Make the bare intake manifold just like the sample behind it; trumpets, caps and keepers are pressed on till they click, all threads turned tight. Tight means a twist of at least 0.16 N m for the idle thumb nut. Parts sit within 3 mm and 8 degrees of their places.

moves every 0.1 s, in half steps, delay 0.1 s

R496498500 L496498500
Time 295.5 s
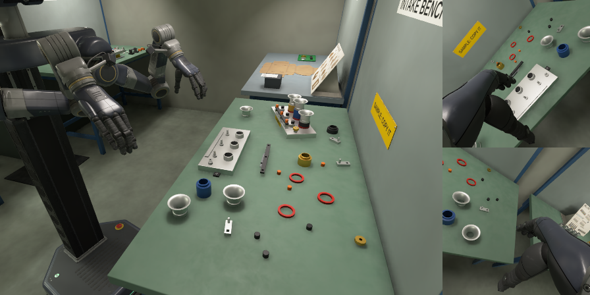C532 R435584391500600500583500444096t515488623i521606624m504606625r487607622l472604602e386582454 L468592496500600500417500556096t515512623i521394624m504394625r487393622l472396602e425602551

R496498498
R499496494498500498500
R500490486497502494500e505506492
R498482478495504489500e510512483
R499476468493504487500e515514475
R500470462492504485500e520516464
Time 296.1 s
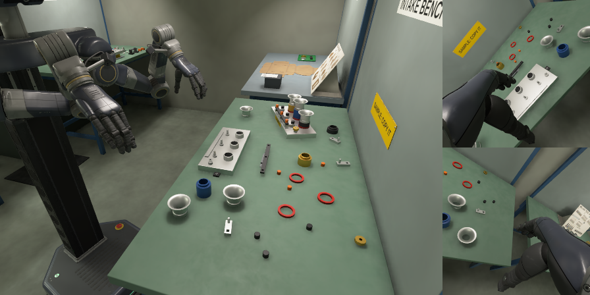C532 R435582389503600498582497443096t515488623i521606624m504606625r487607622l472604602e387583452 L468592496500600500417500556096t515512623i521394624m504394625r487393622l472396602e425602551

R499464456488504481500e521522458
R497458449486504478500e521524452
R496452447482502476500e522526444
R492446447479502476500e521530438
R487442448475500475500e518534429
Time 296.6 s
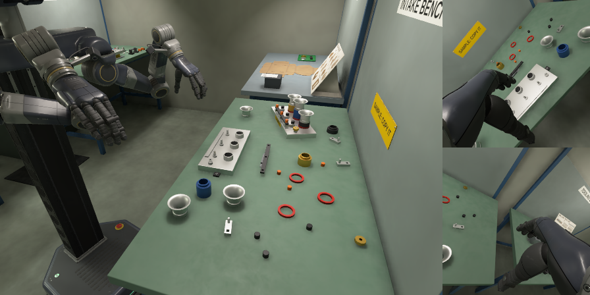C532 R436571375521597485577474442096t515488623i521606624m504606625r487607622l472604602e392589440 L468592496500600500417500556096t515512623i521394624m504394625r487393622l472396602e425602551

R485438452471498475500e514534423
R482438458466498476500e507538416
R482440466464494478500e502540410
R482444478462490482500e494540407
R481452488459488486500e486540404
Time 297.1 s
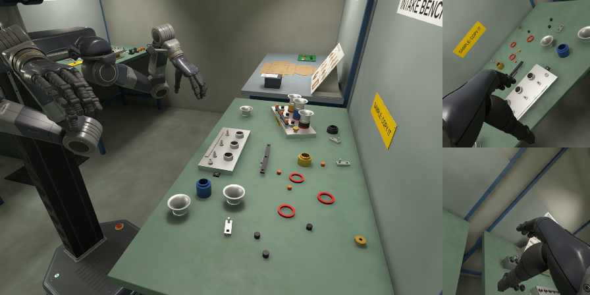C532 R434556363540583462570445454096t515488623i521606624m504606625r487607622l472604602e395598418 L468591496500600500417500556096t515512623i521394624m504394625r487393622l472396602e424602551

R484462500457484491500e478542405
R487476513458480495500e468540402
R490484519462480498500e462534403
R496486520470480497500e458520403
R500484518480478498500e460502403
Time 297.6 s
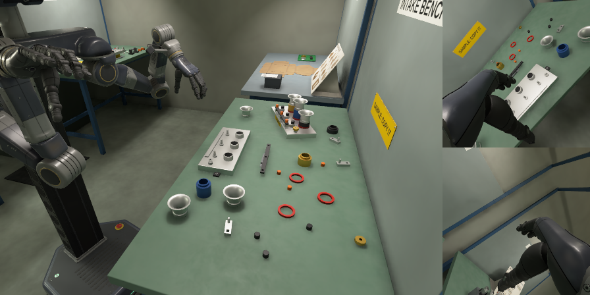C532 R431544362555558439569428493096t515488623i521606624m504606625r487607622l472604602e389608392 L468592496500600500417500556096t515512623i521394624m504394625r487393622l472396602e424602551

R503484512490480499500e462486403
R503488508496484502500e458478403
R504500502499486506500e450474404
R502516498503486510500e439474409
R499532494504488515500e431476416
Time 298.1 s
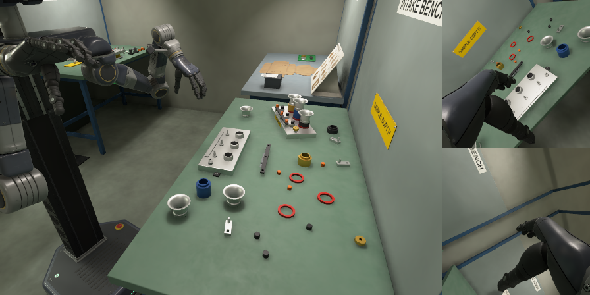C532 R433542366564552443569429513096t515488623i521606624m504606625r487607622l472604602e377605366 L468592496500600500417500556096t515512623i521394624m504394625r487393622l472396602e424602551

R495544487508492519500e424474421
R490556481514494524500e417472431
R482566476517498526500e414472440
R477572473519502528500e413474448
R469576468521504528500e408472456
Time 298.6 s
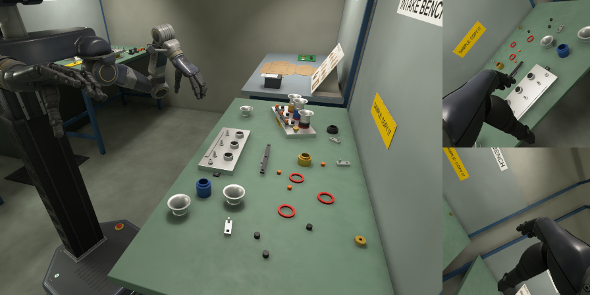C532 R432556363555569453581443511096t515488623i521606624m504606625r487607622l472604602e356597346 L468591496500600500417500556096t515512623i521394624m504394625r487393622l472396602e424602551

R463578466525508529500e411474466
R458578465527512529500e414476475
R453574469527512527500e416474481
R449570470527514525500e421476487
R446566474528516523500e426478494
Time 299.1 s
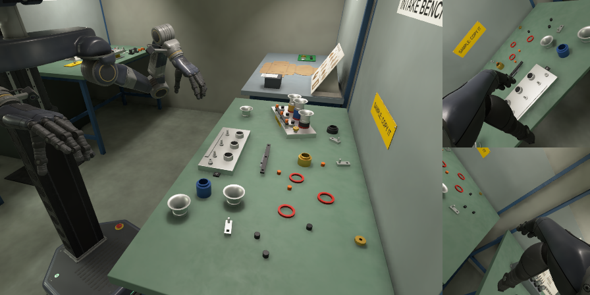C532 R421578354531590468594466493096t515488623i521606624m504606625r487607622l472604602e331590337 L468592496500600500417500556096t515512623i521394624m504394625r487393622l472396602e424602551

R446558478526518521500e434480499
R450552480524518519500e441480502
R453546485522516517500e451482505
R457538487521514514500e455486505
R463530492517512512500e463486504
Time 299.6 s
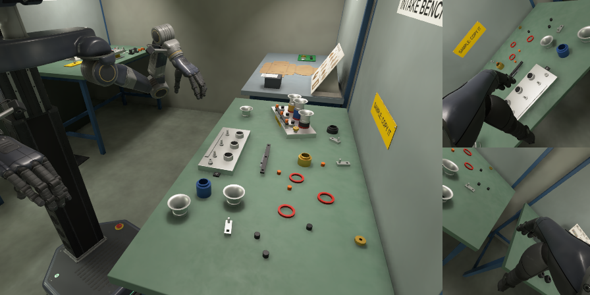C532 R407595349509599488595488472096t515488623i521606624m504606625r487607622l472604602e313586337 L468591496500600500417500556096t515512623i521394624m504394625r487393622l472396602e424602551

R468524495513510509500e471488505
R476516495511510507500e479492504
R484510496508506505500e488494503
R490506499504502502500e494498501
hold
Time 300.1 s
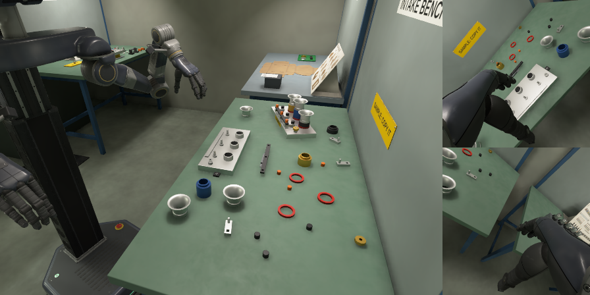C532 R399601348500600500593500463096t515488623i521606624m504606625r487607622l472604602e306583338 L468591496500600500417500556096t515512623i521394624m504394625r487393622l472396602e424602551

hold
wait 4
R496498502
hold
hold
hold
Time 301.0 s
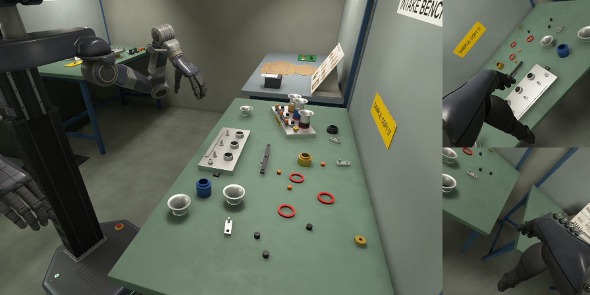C532 R398601348500600500593500463096t515488623i521606624m504606625r487607622l472604602e305583339 L468591495500600500417500556096t515512623i521394624m504394625r487393622l472396602e425602551

L490518501e479510508
L480540502500498498500e452520517
L470560503e427530520
L464574502e421550506
L462580502500498500500e422572481
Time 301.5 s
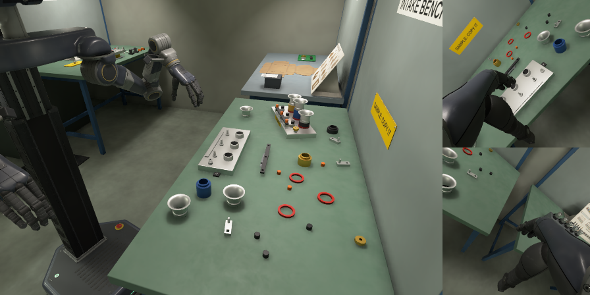C532 R398601348500600500593500463096t515488623i521606624m504606625r487607622l472604602e305583339 L464600496500600500416500555096t515512623i521394624m504394625r487393622l472396602e415606554

L462582502e412566476
L462582500500498500500e400556475
L462580500500496500500
L462578498
L462576496500498500500
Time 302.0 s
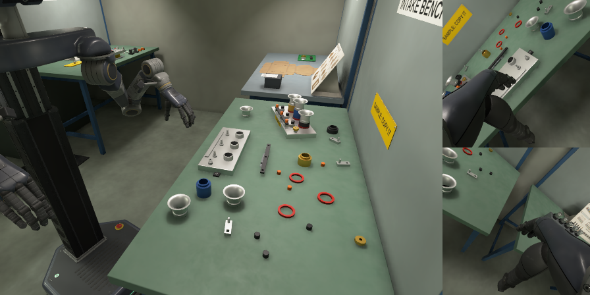C532 R398601348500600500593500463096t515488623i521606624m504606625r487607622l472604602e305583339 L454622496500600500415500553096t515512623i521394624m504394625r487393622l472396602e390623547

L467570492500496500500
L473562489
L478554483500496500500
L480548478
L487530470500496502500e471494491
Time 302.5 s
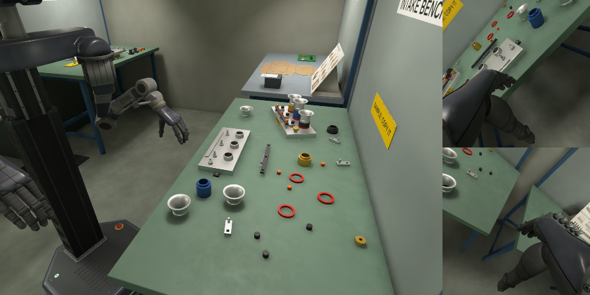C532 R398601348500600500593500463096t515488623i521606624m504606625r487607622l472604602e305583339 L446642492501600500413500550096t515512623i521394624m504394625r487393622l472396602e365633528

L498510466500494502500e506510481
L510490459498494500500e537528470
L517476458500494500500e560540448
L520468462500496500500e571544421
L520464466500496500500e570540391
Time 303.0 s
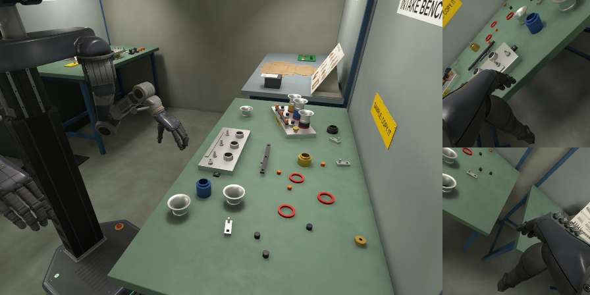C532 R398601348500600500593500463096t515488623i521606624m504606625r487607622l472604602e305583339 L447642483500600500411500546096t515512623i521394624m504394625r487393622l472396602e369637521

L519466470500496500500e564532354
L517466470
L517464470500498502500e559492341
L519460470500496500500e560478370
L526452467500496500500e565464384
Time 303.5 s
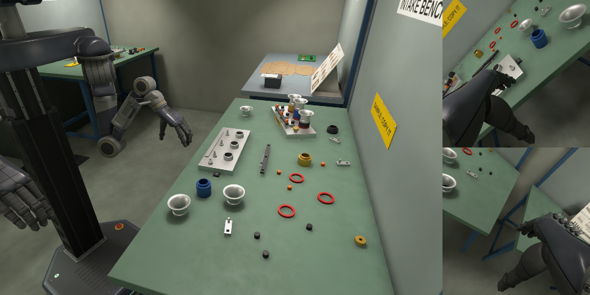C532 R398601348500600500593500463096t515488623i521606624m504606625r487607622l472604602e305583339 L453631473500600500410500543096t515512623i521394624m504394625r487393622l472396602e386642483

R500498504 L533442459500496500500e569450387
L537434456500496500500e565434386
L537432456500494498500e552424393
L532438461e535430417
L523452470500496500500e526446446
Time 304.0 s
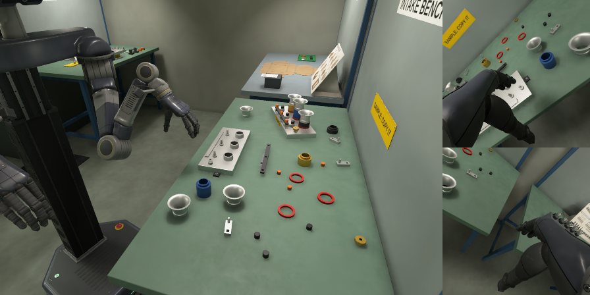C532 R398601348500600500593500463096t515488623i521606624m504606625r487607622l472604602e305583339 L462617462500600500408500539096t515512623i521394624m504394625r487393622l472396602e402627452

L514470483e515470471
L507488495e505490490
Le500498498
hold
hold
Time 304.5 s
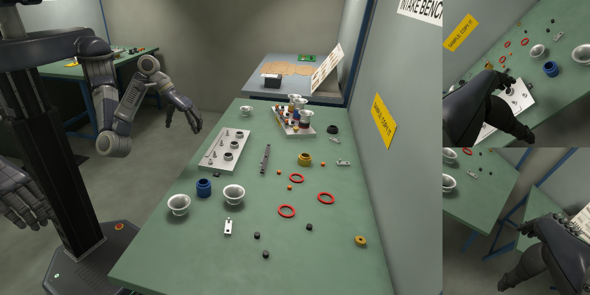C532 R398601348500600500593500463096t515488623i521606624m504606625r487607622l472604602e305583339 L465610457500600500407500537096t515512623i521394624m504394625r487393622l472396602e406619445

hold
hold
L500500504
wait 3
L500498504
L504492502498500496500
L510482499495500491500e510498503
L519472496493500489500e521500508
L525462495492498485500e529498511
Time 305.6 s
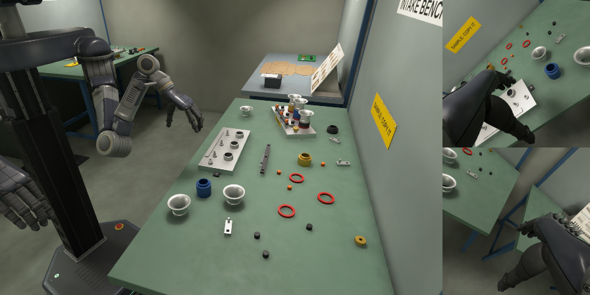C532 R398601348500600500593500463096t515488623i521606624m504606625r487607622l472604602e305583339 L467608457503600498407503537096t515512623i521394624m504394625r487393622l472396602e407619445

L531450493488498481500e533496514
L533438492486500476500e540494516
L533428490485502472500e548494523
L531420489485504470500e553494530
L530414487485504468500e556492536
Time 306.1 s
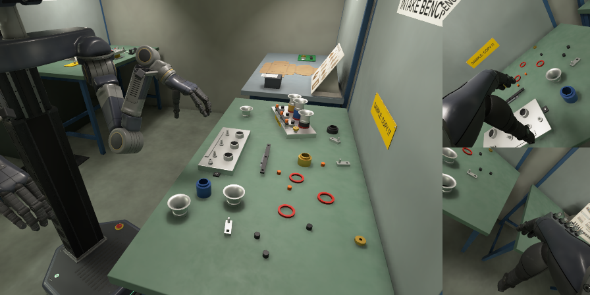C532 R398601348500600500593500463096t515488623i521606624m504606625r487607622l472604602e305583339 L476593454522597488410525536096t515512623i521394624m504394625r487393622l472396602e418618449

L524412486487506468500e560492545
L516414484487510468500e560490555
L508420481491512471500e560490563
L500428478495514475500e559488571
L493440475498518478500e556486578
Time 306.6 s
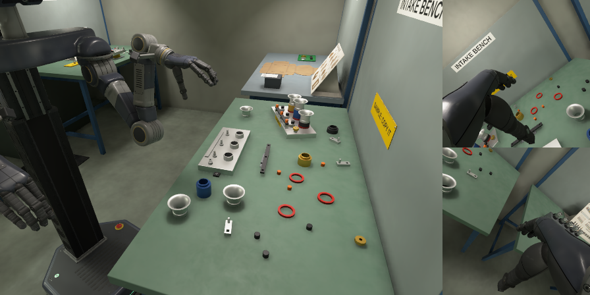C532 R398601348500600500593500463096t515488623i521606624m504606625r487607622l472604602e305583339 L482572449545586477422551537096t515512623i521394624m504394625r487393622l472396602e434615462

L489458473502520482500e549486586
L487476472507520487500e544484591
L485494472513520491500e538480597
L484516476516520498500e529480600
L486534482520520504500e519478601
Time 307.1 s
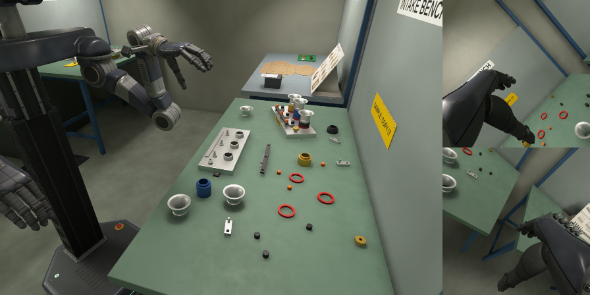C532 R398601348500600500593500463096t515488623i521606624m504606625r487607622l472604602e305583339 L480560440555579472440560553096t515512623i521394624m504394625r487393622l472396602e448609485

L489550489521518510500e511476600
L490564499520514516500e503476599
L489576509520510522500e496476596
L490580519519506526500e488474589
L489580527517502528500e483476583
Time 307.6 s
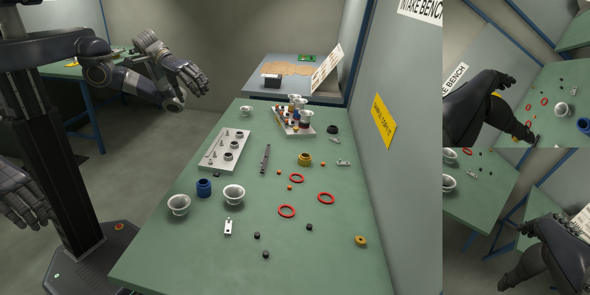C532 R398601348500600500593500463096t515488623i521606624m504606625r487607622l472604602e305583339 L477576438542589482443541571096t515512623i521394624m504394625r487393622l472396602e451602512

L486578533515500530500e480478574
L486574535513498532500e479478566
L486566537511496529500e478480558
L484556534509494527500e479482548
L485546531506494523500e480486538
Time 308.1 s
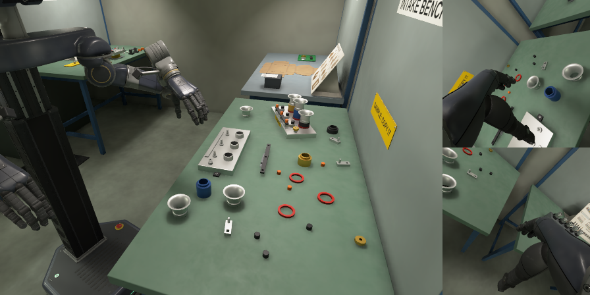C532 R398601348500600500593500463096t515488623i521606624m504606625r487607622l472604602e305583339 L473595446518598494436516575096t515512623i521394624m504394625r487393622l472396602e445596532

L487536525504494519500e485488531
L490526519505496513500e490490521
L493514511503498506500e495494511
hold
hold
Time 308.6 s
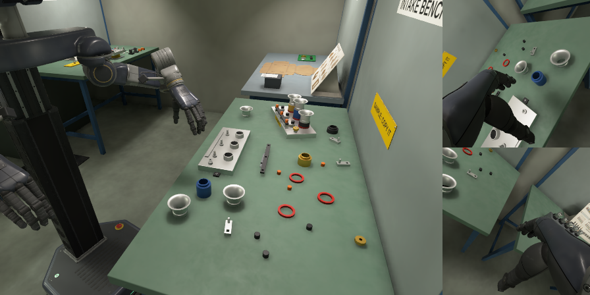C532 R398601348500600500593500463096t515488623i521606624m504606625r487607622l472604602e305583339 L470606453501600500431500572096t515512623i521394624m504394625r487393622l472396602e441593540

L498498502500500500500
hold
hold
hold
L498498500
hold
L498498500
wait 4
Li501500500m501500500r500516501l500505502
Li502500500r500544493l502529507
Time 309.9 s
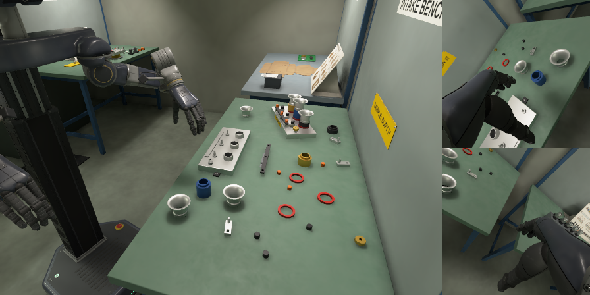C532 R398601348500600500593500463096t515488623i521606624m504606625r487607622l472604602e305583339 L469606453500600500431500572096t515512623i521394624m504394625r487393622l472396602e442593540

Lm502500500r502563465l506558492
Li502500500r503549448l507559464
Lr502521456l505534455
Lr501504480l501508465
Ll500500488
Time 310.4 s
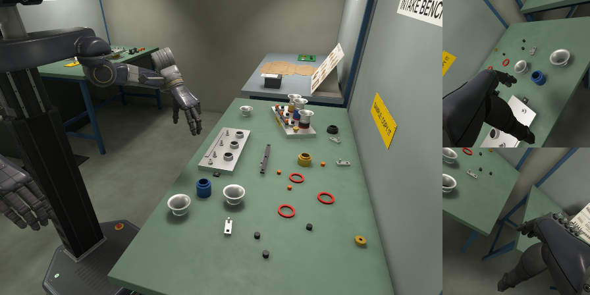C532 R398601348500600500593500463096t515488623i521606624m504606625r487607622l472604602e305583339 L469606453500600500431500572096t515512623i524395624m506394625r490460575l479462575e442593540

Lr500500498l501500498
Lr500499495l501500498 B502502501
Lr500499496 B507508504
Lr500500498l500500498 B513514507
Lr500500499l500500499 B519521510
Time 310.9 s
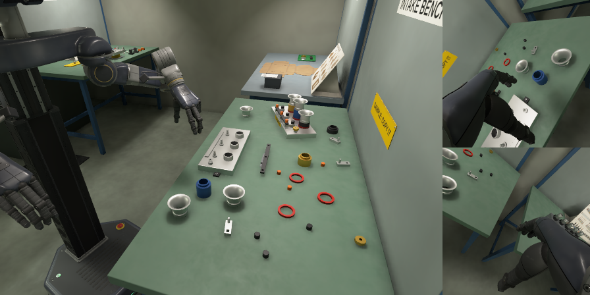C532 R401601349501600500593500463096t515488623i521606624m504606625r487607622l472604602e307583339 L471606454501600500430500571096t515512623i524395624m506394625r490460567l479461560e443593541

B524527512
B529532515
B534537518
B537541520
B540545521
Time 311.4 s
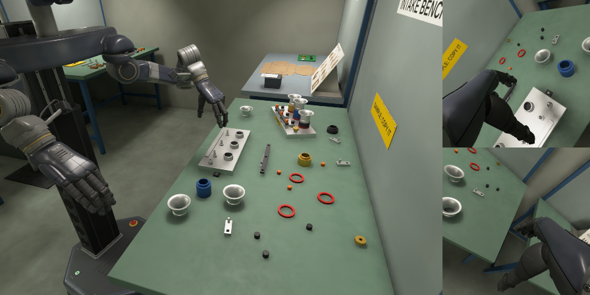C532 R430601358500600500595500469096t515488623i521606624m504606625r487607622l472604602e334583342 L494606467500600500426500567096t515512623i524395624m506394625r490460566l479461560e459593551

B543548522
B545551524
B546552525
B546552525
B546551524
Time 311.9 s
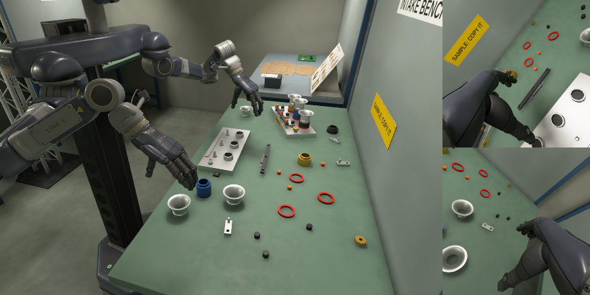C532 R474601377500600500597500477096t515488623i521606624m504606625r487607622l472604602e379583352 L529606491500600500420500561096t515512623i524395624m506394625r490460566l479461560e485593571

B545550523
B543549523
B541546522
B538542520
B534538518
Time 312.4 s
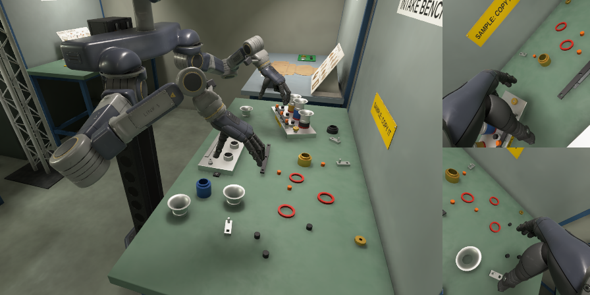C532 R512601396500600500599500485096t515488623i521606624m504606625r487607622l472604602e423583366 L557606515500600500416500554096t515512623i524395624m506394625r490460566l479461560e510593593

B529533516
B525527513
B520521510
L494496497500500500500 B514516507
B508509504
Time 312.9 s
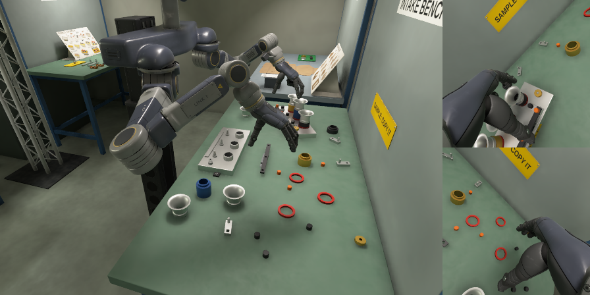C532 R539601413500600500600500491096t515488623i521606624m504606625r487607622l472604602e450583376 L577606534500600500413500549096t515512623i524395624m506394625r490460566l479461560e524593608

hold
hold
L496498496
hold
hold
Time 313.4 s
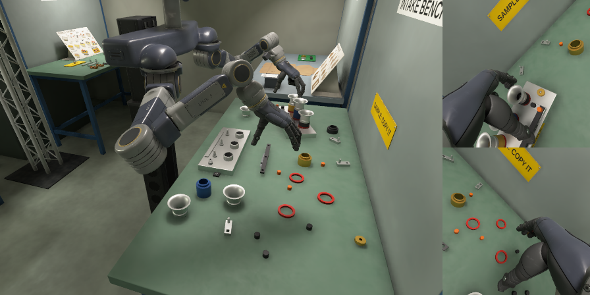C532 R540601414500600500600500491096t515488623i521606624m504606625r487607622l472604602e454583378 L578606535500600500413500549096t515512623i524395624m506394625r490460566l479461560e526593610

hold
hold
hold
L496498485t500498501i500503501m500502500
L495500467500502500500t500490501i500513501m500510500
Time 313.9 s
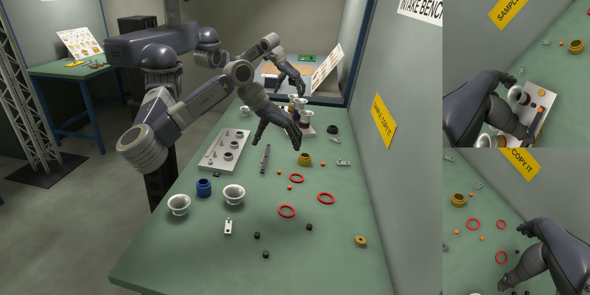C532 R541601414500600500600500491096t515488623i521606624m504606625r487607622l472604602e454583378 L578606535500600500413500549096t515512623i524395624m506394625r490460566l479461560e526593610

L495504449500504500500t500489501i500515501m500512500
L495506433500506498500t500487501i500512500m500512500
L493510417500506498500t500488500i500510500m500512500e555488454
L490512404500508500500t500489500i500504500m500511500e563486440
L489516400500508500500t500495500i500504500m500505500e562490432
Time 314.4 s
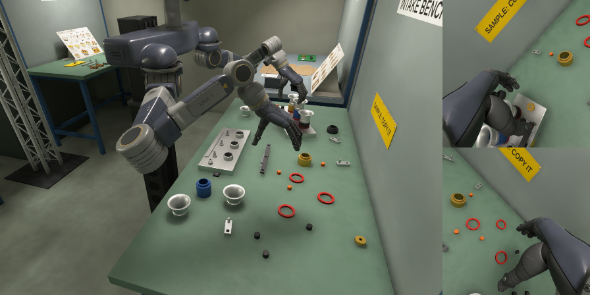C532 R541601414500600500600500491096t515488623i521606624m504606625r487607622l472604602e454583378 L577608517500600500415500553068t515495625i524413626m506411625r490460566l479461560e537591602

L491520400498508500500t500499500i500499500m501500500e554494427
L490524402498508500500t500491500i500505500m500504500r500500499l500500499e546498427
L490526402498508500500t500498500i500502500m500502500r500501500l500500499e540500424
L490528404500510498500t500490499i500505499m500506499r500500499
L490530404500510498500t500503500i500499500m500500499r500500501l500500501
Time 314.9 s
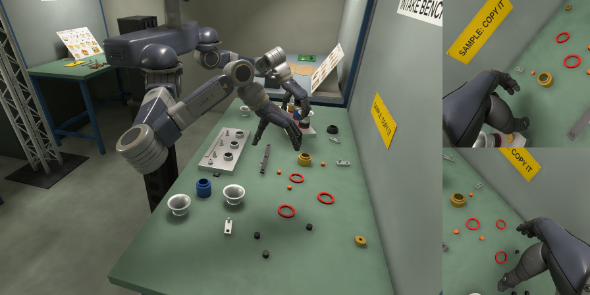C532 R541601414500600500600500491096t515488623i521606624m504606625r487607622l472604602e454583378 L575615489500600500419499559055t515487625i524417626m506417625r490460566l479461559e551589582

L490532404498510500500i500499500m500499500
L490534406498508500500e516506423
L492538409498508500500e512504425
L492542411498510498500e506508426
L493548413498510498500e500514428
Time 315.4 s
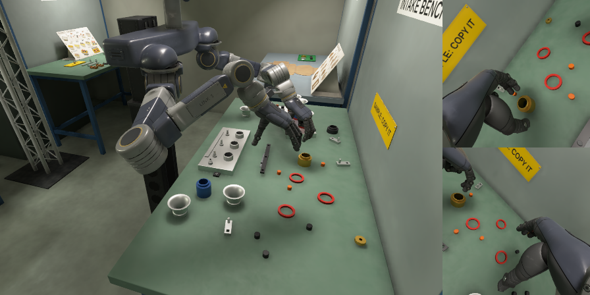C532 R541601414500600500600500491096t515488623i521606624m504606625r487607622l472604602e454583378 L572625463500600500425499566058t515490625i524417625m506416625r490460566l479461560e557591560

L493550417498508500500e494516427
L494554427498508500500e491516439
L495558439498508500500
L497554457498506500500
L497546475498504498500
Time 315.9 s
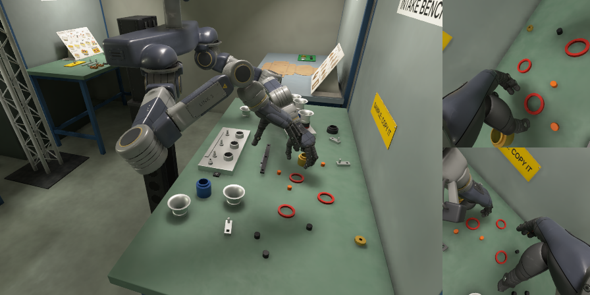C532 R541601414500600500600500491096t515488623i521606624m504606625r487607622l472604602e454583378 L571638444500600501430499572058t515490625i524417625m506416625r490460566l479461560e555594542

L499532490
L500522498498502500500
L500510502
L500502504500500500500
hold
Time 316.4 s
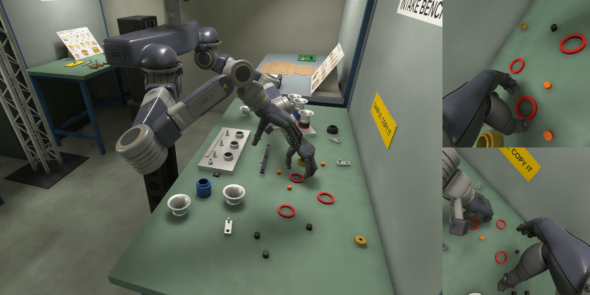C532 R541601414500600500600500491096t515488623i521606624m504606625r487607622l472604602e454583378 L571646440500600500432500573058t515490625i524417625m506416625r490460566l479461560e553598539

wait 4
L500498504
hold
hold
hold
L500512504
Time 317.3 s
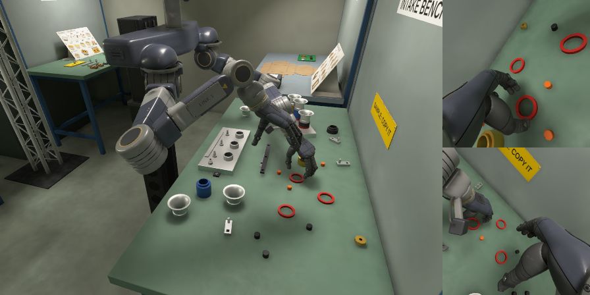C532 R541601414500600500600500491096t515488623i521606624m504606625r487607622l472604602e454583378 L571646440500600500432500573058t515490625i524417625m506416625r490460566l479461560e553598539

L500526504
L500528504
L500522502e498504500
L498516502
L498510502
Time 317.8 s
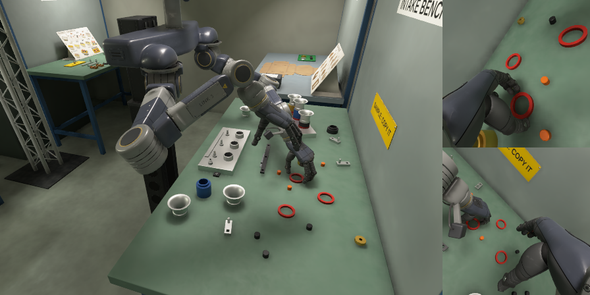C532 R541601414500600500600500491096t515488623i521606624m504606625r487607622l472604602e454583378 L571652440500600500432500573058t515490625i524417625m506416625r490460566l479461560e552600539

hold
hold
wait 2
Ri501500500r500492501l500499501
Ri502500500m501500500r500462496l502480507
Rm502500500r502437471l505448499
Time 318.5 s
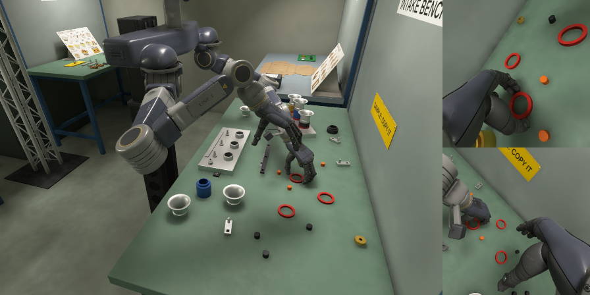C532 R541601414500600500600500491096t515488623i522606624m504606625r488602622l472603603e454583378 L571653440500600500432500573058t515490625i524417625m506416625r490460566l479461560e552601539

Ri502500500m502500500r502445450l507437471 Lm500500501
Rr502472451l505457452 Lt500499500
Rr501495472
Rl501500484 L498504504
Rr500501497l501500498
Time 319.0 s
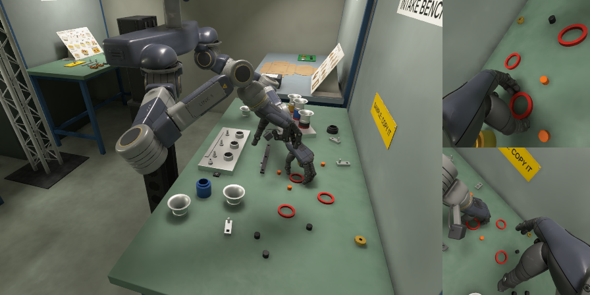C532 R541601414500600500600500491096t515488623i524605624m506606625r490540568l478538563e454583378 L571653440501600500432501573058t515490625i524417625m506417626r490460566l479461560e552601539

R506500497500502500500t500508501i500489501m500492500r500500498l500501497 Lt500495500i500505500m500505500
R517500488500504500500t500512501i500485501m500488500l500501497 L498502502
R533504475500508500500t500512501i500487500m500488500 L500500502i500505500
R548508463500512500500t500512500i500489500m500488500 Lt500495500i500505500m500505500
R561514454498518500500t500513500i500488500m500488500 Lt500501500i500505500m500505500
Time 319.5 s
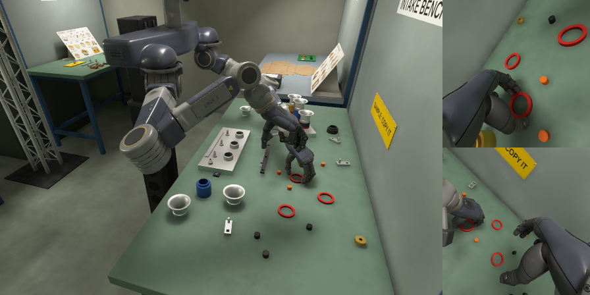C532 R546602409500600500599500487077t515500624i524590625m506594625r490540566l479539560e456583378 L571653440500600500432500573051t515487625i524422626m506421626r490460566l479461560e552601539

R572520445498522500500t500513500i500487500m500488500e546494503 Li500500499m500505500
R577528440500526500500t500512500i500489500m500488500e550494505 Lt500496499i500501499m500501499r500500499l500500499
R579534438500526498500t500510500i500495500m500489500e549498507 Lt501490499i500502500m500501499r500500497l501500497
R577540440498526498500t500503500i500497500m500495500
R575544442498528498500t500502500m500496500 Li499504500m500502500r500500497
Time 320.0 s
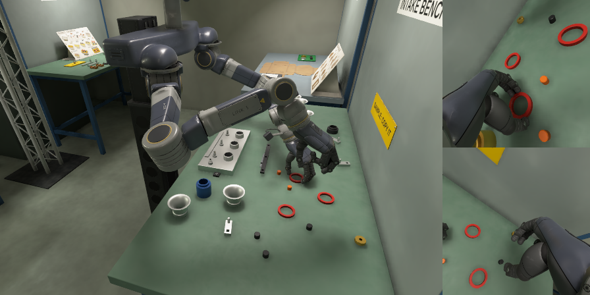C532 R566610393499600501594501466043t515517624i524575625m506576625r490540566l479539560e469582379 L571653440500600500432500573049t515486624i524423625m506423625r490460565l479461558e552601539

R575548444498528498500i500498500m500499500 L498500502m500504500r500500497l500500497
R573554443498528498500t500505499i500496499m500496499r500500498l500500498 Li499505499r500500497
R570558447498528498500t500501500i500499500m500499500r501500500l500500499e563506527 Lr500500497
R566564449498528498500t500501500i500501500r500500501e565506531 L498496502r500500497l501499498
R559568454498526498500r500500501l500500501e564512537 L498492504
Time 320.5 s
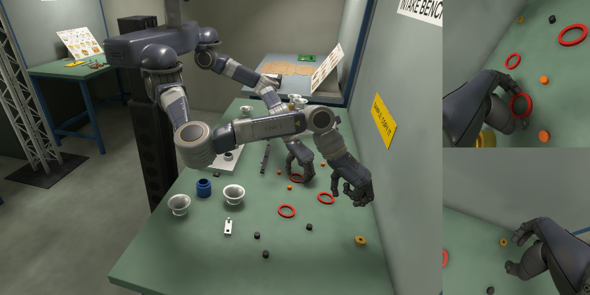C532 R585623379499600501583501445037t515520624i524572625m506573625r490540565l478539559e485584384 L571653440500600500432500573048t515486624i524424625m506423625r490460561l479461555e552601539

R548572463498524498500m500501500e560516539 L498486502
R535566474498520498500 L496474504i500504500m500503499r500499499l500499499
R522558484498516498500 L489458505
R511544493498510500500 L475444511
R504532498498506500500 L451438521t500492499r499499499l500500499e511478511
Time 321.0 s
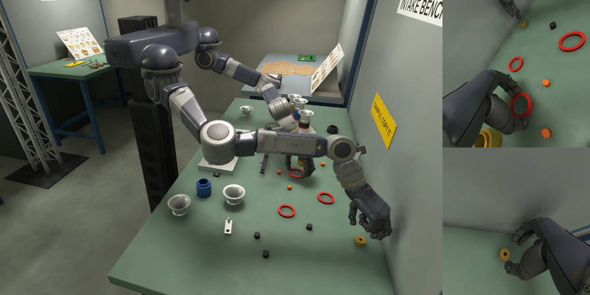C532 R597642368500600500570501429039t515520624i524574625m506574625r490540566l478539560e498588393 L570646441500600500432500573048t515486624i524423625m506423625r491459558l479459553e553599539

R500518500498504498500 L432444529e508484515
L418456535e505492513
L409468538e501500510
R498498504500500500500 L407476540e500504504
L403484540e496508498
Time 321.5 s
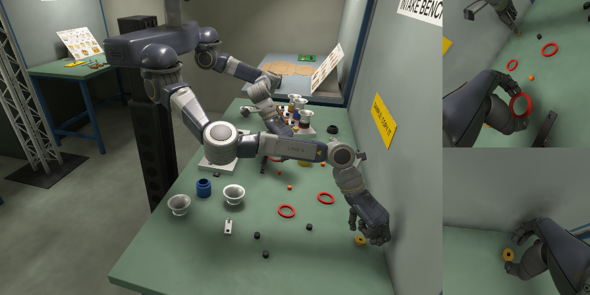C532 R597646368500600500568500427039t515519624i524574625m506574625r490540566l478539560e500590395 L549634449501600499432501573048t515486624i524423626m506423625r490459558l478459552e555596543

L401490540e495510491
L401496540e494512485
L401504540e490516477
L405510538e487518472
R498496502 L412516535e485520470
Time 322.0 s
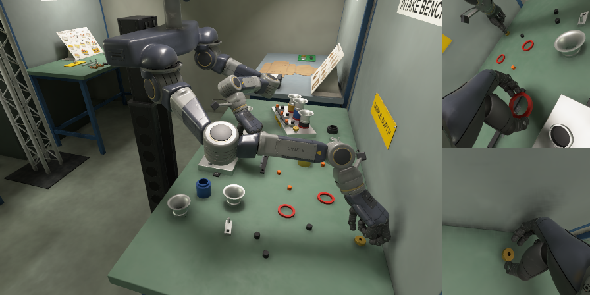C532 R597646368500600500568500427039t515519624i524574625m506574625r490540566l478539560e500590395 L523633460501600499432501573048t515486624i524423626m506423625r490459558l478459552e553599540

L426522530e485520474
L443526524e486520482
L462524516
L481522510
L491516505
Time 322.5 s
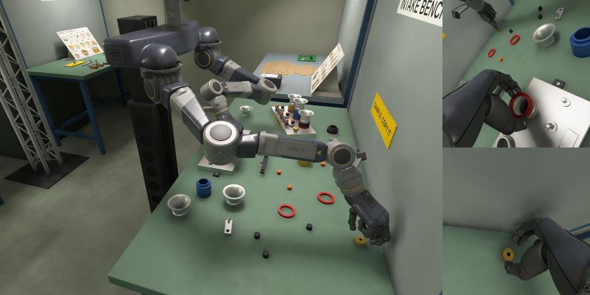C532 R597646368500600500568500427039t515519624i524574625m506574625r490540566l478539560e500590395 L508639466500600500432500573048t515486624i524423626m506423625r490459558l478459552e549604534

hold
hold
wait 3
R500496504
hold
hold
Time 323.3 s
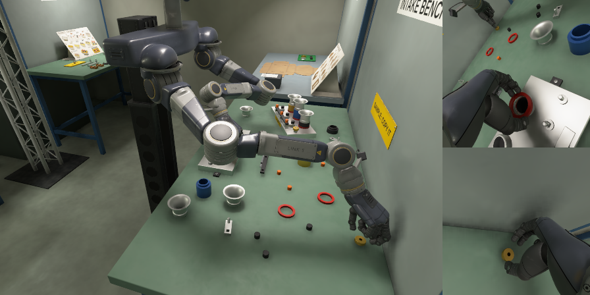C532 R597646368500600500568500427039t515519624i524574625m506574625r490540566l478539560e500590395 L508640466500600500432500573048t515486624i524423626m506423625r490459558l478459552e549605534

hold
R498500502 L498500502
R496504502 L498502500
R496508502 L500506500
R496510502 L500508500
R496510502 L498510502
R496508502 L498510502
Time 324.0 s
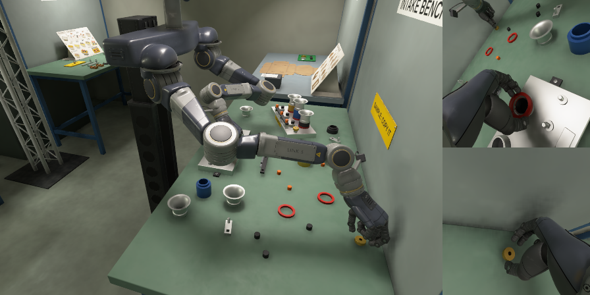C532 R597648368500600500568500427039t515519624i524574625m506574625r490540566l478539560e500591396 L508641465500600500432500573048t515486624i524423626m506423625r490459558l478459552e548606534

R498508500 L500508502
R498510502 L500508502
R498510504 L498510504
R498508502 L498510504
R498508502 L500510502
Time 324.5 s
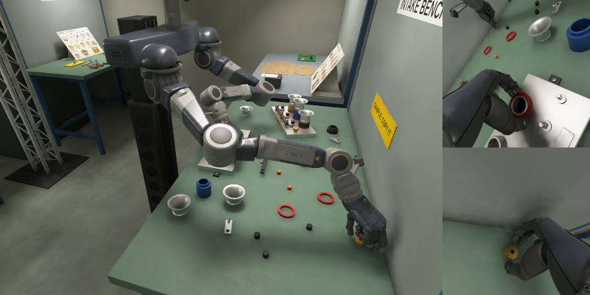C532 R597651368500600500568500427039t515519624i524574625m506574625r490540566l478539560e500592396 L508644465500600500432500573048t515486624i524423626m506423625r490459558l478459552e548607535

R498506504 L500510502
L498508502
L498506502
hold
hold
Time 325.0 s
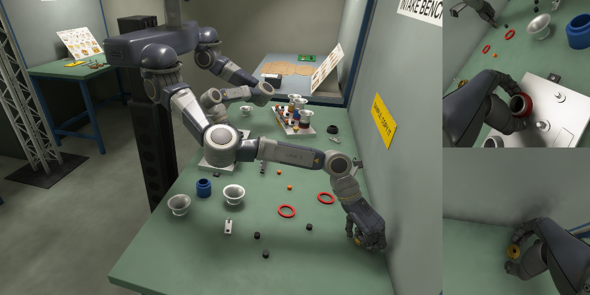C532 R597653368500600500568500427039t515519624i524574625m506574625r490540566l478539560e500593397 L508646465500600500432500573048t515486624i524424625m506423625r490459558l478459552e548608536

R500498500t500502500i500498500m500498500 L498500502t501494500r500499500
R502498500t500505500i500495500m500495500 Lt500497500i500501500m500501500
Lt500501500i500499500m500499500r500501500
Rt500504500i500495500m500495500 L500498502t500502500i500498500m500498500r500501500
Rt500504500i500495500m500495500 L500490502t500503500i500496500m500496500e506492499
Ri500495500m500495500 L500480502500500502500t500503500i500496500m500496500e506488497
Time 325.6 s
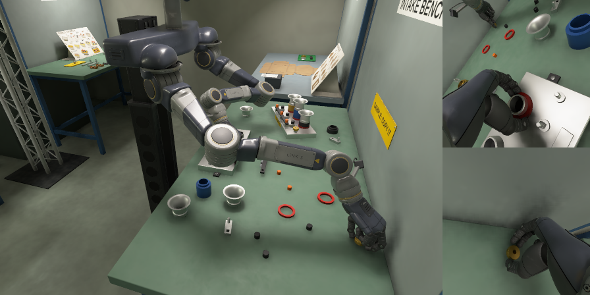C532 R597653368500600500568500427030t515524624i524569625m506569625r490540566l478539560e500593397 L508646465500600500432500573051t515488624i524423625m506422625r490459558l478459552e548608536

Rt500504500i500495500m500495500 L504464504500498502500t500501500i500495500m500496500r500500502l500500502e507486495
R498496502t500504500i500495500m500495500 L513450507500494500500i500497500r500502503l501502503
R498494502t500499500i500497500m501500500 L540452518500484500500r500501506l500501505
R498492504t500506499i499498499m500498499r500500499l501500499 L569462528500476500500
R498488504t501513496i499496498m500496497r500500497l501500497 L589474534500472500500l500500503e517486562
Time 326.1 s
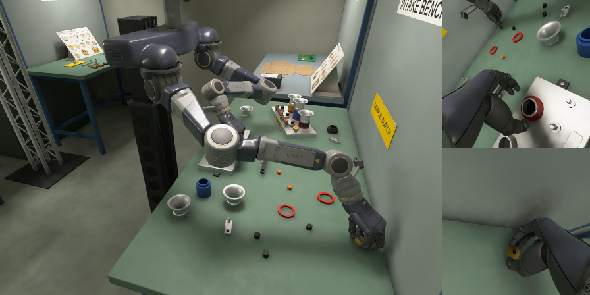C532 R597652368500600500568500427022t515526625i524563626m506563626r490540566l478539560e500593397 L510638466500600500429500571058t515490624i524417625m506417625r490460560l479460554e550604536

R498480504t501515496i499495498m500494497 L597480537500470500500r500500502e515486568
R491468507500492500500t501511497i499496499m500495498r500500497 L600484539500468498500r500500502l500500502e511490570
R482458514500482500500i499494499m500494499r500500497l501500498 L598490539500468498500e505492565
R471452523500474500500m499494498l501501498 L599492537500470498500l501500501e501492561
R460454534500468500500t500511497i499493498m499493498r500500497l501501498 L599492537500470500500e498492554
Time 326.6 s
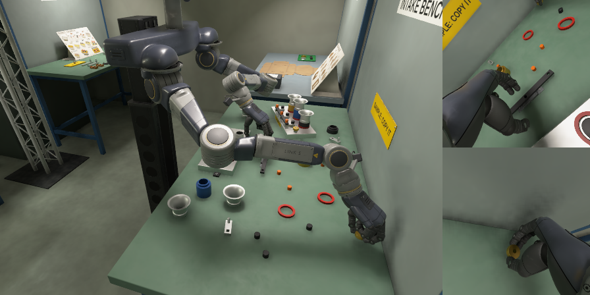C532 R596646369500600500573500432020t516529624i524564625m506564625r490540562l479539556e497591393 L539632476499600500411500546058t515490624i524417625m506417625r490460565l478461559e553602554

R451462541500464500500t500513497i499493498m500493497r500500497l500500498e441500465 L599494537500468500500e497492546
R445468544502462500500t500515496i499492497m500492497l500500498e439502469 L599498537500468498500e498492538
R443474546502462502500r500501497l500500498e440506475 L599500537500470498500e497494532
R442478548502460502500l500501498e444508482 L598500539500470500500e497494526
R442482550500460500500t501515496i499493498m500493497e447508486 L600500539500468500500e500492518
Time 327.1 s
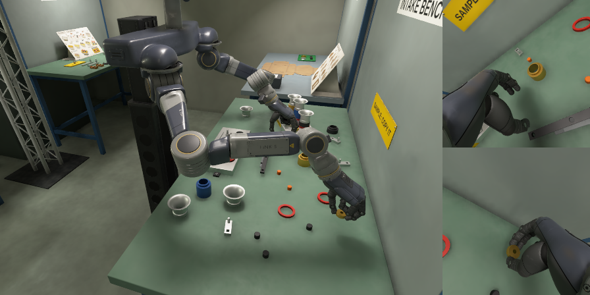C532 R584637378500600500590500456019t515528624i524563625m506563625r490540559l479540553e480592385 L563631485499600500402499521058t515490624i524417625m506417625r490460566l479461559e553600566

R442484550500462500500 L601502537500468498500e501492510
R442486550502462502500r499501499l500501499 L599504537500470498500e504490504
R442488548502460502500 L599506537500470498500e504490498
R442488548502460500500 L599508537500468498500e507490491
R442490550502462500500r500502499 L597512537500468498500e508490485
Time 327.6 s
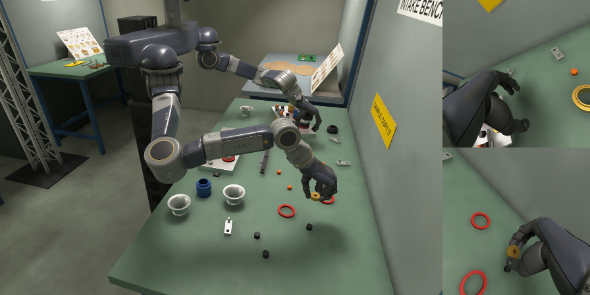C532 R568632392500600499600500494019t516528624i524563625m506563625r490541556l478542551e465594382 L594632496499600500401499489058t515490624i524417625m506417625r490460566l479461559e553597569

R442492550502462502500 L597516537500470498500e510488479
R442492550500462502500 L597516535500470498500e511486471
R442492550500460500500 L589522532500472498500e510488465
R442494548502460500500 L579526529498474498500e508492461
R440496548502462502500 L562528523498478498500e506494462
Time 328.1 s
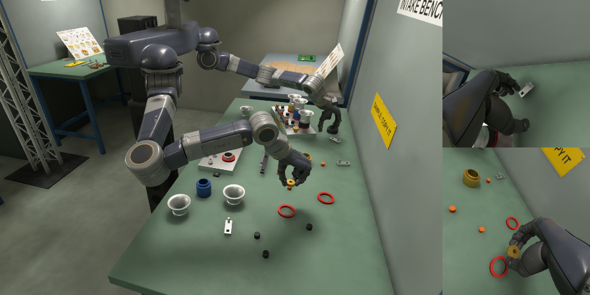C532 R552630405500600499595500530019t516528624i524563625m506563625r490543556l478542551e454596382 L621637505499600500408499461058t515490624i524417625m506417625r490460566l479461559e556594562

R440496550502462502500 L542528517500484498500
R442496550502462500500 L523524509500490498500
R442498550500462500500 L510520505500494498500
R440498550500462502500 L502512500
R442498548502462502500
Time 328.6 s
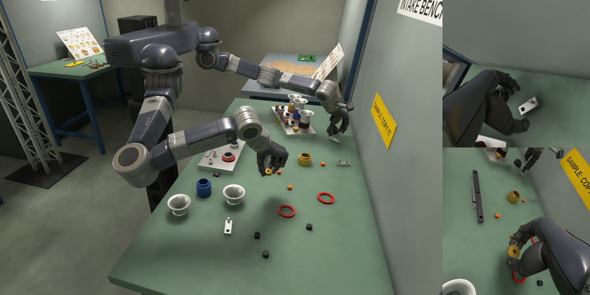C532 R537629418501600500579500562019t516528624i524563625m506563625r490543556l478542551e445599384 L632644509499600500414499449058t515490624i524417625m506417625r490460566l479461559e556593555

R442498548502462500500e486502502
R442500548500460500500e490502503 L498498502
R442502548500460502500e492500501
R442502550500462502500
R442502548500464500500
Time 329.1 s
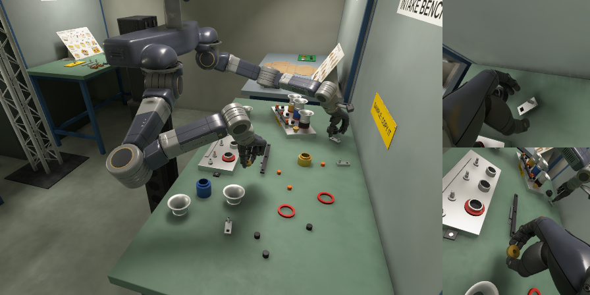C532 R521629431500600500551500586019t516528624i524563625m506563625r490543556l478542551e441600385 L632645509499600500414500449058t515490624i524417625m506417625r490460566l479461559e556594555

R442504548502462500500
R442506548502462500500
R442506548500462502500e502502498
R442508548500462502500e506500499
R442510548500462500500e508504501
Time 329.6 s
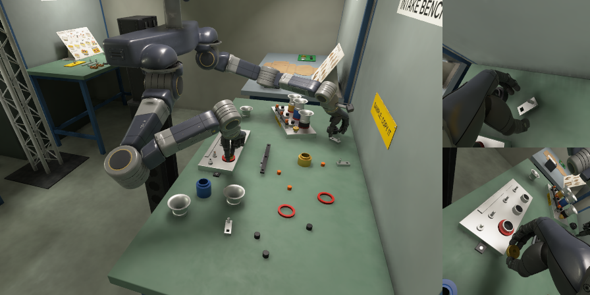C532 R506631444500600500517500598019t516528624i524563625m506563625r490543556l478542551e439602386 L632645509499600500414500449058t515490624i524417625m506417625r490460566l479461559e556594555

R447514547500464500500e510506501
R451516541500468500500e512506501
R460518532500474500500
R471518523500480500500
R482516516500486502500
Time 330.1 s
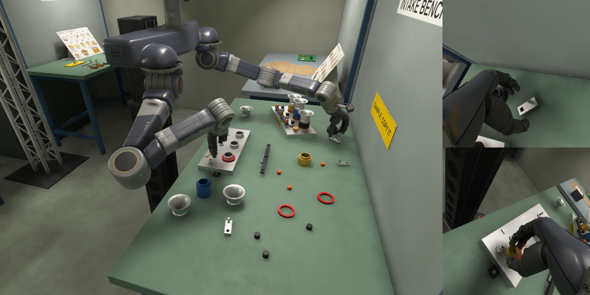C532 R493635456500600500486500599019t516528624i524563625m506563625r490543556l478542551e440604387 L632645509499600500414500449058t515490624i524417625m506417625r490460566l479461559e556594555

R489514509500490502500
R496508504
hold
hold
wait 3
R498500500
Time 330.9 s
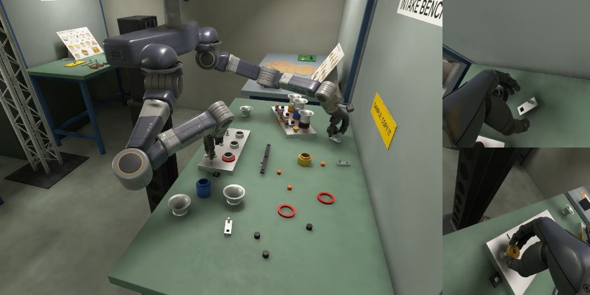C532 R490638458499600500478500598019t516528624i524563625m506563625r490543556l478542551e442605387 L632645509499600500414500449058t515490624i524417625m506417625r490460566l479461559e556594555

hold
hold
hold
L498502502t500491500i500508500m500508500
L498506502500498498500t500498500i500501500m500501500
R498500500 L496508500t500499500i500501500m500501500
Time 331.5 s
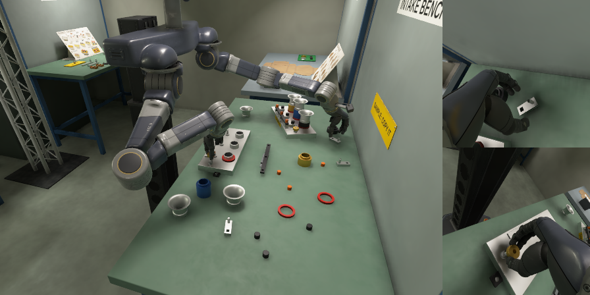C532 R490638458499600500478500598019t516528624i524563625m506563625r490543556l478542551e442605387 L632645509499600500414500449055t515488624i524419626m506418625r490460566l479461559e556594555

R496504500 L496510500t500496500i500506500m500505500
R494508499 L498510500500498500500t500496500i500505500m500505500
R496508502 L498510502i500505500m500505500
R498506502 L498510500t500496500i500504500m500505500
R498506502 L498512502t500496500
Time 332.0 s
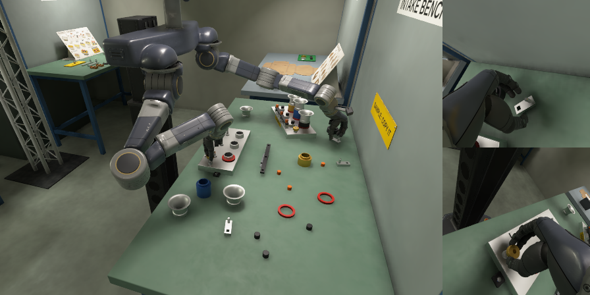C532 R490640457500600500478500598019t516528624i524563625m506563625r490543556l478542551e440605388 L632648508500600500415500447042t515482624i524426626m506425625r490460566l479461559e556595554

R498508502 L498510502t500496500
R500508502 L498510502i499503500
R500508502 L498510500t501500500i500501500
R498508502 L498510500t500499500
R498506500 L498510502
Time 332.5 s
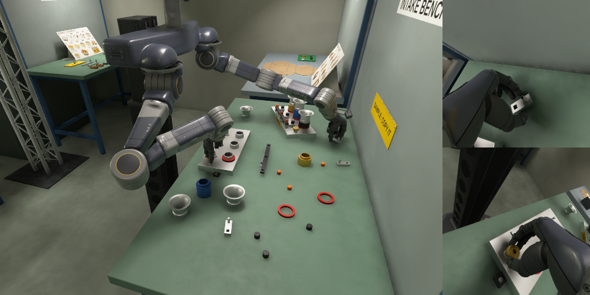C532 R490642457499600500478500598019t516528624i524563625m506563625r490543556l478542551e440606388 L632651508500600500415500447034t515478624i524430626m506429625r490460566l479461559e555596553

R498504500 L498508502
hold
R500502502
hold
hold
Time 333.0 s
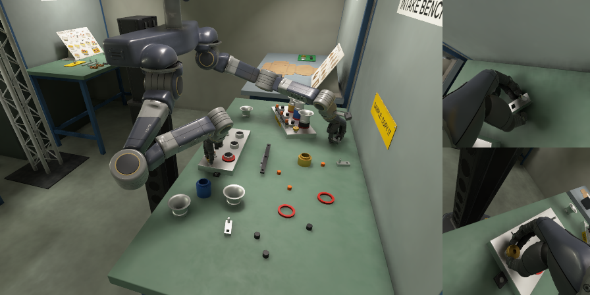C532 R490643457499600500478500598019t516528624i524562625m506563625r490543556l478542551e439606388 L632653508500600500415500447033t515478624i524430626m506429625r490460566l479461559e555597553

R498500502
hold
hold
Lt500499500
Li499499500
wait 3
Rt501513497i499495499m500495499 Lt500496500i501504500m500503500
Rt500505499i500498500m500498500 Lt500495500i501506500m500505500
Rt500499500i500501500m500501500 Lt500495500m500505500
Rt500498500i500502500m500502500 Lt500495500i500506500m500505500
Rt500497500i500503500m500503500 Lt500496500i500506500m500505500
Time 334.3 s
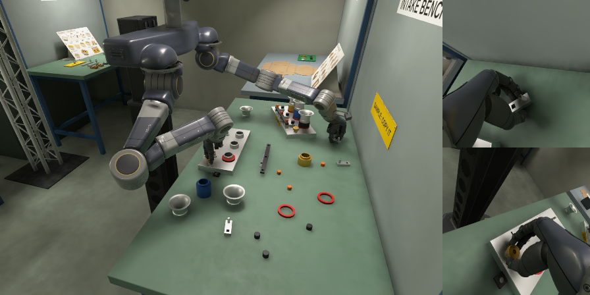C532 R490643457499600500478500598020t516528624i524563625m506563625r490543556l478542551e439606388 L632653508500600500415500447026t515474624i524433626m506433625r490460566l479461559e555597553

Rt500496500i500504500m500504500 Lt500496500i500506500m500505500
Rt500490500i500512500m500512500r500499502l500499501 Lt500496500i500507500m500505500
Rt500485500i500517500m500517500r500498506l501498505 L498500502t500497499i499503499m500502499
Rt500488500r500499505l500498504 Lt501487496i498506497m500505497r500499499l500500499
Ri499508500m500508500r500499503l501498504 Lt502478492i498510496m500508496r500500497l500500497
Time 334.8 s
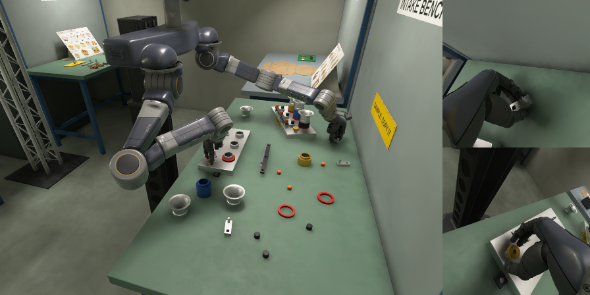C532 R490643458499600500478500598043t515517625i524575626m506575625r490542558l478541552e439606388 L632653508500600500415500447017t515471625i524440626m506439626r490460566l479461559e555597553

Rr500498504l500499504 Lt503474490i498512495m499510495
Lt503476491r500500497
Li498513495m499511495r500500497l501499498
Rr500500502l501500502 L498496502l501499498
R500498500 L498494502r500500497l501499498
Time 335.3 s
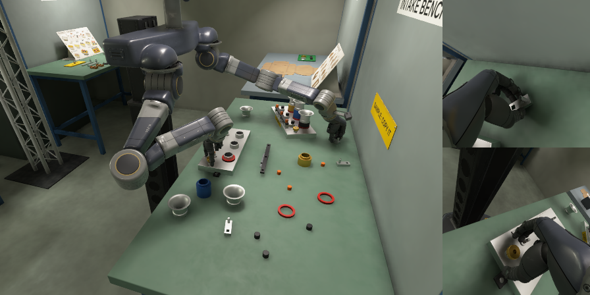C532 R490643457499600500478500598058t515510624i523583626m506583625r490539564l478539558e439606389 L631653508500600500415500447015t515469624i524440625m506439625r490460562l479461556e555597553

R500490500500500498500r500501501 L500488502i497513496r500499497l500500498
R500482500r500501501 L498482502
R506468499502504498500 L494470499500508500500r500499498l500500498
R517456494502510500500 L488456497500516500500
R542458480500518500500 L475450493498524500500
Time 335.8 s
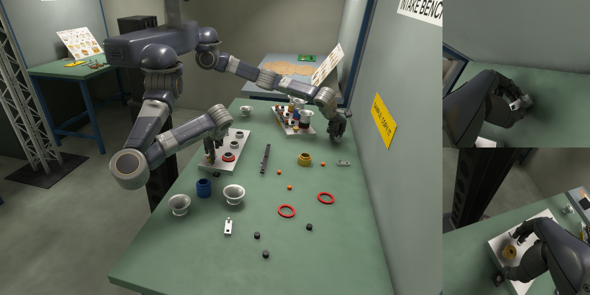C532 R491639457501600501479500598058t515510624i523583626m506583625r490540566l479539560e440605388 L631649508500600500414500449015t515469624i524439626m506439625r490459558l479460553e555596555

R570466469498526500500 L459450490498532500500r500499499l500499499
R587474461500534500500 L447456486500536500500
R595480458500536500500e542484486 L441462484500536500500e493498544
R597488456500536500500e544480487 L437468483500536500500r499499499e491498541
R597492458500534500500e545484491 L433474483500538502500e490502537
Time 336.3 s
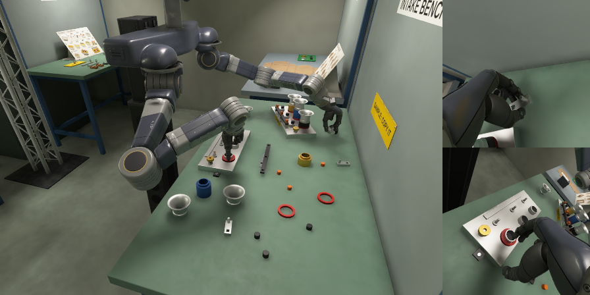C532 R510630448500600501505499600058t515510624i523583626m506583625r490540566l479539560e449602385 L620637505501600500403501476015t515469624i524439626m506439625r490458557l478459551e554596567

R597494458500536498500e545488495 L431480483500538502500e486506535
R597496456498536498500e545488497 L431482484500538500500e486506533
R597500456498536500500e547488497 L429486486500538500500
R597504456498536500500e548488499 L429488486500538502500
R597506456498536498500e548490503 L427490486500536502500
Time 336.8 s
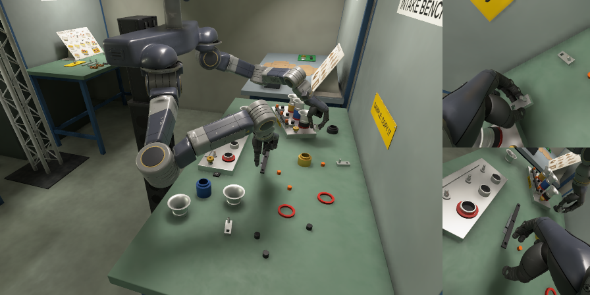C532 R537629436500600501537499593058t515510624i523583626m506583625r490540566l479539560e462598383 L602631500501600500401501512015t515469624i524439626m506439625r490458556l478459551e550598577

R597508456500536498500e548488505 L427490488500536500500
R597512456500536498500e551490508 L425492490500538500500
R597516456498536498500e553490510 L422494492500538502500
R595520458498536498500e555492514 L422496492500538502500
R593524458498534498500e556492518 L424496494500538500500
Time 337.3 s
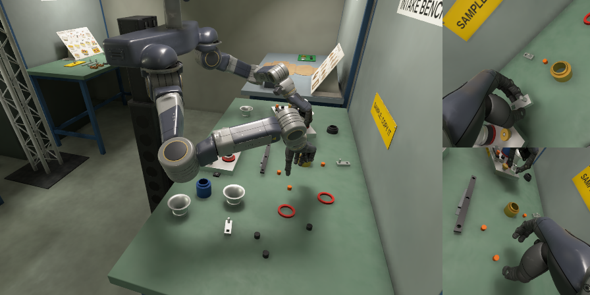C532 R561631425500600501564499577058t515510624i523583626m506583625r490540566l479539560e475595384 L584629497501600500409501542015t515469624i524439626m506439625r490458556l478459551e546599585

R587532461498532498500e554494520 L422496494500538500500
R576538466498530500500e548500523 L420498493500536502500
R557540474498526500500 L420498495500536502500
R538540482498520498500 L420500495500538500500
R519534490498514498500 L420500495500538500500
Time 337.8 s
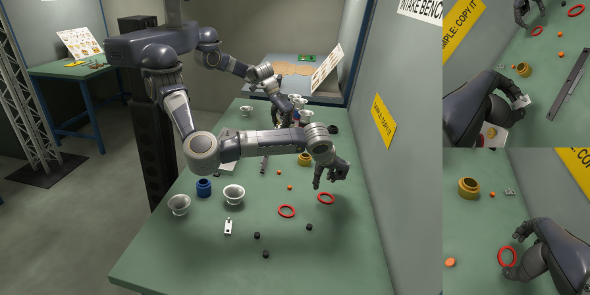C532 R586640414499600501585500553058t515510624i523583626m506583625r490540566l479539560e489594390 L561629495500600500432500574015t515469624i524439626m506439625r490458556l478459551e541601590

R504526496498508498500 L418500497500538502500
R500514498 L418502497500538502500e495498510
L418504497500536500500t502477492i498514495m500510496e497498506
L420504497500536500500e500498502
L418504497500538500500
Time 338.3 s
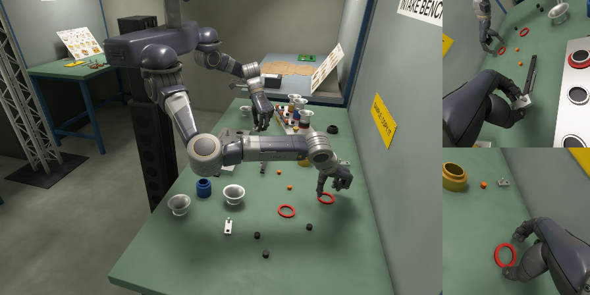C532 R589646412501600501588499547058t515510624i523583626m506583625r490540566l479539560e490597391 L539629494501600500462500593015t515469624i524439626m506439625r490458556l478459551e539602593

L418506499500538500500
L418506499500538502500
L418510499500538502500
L418512499500536500500
L422512500500534500500
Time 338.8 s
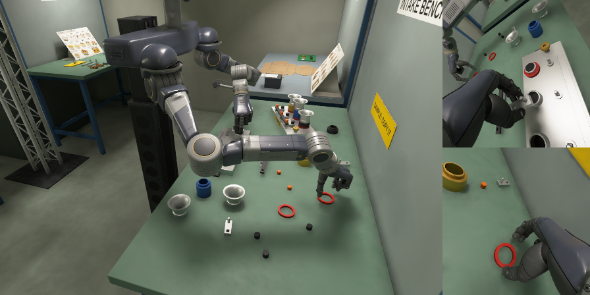C532 R589646412501600500588499547058t515510624i523583626m506583625r490540566l479539560e490597391 L517631494500600500498500600015t515469624i524440626m507439625r490458556l478459551e540603591

L430514500500532500500
L442516500500528500500e512502479
L456518499500522500500
L472516501500514502500
L484514500500508502500
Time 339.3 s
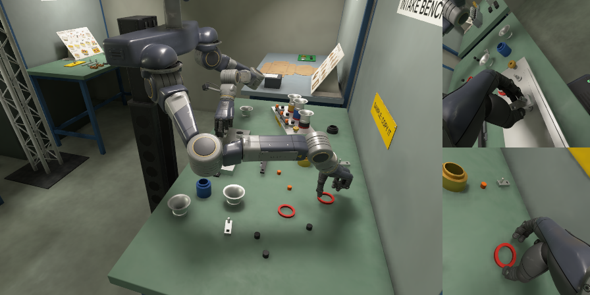C532 R589646412501600500588499547058t515510624i523583626m506583625r490540566l479539560e490597391 L500636493501600500525500597015t515469624i524440626m507439625r490458556l478459551e543604584

L492508501500504500500
L496504502500502500500
hold
hold
hold
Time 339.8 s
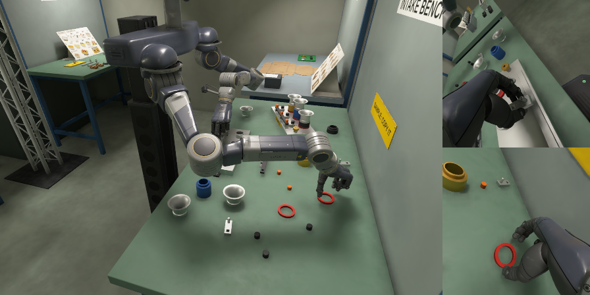C532 R589646412501600500588499547058t515510624i523583626m506583625r490540566l479539560e490597391 L498638493500600500529500596015t515469624i524440626m507439625r490458556l478459551e543605584

hold
hold
L498500500t504477492i498513495
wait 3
R498502502500500502500 L500502500500494500500
R496508502 L500504500498488502500
R496510502 L498506502498490502500
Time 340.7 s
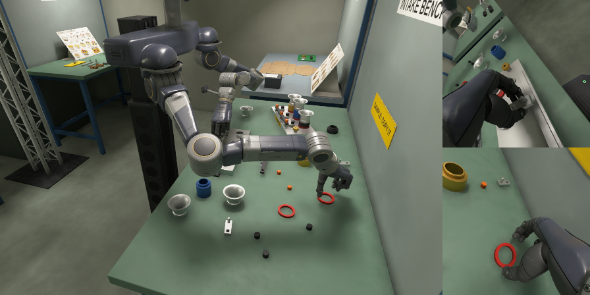C532 R589647412500600500588500547058t515510624i523583626m506583625r490540566l479539560e490597391 L498638493500600500528500596015t515469624i525440626m507439625r490458556l478459551e542605584

R496508502 L496508502
R498508500 L498508502
R498510500 L500510502
R498510502 L498510500
R498508502 L496510502
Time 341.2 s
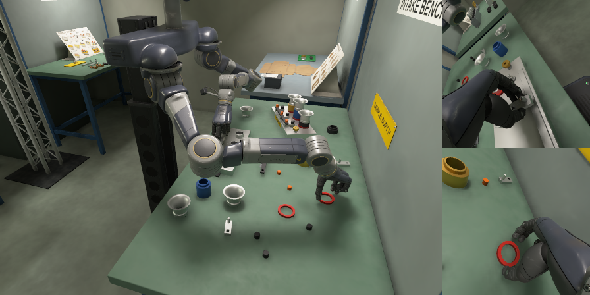C532 R589650412500600500588500547058t515510624i523583626m506583625r490540566l479539560e490598392 L498641493499600499523501597015t515469624i525440626m507439625r490458556l478459551e540607587

R498508502 L498508502
R498510502 L500508502
R498510500 L498510500t504476491m498510496
R498508500 L498510500
R500504502 L498510502
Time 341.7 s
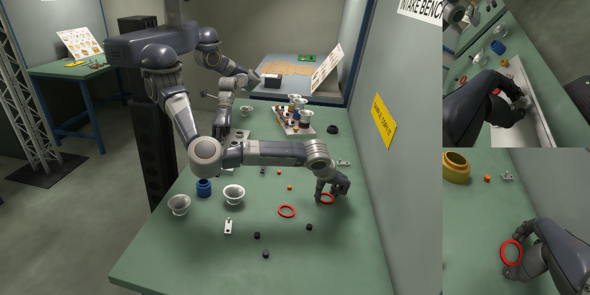C532 R588652412500600500588500547058t515510624i523583626m506583625r490540566l479539560e490600393 L498643493499600499524501597015t515469624i525440626m507439625r490458556l478459551e539608587

L498508502
L498504500
R498498500t499500500m500501500 L498498500
Ri501501500
L498498502
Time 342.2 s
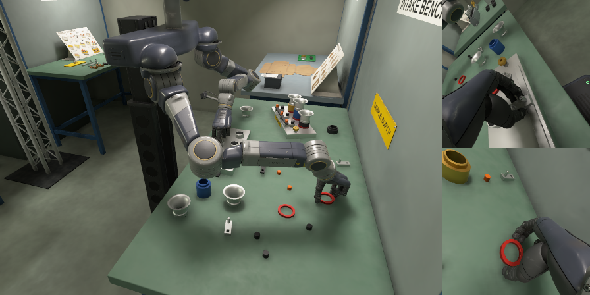C532 R589653412500600500588500547058t515510624i523583626m506583625r490540566l479539560e490600393 L498645493499600499524501597015t516469624i525440626m505439625r490458556l478459551e538608588

Ri500501500m500501501 L498498502
hold
hold
R500500502t500505500i500495500m500495500 Lt502488497i498507498m500505498
Lt501500500i500501500m500501500
R498500502m500494500 Lt500502500i500498500m500498500
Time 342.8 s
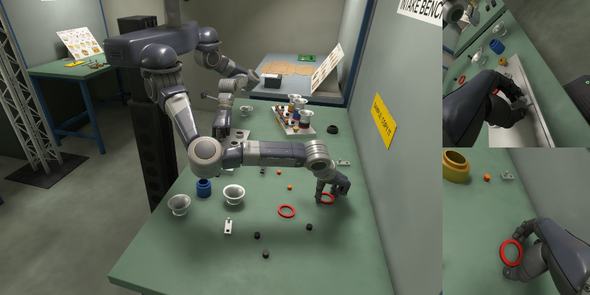C532 R589653412500600500588500547054t515512624i524581626m506582626r490540566l479539560e490600393 L498645493499600499524501597015t516469624i524440626m505439625r490458556l478459551e538608588

Rt500504500i500495500m500495500 Lt500502500i500497500m500497500
Rt500499500i500495500m500495500 Lt500503500i500496500m500496500
Ri500499500m500499500 Lt500507500i500491500m500493500r500501502l500501502
Rt501505499i500499499m500498499r500500499l500500499 Li500491500m500492500r500501504l500501504
Rt501510499m500498499r500500497l500500497 Ll500501503
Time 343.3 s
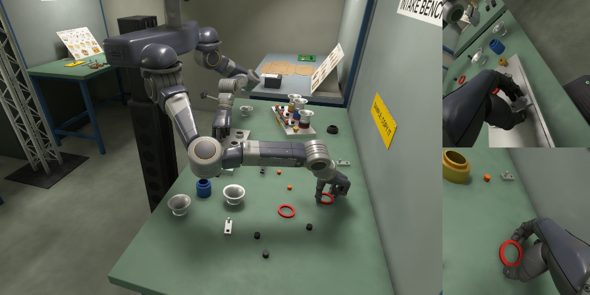C532 R589653412500600500588500547050t514512625i524577626m506577626r490540566l479539560e490600393 L498645493499600499524501597028t515476625i525433626m505433625r490458557l478459552e538608588

Li499497500m501497500r500501506l501501505
Ri499496500m500496499r500500497
Rr500500497l501501497 Lr500501505l501501504
Lr500500502
Rr500500497 Lr500500502
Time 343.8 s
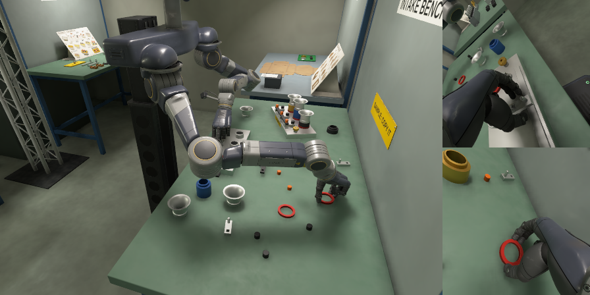C532 R589653412500600500588500547048t515515624i524577625m506577625r490540562l479539556e490600393 L498645493499600499524501597036t515479624i524428626m506428625r490460565l479461559e538608588

R498500500r500500497l500500498
L498494500
R498496500 L498486500502500498500
R498492500r499501499l500501499 L498470500
R498486500 L500452502
R495474506 L514440502500496498500
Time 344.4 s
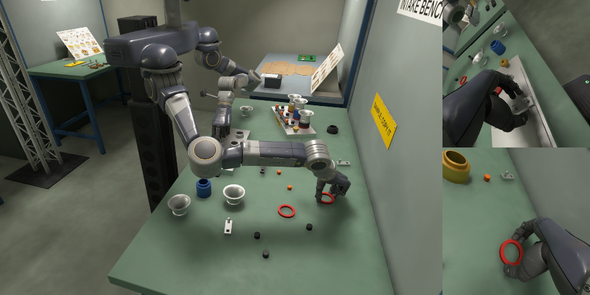C532 R589652412500600500588500547048t515514624i523577625m506577625r490540558l479540553e490600393 L498641493500600500524500597036t515479624i524428626m506428625r490460566l479461559e540608585

R491458513500496500500t500507500r500502499l500501499 L538432502500492498500
R479448530500492500500 L566436503500490500500
R464446550500490500500 L588448506500488500500
R452450569500490500500e480488484 L600460507500486500500
R445458579500488500500e480488484 L604468509500486500500
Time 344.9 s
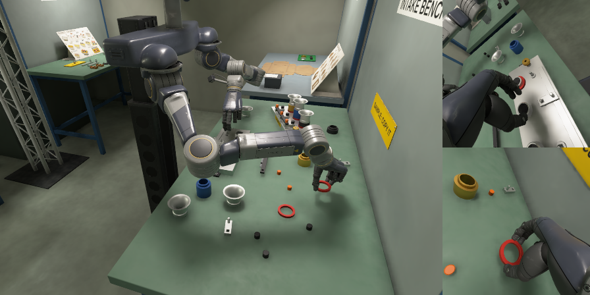C532 R584642418500600500586500551048t515514625i523577625m506577625r490542557l478541552e487597390 L511625494500600500516500599036t515479624i524428626m506428625r490460566l479461559e544600587

R441468584500488500500e483496490 L605472511500486500500
R440476586502488500500e487500495 L607476514500486500500
R440480586502488500500 L607478520500486498500
R440482588500486502500 L606480528500486498500
R438486588500486502500 L598480543500486500500
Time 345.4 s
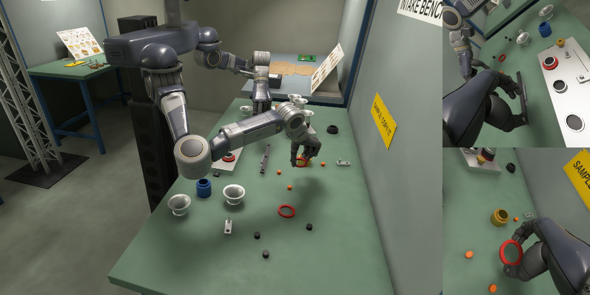C532 R569633441501600500580499560048t515514625i523577625m506577625r490543557l478541552e482596387 L541617497500600500503500600036t515479624i524428626m506428625r490460566l479461559e541595595

R438490588500488500500e508500503 L586482560500484500500
R438492590502488500500t499508499i500497500m500497500e513500505 L564484579500482498500
R438492590502486500500e521502510 L536486596502482498500
R438496588500486500500 L517490602502484500500
R436498588500488500500 L509494600500486500500e431506547
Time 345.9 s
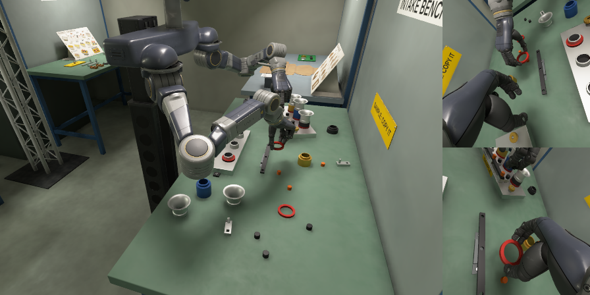C532 R553631465500600501572499570048t514515625i524577626m506578625r490543557l478541552e485596388 L561613515500600500488500599036t515479624i524428626m506428625r490460566l479461559e532594605

R438500588500488500500 L513496584500490500500e444502536
R438504588500486502500 L521498563502492500500
R440506586502486502500 L524500541502494500500
R440510586502488500500 L521498524
R439514582500488500500e549512550 L513498511500498500500
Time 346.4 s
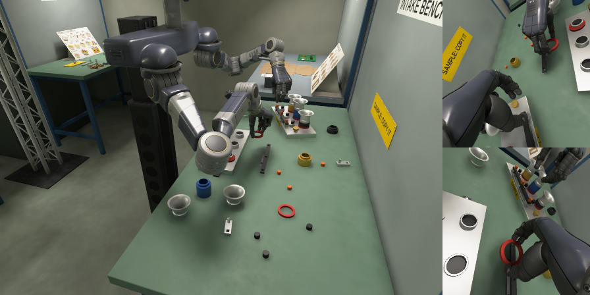C532 R537631489500600500563500578048t514515624i524578626m506578626r490543557l478541552e496599396 L566612535500600500479500598036t515479624i524428626m506428625r490460566l479461559e519596613

R443516576500488500500t501507499m500495499e547510553
R453520565502490500500e535514548
R462522550502492498500e522518541
R474522533500494498500
R484520516
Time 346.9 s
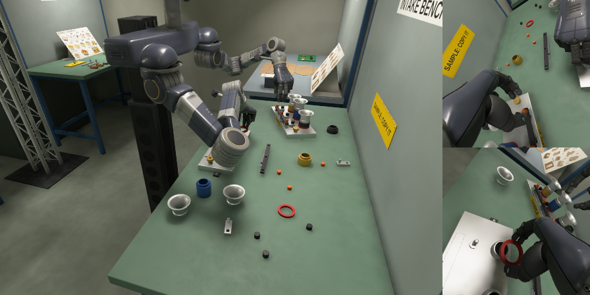C532 R524637509500600500555500584048t514515624i524577626m506577625r490543557l478541552e507602409 L568612537500600499478501597036t515479624i524428626m506428625r490460566l479461559e519596613

R493514505502498500500
hold
R496500500500500500500
R496500500
hold
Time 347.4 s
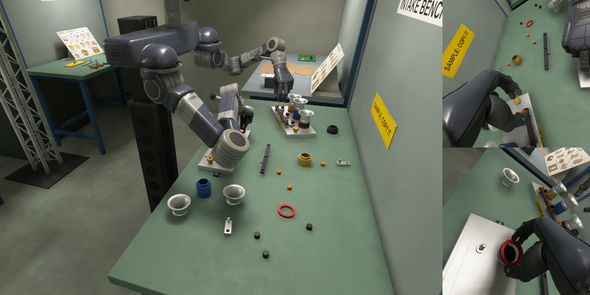C532 R522640511500600501553499585048t514515624i524577626m506577625r490543557l478541552e507605411 L568612537500600500478500597036t515479624i524428626m506428625r490460566l479461559e519596613

hold
R498498498
R498498496
L496498498
Rt502507499m500496499
hold
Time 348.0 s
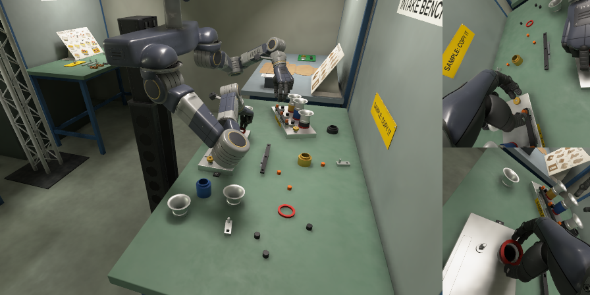C532 R522640511500600501553499585048t514515624i524577626m506577625r490543557l478541552e507605411 L568612537500600500478500597036t515479624i524428626m506428625r490460566l479461559e519596613

hold
R496502500
R496506500
R498510500
R498510498
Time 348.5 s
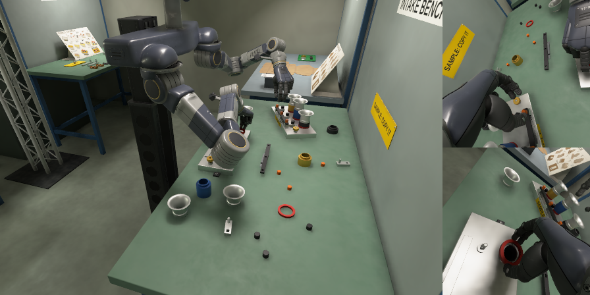C532 R522641511500600501553500585048t516514624i524577626m506577625r490543557l478541552e507605411 L568612537500600500478500597036t515479624i524428626m506428625r490460566l479461559e519596613

R498508498
R498508500t499508499
R498510500
R496510500
R498510498
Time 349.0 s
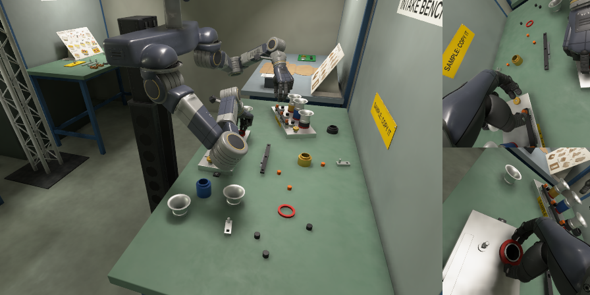C532 R522643511500600501553500585048t515515624i524577626m506577625r490543557l478541552e506606411 L568612537500600500478500597036t515479624i524428626m506428625r490460566l479461559e519596613

R498510498
R498510500
R498510500
R498508498
hold
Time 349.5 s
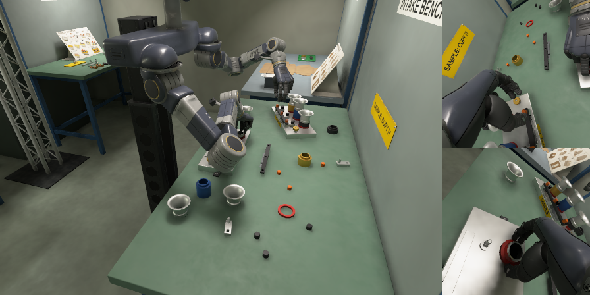C532 R522646511500600501553499585048t514515624i524577626m506577625r490543557l478541552e504608411 L568612537500600500478500597036t515479624i524428626m506428625r490460566l479461559e519596613

hold
R496500500t500503500i500498500m500498500
Rt500499500i500499500m500499500
Rt500498500i500502500m500501500
R498498500t500498500i500503500m500503500
R498488500t500497500i500505500m500505500
R498476498498500500500t500497500
R496458498t500499500r500498503l501498502
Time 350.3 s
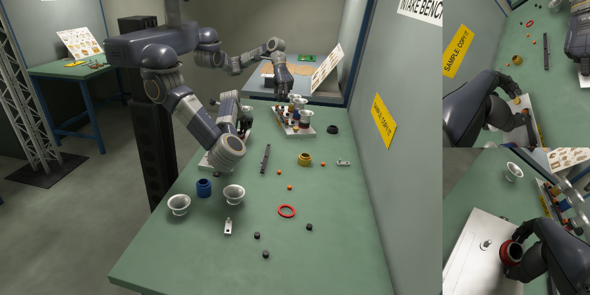C532 R522646511500600501553500585052t514512624i524580626m506579625r490543557l478541552e505608411 L568612537500600500478500597036t515479624i524428626m506428625r490460566l479461559e519596613

R498446500t501500500r500497504l501498503e526470505
R498452500r500498507l501498504
R498468500l500499505
R496484500
Rr500500502l500500503
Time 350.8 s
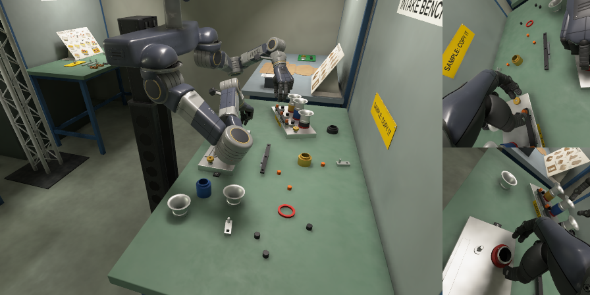C532 R522635511500600500553500585057t515511624i524583626m506582625r490540563l479539556e510602412 L568612537500600500478500597036t515479624i524428626m506428625r490460566l479461559e519596613

R498498498
Rr500500501
B500499500
B496491500
B489478500
B482466500
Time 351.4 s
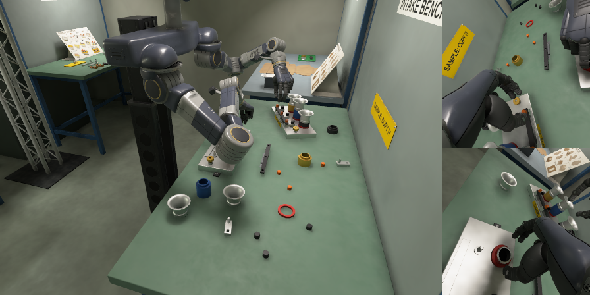C532 R522634511500600500553500585057t515511624i524583626m506582625r490540566l479539559e509602411 L568612537500600499478501597036t515479624i524428626m506428625r490460566l479461559e518596612

L489492489502500498500 B480461500
B482465500
B489477500
hold
hold
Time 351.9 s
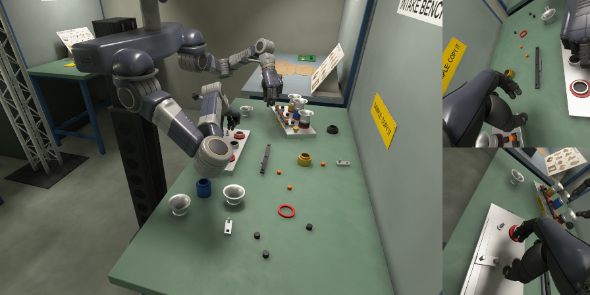C532 R506633495501600500553499585057t515511624i524583626m506582625r490540566l479539559e495602397 L552611520501600501478500597036t515479624i524428626m506428625r490460566l479461559e505595598

hold
hold
hold
hold
hold
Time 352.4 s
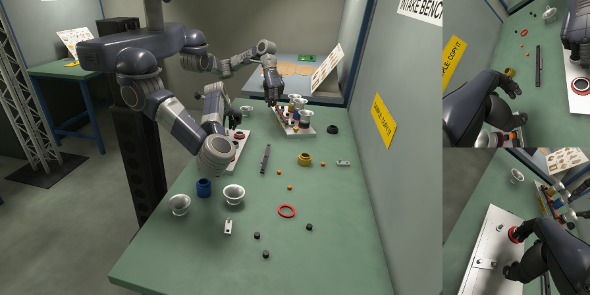C532 R508634496500600500553500585057t515511624i524583626m506582625r490540566l479539559e496602398 L554612522500600500478500597036t515479624i524428626m506428625r490460566l479461559e505596598

hold
hold
hold
R499486490500502500500i500501500m500501500
R504474480500504500500
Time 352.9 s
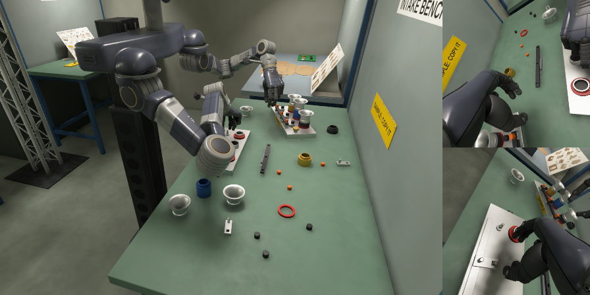C532 R508634496500600500553500585057t515511624i524583626m506582625r490540566l479539559e496602398 L554612522500600500478500597036t515479624i524428626m506428625r490460566l479461559e505596598

R514472463500506498500
R524474446500508498500 L496498498
R532476427500510500500 L487498489500502500500
R538480414500512500500 L475500475500506500500
R538486406500514500500e432490436 L460502461500510500500
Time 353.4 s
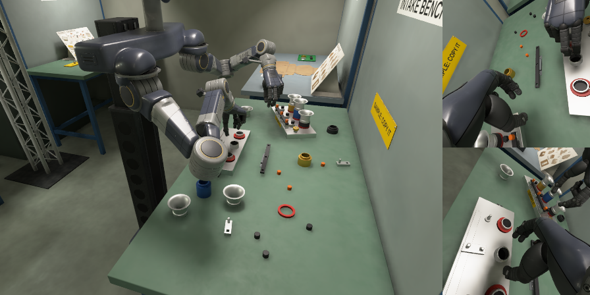C532 R513627485500600500559500581057t515511624i524583626m506583625r490540566l479539559e490599388 L553612521500600500478500598036t515479624i524428626m506428625r490460566l479461559e505596598

R540490406500514500500e432490444 L449502450500514500500
R540494408500512500500e435494455 L438506439500518500500
R540498408500512500500e437498465 L429510430500522500500
R542500406500514500500e443498472 L426512426500524500500
R542502408500514500500 L426514426500524500500
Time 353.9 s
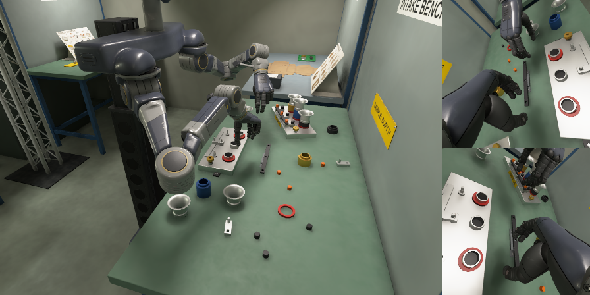C532 R523625462500600500567500574057t515511624i524583626m506583625r490540566l479539559e471597374 L541613509500600500490500600036t515479624i524428626m506428625r490460566l479461559e510597595

R540504408500514500500 L427516428500524500500
R540506408500514500500 L427518428498524500500e547502455
R542510408498514500500 L425520428498524500500e550500447
R540514410498512500500 L427522430500524500500e553502437
R540518410500512500500 L427524430500526500500e554506429
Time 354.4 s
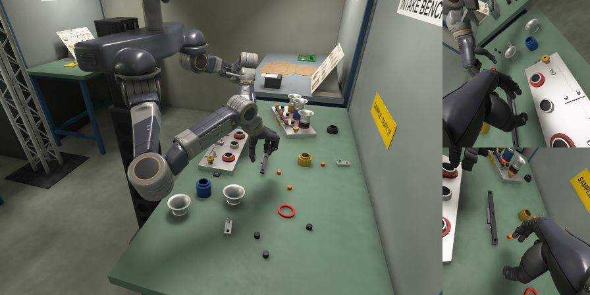C532 R536627434500600500577500564057t515511624i524583626m506583625r490540566l479539559e458598370 L519618487500600500516500599036t515479624i524428626m506428625r490460566l479461559e524597583

R540520410500514500500 L427526430498526500500e549508421
R540526414498514500500 L429530430498524500500e541512416
R537532416498514498500 L433534434500524500500e532514411
R534540425500512498500 L436538439500524500500e523516416
R529544437500510500500 L444540446498522500500e512518429
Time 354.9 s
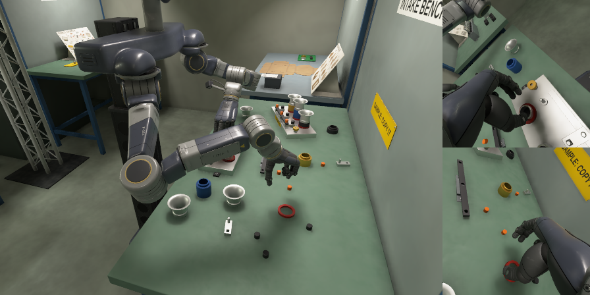C532 R546632412500600500584500555057t515511624i524583626m506583625r490540566l479539559e455599369 L502626469500600501536499593036t515479624i524428626m506428625r490460566l479461559e536599560

R519544456498508500500 L458540461498518500500e503518450
R511542475498508500500 L471536475498514500500
R505532490 L483528486498508502500
R502520498498502498500 L492522495498504502500
R500510500 L498512502498502500500
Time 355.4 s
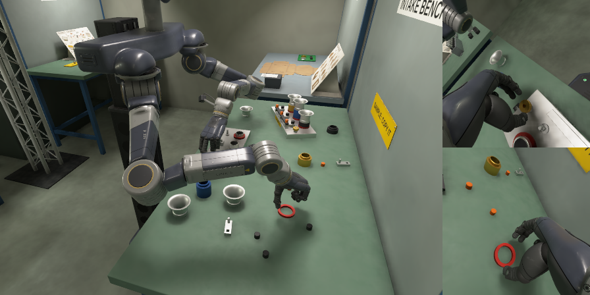C532 R552645398500600501588500547057t515511624i524583626m506583625r490540566l479539559e455603371 L490637457500600500552500585036t515479624i524428626m506428625r490460566l479461559e537604546

R498502502
L500498502
hold
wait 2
L500500504
R500496504
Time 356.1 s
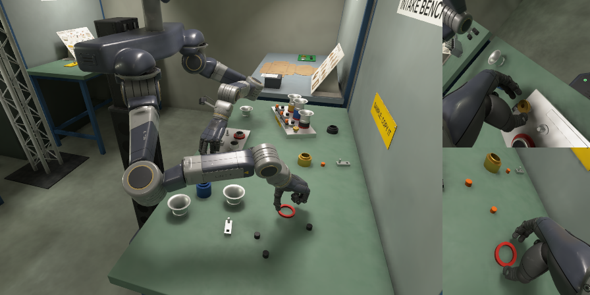C532 R552647398500600500588500547057t515511624i524583626m506583625r490540566l479539559e454604372 L490638457500600500553500585036t515479624i524428626m506428625r490460566l479461559e537604546

hold
hold
hold
L498506502
L498512502
L500516502
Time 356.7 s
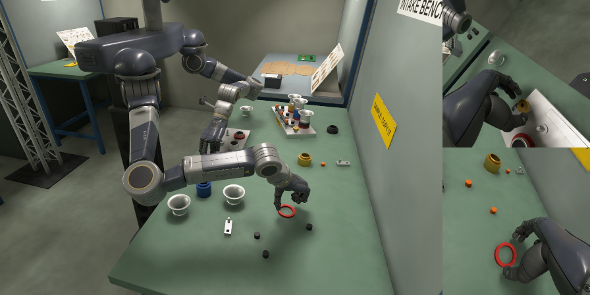C532 R552646398500600500588500547057t515511624i524583626m506583625r490540566l479539559e454604372 L490639457500600500553500585036t515479624i524428626m506428625r490460566l479461559e536605547

L500516502
L498514502
L498508502
hold
L500500502502500500500
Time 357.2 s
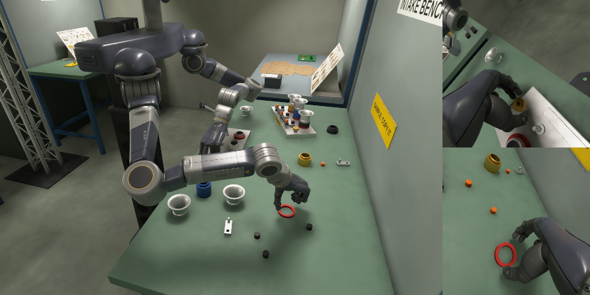C532 R552646398500600500588500547057t515511624i524583626m506583625r490540566l479539559e454604372 L490643457500600500553500585036t515479624i524428626m506428625r490460566l479461559e535607548

hold
hold
L522500500498500500500t500495500i500506500m500504500
L538500502m500505500
L495500524t500495500m500505500
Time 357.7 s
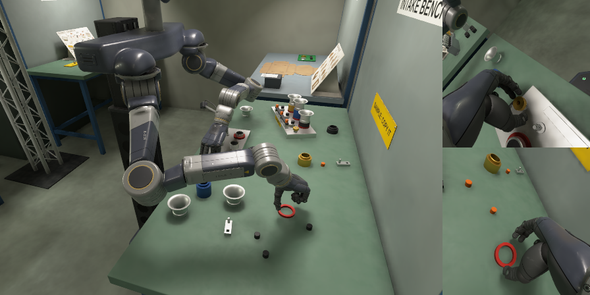C532 R552646398500600500588500547057t515511624i524583626m506583625r490540566l479539559e454604372 L492643457500600500553500585034t515478624i524429626m506429625r490460566l479461559e535606548

L443500540t500497499i499506498m500500499e492508519
R498498504 L432500519t500493498i499511497m500501498r500500497l500500498e498508486
L456500483t501488496i499508497m500510496e505506454
L515498453t501488497i499507499m500508498r500500497l501500497e511494455
L564500451i500505499r500500497l501499497e513486477
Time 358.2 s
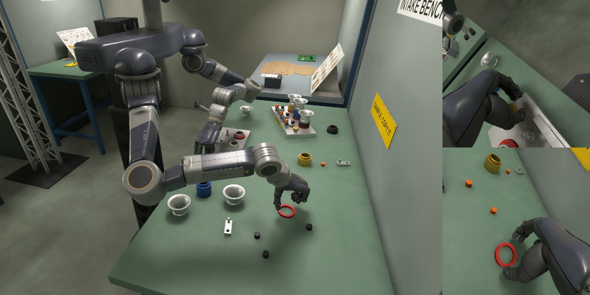C532 R552646398500600500588500547057t515511624i524583626m506583625r490540566l479539559e454604372 L485643460500600500553500585022t516470623i523435625m506432624r490460565l479461558e535608547

L572500486t495508503i501495502m500497502r500500503l500500502e506488517
L554500520t483509503i501494501m500496502r500500502
L504500541t475510503i501494501
L438502550r500500502
L427502522t498501500i500508499
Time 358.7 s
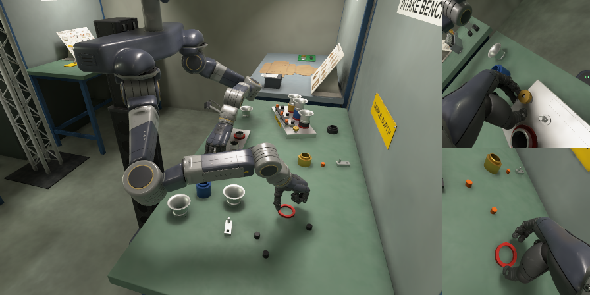C532 R553647398500600500588500547057t515511624i524583626m506583625r490540566l479539559e455604372 L494643458500600499552501585028t516473624i524426626m506434625r490460565l478461559e535607551

L451500487t502499500i499506500r500500501
L513498457i500502500m500503499
L564500451m500501500e515482477
L570500483i500499500e508484515
L544498521t493491499e497494546
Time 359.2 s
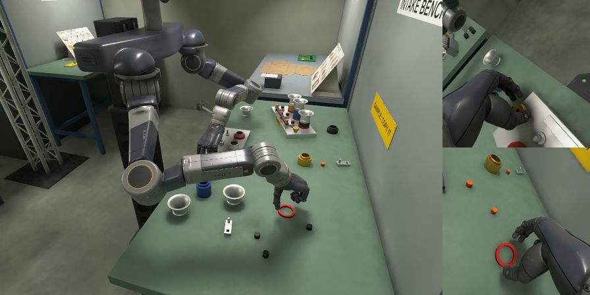C532 R552646398501600500588500547057t515511624i524583626m506583625r490540566l479539559e454604372 L487643455499600501554499584028t523477625i524435625m506434625r490460566l478461559e535607544

L480500552t497496499e486506551
L432498555t499499500e485514531
L425500524i501508499
L456502483
L517500452i500501500
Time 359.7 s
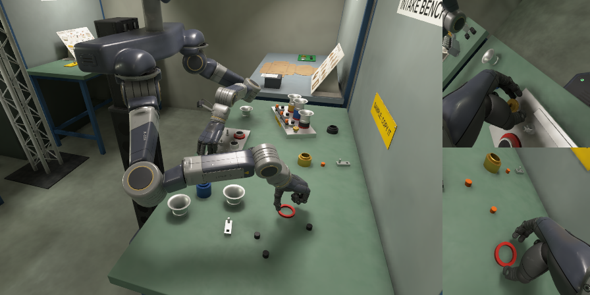C532 R552646398500600500588500547057t515511624i524583626m506583625r490540566l479539559e454604372 L486643461500600500553500585026t515473624i524433626m506432626r490460566l478461559e534609550

L564500451
L570498485
L544498523t490491499
L480500550t497496499e489504549
L432500553t499499500e487510531
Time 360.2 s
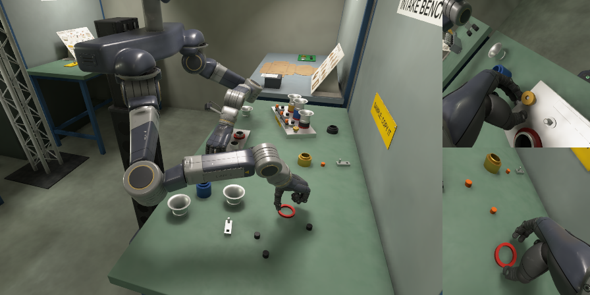C532 R553647398500600500588500547057t515511624i524583626m506583625r490540566l479539559e454604372 L496643456500600500553500585025t515474625i524434626m506434625r490460566l478461559e535607548

L423502524
L454500483i500506499
L517498454i500501500
L566500451
L570500485i500499500
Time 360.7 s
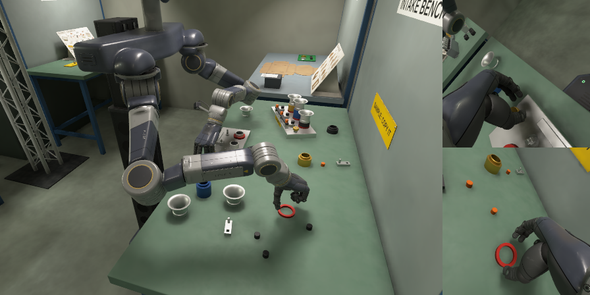C532 R552646398501600500588500547057t515511624i524583626m506583625r490540566l479539559e454604372 L484643457500600500553500585024t515473625i524434625m506434625r490460566l478461559e534609545

L544500523t490491498
L480500552t497496499e489504549
L432498553t500499500e487510531
L423500522i500509498e495512487
L456500483i500506499e505506454
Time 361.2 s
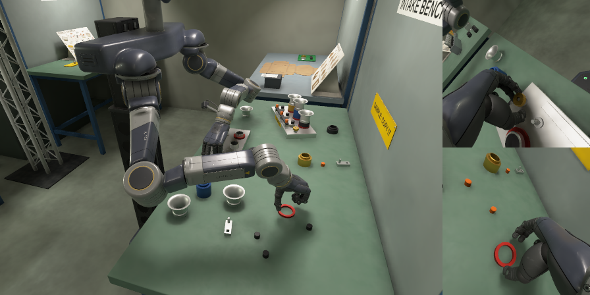C532 R553647397500600500588500547057t515511624i524583626m506583625r490540566l479539559e454604372 L490643460500600499552501585030t514473624i524429626m506427627r490460566l478461559e533609552

L517500454i500501500e513494455
L564500451e513486475
L568500485e506488515
L546500523t489491498
L480500550t496495499
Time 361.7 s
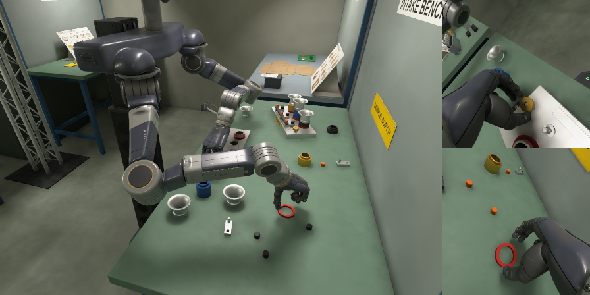C532 R552646398500600500588500547057t515511624i524583626m506583625r490540566l479539559e454604372 L494643454500600500553500585028t518477625i524434625m506434625r490460566l478461559e535608546

L432498553t499499500
L425500524
L456500483i500505499
L517500454i500501500
L564500451
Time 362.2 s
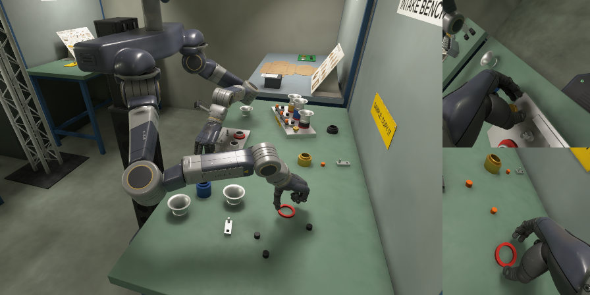C532 R552646398501600500588500547057t515511624i524583626m506583625r490540566l479539559e454604372 L484643459500600500553500585024t515473625i524434625m506433625r490460566l478461559e533611547

L568500485e509484513
L544498521t490491498e499492544
L480500550e487506549
L432498553e482516532
L425500524e493514489
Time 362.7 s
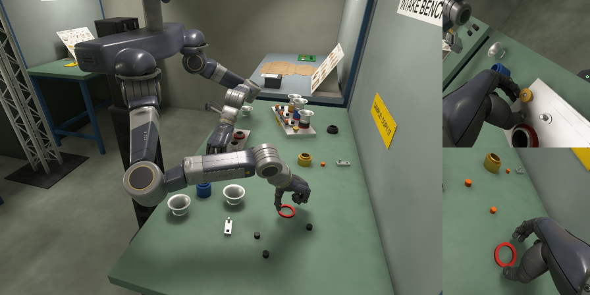C532 R553647398500600500588500547057t515511624i524583626m506583625r490540566l479539559e454604372 L496644457500600500553500585026t515473624i523431626m506434625r490460566l478461559e533609551

L456500483i500505499e505508454
L517500454i500501499e513494453
L564500451e515484475
L570500485t496499500i500499500e506488515
L550498518e495496542
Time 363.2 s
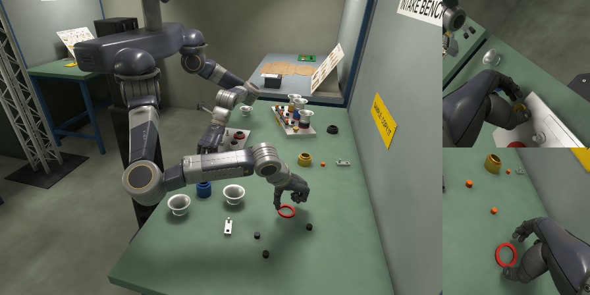C532 R552646398500600500588500547057t515511624i524583626m506583625r490540566l479539559e454604372 L487644455499600501554499584027t524476625i524435625m506434625r490460566l478461559e534609544

L519500526t497496500e494500536
Lt499499500
hold
Li500502500
L491500507
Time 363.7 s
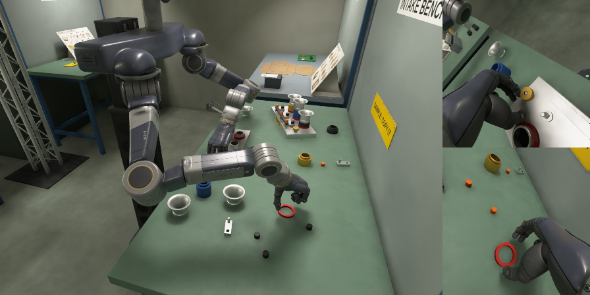C532 R552646398500600500588500547057t515511624i524583626m506583625r490540566l479539559e454604372 L497644457500600500553500585025t515472624i524432626m506434625r490460566l478461559e533609550

L459500528i500503500
L425500544
L423502524i501509498
L456502483
L517500452i500500499
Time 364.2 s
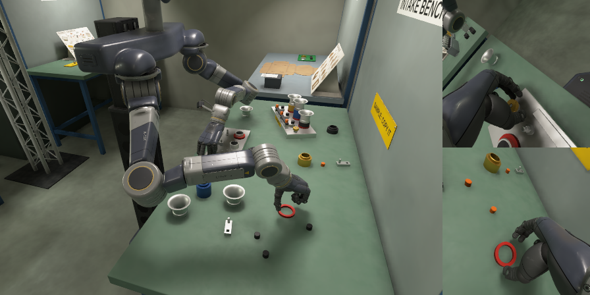C532 R552646398500600500588500547057t515511624i524583626m506583625r490540566l479539559e454604372 L486644461500600500553500585024t515472624i524434626m506432626r490460566l478461559e531612550

L566500449i500498500
L570498485e510482515
L546498521t489492499
L480500550t497496499
L432500553
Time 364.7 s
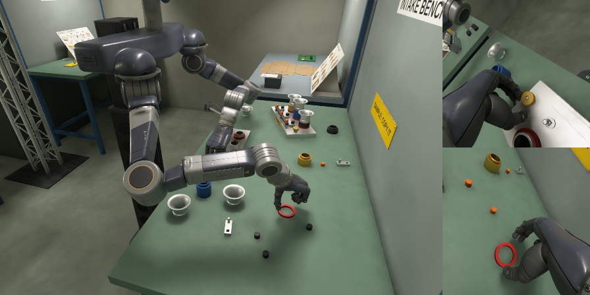C532 R553647398500600500588500547057t515511624i524583626m506583625r490540566l479539559e454604372 L495644456500600500553500585025t515474625i524434625m506434625r490460566l478461559e533609548

L427500522i500508499
L456500483
L517500454i500501500
L564500451
L570498485e511484513
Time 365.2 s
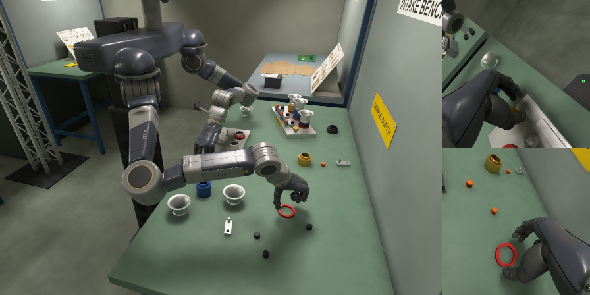C532 R552646398501600500588500547057t515511624i524583626m506583625r490540566l479539559e454604372 L484644457500600500553500585024t515472624i523434625m506434625r490460566l478461559e532612545

L554500522t486498500e499490546
L487500549t489494499e487504549
L434500551t498499500
L423500524
L451500487i500507499
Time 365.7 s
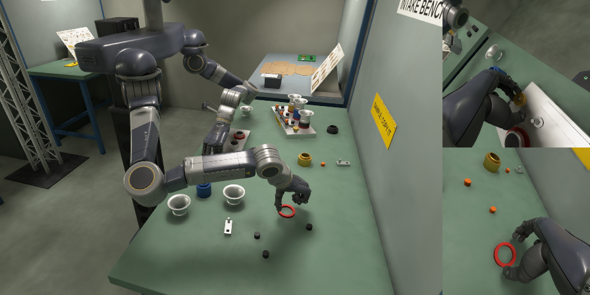C532 R553647397500600500588500547057t515511624i524583626m506583625r490540566l479539559e454604372 L490644460500600499552501585030t514473624i524429626m505428627r490460566l478461559e531612552

L515498455i500501500
L564500451
L570500483
L556500518t486497500
L499500526t491494499
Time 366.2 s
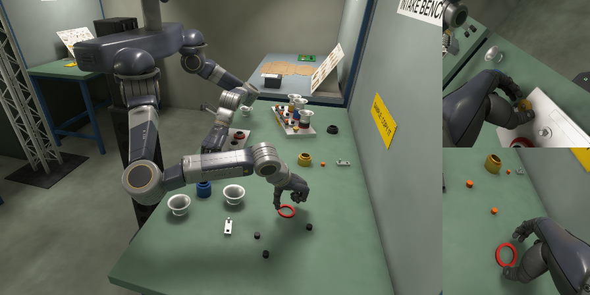C532 R552646398500600500588500547057t515511624i524583626m506583625r490540566l479539559e454604372 L493644454500600500553500585029t522478625i524434625m506434625r490460566l478461559e533611546

L458498516t498498500e498504504
L457498509
Li500503499
L496500504t501500500i500501500
hold
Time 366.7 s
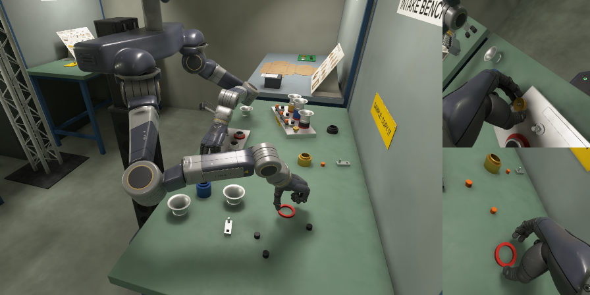C532 R552646398501600500588500547057t515511624i524583626m506583625r490540566l479539559e454604372 L490644457500600500553500585025t514474625i524434625m506434625r490460566l478461559e532612548

hold
Lt501499499
hold
L496500502
Lt501498500
hold
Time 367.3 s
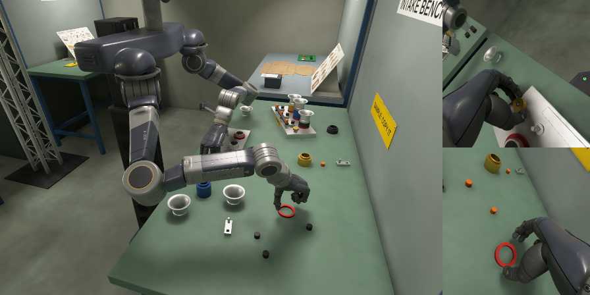C532 R552646398500600500588500547057t515511624i524583626m506583625r490540566l479539559e454604372 L490644457500600500553500585025t515474624i524434625m506434625r490460566l478461559e532612548

hold
L498498502t500501500i500505500m500505500
L496498502
Li500505500m500505500
Li500506500m500499500
Lt500498500i500501500m500501500
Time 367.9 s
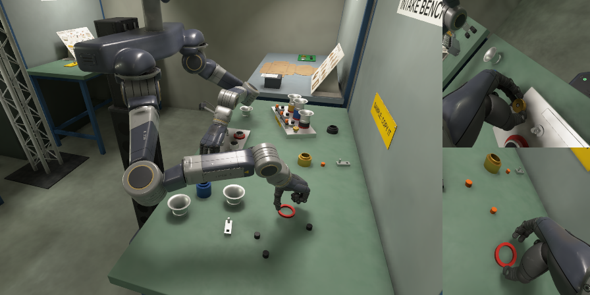C532 R552646398500600500588500547057t515511624i524583626m506583625r490540566l479539559e454604372 L489644457500600500553500585023t515475624i524438626m506437626r490460566l478461559e532612548

L500500504500502500500t501484496i499506497m500507497r500500499l501500499
L500500502500514500500t502473491i498511495m499513494r500500497l501500497
L502500502498528500500t503474491i498512495m499513494
L502498500498534500500i498512496m499514494r500500497
L500498500500534500500t501473490i497514495m500515494r500500497l501500498
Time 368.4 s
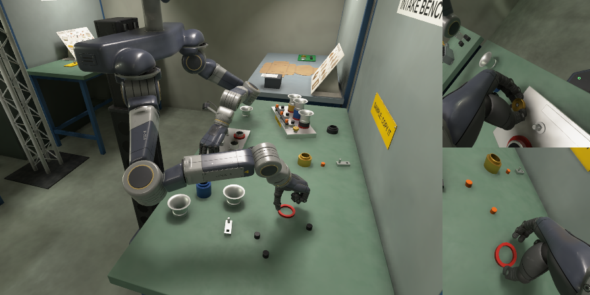C532 R552646398500600500588500547057t515511624i524583626m506583625r490540566l479539559e454604372 L489644458500600499564501576017t517471624i524440625m506438625r490460563l479461557e533611547

L500498500500534500500t500470488i497516494m500516493l501499498
L500498500500536498500t498471488i497515494m500514493r500500497l500499498
L500498502500536498500t496470488i497516494m500514493r500500497l500500498
L500498502500534500500t495467486i497518493m499516493l500500498e511486475
L500498502500534500500t494467486r500499497l500499498
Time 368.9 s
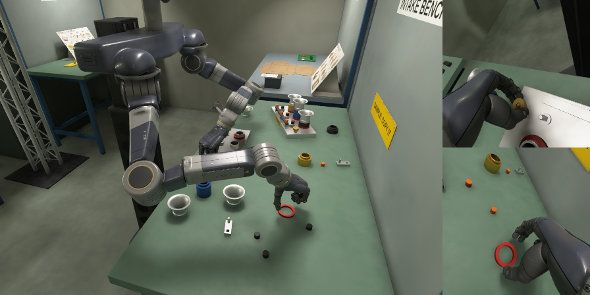C532 R552646398500600500588500547057t515511624i524583626m506583625r490540566l479539559e454604372 L489644457500600500586500552016t522471624i524440625m506440625r490460559l479460554e535608541

L500500502500536500500t493467486
L500500500498536500500t492468486i495516493m501516492l500499499
L498498498498532500500
L498498498500520500500t490470486m502517491r500499499l500499499
hold
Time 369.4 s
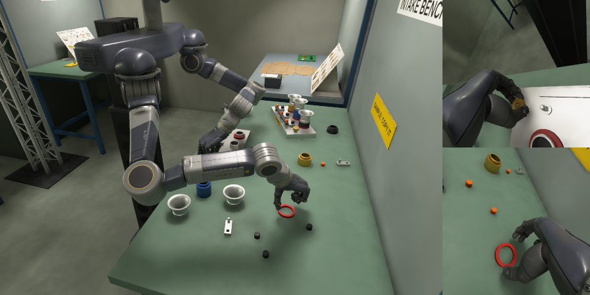C532 R552646398500600500588500547057t515511624i524583626m506583625r490540566l479539559e454604372 L489644458499600500597501524013t523469624i523442625m504439625r490459557l478459552e537605533

Lt488469486r499498499
hold
R498502500
R498512500 Lt487469486
R498524498500500502500
R498528498 Lt486469485i498514494
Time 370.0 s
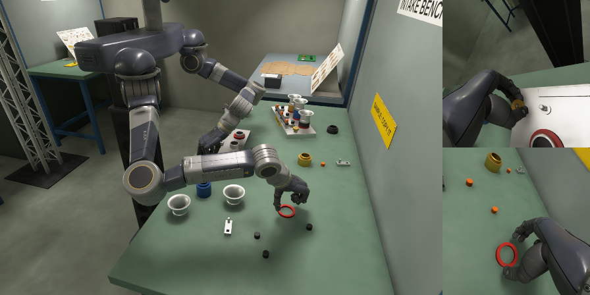C532 R552647398500600500588500547057t515511624i524583626m506583625r490540566l479539559e454605372 L489644458499600500598501522013t522469624i522442624m505439625r490457556l478458551e537605532

R500526500
R500518500
R498510500
R498504500
R498504500
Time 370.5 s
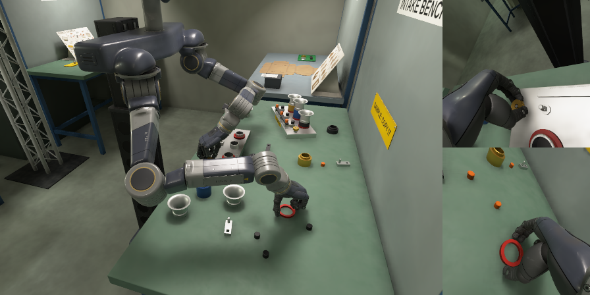C532 R552653398500600500588500547057t515511624i524583626m506583625r490540566l479539559e454607374 L489644458499600500598501522013t521469624i522443624m505439625r490457556l478458551e537605533

Li499513495
hold
L498500500500500500500
Li498510496m500519490
Li498506497
Ri499500499 Lt489470486i499503499m500521489
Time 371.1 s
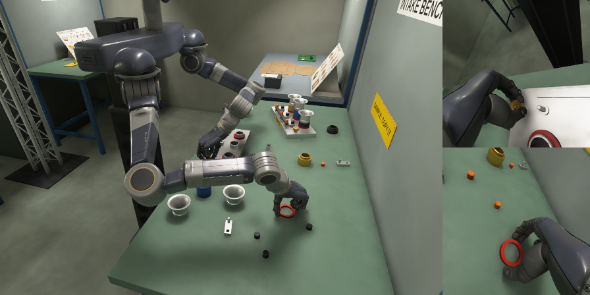C532 R552653398500600500588500547057t515511624i524583626m506583625r490540566l479539559e454607374 L489644459499600500598501522011t518468623i523448623m505437626r490457556l478458551e537605533

hold
Rm500501501
L499498488t491471486i500501499m496518491
Ri501500501m500502501 Lt493475489m496516493
Lt496489497i499500500m498507498
Lt500501500i500500501m501500500
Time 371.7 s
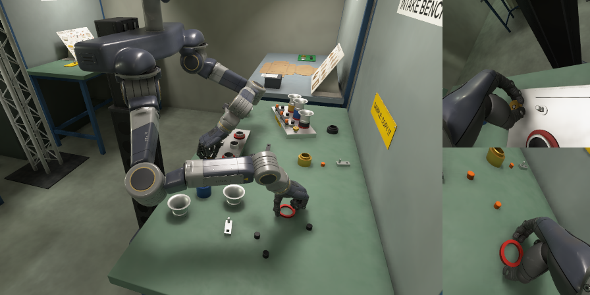C532 R552653398500600500588500547057t515511624i523583625m506582625r490540566l479539559e454607374 L489644460499600501598501522009t516467623i523449622m509437626r490457556l478458551e537605533

Lt500502500i500498501m501499500
Rm500503501 Lt499502499i500497500m501498499
Lt498503499i500496500m501497499
Lt497509500i501484501m499491499r500500503l501502502
Ri499499500 Lt497510501i501480502m497492500r500501504l500501503
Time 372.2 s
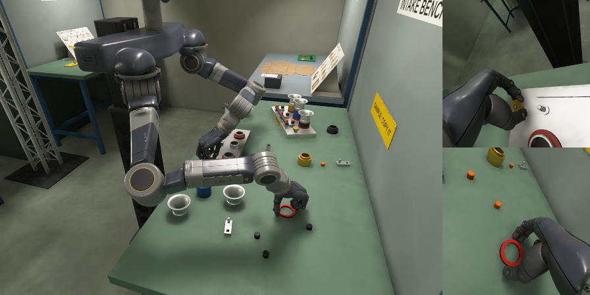C532 R552653398500600500588500547058t515511624i524584626m506583625r490540566l479539559e454607374 L489644459499600500598501522017t517472623i523446623m511434625r490457556l478458551e537605533

Lt498509501i500480501m497495500r500502507l501502506
Lt499501501i500493501m497499500l500500504
Lt500498500i500500501r500499503l500500502
Lr500500502l500500502
Li500502500r500500502
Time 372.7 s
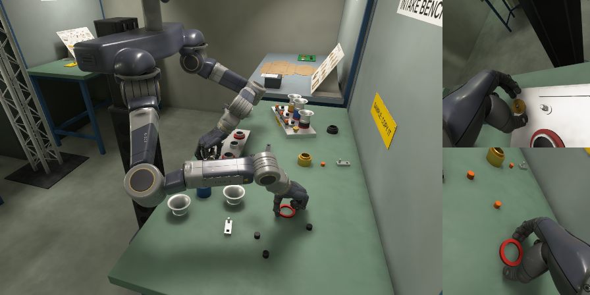C532 R552653398500600500588500547058t515511624i523583626m507584625r490540566l479539559e454607374 L489644458499600500598501522040t515481624i524425625m507427625r490459563l478460556e537605532

Ri500500499 L500490500500500498500
Rm499502500 L500478496498500498500l500500501
L500472496498500498500r500501501
Ri500501500 L500472500
Rm499502501 L500482502
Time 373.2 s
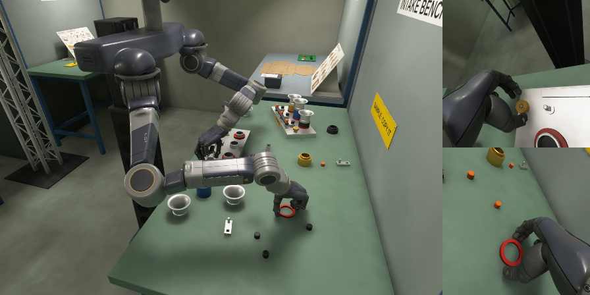C532 R552653398500600500588500547057t515511624i523583625m506584625r490540566l479539559e454607374 L489640457500600500598500522037t515479624i524428625m507427625r490459565l478460558e538603531

Rt500499501 Ll501501501
hold
Rm500501501
hold
Rt500499500
hold
L500498500
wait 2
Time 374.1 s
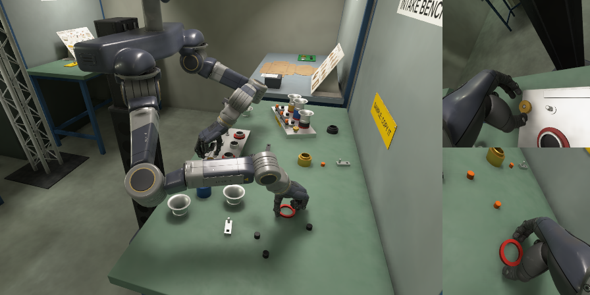C532 R552653398500600500588500547058t515511625i523584625m506584625r490540566l479539559e454607374 L490638457501600499598499522037t515479624i524428625m507427625r490460566l479461559e538602531

Rt500499499
Rm501501501 Lt500502501i499497501m500503499
Lt500511502i498487502m499515490
Rm501500501 Lt500523501i496475501m499524474
Rm500500501 Lt500528499i495472498m499526459
Lt500523497i494480496m502514462
Rt500501501 Li495491497m501505476
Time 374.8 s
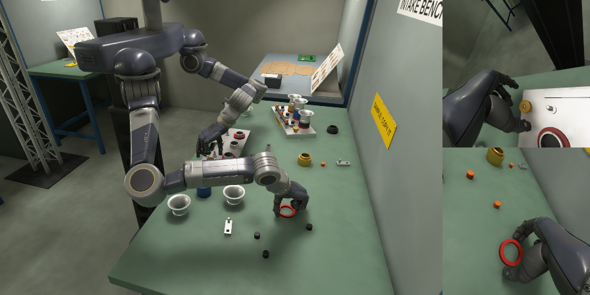C532 R553653398500600500588500547059t515510624i523584625m507584625r490540566l479539559e454607374 L490638457501600500598499522057t515499626i520404627m505452599r490460566l479461559e538602531

hold
Lm500500496
Rt500502500i500497501m500497501 Lt500498501i499503501
Rt500504500i500494501m500495500 L504494502500496500500t500490501i499511501
R498502500 L510484503502490500500t500489501i500512501
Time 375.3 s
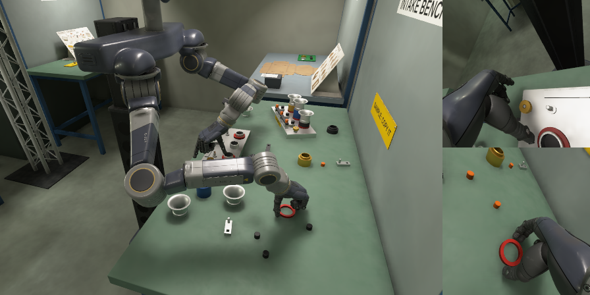C532 R552653398500600500588500547058t515510625i523583625m506584626r490540566l479539559e454607374 L490638457501600499598499522071t515512623i515395624m506457574r490460566l479461559e538602531

R498502500t500504500i500495500m500494500 L520478502502482502500t500487501i500512500
Rt500504500i500495500m500495500 L532480503500476502500i500504500
Rt500499500i500494500m500494500 L544482503500472500500i500506500e506490537
Ri500499500m500494500 L554482504500466498500t500497498
Rm500494500 L558484504500464500500t500503499
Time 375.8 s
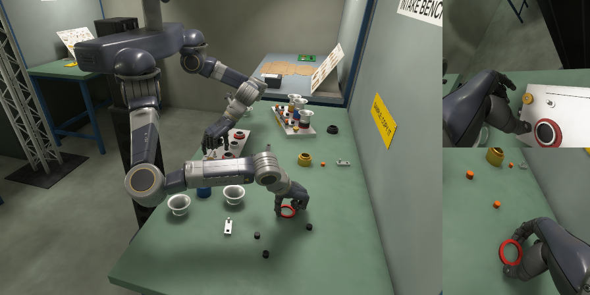C532 R553653398500600500588500547049t515514625i523578626m506578626r490540566l479539559e454607374 L495634457500600500593500537048t515496626i515410625m506456574r490460566l479461559e539600536

Rt500506499i500497499m500499499 L558488504500464500500t500496500i500508500m500500498r500499498l500500498
Rt500511499i500496499m500499499r500500497l500501498 L560490502500464500500t500501500i500501500m500500501r500499500l501500500
Rt500510499i500496499l501500497 L560492502500462498500t500494500i500504500m500500499r500500499l500500499e498494536
Ri500495499m500497499r500500497l501501497 L560492504500462498500t500498500i500496500m500500501r500500501l500500501e498492534
Rr500500497l501501498 L560494504500464500500e497496530
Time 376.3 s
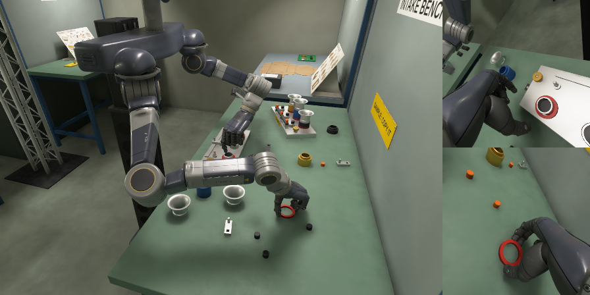C532 R553653397500600500588500547047t515513624i524576625m506575625r490540564l478539558e454607374 L512630458499600500575500566043t515495625i515417625m506457574r490459565l479461559e539600547

Rr500500497l500500498 L558494504498464500500e495500526
Ri499495500l500500498 L558494504500464498500e497496524
Rr500501497l500500498 L558496504500464498500e498494520
L560496502500464500500e496498518
R498498502 L560496502500464500500e496498516
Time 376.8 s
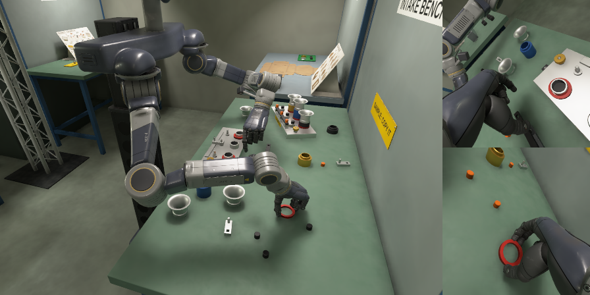C532 R553653397500600500588500547047t515514624i524576625m507575625r490540560l479540554e454607374 L528629459500600501548499588043t515493625i515414625m506457574r490460566l478461559e538598554

R498496502500502500500t501508500r500501499l500501499 L560498504500464500500e498496514
R498490502 L560498504498462498500e499494512
R498482502500500500500 L558498504500464498500
R495468508500496500500 L558498504500464498500
R492454517500494500500 L560500502500464500500
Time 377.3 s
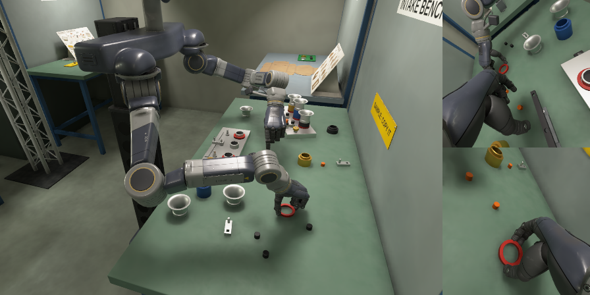C532 R552651398500600500589500546047t515513625i524576626m506575625r490541558l478541553e454606373 L547628459500600500512500599043t515493625i515414625m506456574r490460566l478461559e538597557

R484444538500492500500 L560500502498464500500
R473442561500488500500 L558502504498462498500
R465448581500486500500e505482492 L558502504500462498500e506488499
R460460592500486500500e509486495 L558502504500464500500
R457470598500484500500e514494500 L560502504500464500500
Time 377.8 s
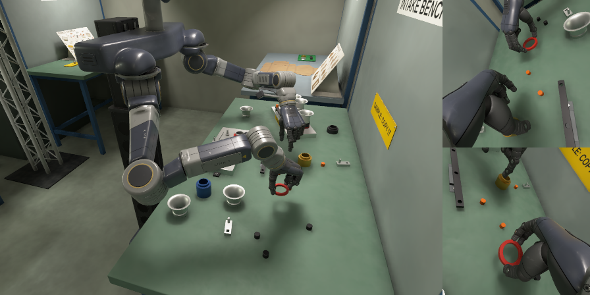C532 R547637410500600500584500554047t515513625i524576626m506575625r490541558l478541553e455602371 L564629460500600500477500597043t515493625i515414625m506456574r490460566l478461559e538596558

R459476600502484500500e520498504 L560502504500464498500
R457482602502484500500e527498507 L558502502500464498500
R457486602500484500500 L558504502500464498500
R457490602500484500500 L558504504500464498500
R457494602500484500500 L558504504500464500500
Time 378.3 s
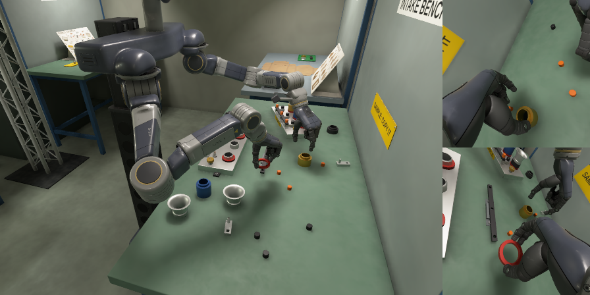C532 R536631437500600500575500566047t515513625i524576626m506575625r490541558l478541553e460601372 L580630460500600500446499584043t515493625i515414625m506456574r490460566l478461559e540594554

R455498604502484500500 L558506502500462500500
R455500602502484500500e554500526 L558508502500462498500
R455504602500484500500 L558508504500464498500
R457508600500484500500 L558508504500464498500e510484467
R459514596502486500500 L558510502500464498500
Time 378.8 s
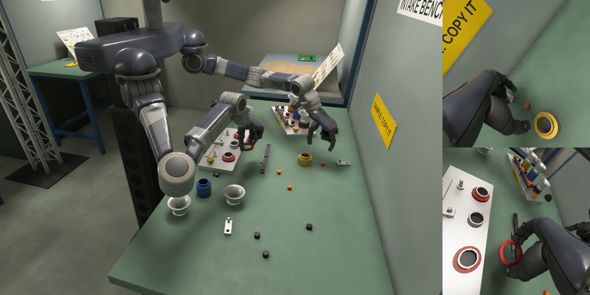C532 R525631465500600500564500577047t515513625i524576626m506575625r490541558l478541553e474602378 L597632461499600500420499560043t515493625i515414625m506456574r490460566l478461559e542592547

R462518586502486500500 L558512502500464498500
R468522571500488500500 L556516502498464498500
R474526552500492500500t502508499m500498500r499501499 L556516502498464498500
R484524533500494500500 L552520502500464498500
R492520515 L546522501500466498500
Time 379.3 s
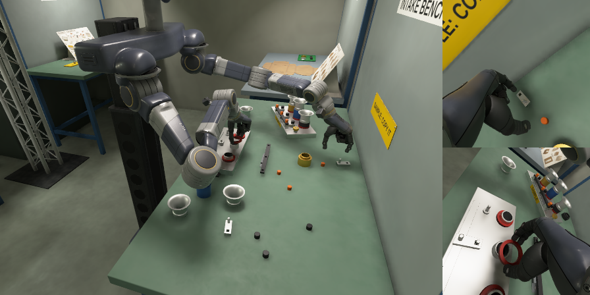C532 R516637486499600500555500584047t515513625i524576626m507575625r490542558l478541553e486606390 L613636461500600500404500530043t515493625i515414625m506456574r490460566l478461559e544589535

R495512506 L534526502500474498500
L522526502500480500500
L512520501500484500500
L504514500500490498500
L500508500
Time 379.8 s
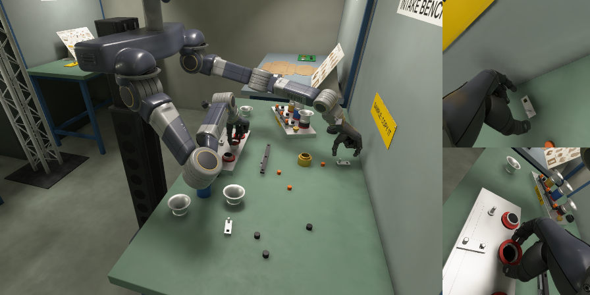C532 R515640488499600500554500584047t516514625i524576626m507575625r490542557l478541553e487608392 L623643462499600500400499506043t515493625i515414625m506456574r490460566l478461559e543588522

hold
hold
hold
Rt499508499
L496498502500498500500
R498500500
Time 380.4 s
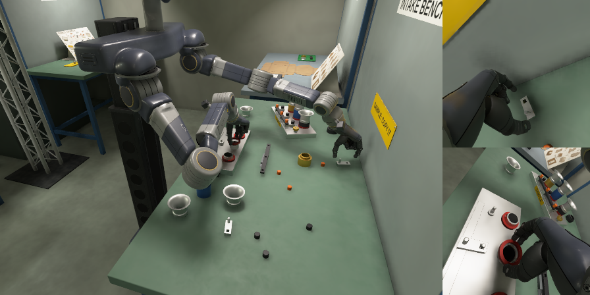C532 R515640488499600500554500584047t516514625i524576626m507575625r490542557l478541553e487608392 L623644461500600500400500505043t515493625i515414625m506456574r490460566l478461559e542588521

L496498502500500500500
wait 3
R498500502 L496500502
R500504502 L496504500
R500506502t502508499 L498508500
R498508502 L498510500
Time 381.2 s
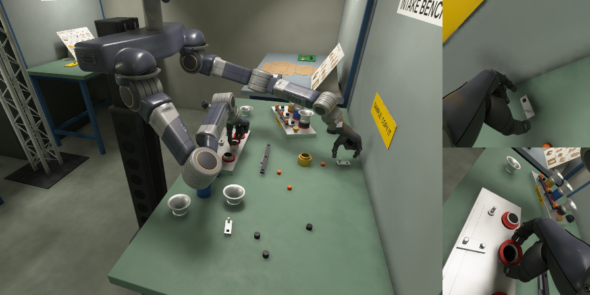C532 R515640488499600500554500584047t515514624i524576626m507576625r490542557l478541553e486608392 L623644462500600500400500504043t515493625i515414625m506456574r490460566l478461559e542588521

R498508502 L496510500500498500500
R500508502e498498496 L496510498
R500508500 L496508500
R498510500 L498508502
R496510502 L498510502
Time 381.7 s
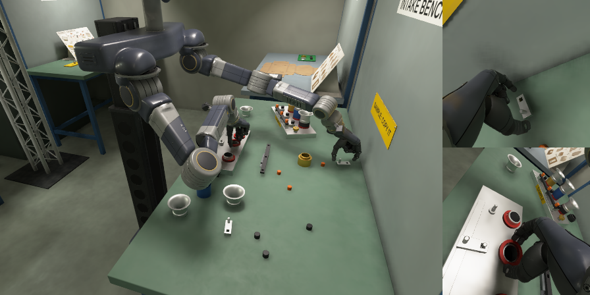C532 R515643489499600500554500584047t516514624i524576626m507575625r490542557l478541553e486608392 L622648461500600500400500503043t515493625i515414625m506456574r490460566l478461559e542589520

R498508502 L496510500
R498508500 L496510502
R498508500 L498510502
R498508502 L498510502
R498508502 L496510500
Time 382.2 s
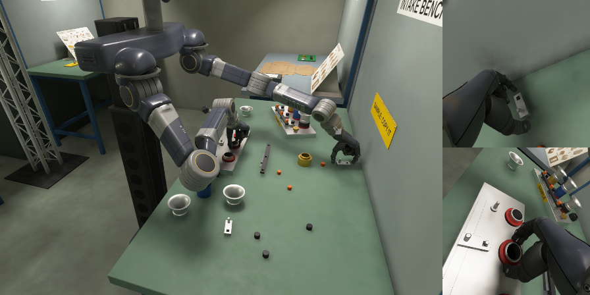C532 R515645488499600500554500584047t516514624i524576626m507575625r490542557l478541553e484610392 L622651461500600500400500503043t515493625i515414625m506456574r490460566l478461559e541591519

R498506502 L496506502
L498502502
R498502500t500508500
hold
R498502500500500500500
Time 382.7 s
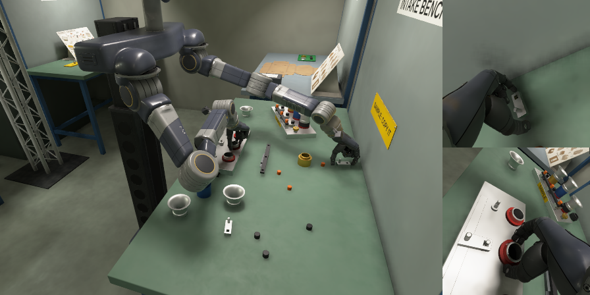C532 R515646489500600500554500584047t516513624i523576626m507575625r490542557l478541553e484610392 L623653461500600500400500503043t515493625i515414625m506456574r490460566l478461559e541591518

hold
hold
R498500500
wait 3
Rt500505500i500497500m500498500 Lt500496500i500505500
Rt500501500i500499500m500499500
Rt500499500i500501500m500501500 Li500505500
Rt500497500i500503500m500503500 Lt500497500i500505500
Rt500496500i500504500m500504500 Lt500497500i500505500
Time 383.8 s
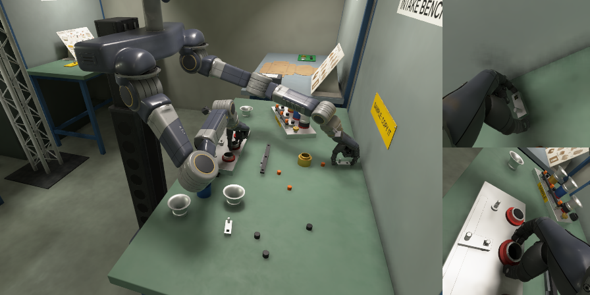C532 R515646488500600500554500584049t515512625i524577626m507576625r490542557l478541553e484610392 L623653461500600500400500503037t515489625i515418625m506456574r490460566l478461559e541591518

Rt500496500i500504500m500505500 Lt500497500i500505500
Ri500504500m500504500 Lt500497500i500505500
Rt500499500i500503500m500504500 Lt500496500i500505500
Rt500501500i500503500 Lt500501500i500501500
Lt501493499i501508499m500500499
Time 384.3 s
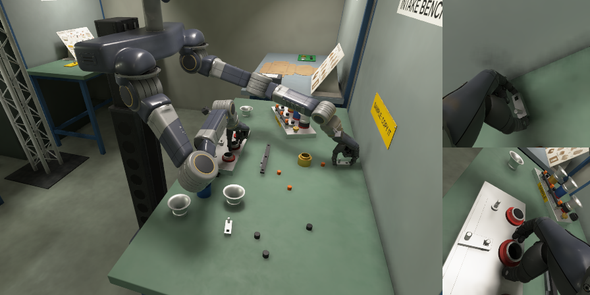C532 R515646488500600500554500584059t515508625i524582626m507582625r490542557l478541553e484610391 L623653461500600500400500503031t515486625i515423626m506456574r490460566l478461559e541591518

Rm500502500r500498505l500498504 Lt501483498i502517497m500500497r500500497l501500498
Rt500503500i500498500m500499500r500498509l501498507 Lt502474495i503524494
Rt500509499i500495499m500496499r500499506l501499504 Lt502476495m500500497r500500497l501499497
Rt501516499i499492499m500492499r500501499l501501499 Lt502474494i503526493m500500497r500500497l501500497
Rt499500500i500501500m500502500r500500502l500500501 L496498502m500500497
Rt500496500m500504501r500500502 L496494502m500500497r500500497l500500498
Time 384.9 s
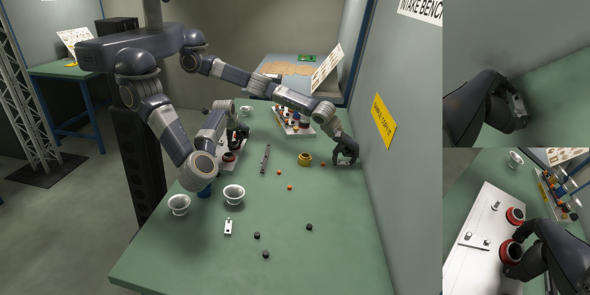C532 R515646488500600500554500584049t515514624i524579625m507579624r490541564l479540557e484610392 L623653461500600500400500503028t515484624i515425625m506456570r490460562l479460556e541591518

R500496504t499495500i500505500m500506501r500499503 L498490502m500500497r500500497l500500498
R498488504500500498500t500496500i500502500m500502500r500500501 L498486502
R496474500t500499500 L494476501m500500497r500499497l500499498
R497458494500502500500 L486460502
R496450477500508500500t500501500 L470448503500502500500
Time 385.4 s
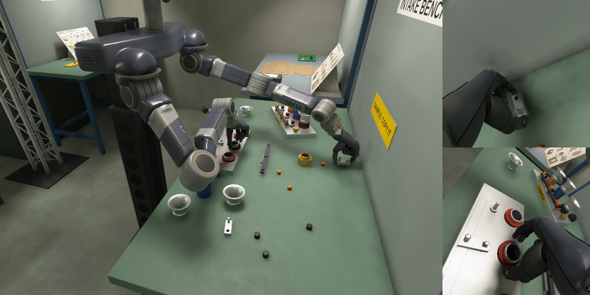C532 R515644489500600500554500584058t515510625i523583625m507583625r490540566l478539559e485609392 L622650461500600500400500503028t515484624i514425625m506456566r490460559l479460553e541590520

R494454447500518500500 L443444504500504500500t501475494m500499498r500499499l500499499
R491464419500526500500e444488444 L421448507500506500500
R489474400500530500500e421490435 L405456508500506500500e501506564
R487482394498530500500 L395464507500506502500r499499499l500499499e498508554
R490488392498530500500 L393472506500506502500e495510544
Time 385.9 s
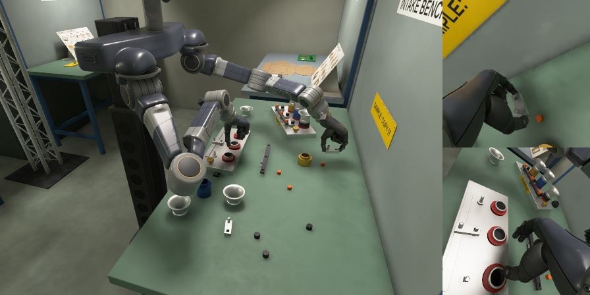C532 R514633472501600501568499573057t515511624i523583625m507583625r490540566l478539559e474606381 L606637463501600500400501507029t515484624i514425625m506455563r490458557l478459552e543591535

R490492392500530502500 L392478508500506502500e494512536
R490494392500530502500 L390482508502506502500e493514527
R490496392498530500500 L390484508502506502500e494512519
R490500392498530500500 L390488508502506502500e495512513
R489502394500532502500 L388492508502506502500e493514507
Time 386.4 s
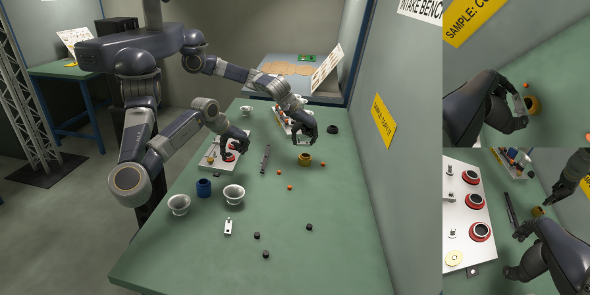C532 R511631445501600501585499553057t515511624i523583625m507583625r490540566l478539559e442604371 L580631464501600499401501512029t515484624i514425625m506455563r489458556l478458551e541594545

R489504394500532502500 L388492508500508502500e494512501
R490506392498530500500 L390494508500508502500e495514493
R490510392498530500500 L390498508502506502500e496516483
R491512394500530500500 L389498506502506502500e499512474
R491516394500530500500 L389500506502506502500e507492469
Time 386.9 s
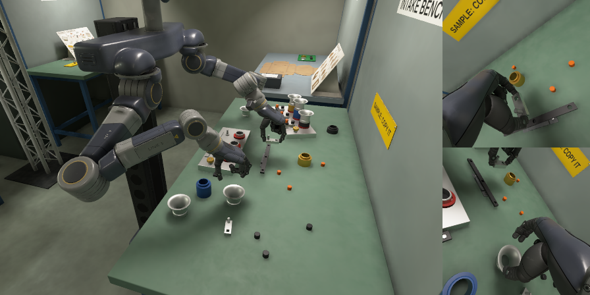C532 R508632413501600501597499524057t515511624i523583625m507583625r490540566l478539559e414603375 L548628467501600499402501518029t515484624i514425625m506455563r489458556l478458551e540598545

R491520398498530500500 L388502508500506502500e518464462
R490524406498528502500 L388504508500506502500e522448446
R491528421500524502500 L388508508502506502500e520444428
R494530441500520500500 L390510508502506502500e506450408
R494532461498514500500 L392514508502506502500e495456397
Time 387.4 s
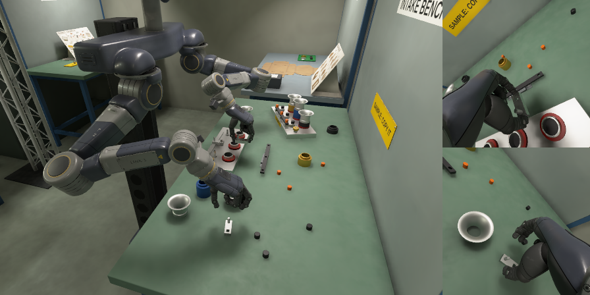C532 R506638388500600501600500500057t515511624i523583625m507583625r490540566l478539559e404603381 L521629469501600499403501523029t515484624i514425625m506455563r489458556l478458551e543589532

R496526481498510500500 L398518509502506502500e484454390
R499516494 L413520509502504500500e477460395
R500506500 L431522507500504500500e473478417
L451522505500504502500e476490445
L472520503e485492468
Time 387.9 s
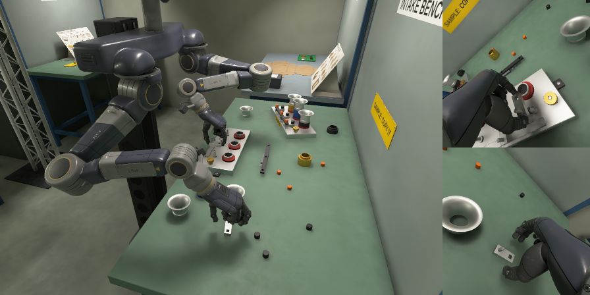C532 R505645380500600501599500490057t515511624i523583625m507583625r490540566l478539559e403606384 L494634470501600499404501528029t515484624i514425625m506455563r489458556l478458551e539580505

L486516502e492494483
L494508503
hold
Lt500475494r500499500
hold
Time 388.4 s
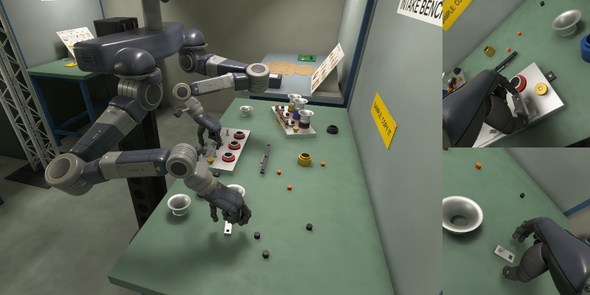C532 R505645380500600500599500490057t515511624i523583625m507583625r490540566l478539559e403606384 L490638471500600500404500529029t515484624i514425625m506455563r489458556l478458551e536579500

hold
hold
L500500502
hold
hold
Rt500502500i500498500m500498500
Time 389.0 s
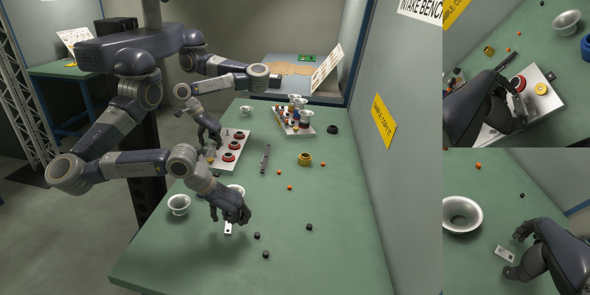C532 R505645380500600500599500490057t515511624i523583625m507583625r490540566l478539559e403606384 L490638471500600500404500529029t513484624i514425625m506455563r490457556l478458551e537579501

R500502502t500511500i500489500m500489500 L500500502500498500500t503475495e500492498
R498508504498502500500t500512500i500488500m500488500 L502504502500496500500e502488498
R498510504t500503500i500499500m500499500 L502506502500496500500e498486496
R498508502t501511498i500495499m500496499r500500498l501500499 L500506504e497486494
R498510502t500500499i500498500m500499500r500500501l501500500 L498508502e499488494
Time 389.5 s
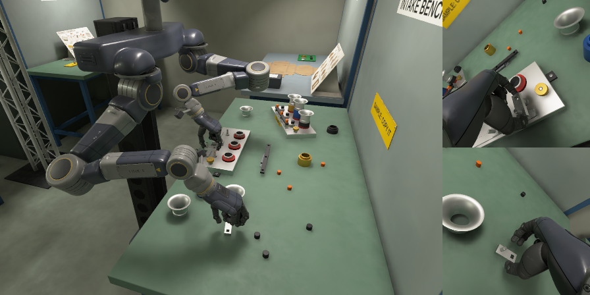C532 R505646380500600500599500489040t515520625i524575626m507575625r490540566l478539559e402607385 L491639471500600500404500527029t514484624i514425625m506455563r490457556l478458551e536577500

R498510502t501509498i500492499m500493499r500500499l500500499 L500508502e498488496
R500510502t499498501i500499501m500498501r500500501l500500501 L500508502e497484494
R500510502t500507499i500497499m500497499r500500499l500500499 L498508502e497482492
R500510502t499496501i500501500m500501500r500500501l500500501 L500508504e497484494
R498510502t500498500i500501500m500501500 L498508504
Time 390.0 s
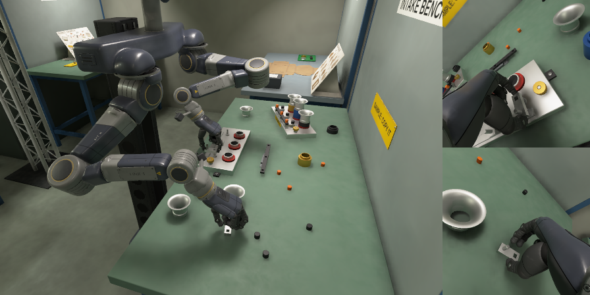C532 R505650380500600500599500489028t515527623i524569625m507570625r490540565l479539559e402608386 L490641471500600500404500527029t514484624i514425625m506455563r490457556l478458551e536573498

R498510502t500496501m500501501 L500508502
R498510502 L500508502
R500508502 L498508502
R500506504 L498508502
L498508502
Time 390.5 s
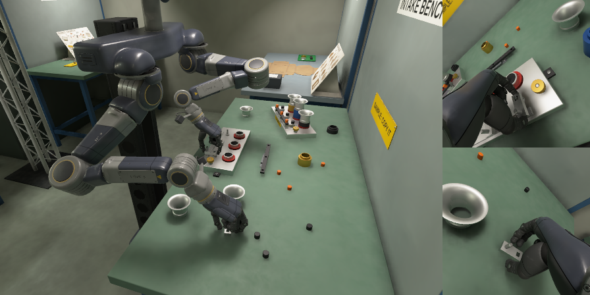C532 R505652380500600500599500489033t515523624i524571625m507571625r490540566l478539560e402609387 L491643471500600500404500527029t514484624i514425625m506455563r490457556l478458551e535573497

L500506502
hold
hold
hold
hold
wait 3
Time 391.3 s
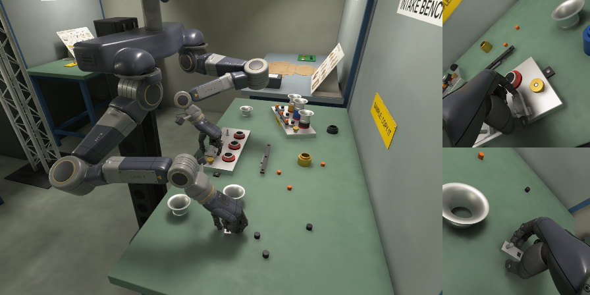C532 R505653380500600500599500489032t515523624i524571625m507571625r490540566l478539560e402610387 L491645471500600500404500527029t514484624i514425625m506455563r490457556l478458551e535574497

Rt500505500i500495500m500495500 Lt503482497i503518496
Lt501495499i501505499
Rt500505500i500495500m500495500 Lt500501500i500499500
R500498502t500504500i500495500m500495500 L498500502t499502500i499498500
Rt500504500i500495500m500495500 Lt499503500i499497500
Rt500504500i500495500m500495500 Lt500504500i500496500m500500501
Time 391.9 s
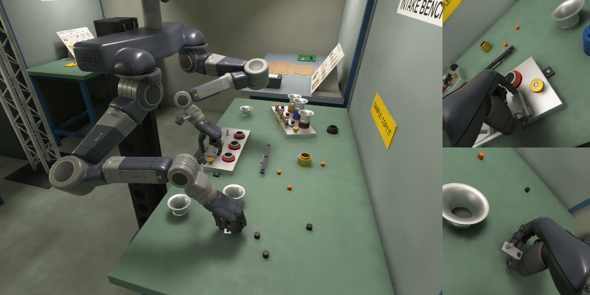C532 R505653381500600500599500489021t515528624i524565625m507565625r490540566l478539560e402610387 L491645471500600500404500527032t514486624i514423625m506455563r490457556l478458551e535574497

Rt500499500i500494500m500495500 Lt501505500i501494500m500501505r500500503l500501501
Rt500506499i500497499m500497499 Lt501503500m500500506r500502506l501502505
Rt501516495i499494497m499494497r500500497l501500498 Lt501501500m500500506r500501504l501503505
Rt503526491i498492496m499492495 Lm500500506r500502506l501502506
Ri498490496m499490495r500500497l501501497 Lt501499500m500501505l500500503
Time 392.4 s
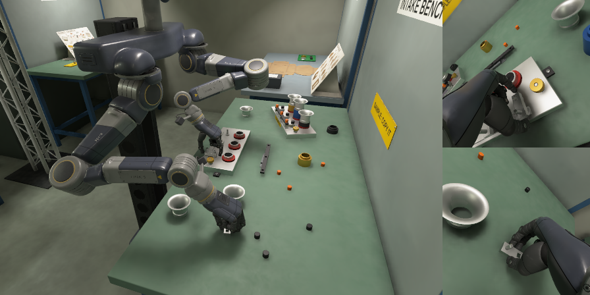C532 R505653380500600500599500489015t515530624i524561625m506561625r490540565l479539559e402610387 L490645471500600500404500527040t515491624i515417625m506456569r490458561l478461555e535574497

R500496504t502524491i498488496m499488495r500500497l501500497 Lt500499500r500502503l500500503
R500492504500500498500t502523492r500500497 L500496502m500500502r500500502
R498488502r500500497l500500498 L500488502
R498480504r500500497l500500498 L500478502r500500501l501500501e498484500
R501464510500494500500 L500464502e500458496
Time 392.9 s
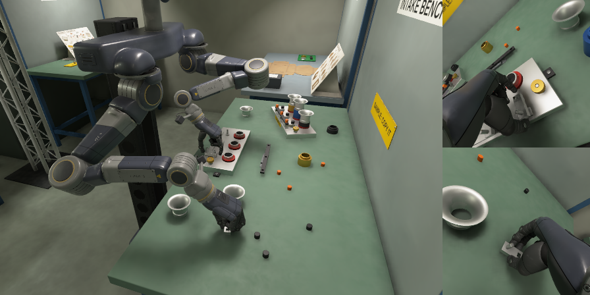C532 R505651381501600500599499489014t515531624i524561625m505561625r490540560l479539555e402609387 L491643471500600500404500527038t515490624i515417625m506456574r490460566l478461559e535573498

R508452521500488500500m500489495r500501497l500501498 L502448502e498434500
R515446546500482500500 L515434508500502500500e504404521
R521446569500478500500 L535428512e512392554
R527452585500474500500r500501499l500501498e549480457 L558434520500504500500e526410597
R530460594500472500500e561482458 L578446527e532436632
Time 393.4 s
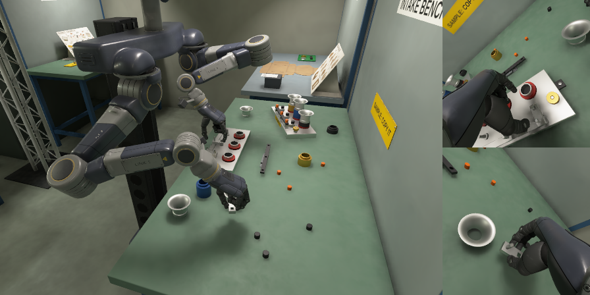C532 R509638392501600500600499504014t515531624i524561625m506561625r490541557l478540552e406605380 L496627472500600500404500528039t515490624i515417625m506456574r490460566l479461559e537553502

R530468598500472500500e570488463 L587458530500504500500e526454650
R525476599500472500500r500501499 L589466534500504500500e517488659
R521480601500472500500 L588472538500504500500e506512664
R519482603500470500500 L588476544e489516658
R515484602500470500500 L583478553500504498500e473530654
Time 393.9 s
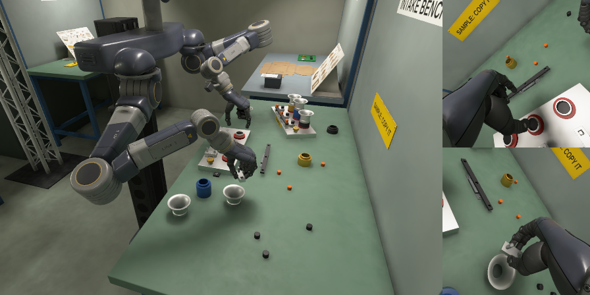C532 R517631418500600500595500531014t515531624i524561625m506561625r490542556l478541551e426601371 L520617480499600500405499532039t515490624i515417625m506456574r490460566l479461559e543545543

R511488604500472500500 L576480563e463556653
R507490605500472500500 L568484574500504500500e444570647
R502492607500472498500 L560486581e425552637
R497494606502472498500 L551490588500504498500e404530626
R493496604502472500500 L543492589500504498500e394522609
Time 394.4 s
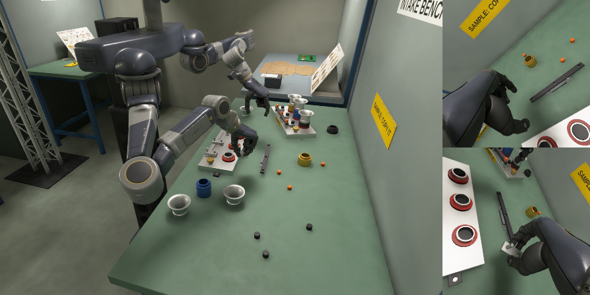C532 R520629447500600500583500555014t515531624i524561625m506561625r490542556l478541551e453600370 L540613499499600500406499535039t515490624i515417625m506456574r490460566l479461559e530557583

R489498603500472500500 L539494585e396518587
R485500603500472500500 L540496575500502500500e409520565
R481500603500472500500 L538498560e431516543
R479502600502472498500 L531500544500502498500e455512523
R477504600502472498500 L521500526
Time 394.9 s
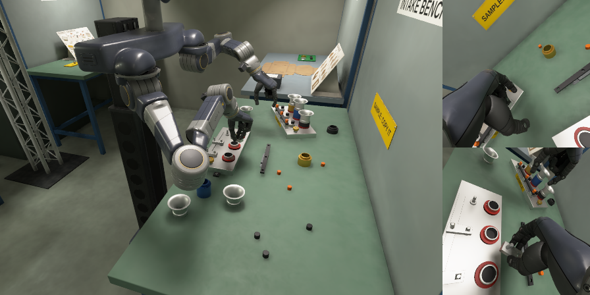C532 R516629475500600499566501575014t515531624i524561625m506561625r490542556l478541551e480599381 L551612519500600500407500537039t515490624i515417625m506456574r490460566l479461559e505562604

R473508600502472500500 L512498515
R471508599500472500500 L506498505500500500500
R469510597500472498500 L500498500
R470514589502474498500e545498571
R473518580502478500500
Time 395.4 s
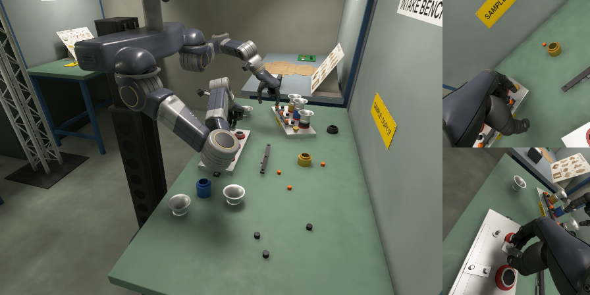C532 R510631503500600499544500590014t515531624i524561625m506561625r490542556l478541551e499600401 L554612522500600500407500538039t515490624i515417625m506456574r490460566l479461559e501563606

R479520562502482500500
R483520546502486500500
R489518527500490498500
R493514511
R496508502502498500500
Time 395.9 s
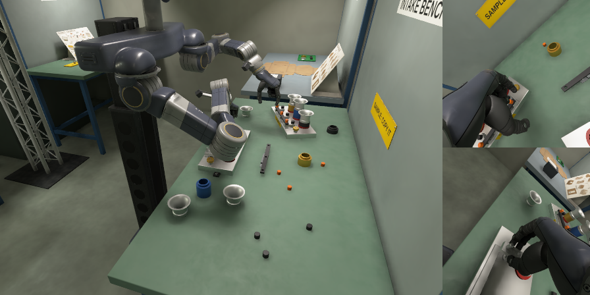C532 R506636516500600499531500595014t515531624i524561625m506561625r490542556l478541551e505600415 L554612522500600500407500538039t515490624i515417625m506456574r490460566l479461559e501563606

hold
hold
hold
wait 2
R496498498 L496498496
R496498496
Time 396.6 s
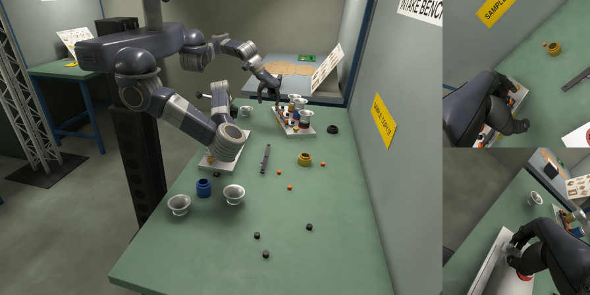C532 R505637517500600500530500595014t515531624i524561625m506561625r490542556l478541551e505601415 L554612522500600500407500538039t515490624i515417625m506456574r490460566l479461559e501563606

hold
hold
hold
R496500500
R494504501502498500500
R492506501502496500500
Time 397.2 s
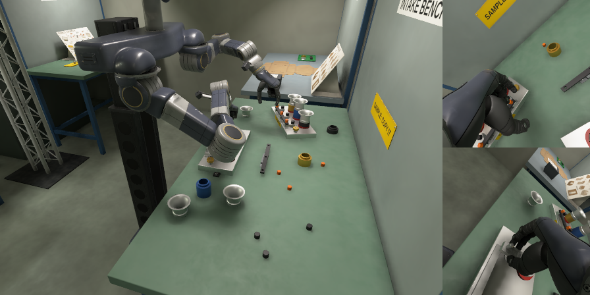C532 R505638516500600500530500595014t515531624i524561625m506561625r490542556l478541551e504601414 L554612522500600500407500538039t515490624i515417625m506456574r490460566l479461559e501563606

R494508499502496498500
R496510498t501523491r499501500l500501500
R498510498
R498508500
R498508500
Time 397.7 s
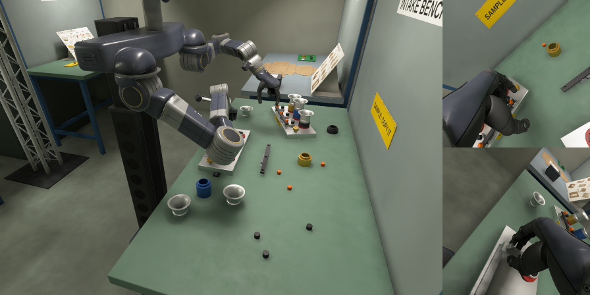C532 R505640517501600502528498596014t515531624i524561625m506561625r490543556l478542551e503603413 L554612522500600500407500538039t515490624i515417625m506456574r490460566l479461559e501563606

R498510500
R498510498
R498508498
R498508498
R498510500
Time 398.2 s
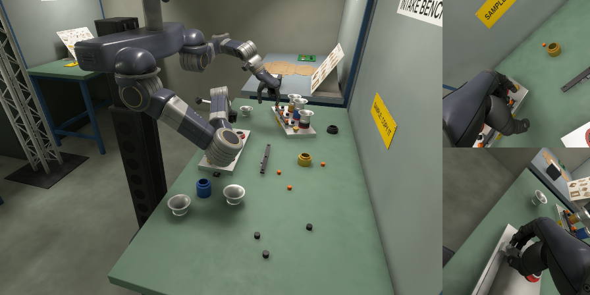C532 R505643517501600502528498596014t515531624i524561625m506561625r490543556l478542551e502605413 L554612522500600500407500538039t515490624i515417625m506456574r490460566l479461559e501563606

R498510500
R498508500e500498498
R498504498
hold
hold
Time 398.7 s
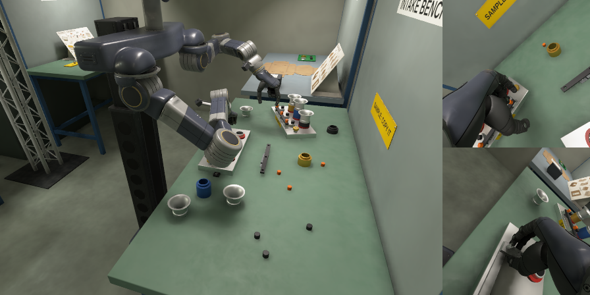C532 R505645517501600502528498596014t515531624i524561625m506561625r490543556l478542551e502605413 L554612522500600500407500538039t515490624i515417625m506456574r490460566l479461559e501563606

Rt501518494i499491497m500491496
R498500500t500506498i500497499m500497499
Rt500499500i500501500m500501500
R498498500t500498500i500502500m500502500
R496492500498500500500t500497500i500504500m500503500
R496480500496500502500t500497500i500504500m500504500
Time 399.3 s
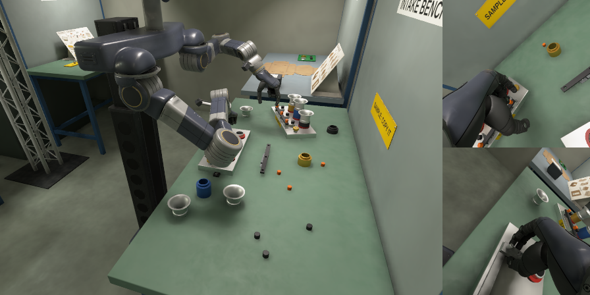C532 R505645517501600501528498596019t515529624i524562625m506563625r490543556l478542551e502605413 L554612522500600500407500538039t515490624i515417625m506456574r490460566l479461559e501563606

R498462500t500496500i500505500m500506500r500498503l501498503
R500450498500502500500i500504500r501497504l501497505
R507450489500512500500r500498507l500499503
R517456478500526500500l501498503e507480491
R526468469500534500500r500500504l501499504e502486484
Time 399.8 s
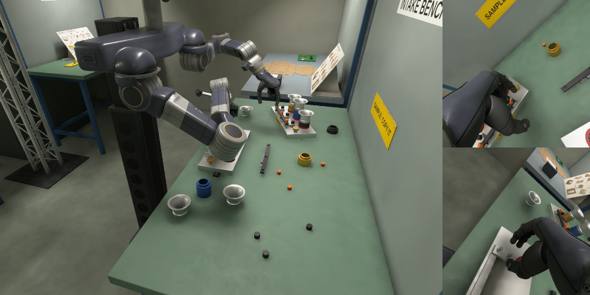C532 R506634515500600500534500594029t514525624i524568625m506569625r490540562l478540555e505600415 L554612522500600500407500538039t515490624i515417625m506456574r490460566l479461559e501563606

R532478463500536500500e496494479
R534484461500536500500r500500502e494496479
R535488459500534498500l500500501
R535494459498534498500l500500501
R533496459498536500500t501500500r500500501
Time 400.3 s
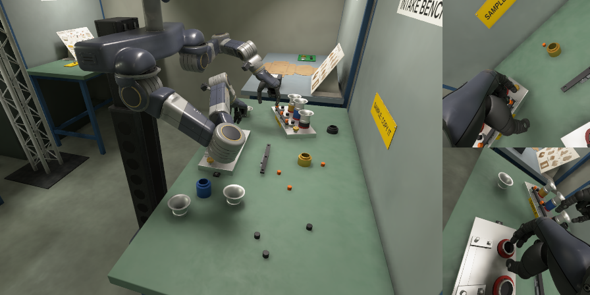C532 R515629505500600500563500578029t514524624i524568625m506569625r490540565l479539559e504598409 L554612522500600500407500538039t515490624i515417625m506456574r490460566l479461559e501563606

R535496459500536500500
R535498459500536500500
R535500459500536500500
R535502459500536500500e495498489
R535504459500536500500
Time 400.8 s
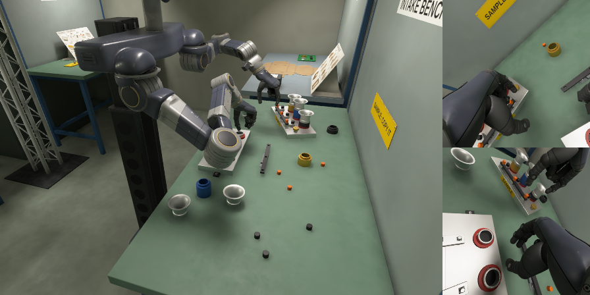C532 R525629494500600500586500552029t515524624i524568625m506569625r490540566l479539559e501600405 L554612522500600500407500538039t515490624i515417625m506456574r490460566l479461559e501563606

R535504459498536498500
R534506461498536498500
R534510461500536500500
R534512461500534500500
R533514459500534500500e494504495
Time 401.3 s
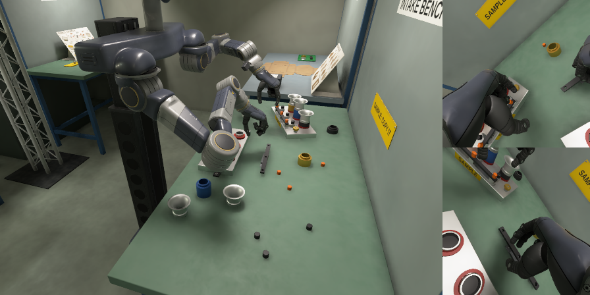C532 R536631484500600500598500520029t515524624i524568625m506569625r490540566l479539559e499601403 L554612522500600500407500538039t515490624i515417625m506456574r490460566l479461559e501563606

R532518461500536500500e496504498
R532524463498536498500
R528528469498534498500
R521530472500530500500
R516530480500524500500
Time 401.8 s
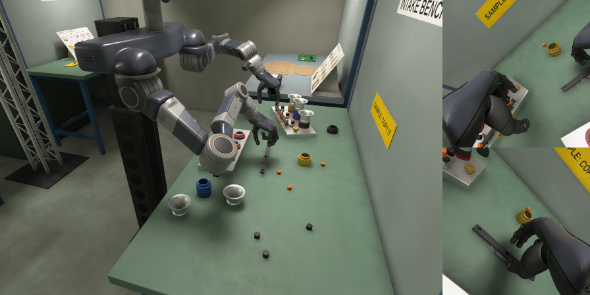C532 R544637474500600500599500487029t515524624i524568625m506569625r490540566l479539559e498604403 L554612522500600500407500538039t515490624i515417625m506456574r490460566l479461559e501563606

R509528487500520500500
R503522494500514500500
R500516496500508498500
R498508498500504498500
hold
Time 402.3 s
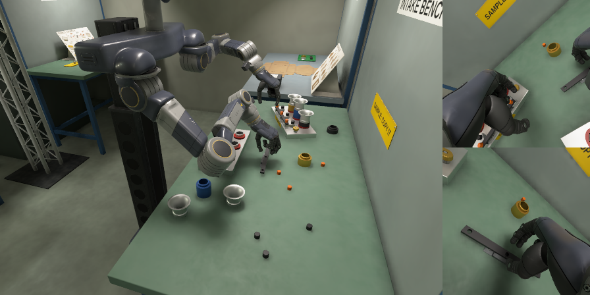C532 R547644472500600500596500473029t515524624i524568625m506569625r490540566l479539559e496608405 L554612522500600500407500538039t515490624i515417625m506456574r490460566l479461559e501563606

hold
R496512500t500499500i500501500e498498498
R496526498t500504500i499498500m500497499r500500499
R496530498500500502500t500501500i500499500m500499500r500499500
R496526498t500505499i500498499m500497499r500500499
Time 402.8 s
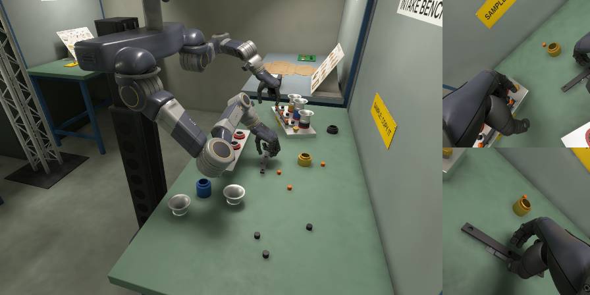C532 R546648471500600500596500473027t515526624i523568625m506568625r490540566l479539559e496608405 L554612522500600500407500538039t515490624i515417625m506456574r490460566l479461559e501563606

R498518500t500499500i500501500m500501500r500500501
R498510500
R498504500
R498502498
hold
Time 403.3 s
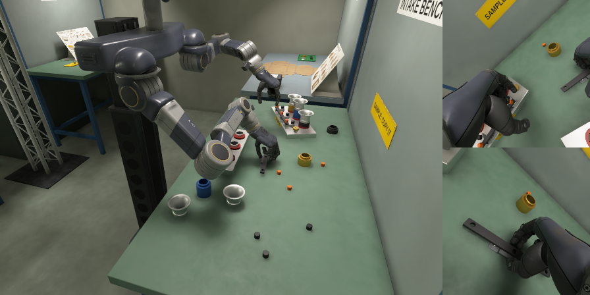C532 R546651472499600500596500473027t515526624i523568625m506568625r490540566l479539559e494610405 L554612522500600500407500538039t515490624i515417625m506456574r490460566l479461559e501563606

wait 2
Lt500502501i501497501m500500504
Lt500509501i503489501m499496522
Lt500517500i505485500m498474543
Lt500519498i506482498m500448545
Lt500514498i506488498m501444528
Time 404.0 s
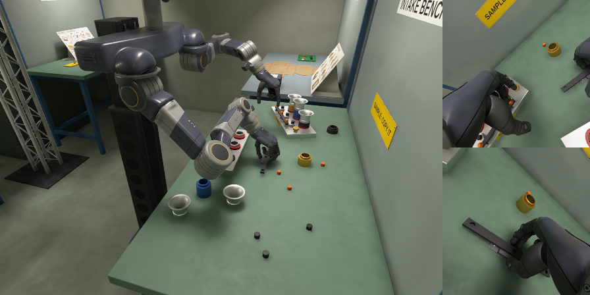C532 R546652471499600500596501473027t515526624i523568625m506568625r490540567l479539559e494610405 L554612522500600500407500538054t515498625i518407626m505452597r490460566l479461559e501563606

Lm502463508
Lm501482500
hold
Rt500503500i500497500m500497500
Rt500504500i500496500m500496500
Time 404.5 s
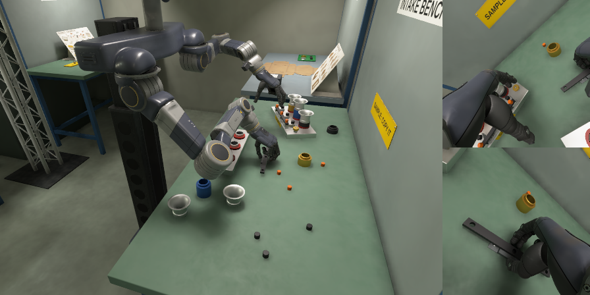C532 R546652471499600500596501473027t515526624i523568625m506568625r490540567l479539559e494610405 L554612522500600500407500538096t515512623i524395624m506396625r490460566l479461559e501563606

Ri500496500m500496500
Rt500499500i500496500m500496500
Rt500498500i500496500m500496500
Ri500496500m500496500
Ri500496500m500496500
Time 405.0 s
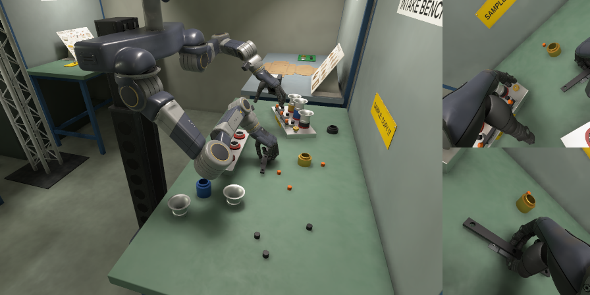C532 R546652471499600500596501473021t515526624i523563625m506563625r490540567l479539559e494610405 L554612522500600500407500538096t515512623i524395624m506394625r490460566l479461559e501563606

Ri500495500m500501500
Rt500503500i500499500m500499500r500500499
Rt501508499i499498499m500497499r500500498l500501499
Rr500500497l500501498
Rt500508499i499495499m500496499r500500497l501500497
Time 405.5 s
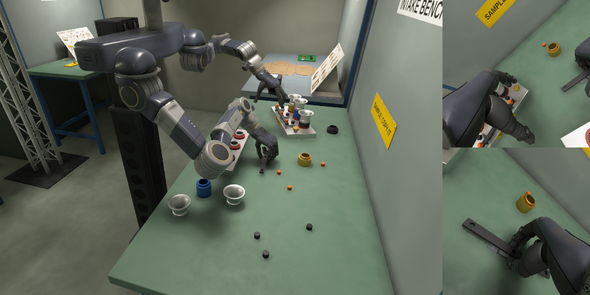C532 R546651471499600500596500473017t515528624i523560625m506560625r490540565l479539559e494610405 L554612522500600500407500538096t515512623i524395624m506394625r490460566l479461559e501563606

Ri500495499r500500497l501500497
Rt500506499i500496499m500496499
Rt500506498i500496499r500501498l500501499
Rt501508498i499495499m500496499l500501499
Rt501509498m499495499r500501498l500501499
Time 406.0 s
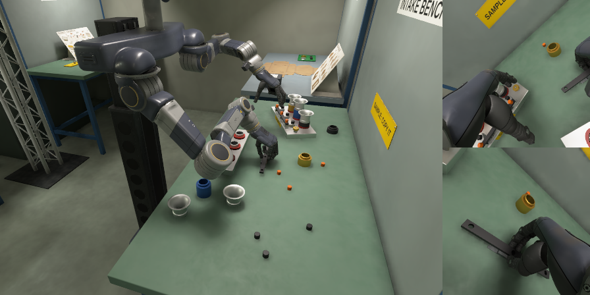C532 R547651471500600500596500473013t515531624i524558625m507558625r490540562l479540555e494610405 L554612522500600500407500538096t515512623i524395624m506394625r490460566l479461559e501563606

R496500500t501510498i499494498m499495498r500501498l500501498
Rt501511497i499493498m499494498r500501498
R496500500t501513496i499492497m500492497r500501498l500501498
hold
R496498500t501514496i499492497r500501498l500501498
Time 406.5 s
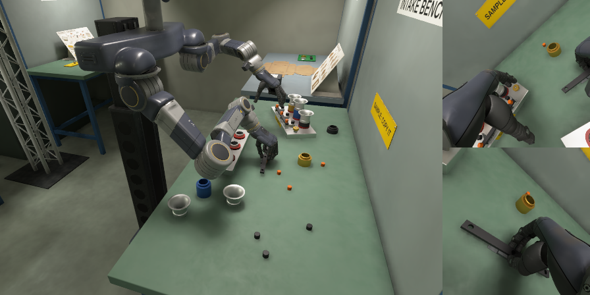C532 R547651471500600500596500473011t515532624i524558626m506558625r490542559l478541553e494610405 L554612522500600500407500538096t515512623i524395624m506394625r490460566l479461559e501563606

hold
R498496500
R498494500t502513496m499491496r499501498
R498494500
R498492500
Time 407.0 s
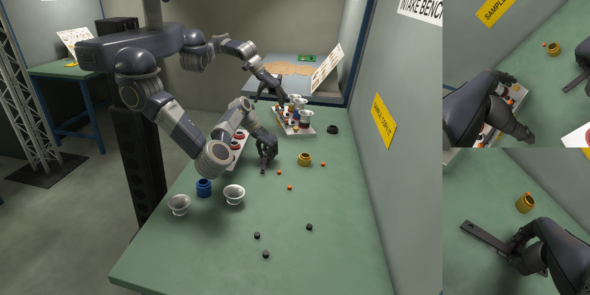C532 R546651471499600500596501473011t515532624i524557625m507558626r490543556l478542551e494610405 L554612522500600500407500538096t515512623i524395624m506394625r490460566l479461559e501563606

R496486500
R498482498
hold
R498494498
hold
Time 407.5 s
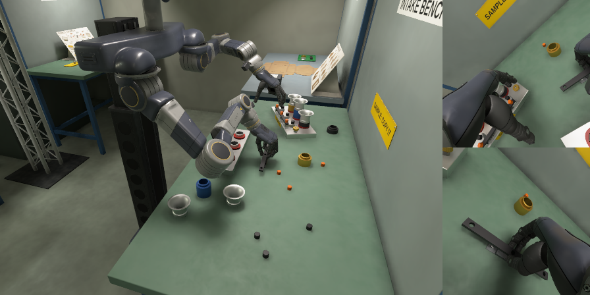C532 R546648472499600500596501473011t516531624i524557625m506557625r490543556l478542551e495609405 L554612522500600500407500538096t515512623i524395624m506394625r490460566l479461559e501563606

hold
hold
hold
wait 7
R498488498500500498500 L512498501t500492501i500507501m500504500
R496476500 L532500503t500484501i500515501m500512500
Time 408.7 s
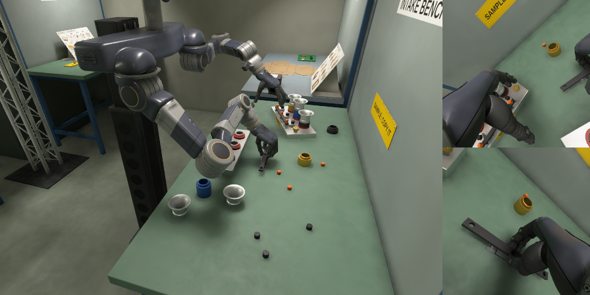C532 R546648471499600500596500473011t516531624i524557625m506557625r490543556l478542551e495609405 L554612522500600500407500538096t515512623i524395624m506394625r490460566l479461559e501563606

R492462501e512484499 L552500506t500485501i500514501m500512500
R483450506e518478504 L568502507500498500500t500488500i500512500m500512500
R464442514e519482512 L585504509i500504500m500510500
R441442524500502500500e521488524 L597504513500496500500t500496500i500504500m500505500
R422450532e522494535 L601506513i500499500m500501500
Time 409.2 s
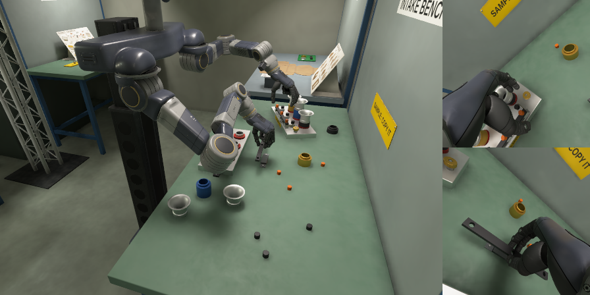C532 R543638473500600500596500473011t516531624i524557625m506557625r490543556l478542551e498606406 L570613523500600500407500537068t515494624i524413626m506410625r490460566l479461559e508565603

R412462537e526486541 L603508513500498498500t500494500i500502500m500501500
R405472542e544446541 L603512513500496498500t500499500i500501500m500502500
R403482542500502500500e559400547 L603514511t500496500i500503500m500503500
R403492540e558384561 L603516513500496498500t500503500i500501500
R403500538500502502500e544394579 L601518513
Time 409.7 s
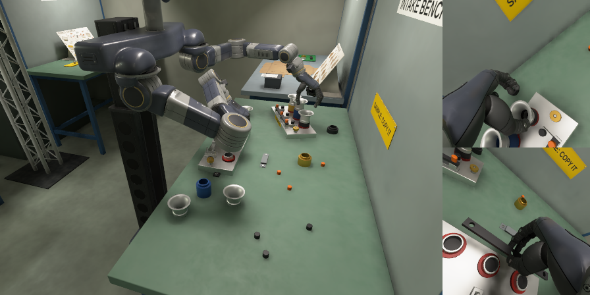C532 R517628485502600500596498472011t516531624i524557625m506557625r490543556l478542551e509594417 L602616527499600500406499534060t515489624i524415626m506414625r490460566l479461559e521568594

R408506536e526420591 L599522513502496496500t500503500i500499500
R416512533500502502500e514446590 L599524511
R433520525e504470575 L597532511500496498500
R450522519e500480556 L591542510
R469522511e498486536 L568558507
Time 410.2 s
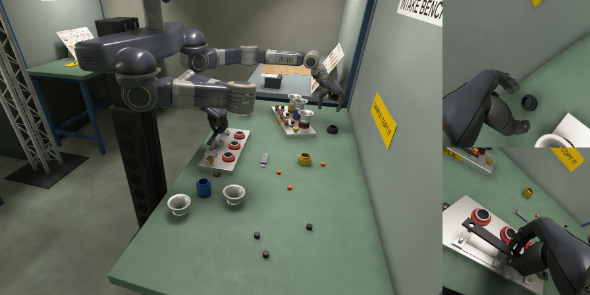C532 R496632494501600500596499470011t516531624i524557625m506557625r490543556l478542551e515575440 L630624531499600500405499531063t515492624i524414626m506414625r490460566l479461559e535573578

R483518504e498486520 L540570504500498496500
R494508501 L518566502
L504554500
L496538500
L496524498
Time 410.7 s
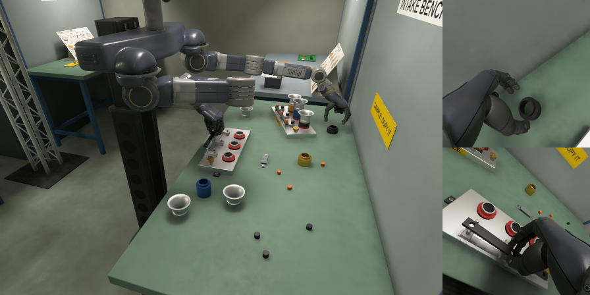C532 R494635495501600500596499470011t516531624i524557625m506557625r490543556l478542551e515573445 L638641532500600500405500530063t515492624i524414626m506414625r490460566l479461559e540582566

L496510498
hold
hold
hold
L498498500
R496500500
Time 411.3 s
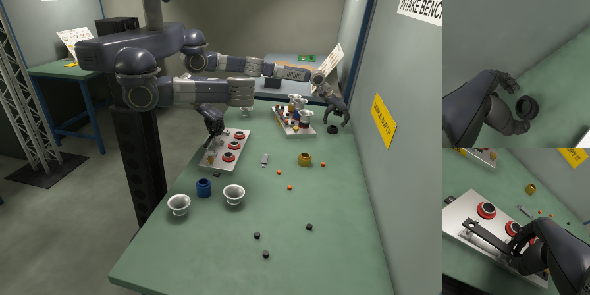C532 R494635495501600500596499470011t516531624i524557625m506557625r490543556l478542551e515573445 L638644532500600500405500530063t515492624i524414626m506414625r490460566l479461559e539584565

R498502498500498504500t500514496i498492497 L496502498
R500504498497494506500e501484490 L496506500
R500506498e503476494 L496510500
R498506498498498502500e500480502 L496510500
R496506500e500488502 L496508500
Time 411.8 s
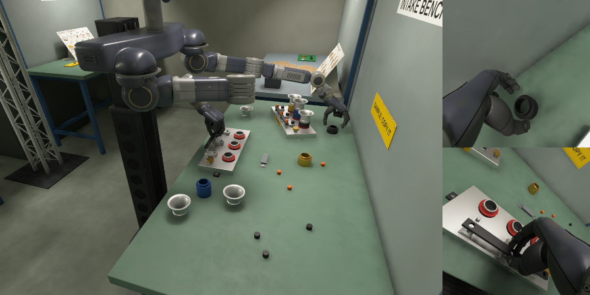C532 R494636495498600499596502473011t516531624i523557625m506557625r490543556l478542551e515570444 L638645532500600500405500530063t515492624i524414626m506414625r490460566l479461559e539585565

R496508500e502488502 L498508500
R496508498e500488502 L496510500
R498506498e500484502 L496508500
R498508498e500486502 L496508498
R496508500e500496502 L496508498
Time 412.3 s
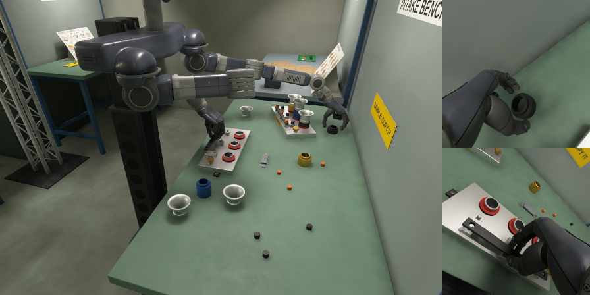C532 R494639494497600498596502473011t515531624i523557625m506557625r490543556l478542551e515567446 L638649532500600500405500530063t515492624i524414626m506414625r490460566l479461559e539586564

R496508500e500498502 L496508498
R498508500 L496508500
R498508500 L496508500
R496508500 L496508500
L496506498
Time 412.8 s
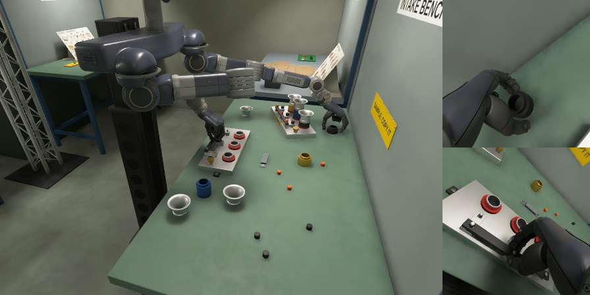C532 R494641495497600498596502473011t515531624i523557625m506557625r490543556l478542551e515567447 L638652532500600500405500530063t515492624i524414626m506414625r490460566l479461559e539588563

hold
R496500498
hold
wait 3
L496494498
hold
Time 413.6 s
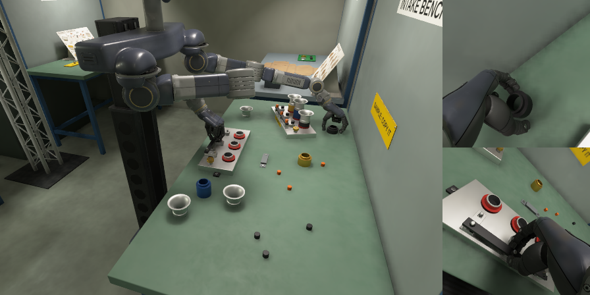C532 R494642495498600498596502473011t515531624i523557625m506557625r490543556l478542551e515567447 L638653532500600500405500530063t515492624i524414626m506414625r490460566l479461559e539588563

L496496500
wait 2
Rt500510497i499495498m500494497 Lt500495500i500505500m500505500
Rt500503499i500499499m500498499 L496500498
Rt500499500i500501500m500501500 Lt500495500m500505500
R496498500t500498500i500502500m500502500 Lt500496500i500505500m500505500
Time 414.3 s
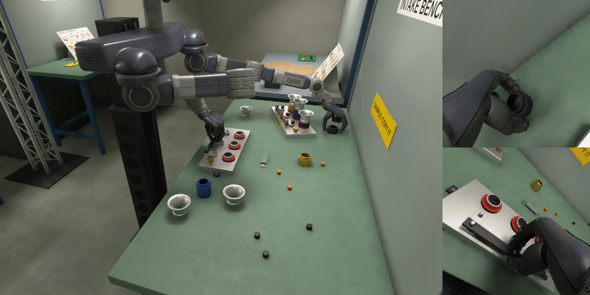C532 R494642494497600498596502473012t516530624i524558625m507557625r490543556l478542551e515567447 L638653532500600500405500530055t515488624i524418626m506419625r490460566l479461559e539588563

R496490500502500496500t500497500i500504500m500503500 Lt500496500i500505500m500505500
R498480498505500494500t500496500i500505500m500505500r500500501 Lt500496500i500505500m500505500
R503466494t500495500i500509500m500510500r500500503l500500503 Lt500501500i500505500m500501500
R510456485502498498500t500497500r500498506l501498505e499448474 Lt500499500i500501500m500501500
R530458465500492500500r501496505l501498506e496424441 Lt501490499i500504499m500504499r500500499l500500499
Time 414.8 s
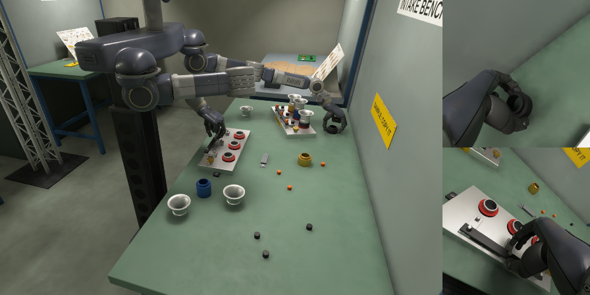C532 R494636494500600500596500473026t515525624i524566625m507566626r490543558l478542553e515565446 L638653532500600500405500530048t515487624i524424626m506423626r490460566l479461559e539588563

R548466443500488500500r500498505e493432395 Lt501480497i499507499m500509498r500500497l500500497
R560476428500486500500r500499504l500500502 Lt502475495i499511498m500511497
R565482423500486500500l500500502 L496496498t501477496m500511497r500500497l501499497
R567484423500484500500r500500502 L496494500t502476495i499513497m500513496r500500497l501499498
R567488423500484498500 L496490500l501499498
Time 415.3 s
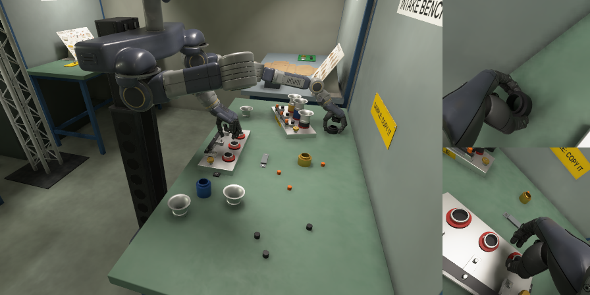C532 R509629477499600500599501485030t515524624i524569625m507569626r490540565l478540558e511550418 L638653532500600500405500530045t515484624i524424625m506424625r490460563l479460556e539588563

R565490421500486498500r500500501l500499501 L496486500i499512498r500500497l500500498
R563492418500486498500e417476390 L496478500l500500498
R563494418500484498500e414482404 L496462500r500499497l500500498
R563496418500484500500e417504415 L496442500
R561496416500484500500e418534419 L496420500502500502500i498512498r500499498l500499498
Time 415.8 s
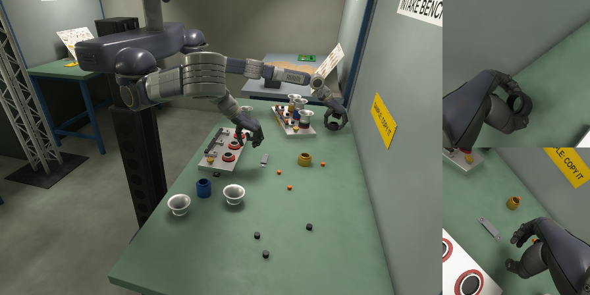C532 R528627455500600500600500500030t515524624i524569625m507569626r490540566l478539560e491543387 L638646532500600500405500530045t515484624i524425625m506424625r490460559l479460553e539586564

R562498414500484498500e421554427 L494406497e503448508
R558500414500484498500e432542444 L481404488500504500500e497450524
R556500413500484500500e442538460 L464414482498512500500r500499499l500499499e488460533
R552502413500484500500e455530473 L437438469500520500500
R550506411500484498500e464516482 L414462456500524500500
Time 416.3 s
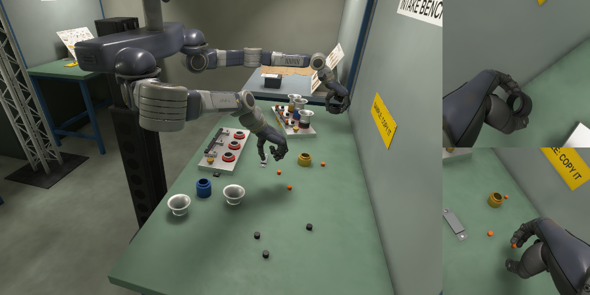C532 R544627432499600500599501514030t515524624i524569625m507569626r490540566l478539560e471553369 L633623529500600500407500536045t515484624i524425625m506424625r490459557l478458551e538574571

R548508409500484498500 L403480451500526502500r499499499
R544510406500484498500 L403486451500526502500
R540514406498482500500 L403488447498528502500
R536516405498482500500 L401492447498528502500e479502526
R532522405498482498500 L401494449500526502500e479498524
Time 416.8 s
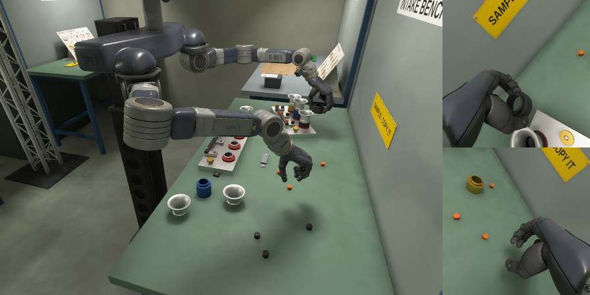C532 R557630407499600501596501529030t515524624i524569625m507569626r490540566l478539560e464560365 L607618516500600500418500557045t515484624i524425625m506424625r489458556l478458551e530573584

R528528407498482498500 L401496449500526502500e482502520
R523536416500484500500 L403498449498528502500e489504511
R520542428500486500500 L403500449498528502500
R514544447498488500500 L403500449500526502500
R508540467498490498500 L401502449500526500500
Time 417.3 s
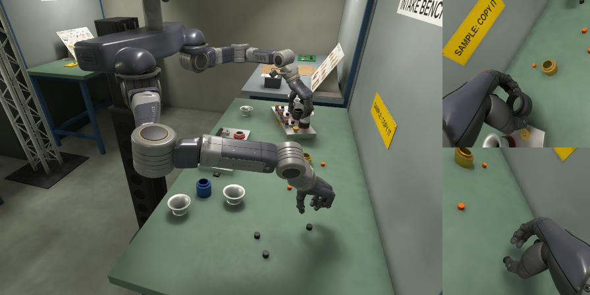C532 R564640384499600501591500543030t515524624i524569625m507569626r490540566l478539560e465576366 L581618503500600500435500576045t515484624i524425625m506424625r489458556l478458551e525573590

R502530482498494498500 L401504449500528500500e505502494
R499522494 L403504451500528502500e507502495
L403506451500526502500e514502485
R498502502 L403508449498526502500e516506484
L405510451498526500500e518506478
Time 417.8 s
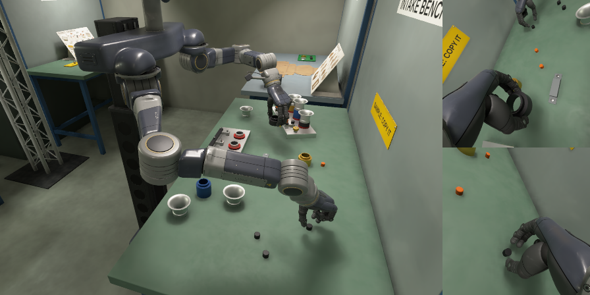C532 R565647380500600501589500546030t515524624i524569625m507569626r490540566l478539560e466583367 L554620489500600501456499590045t515484624i524425625m506424625r489458556l478458551e525574589

L405512451500526500500e525508473
L403516451500528500500e530512463
L403520451500528502500e533514453
L407524452500526502500e536514448
L408530454500526500500e537518442
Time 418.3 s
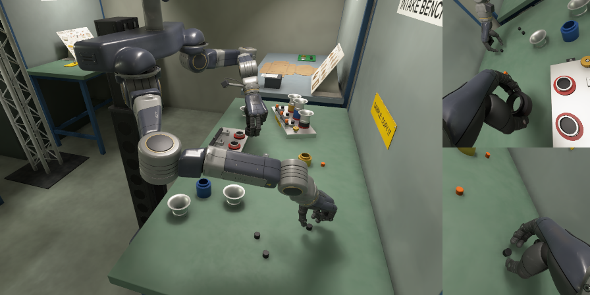C532 R565646380500600500589500546030t515524624i524569625m507569626r490540566l478539560e466583367 L528624475500600501480499598045t515484624i524425625m506424625r489458556l478458551e532576580

L414534456498524500500e531526439
L425538464498522500500e522532442
L444542474500518500500e515530455
L464540484500512500500e507526471
L481532492498508500500i499508499m500513497r500499500
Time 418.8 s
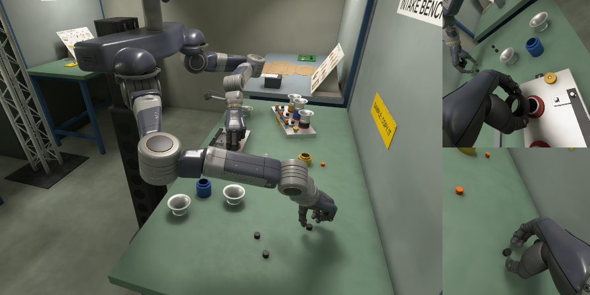C532 R565646380500600500589500546030t515524624i524569625m507569626r490540566l478539560e466583367 L509635465500600501500499600043t516483624i524428625m506424625r489458556l478458551e540583565

L490522499498506500500
L496510502
hold
hold
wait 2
R500498504 L500500504
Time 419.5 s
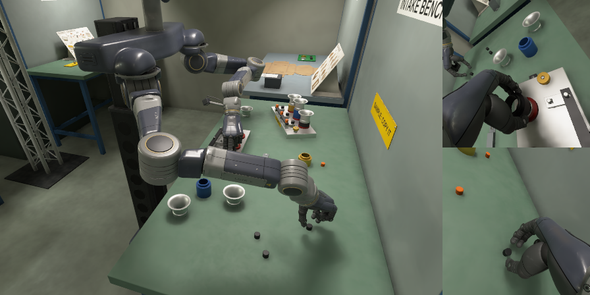C532 R565647380500600500589500546030t515524624i524569625m507569626r490540566l478539560e466583367 L507639465500600500503500600043t516483624i524427626m506423626r490457556l478458551e540586563

L502502504
hold
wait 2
R500500502
R500504504 L494500503t500477495i499508498m500514496
R500508504 L490502503
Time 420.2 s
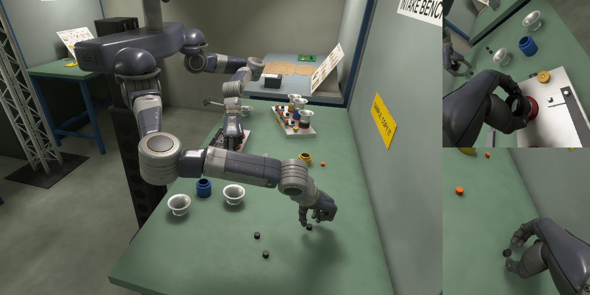C532 R565647380500600500589500546030t515524624i524569625m507569626r490540566l478539560e467583368 L508640465500600500503500600043t516483624i524427626m506423626r490457556l478458551e539586563

R500510502498498500500 L490502503
R500510502 L492502503
R500510502500500500500 L494506503
R500510502 L496508502
R500508502 L498508502
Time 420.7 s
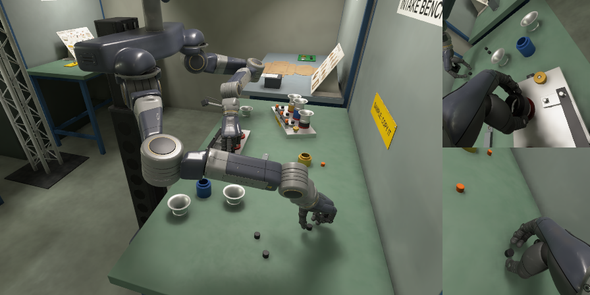C532 R565649381500600500588500547030t515524624i524569625m507569626r490540566l478539560e467585368 L506640465500600500503500600043t515483624i524428625m506423626r490457556l478458551e539588563

R498508502 L500508502
R498508502 L500508502
R498508502 L498508500
L498508500
L498506502
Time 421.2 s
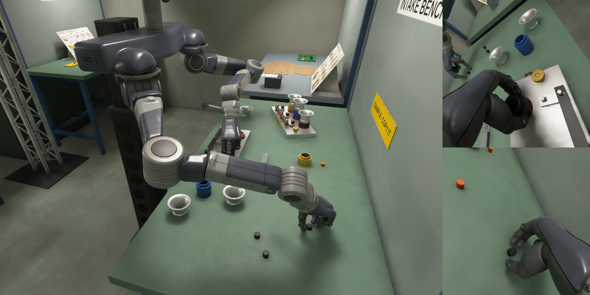C532 R566652381500600500588500547030t515524624i524569625m507569626r490540566l478539560e468586369 L506643465500600500503500600043t515483624i524428625m506423626r490457556l478458551e539589563

hold
hold
Rt500503500i500498500m500496500 Lt501481497i499506499m500511498
Rt500505500i500496500m500494500 Lt500493499i500502499m500504499
Lt500501500i500499500m500499500
Rt500504500i500496500m500494500 Lt500502500i500498500m500498500
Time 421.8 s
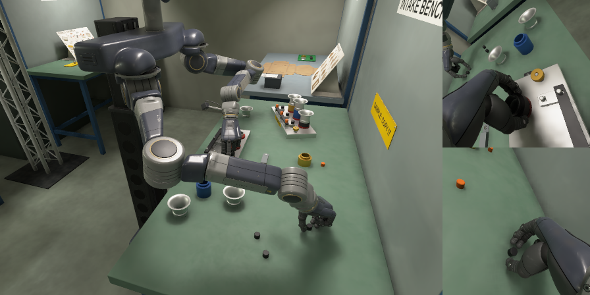C532 R566653381500600500588500547027t515525624i524568625m507567626r490540566l478539560e468587369 L506644465500600500503500600043t515483624i524428625m506423626r490457556l478458551e538590564

Rt500504500i500496500m500494500 Lt500503500i500497500m500497500
Ri500496500m500494500 Lt500503500i500496500m500496500
Rt499504500i500496500m500494499 Lt500508500i500489500m500492500r500500503l500501501
Rt499504500i500496500m500494499 Lt500506500m500494500r500503506l501502505
Rt499499500i500496500m500499499 Lt500504500r500501504l500502504
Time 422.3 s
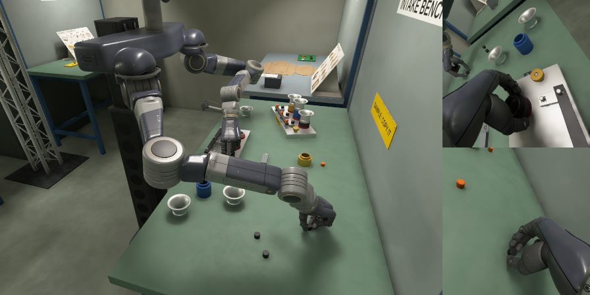C532 R565653381500600500588500547014t516531624i524562625m507559626r490540566l478539560e468587369 L506644465500600500503500600051t515487624i524423625m506419626r490457556l478458551e538590564

Ri500496500 Lr500502506l501502506
Ri500495500 Lr500501505
Ri500495500 Lr500502503l501500504
Rt501508498i499499499m500498499 Lr500500502l501500502
Rt502514496i499498498m499495498r500500497l501500497 Ll500500501
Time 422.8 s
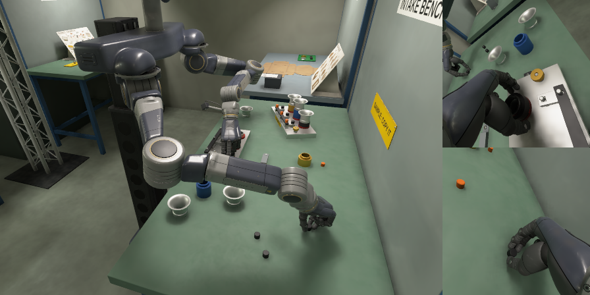C532 R566653381500600500588500547012t515529625i524556626m507557625r490540566l478539560e468587369 L506644465500600500503500600064t515493624i524415625m506414626r490460565l479461558e538590564

Rt502515496i499497498
R498496502t501512497i499495498r500500497e504494500
R498492502t501510498i499494498m500495498r500500497l501501497e504490498 L498498502
R500488502t501509498m500494498r500500497 L498490502
R500482504 L498480502
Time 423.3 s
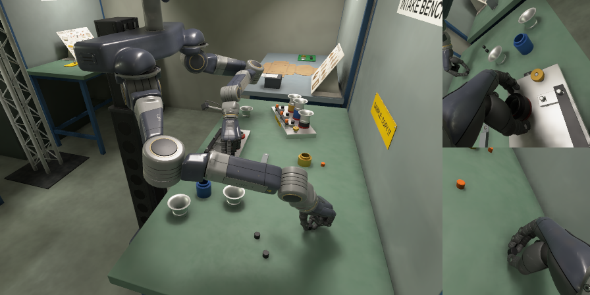C532 R565652381500600500588500547009t515533624i524558625m506557625r490540563l479539556e468585369 L506644465500600500503500600064t515493624i524415625m506414626r490460566l478461559e538590564

R495466510500498500500r500500497l500500498 L500464502
R490452521500496500500 L500450502e512460499
R479446542500494500500 L505434511500498500500
R469446565500492500500r500501498l500501498 L516422522500494500500
R463454584500490500500t500511497i498494498e481460488 L532426542500492500500
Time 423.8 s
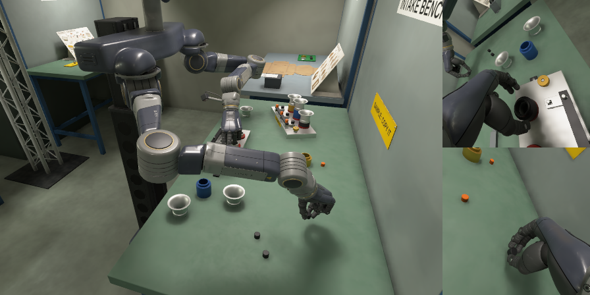C532 R564643386500600500587500549009t515533624i524557625m506556625r490540559l479540553e465580367 L507633466500600500502500600064t515493624i524415625m506414626r490460566l478461559e540582564

R460460594500490500500t501512496i498493497m500494497 L546436559500490500500
R457468598500490502500t501514495i498492497r500501499l500501499 L555450570500490502500
R457474600500488500500t501515495m500493496 L560462575500490502500e434486591
R455480600502488500500r500501499 L564472575502490500500
R455482600502490500500t501512496i499493497m500494497r499501499 L564480575502490500500
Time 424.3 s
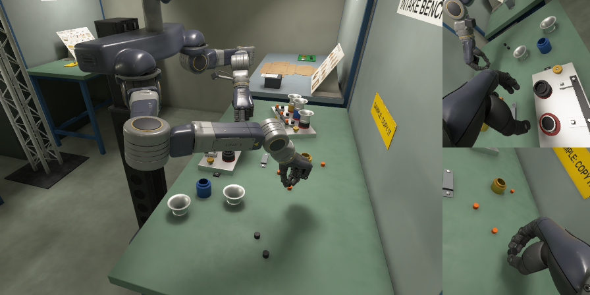C532 R553633410500600499582500557008t515533624i524557625m506556625r490541557l478542551e462570364 L520617482499600499494500600064t515493624i524415625m506414626r490460566l478461559e529574585

R455486600500490500500t501514496e521474508 L562486577500490500500
R457486600500488500500i498492497m499493497r499502499e529470511 L564486579500492500500e434512551
R455488600502488500500t501512496i498494498m499494497e535474514 L566490580502492500500e446506536
R455490600502490500500t501514496i498493498e542476519 L564492577502490500500e455508525
R455496600500490500500t501510497i499495498m500496498e550482524 L558496573500492500500e462512520
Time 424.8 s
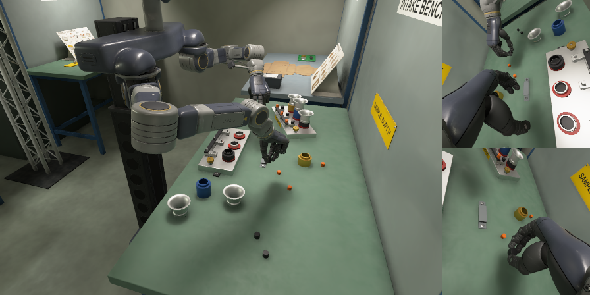C532 R541629438500600500576500565008t515533624i524557625m506556625r489543556l478542551e467562366 L538612503499600500485500599064t515493624i524415625m506414626r490460566l478461559e511577600

R455496600500488500500i499494498e557484530 L555498568500492498500e470508513
R455496600502488500500m500495498 L546498557502494498500e481504508
R455496600502490500500 L535498544502496500500e489502505
R455500600502490500500 L525500529e496498504
R453502600500490500500 L514500518500498500500e496500504
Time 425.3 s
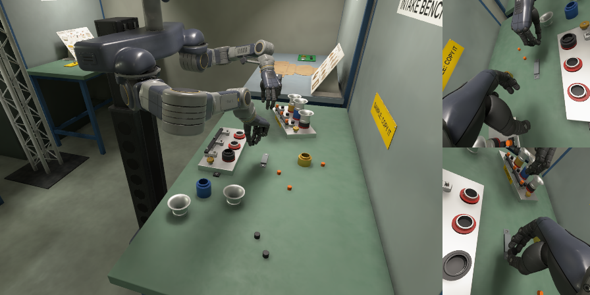C532 R530628465500600500568500573009t515533624i524557625m506557625r489543556l478542551e483558375 L552612520499600500479500598064t515493624i524415625m506414626r490460566l478461559e503579604

R453502600500490500500 L505498509e500500500
R455504600500490500500 Le502502498
R455508600502488500500
R455510598502488500500
R456514590500490500500
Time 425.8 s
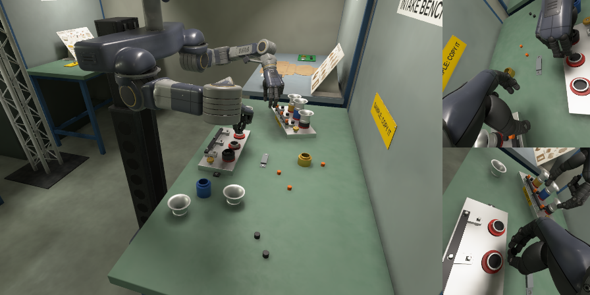C532 R518629493500600500561500580009t515533624i524557625m506556625r489543556l478542551e503562394 L554612522499600500478500598064t515493624i524415625m506414626r490460566l478461559e502579604

R459518582500492498500e543522589
R469520567500492498500
R475520550
R483520528502496500500
R491518513
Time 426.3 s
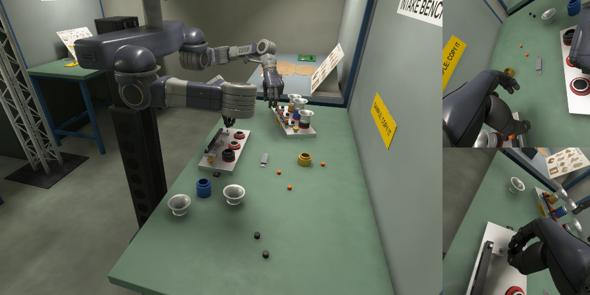C532 R510634513500600500554500584009t515533624i524557625m506556625r489543556l478542551e513569416 L554612522499600500478500598064t515493624i524415625m506414626r490460566l478461559e502579604

R496510504
hold
R498500500
hold
hold
R498498498
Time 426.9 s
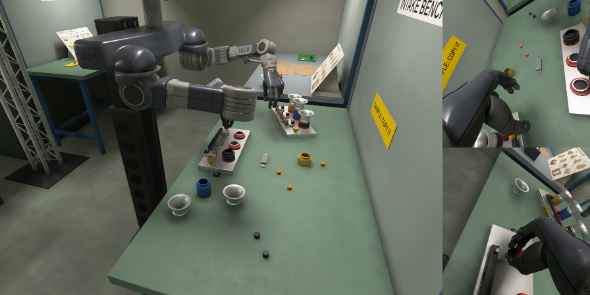C532 R508637516500600500553500585009t515533624i524557625m506556625r489543556l478542551e513571418 L554612522499600500478500598064t515493624i524415625m506414626r490460566l478461559e502579604

R498498496
R498498496 L496498496
hold
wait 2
R496500498
R496504498
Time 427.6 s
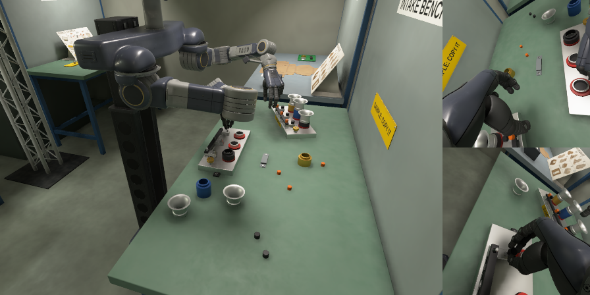C532 R508637515500600500553500585009t515533624i524557625m506556625r489543556l478542551e513571417 L554612522499600500478500598064t515493624i524415625m506414626r490460566l478461559e502579604

R496508498
R496508500
R496508500
R496510500
R498510498
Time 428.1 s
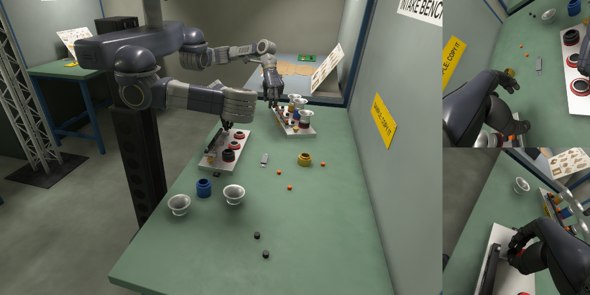C532 R508639515500600500553500585009t515533624i524557625m506556625r489543556l478542551e513573417 L554612522499600500478500598064t515493624i524415625m506414626r490460566l478461559e502579604

R498510498
R496510498498500500500t501511497i498493498m500494497
Rt501510497
hold
Rt502511497m499493497
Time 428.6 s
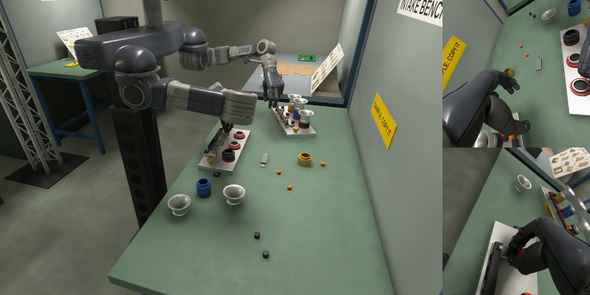C532 R508641515500600500553500585009t515533624i523557625m507557625r489543556l478542551e513574418 L554612522499600500478500598064t515493624i524415625m506414626r490460566l478461559e502579604

Rt502513496i499492497m499492496
Rt501507498i499495498m500496498
Rt500501500i500499500m501500500
Rt500498500i500502500m501502500
Rt500497500i500503500m500503500
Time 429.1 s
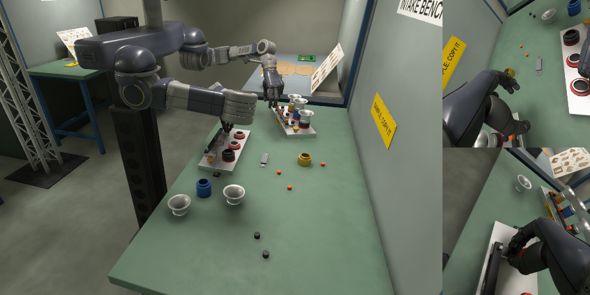C532 R508641515500600500553500585009t515533624i524557625m506557625r489543556l478542551e513574418 L554612522499600500478500598064t515493624i524415625m506414626r490460566l478461559e502579604

R498494498t500496500i499504500m500503500
R498486500t500494500i500508500m500507500r500499502l500499501
R498478498t500497500m500507500r500498504l501498503
R497474494i500504500m500505500r501497505l501498506
R496478483i500501500r500499506l500500504e498476486
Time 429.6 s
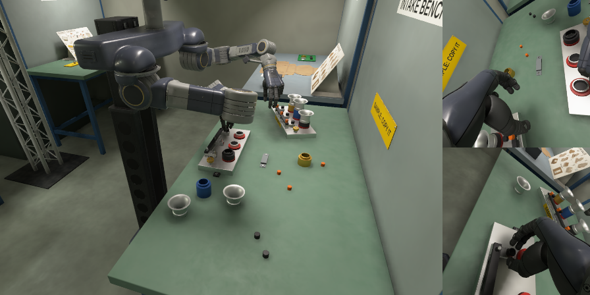C532 R508639515500600500553500585021t514527624i523564626m507563625r490543557l478541552e513573417 L554612522499600500478500598064t515493624i524415625m506414626r490460566l478461559e502579604

R495490471l500499503e493484473
R495500469r500500504l500500502
R496506481r500500502
R497510494r500500502l501500502
R498512500r500500502 L498500500
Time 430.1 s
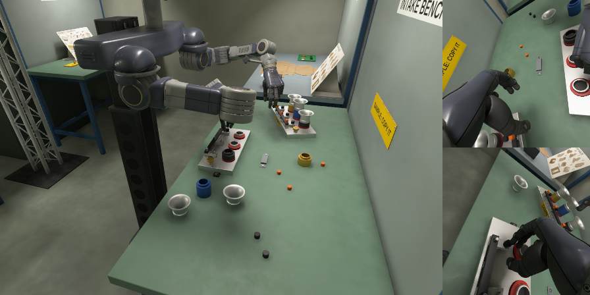C532 R507637510500600500553500585024t514527624i523566626m507567625r490540564l478540558e512570412 L554612522499600500478500598064t515493624i524415625m506414626r490460566l478461559e502579604

R498512500
R496512498l500500501
R496514496
R496516496
R494518495
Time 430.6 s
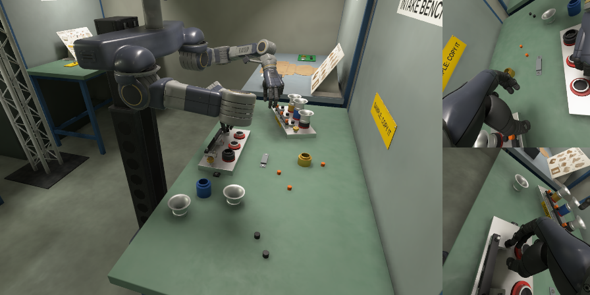C532 R507638510500600501553499585024t514527624i523565625m507567625r490540566l479539559e511572412 L554612522499600500478500598064t515493624i524415625m506414626r490460566l478461559e502579604

Ri501503501
hold
hold
R496502496i501504502
R496486498
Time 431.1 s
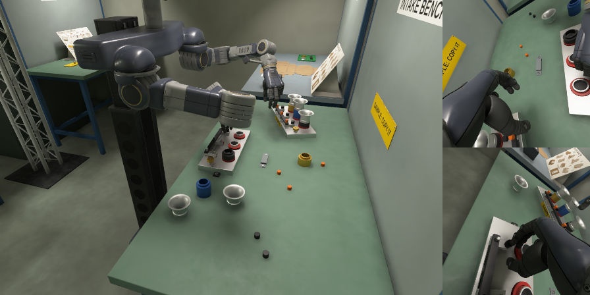C532 R507639510501600502553498584024t514527624i523565625m507567625r490541566l478539560e511573411 L554612522499600500478500598064t515493624i524415625m506414626r490460566l478461559e502579604

R498472502i501503501e505468509
R498464502i500499500e504462504
R496468500i500498499e502476500
R498478498e500490498
R498490498e498498500
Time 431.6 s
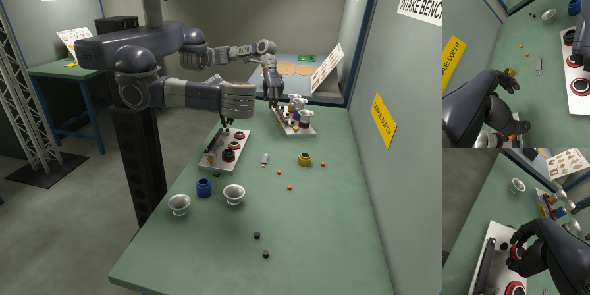C532 R507632510500600500553500585024t515527624i524567626m507567625r490541566l478539560e512567412 L554612522499600500478500598064t515493624i524415625m506414626r490460566l478461559e502579604

Re500500500
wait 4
R496500500
hold
hold
hold
B498497500
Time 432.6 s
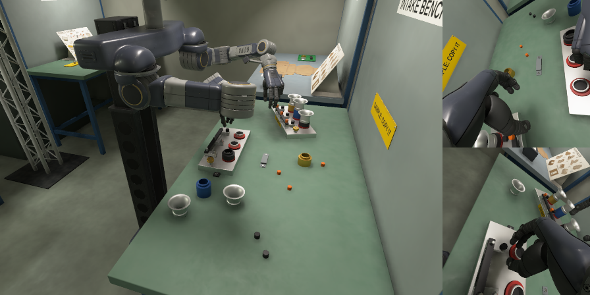C532 R507631510500600500553500585024t515527624i524566625m507567625r490541566l478539560e512567412 L554612522499600500478500598064t515493624i524415625m506414626r490460566l478461559e502579604

B493487500
R496500498 B487474500
B481462500
B476454499
B473450499
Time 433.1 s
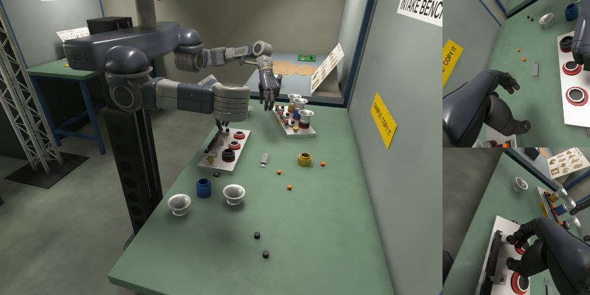C532 R500631503500600499553501585024t515527624i524566625m507567625r490541566l478539560e504567404 L547612514499600499478500598064t515493624i524415625m506414626r490460566l478461559e495578596

B474450499
B476455500
B480463500
B486474500
B494487500
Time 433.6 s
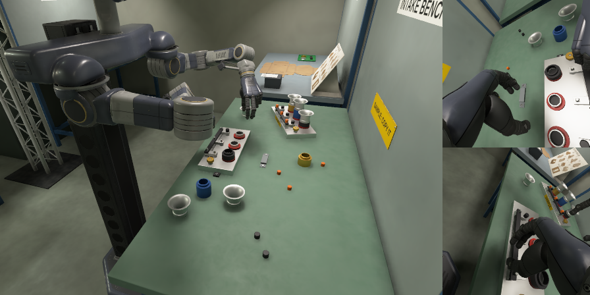C532 R479631482500600500554500584024t515527624i524566625m507567625r490541566l478539560e484567384 L526612493499600500478500598064t515493624i524415625m506414626r490460566l478461559e475579576

hold
L503502506500500500500
hold
hold
hold
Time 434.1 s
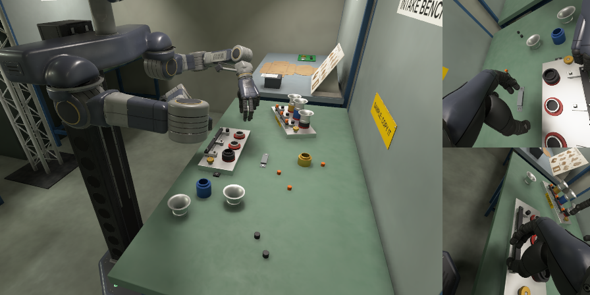C532 R478632480500600500554501584024t515527624i524566625m507567625r490541566l478539560e481567381 L525613491499600500478500598064t515493624i524415625m506414626r490460566l478461559e472578573

hold
hold
R500500500
hold
Rt500498500i500502500m499502500
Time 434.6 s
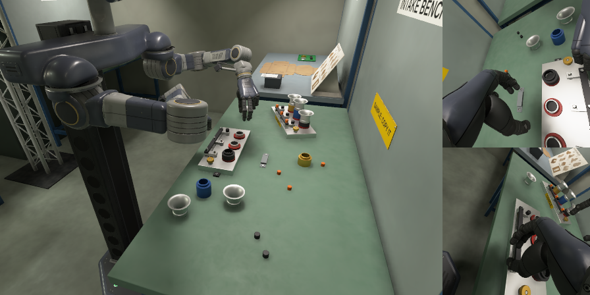C532 R477631479500600500554500584024t515527624i524566625m507567625r490541566l478539560e481567381 L524612491500600500478500598064t515493624i524415625m506414626r490460566l478461559e472578573

R497488494i500503500
R497474490500502500500m500502500
R501462474500504500500
R503456454500504500500
R504456430500506500500
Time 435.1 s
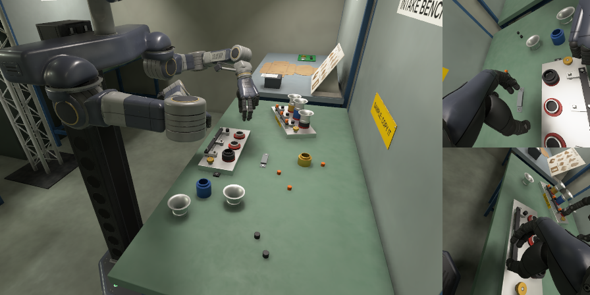C532 R477628478500600500554500584028t514525624i524569625m506569625r490541566l478539560e480564378 L524612491499600500478500598064t515493624i524415625m506414626r490460566l478461559e472578573

R506460408500506500500
R507468396500506500500e423478395
R507474394500508500500e409480398
R507480394500508500500e396488402 L491498489500502500500
R507484394500508500500e387494413 L484498476500506498500
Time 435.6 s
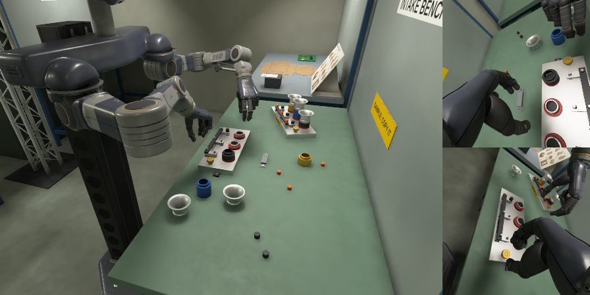C532 R479617453500600500560500580029t514525624i524569625m507569625r490541566l478539560e462557353 L524612491500600500478500598064t515493624i524415625m506414626r490460566l478461559e472579574

R508488392500508500500 L476502459500510498500
R508490392500508500500 L468504444500514500500
R510492392500506500500 L460506427500518500500e547496475
R510494390498506502500 L451510414500524500500e558494466
R510494390498508502500 L449514410500526500500e565500455
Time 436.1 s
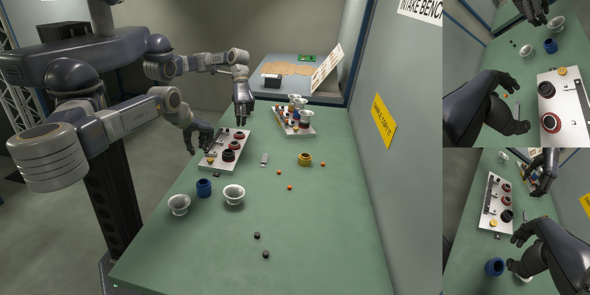C532 R482614427501600501565499576029t514525624i524569625m507569625r490541566l478539560e429560333 L518613481500600500487500599064t515493624i524415625m506414626r490460566l478461559e480579570

R508496392498508500500 L449516410500526500500e568500447
R508496392498506500500 L449518412498528500500e567502439
R510496392500506500500 L449520412498528500500e566506431
R509498398500506500500 L449524412498528500500e563508422
R508500406498506500500 L449528412500528500500e559510416
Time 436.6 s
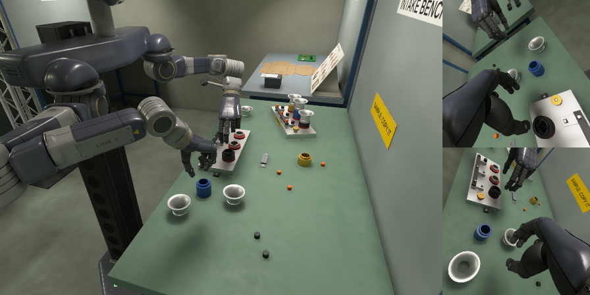C532 R485612394500600501570499571029t514525624i524569625m507569625r490541566l478539560e403568331 L503618454500600500515500599064t515493624i524415625m506414626r490460566l478461559e498579554

R507500420498504500500 L451530414500528500500e552516409
R505498438 L453534416498528500500e544516408
R503498456498502500500 L456538423498528500500
R501498472 L459542431498526500500
R500498486500502500500 L468540446498520500500
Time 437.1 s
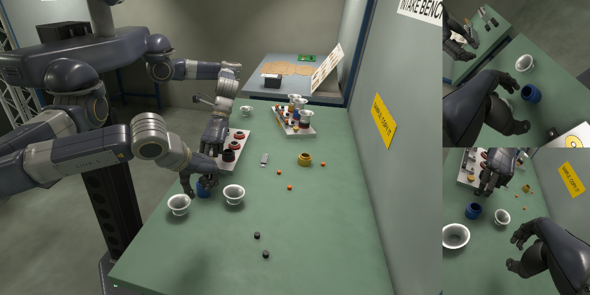C532 R486612375500600501573499569029t514525624i524569625m507569625r490541566l478539560e396572332 L492626432500600501538499592064t515493624i524415625m506414626r490460566l478461559e511582529

R498500498 L476540465498516500500
L486532480498512500500
L493524493e500508486
L498514500500502498500
hold
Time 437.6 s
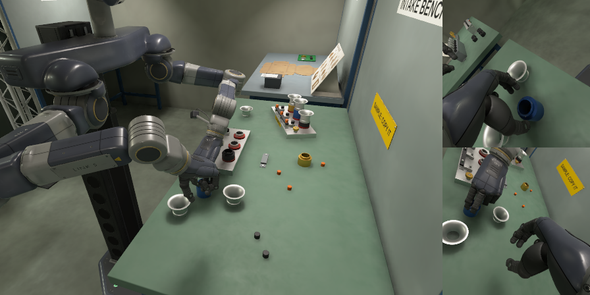C532 R486612372500600501573499568029t514525624i524569625m507569625r490541566l478539560e395572332 L485637421500600500553500585064t515493624i524415625m506414626r490460566l478461559e513588518

hold
hold
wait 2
R500498504 L499498506
hold
R500498504
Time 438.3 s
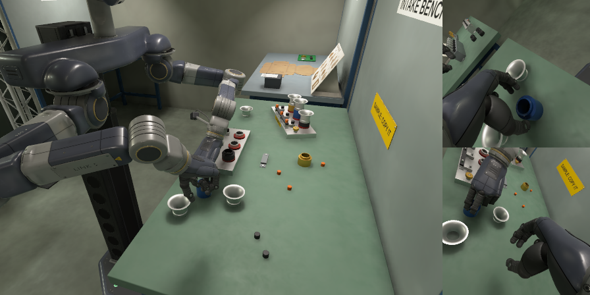C532 R487612372500600501573499568029t514525624i524569625m507569625r490541566l478539560e395572332 L485638421501600500553499585064t515493624i524415625m506414626r490460566l478461559e513588518

hold
hold
L500514502498500502500
L500528502
L500532502
L500528502
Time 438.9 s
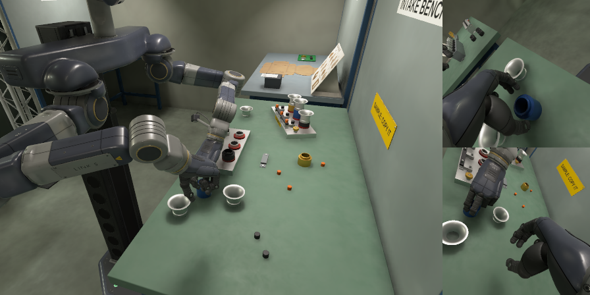C532 R487612372500600501573499568029t514525624i524569625m507569625r490541566l478539560e395572332 L485641421500600500553500585064t515493624i524415625m506414626r490460566l478461559e512590518

L498522502
L498514502
L498508502
L498506502
hold
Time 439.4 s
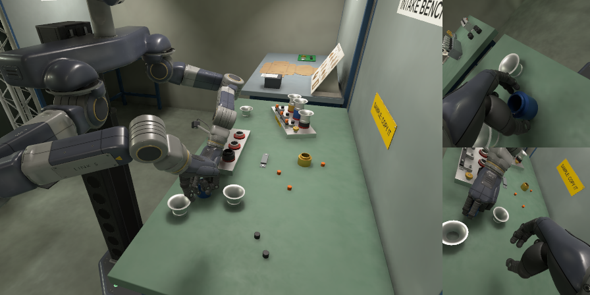C532 R487612372500600501573499568029t514525624i524569625m507569625r490541566l478539560e395572332 L485646421500600500553500585064t515493624i524415625m506414626r490460566l478461559e511593518

L500500502
hold
hold
R512500499498500502500 Lt500496500i500505500m500504500
R529502493 Lt500495500i500506500m500505500
R545508489e545496493 Lt500495500m500505500
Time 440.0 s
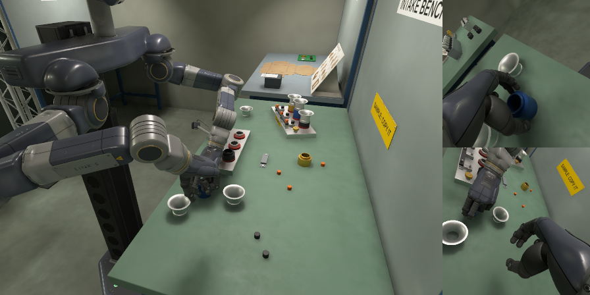C532 R488612372500600500573500568029t514525624i524569625m507569625r490541566l478539560e397572332 L485647421500600500553500585062t515492624i524415625m506415626r490460566l478461559e511593518

R558514484e555500494 Lt500495500i500505500m500505500e500498498
R571524479e567510497 Lt500496500i500505500m500505500
R579534476e574518502 Lt500496500i500505500m500506500
R581544477e578526506 Lt500496500i499501500m500506500
R579548476e575526510 Lt500499500m500501499
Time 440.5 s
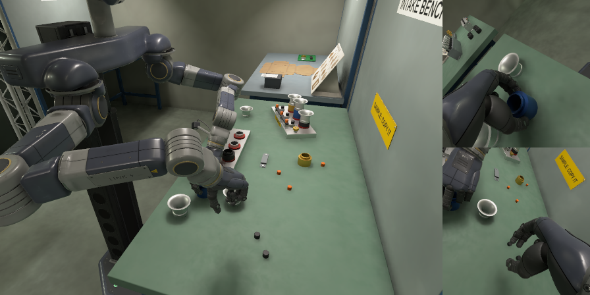C532 R505618366499600500573501568029t514525624i524569625m507569625r490541566l478539560e413574331 L485647421500600500553501585048t515486624i524423625m506423626r490460566l478461559e511593518

R575556478e569528514 Lt501491499i499504500m500503499r500500499l501500499
R571558479e565526517 Lt501482497i499509499m500507497r500500497l501500497
R558562484 Lt502476495i499512498m500511497
R546564487 Lr500500497
R531558491 L498496502t501477495i499513497m500512497r500500497l501499497
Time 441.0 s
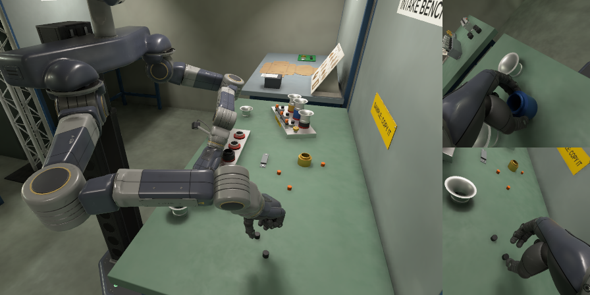C532 R523632360499600500573501568029t514525624i524569625m507569625r490541566l478539560e431581335 L485647421500600500553500585045t515484624i524424625m506424625r490460564l479461558e511593518

R517546496 L498492502i499513498
R506532499 L498488502r500500497
R502520502 L498480502r500499497l500500498
R500510502 L501464508
L506448519e507468513
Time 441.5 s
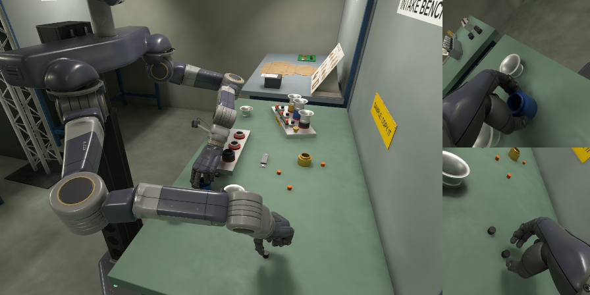C532 R530646358499600500573500568029t514525624i524569625m507569625r490541566l478539560e436588338 L485644421500600500553501585044t514484624i524425625m506424625r490460559l479460554e511592518

L516440542t502477495r500499498l500499498
L525438563
L533448582
L538460595r500499499l500499499e471484583
L539470601
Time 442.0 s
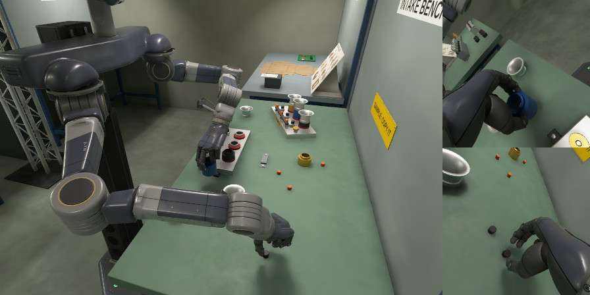C532 R530646358500600500573500568029t514525624i524569625m507569625r490541566l478539560e436588338 L491630434500600499553501585044t514484624i524425626m506424625r490458557l478459551e510586531

L541478601502502500500
L541486601e452500571
L543494601e448496569
L543500603
L543506603
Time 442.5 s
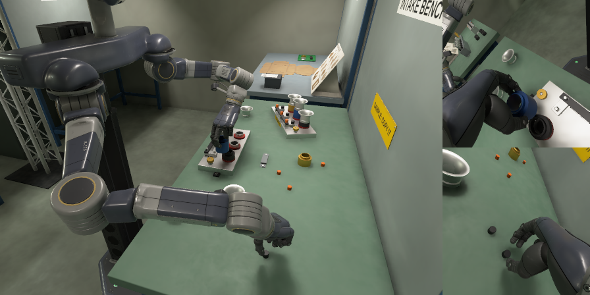C532 R530646358500600500573500568029t514525624i524569625m507569625r490541566l478539560e436588338 L503625461500600499554500584044t514484624i524425626m506424625r490458556l478458551e497585554

L540514595e451508543
L535520584e460504532
L527526567e469504523
L519528546
L511524527
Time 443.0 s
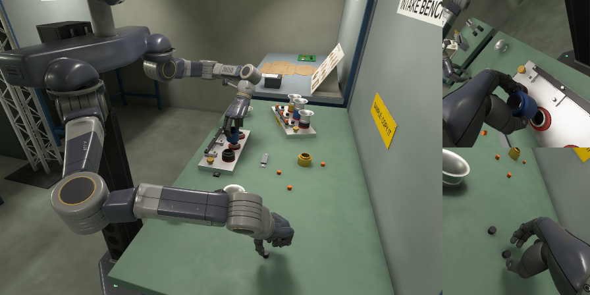C532 R530646358500600500573501568029t514525624i524569625m507569625r490541566l478539560e436588338 L513629485500600499554501584044t514484624i524425626m506424625r490458556l478458551e484587565

L503520512
L500510504t503477495r499499500
hold
L498498500
hold
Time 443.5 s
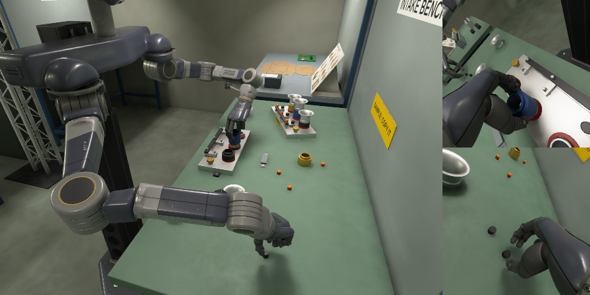C532 R530646358500600500573501568029t514525624i524569625m507569625r490541566l478539560e436588338 L515634489500600500554500584044t515484624i524425626m506425625r490457556l478458551e482589566

hold
hold
hold
R496498498 L498498498
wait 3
R498502502
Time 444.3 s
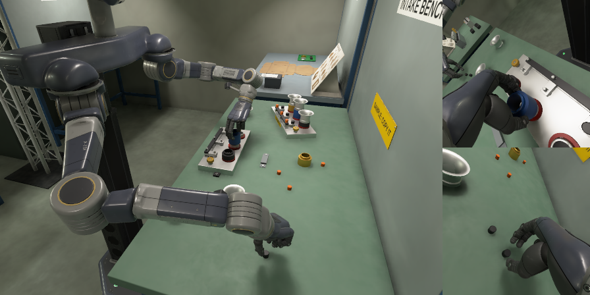C532 R530646358500600500573501568029t514525624i524569625m507569625r490541566l478539560e436588338 L515634488500600500554500584044t515484624i524425626m506425625r490457556l478458551e482589566

R500506502 L496500502
R500510502500500498500e502502502 L496504502
R498510502e504500500 L498506500
R498510502 L498506500
R498510502 L498506500
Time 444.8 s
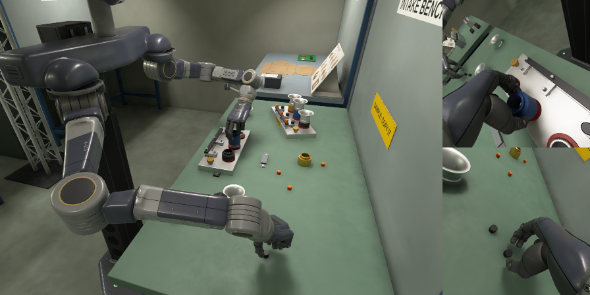C532 R530648358500600500573500568029t514525624i524569625m507569625r490541566l478539560e436589338 L515635488500600500554500584044t515484624i524425626m506425625r490457556l478458551e482589566

R498510502 L498506500
R498510500 L498508500
R498510500 L498508502
R498510500 L498506502
R498508502 L498506500
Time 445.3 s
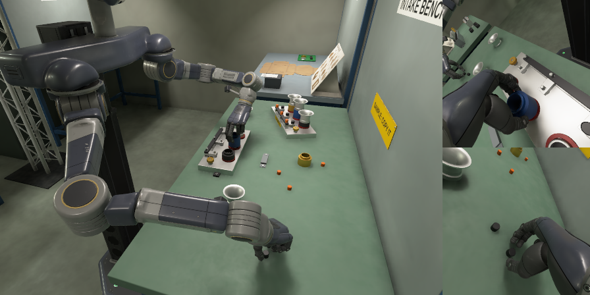C532 R530651358500600500573500568029t514525624i524569625m507569625r490541566l478539560e436590339 L515637488500600500554500584044t515484624i524425626m506425625r490457556l478458551e482591565

R498504502
hold
hold
Rt501504500i500496500m500496500 Lt501482497i499510498m500508498
Rt501505500i500495500 Lt500494500i500503500m500503500
Rm500495500 Lt500501500i500499500m500499500
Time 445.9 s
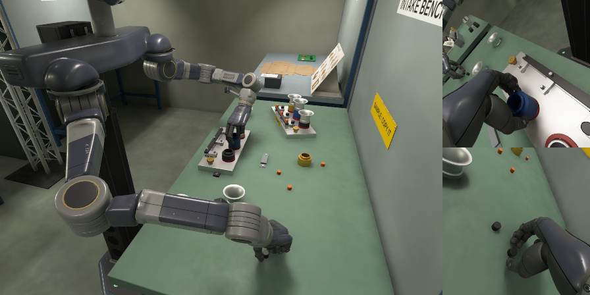C532 R530652358500600500573500568025t515527624i524567625m507567625r490541566l478539560e436591339 L515638488500600500554500584045t515484624i525425625m506424625r490457556l478458551e481591565

Rt500504500i499495500m500495500 L498500502t500502500i500498500m500498500
Rt500504500i500495500m500495500 Lt500503500i500496500m500497500
Ri500495500m500495500 Lt500504500i500496500m500496500
Rt500504500i500495500m500495500 Lt500507500i499491500m500492500r500502503l500501504
Rt500504500i500495500m500495500 Lt500505500i499493500r500501503l500501503
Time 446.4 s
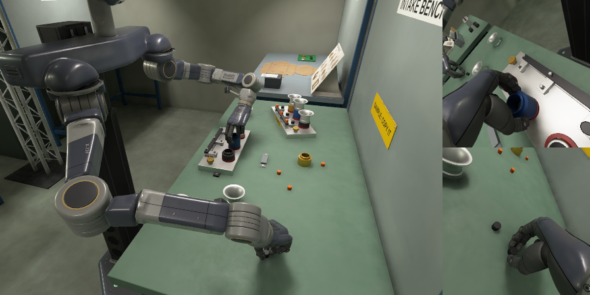C532 R530652358500600500573500568013t515532624i524560625m507560625r490541566l478539560e436591339 L515638488500600500554500584054t515489624i525420626m506420625r490457556l478458551e481591565

Rt500501500i500498500m500499500 Lr500502507l501502506
R498500500t500506498i499497499m499498499r500500499l500500499 Li500499500r500500504l501501503
Rt501513496i498495498m499496497r500500497l500500497 Lr500500504l500500502
Rt502517494i498493497m499493496l501500497 Lr500500502l500500502
Rt502515495r500500497 Lt500499500r500500502
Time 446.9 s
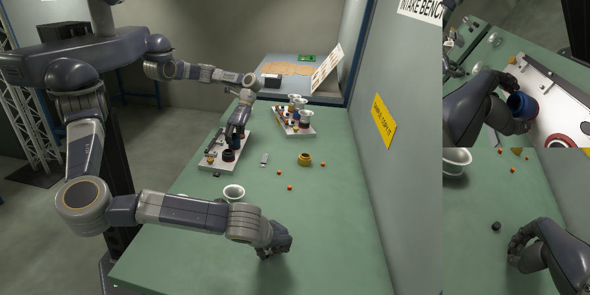C532 R530653358500600500573500568009t515534624i524558626m506558625r490541564l478539558e436591339 L515638488500600500554500584064t515493624i524414626m506414625r490459563l478460556e481591565

R498496502t501515495i499491497m500493497r500500497l501501498 L498498500r500500502
R498492502500500502500l501501498 Ll501500502
R498488500m500493498r500500497l500500498 L498490500r500501501
R500482500r500500497l500500498 L498478500500500498500
R497466508500498498500 L498460500500498498500r500501501e508476503
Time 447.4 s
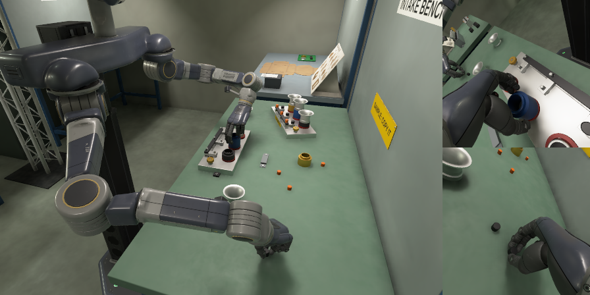C532 R530651358499600500573501568008t515535624i525558626m506558625r490540561l479540555e437590339 L515637488500600500554500584063t515492624i524414626m506414625r490459565l479461559e482591565

R492452519500496500500r500501497l500501498 L502448498500496500500
R484444540502492500500 L527444491500484500500
R477442564502490500500e491468489 L558448482500472500500
R473452582500488500500t502515495r500501498l500501498 L579462474500466500500
R470460591500488500500 L590476470498464500500e543476471
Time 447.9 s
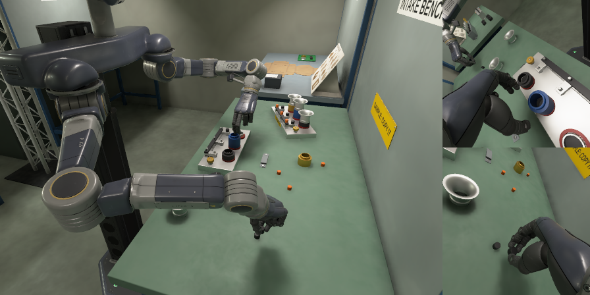C532 R526638369500600500569500573008t515535624i525558626m506557625r490541557l478541552e435584337 L523624485500600500540500591063t515492624i524414626m506414625r490460566l479461560e486585564

R468468595500488500500 L594486470500462500500e544478467
R465474597500486500500 L594492470500462498500e542486462
R465478599502486500500 L594500470500462498500e541488460
R465482601502488500500 L594504470500462498500e539488458
R465486601500488500500 L594510470500462498500e537496454
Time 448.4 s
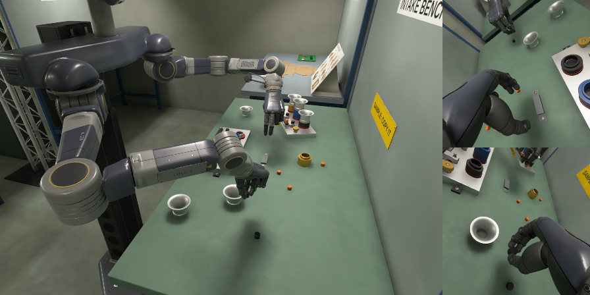C532 R518630395500600500560500580008t515535624i525558626m506557625r490542556l478542551e436579336 L549621477499600500506500600063t515492624i524414626m506414625r490460566l479461560e497579555

R465488599500488500500 L594516470500464498500e538498448
R465492601502486500500 L592524472500464498500e536498446
R465494601502486500500 L590532471500462498500e532504443
R463496601500488500500 L581542475500464498500e528510443
R465498601500488500500 L569550479500468498500
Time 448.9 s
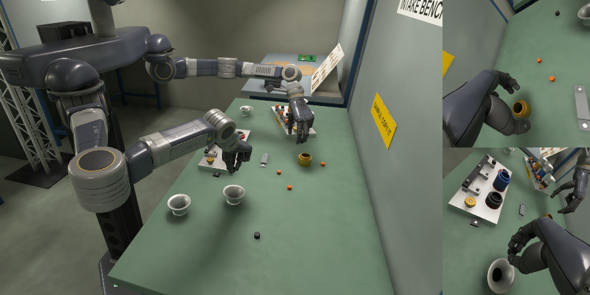C532 R509628423500600500549500587008t515535624i525558626m506557625r490542556l478542551e446575340 L575627468499600500472500596063t515492624i524414626m506414625r490460566l479461560e507578541

R465500601500486500500 L548550485500474496500
R465502601502486500500e561494549 L527548491500480496500
R463506601502488498500e560496555 L512538497500486498500
R465510599500488498500e560498559 L502526498500492498500
R466516591500488500500i497491496r499501500e555508564 L498514500
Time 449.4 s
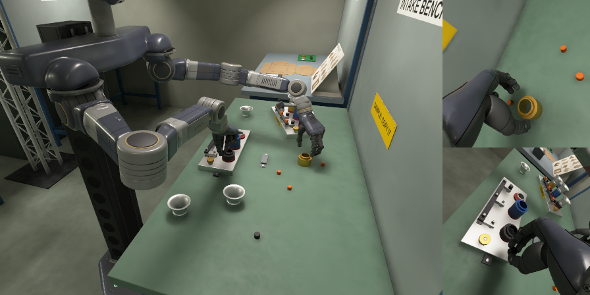C532 R500630451500600500538500592008t515535624i525558626m506557625r490542556l478542551e462573352 L585639465500600500454500589063t515492624i524414626m506414625r490460566l479461560e510583532

R471518581502490500500e546512561
R475522566502492500500e535510550
R481522548500492500500e524514537
R489520527e513518526
R493518513502498498500e505514513
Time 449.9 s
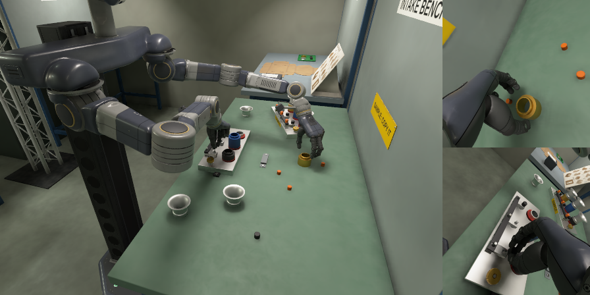C532 R494635469499600500530501595008t515535624i523558625m506557625r490543556l478542551e474575367 L585641465500600500453500588063t515492624i524414626m506414625r490460566l479461560e510584532

R496510504
hold
R496498498500500500500
hold
hold
R498500500 L498502500
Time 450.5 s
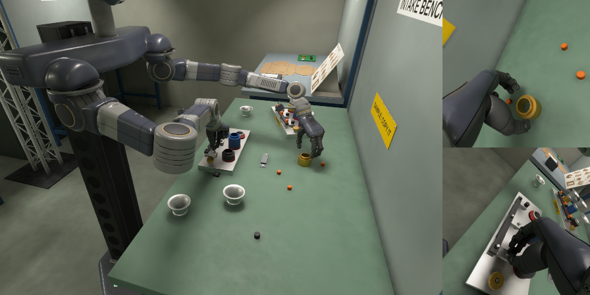C532 R494637470500600500530500595008t515535624i523558625m506557625r490543556l478542551e475577368 L585641465501600500453500588063t515492624i524414626m506414625r490460566l479461560e510584532

L496508498500500502500
L496510498
L496510498
L496508498
L496508498
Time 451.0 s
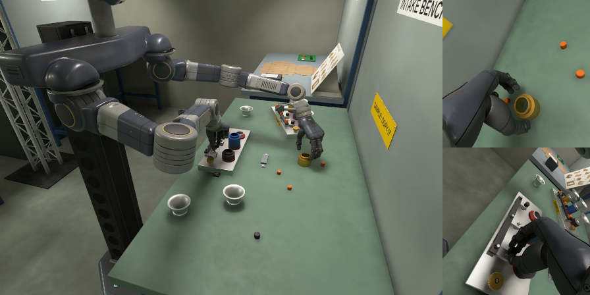C532 R494637470500600500530500595008t515535624i523558625m506557625r490543556l478542551e475577368 L585643465499600500453500588063t515492624i524414626m506414625r490460566l479461560e510585531

R496500498 L496510500
R496504498 L496510500
R496506498 L498508500
R496508498 L498508498
R498508498 L496510498
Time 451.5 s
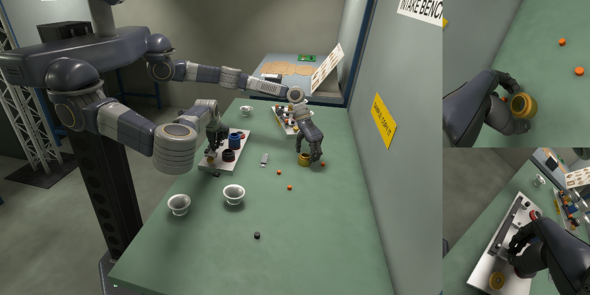C532 R494638470500600500530500595008t515535624i523558625m506557625r490543556l478542551e475577368 L585646465500600500453500588063t515492624i524414626m506414625r490460566l479461560e510587531

R498508500 L496510500
R498508500 L498510500
R496508500 L498508500
R496506500 L496506498
hold
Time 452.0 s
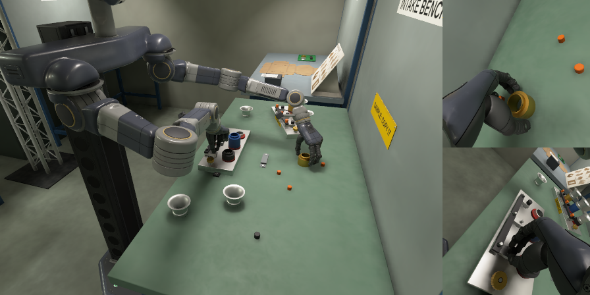C532 R494640470500600500530500595008t515535624i523558625m506557625r490543556l478542551e474579368 L585649465499600500453500588063t515492624i524414626m506414625r490460566l479461560e510588530

hold
R498500500 L498498500
hold
hold
hold
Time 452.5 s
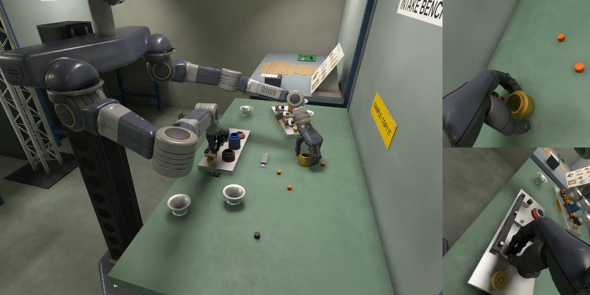C532 R494641470500600500530500595008t515535624i523558625m506557625r490543556l478542551e474579368 L585650465500600500453500588063t515492624i524414626m506414625r490460566l479461560e510589530

Rt502512496i499492498m500494497
Rt501505499i499497499m500498499
Rt500499500i500501500m500501500
R498498500t500498500i500502500m500502500
R498490500t500497500i500503500m500503500
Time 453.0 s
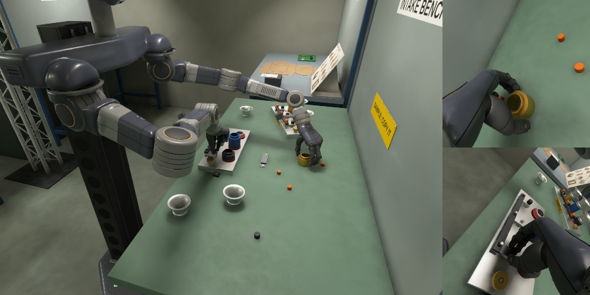C532 R494641470500600500530500595011t515533624i524559625m506558625r490543556l478542551e474579368 L585650465500600500453500588063t515492624i524414626m506414625r490460566l479461560e510589530

R496480498t500497500i500504500m500504500
R496476496t500495500i500506500m500507500r500500503l500499503
R499476490498500500500t500497500r500499504
R500486478r500498507l501498506
R501496468l500499503e485494474
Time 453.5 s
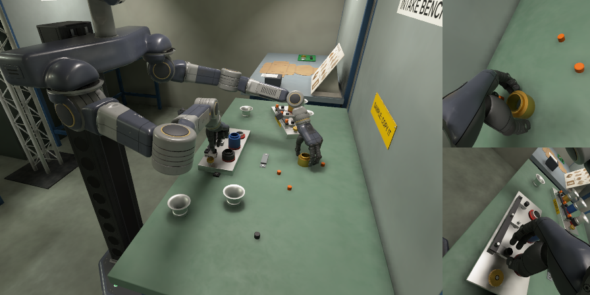C532 R494637469500600500530500595022t515528624i524565625m506565625r490542558l478541553e474577368 L585650465500600500453500588063t515492624i524414626m506414625r490460566l479461560e510589530

R501504476r500500504l501498503
R501508490r500500502l501499503
R498512500r500500502
R498512500
R496512500r500500501l500500501
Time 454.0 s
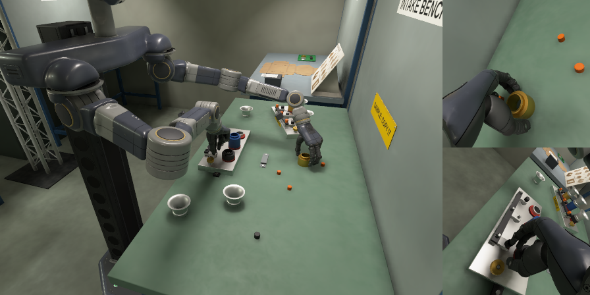C532 R495638465500600499530501595023t515528624i524566625m506566625r490541564l479539558e472577364 L585650465500600500453500588063t515492624i524414626m506414625r490460566l479461560e510589529

R496514496
R496516496
R496518496498500500500
Ri500502501r500499501
hold
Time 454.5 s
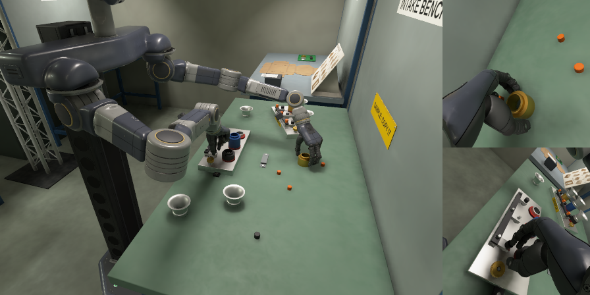C532 R495639465500600501530499595022t515528624i523564624m506566625r490541565l479539559e472578364 L585649465500600500453500588063t515492624i524414626m506414625r490460566l479461560e510589529

Ri501504502
hold
R497514494t500498500i501507502m500502500 Lt500496500i500503500m500504500
R496500498i501508502 Lt500495500i500504500m500505500
R500482500i501509502 Lm500505500
R516466500498502500500e506476503 Lt500496500i500504500m500505500
R535458492498506500500i500499499e504472500 Lt500496500i500505500m500505500
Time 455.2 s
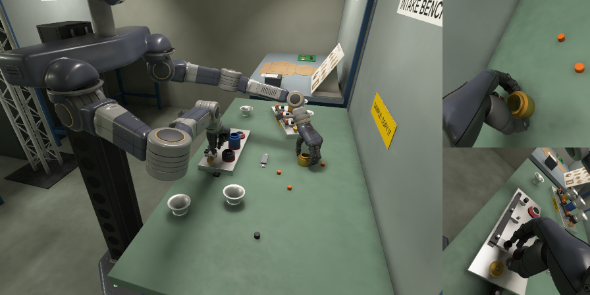C532 R495637465500600500530500595028t514526624i524571626m506568625r490540566l479539559e472578364 L585650465499600500453500588055t515488624i524417626m506419625r490460566l479461560e510589529

R560464482500508500500i499496499e502482500 Lt500496500i500505500m500505500
R581474477500510500500 Lt500496500i500505500m500505500
R596484470500510500500 Lt500501500i500506500m500500499
R604492471500510500500e508510515 Lt500496499i500502499m500502499
R606502469500512498500e512510521 Lt501486498i499505499m500506498r500500497l500500498
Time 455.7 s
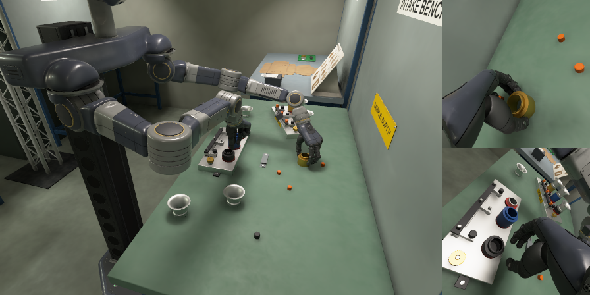C532 R516629459499600500538500593027t514526624i524569626m506568625r490540566l479539559e473574365 L585650465500600500453500588048t515487625i524424626m506423625r490460566l479461560e510589530

R604508469500512498500e515512528 Lt502476496i499508498m500510498
R602518471500512498500 L496498500t502476495i499511498m500511497r500500497l501500497
R598526472500512498500 Lt501476495i499512498m500512497r500500497
R589536473498512500500 Li499513498r500500497l501499498
R577544476498510498500 Lr500500497l500500498
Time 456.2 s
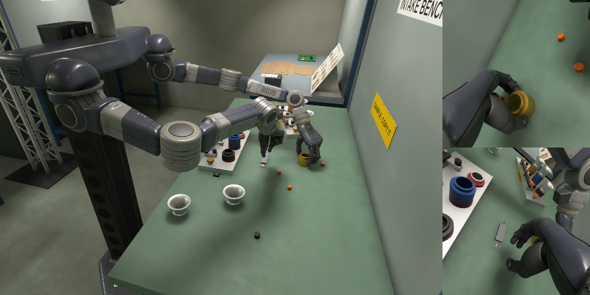C532 R545634451499600500548500588027t514526624i523569626m506568625r490540566l479539559e477579373 L585650465500600500453500588045t515483624i524424625m506424625r490460562l479460556e510589530

R554546484500508498500e512522541 L496496500r500500497l500500498
R531546489500506498500 L496492500
R515536494500504498500 L496486498500500498500t502477495i498512498r500499497l500499498
R502524496 L496480498
R498510498500502498500 L492466503502504500500e504478504
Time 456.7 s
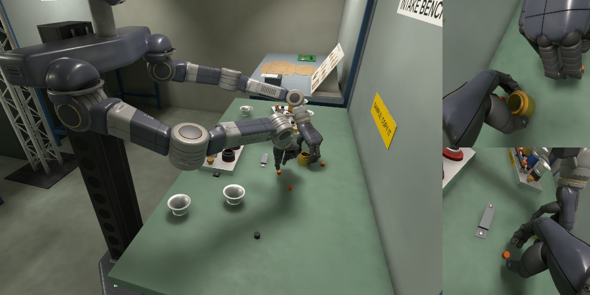C532 R556645448499600500552501585027t514526624i523569626m506568625r490540566l479539559e480585383 L585649465500600500453500588045t515484624i524424625m506424625r490460559l479460554e509588530

L485450508502506500500r500499498l500499498e502470514
L468440521500510500500e490474537
L448440535500514500500e478480556
L433448547500516500500r500498499e469484567
L424458552500518500500e458494570
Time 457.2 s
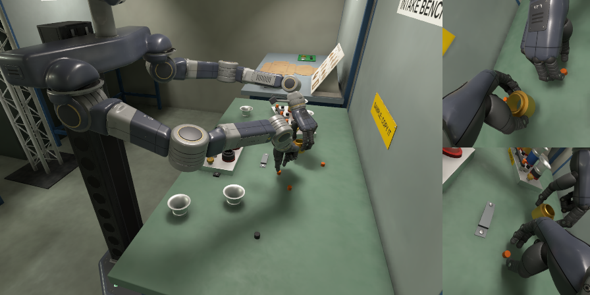C532 R556646448500600500553500585027t514526624i523569626m506568625r490540566l479539559e480586383 L578636470501600500460500592045t515484624i524424625m506424625r490459556l478458551e507582540

L420468556500518502500e452498567
L416474555500518502500e449502563
L415482557500518502500e445502560
L415488559500518502500e442504556
L415492559500520502500e438510550
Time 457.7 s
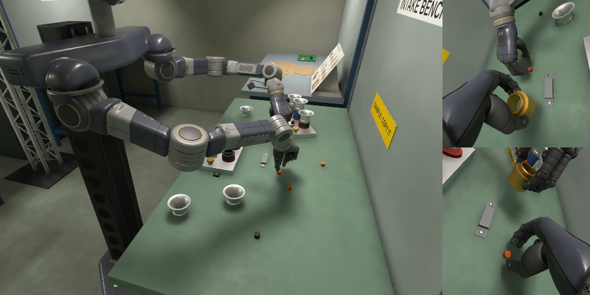C532 R556646448500600500553500585027t514526624i523569626m506568625r490540566l479539559e480586383 L555628487501600500477500597045t515484624i524424625m506424625r490457556l478458551e493581559

L413498559500520500500e433516545
L413504557500518500500e431514541
L415508557500518502500e432512535
L422514554500518502500
L430520549500516502500
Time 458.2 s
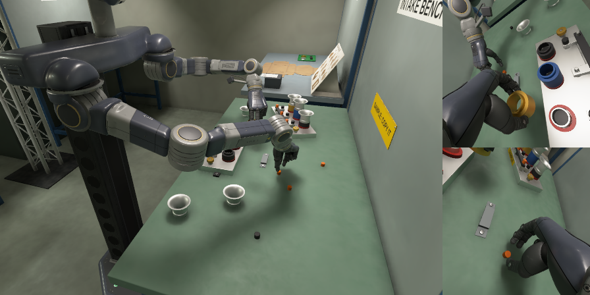C532 R556646448500600500553500585027t514526624i523569626m506568625r490540566l479539559e480586383 L535628501501600500492500600045t515484624i524424625m506424625r490457556l478458551e473584572

L444526536500512502500
L461528526502510502500
L476524514e486506502
L487518505500504500500e494502501
hold
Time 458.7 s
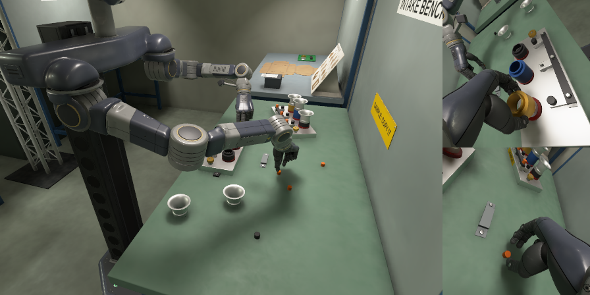C532 R556646448500600500553500585027t514526624i523569626m506568625r490540566l479539559e480586383 L522635511500600500503500600045t515484624i524424625m506424625r490457556l478458551e461589576

L498502500
L498498500
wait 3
R496498498
hold
hold
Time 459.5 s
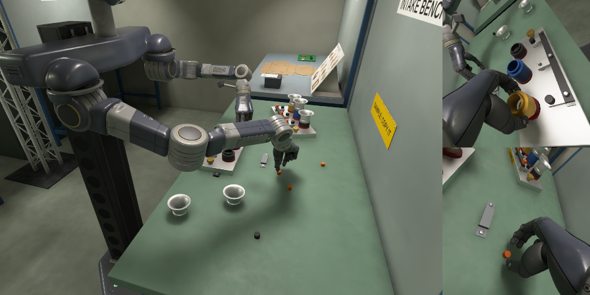C532 R556646448500600500553500585027t514526624i523569626m506568625r490540566l479539559e480586383 L522637511500600500504500600045t515484624i524424625m506424625r490457556l478458551e460589576

hold
R496500498 L498500498
R498506498 L498504498
R498510498 L498506498
R498510500 L498506500
R496510500 L498506500
R496510500 L498506500
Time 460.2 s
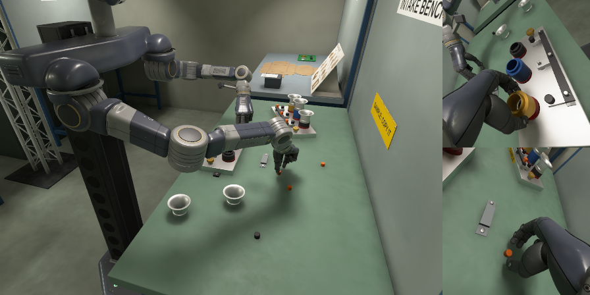C532 R556648448500600500553500585027t514526624i523569626m506568625r490540566l479539559e479587383 L522638511500600500504500600045t515484624i524424625m506424625r490457556l478458551e460590575

R498510498 L498506500
R498510498 L498506498
R496508500 L498506498
R496508500 L496506498
R498508500 L496504500
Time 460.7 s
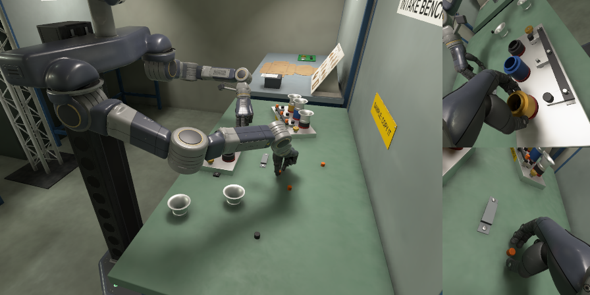C532 R556651448500600500553500585027t514526624i523569626m506568625r490540566l479539559e479589384 L522640511500600500504500600045t515484624i524424625m506424625r490457556l478458551e460591575

hold
hold
R496500498
L498498498
hold
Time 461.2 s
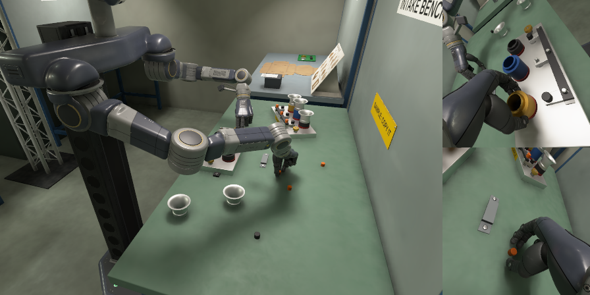C532 R556653448500600500553500585027t514526624i523569626m506568625r490540566l479539559e479589384 L522641511500600500504500600045t515484624i524424625m506424625r490457556l478458551e460592575

hold
hold
L498498498
hold
Lt503477495m499513496
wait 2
Ri500498500m500499500 Li499511498m500511497
Rt501505500i500494500m500495500 Lt500489499i500505500m500505499
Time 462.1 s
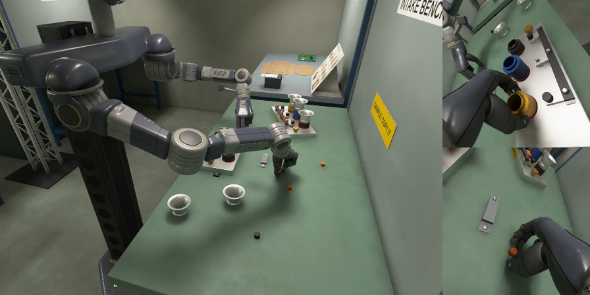C532 R556653448500600500553500585027t514526624i523569626m506568625r490540566l479539559e479589384 L522641511500600500504500600045t516484624i524424625m505425625r490457556l478458551e460592575

Lt499500500i500499500m500499500
Ri500494500m500495500 Lt500502500i500498500m500498500
Rt500504500i500494500m500495500 Lt500503500i500497500m500497500
Rt500504500i500494500m500495500 Lt500503500i500496500m500497500
Rt500504500i500494500m500495500 Lt500505500i500495500m500495500r500502502l500501502
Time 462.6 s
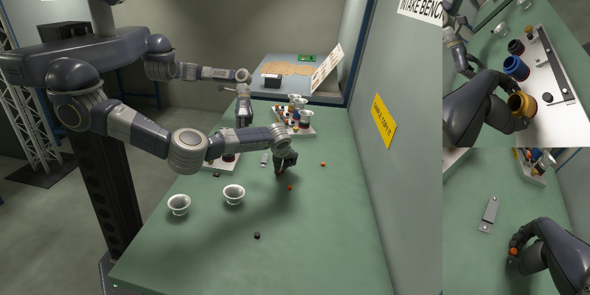C532 R556653448500600500553500585017t515530624i524562626m506562625r490540566l479539559e479589384 L522641511500600500504500600049t516486624i524422625m505423625r490457556l478458551e460592575

Rt500504500i500493500m500495500 Lt499503500r500501504l500501503
Rt500499500i500498499m500495500 Lm501497500r500503505l501503504
Rt500502500i500497499m500499500 Lt499500500m501498500r500501506l501501505
Rt501508497i499496498m500498498r500500499
Rt501515496i499494498m500497498r500500497l501501498 Lr500500504l500500503
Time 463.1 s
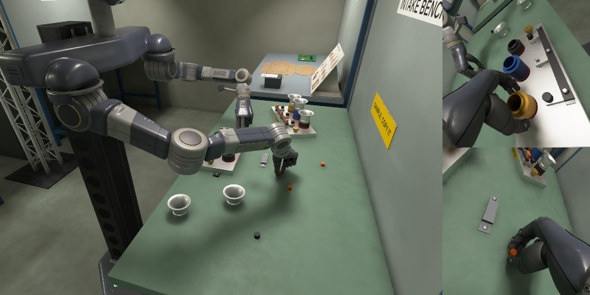C532 R556653448500600500553500585009t515531625i524556626m506556626r490540566l479539559e479589384 L522641511500600500504500600058t515490624i524417625m506417625r490460561l479461555e460592575

Rt501515495i498493497m500495497
R498496500i498492497r500500497l501501497 Lr500500502l500500502
R498494500t502512496m500494497r500500497
R498490498500500498500r500500497l500500498 L498492498
R496486498t502510497i498493498m500496498r500500497l500500498 L498484498
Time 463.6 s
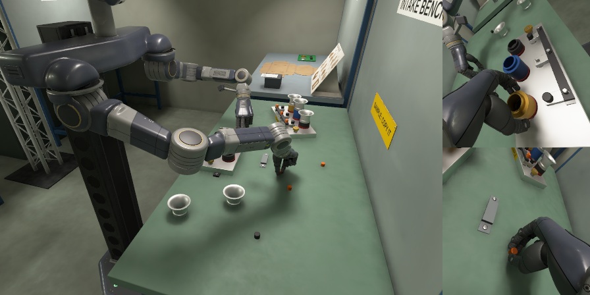C532 R556652448500600500553500585006t514535624i524556626m506556625r490540563l479540556e479589384 L522641511500600500504500600059t515490624i524417625m506417625r490460565l478461559e460592575

R494472499500496500500t502509497r500500497l500500498 L496470498
R490456501500490500500l500501498e506474497 L496454498
R477440506500482500500r500501497l500501498 L513446489500492500500
R459430512500476500500 L539446474500482500500e545466495
R442432518500470500500t503510497l500501498 L563456459500476500500e564466487
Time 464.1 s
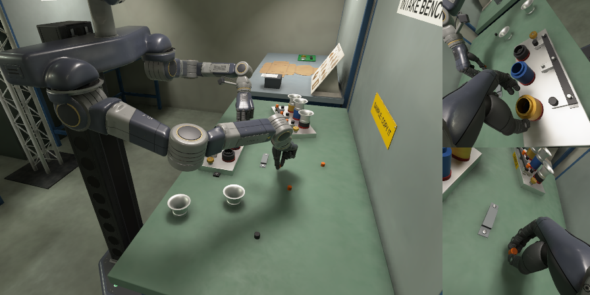C532 R555645448500600500549500587006t515534624i524555626m506556625r490540559l478540553e479584382 L522633511500600500503500600059t515490624i524417625m506417625r490460566l478461559e462588576

R425440524500466500500t503512497m500495498r500501499 L576470450500472500500e571476478
R414452529500466502500t503513496i498492497 L582482447500470500500e574480470
R408462530500464502500t502515496i498491497m499494498r500501499 L584486445500470498500e572480466
R406472530500464500500r500501499 L584492445500470498500e571486459
R404478530500464500500 L584496447500470498500e567488455
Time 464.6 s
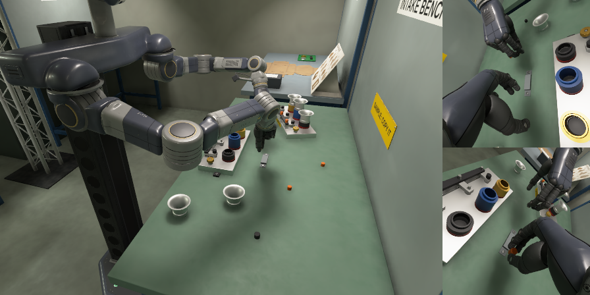C532 R534629456501600499517500598006t515535624i524556626m506556625r490541557l478542551e478579375 L544624497499600500476500597059t515490624i524417625m506417625r490460566l478461559e480580569

R404484530500464502500i498490496r500502499 L584500445500470498500e566484451
R404490532502464502500 L584504445500470498500
R404498532502464502500e500506502 L584508447500470498500
R404504532500466502500e503502508 L584512447500470498500
R408510530500466500500e505506513 L582516447500470498500
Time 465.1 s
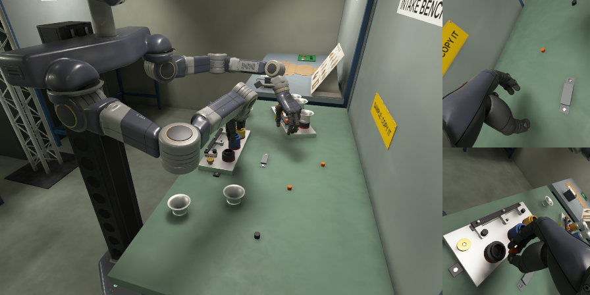C532 R509625464501600500484500599005t515535624i524555626m505556625r490543556l478542551e477580373 L568625482499600500450500587059t515490624i524417625m506417625r490460566l478461559e498577555

R415516527500468500500 L582520449500468498500
R429522521500474502500 L582528449502468498500
R446526516500478502500 L580536450502470498500e542502408
R467526510500484500500 L571542453500472498500
R481522504500490500500 L563548461500474496500
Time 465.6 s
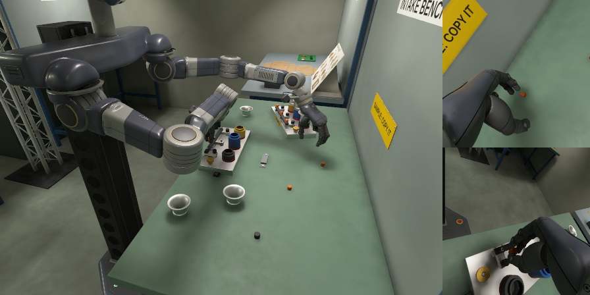C532 R488630471500600500458501591005t515535624i524555626m505556625r490543556l478542551e478583377 L590631468499600500428499569059t515490624i524417625m506417625r490460566l478461559e511576533

R492514501 L545552471502478496500
L528550483502484498500
R496500500 L515540494500488498500
L504530498500492498500
L498516500
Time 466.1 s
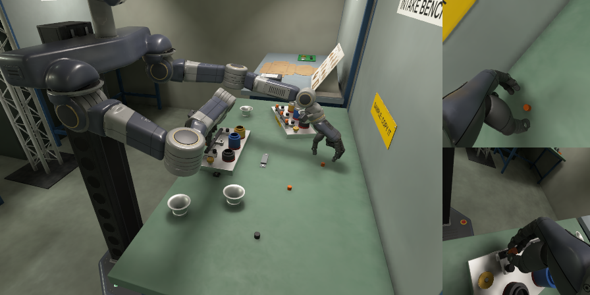C532 R486634472500600500454501589005t515535624i524555626m505556625r490543556l478542551e478585378 L602644460499600500416500555059t515490624i524417625m506417625r490460566l478461559e515581515

hold
L496500500
hold
hold
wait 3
L494496499
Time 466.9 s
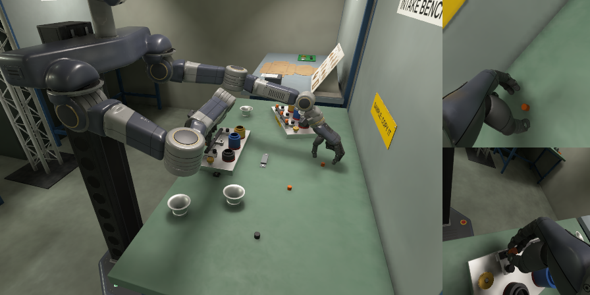C532 R486634472500600500454500589005t515535624i524555626m505556625r490543556l478542551e478585378 L602646460500600500416500554059t515490624i524417625m506417625r490460566l478461559e515583515

hold
hold
Lt500499500i500501500m500501500
R498500500 L498502502t500491500i500509500m500509500
R498504498 L498506502t500488500i500512500m500512500
R498506498 L496508500t500489500i500512500m500512500
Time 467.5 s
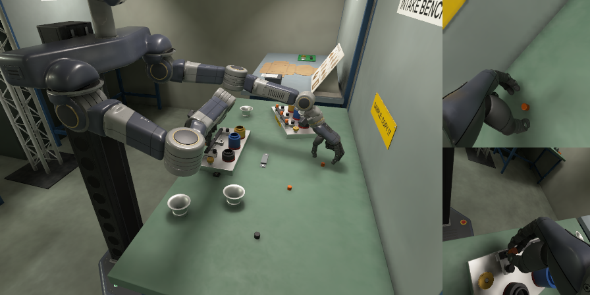C532 R486634472500600500454501589005t515535624i524555626m505556625r490543556l478542551e478585378 L602646461500600500416500554055t515488625i524419626m506419625r490460566l478461559e515583515

R498506498 L496508500t500491500i500506500m500505500
R498506498 L496510502t500497500i500504500m500504500
R498508498 L496510500t500497500
R498508500 L496508500t500498499i500503499
R498508500 L496508500t500498500i500501500
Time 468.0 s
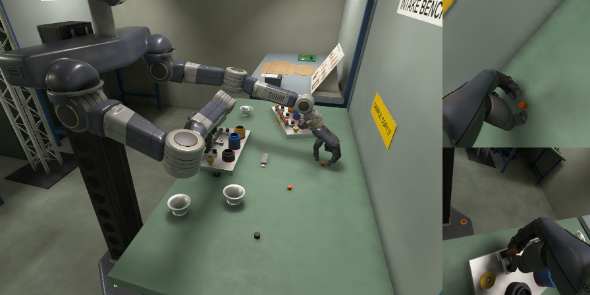C532 R486636472500600500454500589005t515535624i524555626m505556625r490543556l478542551e477587378 L602650461500600500416500554030t515476625i524431626m506431625r490460566l478461559e514584514

R498506500 L496510502t500499500
R496506500 L496510500
R496508500e500498500 L496508500
R498510500
R500508500
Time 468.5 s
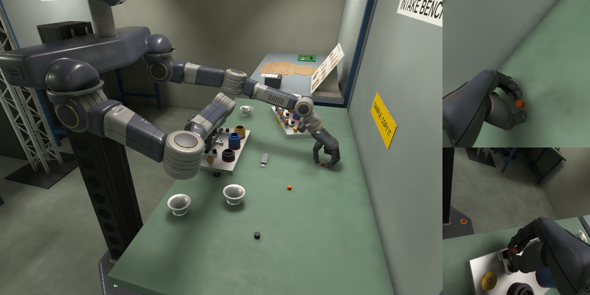C532 R486638472500600500454501589005t515535624i524555626m505556625r490543556l478542551e477587378 L602653461500600500416500554028t515475624i524432626m506432625r490460566l478461559e514586513

hold
hold
Rt501512496i498492497m500495497
Rt500506498i499496499m500498499
Rt500499500i500501500m500501500
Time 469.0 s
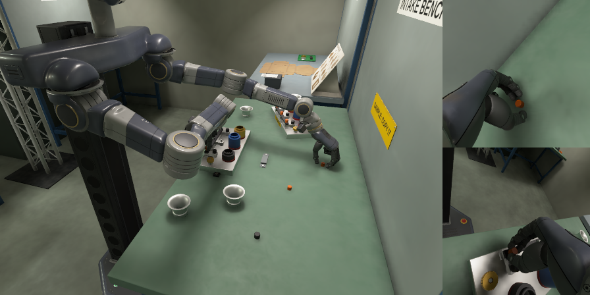C532 R486639472500600500454500589005t515535624i524555626m505556625r490543556l478542551e477587378 L602653461500600500416500554028t515475624i524432626m506432625r490460566l478461559e514586513

R498498500t500498500i500502500m500502500
R498490500t500497500i500503500m500503500
R498480498502500500500t500497500i500504500m500504500
R500474496t500494500i500510499m500508500r500499502l500499501
R505476492t500496500i499507499r500498506l500499503
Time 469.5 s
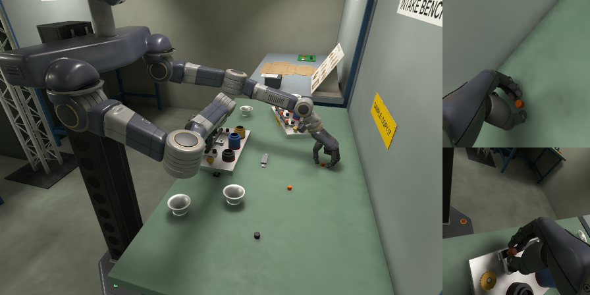C532 R487637472500600500454500589012t515532624i525559626m505559625r490543556l478542551e477587378 L602653461500600500416500554028t515475624i524432626m506432625r490460566l478461559e514586513

R513486487t500498500m501504500r500498504
R522496484r500497504l501499506
R515504488r500498504l501500503
R505510494l500500503
R498512498l500500502
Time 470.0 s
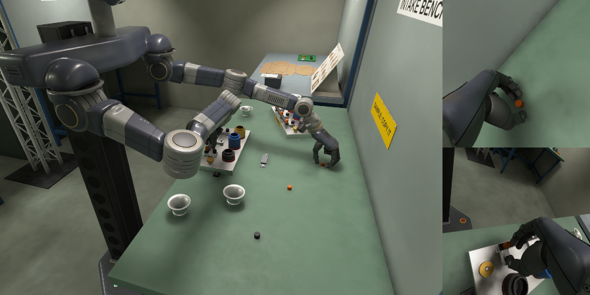C532 R491634469500600501454499589022t515528625i524566625m506565625r490540562l479540557e477586377 L602653461500600500416500554028t515475624i524432626m506432625r490460566l478461559e514586513

R496510500r500500502
R498510500e500498500
R498514498
R498518496r500501501l501499501
R500520496i500502502
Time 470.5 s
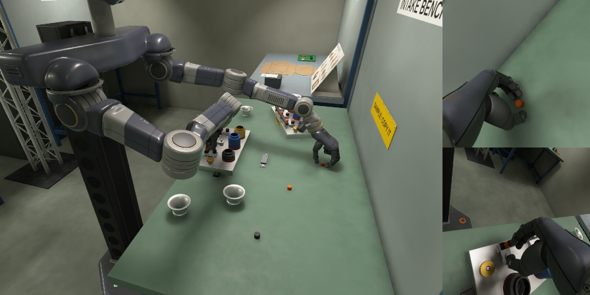C532 R491636470500600501454499589021t515528625i524564624m506565625r490539565l478540559e477586377 L602652461500600500416500554028t515475624i524432626m506432625r490460566l478461559e514586513

R501518494i500503502
hold
Ri501504502
Ri501505502
R500516496t500497500i501509502m500504500 Lt500496500i500505500m500504500
R498502498i500510502 L500498498t500495500
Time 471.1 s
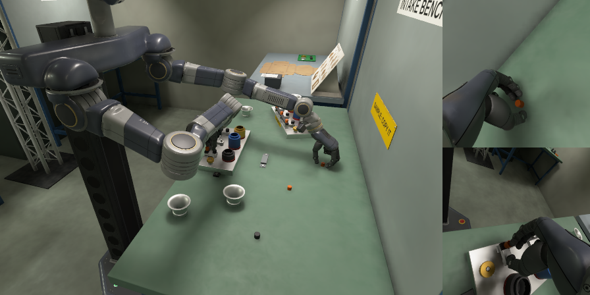C532 R491636470499600502454498589021t515528625i524563625m506565625r491540566l479539560e477587376 L602653461500600500416500554028t515475624i524432626m506432625r490460566l478461559e514586513

R498484498t500497500i500510502m500503500 Lt500495500i500506500m500504500
R501468488498506498500i500509501 L498498498t500495500i500506500m500504500
R507460469498512498500i500500499 Li500506500m500504500
R516464443500518498500i500496499e478478445 Lt500495500i500506500m500504500
R524470424500524500500 Lt500495500i500506500m500505500
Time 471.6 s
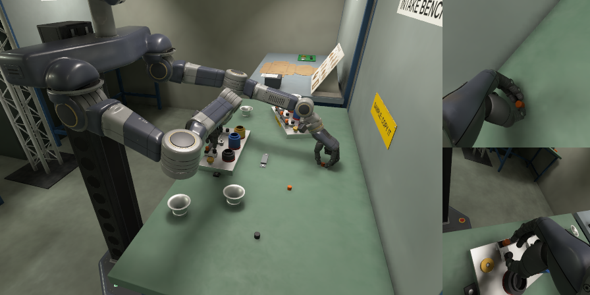C532 R492632468500600500457500590031t515525625i524574627m506569625r491540566l479539560e476584373 L603653461500600500416500554016t515469625i524440626m506437625r490460566l478461559e514586512

R532478411500526500500 Lt500495500i500506500m500505500
R534484405500526500500 Lt500500499i499501499m500505500
R533492403500528500500i500499500e450494438 L496496500t500496499i499504499m500501500
R534494405500528500500 L496494500t501489497i498506498m500502499r500500499l501500499
R534496405500528500500 L496486502t501484495i498508497m499503497r500500497l501500497
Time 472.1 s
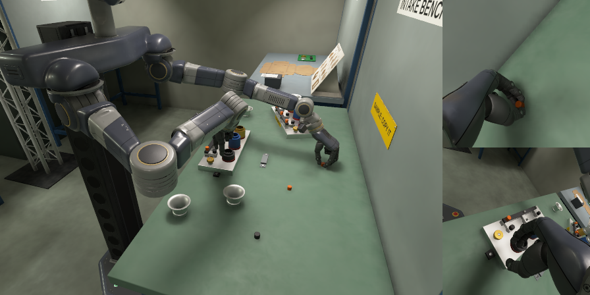C532 R501626443500600501481499598029t515525625i524569626m506569625r491540566l479539560e464582355 L603653461500600500416500554009t515467625i524444626m506443626r490460566l478461559e514586512

R535500403500528502500 L494478501t501487496i498507497
R535504403498528500500e456498465 L489464505500506500500r500500497
R532506405498528500500e459494469 L481448510500516500500t503489497m500506498r500500497l500500498
R532508405498528500500 L461438522500524500500l500500498e493472562
R532512405500528500500 L440434532498530500500t503488497i499507498r500500497l500500498e485472585
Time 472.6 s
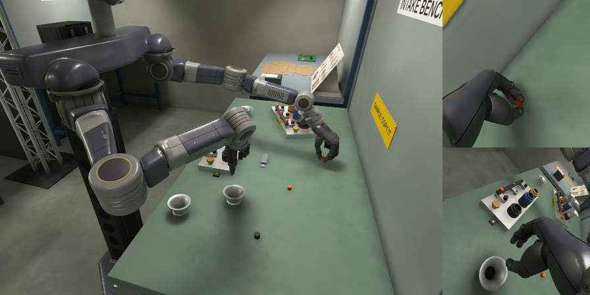C532 R510626416500600501508499600029t515525625i524569626m506569625r491540566l479539560e450582344 L601645461500600500419500558006t514464624i524445626m506441625r490460562l479460556e514583518

R534516407500528500500 L423442542500534500500t503486495i499508497m500506497r500500497l500499498
R534520409498528500500 L414452547500538502500t503485495m500507497l500499498
R534526409498526500500 L410462551500540502500i498508497r499499498l500499498
R532532411500526500500e484510496 L408470550500538502500l500499498e458506574
R529540421500526500500e488510499 L406476550500538502500r500499498e454502569
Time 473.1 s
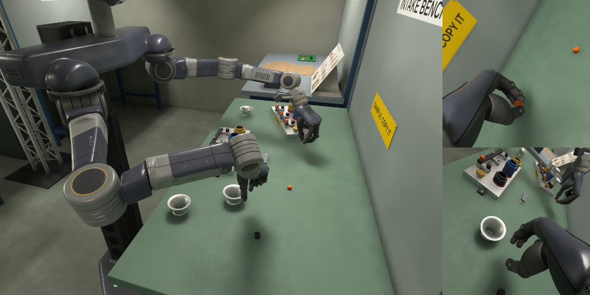C532 R519630393500600500531500595029t515525625i524569626m506569625r491540566l479539560e442585340 L584632471501600500438500579005t514464624i525446625m506442625r491460558l479460553e506579543

R523546432498524500500e494516501 L406480550500540502500e451504561
R515546451498518498500e496520504 L406484550500540502500e450512555
R509542471498512498500 L406486550500538502500r499498499e448516549
R503532486500508500500 L406490550500538502500e447516545
R500522496500506500500 L406494552500540502500e447512541
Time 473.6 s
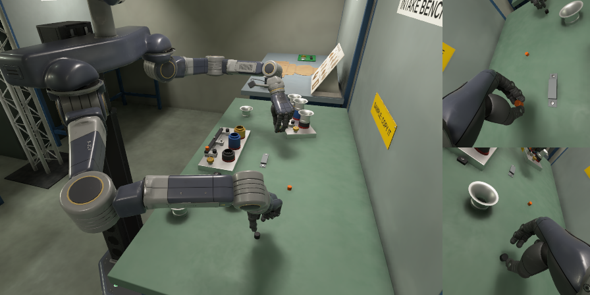C532 R526643374500600500551500586029t515525625i524569626m506569625r491540566l479539560e439589340 L556626486501600500473500596005t515464624i525446626m506442625r490458556l478459551e492581560

R500512500 L406496552500540502500e448508537
L406496550500538502500e446510532
R498498500 L406500550500538502500e445514528
L406504550500538502500e443514526
L406508550500538502500e441512524
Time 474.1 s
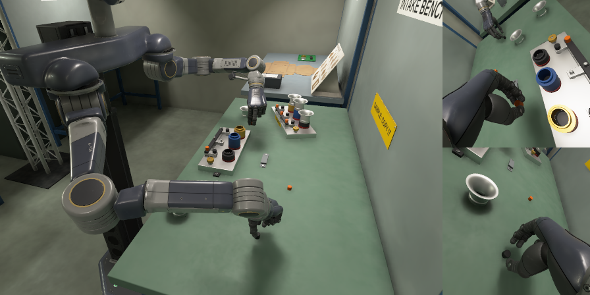C532 R526646374500600500553500585029t515525625i524569626m506569625r491540566l479539560e439591340 L531625500501600500509500600005t515464624i525446626m506442625r490457556l478459551e475584571

L406510550500538502500e442510520
L412514547500538502500e446508516
L421518542500534502500e448508513
L436522533502528502500
L451526525502522502500
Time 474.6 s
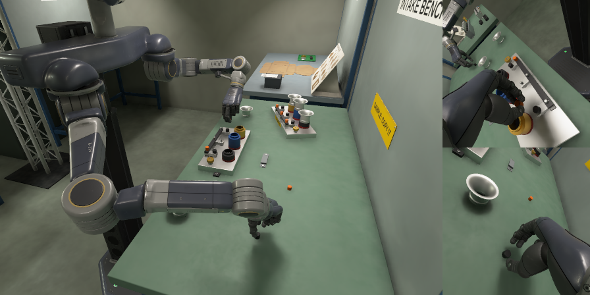C532 R526646374500600500553500585029t515525625i524569626m506569625r491540566l479539560e439591340 L510628512501600500540500592005t515464624i525446626m506442625r490457556l478459551e458587577

L470524515500514502500
L485518508500508502500t504486495m499508496
L494510503
hold
hold
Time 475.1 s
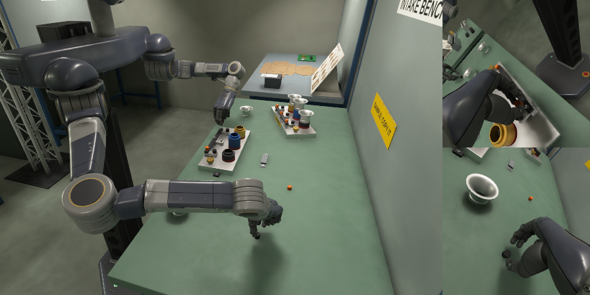C532 R526646374500600500553500585029t515525625i524569626m506569625r491540566l479539560e439591340 L500634518500600500553500585005t516463624i525446626m505442625r490457556l478459551e453589577

Lt501487496i497508497
hold
hold
L500500500
hold
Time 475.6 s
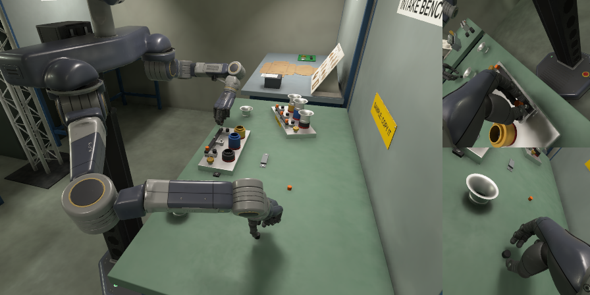C532 R526646374500600500553500585029t515525625i524569626m506569625r491540566l479539560e439591340 L500634517500600500553500585005t516464624i524446626m505442625r490457556l478459551e453589577

Lt500487495
hold
hold
R498502500 L498502502
R498506500 L496504504
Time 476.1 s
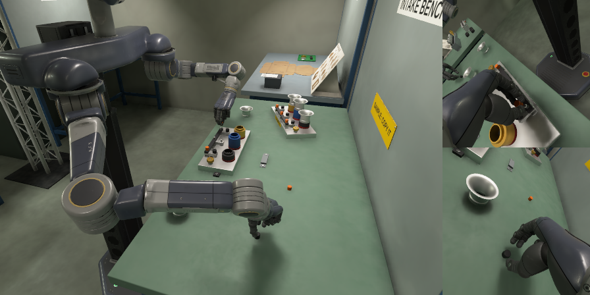C532 R526646374500600500553500585029t515525625i524569626m506569625r491540566l479539560e439591340 L501634518500600500553500585005t515464624i524446626m505442625r490457556l478459551e454589577

R498510500 L496506504
R496510502 L496506502
R496510502 L498506500
R498510500 L498506500
R498510500 L498508500
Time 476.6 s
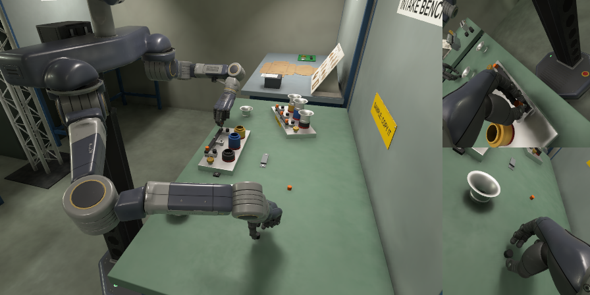C532 R526649374500600500553500585029t515525625i524569626m506569625r491540566l479539560e439592341 L500635518500600500553500585005t515464624i524446626m505442625r490457556l478459551e453590577

R498510500 L498508500
R498510500 L498508500
R498510500 L498506500
R498508500 L498506500
L498510500t500487496e502498500
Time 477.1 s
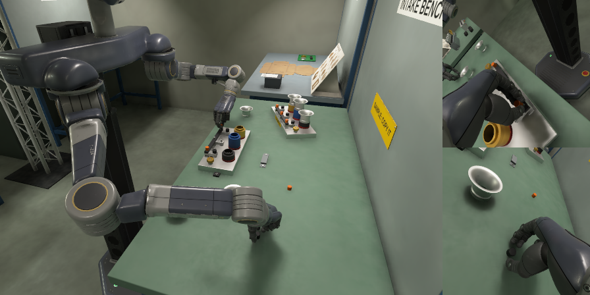C532 R526652374500600500553500585029t515525625i524569626m506569625r491540566l479539560e439594341 L500638518500600500553500585005t515464624i524446625m505442625r490457556l478459551e452592577

hold
L500504500
hold
L498500500
hold
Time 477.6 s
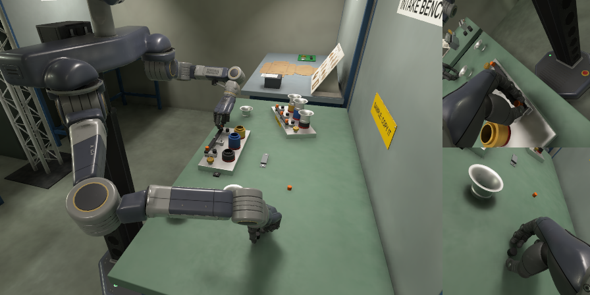C532 R526652374500600500553500585029t515525625i524569626m506569625r491540566l479539560e439594342 L500639518500600500553500585005t514464624i523447625m505442625r490457556l478459551e452591577

Lt500493498i499503499m500504498
Lt501500500i500499500m500501500
Lt500502500i500498500m500499500
Lt500503500i500497500m500497500
Lt500503500i500497500m500496500
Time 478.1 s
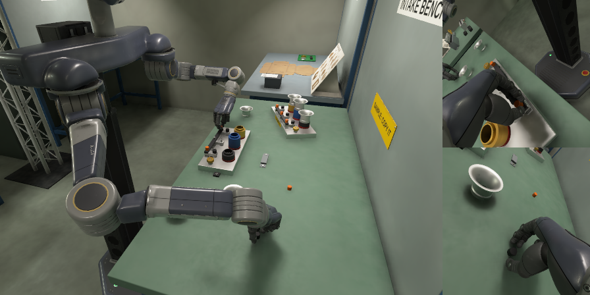C532 R526652374500600500553500585029t515525625i524569626m506569625r491540566l479539560e439594342 L500639518500600500553500585008t515466625i524445626m505441625r490457556l478459551e452591577

Lt500506500i500490500m500493500r500501502l500501502
Lt500505500i500490499m501495500r501503503l500501504
Li500493500m501498500r500502506l500501503
Lt501501500i500498500r500501504l501501505
Ll501501504
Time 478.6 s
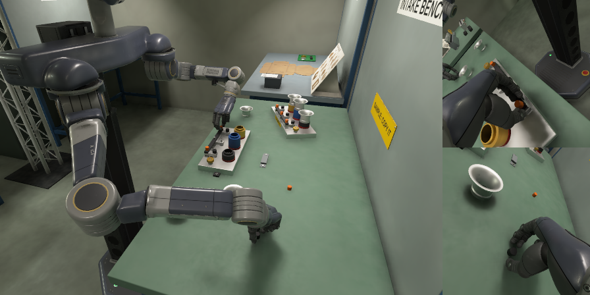C532 R526652374500600500553500585029t515525625i524569626m506569625r491540566l479539560e439594341 L500639518500600500553500585023t514472624i524434625m506434625r490460559l478460554e452591577

Lr500500502l501501504
Lr500500502
L498494500r500500502
L498486500r500500502
L500478502r500500502
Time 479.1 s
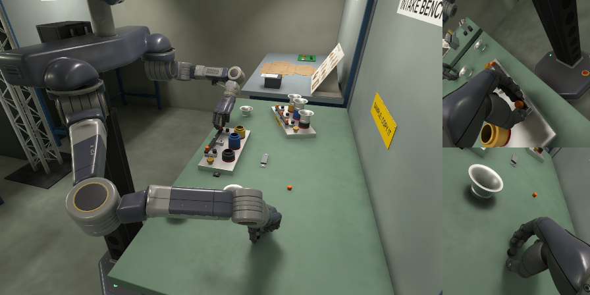C532 R526652374500600500553500585029t515525625i524569626m506569625r491540566l479539560e439594341 L500639518500600500553500585022t515472624i524435625m506435625r490460563l479461559e452591577

L504474502r500500502
L511480505
L523492513
L523502513
L510508505
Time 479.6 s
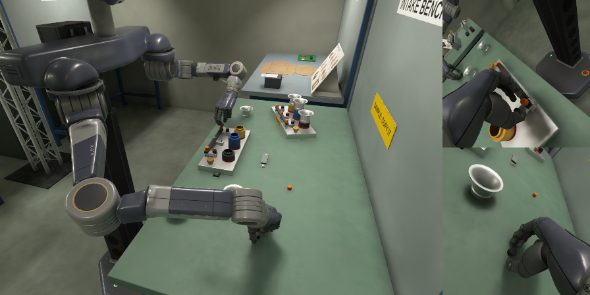C532 R526652374500600500553500585029t515525625i524569626m506569625r491540566l479539560e439594341 L503634520500600500553500585022t515472624i524435625m506435625r490460566l479461559e455589577

L500510502
L498510502
L498510500
L500512500
L500516502
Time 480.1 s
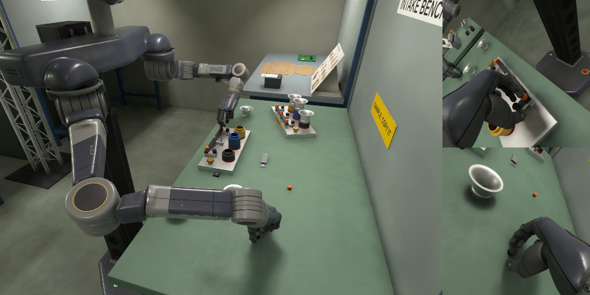C532 R526652374500600500553500585029t515525625i524569626m506569625r491540566l479539560e439594341 L505636520500600500553501585022t515472624i524436625m506435625r490460566l479461559e456590576

R500500502 L502520504i500498501e500502500
hold
L501518506502500496500i500496502
hold
Li501495502
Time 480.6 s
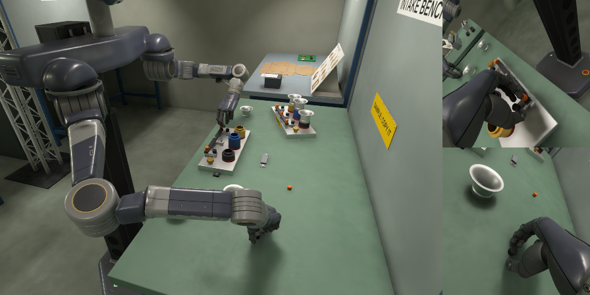C532 R526653373500600500553500585029t515525625i524569626m506569625r491540566l479539560e439594342 L505637520499600499553501585021t515472624i523437624m506435625r490460566l479461559e456590576

Li501494503
Rt500506500i500494500m500495500 L502508504t500503500i501490503m500497501
R502498504498500500500 L498492502i501489503m500497500
Ri500493500m500495500 L496476498502496498500i501489502
Rt500505500i500493500m500495500 L498460498500488498500i500495500
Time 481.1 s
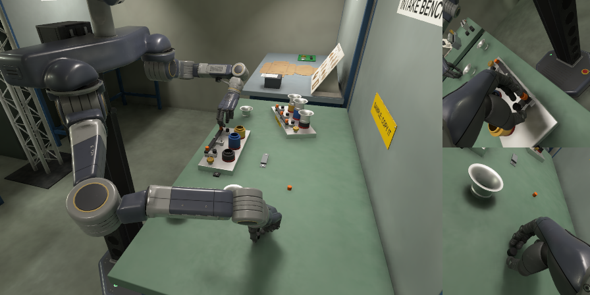C532 R526653374500600500553500585019t515530625i524564626m506565625r491540566l479539560e439594342 L505635520500600500553500585029t515474624i524429627m506433625r490460566l479461559e456590577

Rt500505500i500494500m500495500 L502448496500478498500i500503499e489476509
Rt500505500i500493500m500495500 L509442495500470500500i499505498e491472509
Rt500500499i500498499m500495500 L519444492500466500500i500505499e499474506
Rm500495500 L529448491500464500500
R500498500m500495500 L536456488500462500500i500501500
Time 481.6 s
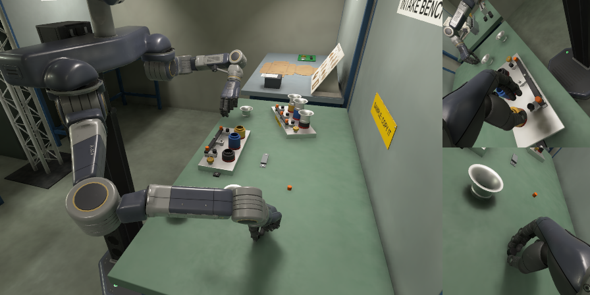C532 R526652374500600500553500585011t514532625i524558626m506558626r491540566l479539560e439594341 L508621519500600500530500595029t515475624i524431625m506432625r490460566l479461559e454584578

R498496500t501507499i499495499m500499499 L540464486500462500500
R498492500t501513497i499493498m500498498r500500498l500500498 L544472487500462500500e514480502
R496486500t501515496i499492498m499497497r500500497l500500497 L548480485500462498500e520480498
R496474504l501500497 L550486483500464498500e520486498
R495458510t502512497m499495498r500500497l501500497 L548490485498466498500e521490496
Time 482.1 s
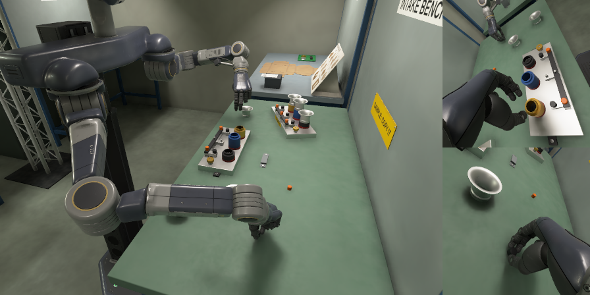C532 R526650374500600500553500585008t514534624i525557626m506557625r491540564l479539557e439593341 L521613515500600501494499600028t515475624i524432625m506432625r490460566l479461559e457579579

R493444523500498500500i497492497r500500497 L542494486498470500500e521488496
R487436547500496500500t503511497i497491497l500500498 L535496490500476500500e521490496
R483440569500494500500i497490497r499500497l500500498 L527498491500482498500
R479448584500494500500t503512496l500500498e516472500 L519498494500488498500
R478456594500494500500r500501497l500501498e520472502 L508498497
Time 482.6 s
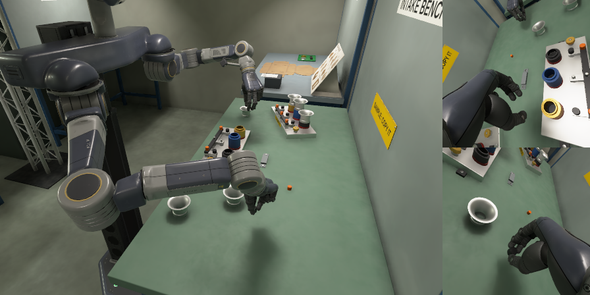C532 R524635386500600499550501586007t514534624i524558626m505556625r490540560l479539554e439587339 L531612512500600500471500596028t515475624i524432625m506432625r490460566l479461559e462576578

R477464596500494500500t503513496i498490496l500501498e525476507 L502498498500498498500
R477472598502494500500r500501498e529484511
R477476602502494500500r499501499l500501499e536482516
R475480602500494500500t503514496i497490496r499501499
R475484600500494500500l500501499
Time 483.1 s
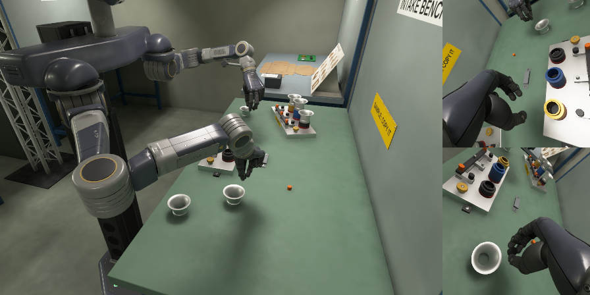C532 R518627413500600499545501589007t514534624i525557626m505556625r490541557l479541552e446580341 L532612511501600500470500595028t515475624i524432625m506432625r490460566l479461559e463576578

R477486602502494500500i497489496m500496498r500501499l500501499e549486531
R477488602502494500500t503515495r500502499e554480538
R475492602500494498500m500495498
R475494602500494498500
R475496602502494500500
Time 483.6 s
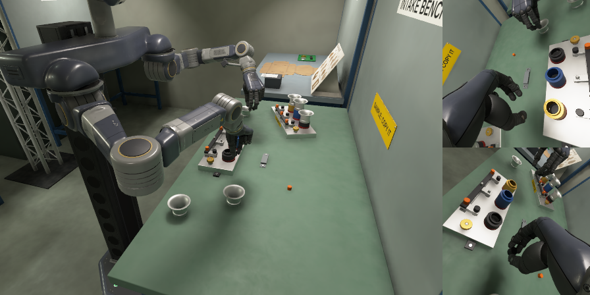C532 R512624441500600499540501592007t514534624i524558626m505556625r490543556l478542551e460576350 L532612512501600500470500595028t515475624i524432625m506432625r490460566l479461559e463576578

R475500602502494500500e555486564
R475502602500494500500
R477504602500494498500
R475508602502494498500
R475512600502494500500e539500585
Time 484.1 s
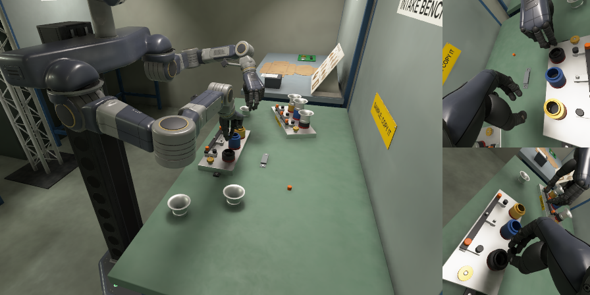C532 R506625470500600499535501594007t514534624i524558626m505556625r490543556l478542551e475573368 L532612512501600500470500595028t515475624i524432625m506432625r490460566l479461559e463576578

R476518594500494500500e533498584
R479526586500494498500
R483534565
R490540535502498500500
R495538513
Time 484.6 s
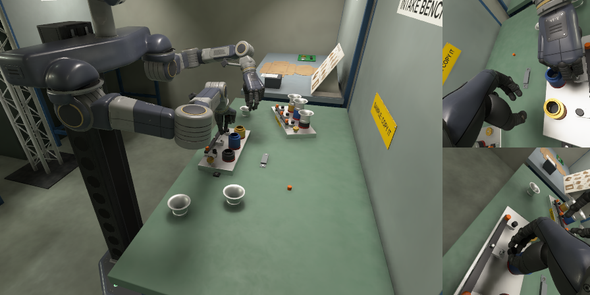C532 R502632492500600499530501595007t514534624i524558626m505556625r490543556l478542551e483575389 L532612512501600500470500595028t515475624i524432625m506432625r490460566l479461559e463576578

R496530502
R498518498500500498500
Ri497487495
hold
hold
hold
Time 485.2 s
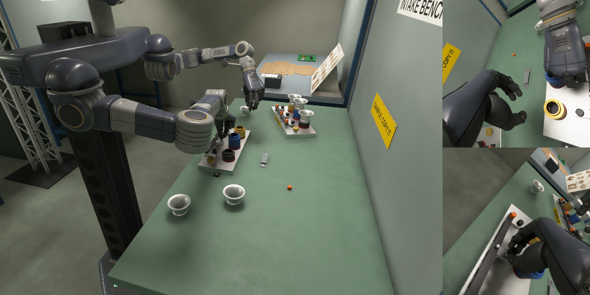C532 R501638493500600499530501595007t514534624i524558626m505555625r490543556l478542551e483579391 L532612512501600500470500595028t515475624i524432625m506432625r490460566l479461559e463576578

hold
hold
L496498498
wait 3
R496500498
R494502495
R494504495
R496506498e500498500
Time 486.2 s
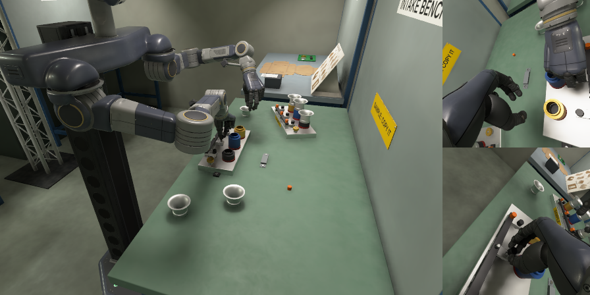C532 R501638493500600499530501595007t514534624i524558626m505555625r490543556l478542551e483579391 L532612511501600500470500595028t515475624i524432625m506432625r490460566l479461559e463576578

R496508500
R498508500
R498508498
R496510498
hold
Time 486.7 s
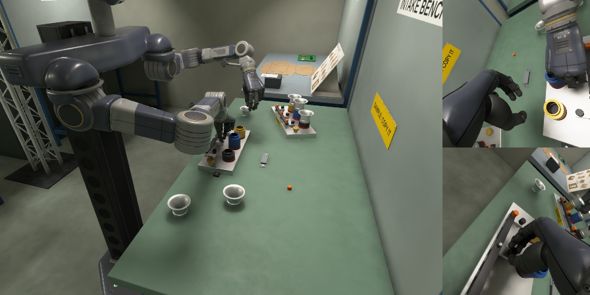C532 R501640493500600499530501595007t514534624i524557626m505555625r490543556l478542551e483580391 L532612511501600500470500595028t515475624i524432625m506432625r490460566l479461559e463576578

R496502500
hold
hold
Rt502511497i498490497m500497499
Rt501504499i499497499m500499499
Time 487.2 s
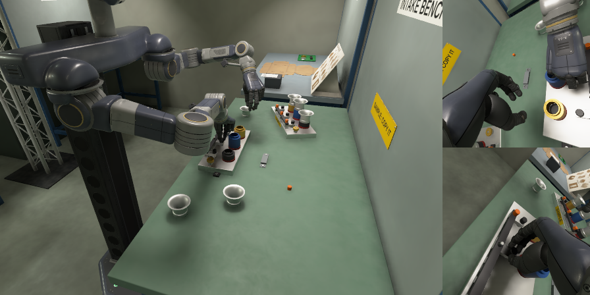C532 R501641493500600499530501595007t513534624i524557626m505555625r490543556l478542551e483580391 L532612511501600500470500595028t515475624i524432625m506432625r490460566l479461559e463576578

Rt500499500i500501500m500501500
R498498498t500498500i500503500m500502500
R498490498t501497500i500504500m500503500
R498482498502500500500t501496500i500504500m500505500
R496474496t501494500i500508499m500510500r500498503l500498504
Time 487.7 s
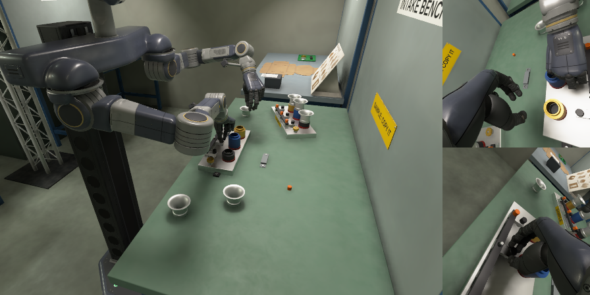C532 R501641493500600499530501595011t513532624i524559626m505557625r490543556l478542551e483580391 L532612511501600500470500595028t515475624i524432625m506432625r490460566l479461559e463576578

R499474488t501497500i500506499m501507500l500499503
R503484476r500498507l501498506
R501496468i500501500r500500504l501500504e495494475
R501506476r500499503
R499508492i500499500r500500502l500500502
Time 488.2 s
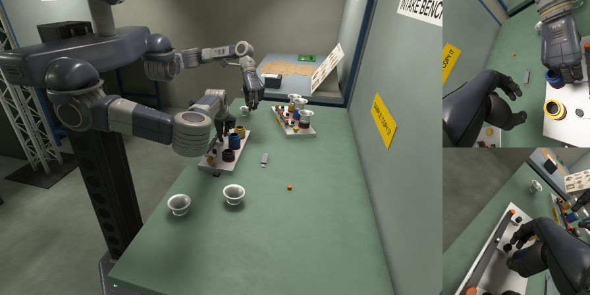C532 R501636488500600500530500595024t514527624i524567625m506566625r490541562l479540556e482578386 L532612511501600500470500595028t515475624i524432625m506432625r490460566l479461559e463575578

R498510500r500500502l500500502
R498510500r500500502
R496512498r500500502l500500501
R496514496
R496518496
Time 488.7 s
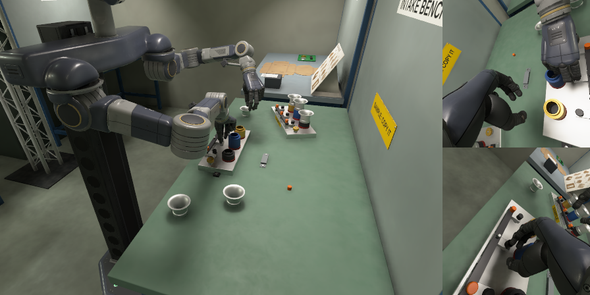C532 R502638488500600501530499595023t514527624i524565625m506566625r490541565l478540559e482579385 L532612512501600500470500595028t515475624i524432625m506432625r490460566l479461559e463575578

R496518496i500501501l501499501 L498500498
Ri500502501
Ri500503502
hold
Ri501504502
R497516494t501496500i501510502m500505501 L500498496
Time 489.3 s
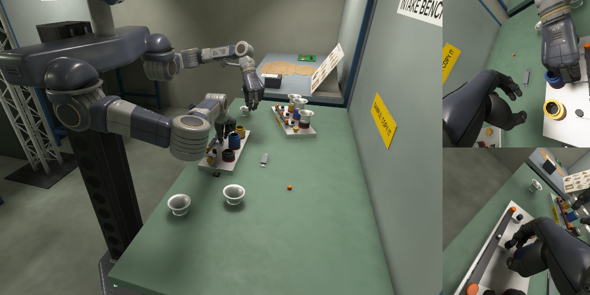C532 R502638488500600502530498595023t514527624i523564625m506566625r490541566l479539560e481580385 L532612511501600500470500595028t515475624i524432625m506432625r490460566l479461559e463576578

R496500496t501487500i501520501m500513501 L504498484500500502500
R496482500t500479500i501532499m500521500 L509500469
R498460504t500476500i501541496m500524500 L516502449
R496442496500502500500i500518499e503466494 L519504434500502500500
R494436467500506498500i499501501e495458469 L525508416e568490469
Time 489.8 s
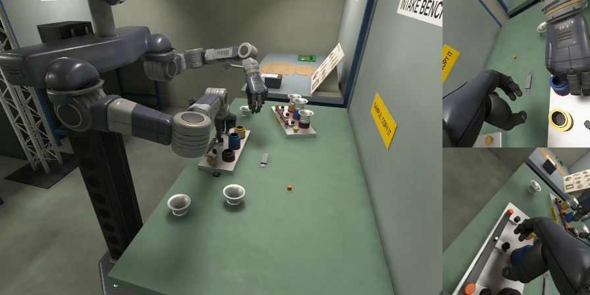C532 R502633488500600500530500595075t515505625i524601624m506590626r490541566l479539560e482578386 L535613503499600500470500595028t515475624i524432625m506432625r490460566l479461559e469575576

R491438439500510500500e486460448 L529512403500502500500e577492460
R487448416500512500500i500494501 L531516397500502498500e582496449
R486460406500514500500 L531520399500502498500e579500442
R487470400498514500500i500499500 L531522401e571502441
R485476398498514502500 L531524403498502498500e570502433
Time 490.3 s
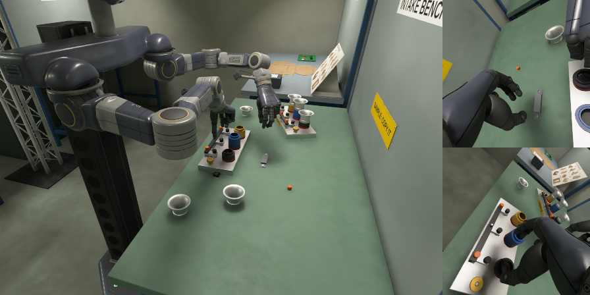C532 R499619469501600501540499592081t515499624i524595626m506595625r490541566l479539560e476568369 L544617477499600501472499596028t515475624i524432625m506432625r490460566l479461559e489573564

R483480398500514502500 L531526403498504498500
R483484396500514500500 L531530403
R485488394500514500500e414502420 L531534403500502500500
R485490396500512502500e411504430 L530536405
R485490396498512502500e406506438 L528542408500502498500
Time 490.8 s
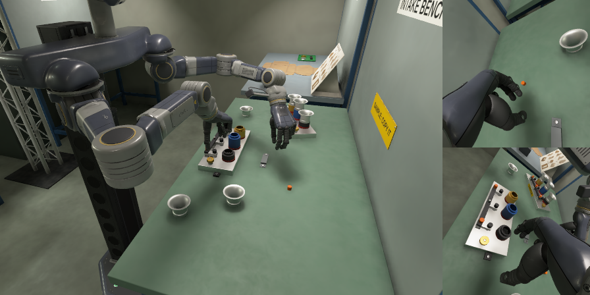C532 R496615443501600501551499586081t515499624i524595626m506595625r490541566l479539560e456567346 L552625453499600500475500597028t515475624i524432625m506432625r490460566l479461559e506576544

R485492396498514500500e401508447 L528546412498504498500
R485494396500514500500e396512457 L525550420
R485494398500512500500 L523552432
R485496398498512502500 L515550451500502498500
R487498398498512502500e407518484 L509544469
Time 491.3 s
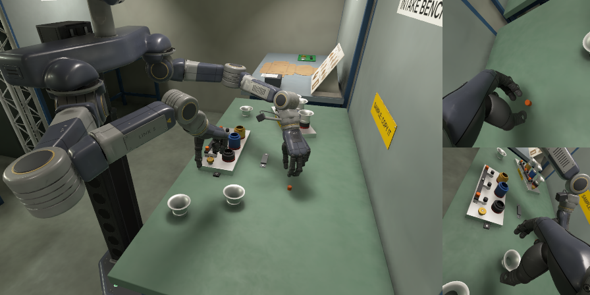C532 R491613411501600501562499579081t515499624i524595626m506595625r490541566l479539560e428571333 L560639428499600500477500597028t515475624i524432625m506432625r490460566l479461559e514582520

R487498398500512500500e410518492 L505534487
R487498398500512500500e422516500 L502522496
R486498404498512502500e435516503 L500510500
R487498412498510502500e447510504 L500502502
R490500428500508500500e463506506
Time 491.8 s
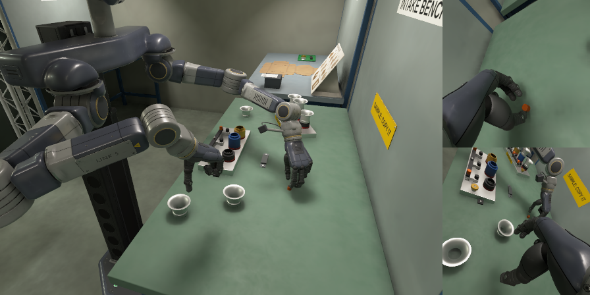C532 R488612384500600500570500571081t515499624i524595626m506595625r490541566l479539560e404576331 L561646425499600500478500597028t515475624i524432625m506432625r490460566l479461559e514586514

R492498445500506500500 L498500504
R494498463
R496500477498502500500
R499498490
hold
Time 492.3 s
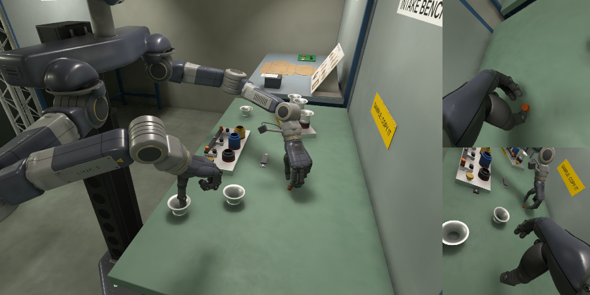C532 R486613372500600501573499568081t515499624i524595626m506595625r490541566l479539560e396578333 L561646425500600500478500597028t515475624i524432625m506432625r490460566l479461559e514586514

hold
R498500504
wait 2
R500498504 L500498504
R499500506
L500498504
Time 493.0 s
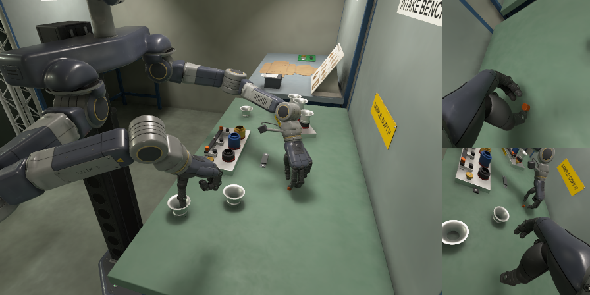C532 R487612372500600500573500568081t515499624i524595626m506595625r490541566l479539560e396578333 L561646425500600500478500597028t515475624i524432625m506432625r490460566l479461559e514586514

hold
hold
hold
L496510502
L496522502
L498526502
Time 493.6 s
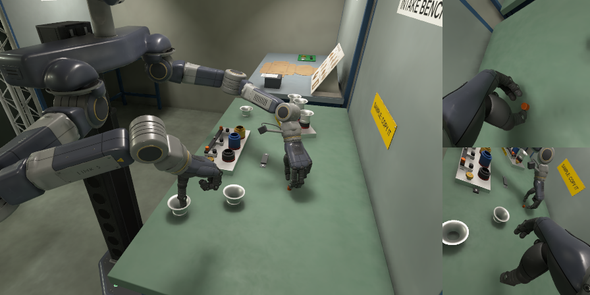C532 R487613372500600500573500568081t515499624i524595626m506595625r490541566l479539560e396578333 L561647425500600500478500597028t515475624i524432625m506432625r490460566l479461559e514587514

L498520502498500498500
L498514502
L498510502
hold
hold
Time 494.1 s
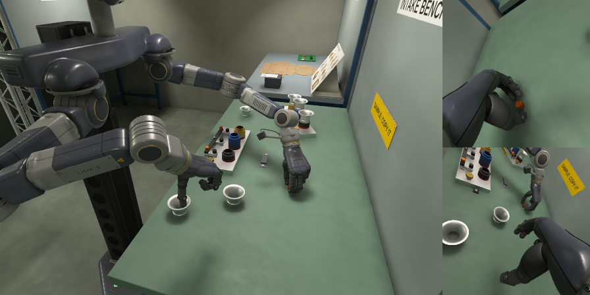C532 R487613372500600500573500568081t515499624i524595626m506595625r490541566l479539560e396578333 L561652425500600500478500597028t515475624i524432625m506432625r490460566l479461559e513590514

hold
R491500513500498500500 Lt500495500i500505500m500504500
R483502524500496502500
R474508537498494502500e494500501 Lt500495500i500505500m500504500
R465516546498492500500e489504505 Lt500495500i500506500m500504500
R458526556500488500500e481514504 Lt500496500i500505500m500504500
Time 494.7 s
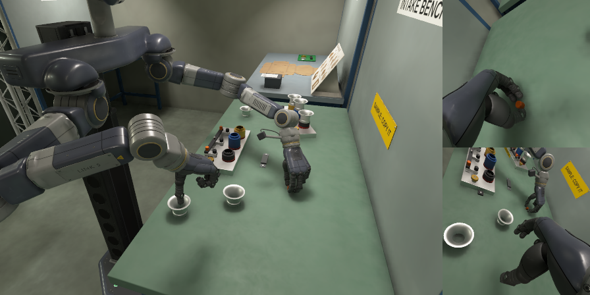C532 R483614377499600500571501570081t515499624i524595626m506595625r490541566l479539560e395578333 L561652425500600500478500597020t515470624i524436625m506436625r490460566l479461559e513590514

R455536562502484500500e485522506 Lt500495500i500506500m500504500e504496496
R455544562500484500500e487526507 Lt500495500i500506500m500504500
R457550560500484500500e491530509 Lt500495500i500506500m500504500
R462554550500486500500e491530509 L498498502t500500499i500503500m500502500
R469554541500488498500e493528511 L498494502t501494498i499503499m500502499
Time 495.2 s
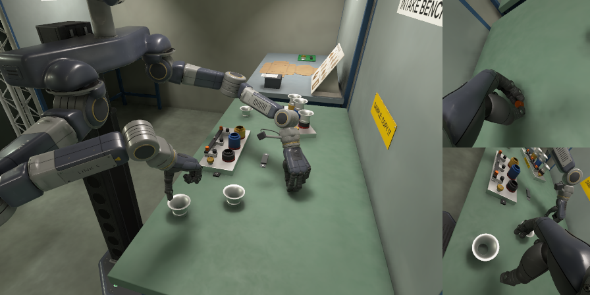C532 R472625392499600500561501579081t515499624i524595626m506595625r490541566l479539560e391584335 L561652425500600500478500597009t515466625i524444626m506441625r490460566l479461559e513589514

R479550530500490500500e495526508 L498488502502500500500t501488496i498505498m500504498r500500497l500500498
R486542519500492500500e499520506 L498480504t502483495i498506497m500505497l501500497
R493530507500494500500 L493464505500504500500m500506497r500500497
R498518504 L489448513500510500500i499508497m500507497r500500497l501499497
R498508502 L473434529500514500500r500500497
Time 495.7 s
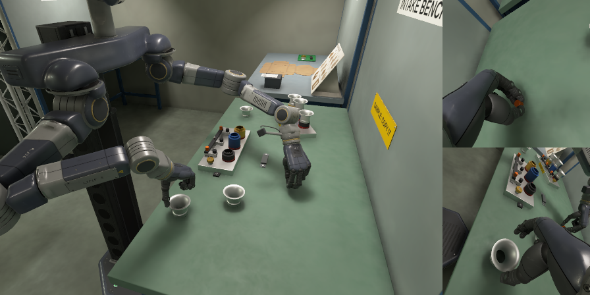C532 R467637399500600500554501584081t515499624i524595626m506595625r490541566l479539560e389590337 L561649426500600501478500598006t515464624i524445626m506441625r490460563l479461557e514587515

R498502502 L455432545500518502500l500500498e494472558
L441438560500522502500r500500497l500500498e486476571
L432448571500524500500e480484576
L425458576500524500500r500499497l500499498e471490581
L423468578500524502500e465494579
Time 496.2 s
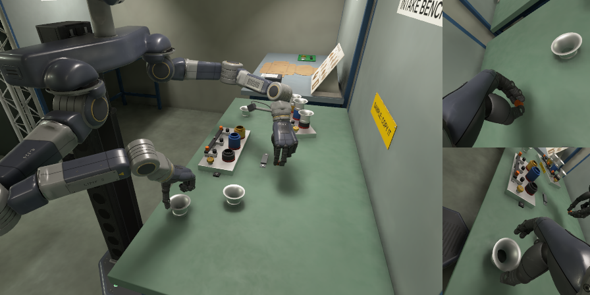C532 R467638399500600500554501584081t515499624i524595626m506595625r490541566l479539560e389590337 L550633436500600500494500600005t515463624i525446625m507441625r490460559l479460554e511580531

L421476580500524502500e460502574
L419482580500524502500r500499499l500499499e454506571
L419486580502524502500e450506567
L419490580502524502500e445508564
L419494580500524502500m499508496r499499499l500499499e439510562
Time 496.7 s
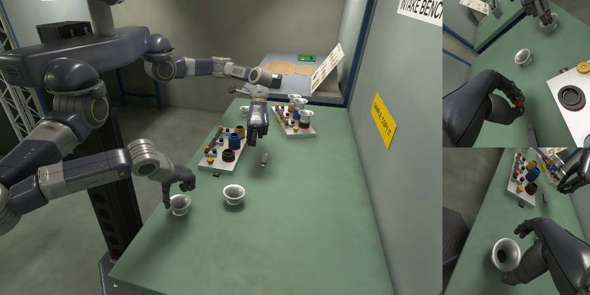C532 R467638399500600500554501584081t515499624i524595626m506595625r490541566l479539560e389590337 L530626458501600500516500599005t515463624i525446625m507441625r490459557l478459552e499580553

L419498582500524502500e431512561
L419504582502524502500e427510557
L421510578500524502500e424514548
L426516572500524502500e425516540
L432520567502522502500e428514534
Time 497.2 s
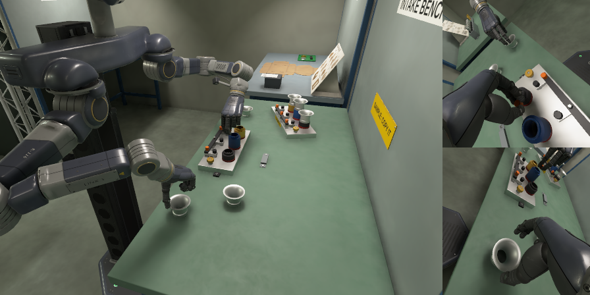C532 R467638399500600500554501584081t515499624i524595626m506595625r490541566l479539560e389590337 L506625482501600500539500592005t515463624i525446625m506441625r490458556l478458551e479583569

L446524552502518502500e441514524
L460526538500514502500e454514515
L476524521500508500500
L489520511500506500500
L495512506
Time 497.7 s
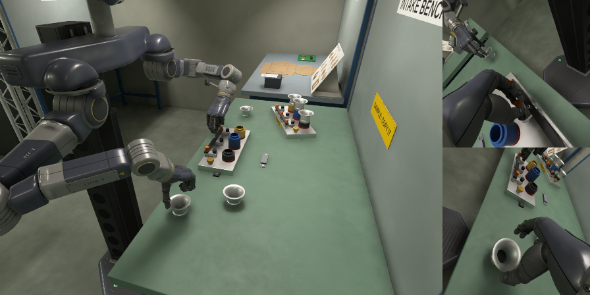C532 R467638399500600500554501584081t515499624i524595626m506595625r490541566l479539560e389590337 L494632494500600500552500585005t515463624i525446625m506441625r490458556l478458551e464587575

L498504502
hold
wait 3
R498500500
R498500498
hold
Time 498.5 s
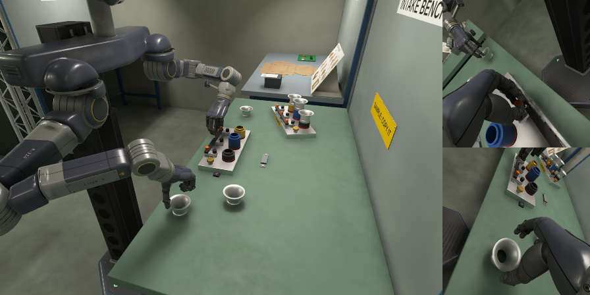C532 R467638399500600499554501584081t515499624i524595626m506595625r490541566l479539560e389590337 L493633495500600500554500584005t515463624i525446625m506441625r490458556l478458551e464588575

hold
hold
R498502502
R498506502502500498500
R498508502
R498510500
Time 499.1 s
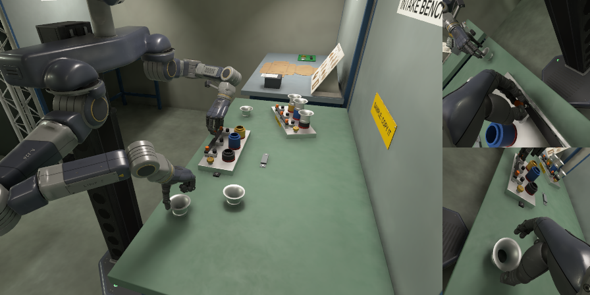C532 R467639399500600501554499584081t515499624i524595626m506595625r490541566l479539560e389591338 L493633495500600500554500584005t515463624i525446625m506441625r490458556l478458551e464588575

R498512500
R498512500 L498502502
R498510500 L498506502
R498510502 L500508502
R498510502 L498508502
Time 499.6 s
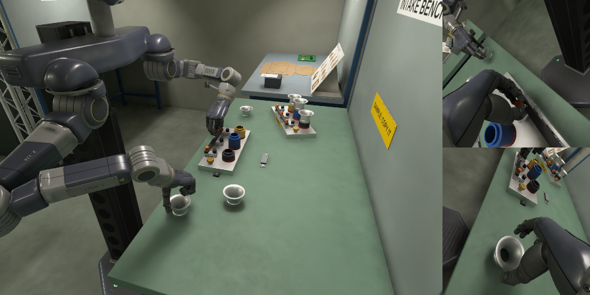C532 R467642399500600500554499584081t515499624i524595626m506595625r490541566l479539560e388593338 L493634495500600500554500584005t515463624i525446625m506441625r490458556l478458551e463588575

R498510500 L498508502
R498510500 L498508500
R498510500 L498508500
R498510500 L498510500
R498510500 L498510502
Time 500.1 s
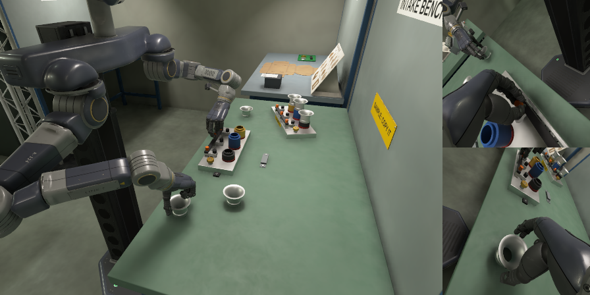C532 R467645399500600500554499584081t515499624i524595626m506595625r490541566l479539560e388594339 L493637495500600500554500584005t515463624i525446625m506441625r490458556l478458551e463590575

R500510500 L498508502
R500512502 L500508502
R498510502 L500508502
hold
hold
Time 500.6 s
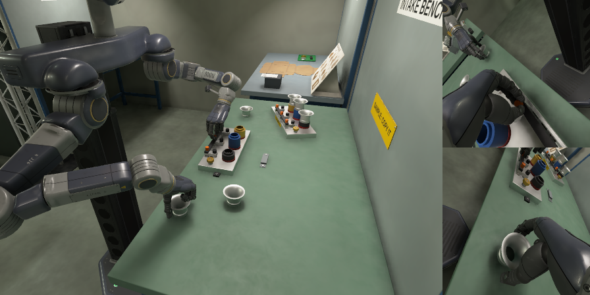C532 R467648399500600500554499584081t515499624i524595626m506595625r490541566l479539560e387596340 L493639496500600500554500584005t515463624i525446625m506441625r490458556l478458551e462591575

hold
Lt500492498i498504499m500504499
Lt500499500i500501500m500501500
Lt500501500i500499500m500499500
Lt500502500i500498500m500497500
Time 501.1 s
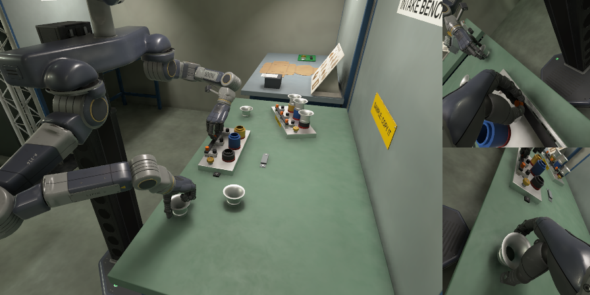C532 R467648399500600500554499584081t515499624i524595626m506595625r490541566l479539560e387596340 L493639496500600500554500584007t515464625i525445626m506441625r490458556l478458551e462591574

L498490502t500503499i500496499m500496499
L498482502502500500500t500506500i501490500m500493500r500501502l500501501
L502476502t500506500i500491499m500494500r500501504l500501502e510482503
L506476503i499494500m500498500l501502505e510482503
L517484508r500501507l501501503
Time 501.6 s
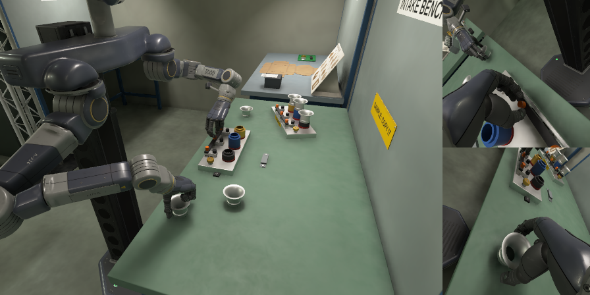C532 R467648399500600500554499584081t515499624i524595626m506595625r490541566l479539560e387596340 L494635496500600501553499584022t515471624i525435625m506433625r490459559l478459552e463589575

L525496511m501502500l501502505
L517506510r500501505
L504510504l501501504
L498510502
L498510500
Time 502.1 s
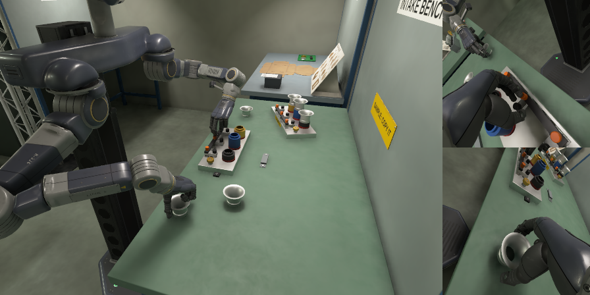C532 R467648399500600500554499584081t515499624i524595626m506595625r490541566l479539560e387596340 L498635498500600501554500584022t515472624i524434625m507435625r490460565l479461558e465588574

L498510500
L500514502
L502518504
L502520504
Li500497502
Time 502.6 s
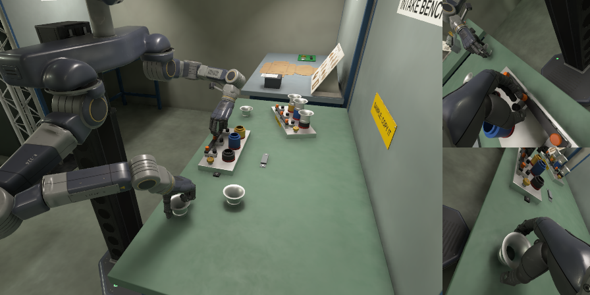C532 R467648399500600501554499584081t515499624i524595626m506595625r490541566l479539560e387596340 L497637497499600500554501584021t515472624i524437624m507435625r490460566l479461559e465589574

Li500496502
Li500494503
hold
Rt500504500i500497500m500496500 L503514506t500504500i501488503m500495500
R504498500t500505500i500496500m500495500 L502500504t500513500i501477502m500487500
R504498500498500502500i500496500 L498484502502498498500t500520500i501465500m500479500e500486504
Rt500505500i500496500m500495500 L501470510500492498500t500525500i500457496m500475501e491480507
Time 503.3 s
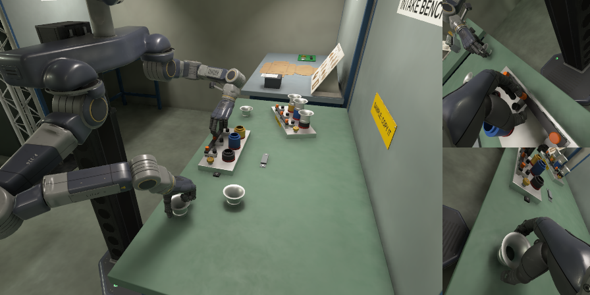C532 R468648399500600500554500584073t515503624i524592626m506591625r490541566l479539560e388596340 L498636498499600500553500584038t515479625i524425626m507427625r490460566l479461559e465589574

Rt500505500i500496500m500495500 L509460529500486498500i499481498m500482500e476478514
Ri500496500m500495500 L518462552500480498500i500499500e462480516
Rt500504500i500496500m500495500 L528470573500474500500i500510502e454482515
R500500502t500504500i500496500m500495500 L535478586500472500500e452484513
Rt500504500i500496500m500495500 L538484591500470500500e459488510
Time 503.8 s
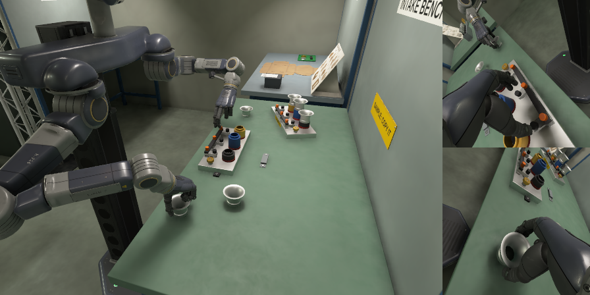C532 R467648399500600500554501584061t515508624i524586626m506584626r490541566l479539560e388595339 L503627511500600500538500593082t515501625i524403625m507405625r490460566l479461559e457584578

Rt500504500i500496500m500495500 L540488593502468500500e463490508
Rt500499500i500501500m500495500 L540492593502470500500e473492505
Ri500501500m500495500 L540496593500470500500e479492504
Rm500495500 L538500593500468500500e486494502
Rm500495500 L538500593502468498500e494494501
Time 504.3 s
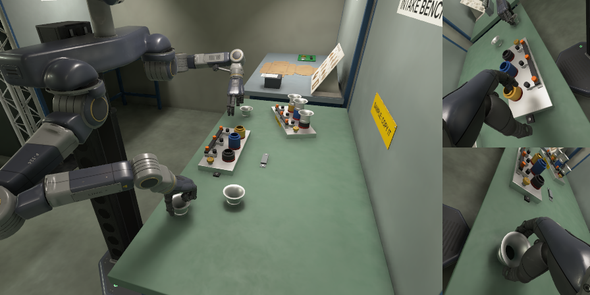C532 R468648399500600500554500584056t515509624i524585626m506576626r490541566l479539560e388595339 L515625536499600499509501600081t515501625i524405625m507405625r490460566l479461559e448582580

Rt500501500m500499500 L538502593502470498500e498490502
Rt500507500i500497500m500498499l500500499 L538506593502470500500
Rt500513499i500495500m500496498r500500497l500500497 L538510593502470500500
R498496500t501516499i500493500m500493498 L538514591502468498500e518496500
R498494500r500500497l501500497 L539520589502470498500e524496499
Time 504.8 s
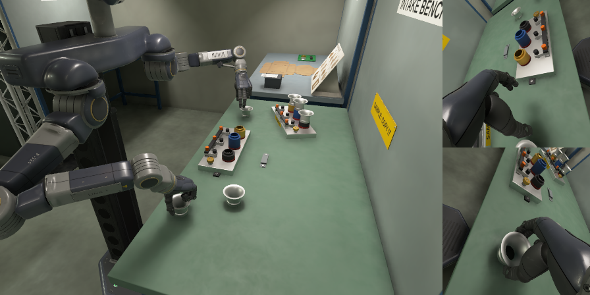C532 R468648399500600500554501584051t515512624i524583626m506575625r490541564l479539558e388595339 L526627562499600500480500598081t515501625i524405625m507405625r490460566l479461559e449581580

R498490500t500513499i499492500m500490498r500500497l501501497 L535524582502472498500e528500497
R498484500 L530530572500474500500
R498468504r500500497l500500498 L522534555502478500500
R503450510r500500497l500500498e520476486 L516532538502484498500
R513436528e549472479 L508526521502490498500
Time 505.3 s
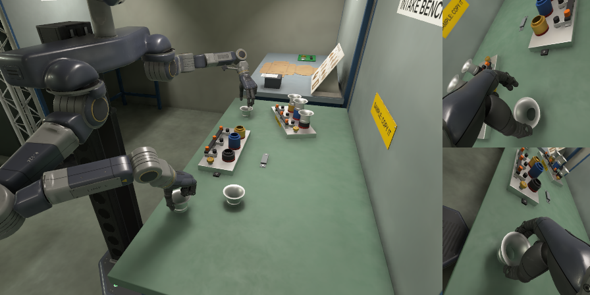C532 R468642400500600500554501584049t515513624i524582626m506573625r490540560l479540554e389594338 L534635581499600500457500590081t515501625i524405625m507405625r490460566l479461559e456582579

R525434545t501514499r500501497l500501498e579476476 L501520508502494500500
R535440562e609480480 L500512500
R542450575e628478488
R547462582r499501499l500501499e640476503 L498498498500500498500
R549470586e639482517
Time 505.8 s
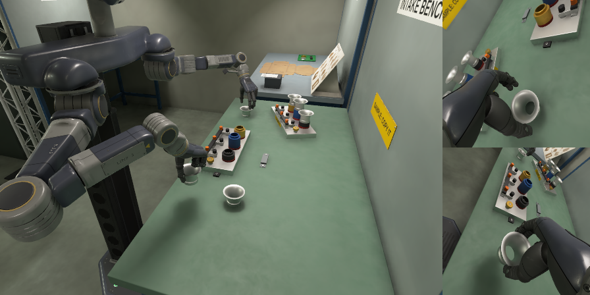C532 R477627415499600499553501584049t515513624i524582626m506573625r490541557l479540552e413587333 L535638583499600501453499588081t515501625i524405625m507405625r490460566l479461559e457583578

R549476588e633486533
R551484588e626484546
R551490588e617486557 L498498500
R551496588502498498500e604492566
R551502588e591496570
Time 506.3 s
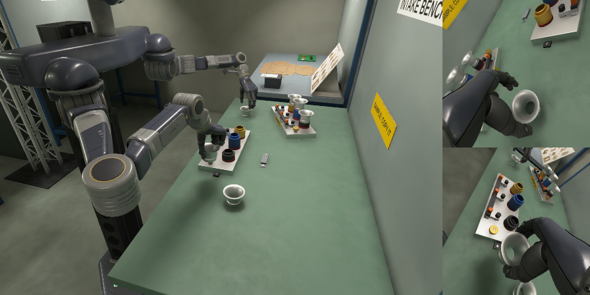C532 R492622440499600499553501585049t515513624i524582626m506573625r490542556l478541551e449582343 L535638583500600501453500588081t515501625i524405625m507405625r490460566l479461559e457583578

R551506586e581496573
R546514579e568500576
R541520571e553506568
R532526556e536510554
R522528537
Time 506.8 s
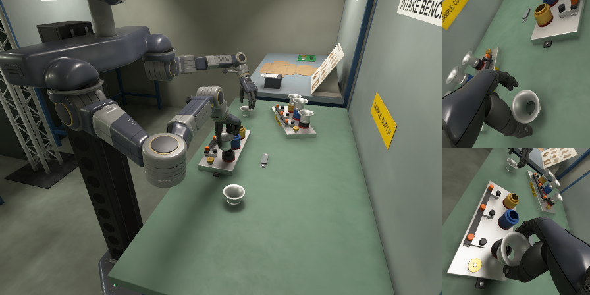C532 R505626462499600500553501585049t515513624i524582626m506573625r490542556l478541551e470581362 L535638583500600500453500588081t515501625i524405625m507405625r490460566l479461559e457583578

R512526517
R505520507 L496498498
R500510500
hold
hold
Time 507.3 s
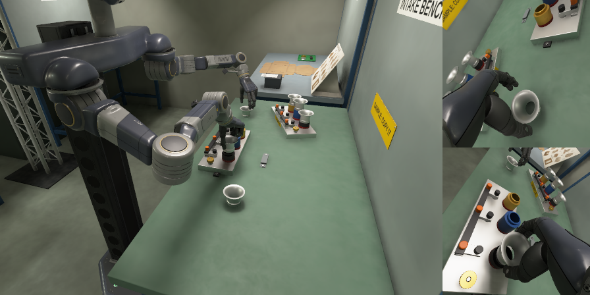C532 R508631466500600500553500585049t515513624i524582626m506573625r490542556l478541551e473584368 L535638583500600500453500588081t515501625i524405625m507405625r490460566l479461559e456583578

R498500500
hold
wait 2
L496496496
hold
L498498498
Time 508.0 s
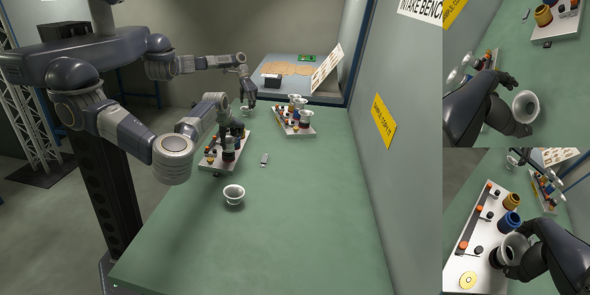C532 R508631466500600500553500585049t515513624i524582626m506573625r490542556l478541551e473584368 L535638583500600500453500588081t515501625i524405625m507405625r490460566l479461559e456583578

hold
hold
L496500498
L496504498
L498508500
L498510500
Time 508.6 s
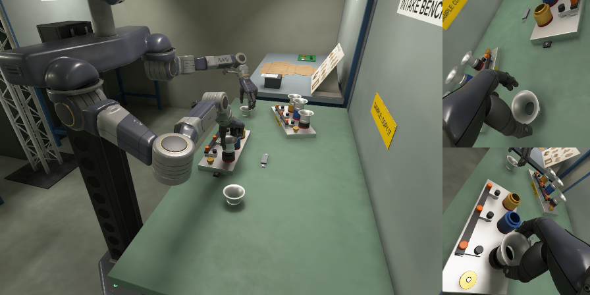C532 R508631466500600500553500585049t515513624i524582626m506573625r490542556l478541551e473584368 L535639583500600500453500588081t515501625i524405625m507405625r490460566l479461559e456584578

R498498498 L498510498
L498510498
Rt499514499i499493499r500501499 L498510498
L498510498
R496500496 L498508498500500500500
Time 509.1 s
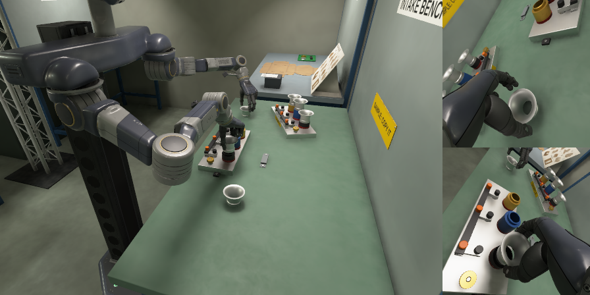C532 R508631466500600500553500585049t515513624i524581626m506573625r490542556l478541551e473584368 L535642583500600500453500588081t515501625i524405625m507405625r490460566l479461559e457585578

R496502496 L498508500
R496504496 L498508500
R498506498 L498510498
R498506498 L496510498
R498506500t502514499i499495500 L496510498
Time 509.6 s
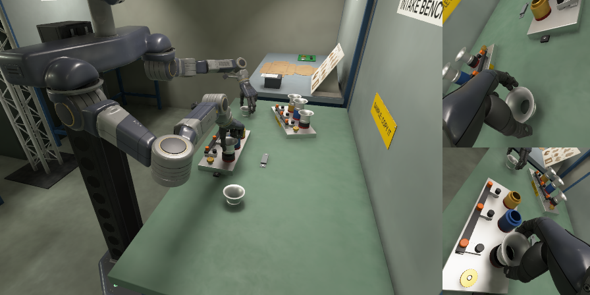C532 R508633465500600500553500585049t514513624i524581625m506573625r490543556l478541551e473585368 L536646583500600500453500588081t515501625i524405625m507405625r490460566l479461559e457587577

R498506500 L498508500
R498506500 L498508498
R498504498 L498506498
R496502498
hold
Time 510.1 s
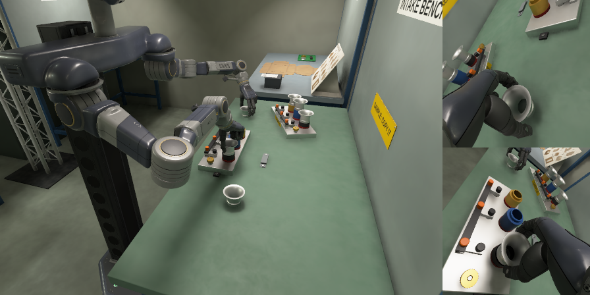C532 R508634465500600500553500585049t515513624i524581625m506573625r490543556l478541551e472586368 L536648583500600500453500588081t515501625i524405625m507405625r490460566l479461559e458588576

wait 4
R496500498
hold
hold
Rt499511499i500495500m500493498
R496500496t500504500i500498500m500497500
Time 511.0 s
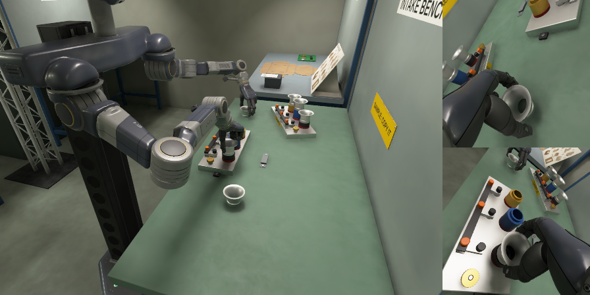C532 R508635465500600500553500585049t516513624i524581625m506573625r490543556l478541551e472586367 L536648583500600500453500588081t515501625i524405625m507405625r490460566l479461559e458588576

Rt500499500i500501500m500501500
Rt500498500i500502500m500502500
Rt500497500i499503500m500503500
R498498498t500496500i499503500m500504500
R498492500t500489500i499511500m500517499r500498503l500499503
R498482500t500491500i500513500m500516500r500498506
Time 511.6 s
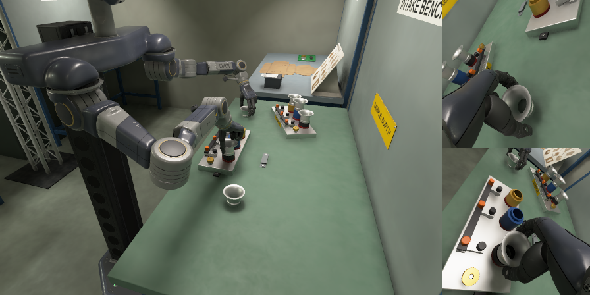C532 R508635465500600500553500585057t515509624i523585625m506577626r490543556l478541551e472586367 L536648583500600500453500588081t515501625i524405625m507405625r490460566l479461559e458588576

R496470500t500494500i500508500r500499505l501498504
R498464500i501500500m500504500r500500503l501499504e508476503
R498470500i500496500r500500502l500500503
R498478500r500500502l500500503
R496488498r500500502
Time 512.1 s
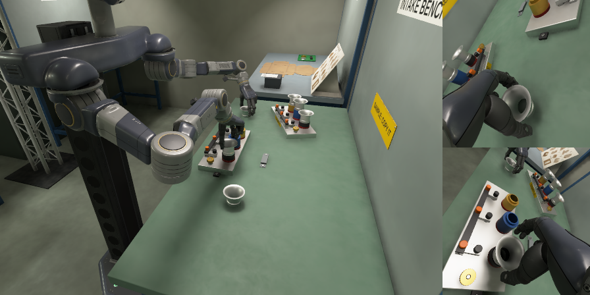C532 R508628465500600500553500585078t515501624i524594625m506593625r490541562l478539557e473582367 L536648583500600500453500588081t515501625i524405625m507405625r490460566l479461559e458589576

R496496498r500500502
Rr500500502l501500501
Rr500500502
Rt500505500i500495500m500496500
R498498502t500512500i500489500m500488500l500500501
R498498504t500505501i500497501m500498500l500499500
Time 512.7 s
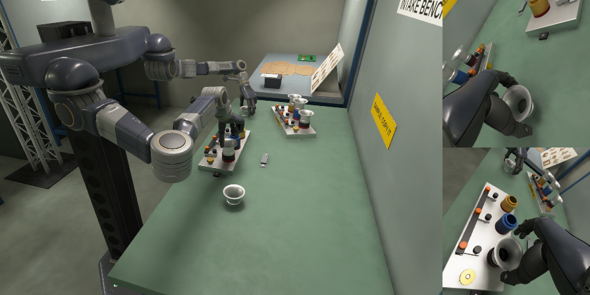C532 R508627465500600500553500585075t515501624i523592625m506592625r490541565l479539559e473582367 L536648583500600500453500588081t515501625i524405625m507405625r490460566l479461559e458589576

Rt500502500i500497500m500498500
Rt500499500m500499500
Rt500505500i500496500m500495500l500501500
Rt500502500i500498500m500497500l500501500
R498502500t500504500i500497500m500497500
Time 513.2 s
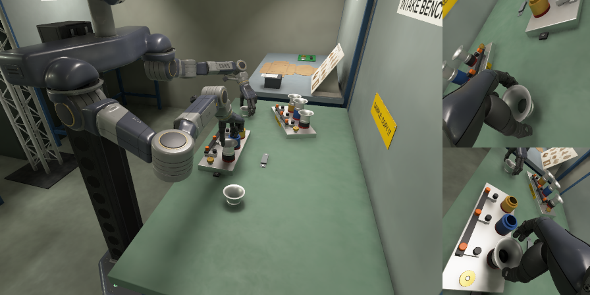C532 R508626466500600500553500585061t515508625i523585625m506585626r490541566l479539559e474582368 L536648583500600500453500588081t515501625i524405625m507405625r490460566l479461559e458589576

R498506500
R496510500t500507499i500497499m500496499r500500498l501500499
R496512498t500501500i500499500m500499500r500499500l501500500
R496514498
R496518496
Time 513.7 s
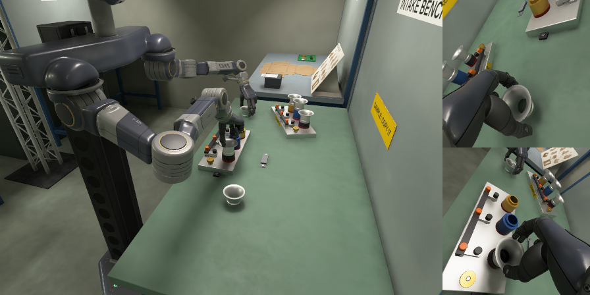C532 R508628466500600500553500585054t515513624i523581625m506582625r490541565l479539559e473583368 L536648583500600500453500588081t515501625i524405625m507405625r490460566l479461559e458588576

R496522496r500500501
R496526496
R496526496i501501500
Rm500499501
hold
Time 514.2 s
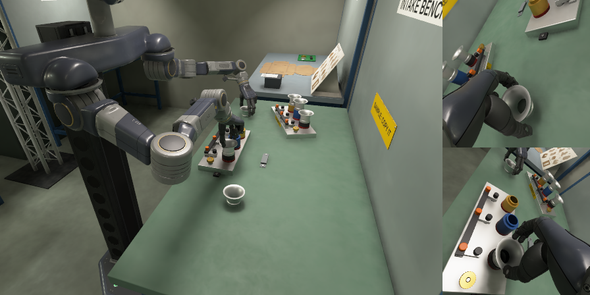C532 R508629466501600501553499585054t515512624i524581625m506581625r490540566l479539559e473584368 L535648583500600500453500588081t515501625i524405625m507405625r490460566l479461559e458588576

Ri500501500
R497522494t500496500i500506500m501505501 Lt500497500i500504500m499504500
R496504496t500486500i500516500m501515501 Lt500496500i500505500m499505500
R498484496498502502500t500483499i500517499m501518501e504482498 Lt500496500i500505500m500505500
R500468484500506500500t501482499i500508499m500516500 Lt500496500i500505500m500505500
R498460466500510500500t500495500i499500500m499503500 Lt500496500i500505500m500505500
R499466439500516500500t500502501m499497500 Lt500496500i500505500m500505500
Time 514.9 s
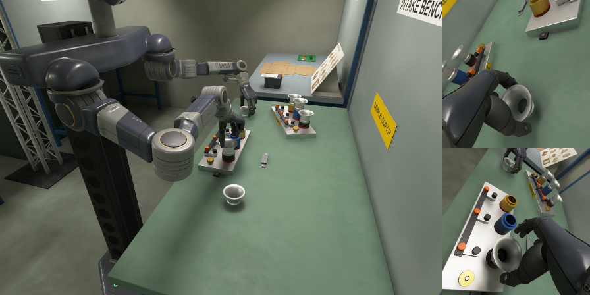C532 R508625465500600500555500584086t515496624i524597625m507598626r490540566l479539559e473581367 L536648583500600500453500588071t515497625i524411625m506411625r490460566l479461559e458589576

R503476420500520500500 Lt500496500i500505500m500505500
R504488406500522500500t500503500i500499500e449498436 Lt500496500i500505500m500505500
R505496400500524500500e441498435 L498500498t500496500i500505500m500505500
R503504398500524500500e434504439 Lt500496500i500505500m500505500
R503512400500524500500e432508444 Lt500501500i500499500m500505500
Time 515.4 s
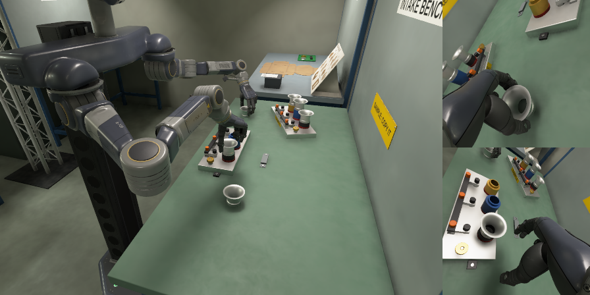C532 R509620443500600500569500572081t515499624i523594625m506595626r490540566l479539559e461579352 L536648583500600500453500588058t515492625i524418625m506418625r490460566l479461559e458588576

R502522404500522500500 Li500499500m500505500
R504530408500522500500 Lm500505500
R503540416500522500500 Lm500505500
R502548430498520500500e448522480 Lm500505500
R501550452498516500500 Lt500497500i500501500m500501500
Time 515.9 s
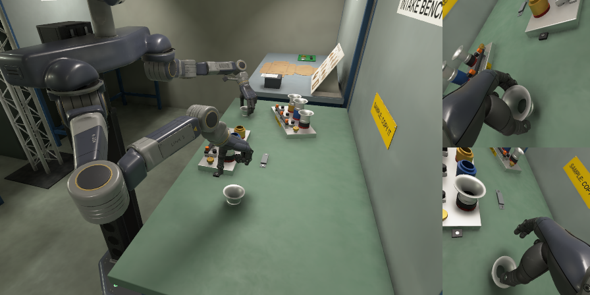C532 R510626420500600501582499557081t515499624i523594625m506595626r490540566l479539559e442585340 L535648583500600500453500588056t515493625i524418625m506425625r490460566l479461559e458589577

R499544472498512500500 Lt500490500i500504500m500502499r500500499l500500499
R498534486 L498496500t501484499i500507500m500504498r500500497l500500497
R499522494500504500500 L498492498t501485499m500506498l501500497
R498512498 L498488498t500486498i499509499m500510497r500500497
L496482498t500487499r500500497l501499497
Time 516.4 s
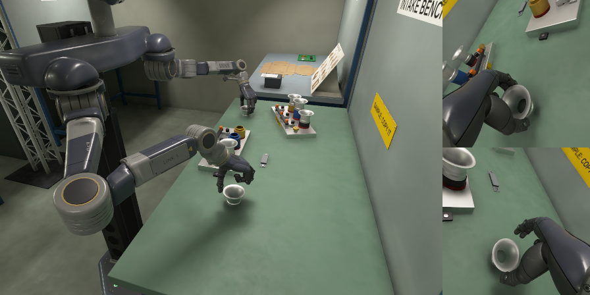C532 R511638410500600500588500547081t515499624i523594625m506595626r490540566l479539559e436590339 L536648583500600500453500588050t515488624i524420625m506426625r490460563l479461557e458588576

L496466496t500488499e499480508
L497448490498502500500m500509498r500500497
L493434473498506500500r500499497l500500498
L489428455500508500500
L487432436500508500500e477472510
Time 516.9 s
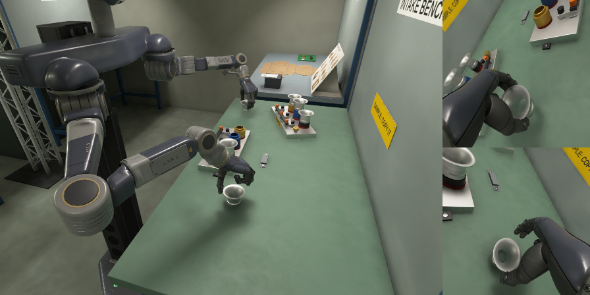C532 R511638410500600500589500547081t515499624i523594625m506595626r490540566l479539559e436590339 L535639581500600500454500589049t515488624i524421625m506427625r490460560l479460554e456584578

L484440422500508500500r500499498l500499498
L481452413500508500500
L480464407498508500500e484496502
L480472403498510500500t500487499r500499499l500499499e486492502
L480478403500510500500e496494502
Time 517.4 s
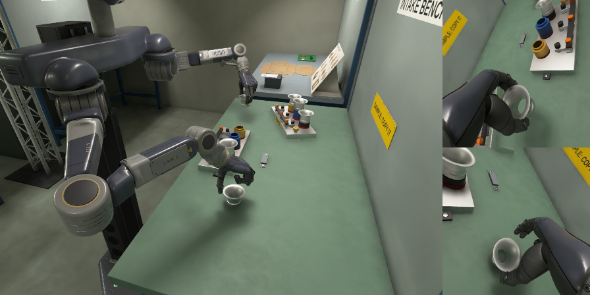C532 R511638410500600500589500547081t515499624i523594625m506595626r490540566l479539559e436590339 L531623559500600500462500593049t515488624i524421625m506427625r490459557l478459551e449579580

L481486401500508500500
L481490401498508500500r499499499e508500499
L481498401498510500500e512498499
L481502401498510500500e518504498
L480510407498508500500e521510496
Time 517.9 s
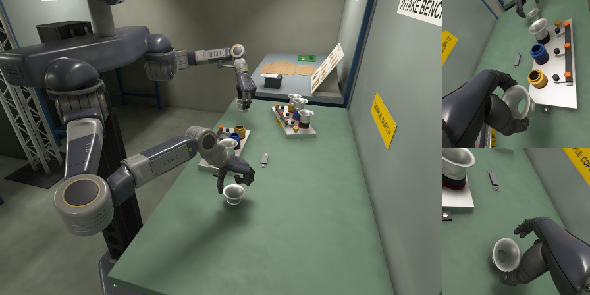C532 R511638410500600500588500547081t515499624i523594625m506595626r490540566l479539559e436590339 L526620532500600500471500596049t515488624i524421625m506427625r490458556l478458551e449578580

L481518417500508500500e525512495
L485522436e523512494
L491524455498504500500e517512496
L495522473498504498500
L495518487
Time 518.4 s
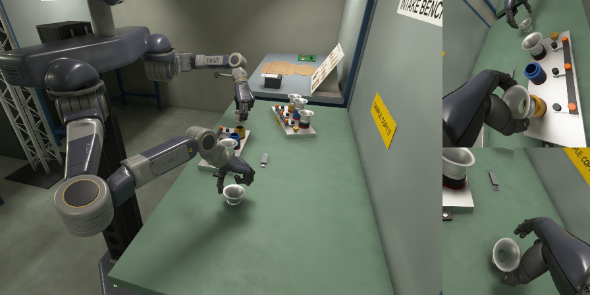C532 R511638410500600500588500547081t515499624i523594625m506595626r490540566l479539559e436590339 L522625512499600500477500597049t515488624i524421625m506427625r489457556l478458551e455581579

L496510496
hold
hold
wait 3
L498498502
hold
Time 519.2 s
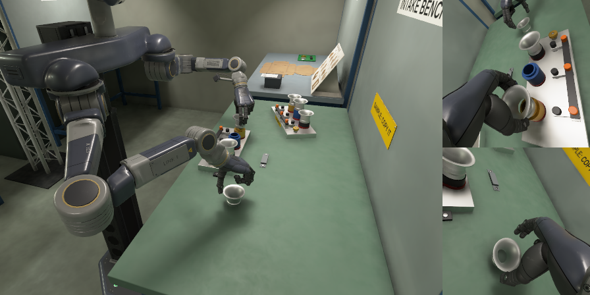C532 R511638410500600500588500547081t515499624i523594625m506595626r490540566l479539559e436590339 L522628511500600500478500597049t515488624i524421625m506427625r489457556l478458551e455583579

hold
hold
R498502500
R498506500
R498510500
R498510498
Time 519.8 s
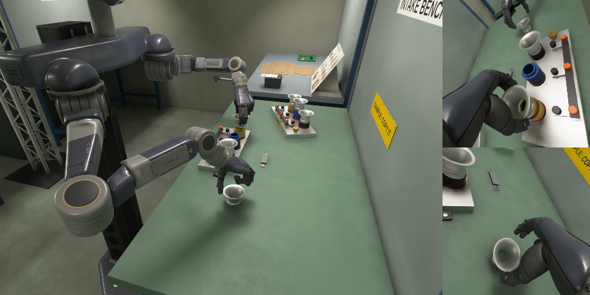C532 R511639410500600500588500547081t515499624i523594625m506595626r490540566l479539559e436591339 L522628511500600500478500597049t515488624i524421625m506427625r489457556l478458551e455583579

R498510498
R498510500
R498510500
R498512500 L496502498
R498512500e500500500 L496504498
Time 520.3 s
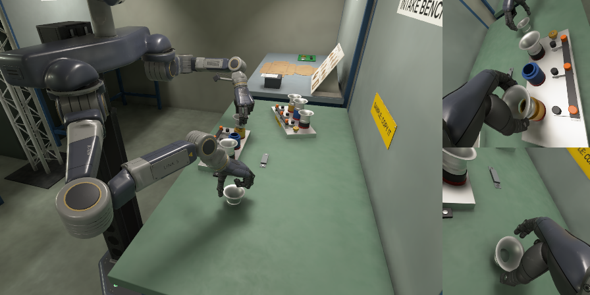C532 R511642410500600500588500547081t515499624i523594625m506595626r490540566l479539559e435593339 L522628511500600500478500597049t515488624i524421625m506427625r489457556l478458551e455583579

R498510500 L496504498
R498510500 L498506498
R496512500 L498506498
R498510498 L498506500
R498510498 L496506500
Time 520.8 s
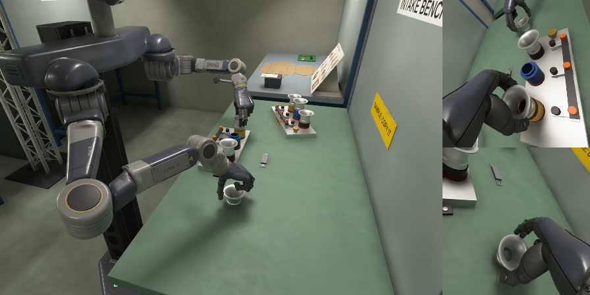C532 R511646410500600500589500547081t515499624i523594625m506595626r490540566l479539559e435594340 L522630511500600500478500597049t515488624i524421625m506427625r489457556l478458551e455584578

R498510500 L498506500
R498508500 L498506500
R498504500
R498502500
hold
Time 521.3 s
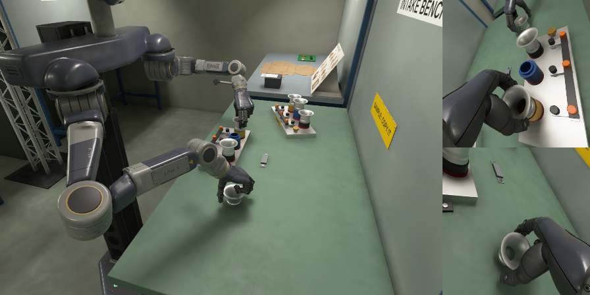C532 R511648410500600500588500547081t515499624i523594625m506595626r490540566l479539559e434595340 L522632511500600499478501597048t515488624i524422625m506427625r489457556l478458551e454585578

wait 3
R498498500
hold
hold
Li499506500
Lt500494500i500503500m500504499
Lt500501500i500499500m500499500
Lt500502500i500499500m500498500
Lt500502500i500497500m500497500
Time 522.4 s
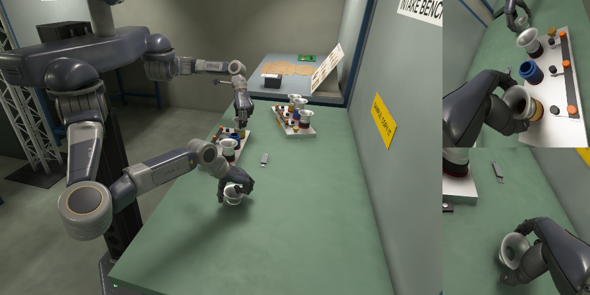C532 R511648410500600500589500547081t515499624i523594625m506595626r490540566l479539559e434595340 L522632511500600500478501597051t515489624i524421625m506427625r489457556l478458551e454585578

Lt500503500i500497500m500496500
Lt500508500i500491500m500487500r500501502l500501502
Lt500513500i500489500m500483500r500501503l500501503
Lt500509500r500502507l501502506
L496498500t500502500l501501504
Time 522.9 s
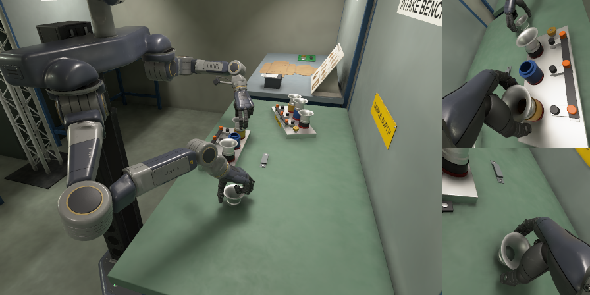C532 R511648410500600500589500547081t515499624i523594625m506595626r490540566l479539559e434595340 L522632511500600500478500597070t515498624i524412625m506414625r490458557l478459552e454585578

Lr500501503
Lt500497500r500500502l500500502
Lr500500502
hold
Lr500500502l500500502
L498494500r500500502
L498486500502500500500l501500501
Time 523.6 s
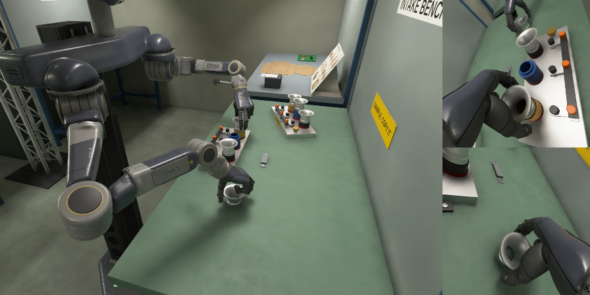C532 R511648410500600500589500547081t515499624i523594625m506595626r490540566l479539559e434595340 L522632511500600500478500597077t515499624i524407625m506407625r490460565l478460558e454585578

L498476498l501500501
L498466498
L498466500e506480503
L498474500e508482501
L498486500e504492500
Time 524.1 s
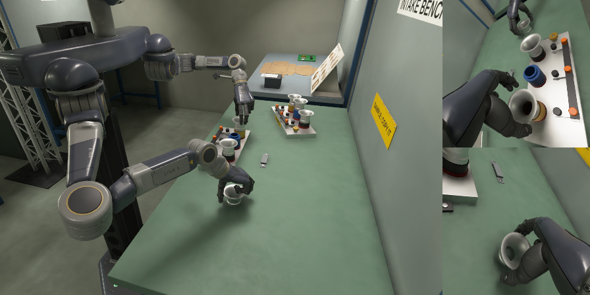C532 R511648410500600500589500547081t515499624i523594625m506595626r490540566l479539559e434595340 L522625511500600501477499597077t515499624i524407625m506407625r490460566l479461560e455581579

Le504500498
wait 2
Lt500497500i500502500m500501500
L496496500t500493500i500511500m500509500
L496496502498500500500i500506500m500511500
Lt500493500i500506500m500505500
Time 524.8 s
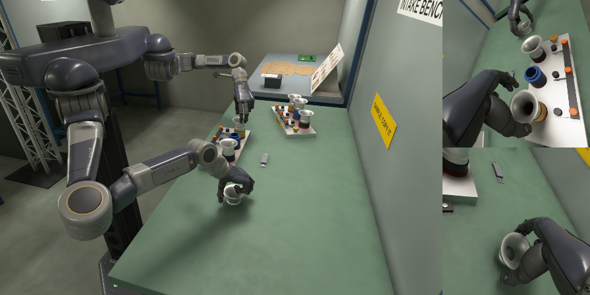C532 R511648410500600500589500547081t515499624i523594625m506595626r490540566l479539559e434595340 L522624511500600500478500597075t515498624i524408625m506408625r490460566l479461560e455580579

Lt500494500i500504500m500504500
Li499503500m500501499
Lt500492500i499505500m500505499r500500498l500500498
L498502500t500499500i500501500m500501500r501500500l500501500
L498506500t500495500i500503500m500503500r500500499l500500499
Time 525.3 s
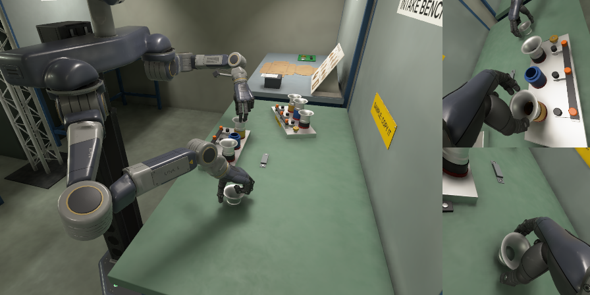C532 R511648410500600500589500547081t515499624i523594625m506595626r490540566l479539559e434595340 L522623511500600500478500597054t515487624i523418625m506418625r490460566l479460559e455581579

L498510500t500502500i500499500m500499500r500500501l500500501
L498512500
L496514500
L496518502t500503501m500500501
L498524502t500503501i501497501
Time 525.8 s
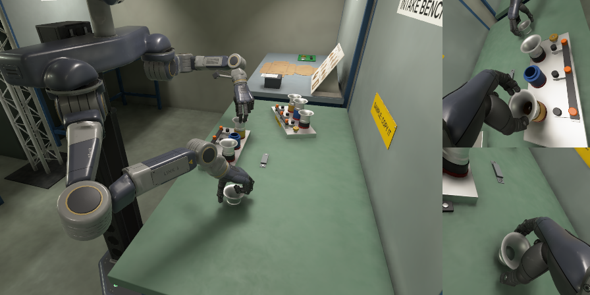C532 R511648410500600500589500547081t515499624i523594625m506595626r490540566l479539559e434595340 L522625511500600499477501597051t515486624i523421625m506419624r490460566l478461559e455582579

R502500502 L498528504i501496501m500499501
Lt501503501
Li501495501
Lt501504501i501494501m500498501
hold
Rt500505500i500495500m500496500 L498524504i501493500e498502500
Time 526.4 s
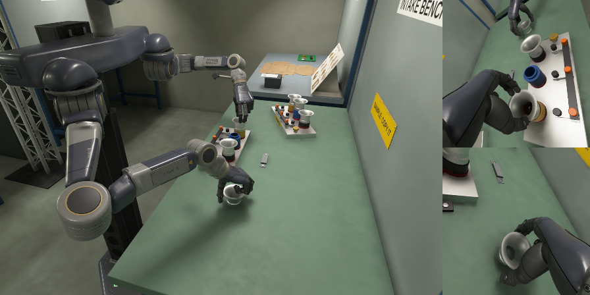C532 R511648410500600500588500547081t515499624i523594625m506595626r490540566l479539559e435595340 L522625511501600500477501597051t514486624i523421625m506419625r490460566l478461560e455582579

Rt500506500i500494500 L498504502t501505500
Rt500506500i500494500m500495500 L498482500500498502500t501506500i501492500m500498501
Rt500506500i500494500m500495500 L501460506500494502500t501503500i500499500
Rt500505500i500494500m500495500 L506448519500490500500t500499500i500503500
Rt500505500i500494500m500495500 L517452544500486500500t500497500m500501499e491474505
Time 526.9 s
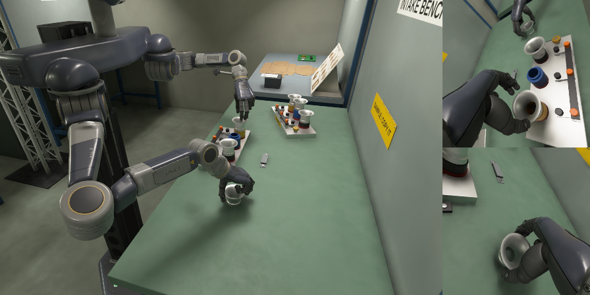C532 R511648410500600500588500547067t515506624i523586625m506589626r490540566l479539559e435595340 L523620512499600500474500597060t515491625i524415626m506417626r490460566l478461560e455579579

Rt500505500i500495500m500495500 L527462565500482500500i500503500e487478505
Rt500505500i500495500m500495500 L536474576500480500500e492482503
Rt500499500i501500500m500495500 L536486576500480500500e494492501
Rt500499500i500501500m500495500 L529492564500484500500e494498501
Ri500501500m500495500 L521496549500488500500e500498500
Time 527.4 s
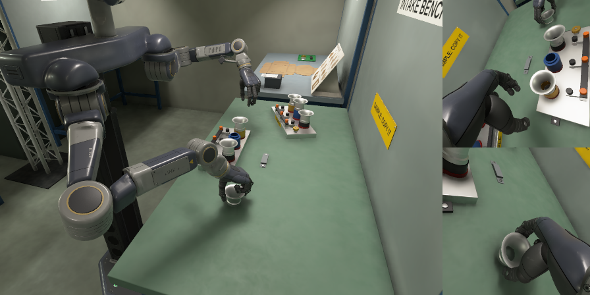C532 R511648410500600500589500547058t515509624i524582625m506581626r490540566l479539559e435595340 L531612530499600499458500591055t516488625i524419626m506418625r490460566l478461560e452574580

Rm500494499 L514498534500492500500e502496500
Rm500494499 L510498521502496498500
Rm500495500 L503500508502498498500
Rm500499500
Rt500507500i500497500m500499500r500500499
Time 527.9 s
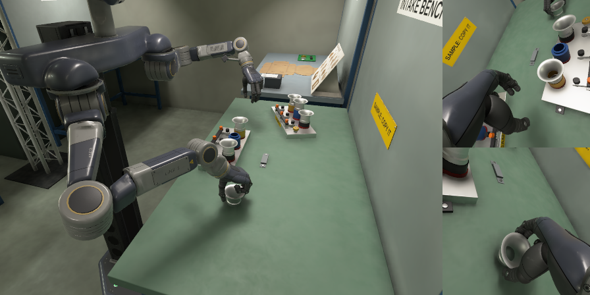C532 R511648410500600500589500547055t515508624i524582625m506575625r490540566l479539559e435595340 L535612537500600500453500588055t516488625i524419626m506418625r490460566l478461560e452574580

Rt501513500i500494500m500497499r500500497l500500498
R498496500t501517499i499493500m500494498
R498494500t500514499i499493500m500493498r500500497l501500497 L498498500
R498488500t500514499i499491500m500491498r500500497
R498482500i499491499r500500497l501500498
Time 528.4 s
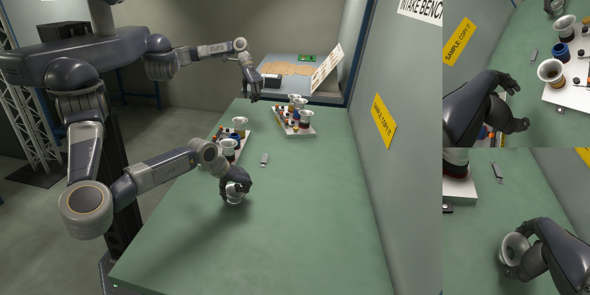C532 R511648410500600500589500547050t515513624i524581625m506575625r490540563l479539557e435595340 L534612537500600500453500588055t516488625i524419626m506418625r490460566l478461560e452574580

R498464502r500500497l500500498
R497446508
R499430526r500501497l500500498e534464502
R499424546e551460510
R501426568r500501498l500501498e570460524
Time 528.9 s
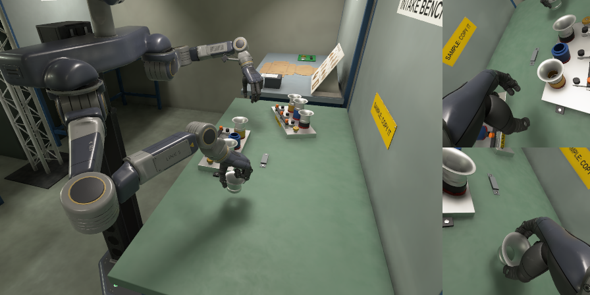C532 R511636413500600500589500547049t515512624i524579625m506574625r490540560l479540554e438590340 L534612537500600500453500588055t516488625i524419626m506418625r490460566l478461560e452574580

R503436585e581462535
R502448595r500501498
R501458599
R503468601l500501499e583478573
R503476605r499501499e578474581
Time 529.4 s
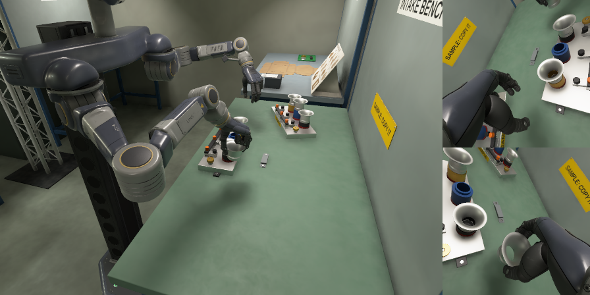C532 R512619439500600500588500547049t515512624i524579625m506574625r490541557l479541552e460580351 L535612537500600500453500588055t516488625i524419626m506418625r490460566l478461560e452574580

R503484605e569480586
R502490607e561488591
R502496607e552492596
R501502605e542496595
R501512599e532500594
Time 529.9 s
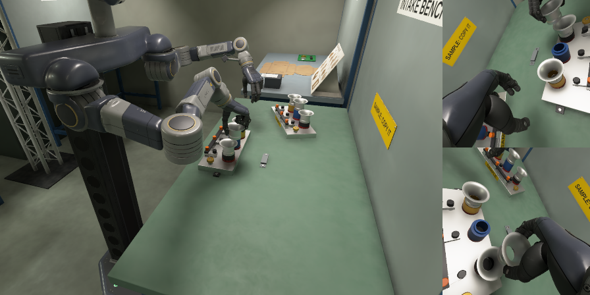C532 R514617468499600500589501547049t515512624i524579625m506574625r490542556l478541551e479575375 L535612537500600500453500588055t516488625i524419626m506418625r490460566l478461560e452574580

R501518587e521506583
R501524566e513508566
R499526548
R499524526
R499520510
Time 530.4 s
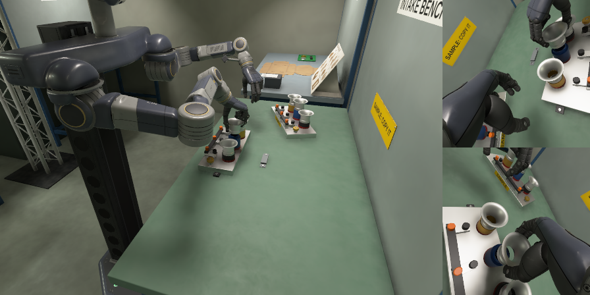C532 R515623488499600500588501547049t515512624i524579625m506574625r490542556l478541551e484577396 L535612537500600500453500588055t516488625i524419626m506418625r490460566l478461560e452574580

R498510502
hold
hold
R496500498
R498502496
R498504496
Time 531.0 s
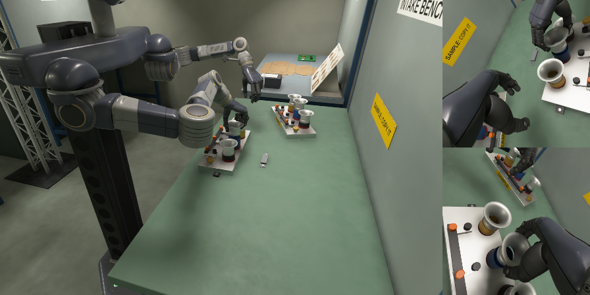C532 R515625489500600500589500547049t515512624i524579625m506574625r490542556l478541551e484578397 L535612537500600500453500588055t516488625i524419626m506418625r490460566l478461560e452574580

R498506496
R496506498
R496506500
R498508500
R498508498
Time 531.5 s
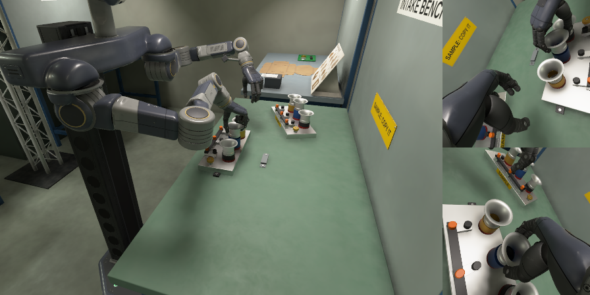C532 R515627488500600500589500547049t515512624i524579625m506574625r490542556l478541551e484580397 L535612537500600500453500588055t516488625i524419626m506418625r490460566l478461560e452574580

R498506498
hold
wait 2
Rt500507500i500497500m500496499
R498498500t500501500i500500501m500500501
Rt500499500i500502500m500502500
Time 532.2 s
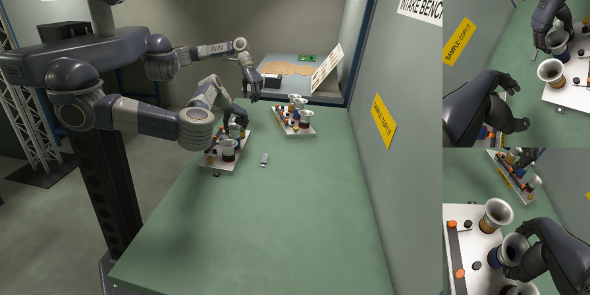C532 R515628488500600500589500547050t515512624i524580625m506574625r490542556l478541551e484580397 L534612537500600500453500588055t516488625i524419626m506418625r490460566l478461560e452574580

Rt500498500i500502500m500503500
Rt500497500i500503499m500504499
R496498498t500493500i500507500m500512500r500499502l500499501
R496492498502500498500t500488500i500511500m500516500r501497503l500499504
R498484498t500490500i500508501r500499506l500499503
R498472500t500497500l501499505e504478504
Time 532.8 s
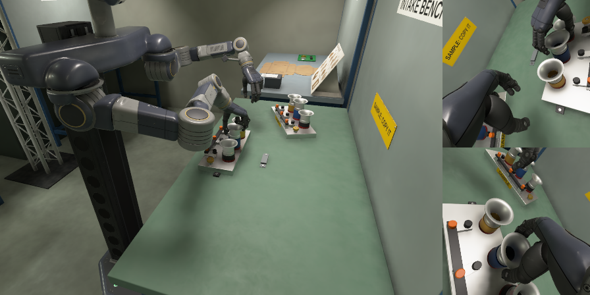C532 R515628488500600500589500546069t515503624i524588625m506586626r490541558l478541553e484580396 L535612537500600500453500588055t516488625i524419626m506418625r490460566l478461560e452574580

R496464500t500502500r500500503l501499504e504476504
R496470500r500500502l501499504
R496480498r500500502
R498488498r500500502
Rr500500502l500500501
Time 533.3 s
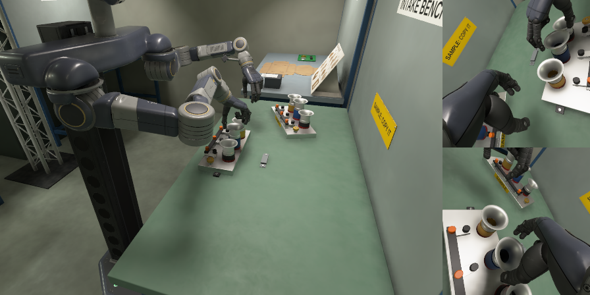C532 R515621488501600501588499547077t515500624i524592626m506593625r490540563l479539559e484576396 L534612537500600500453500588055t516488625i524419626m506418625r490460566l478461560e452574580

Rr500500502
hold
Rt500504500i500498500m500496500
R496500500498500500500t500512500i500490500m500489500
R494500499
R494498499t500504500i500492500m500495500
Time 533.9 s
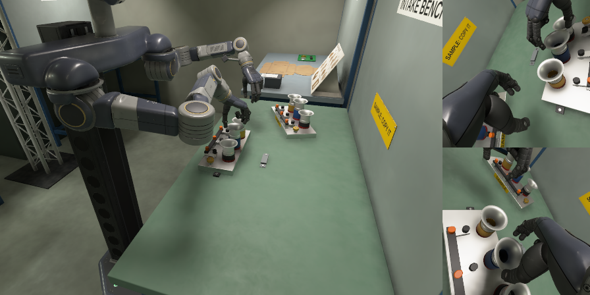C532 R515621488500600500589500547069t515504624i524590626m506589625r490540566l479539560e484576397 L535612537500600500453500588055t516488625i524419626m506418625r490460566l478461560e452574580

Rt500503500m500498500
Rt500503500i499499500m500498500
Rt500502500i500499500m500499500
Rt500502500i500498500m500498500
Rt500499500i500499500m501500500
R498502498
R498506498
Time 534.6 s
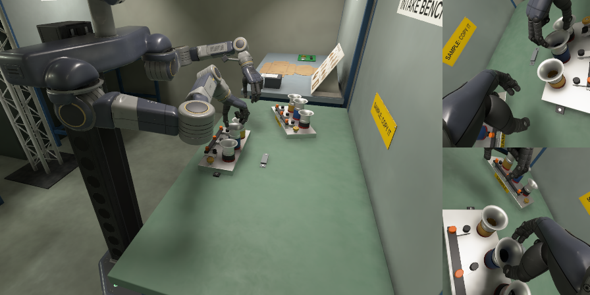C532 R515621488500600500588500547053t515513624i524581626m506581625r490540566l479539560e484576397 L535612537500600500453500588055t516488625i524419626m506418625r490460566l478461560e452574580

R498510498
R496512500
R494516497
R494520497t500501500m499501501
R494524497
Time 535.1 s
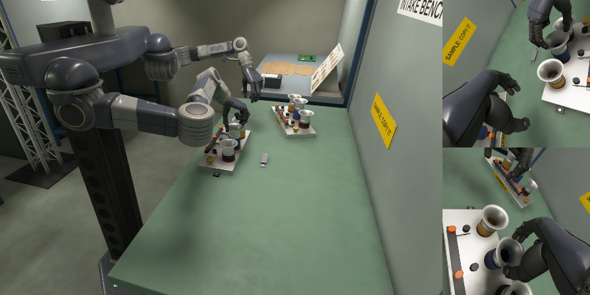C532 R515622489502600500589499546054t515512624i524581626m507581624r490540566l479539560e484577397 L534612537500600500453500588055t516488625i524419626m506418625r490460566l478461560e452574580

R494528497i500501499
hold
Rm500501502
hold
Rt501502500
R496522496
R496504498t502502500m501502503
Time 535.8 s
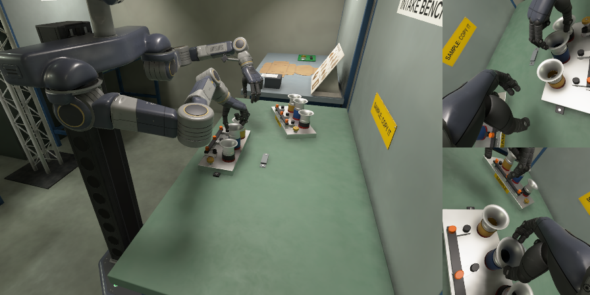C532 R515622489502600501588498547055t514511624i523582625m506581624r490540566l479539560e484578397 L534612537500600500453500588055t516488625i524419626m506418625r490460566l478461560e452574580

R496484496e502484500
R494468485t502502501
R489458469t500500501
R482460442t499499500m500499499
R478466421e486486428
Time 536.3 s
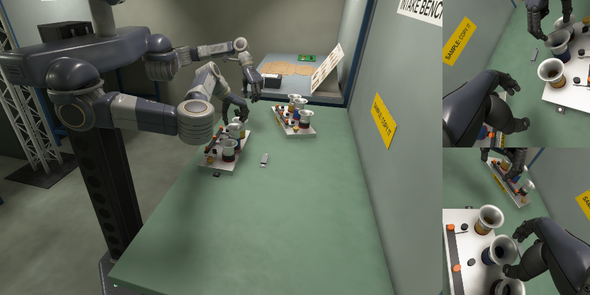C532 R513616484501600500588500547054t516513625i523582625m507583627r490540566l479539560e484574394 L535612537500600500453500588055t516488625i524419626m506418625r490460566l478461560e452574580

R478474409e477488413
R476480403
R475484401
R475488401
R473492398e442506407
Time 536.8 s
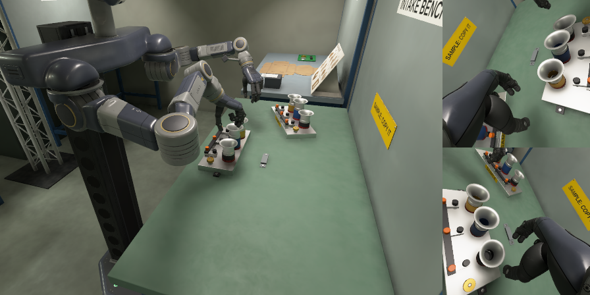C532 R508610461501600500589499547054t515512624i523582625m507582626r490540566l479539560e477573371 L535612537500600500453500588055t516488625i524419626m506418625r490460566l478461560e452574580

R473494398e433506412
R475494401e425512415
R475496401e416516422
R475498401e409518430
R475500401e404522441
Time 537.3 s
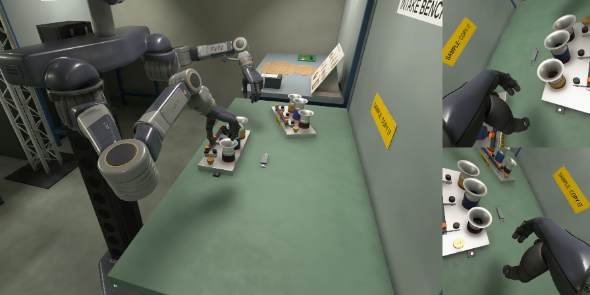C532 R501609434501600500588499547054t515512624i523582625m507582626r490540566l479539560e457576347 L534612537500600500453500588055t516488625i524419626m506418625r490460566l478461560e452574580

R475500399e395524448
R475500399e392524458
R475502399e391524468
R475504401
R475504401
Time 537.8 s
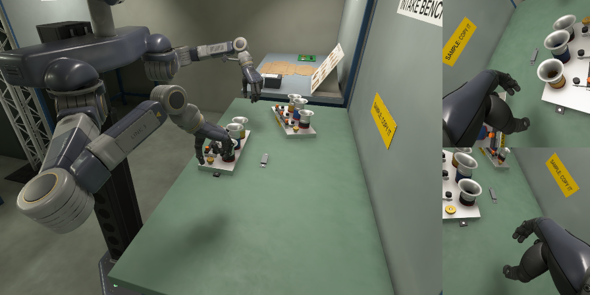C532 R494609404501600500588499547054t515512624i523582625m507582626r490540566l479539560e427583334 L534612537500600500453500588055t516488625i524419626m506418625r490460566l478461560e452574580

R475506401
R476506407
R479508415e433512507
R481508430
R486506446
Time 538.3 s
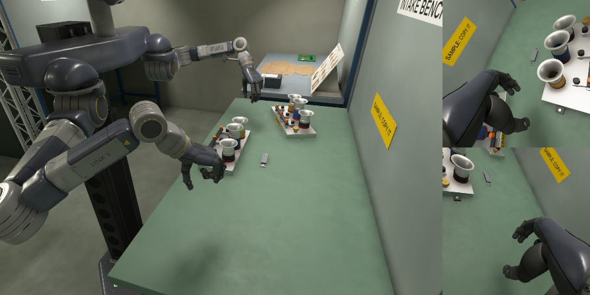C532 R488611379501600500588499547054t515512624i523582625m507582626r490540566l479539560e403590334 L534612537500600500453500588055t516488625i524419626m506418625r490460566l478461560e452574580

R490504463
R493502475
hold
R498500498
R498500500
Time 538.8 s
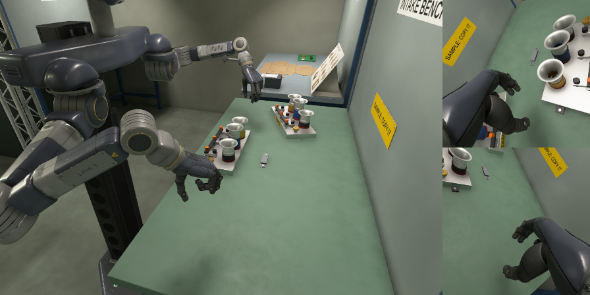C532 R486612372501600500588499547054t515512624i523582625m507582626r490540566l479539560e397592336 L534612537500600500453500588055t516488625i524419626m506418625r490460566l478461560e452574580

hold
hold
hold
hold
hold
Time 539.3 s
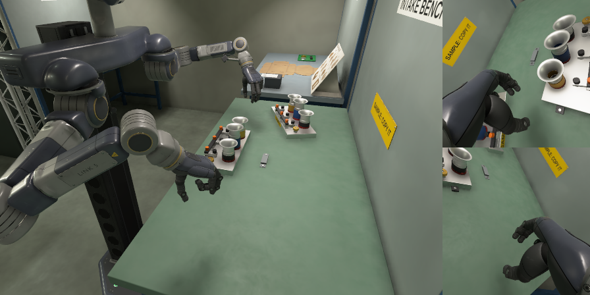C532 R486612372500600500588500547054t515512624i523582625m507582626r490540566l479539560e397592336 L534612537500600500453500588055t516488625i524419626m506418625r490460566l478461560e452574580

hold
hold
hold
hold
hold
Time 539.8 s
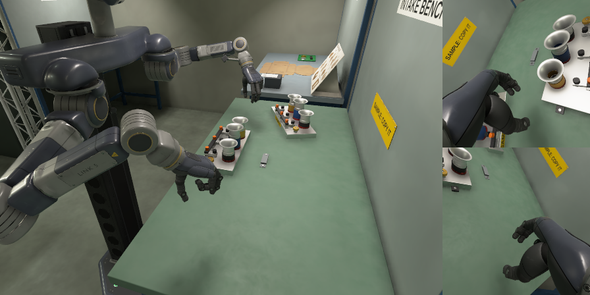C532 R486612372500600500588500547054t515512624i523582625m507582626r490540566l479539560e397592336 L534612537500600500453500588055t516488625i524419626m506418625r490460566l478461560e452574580

done
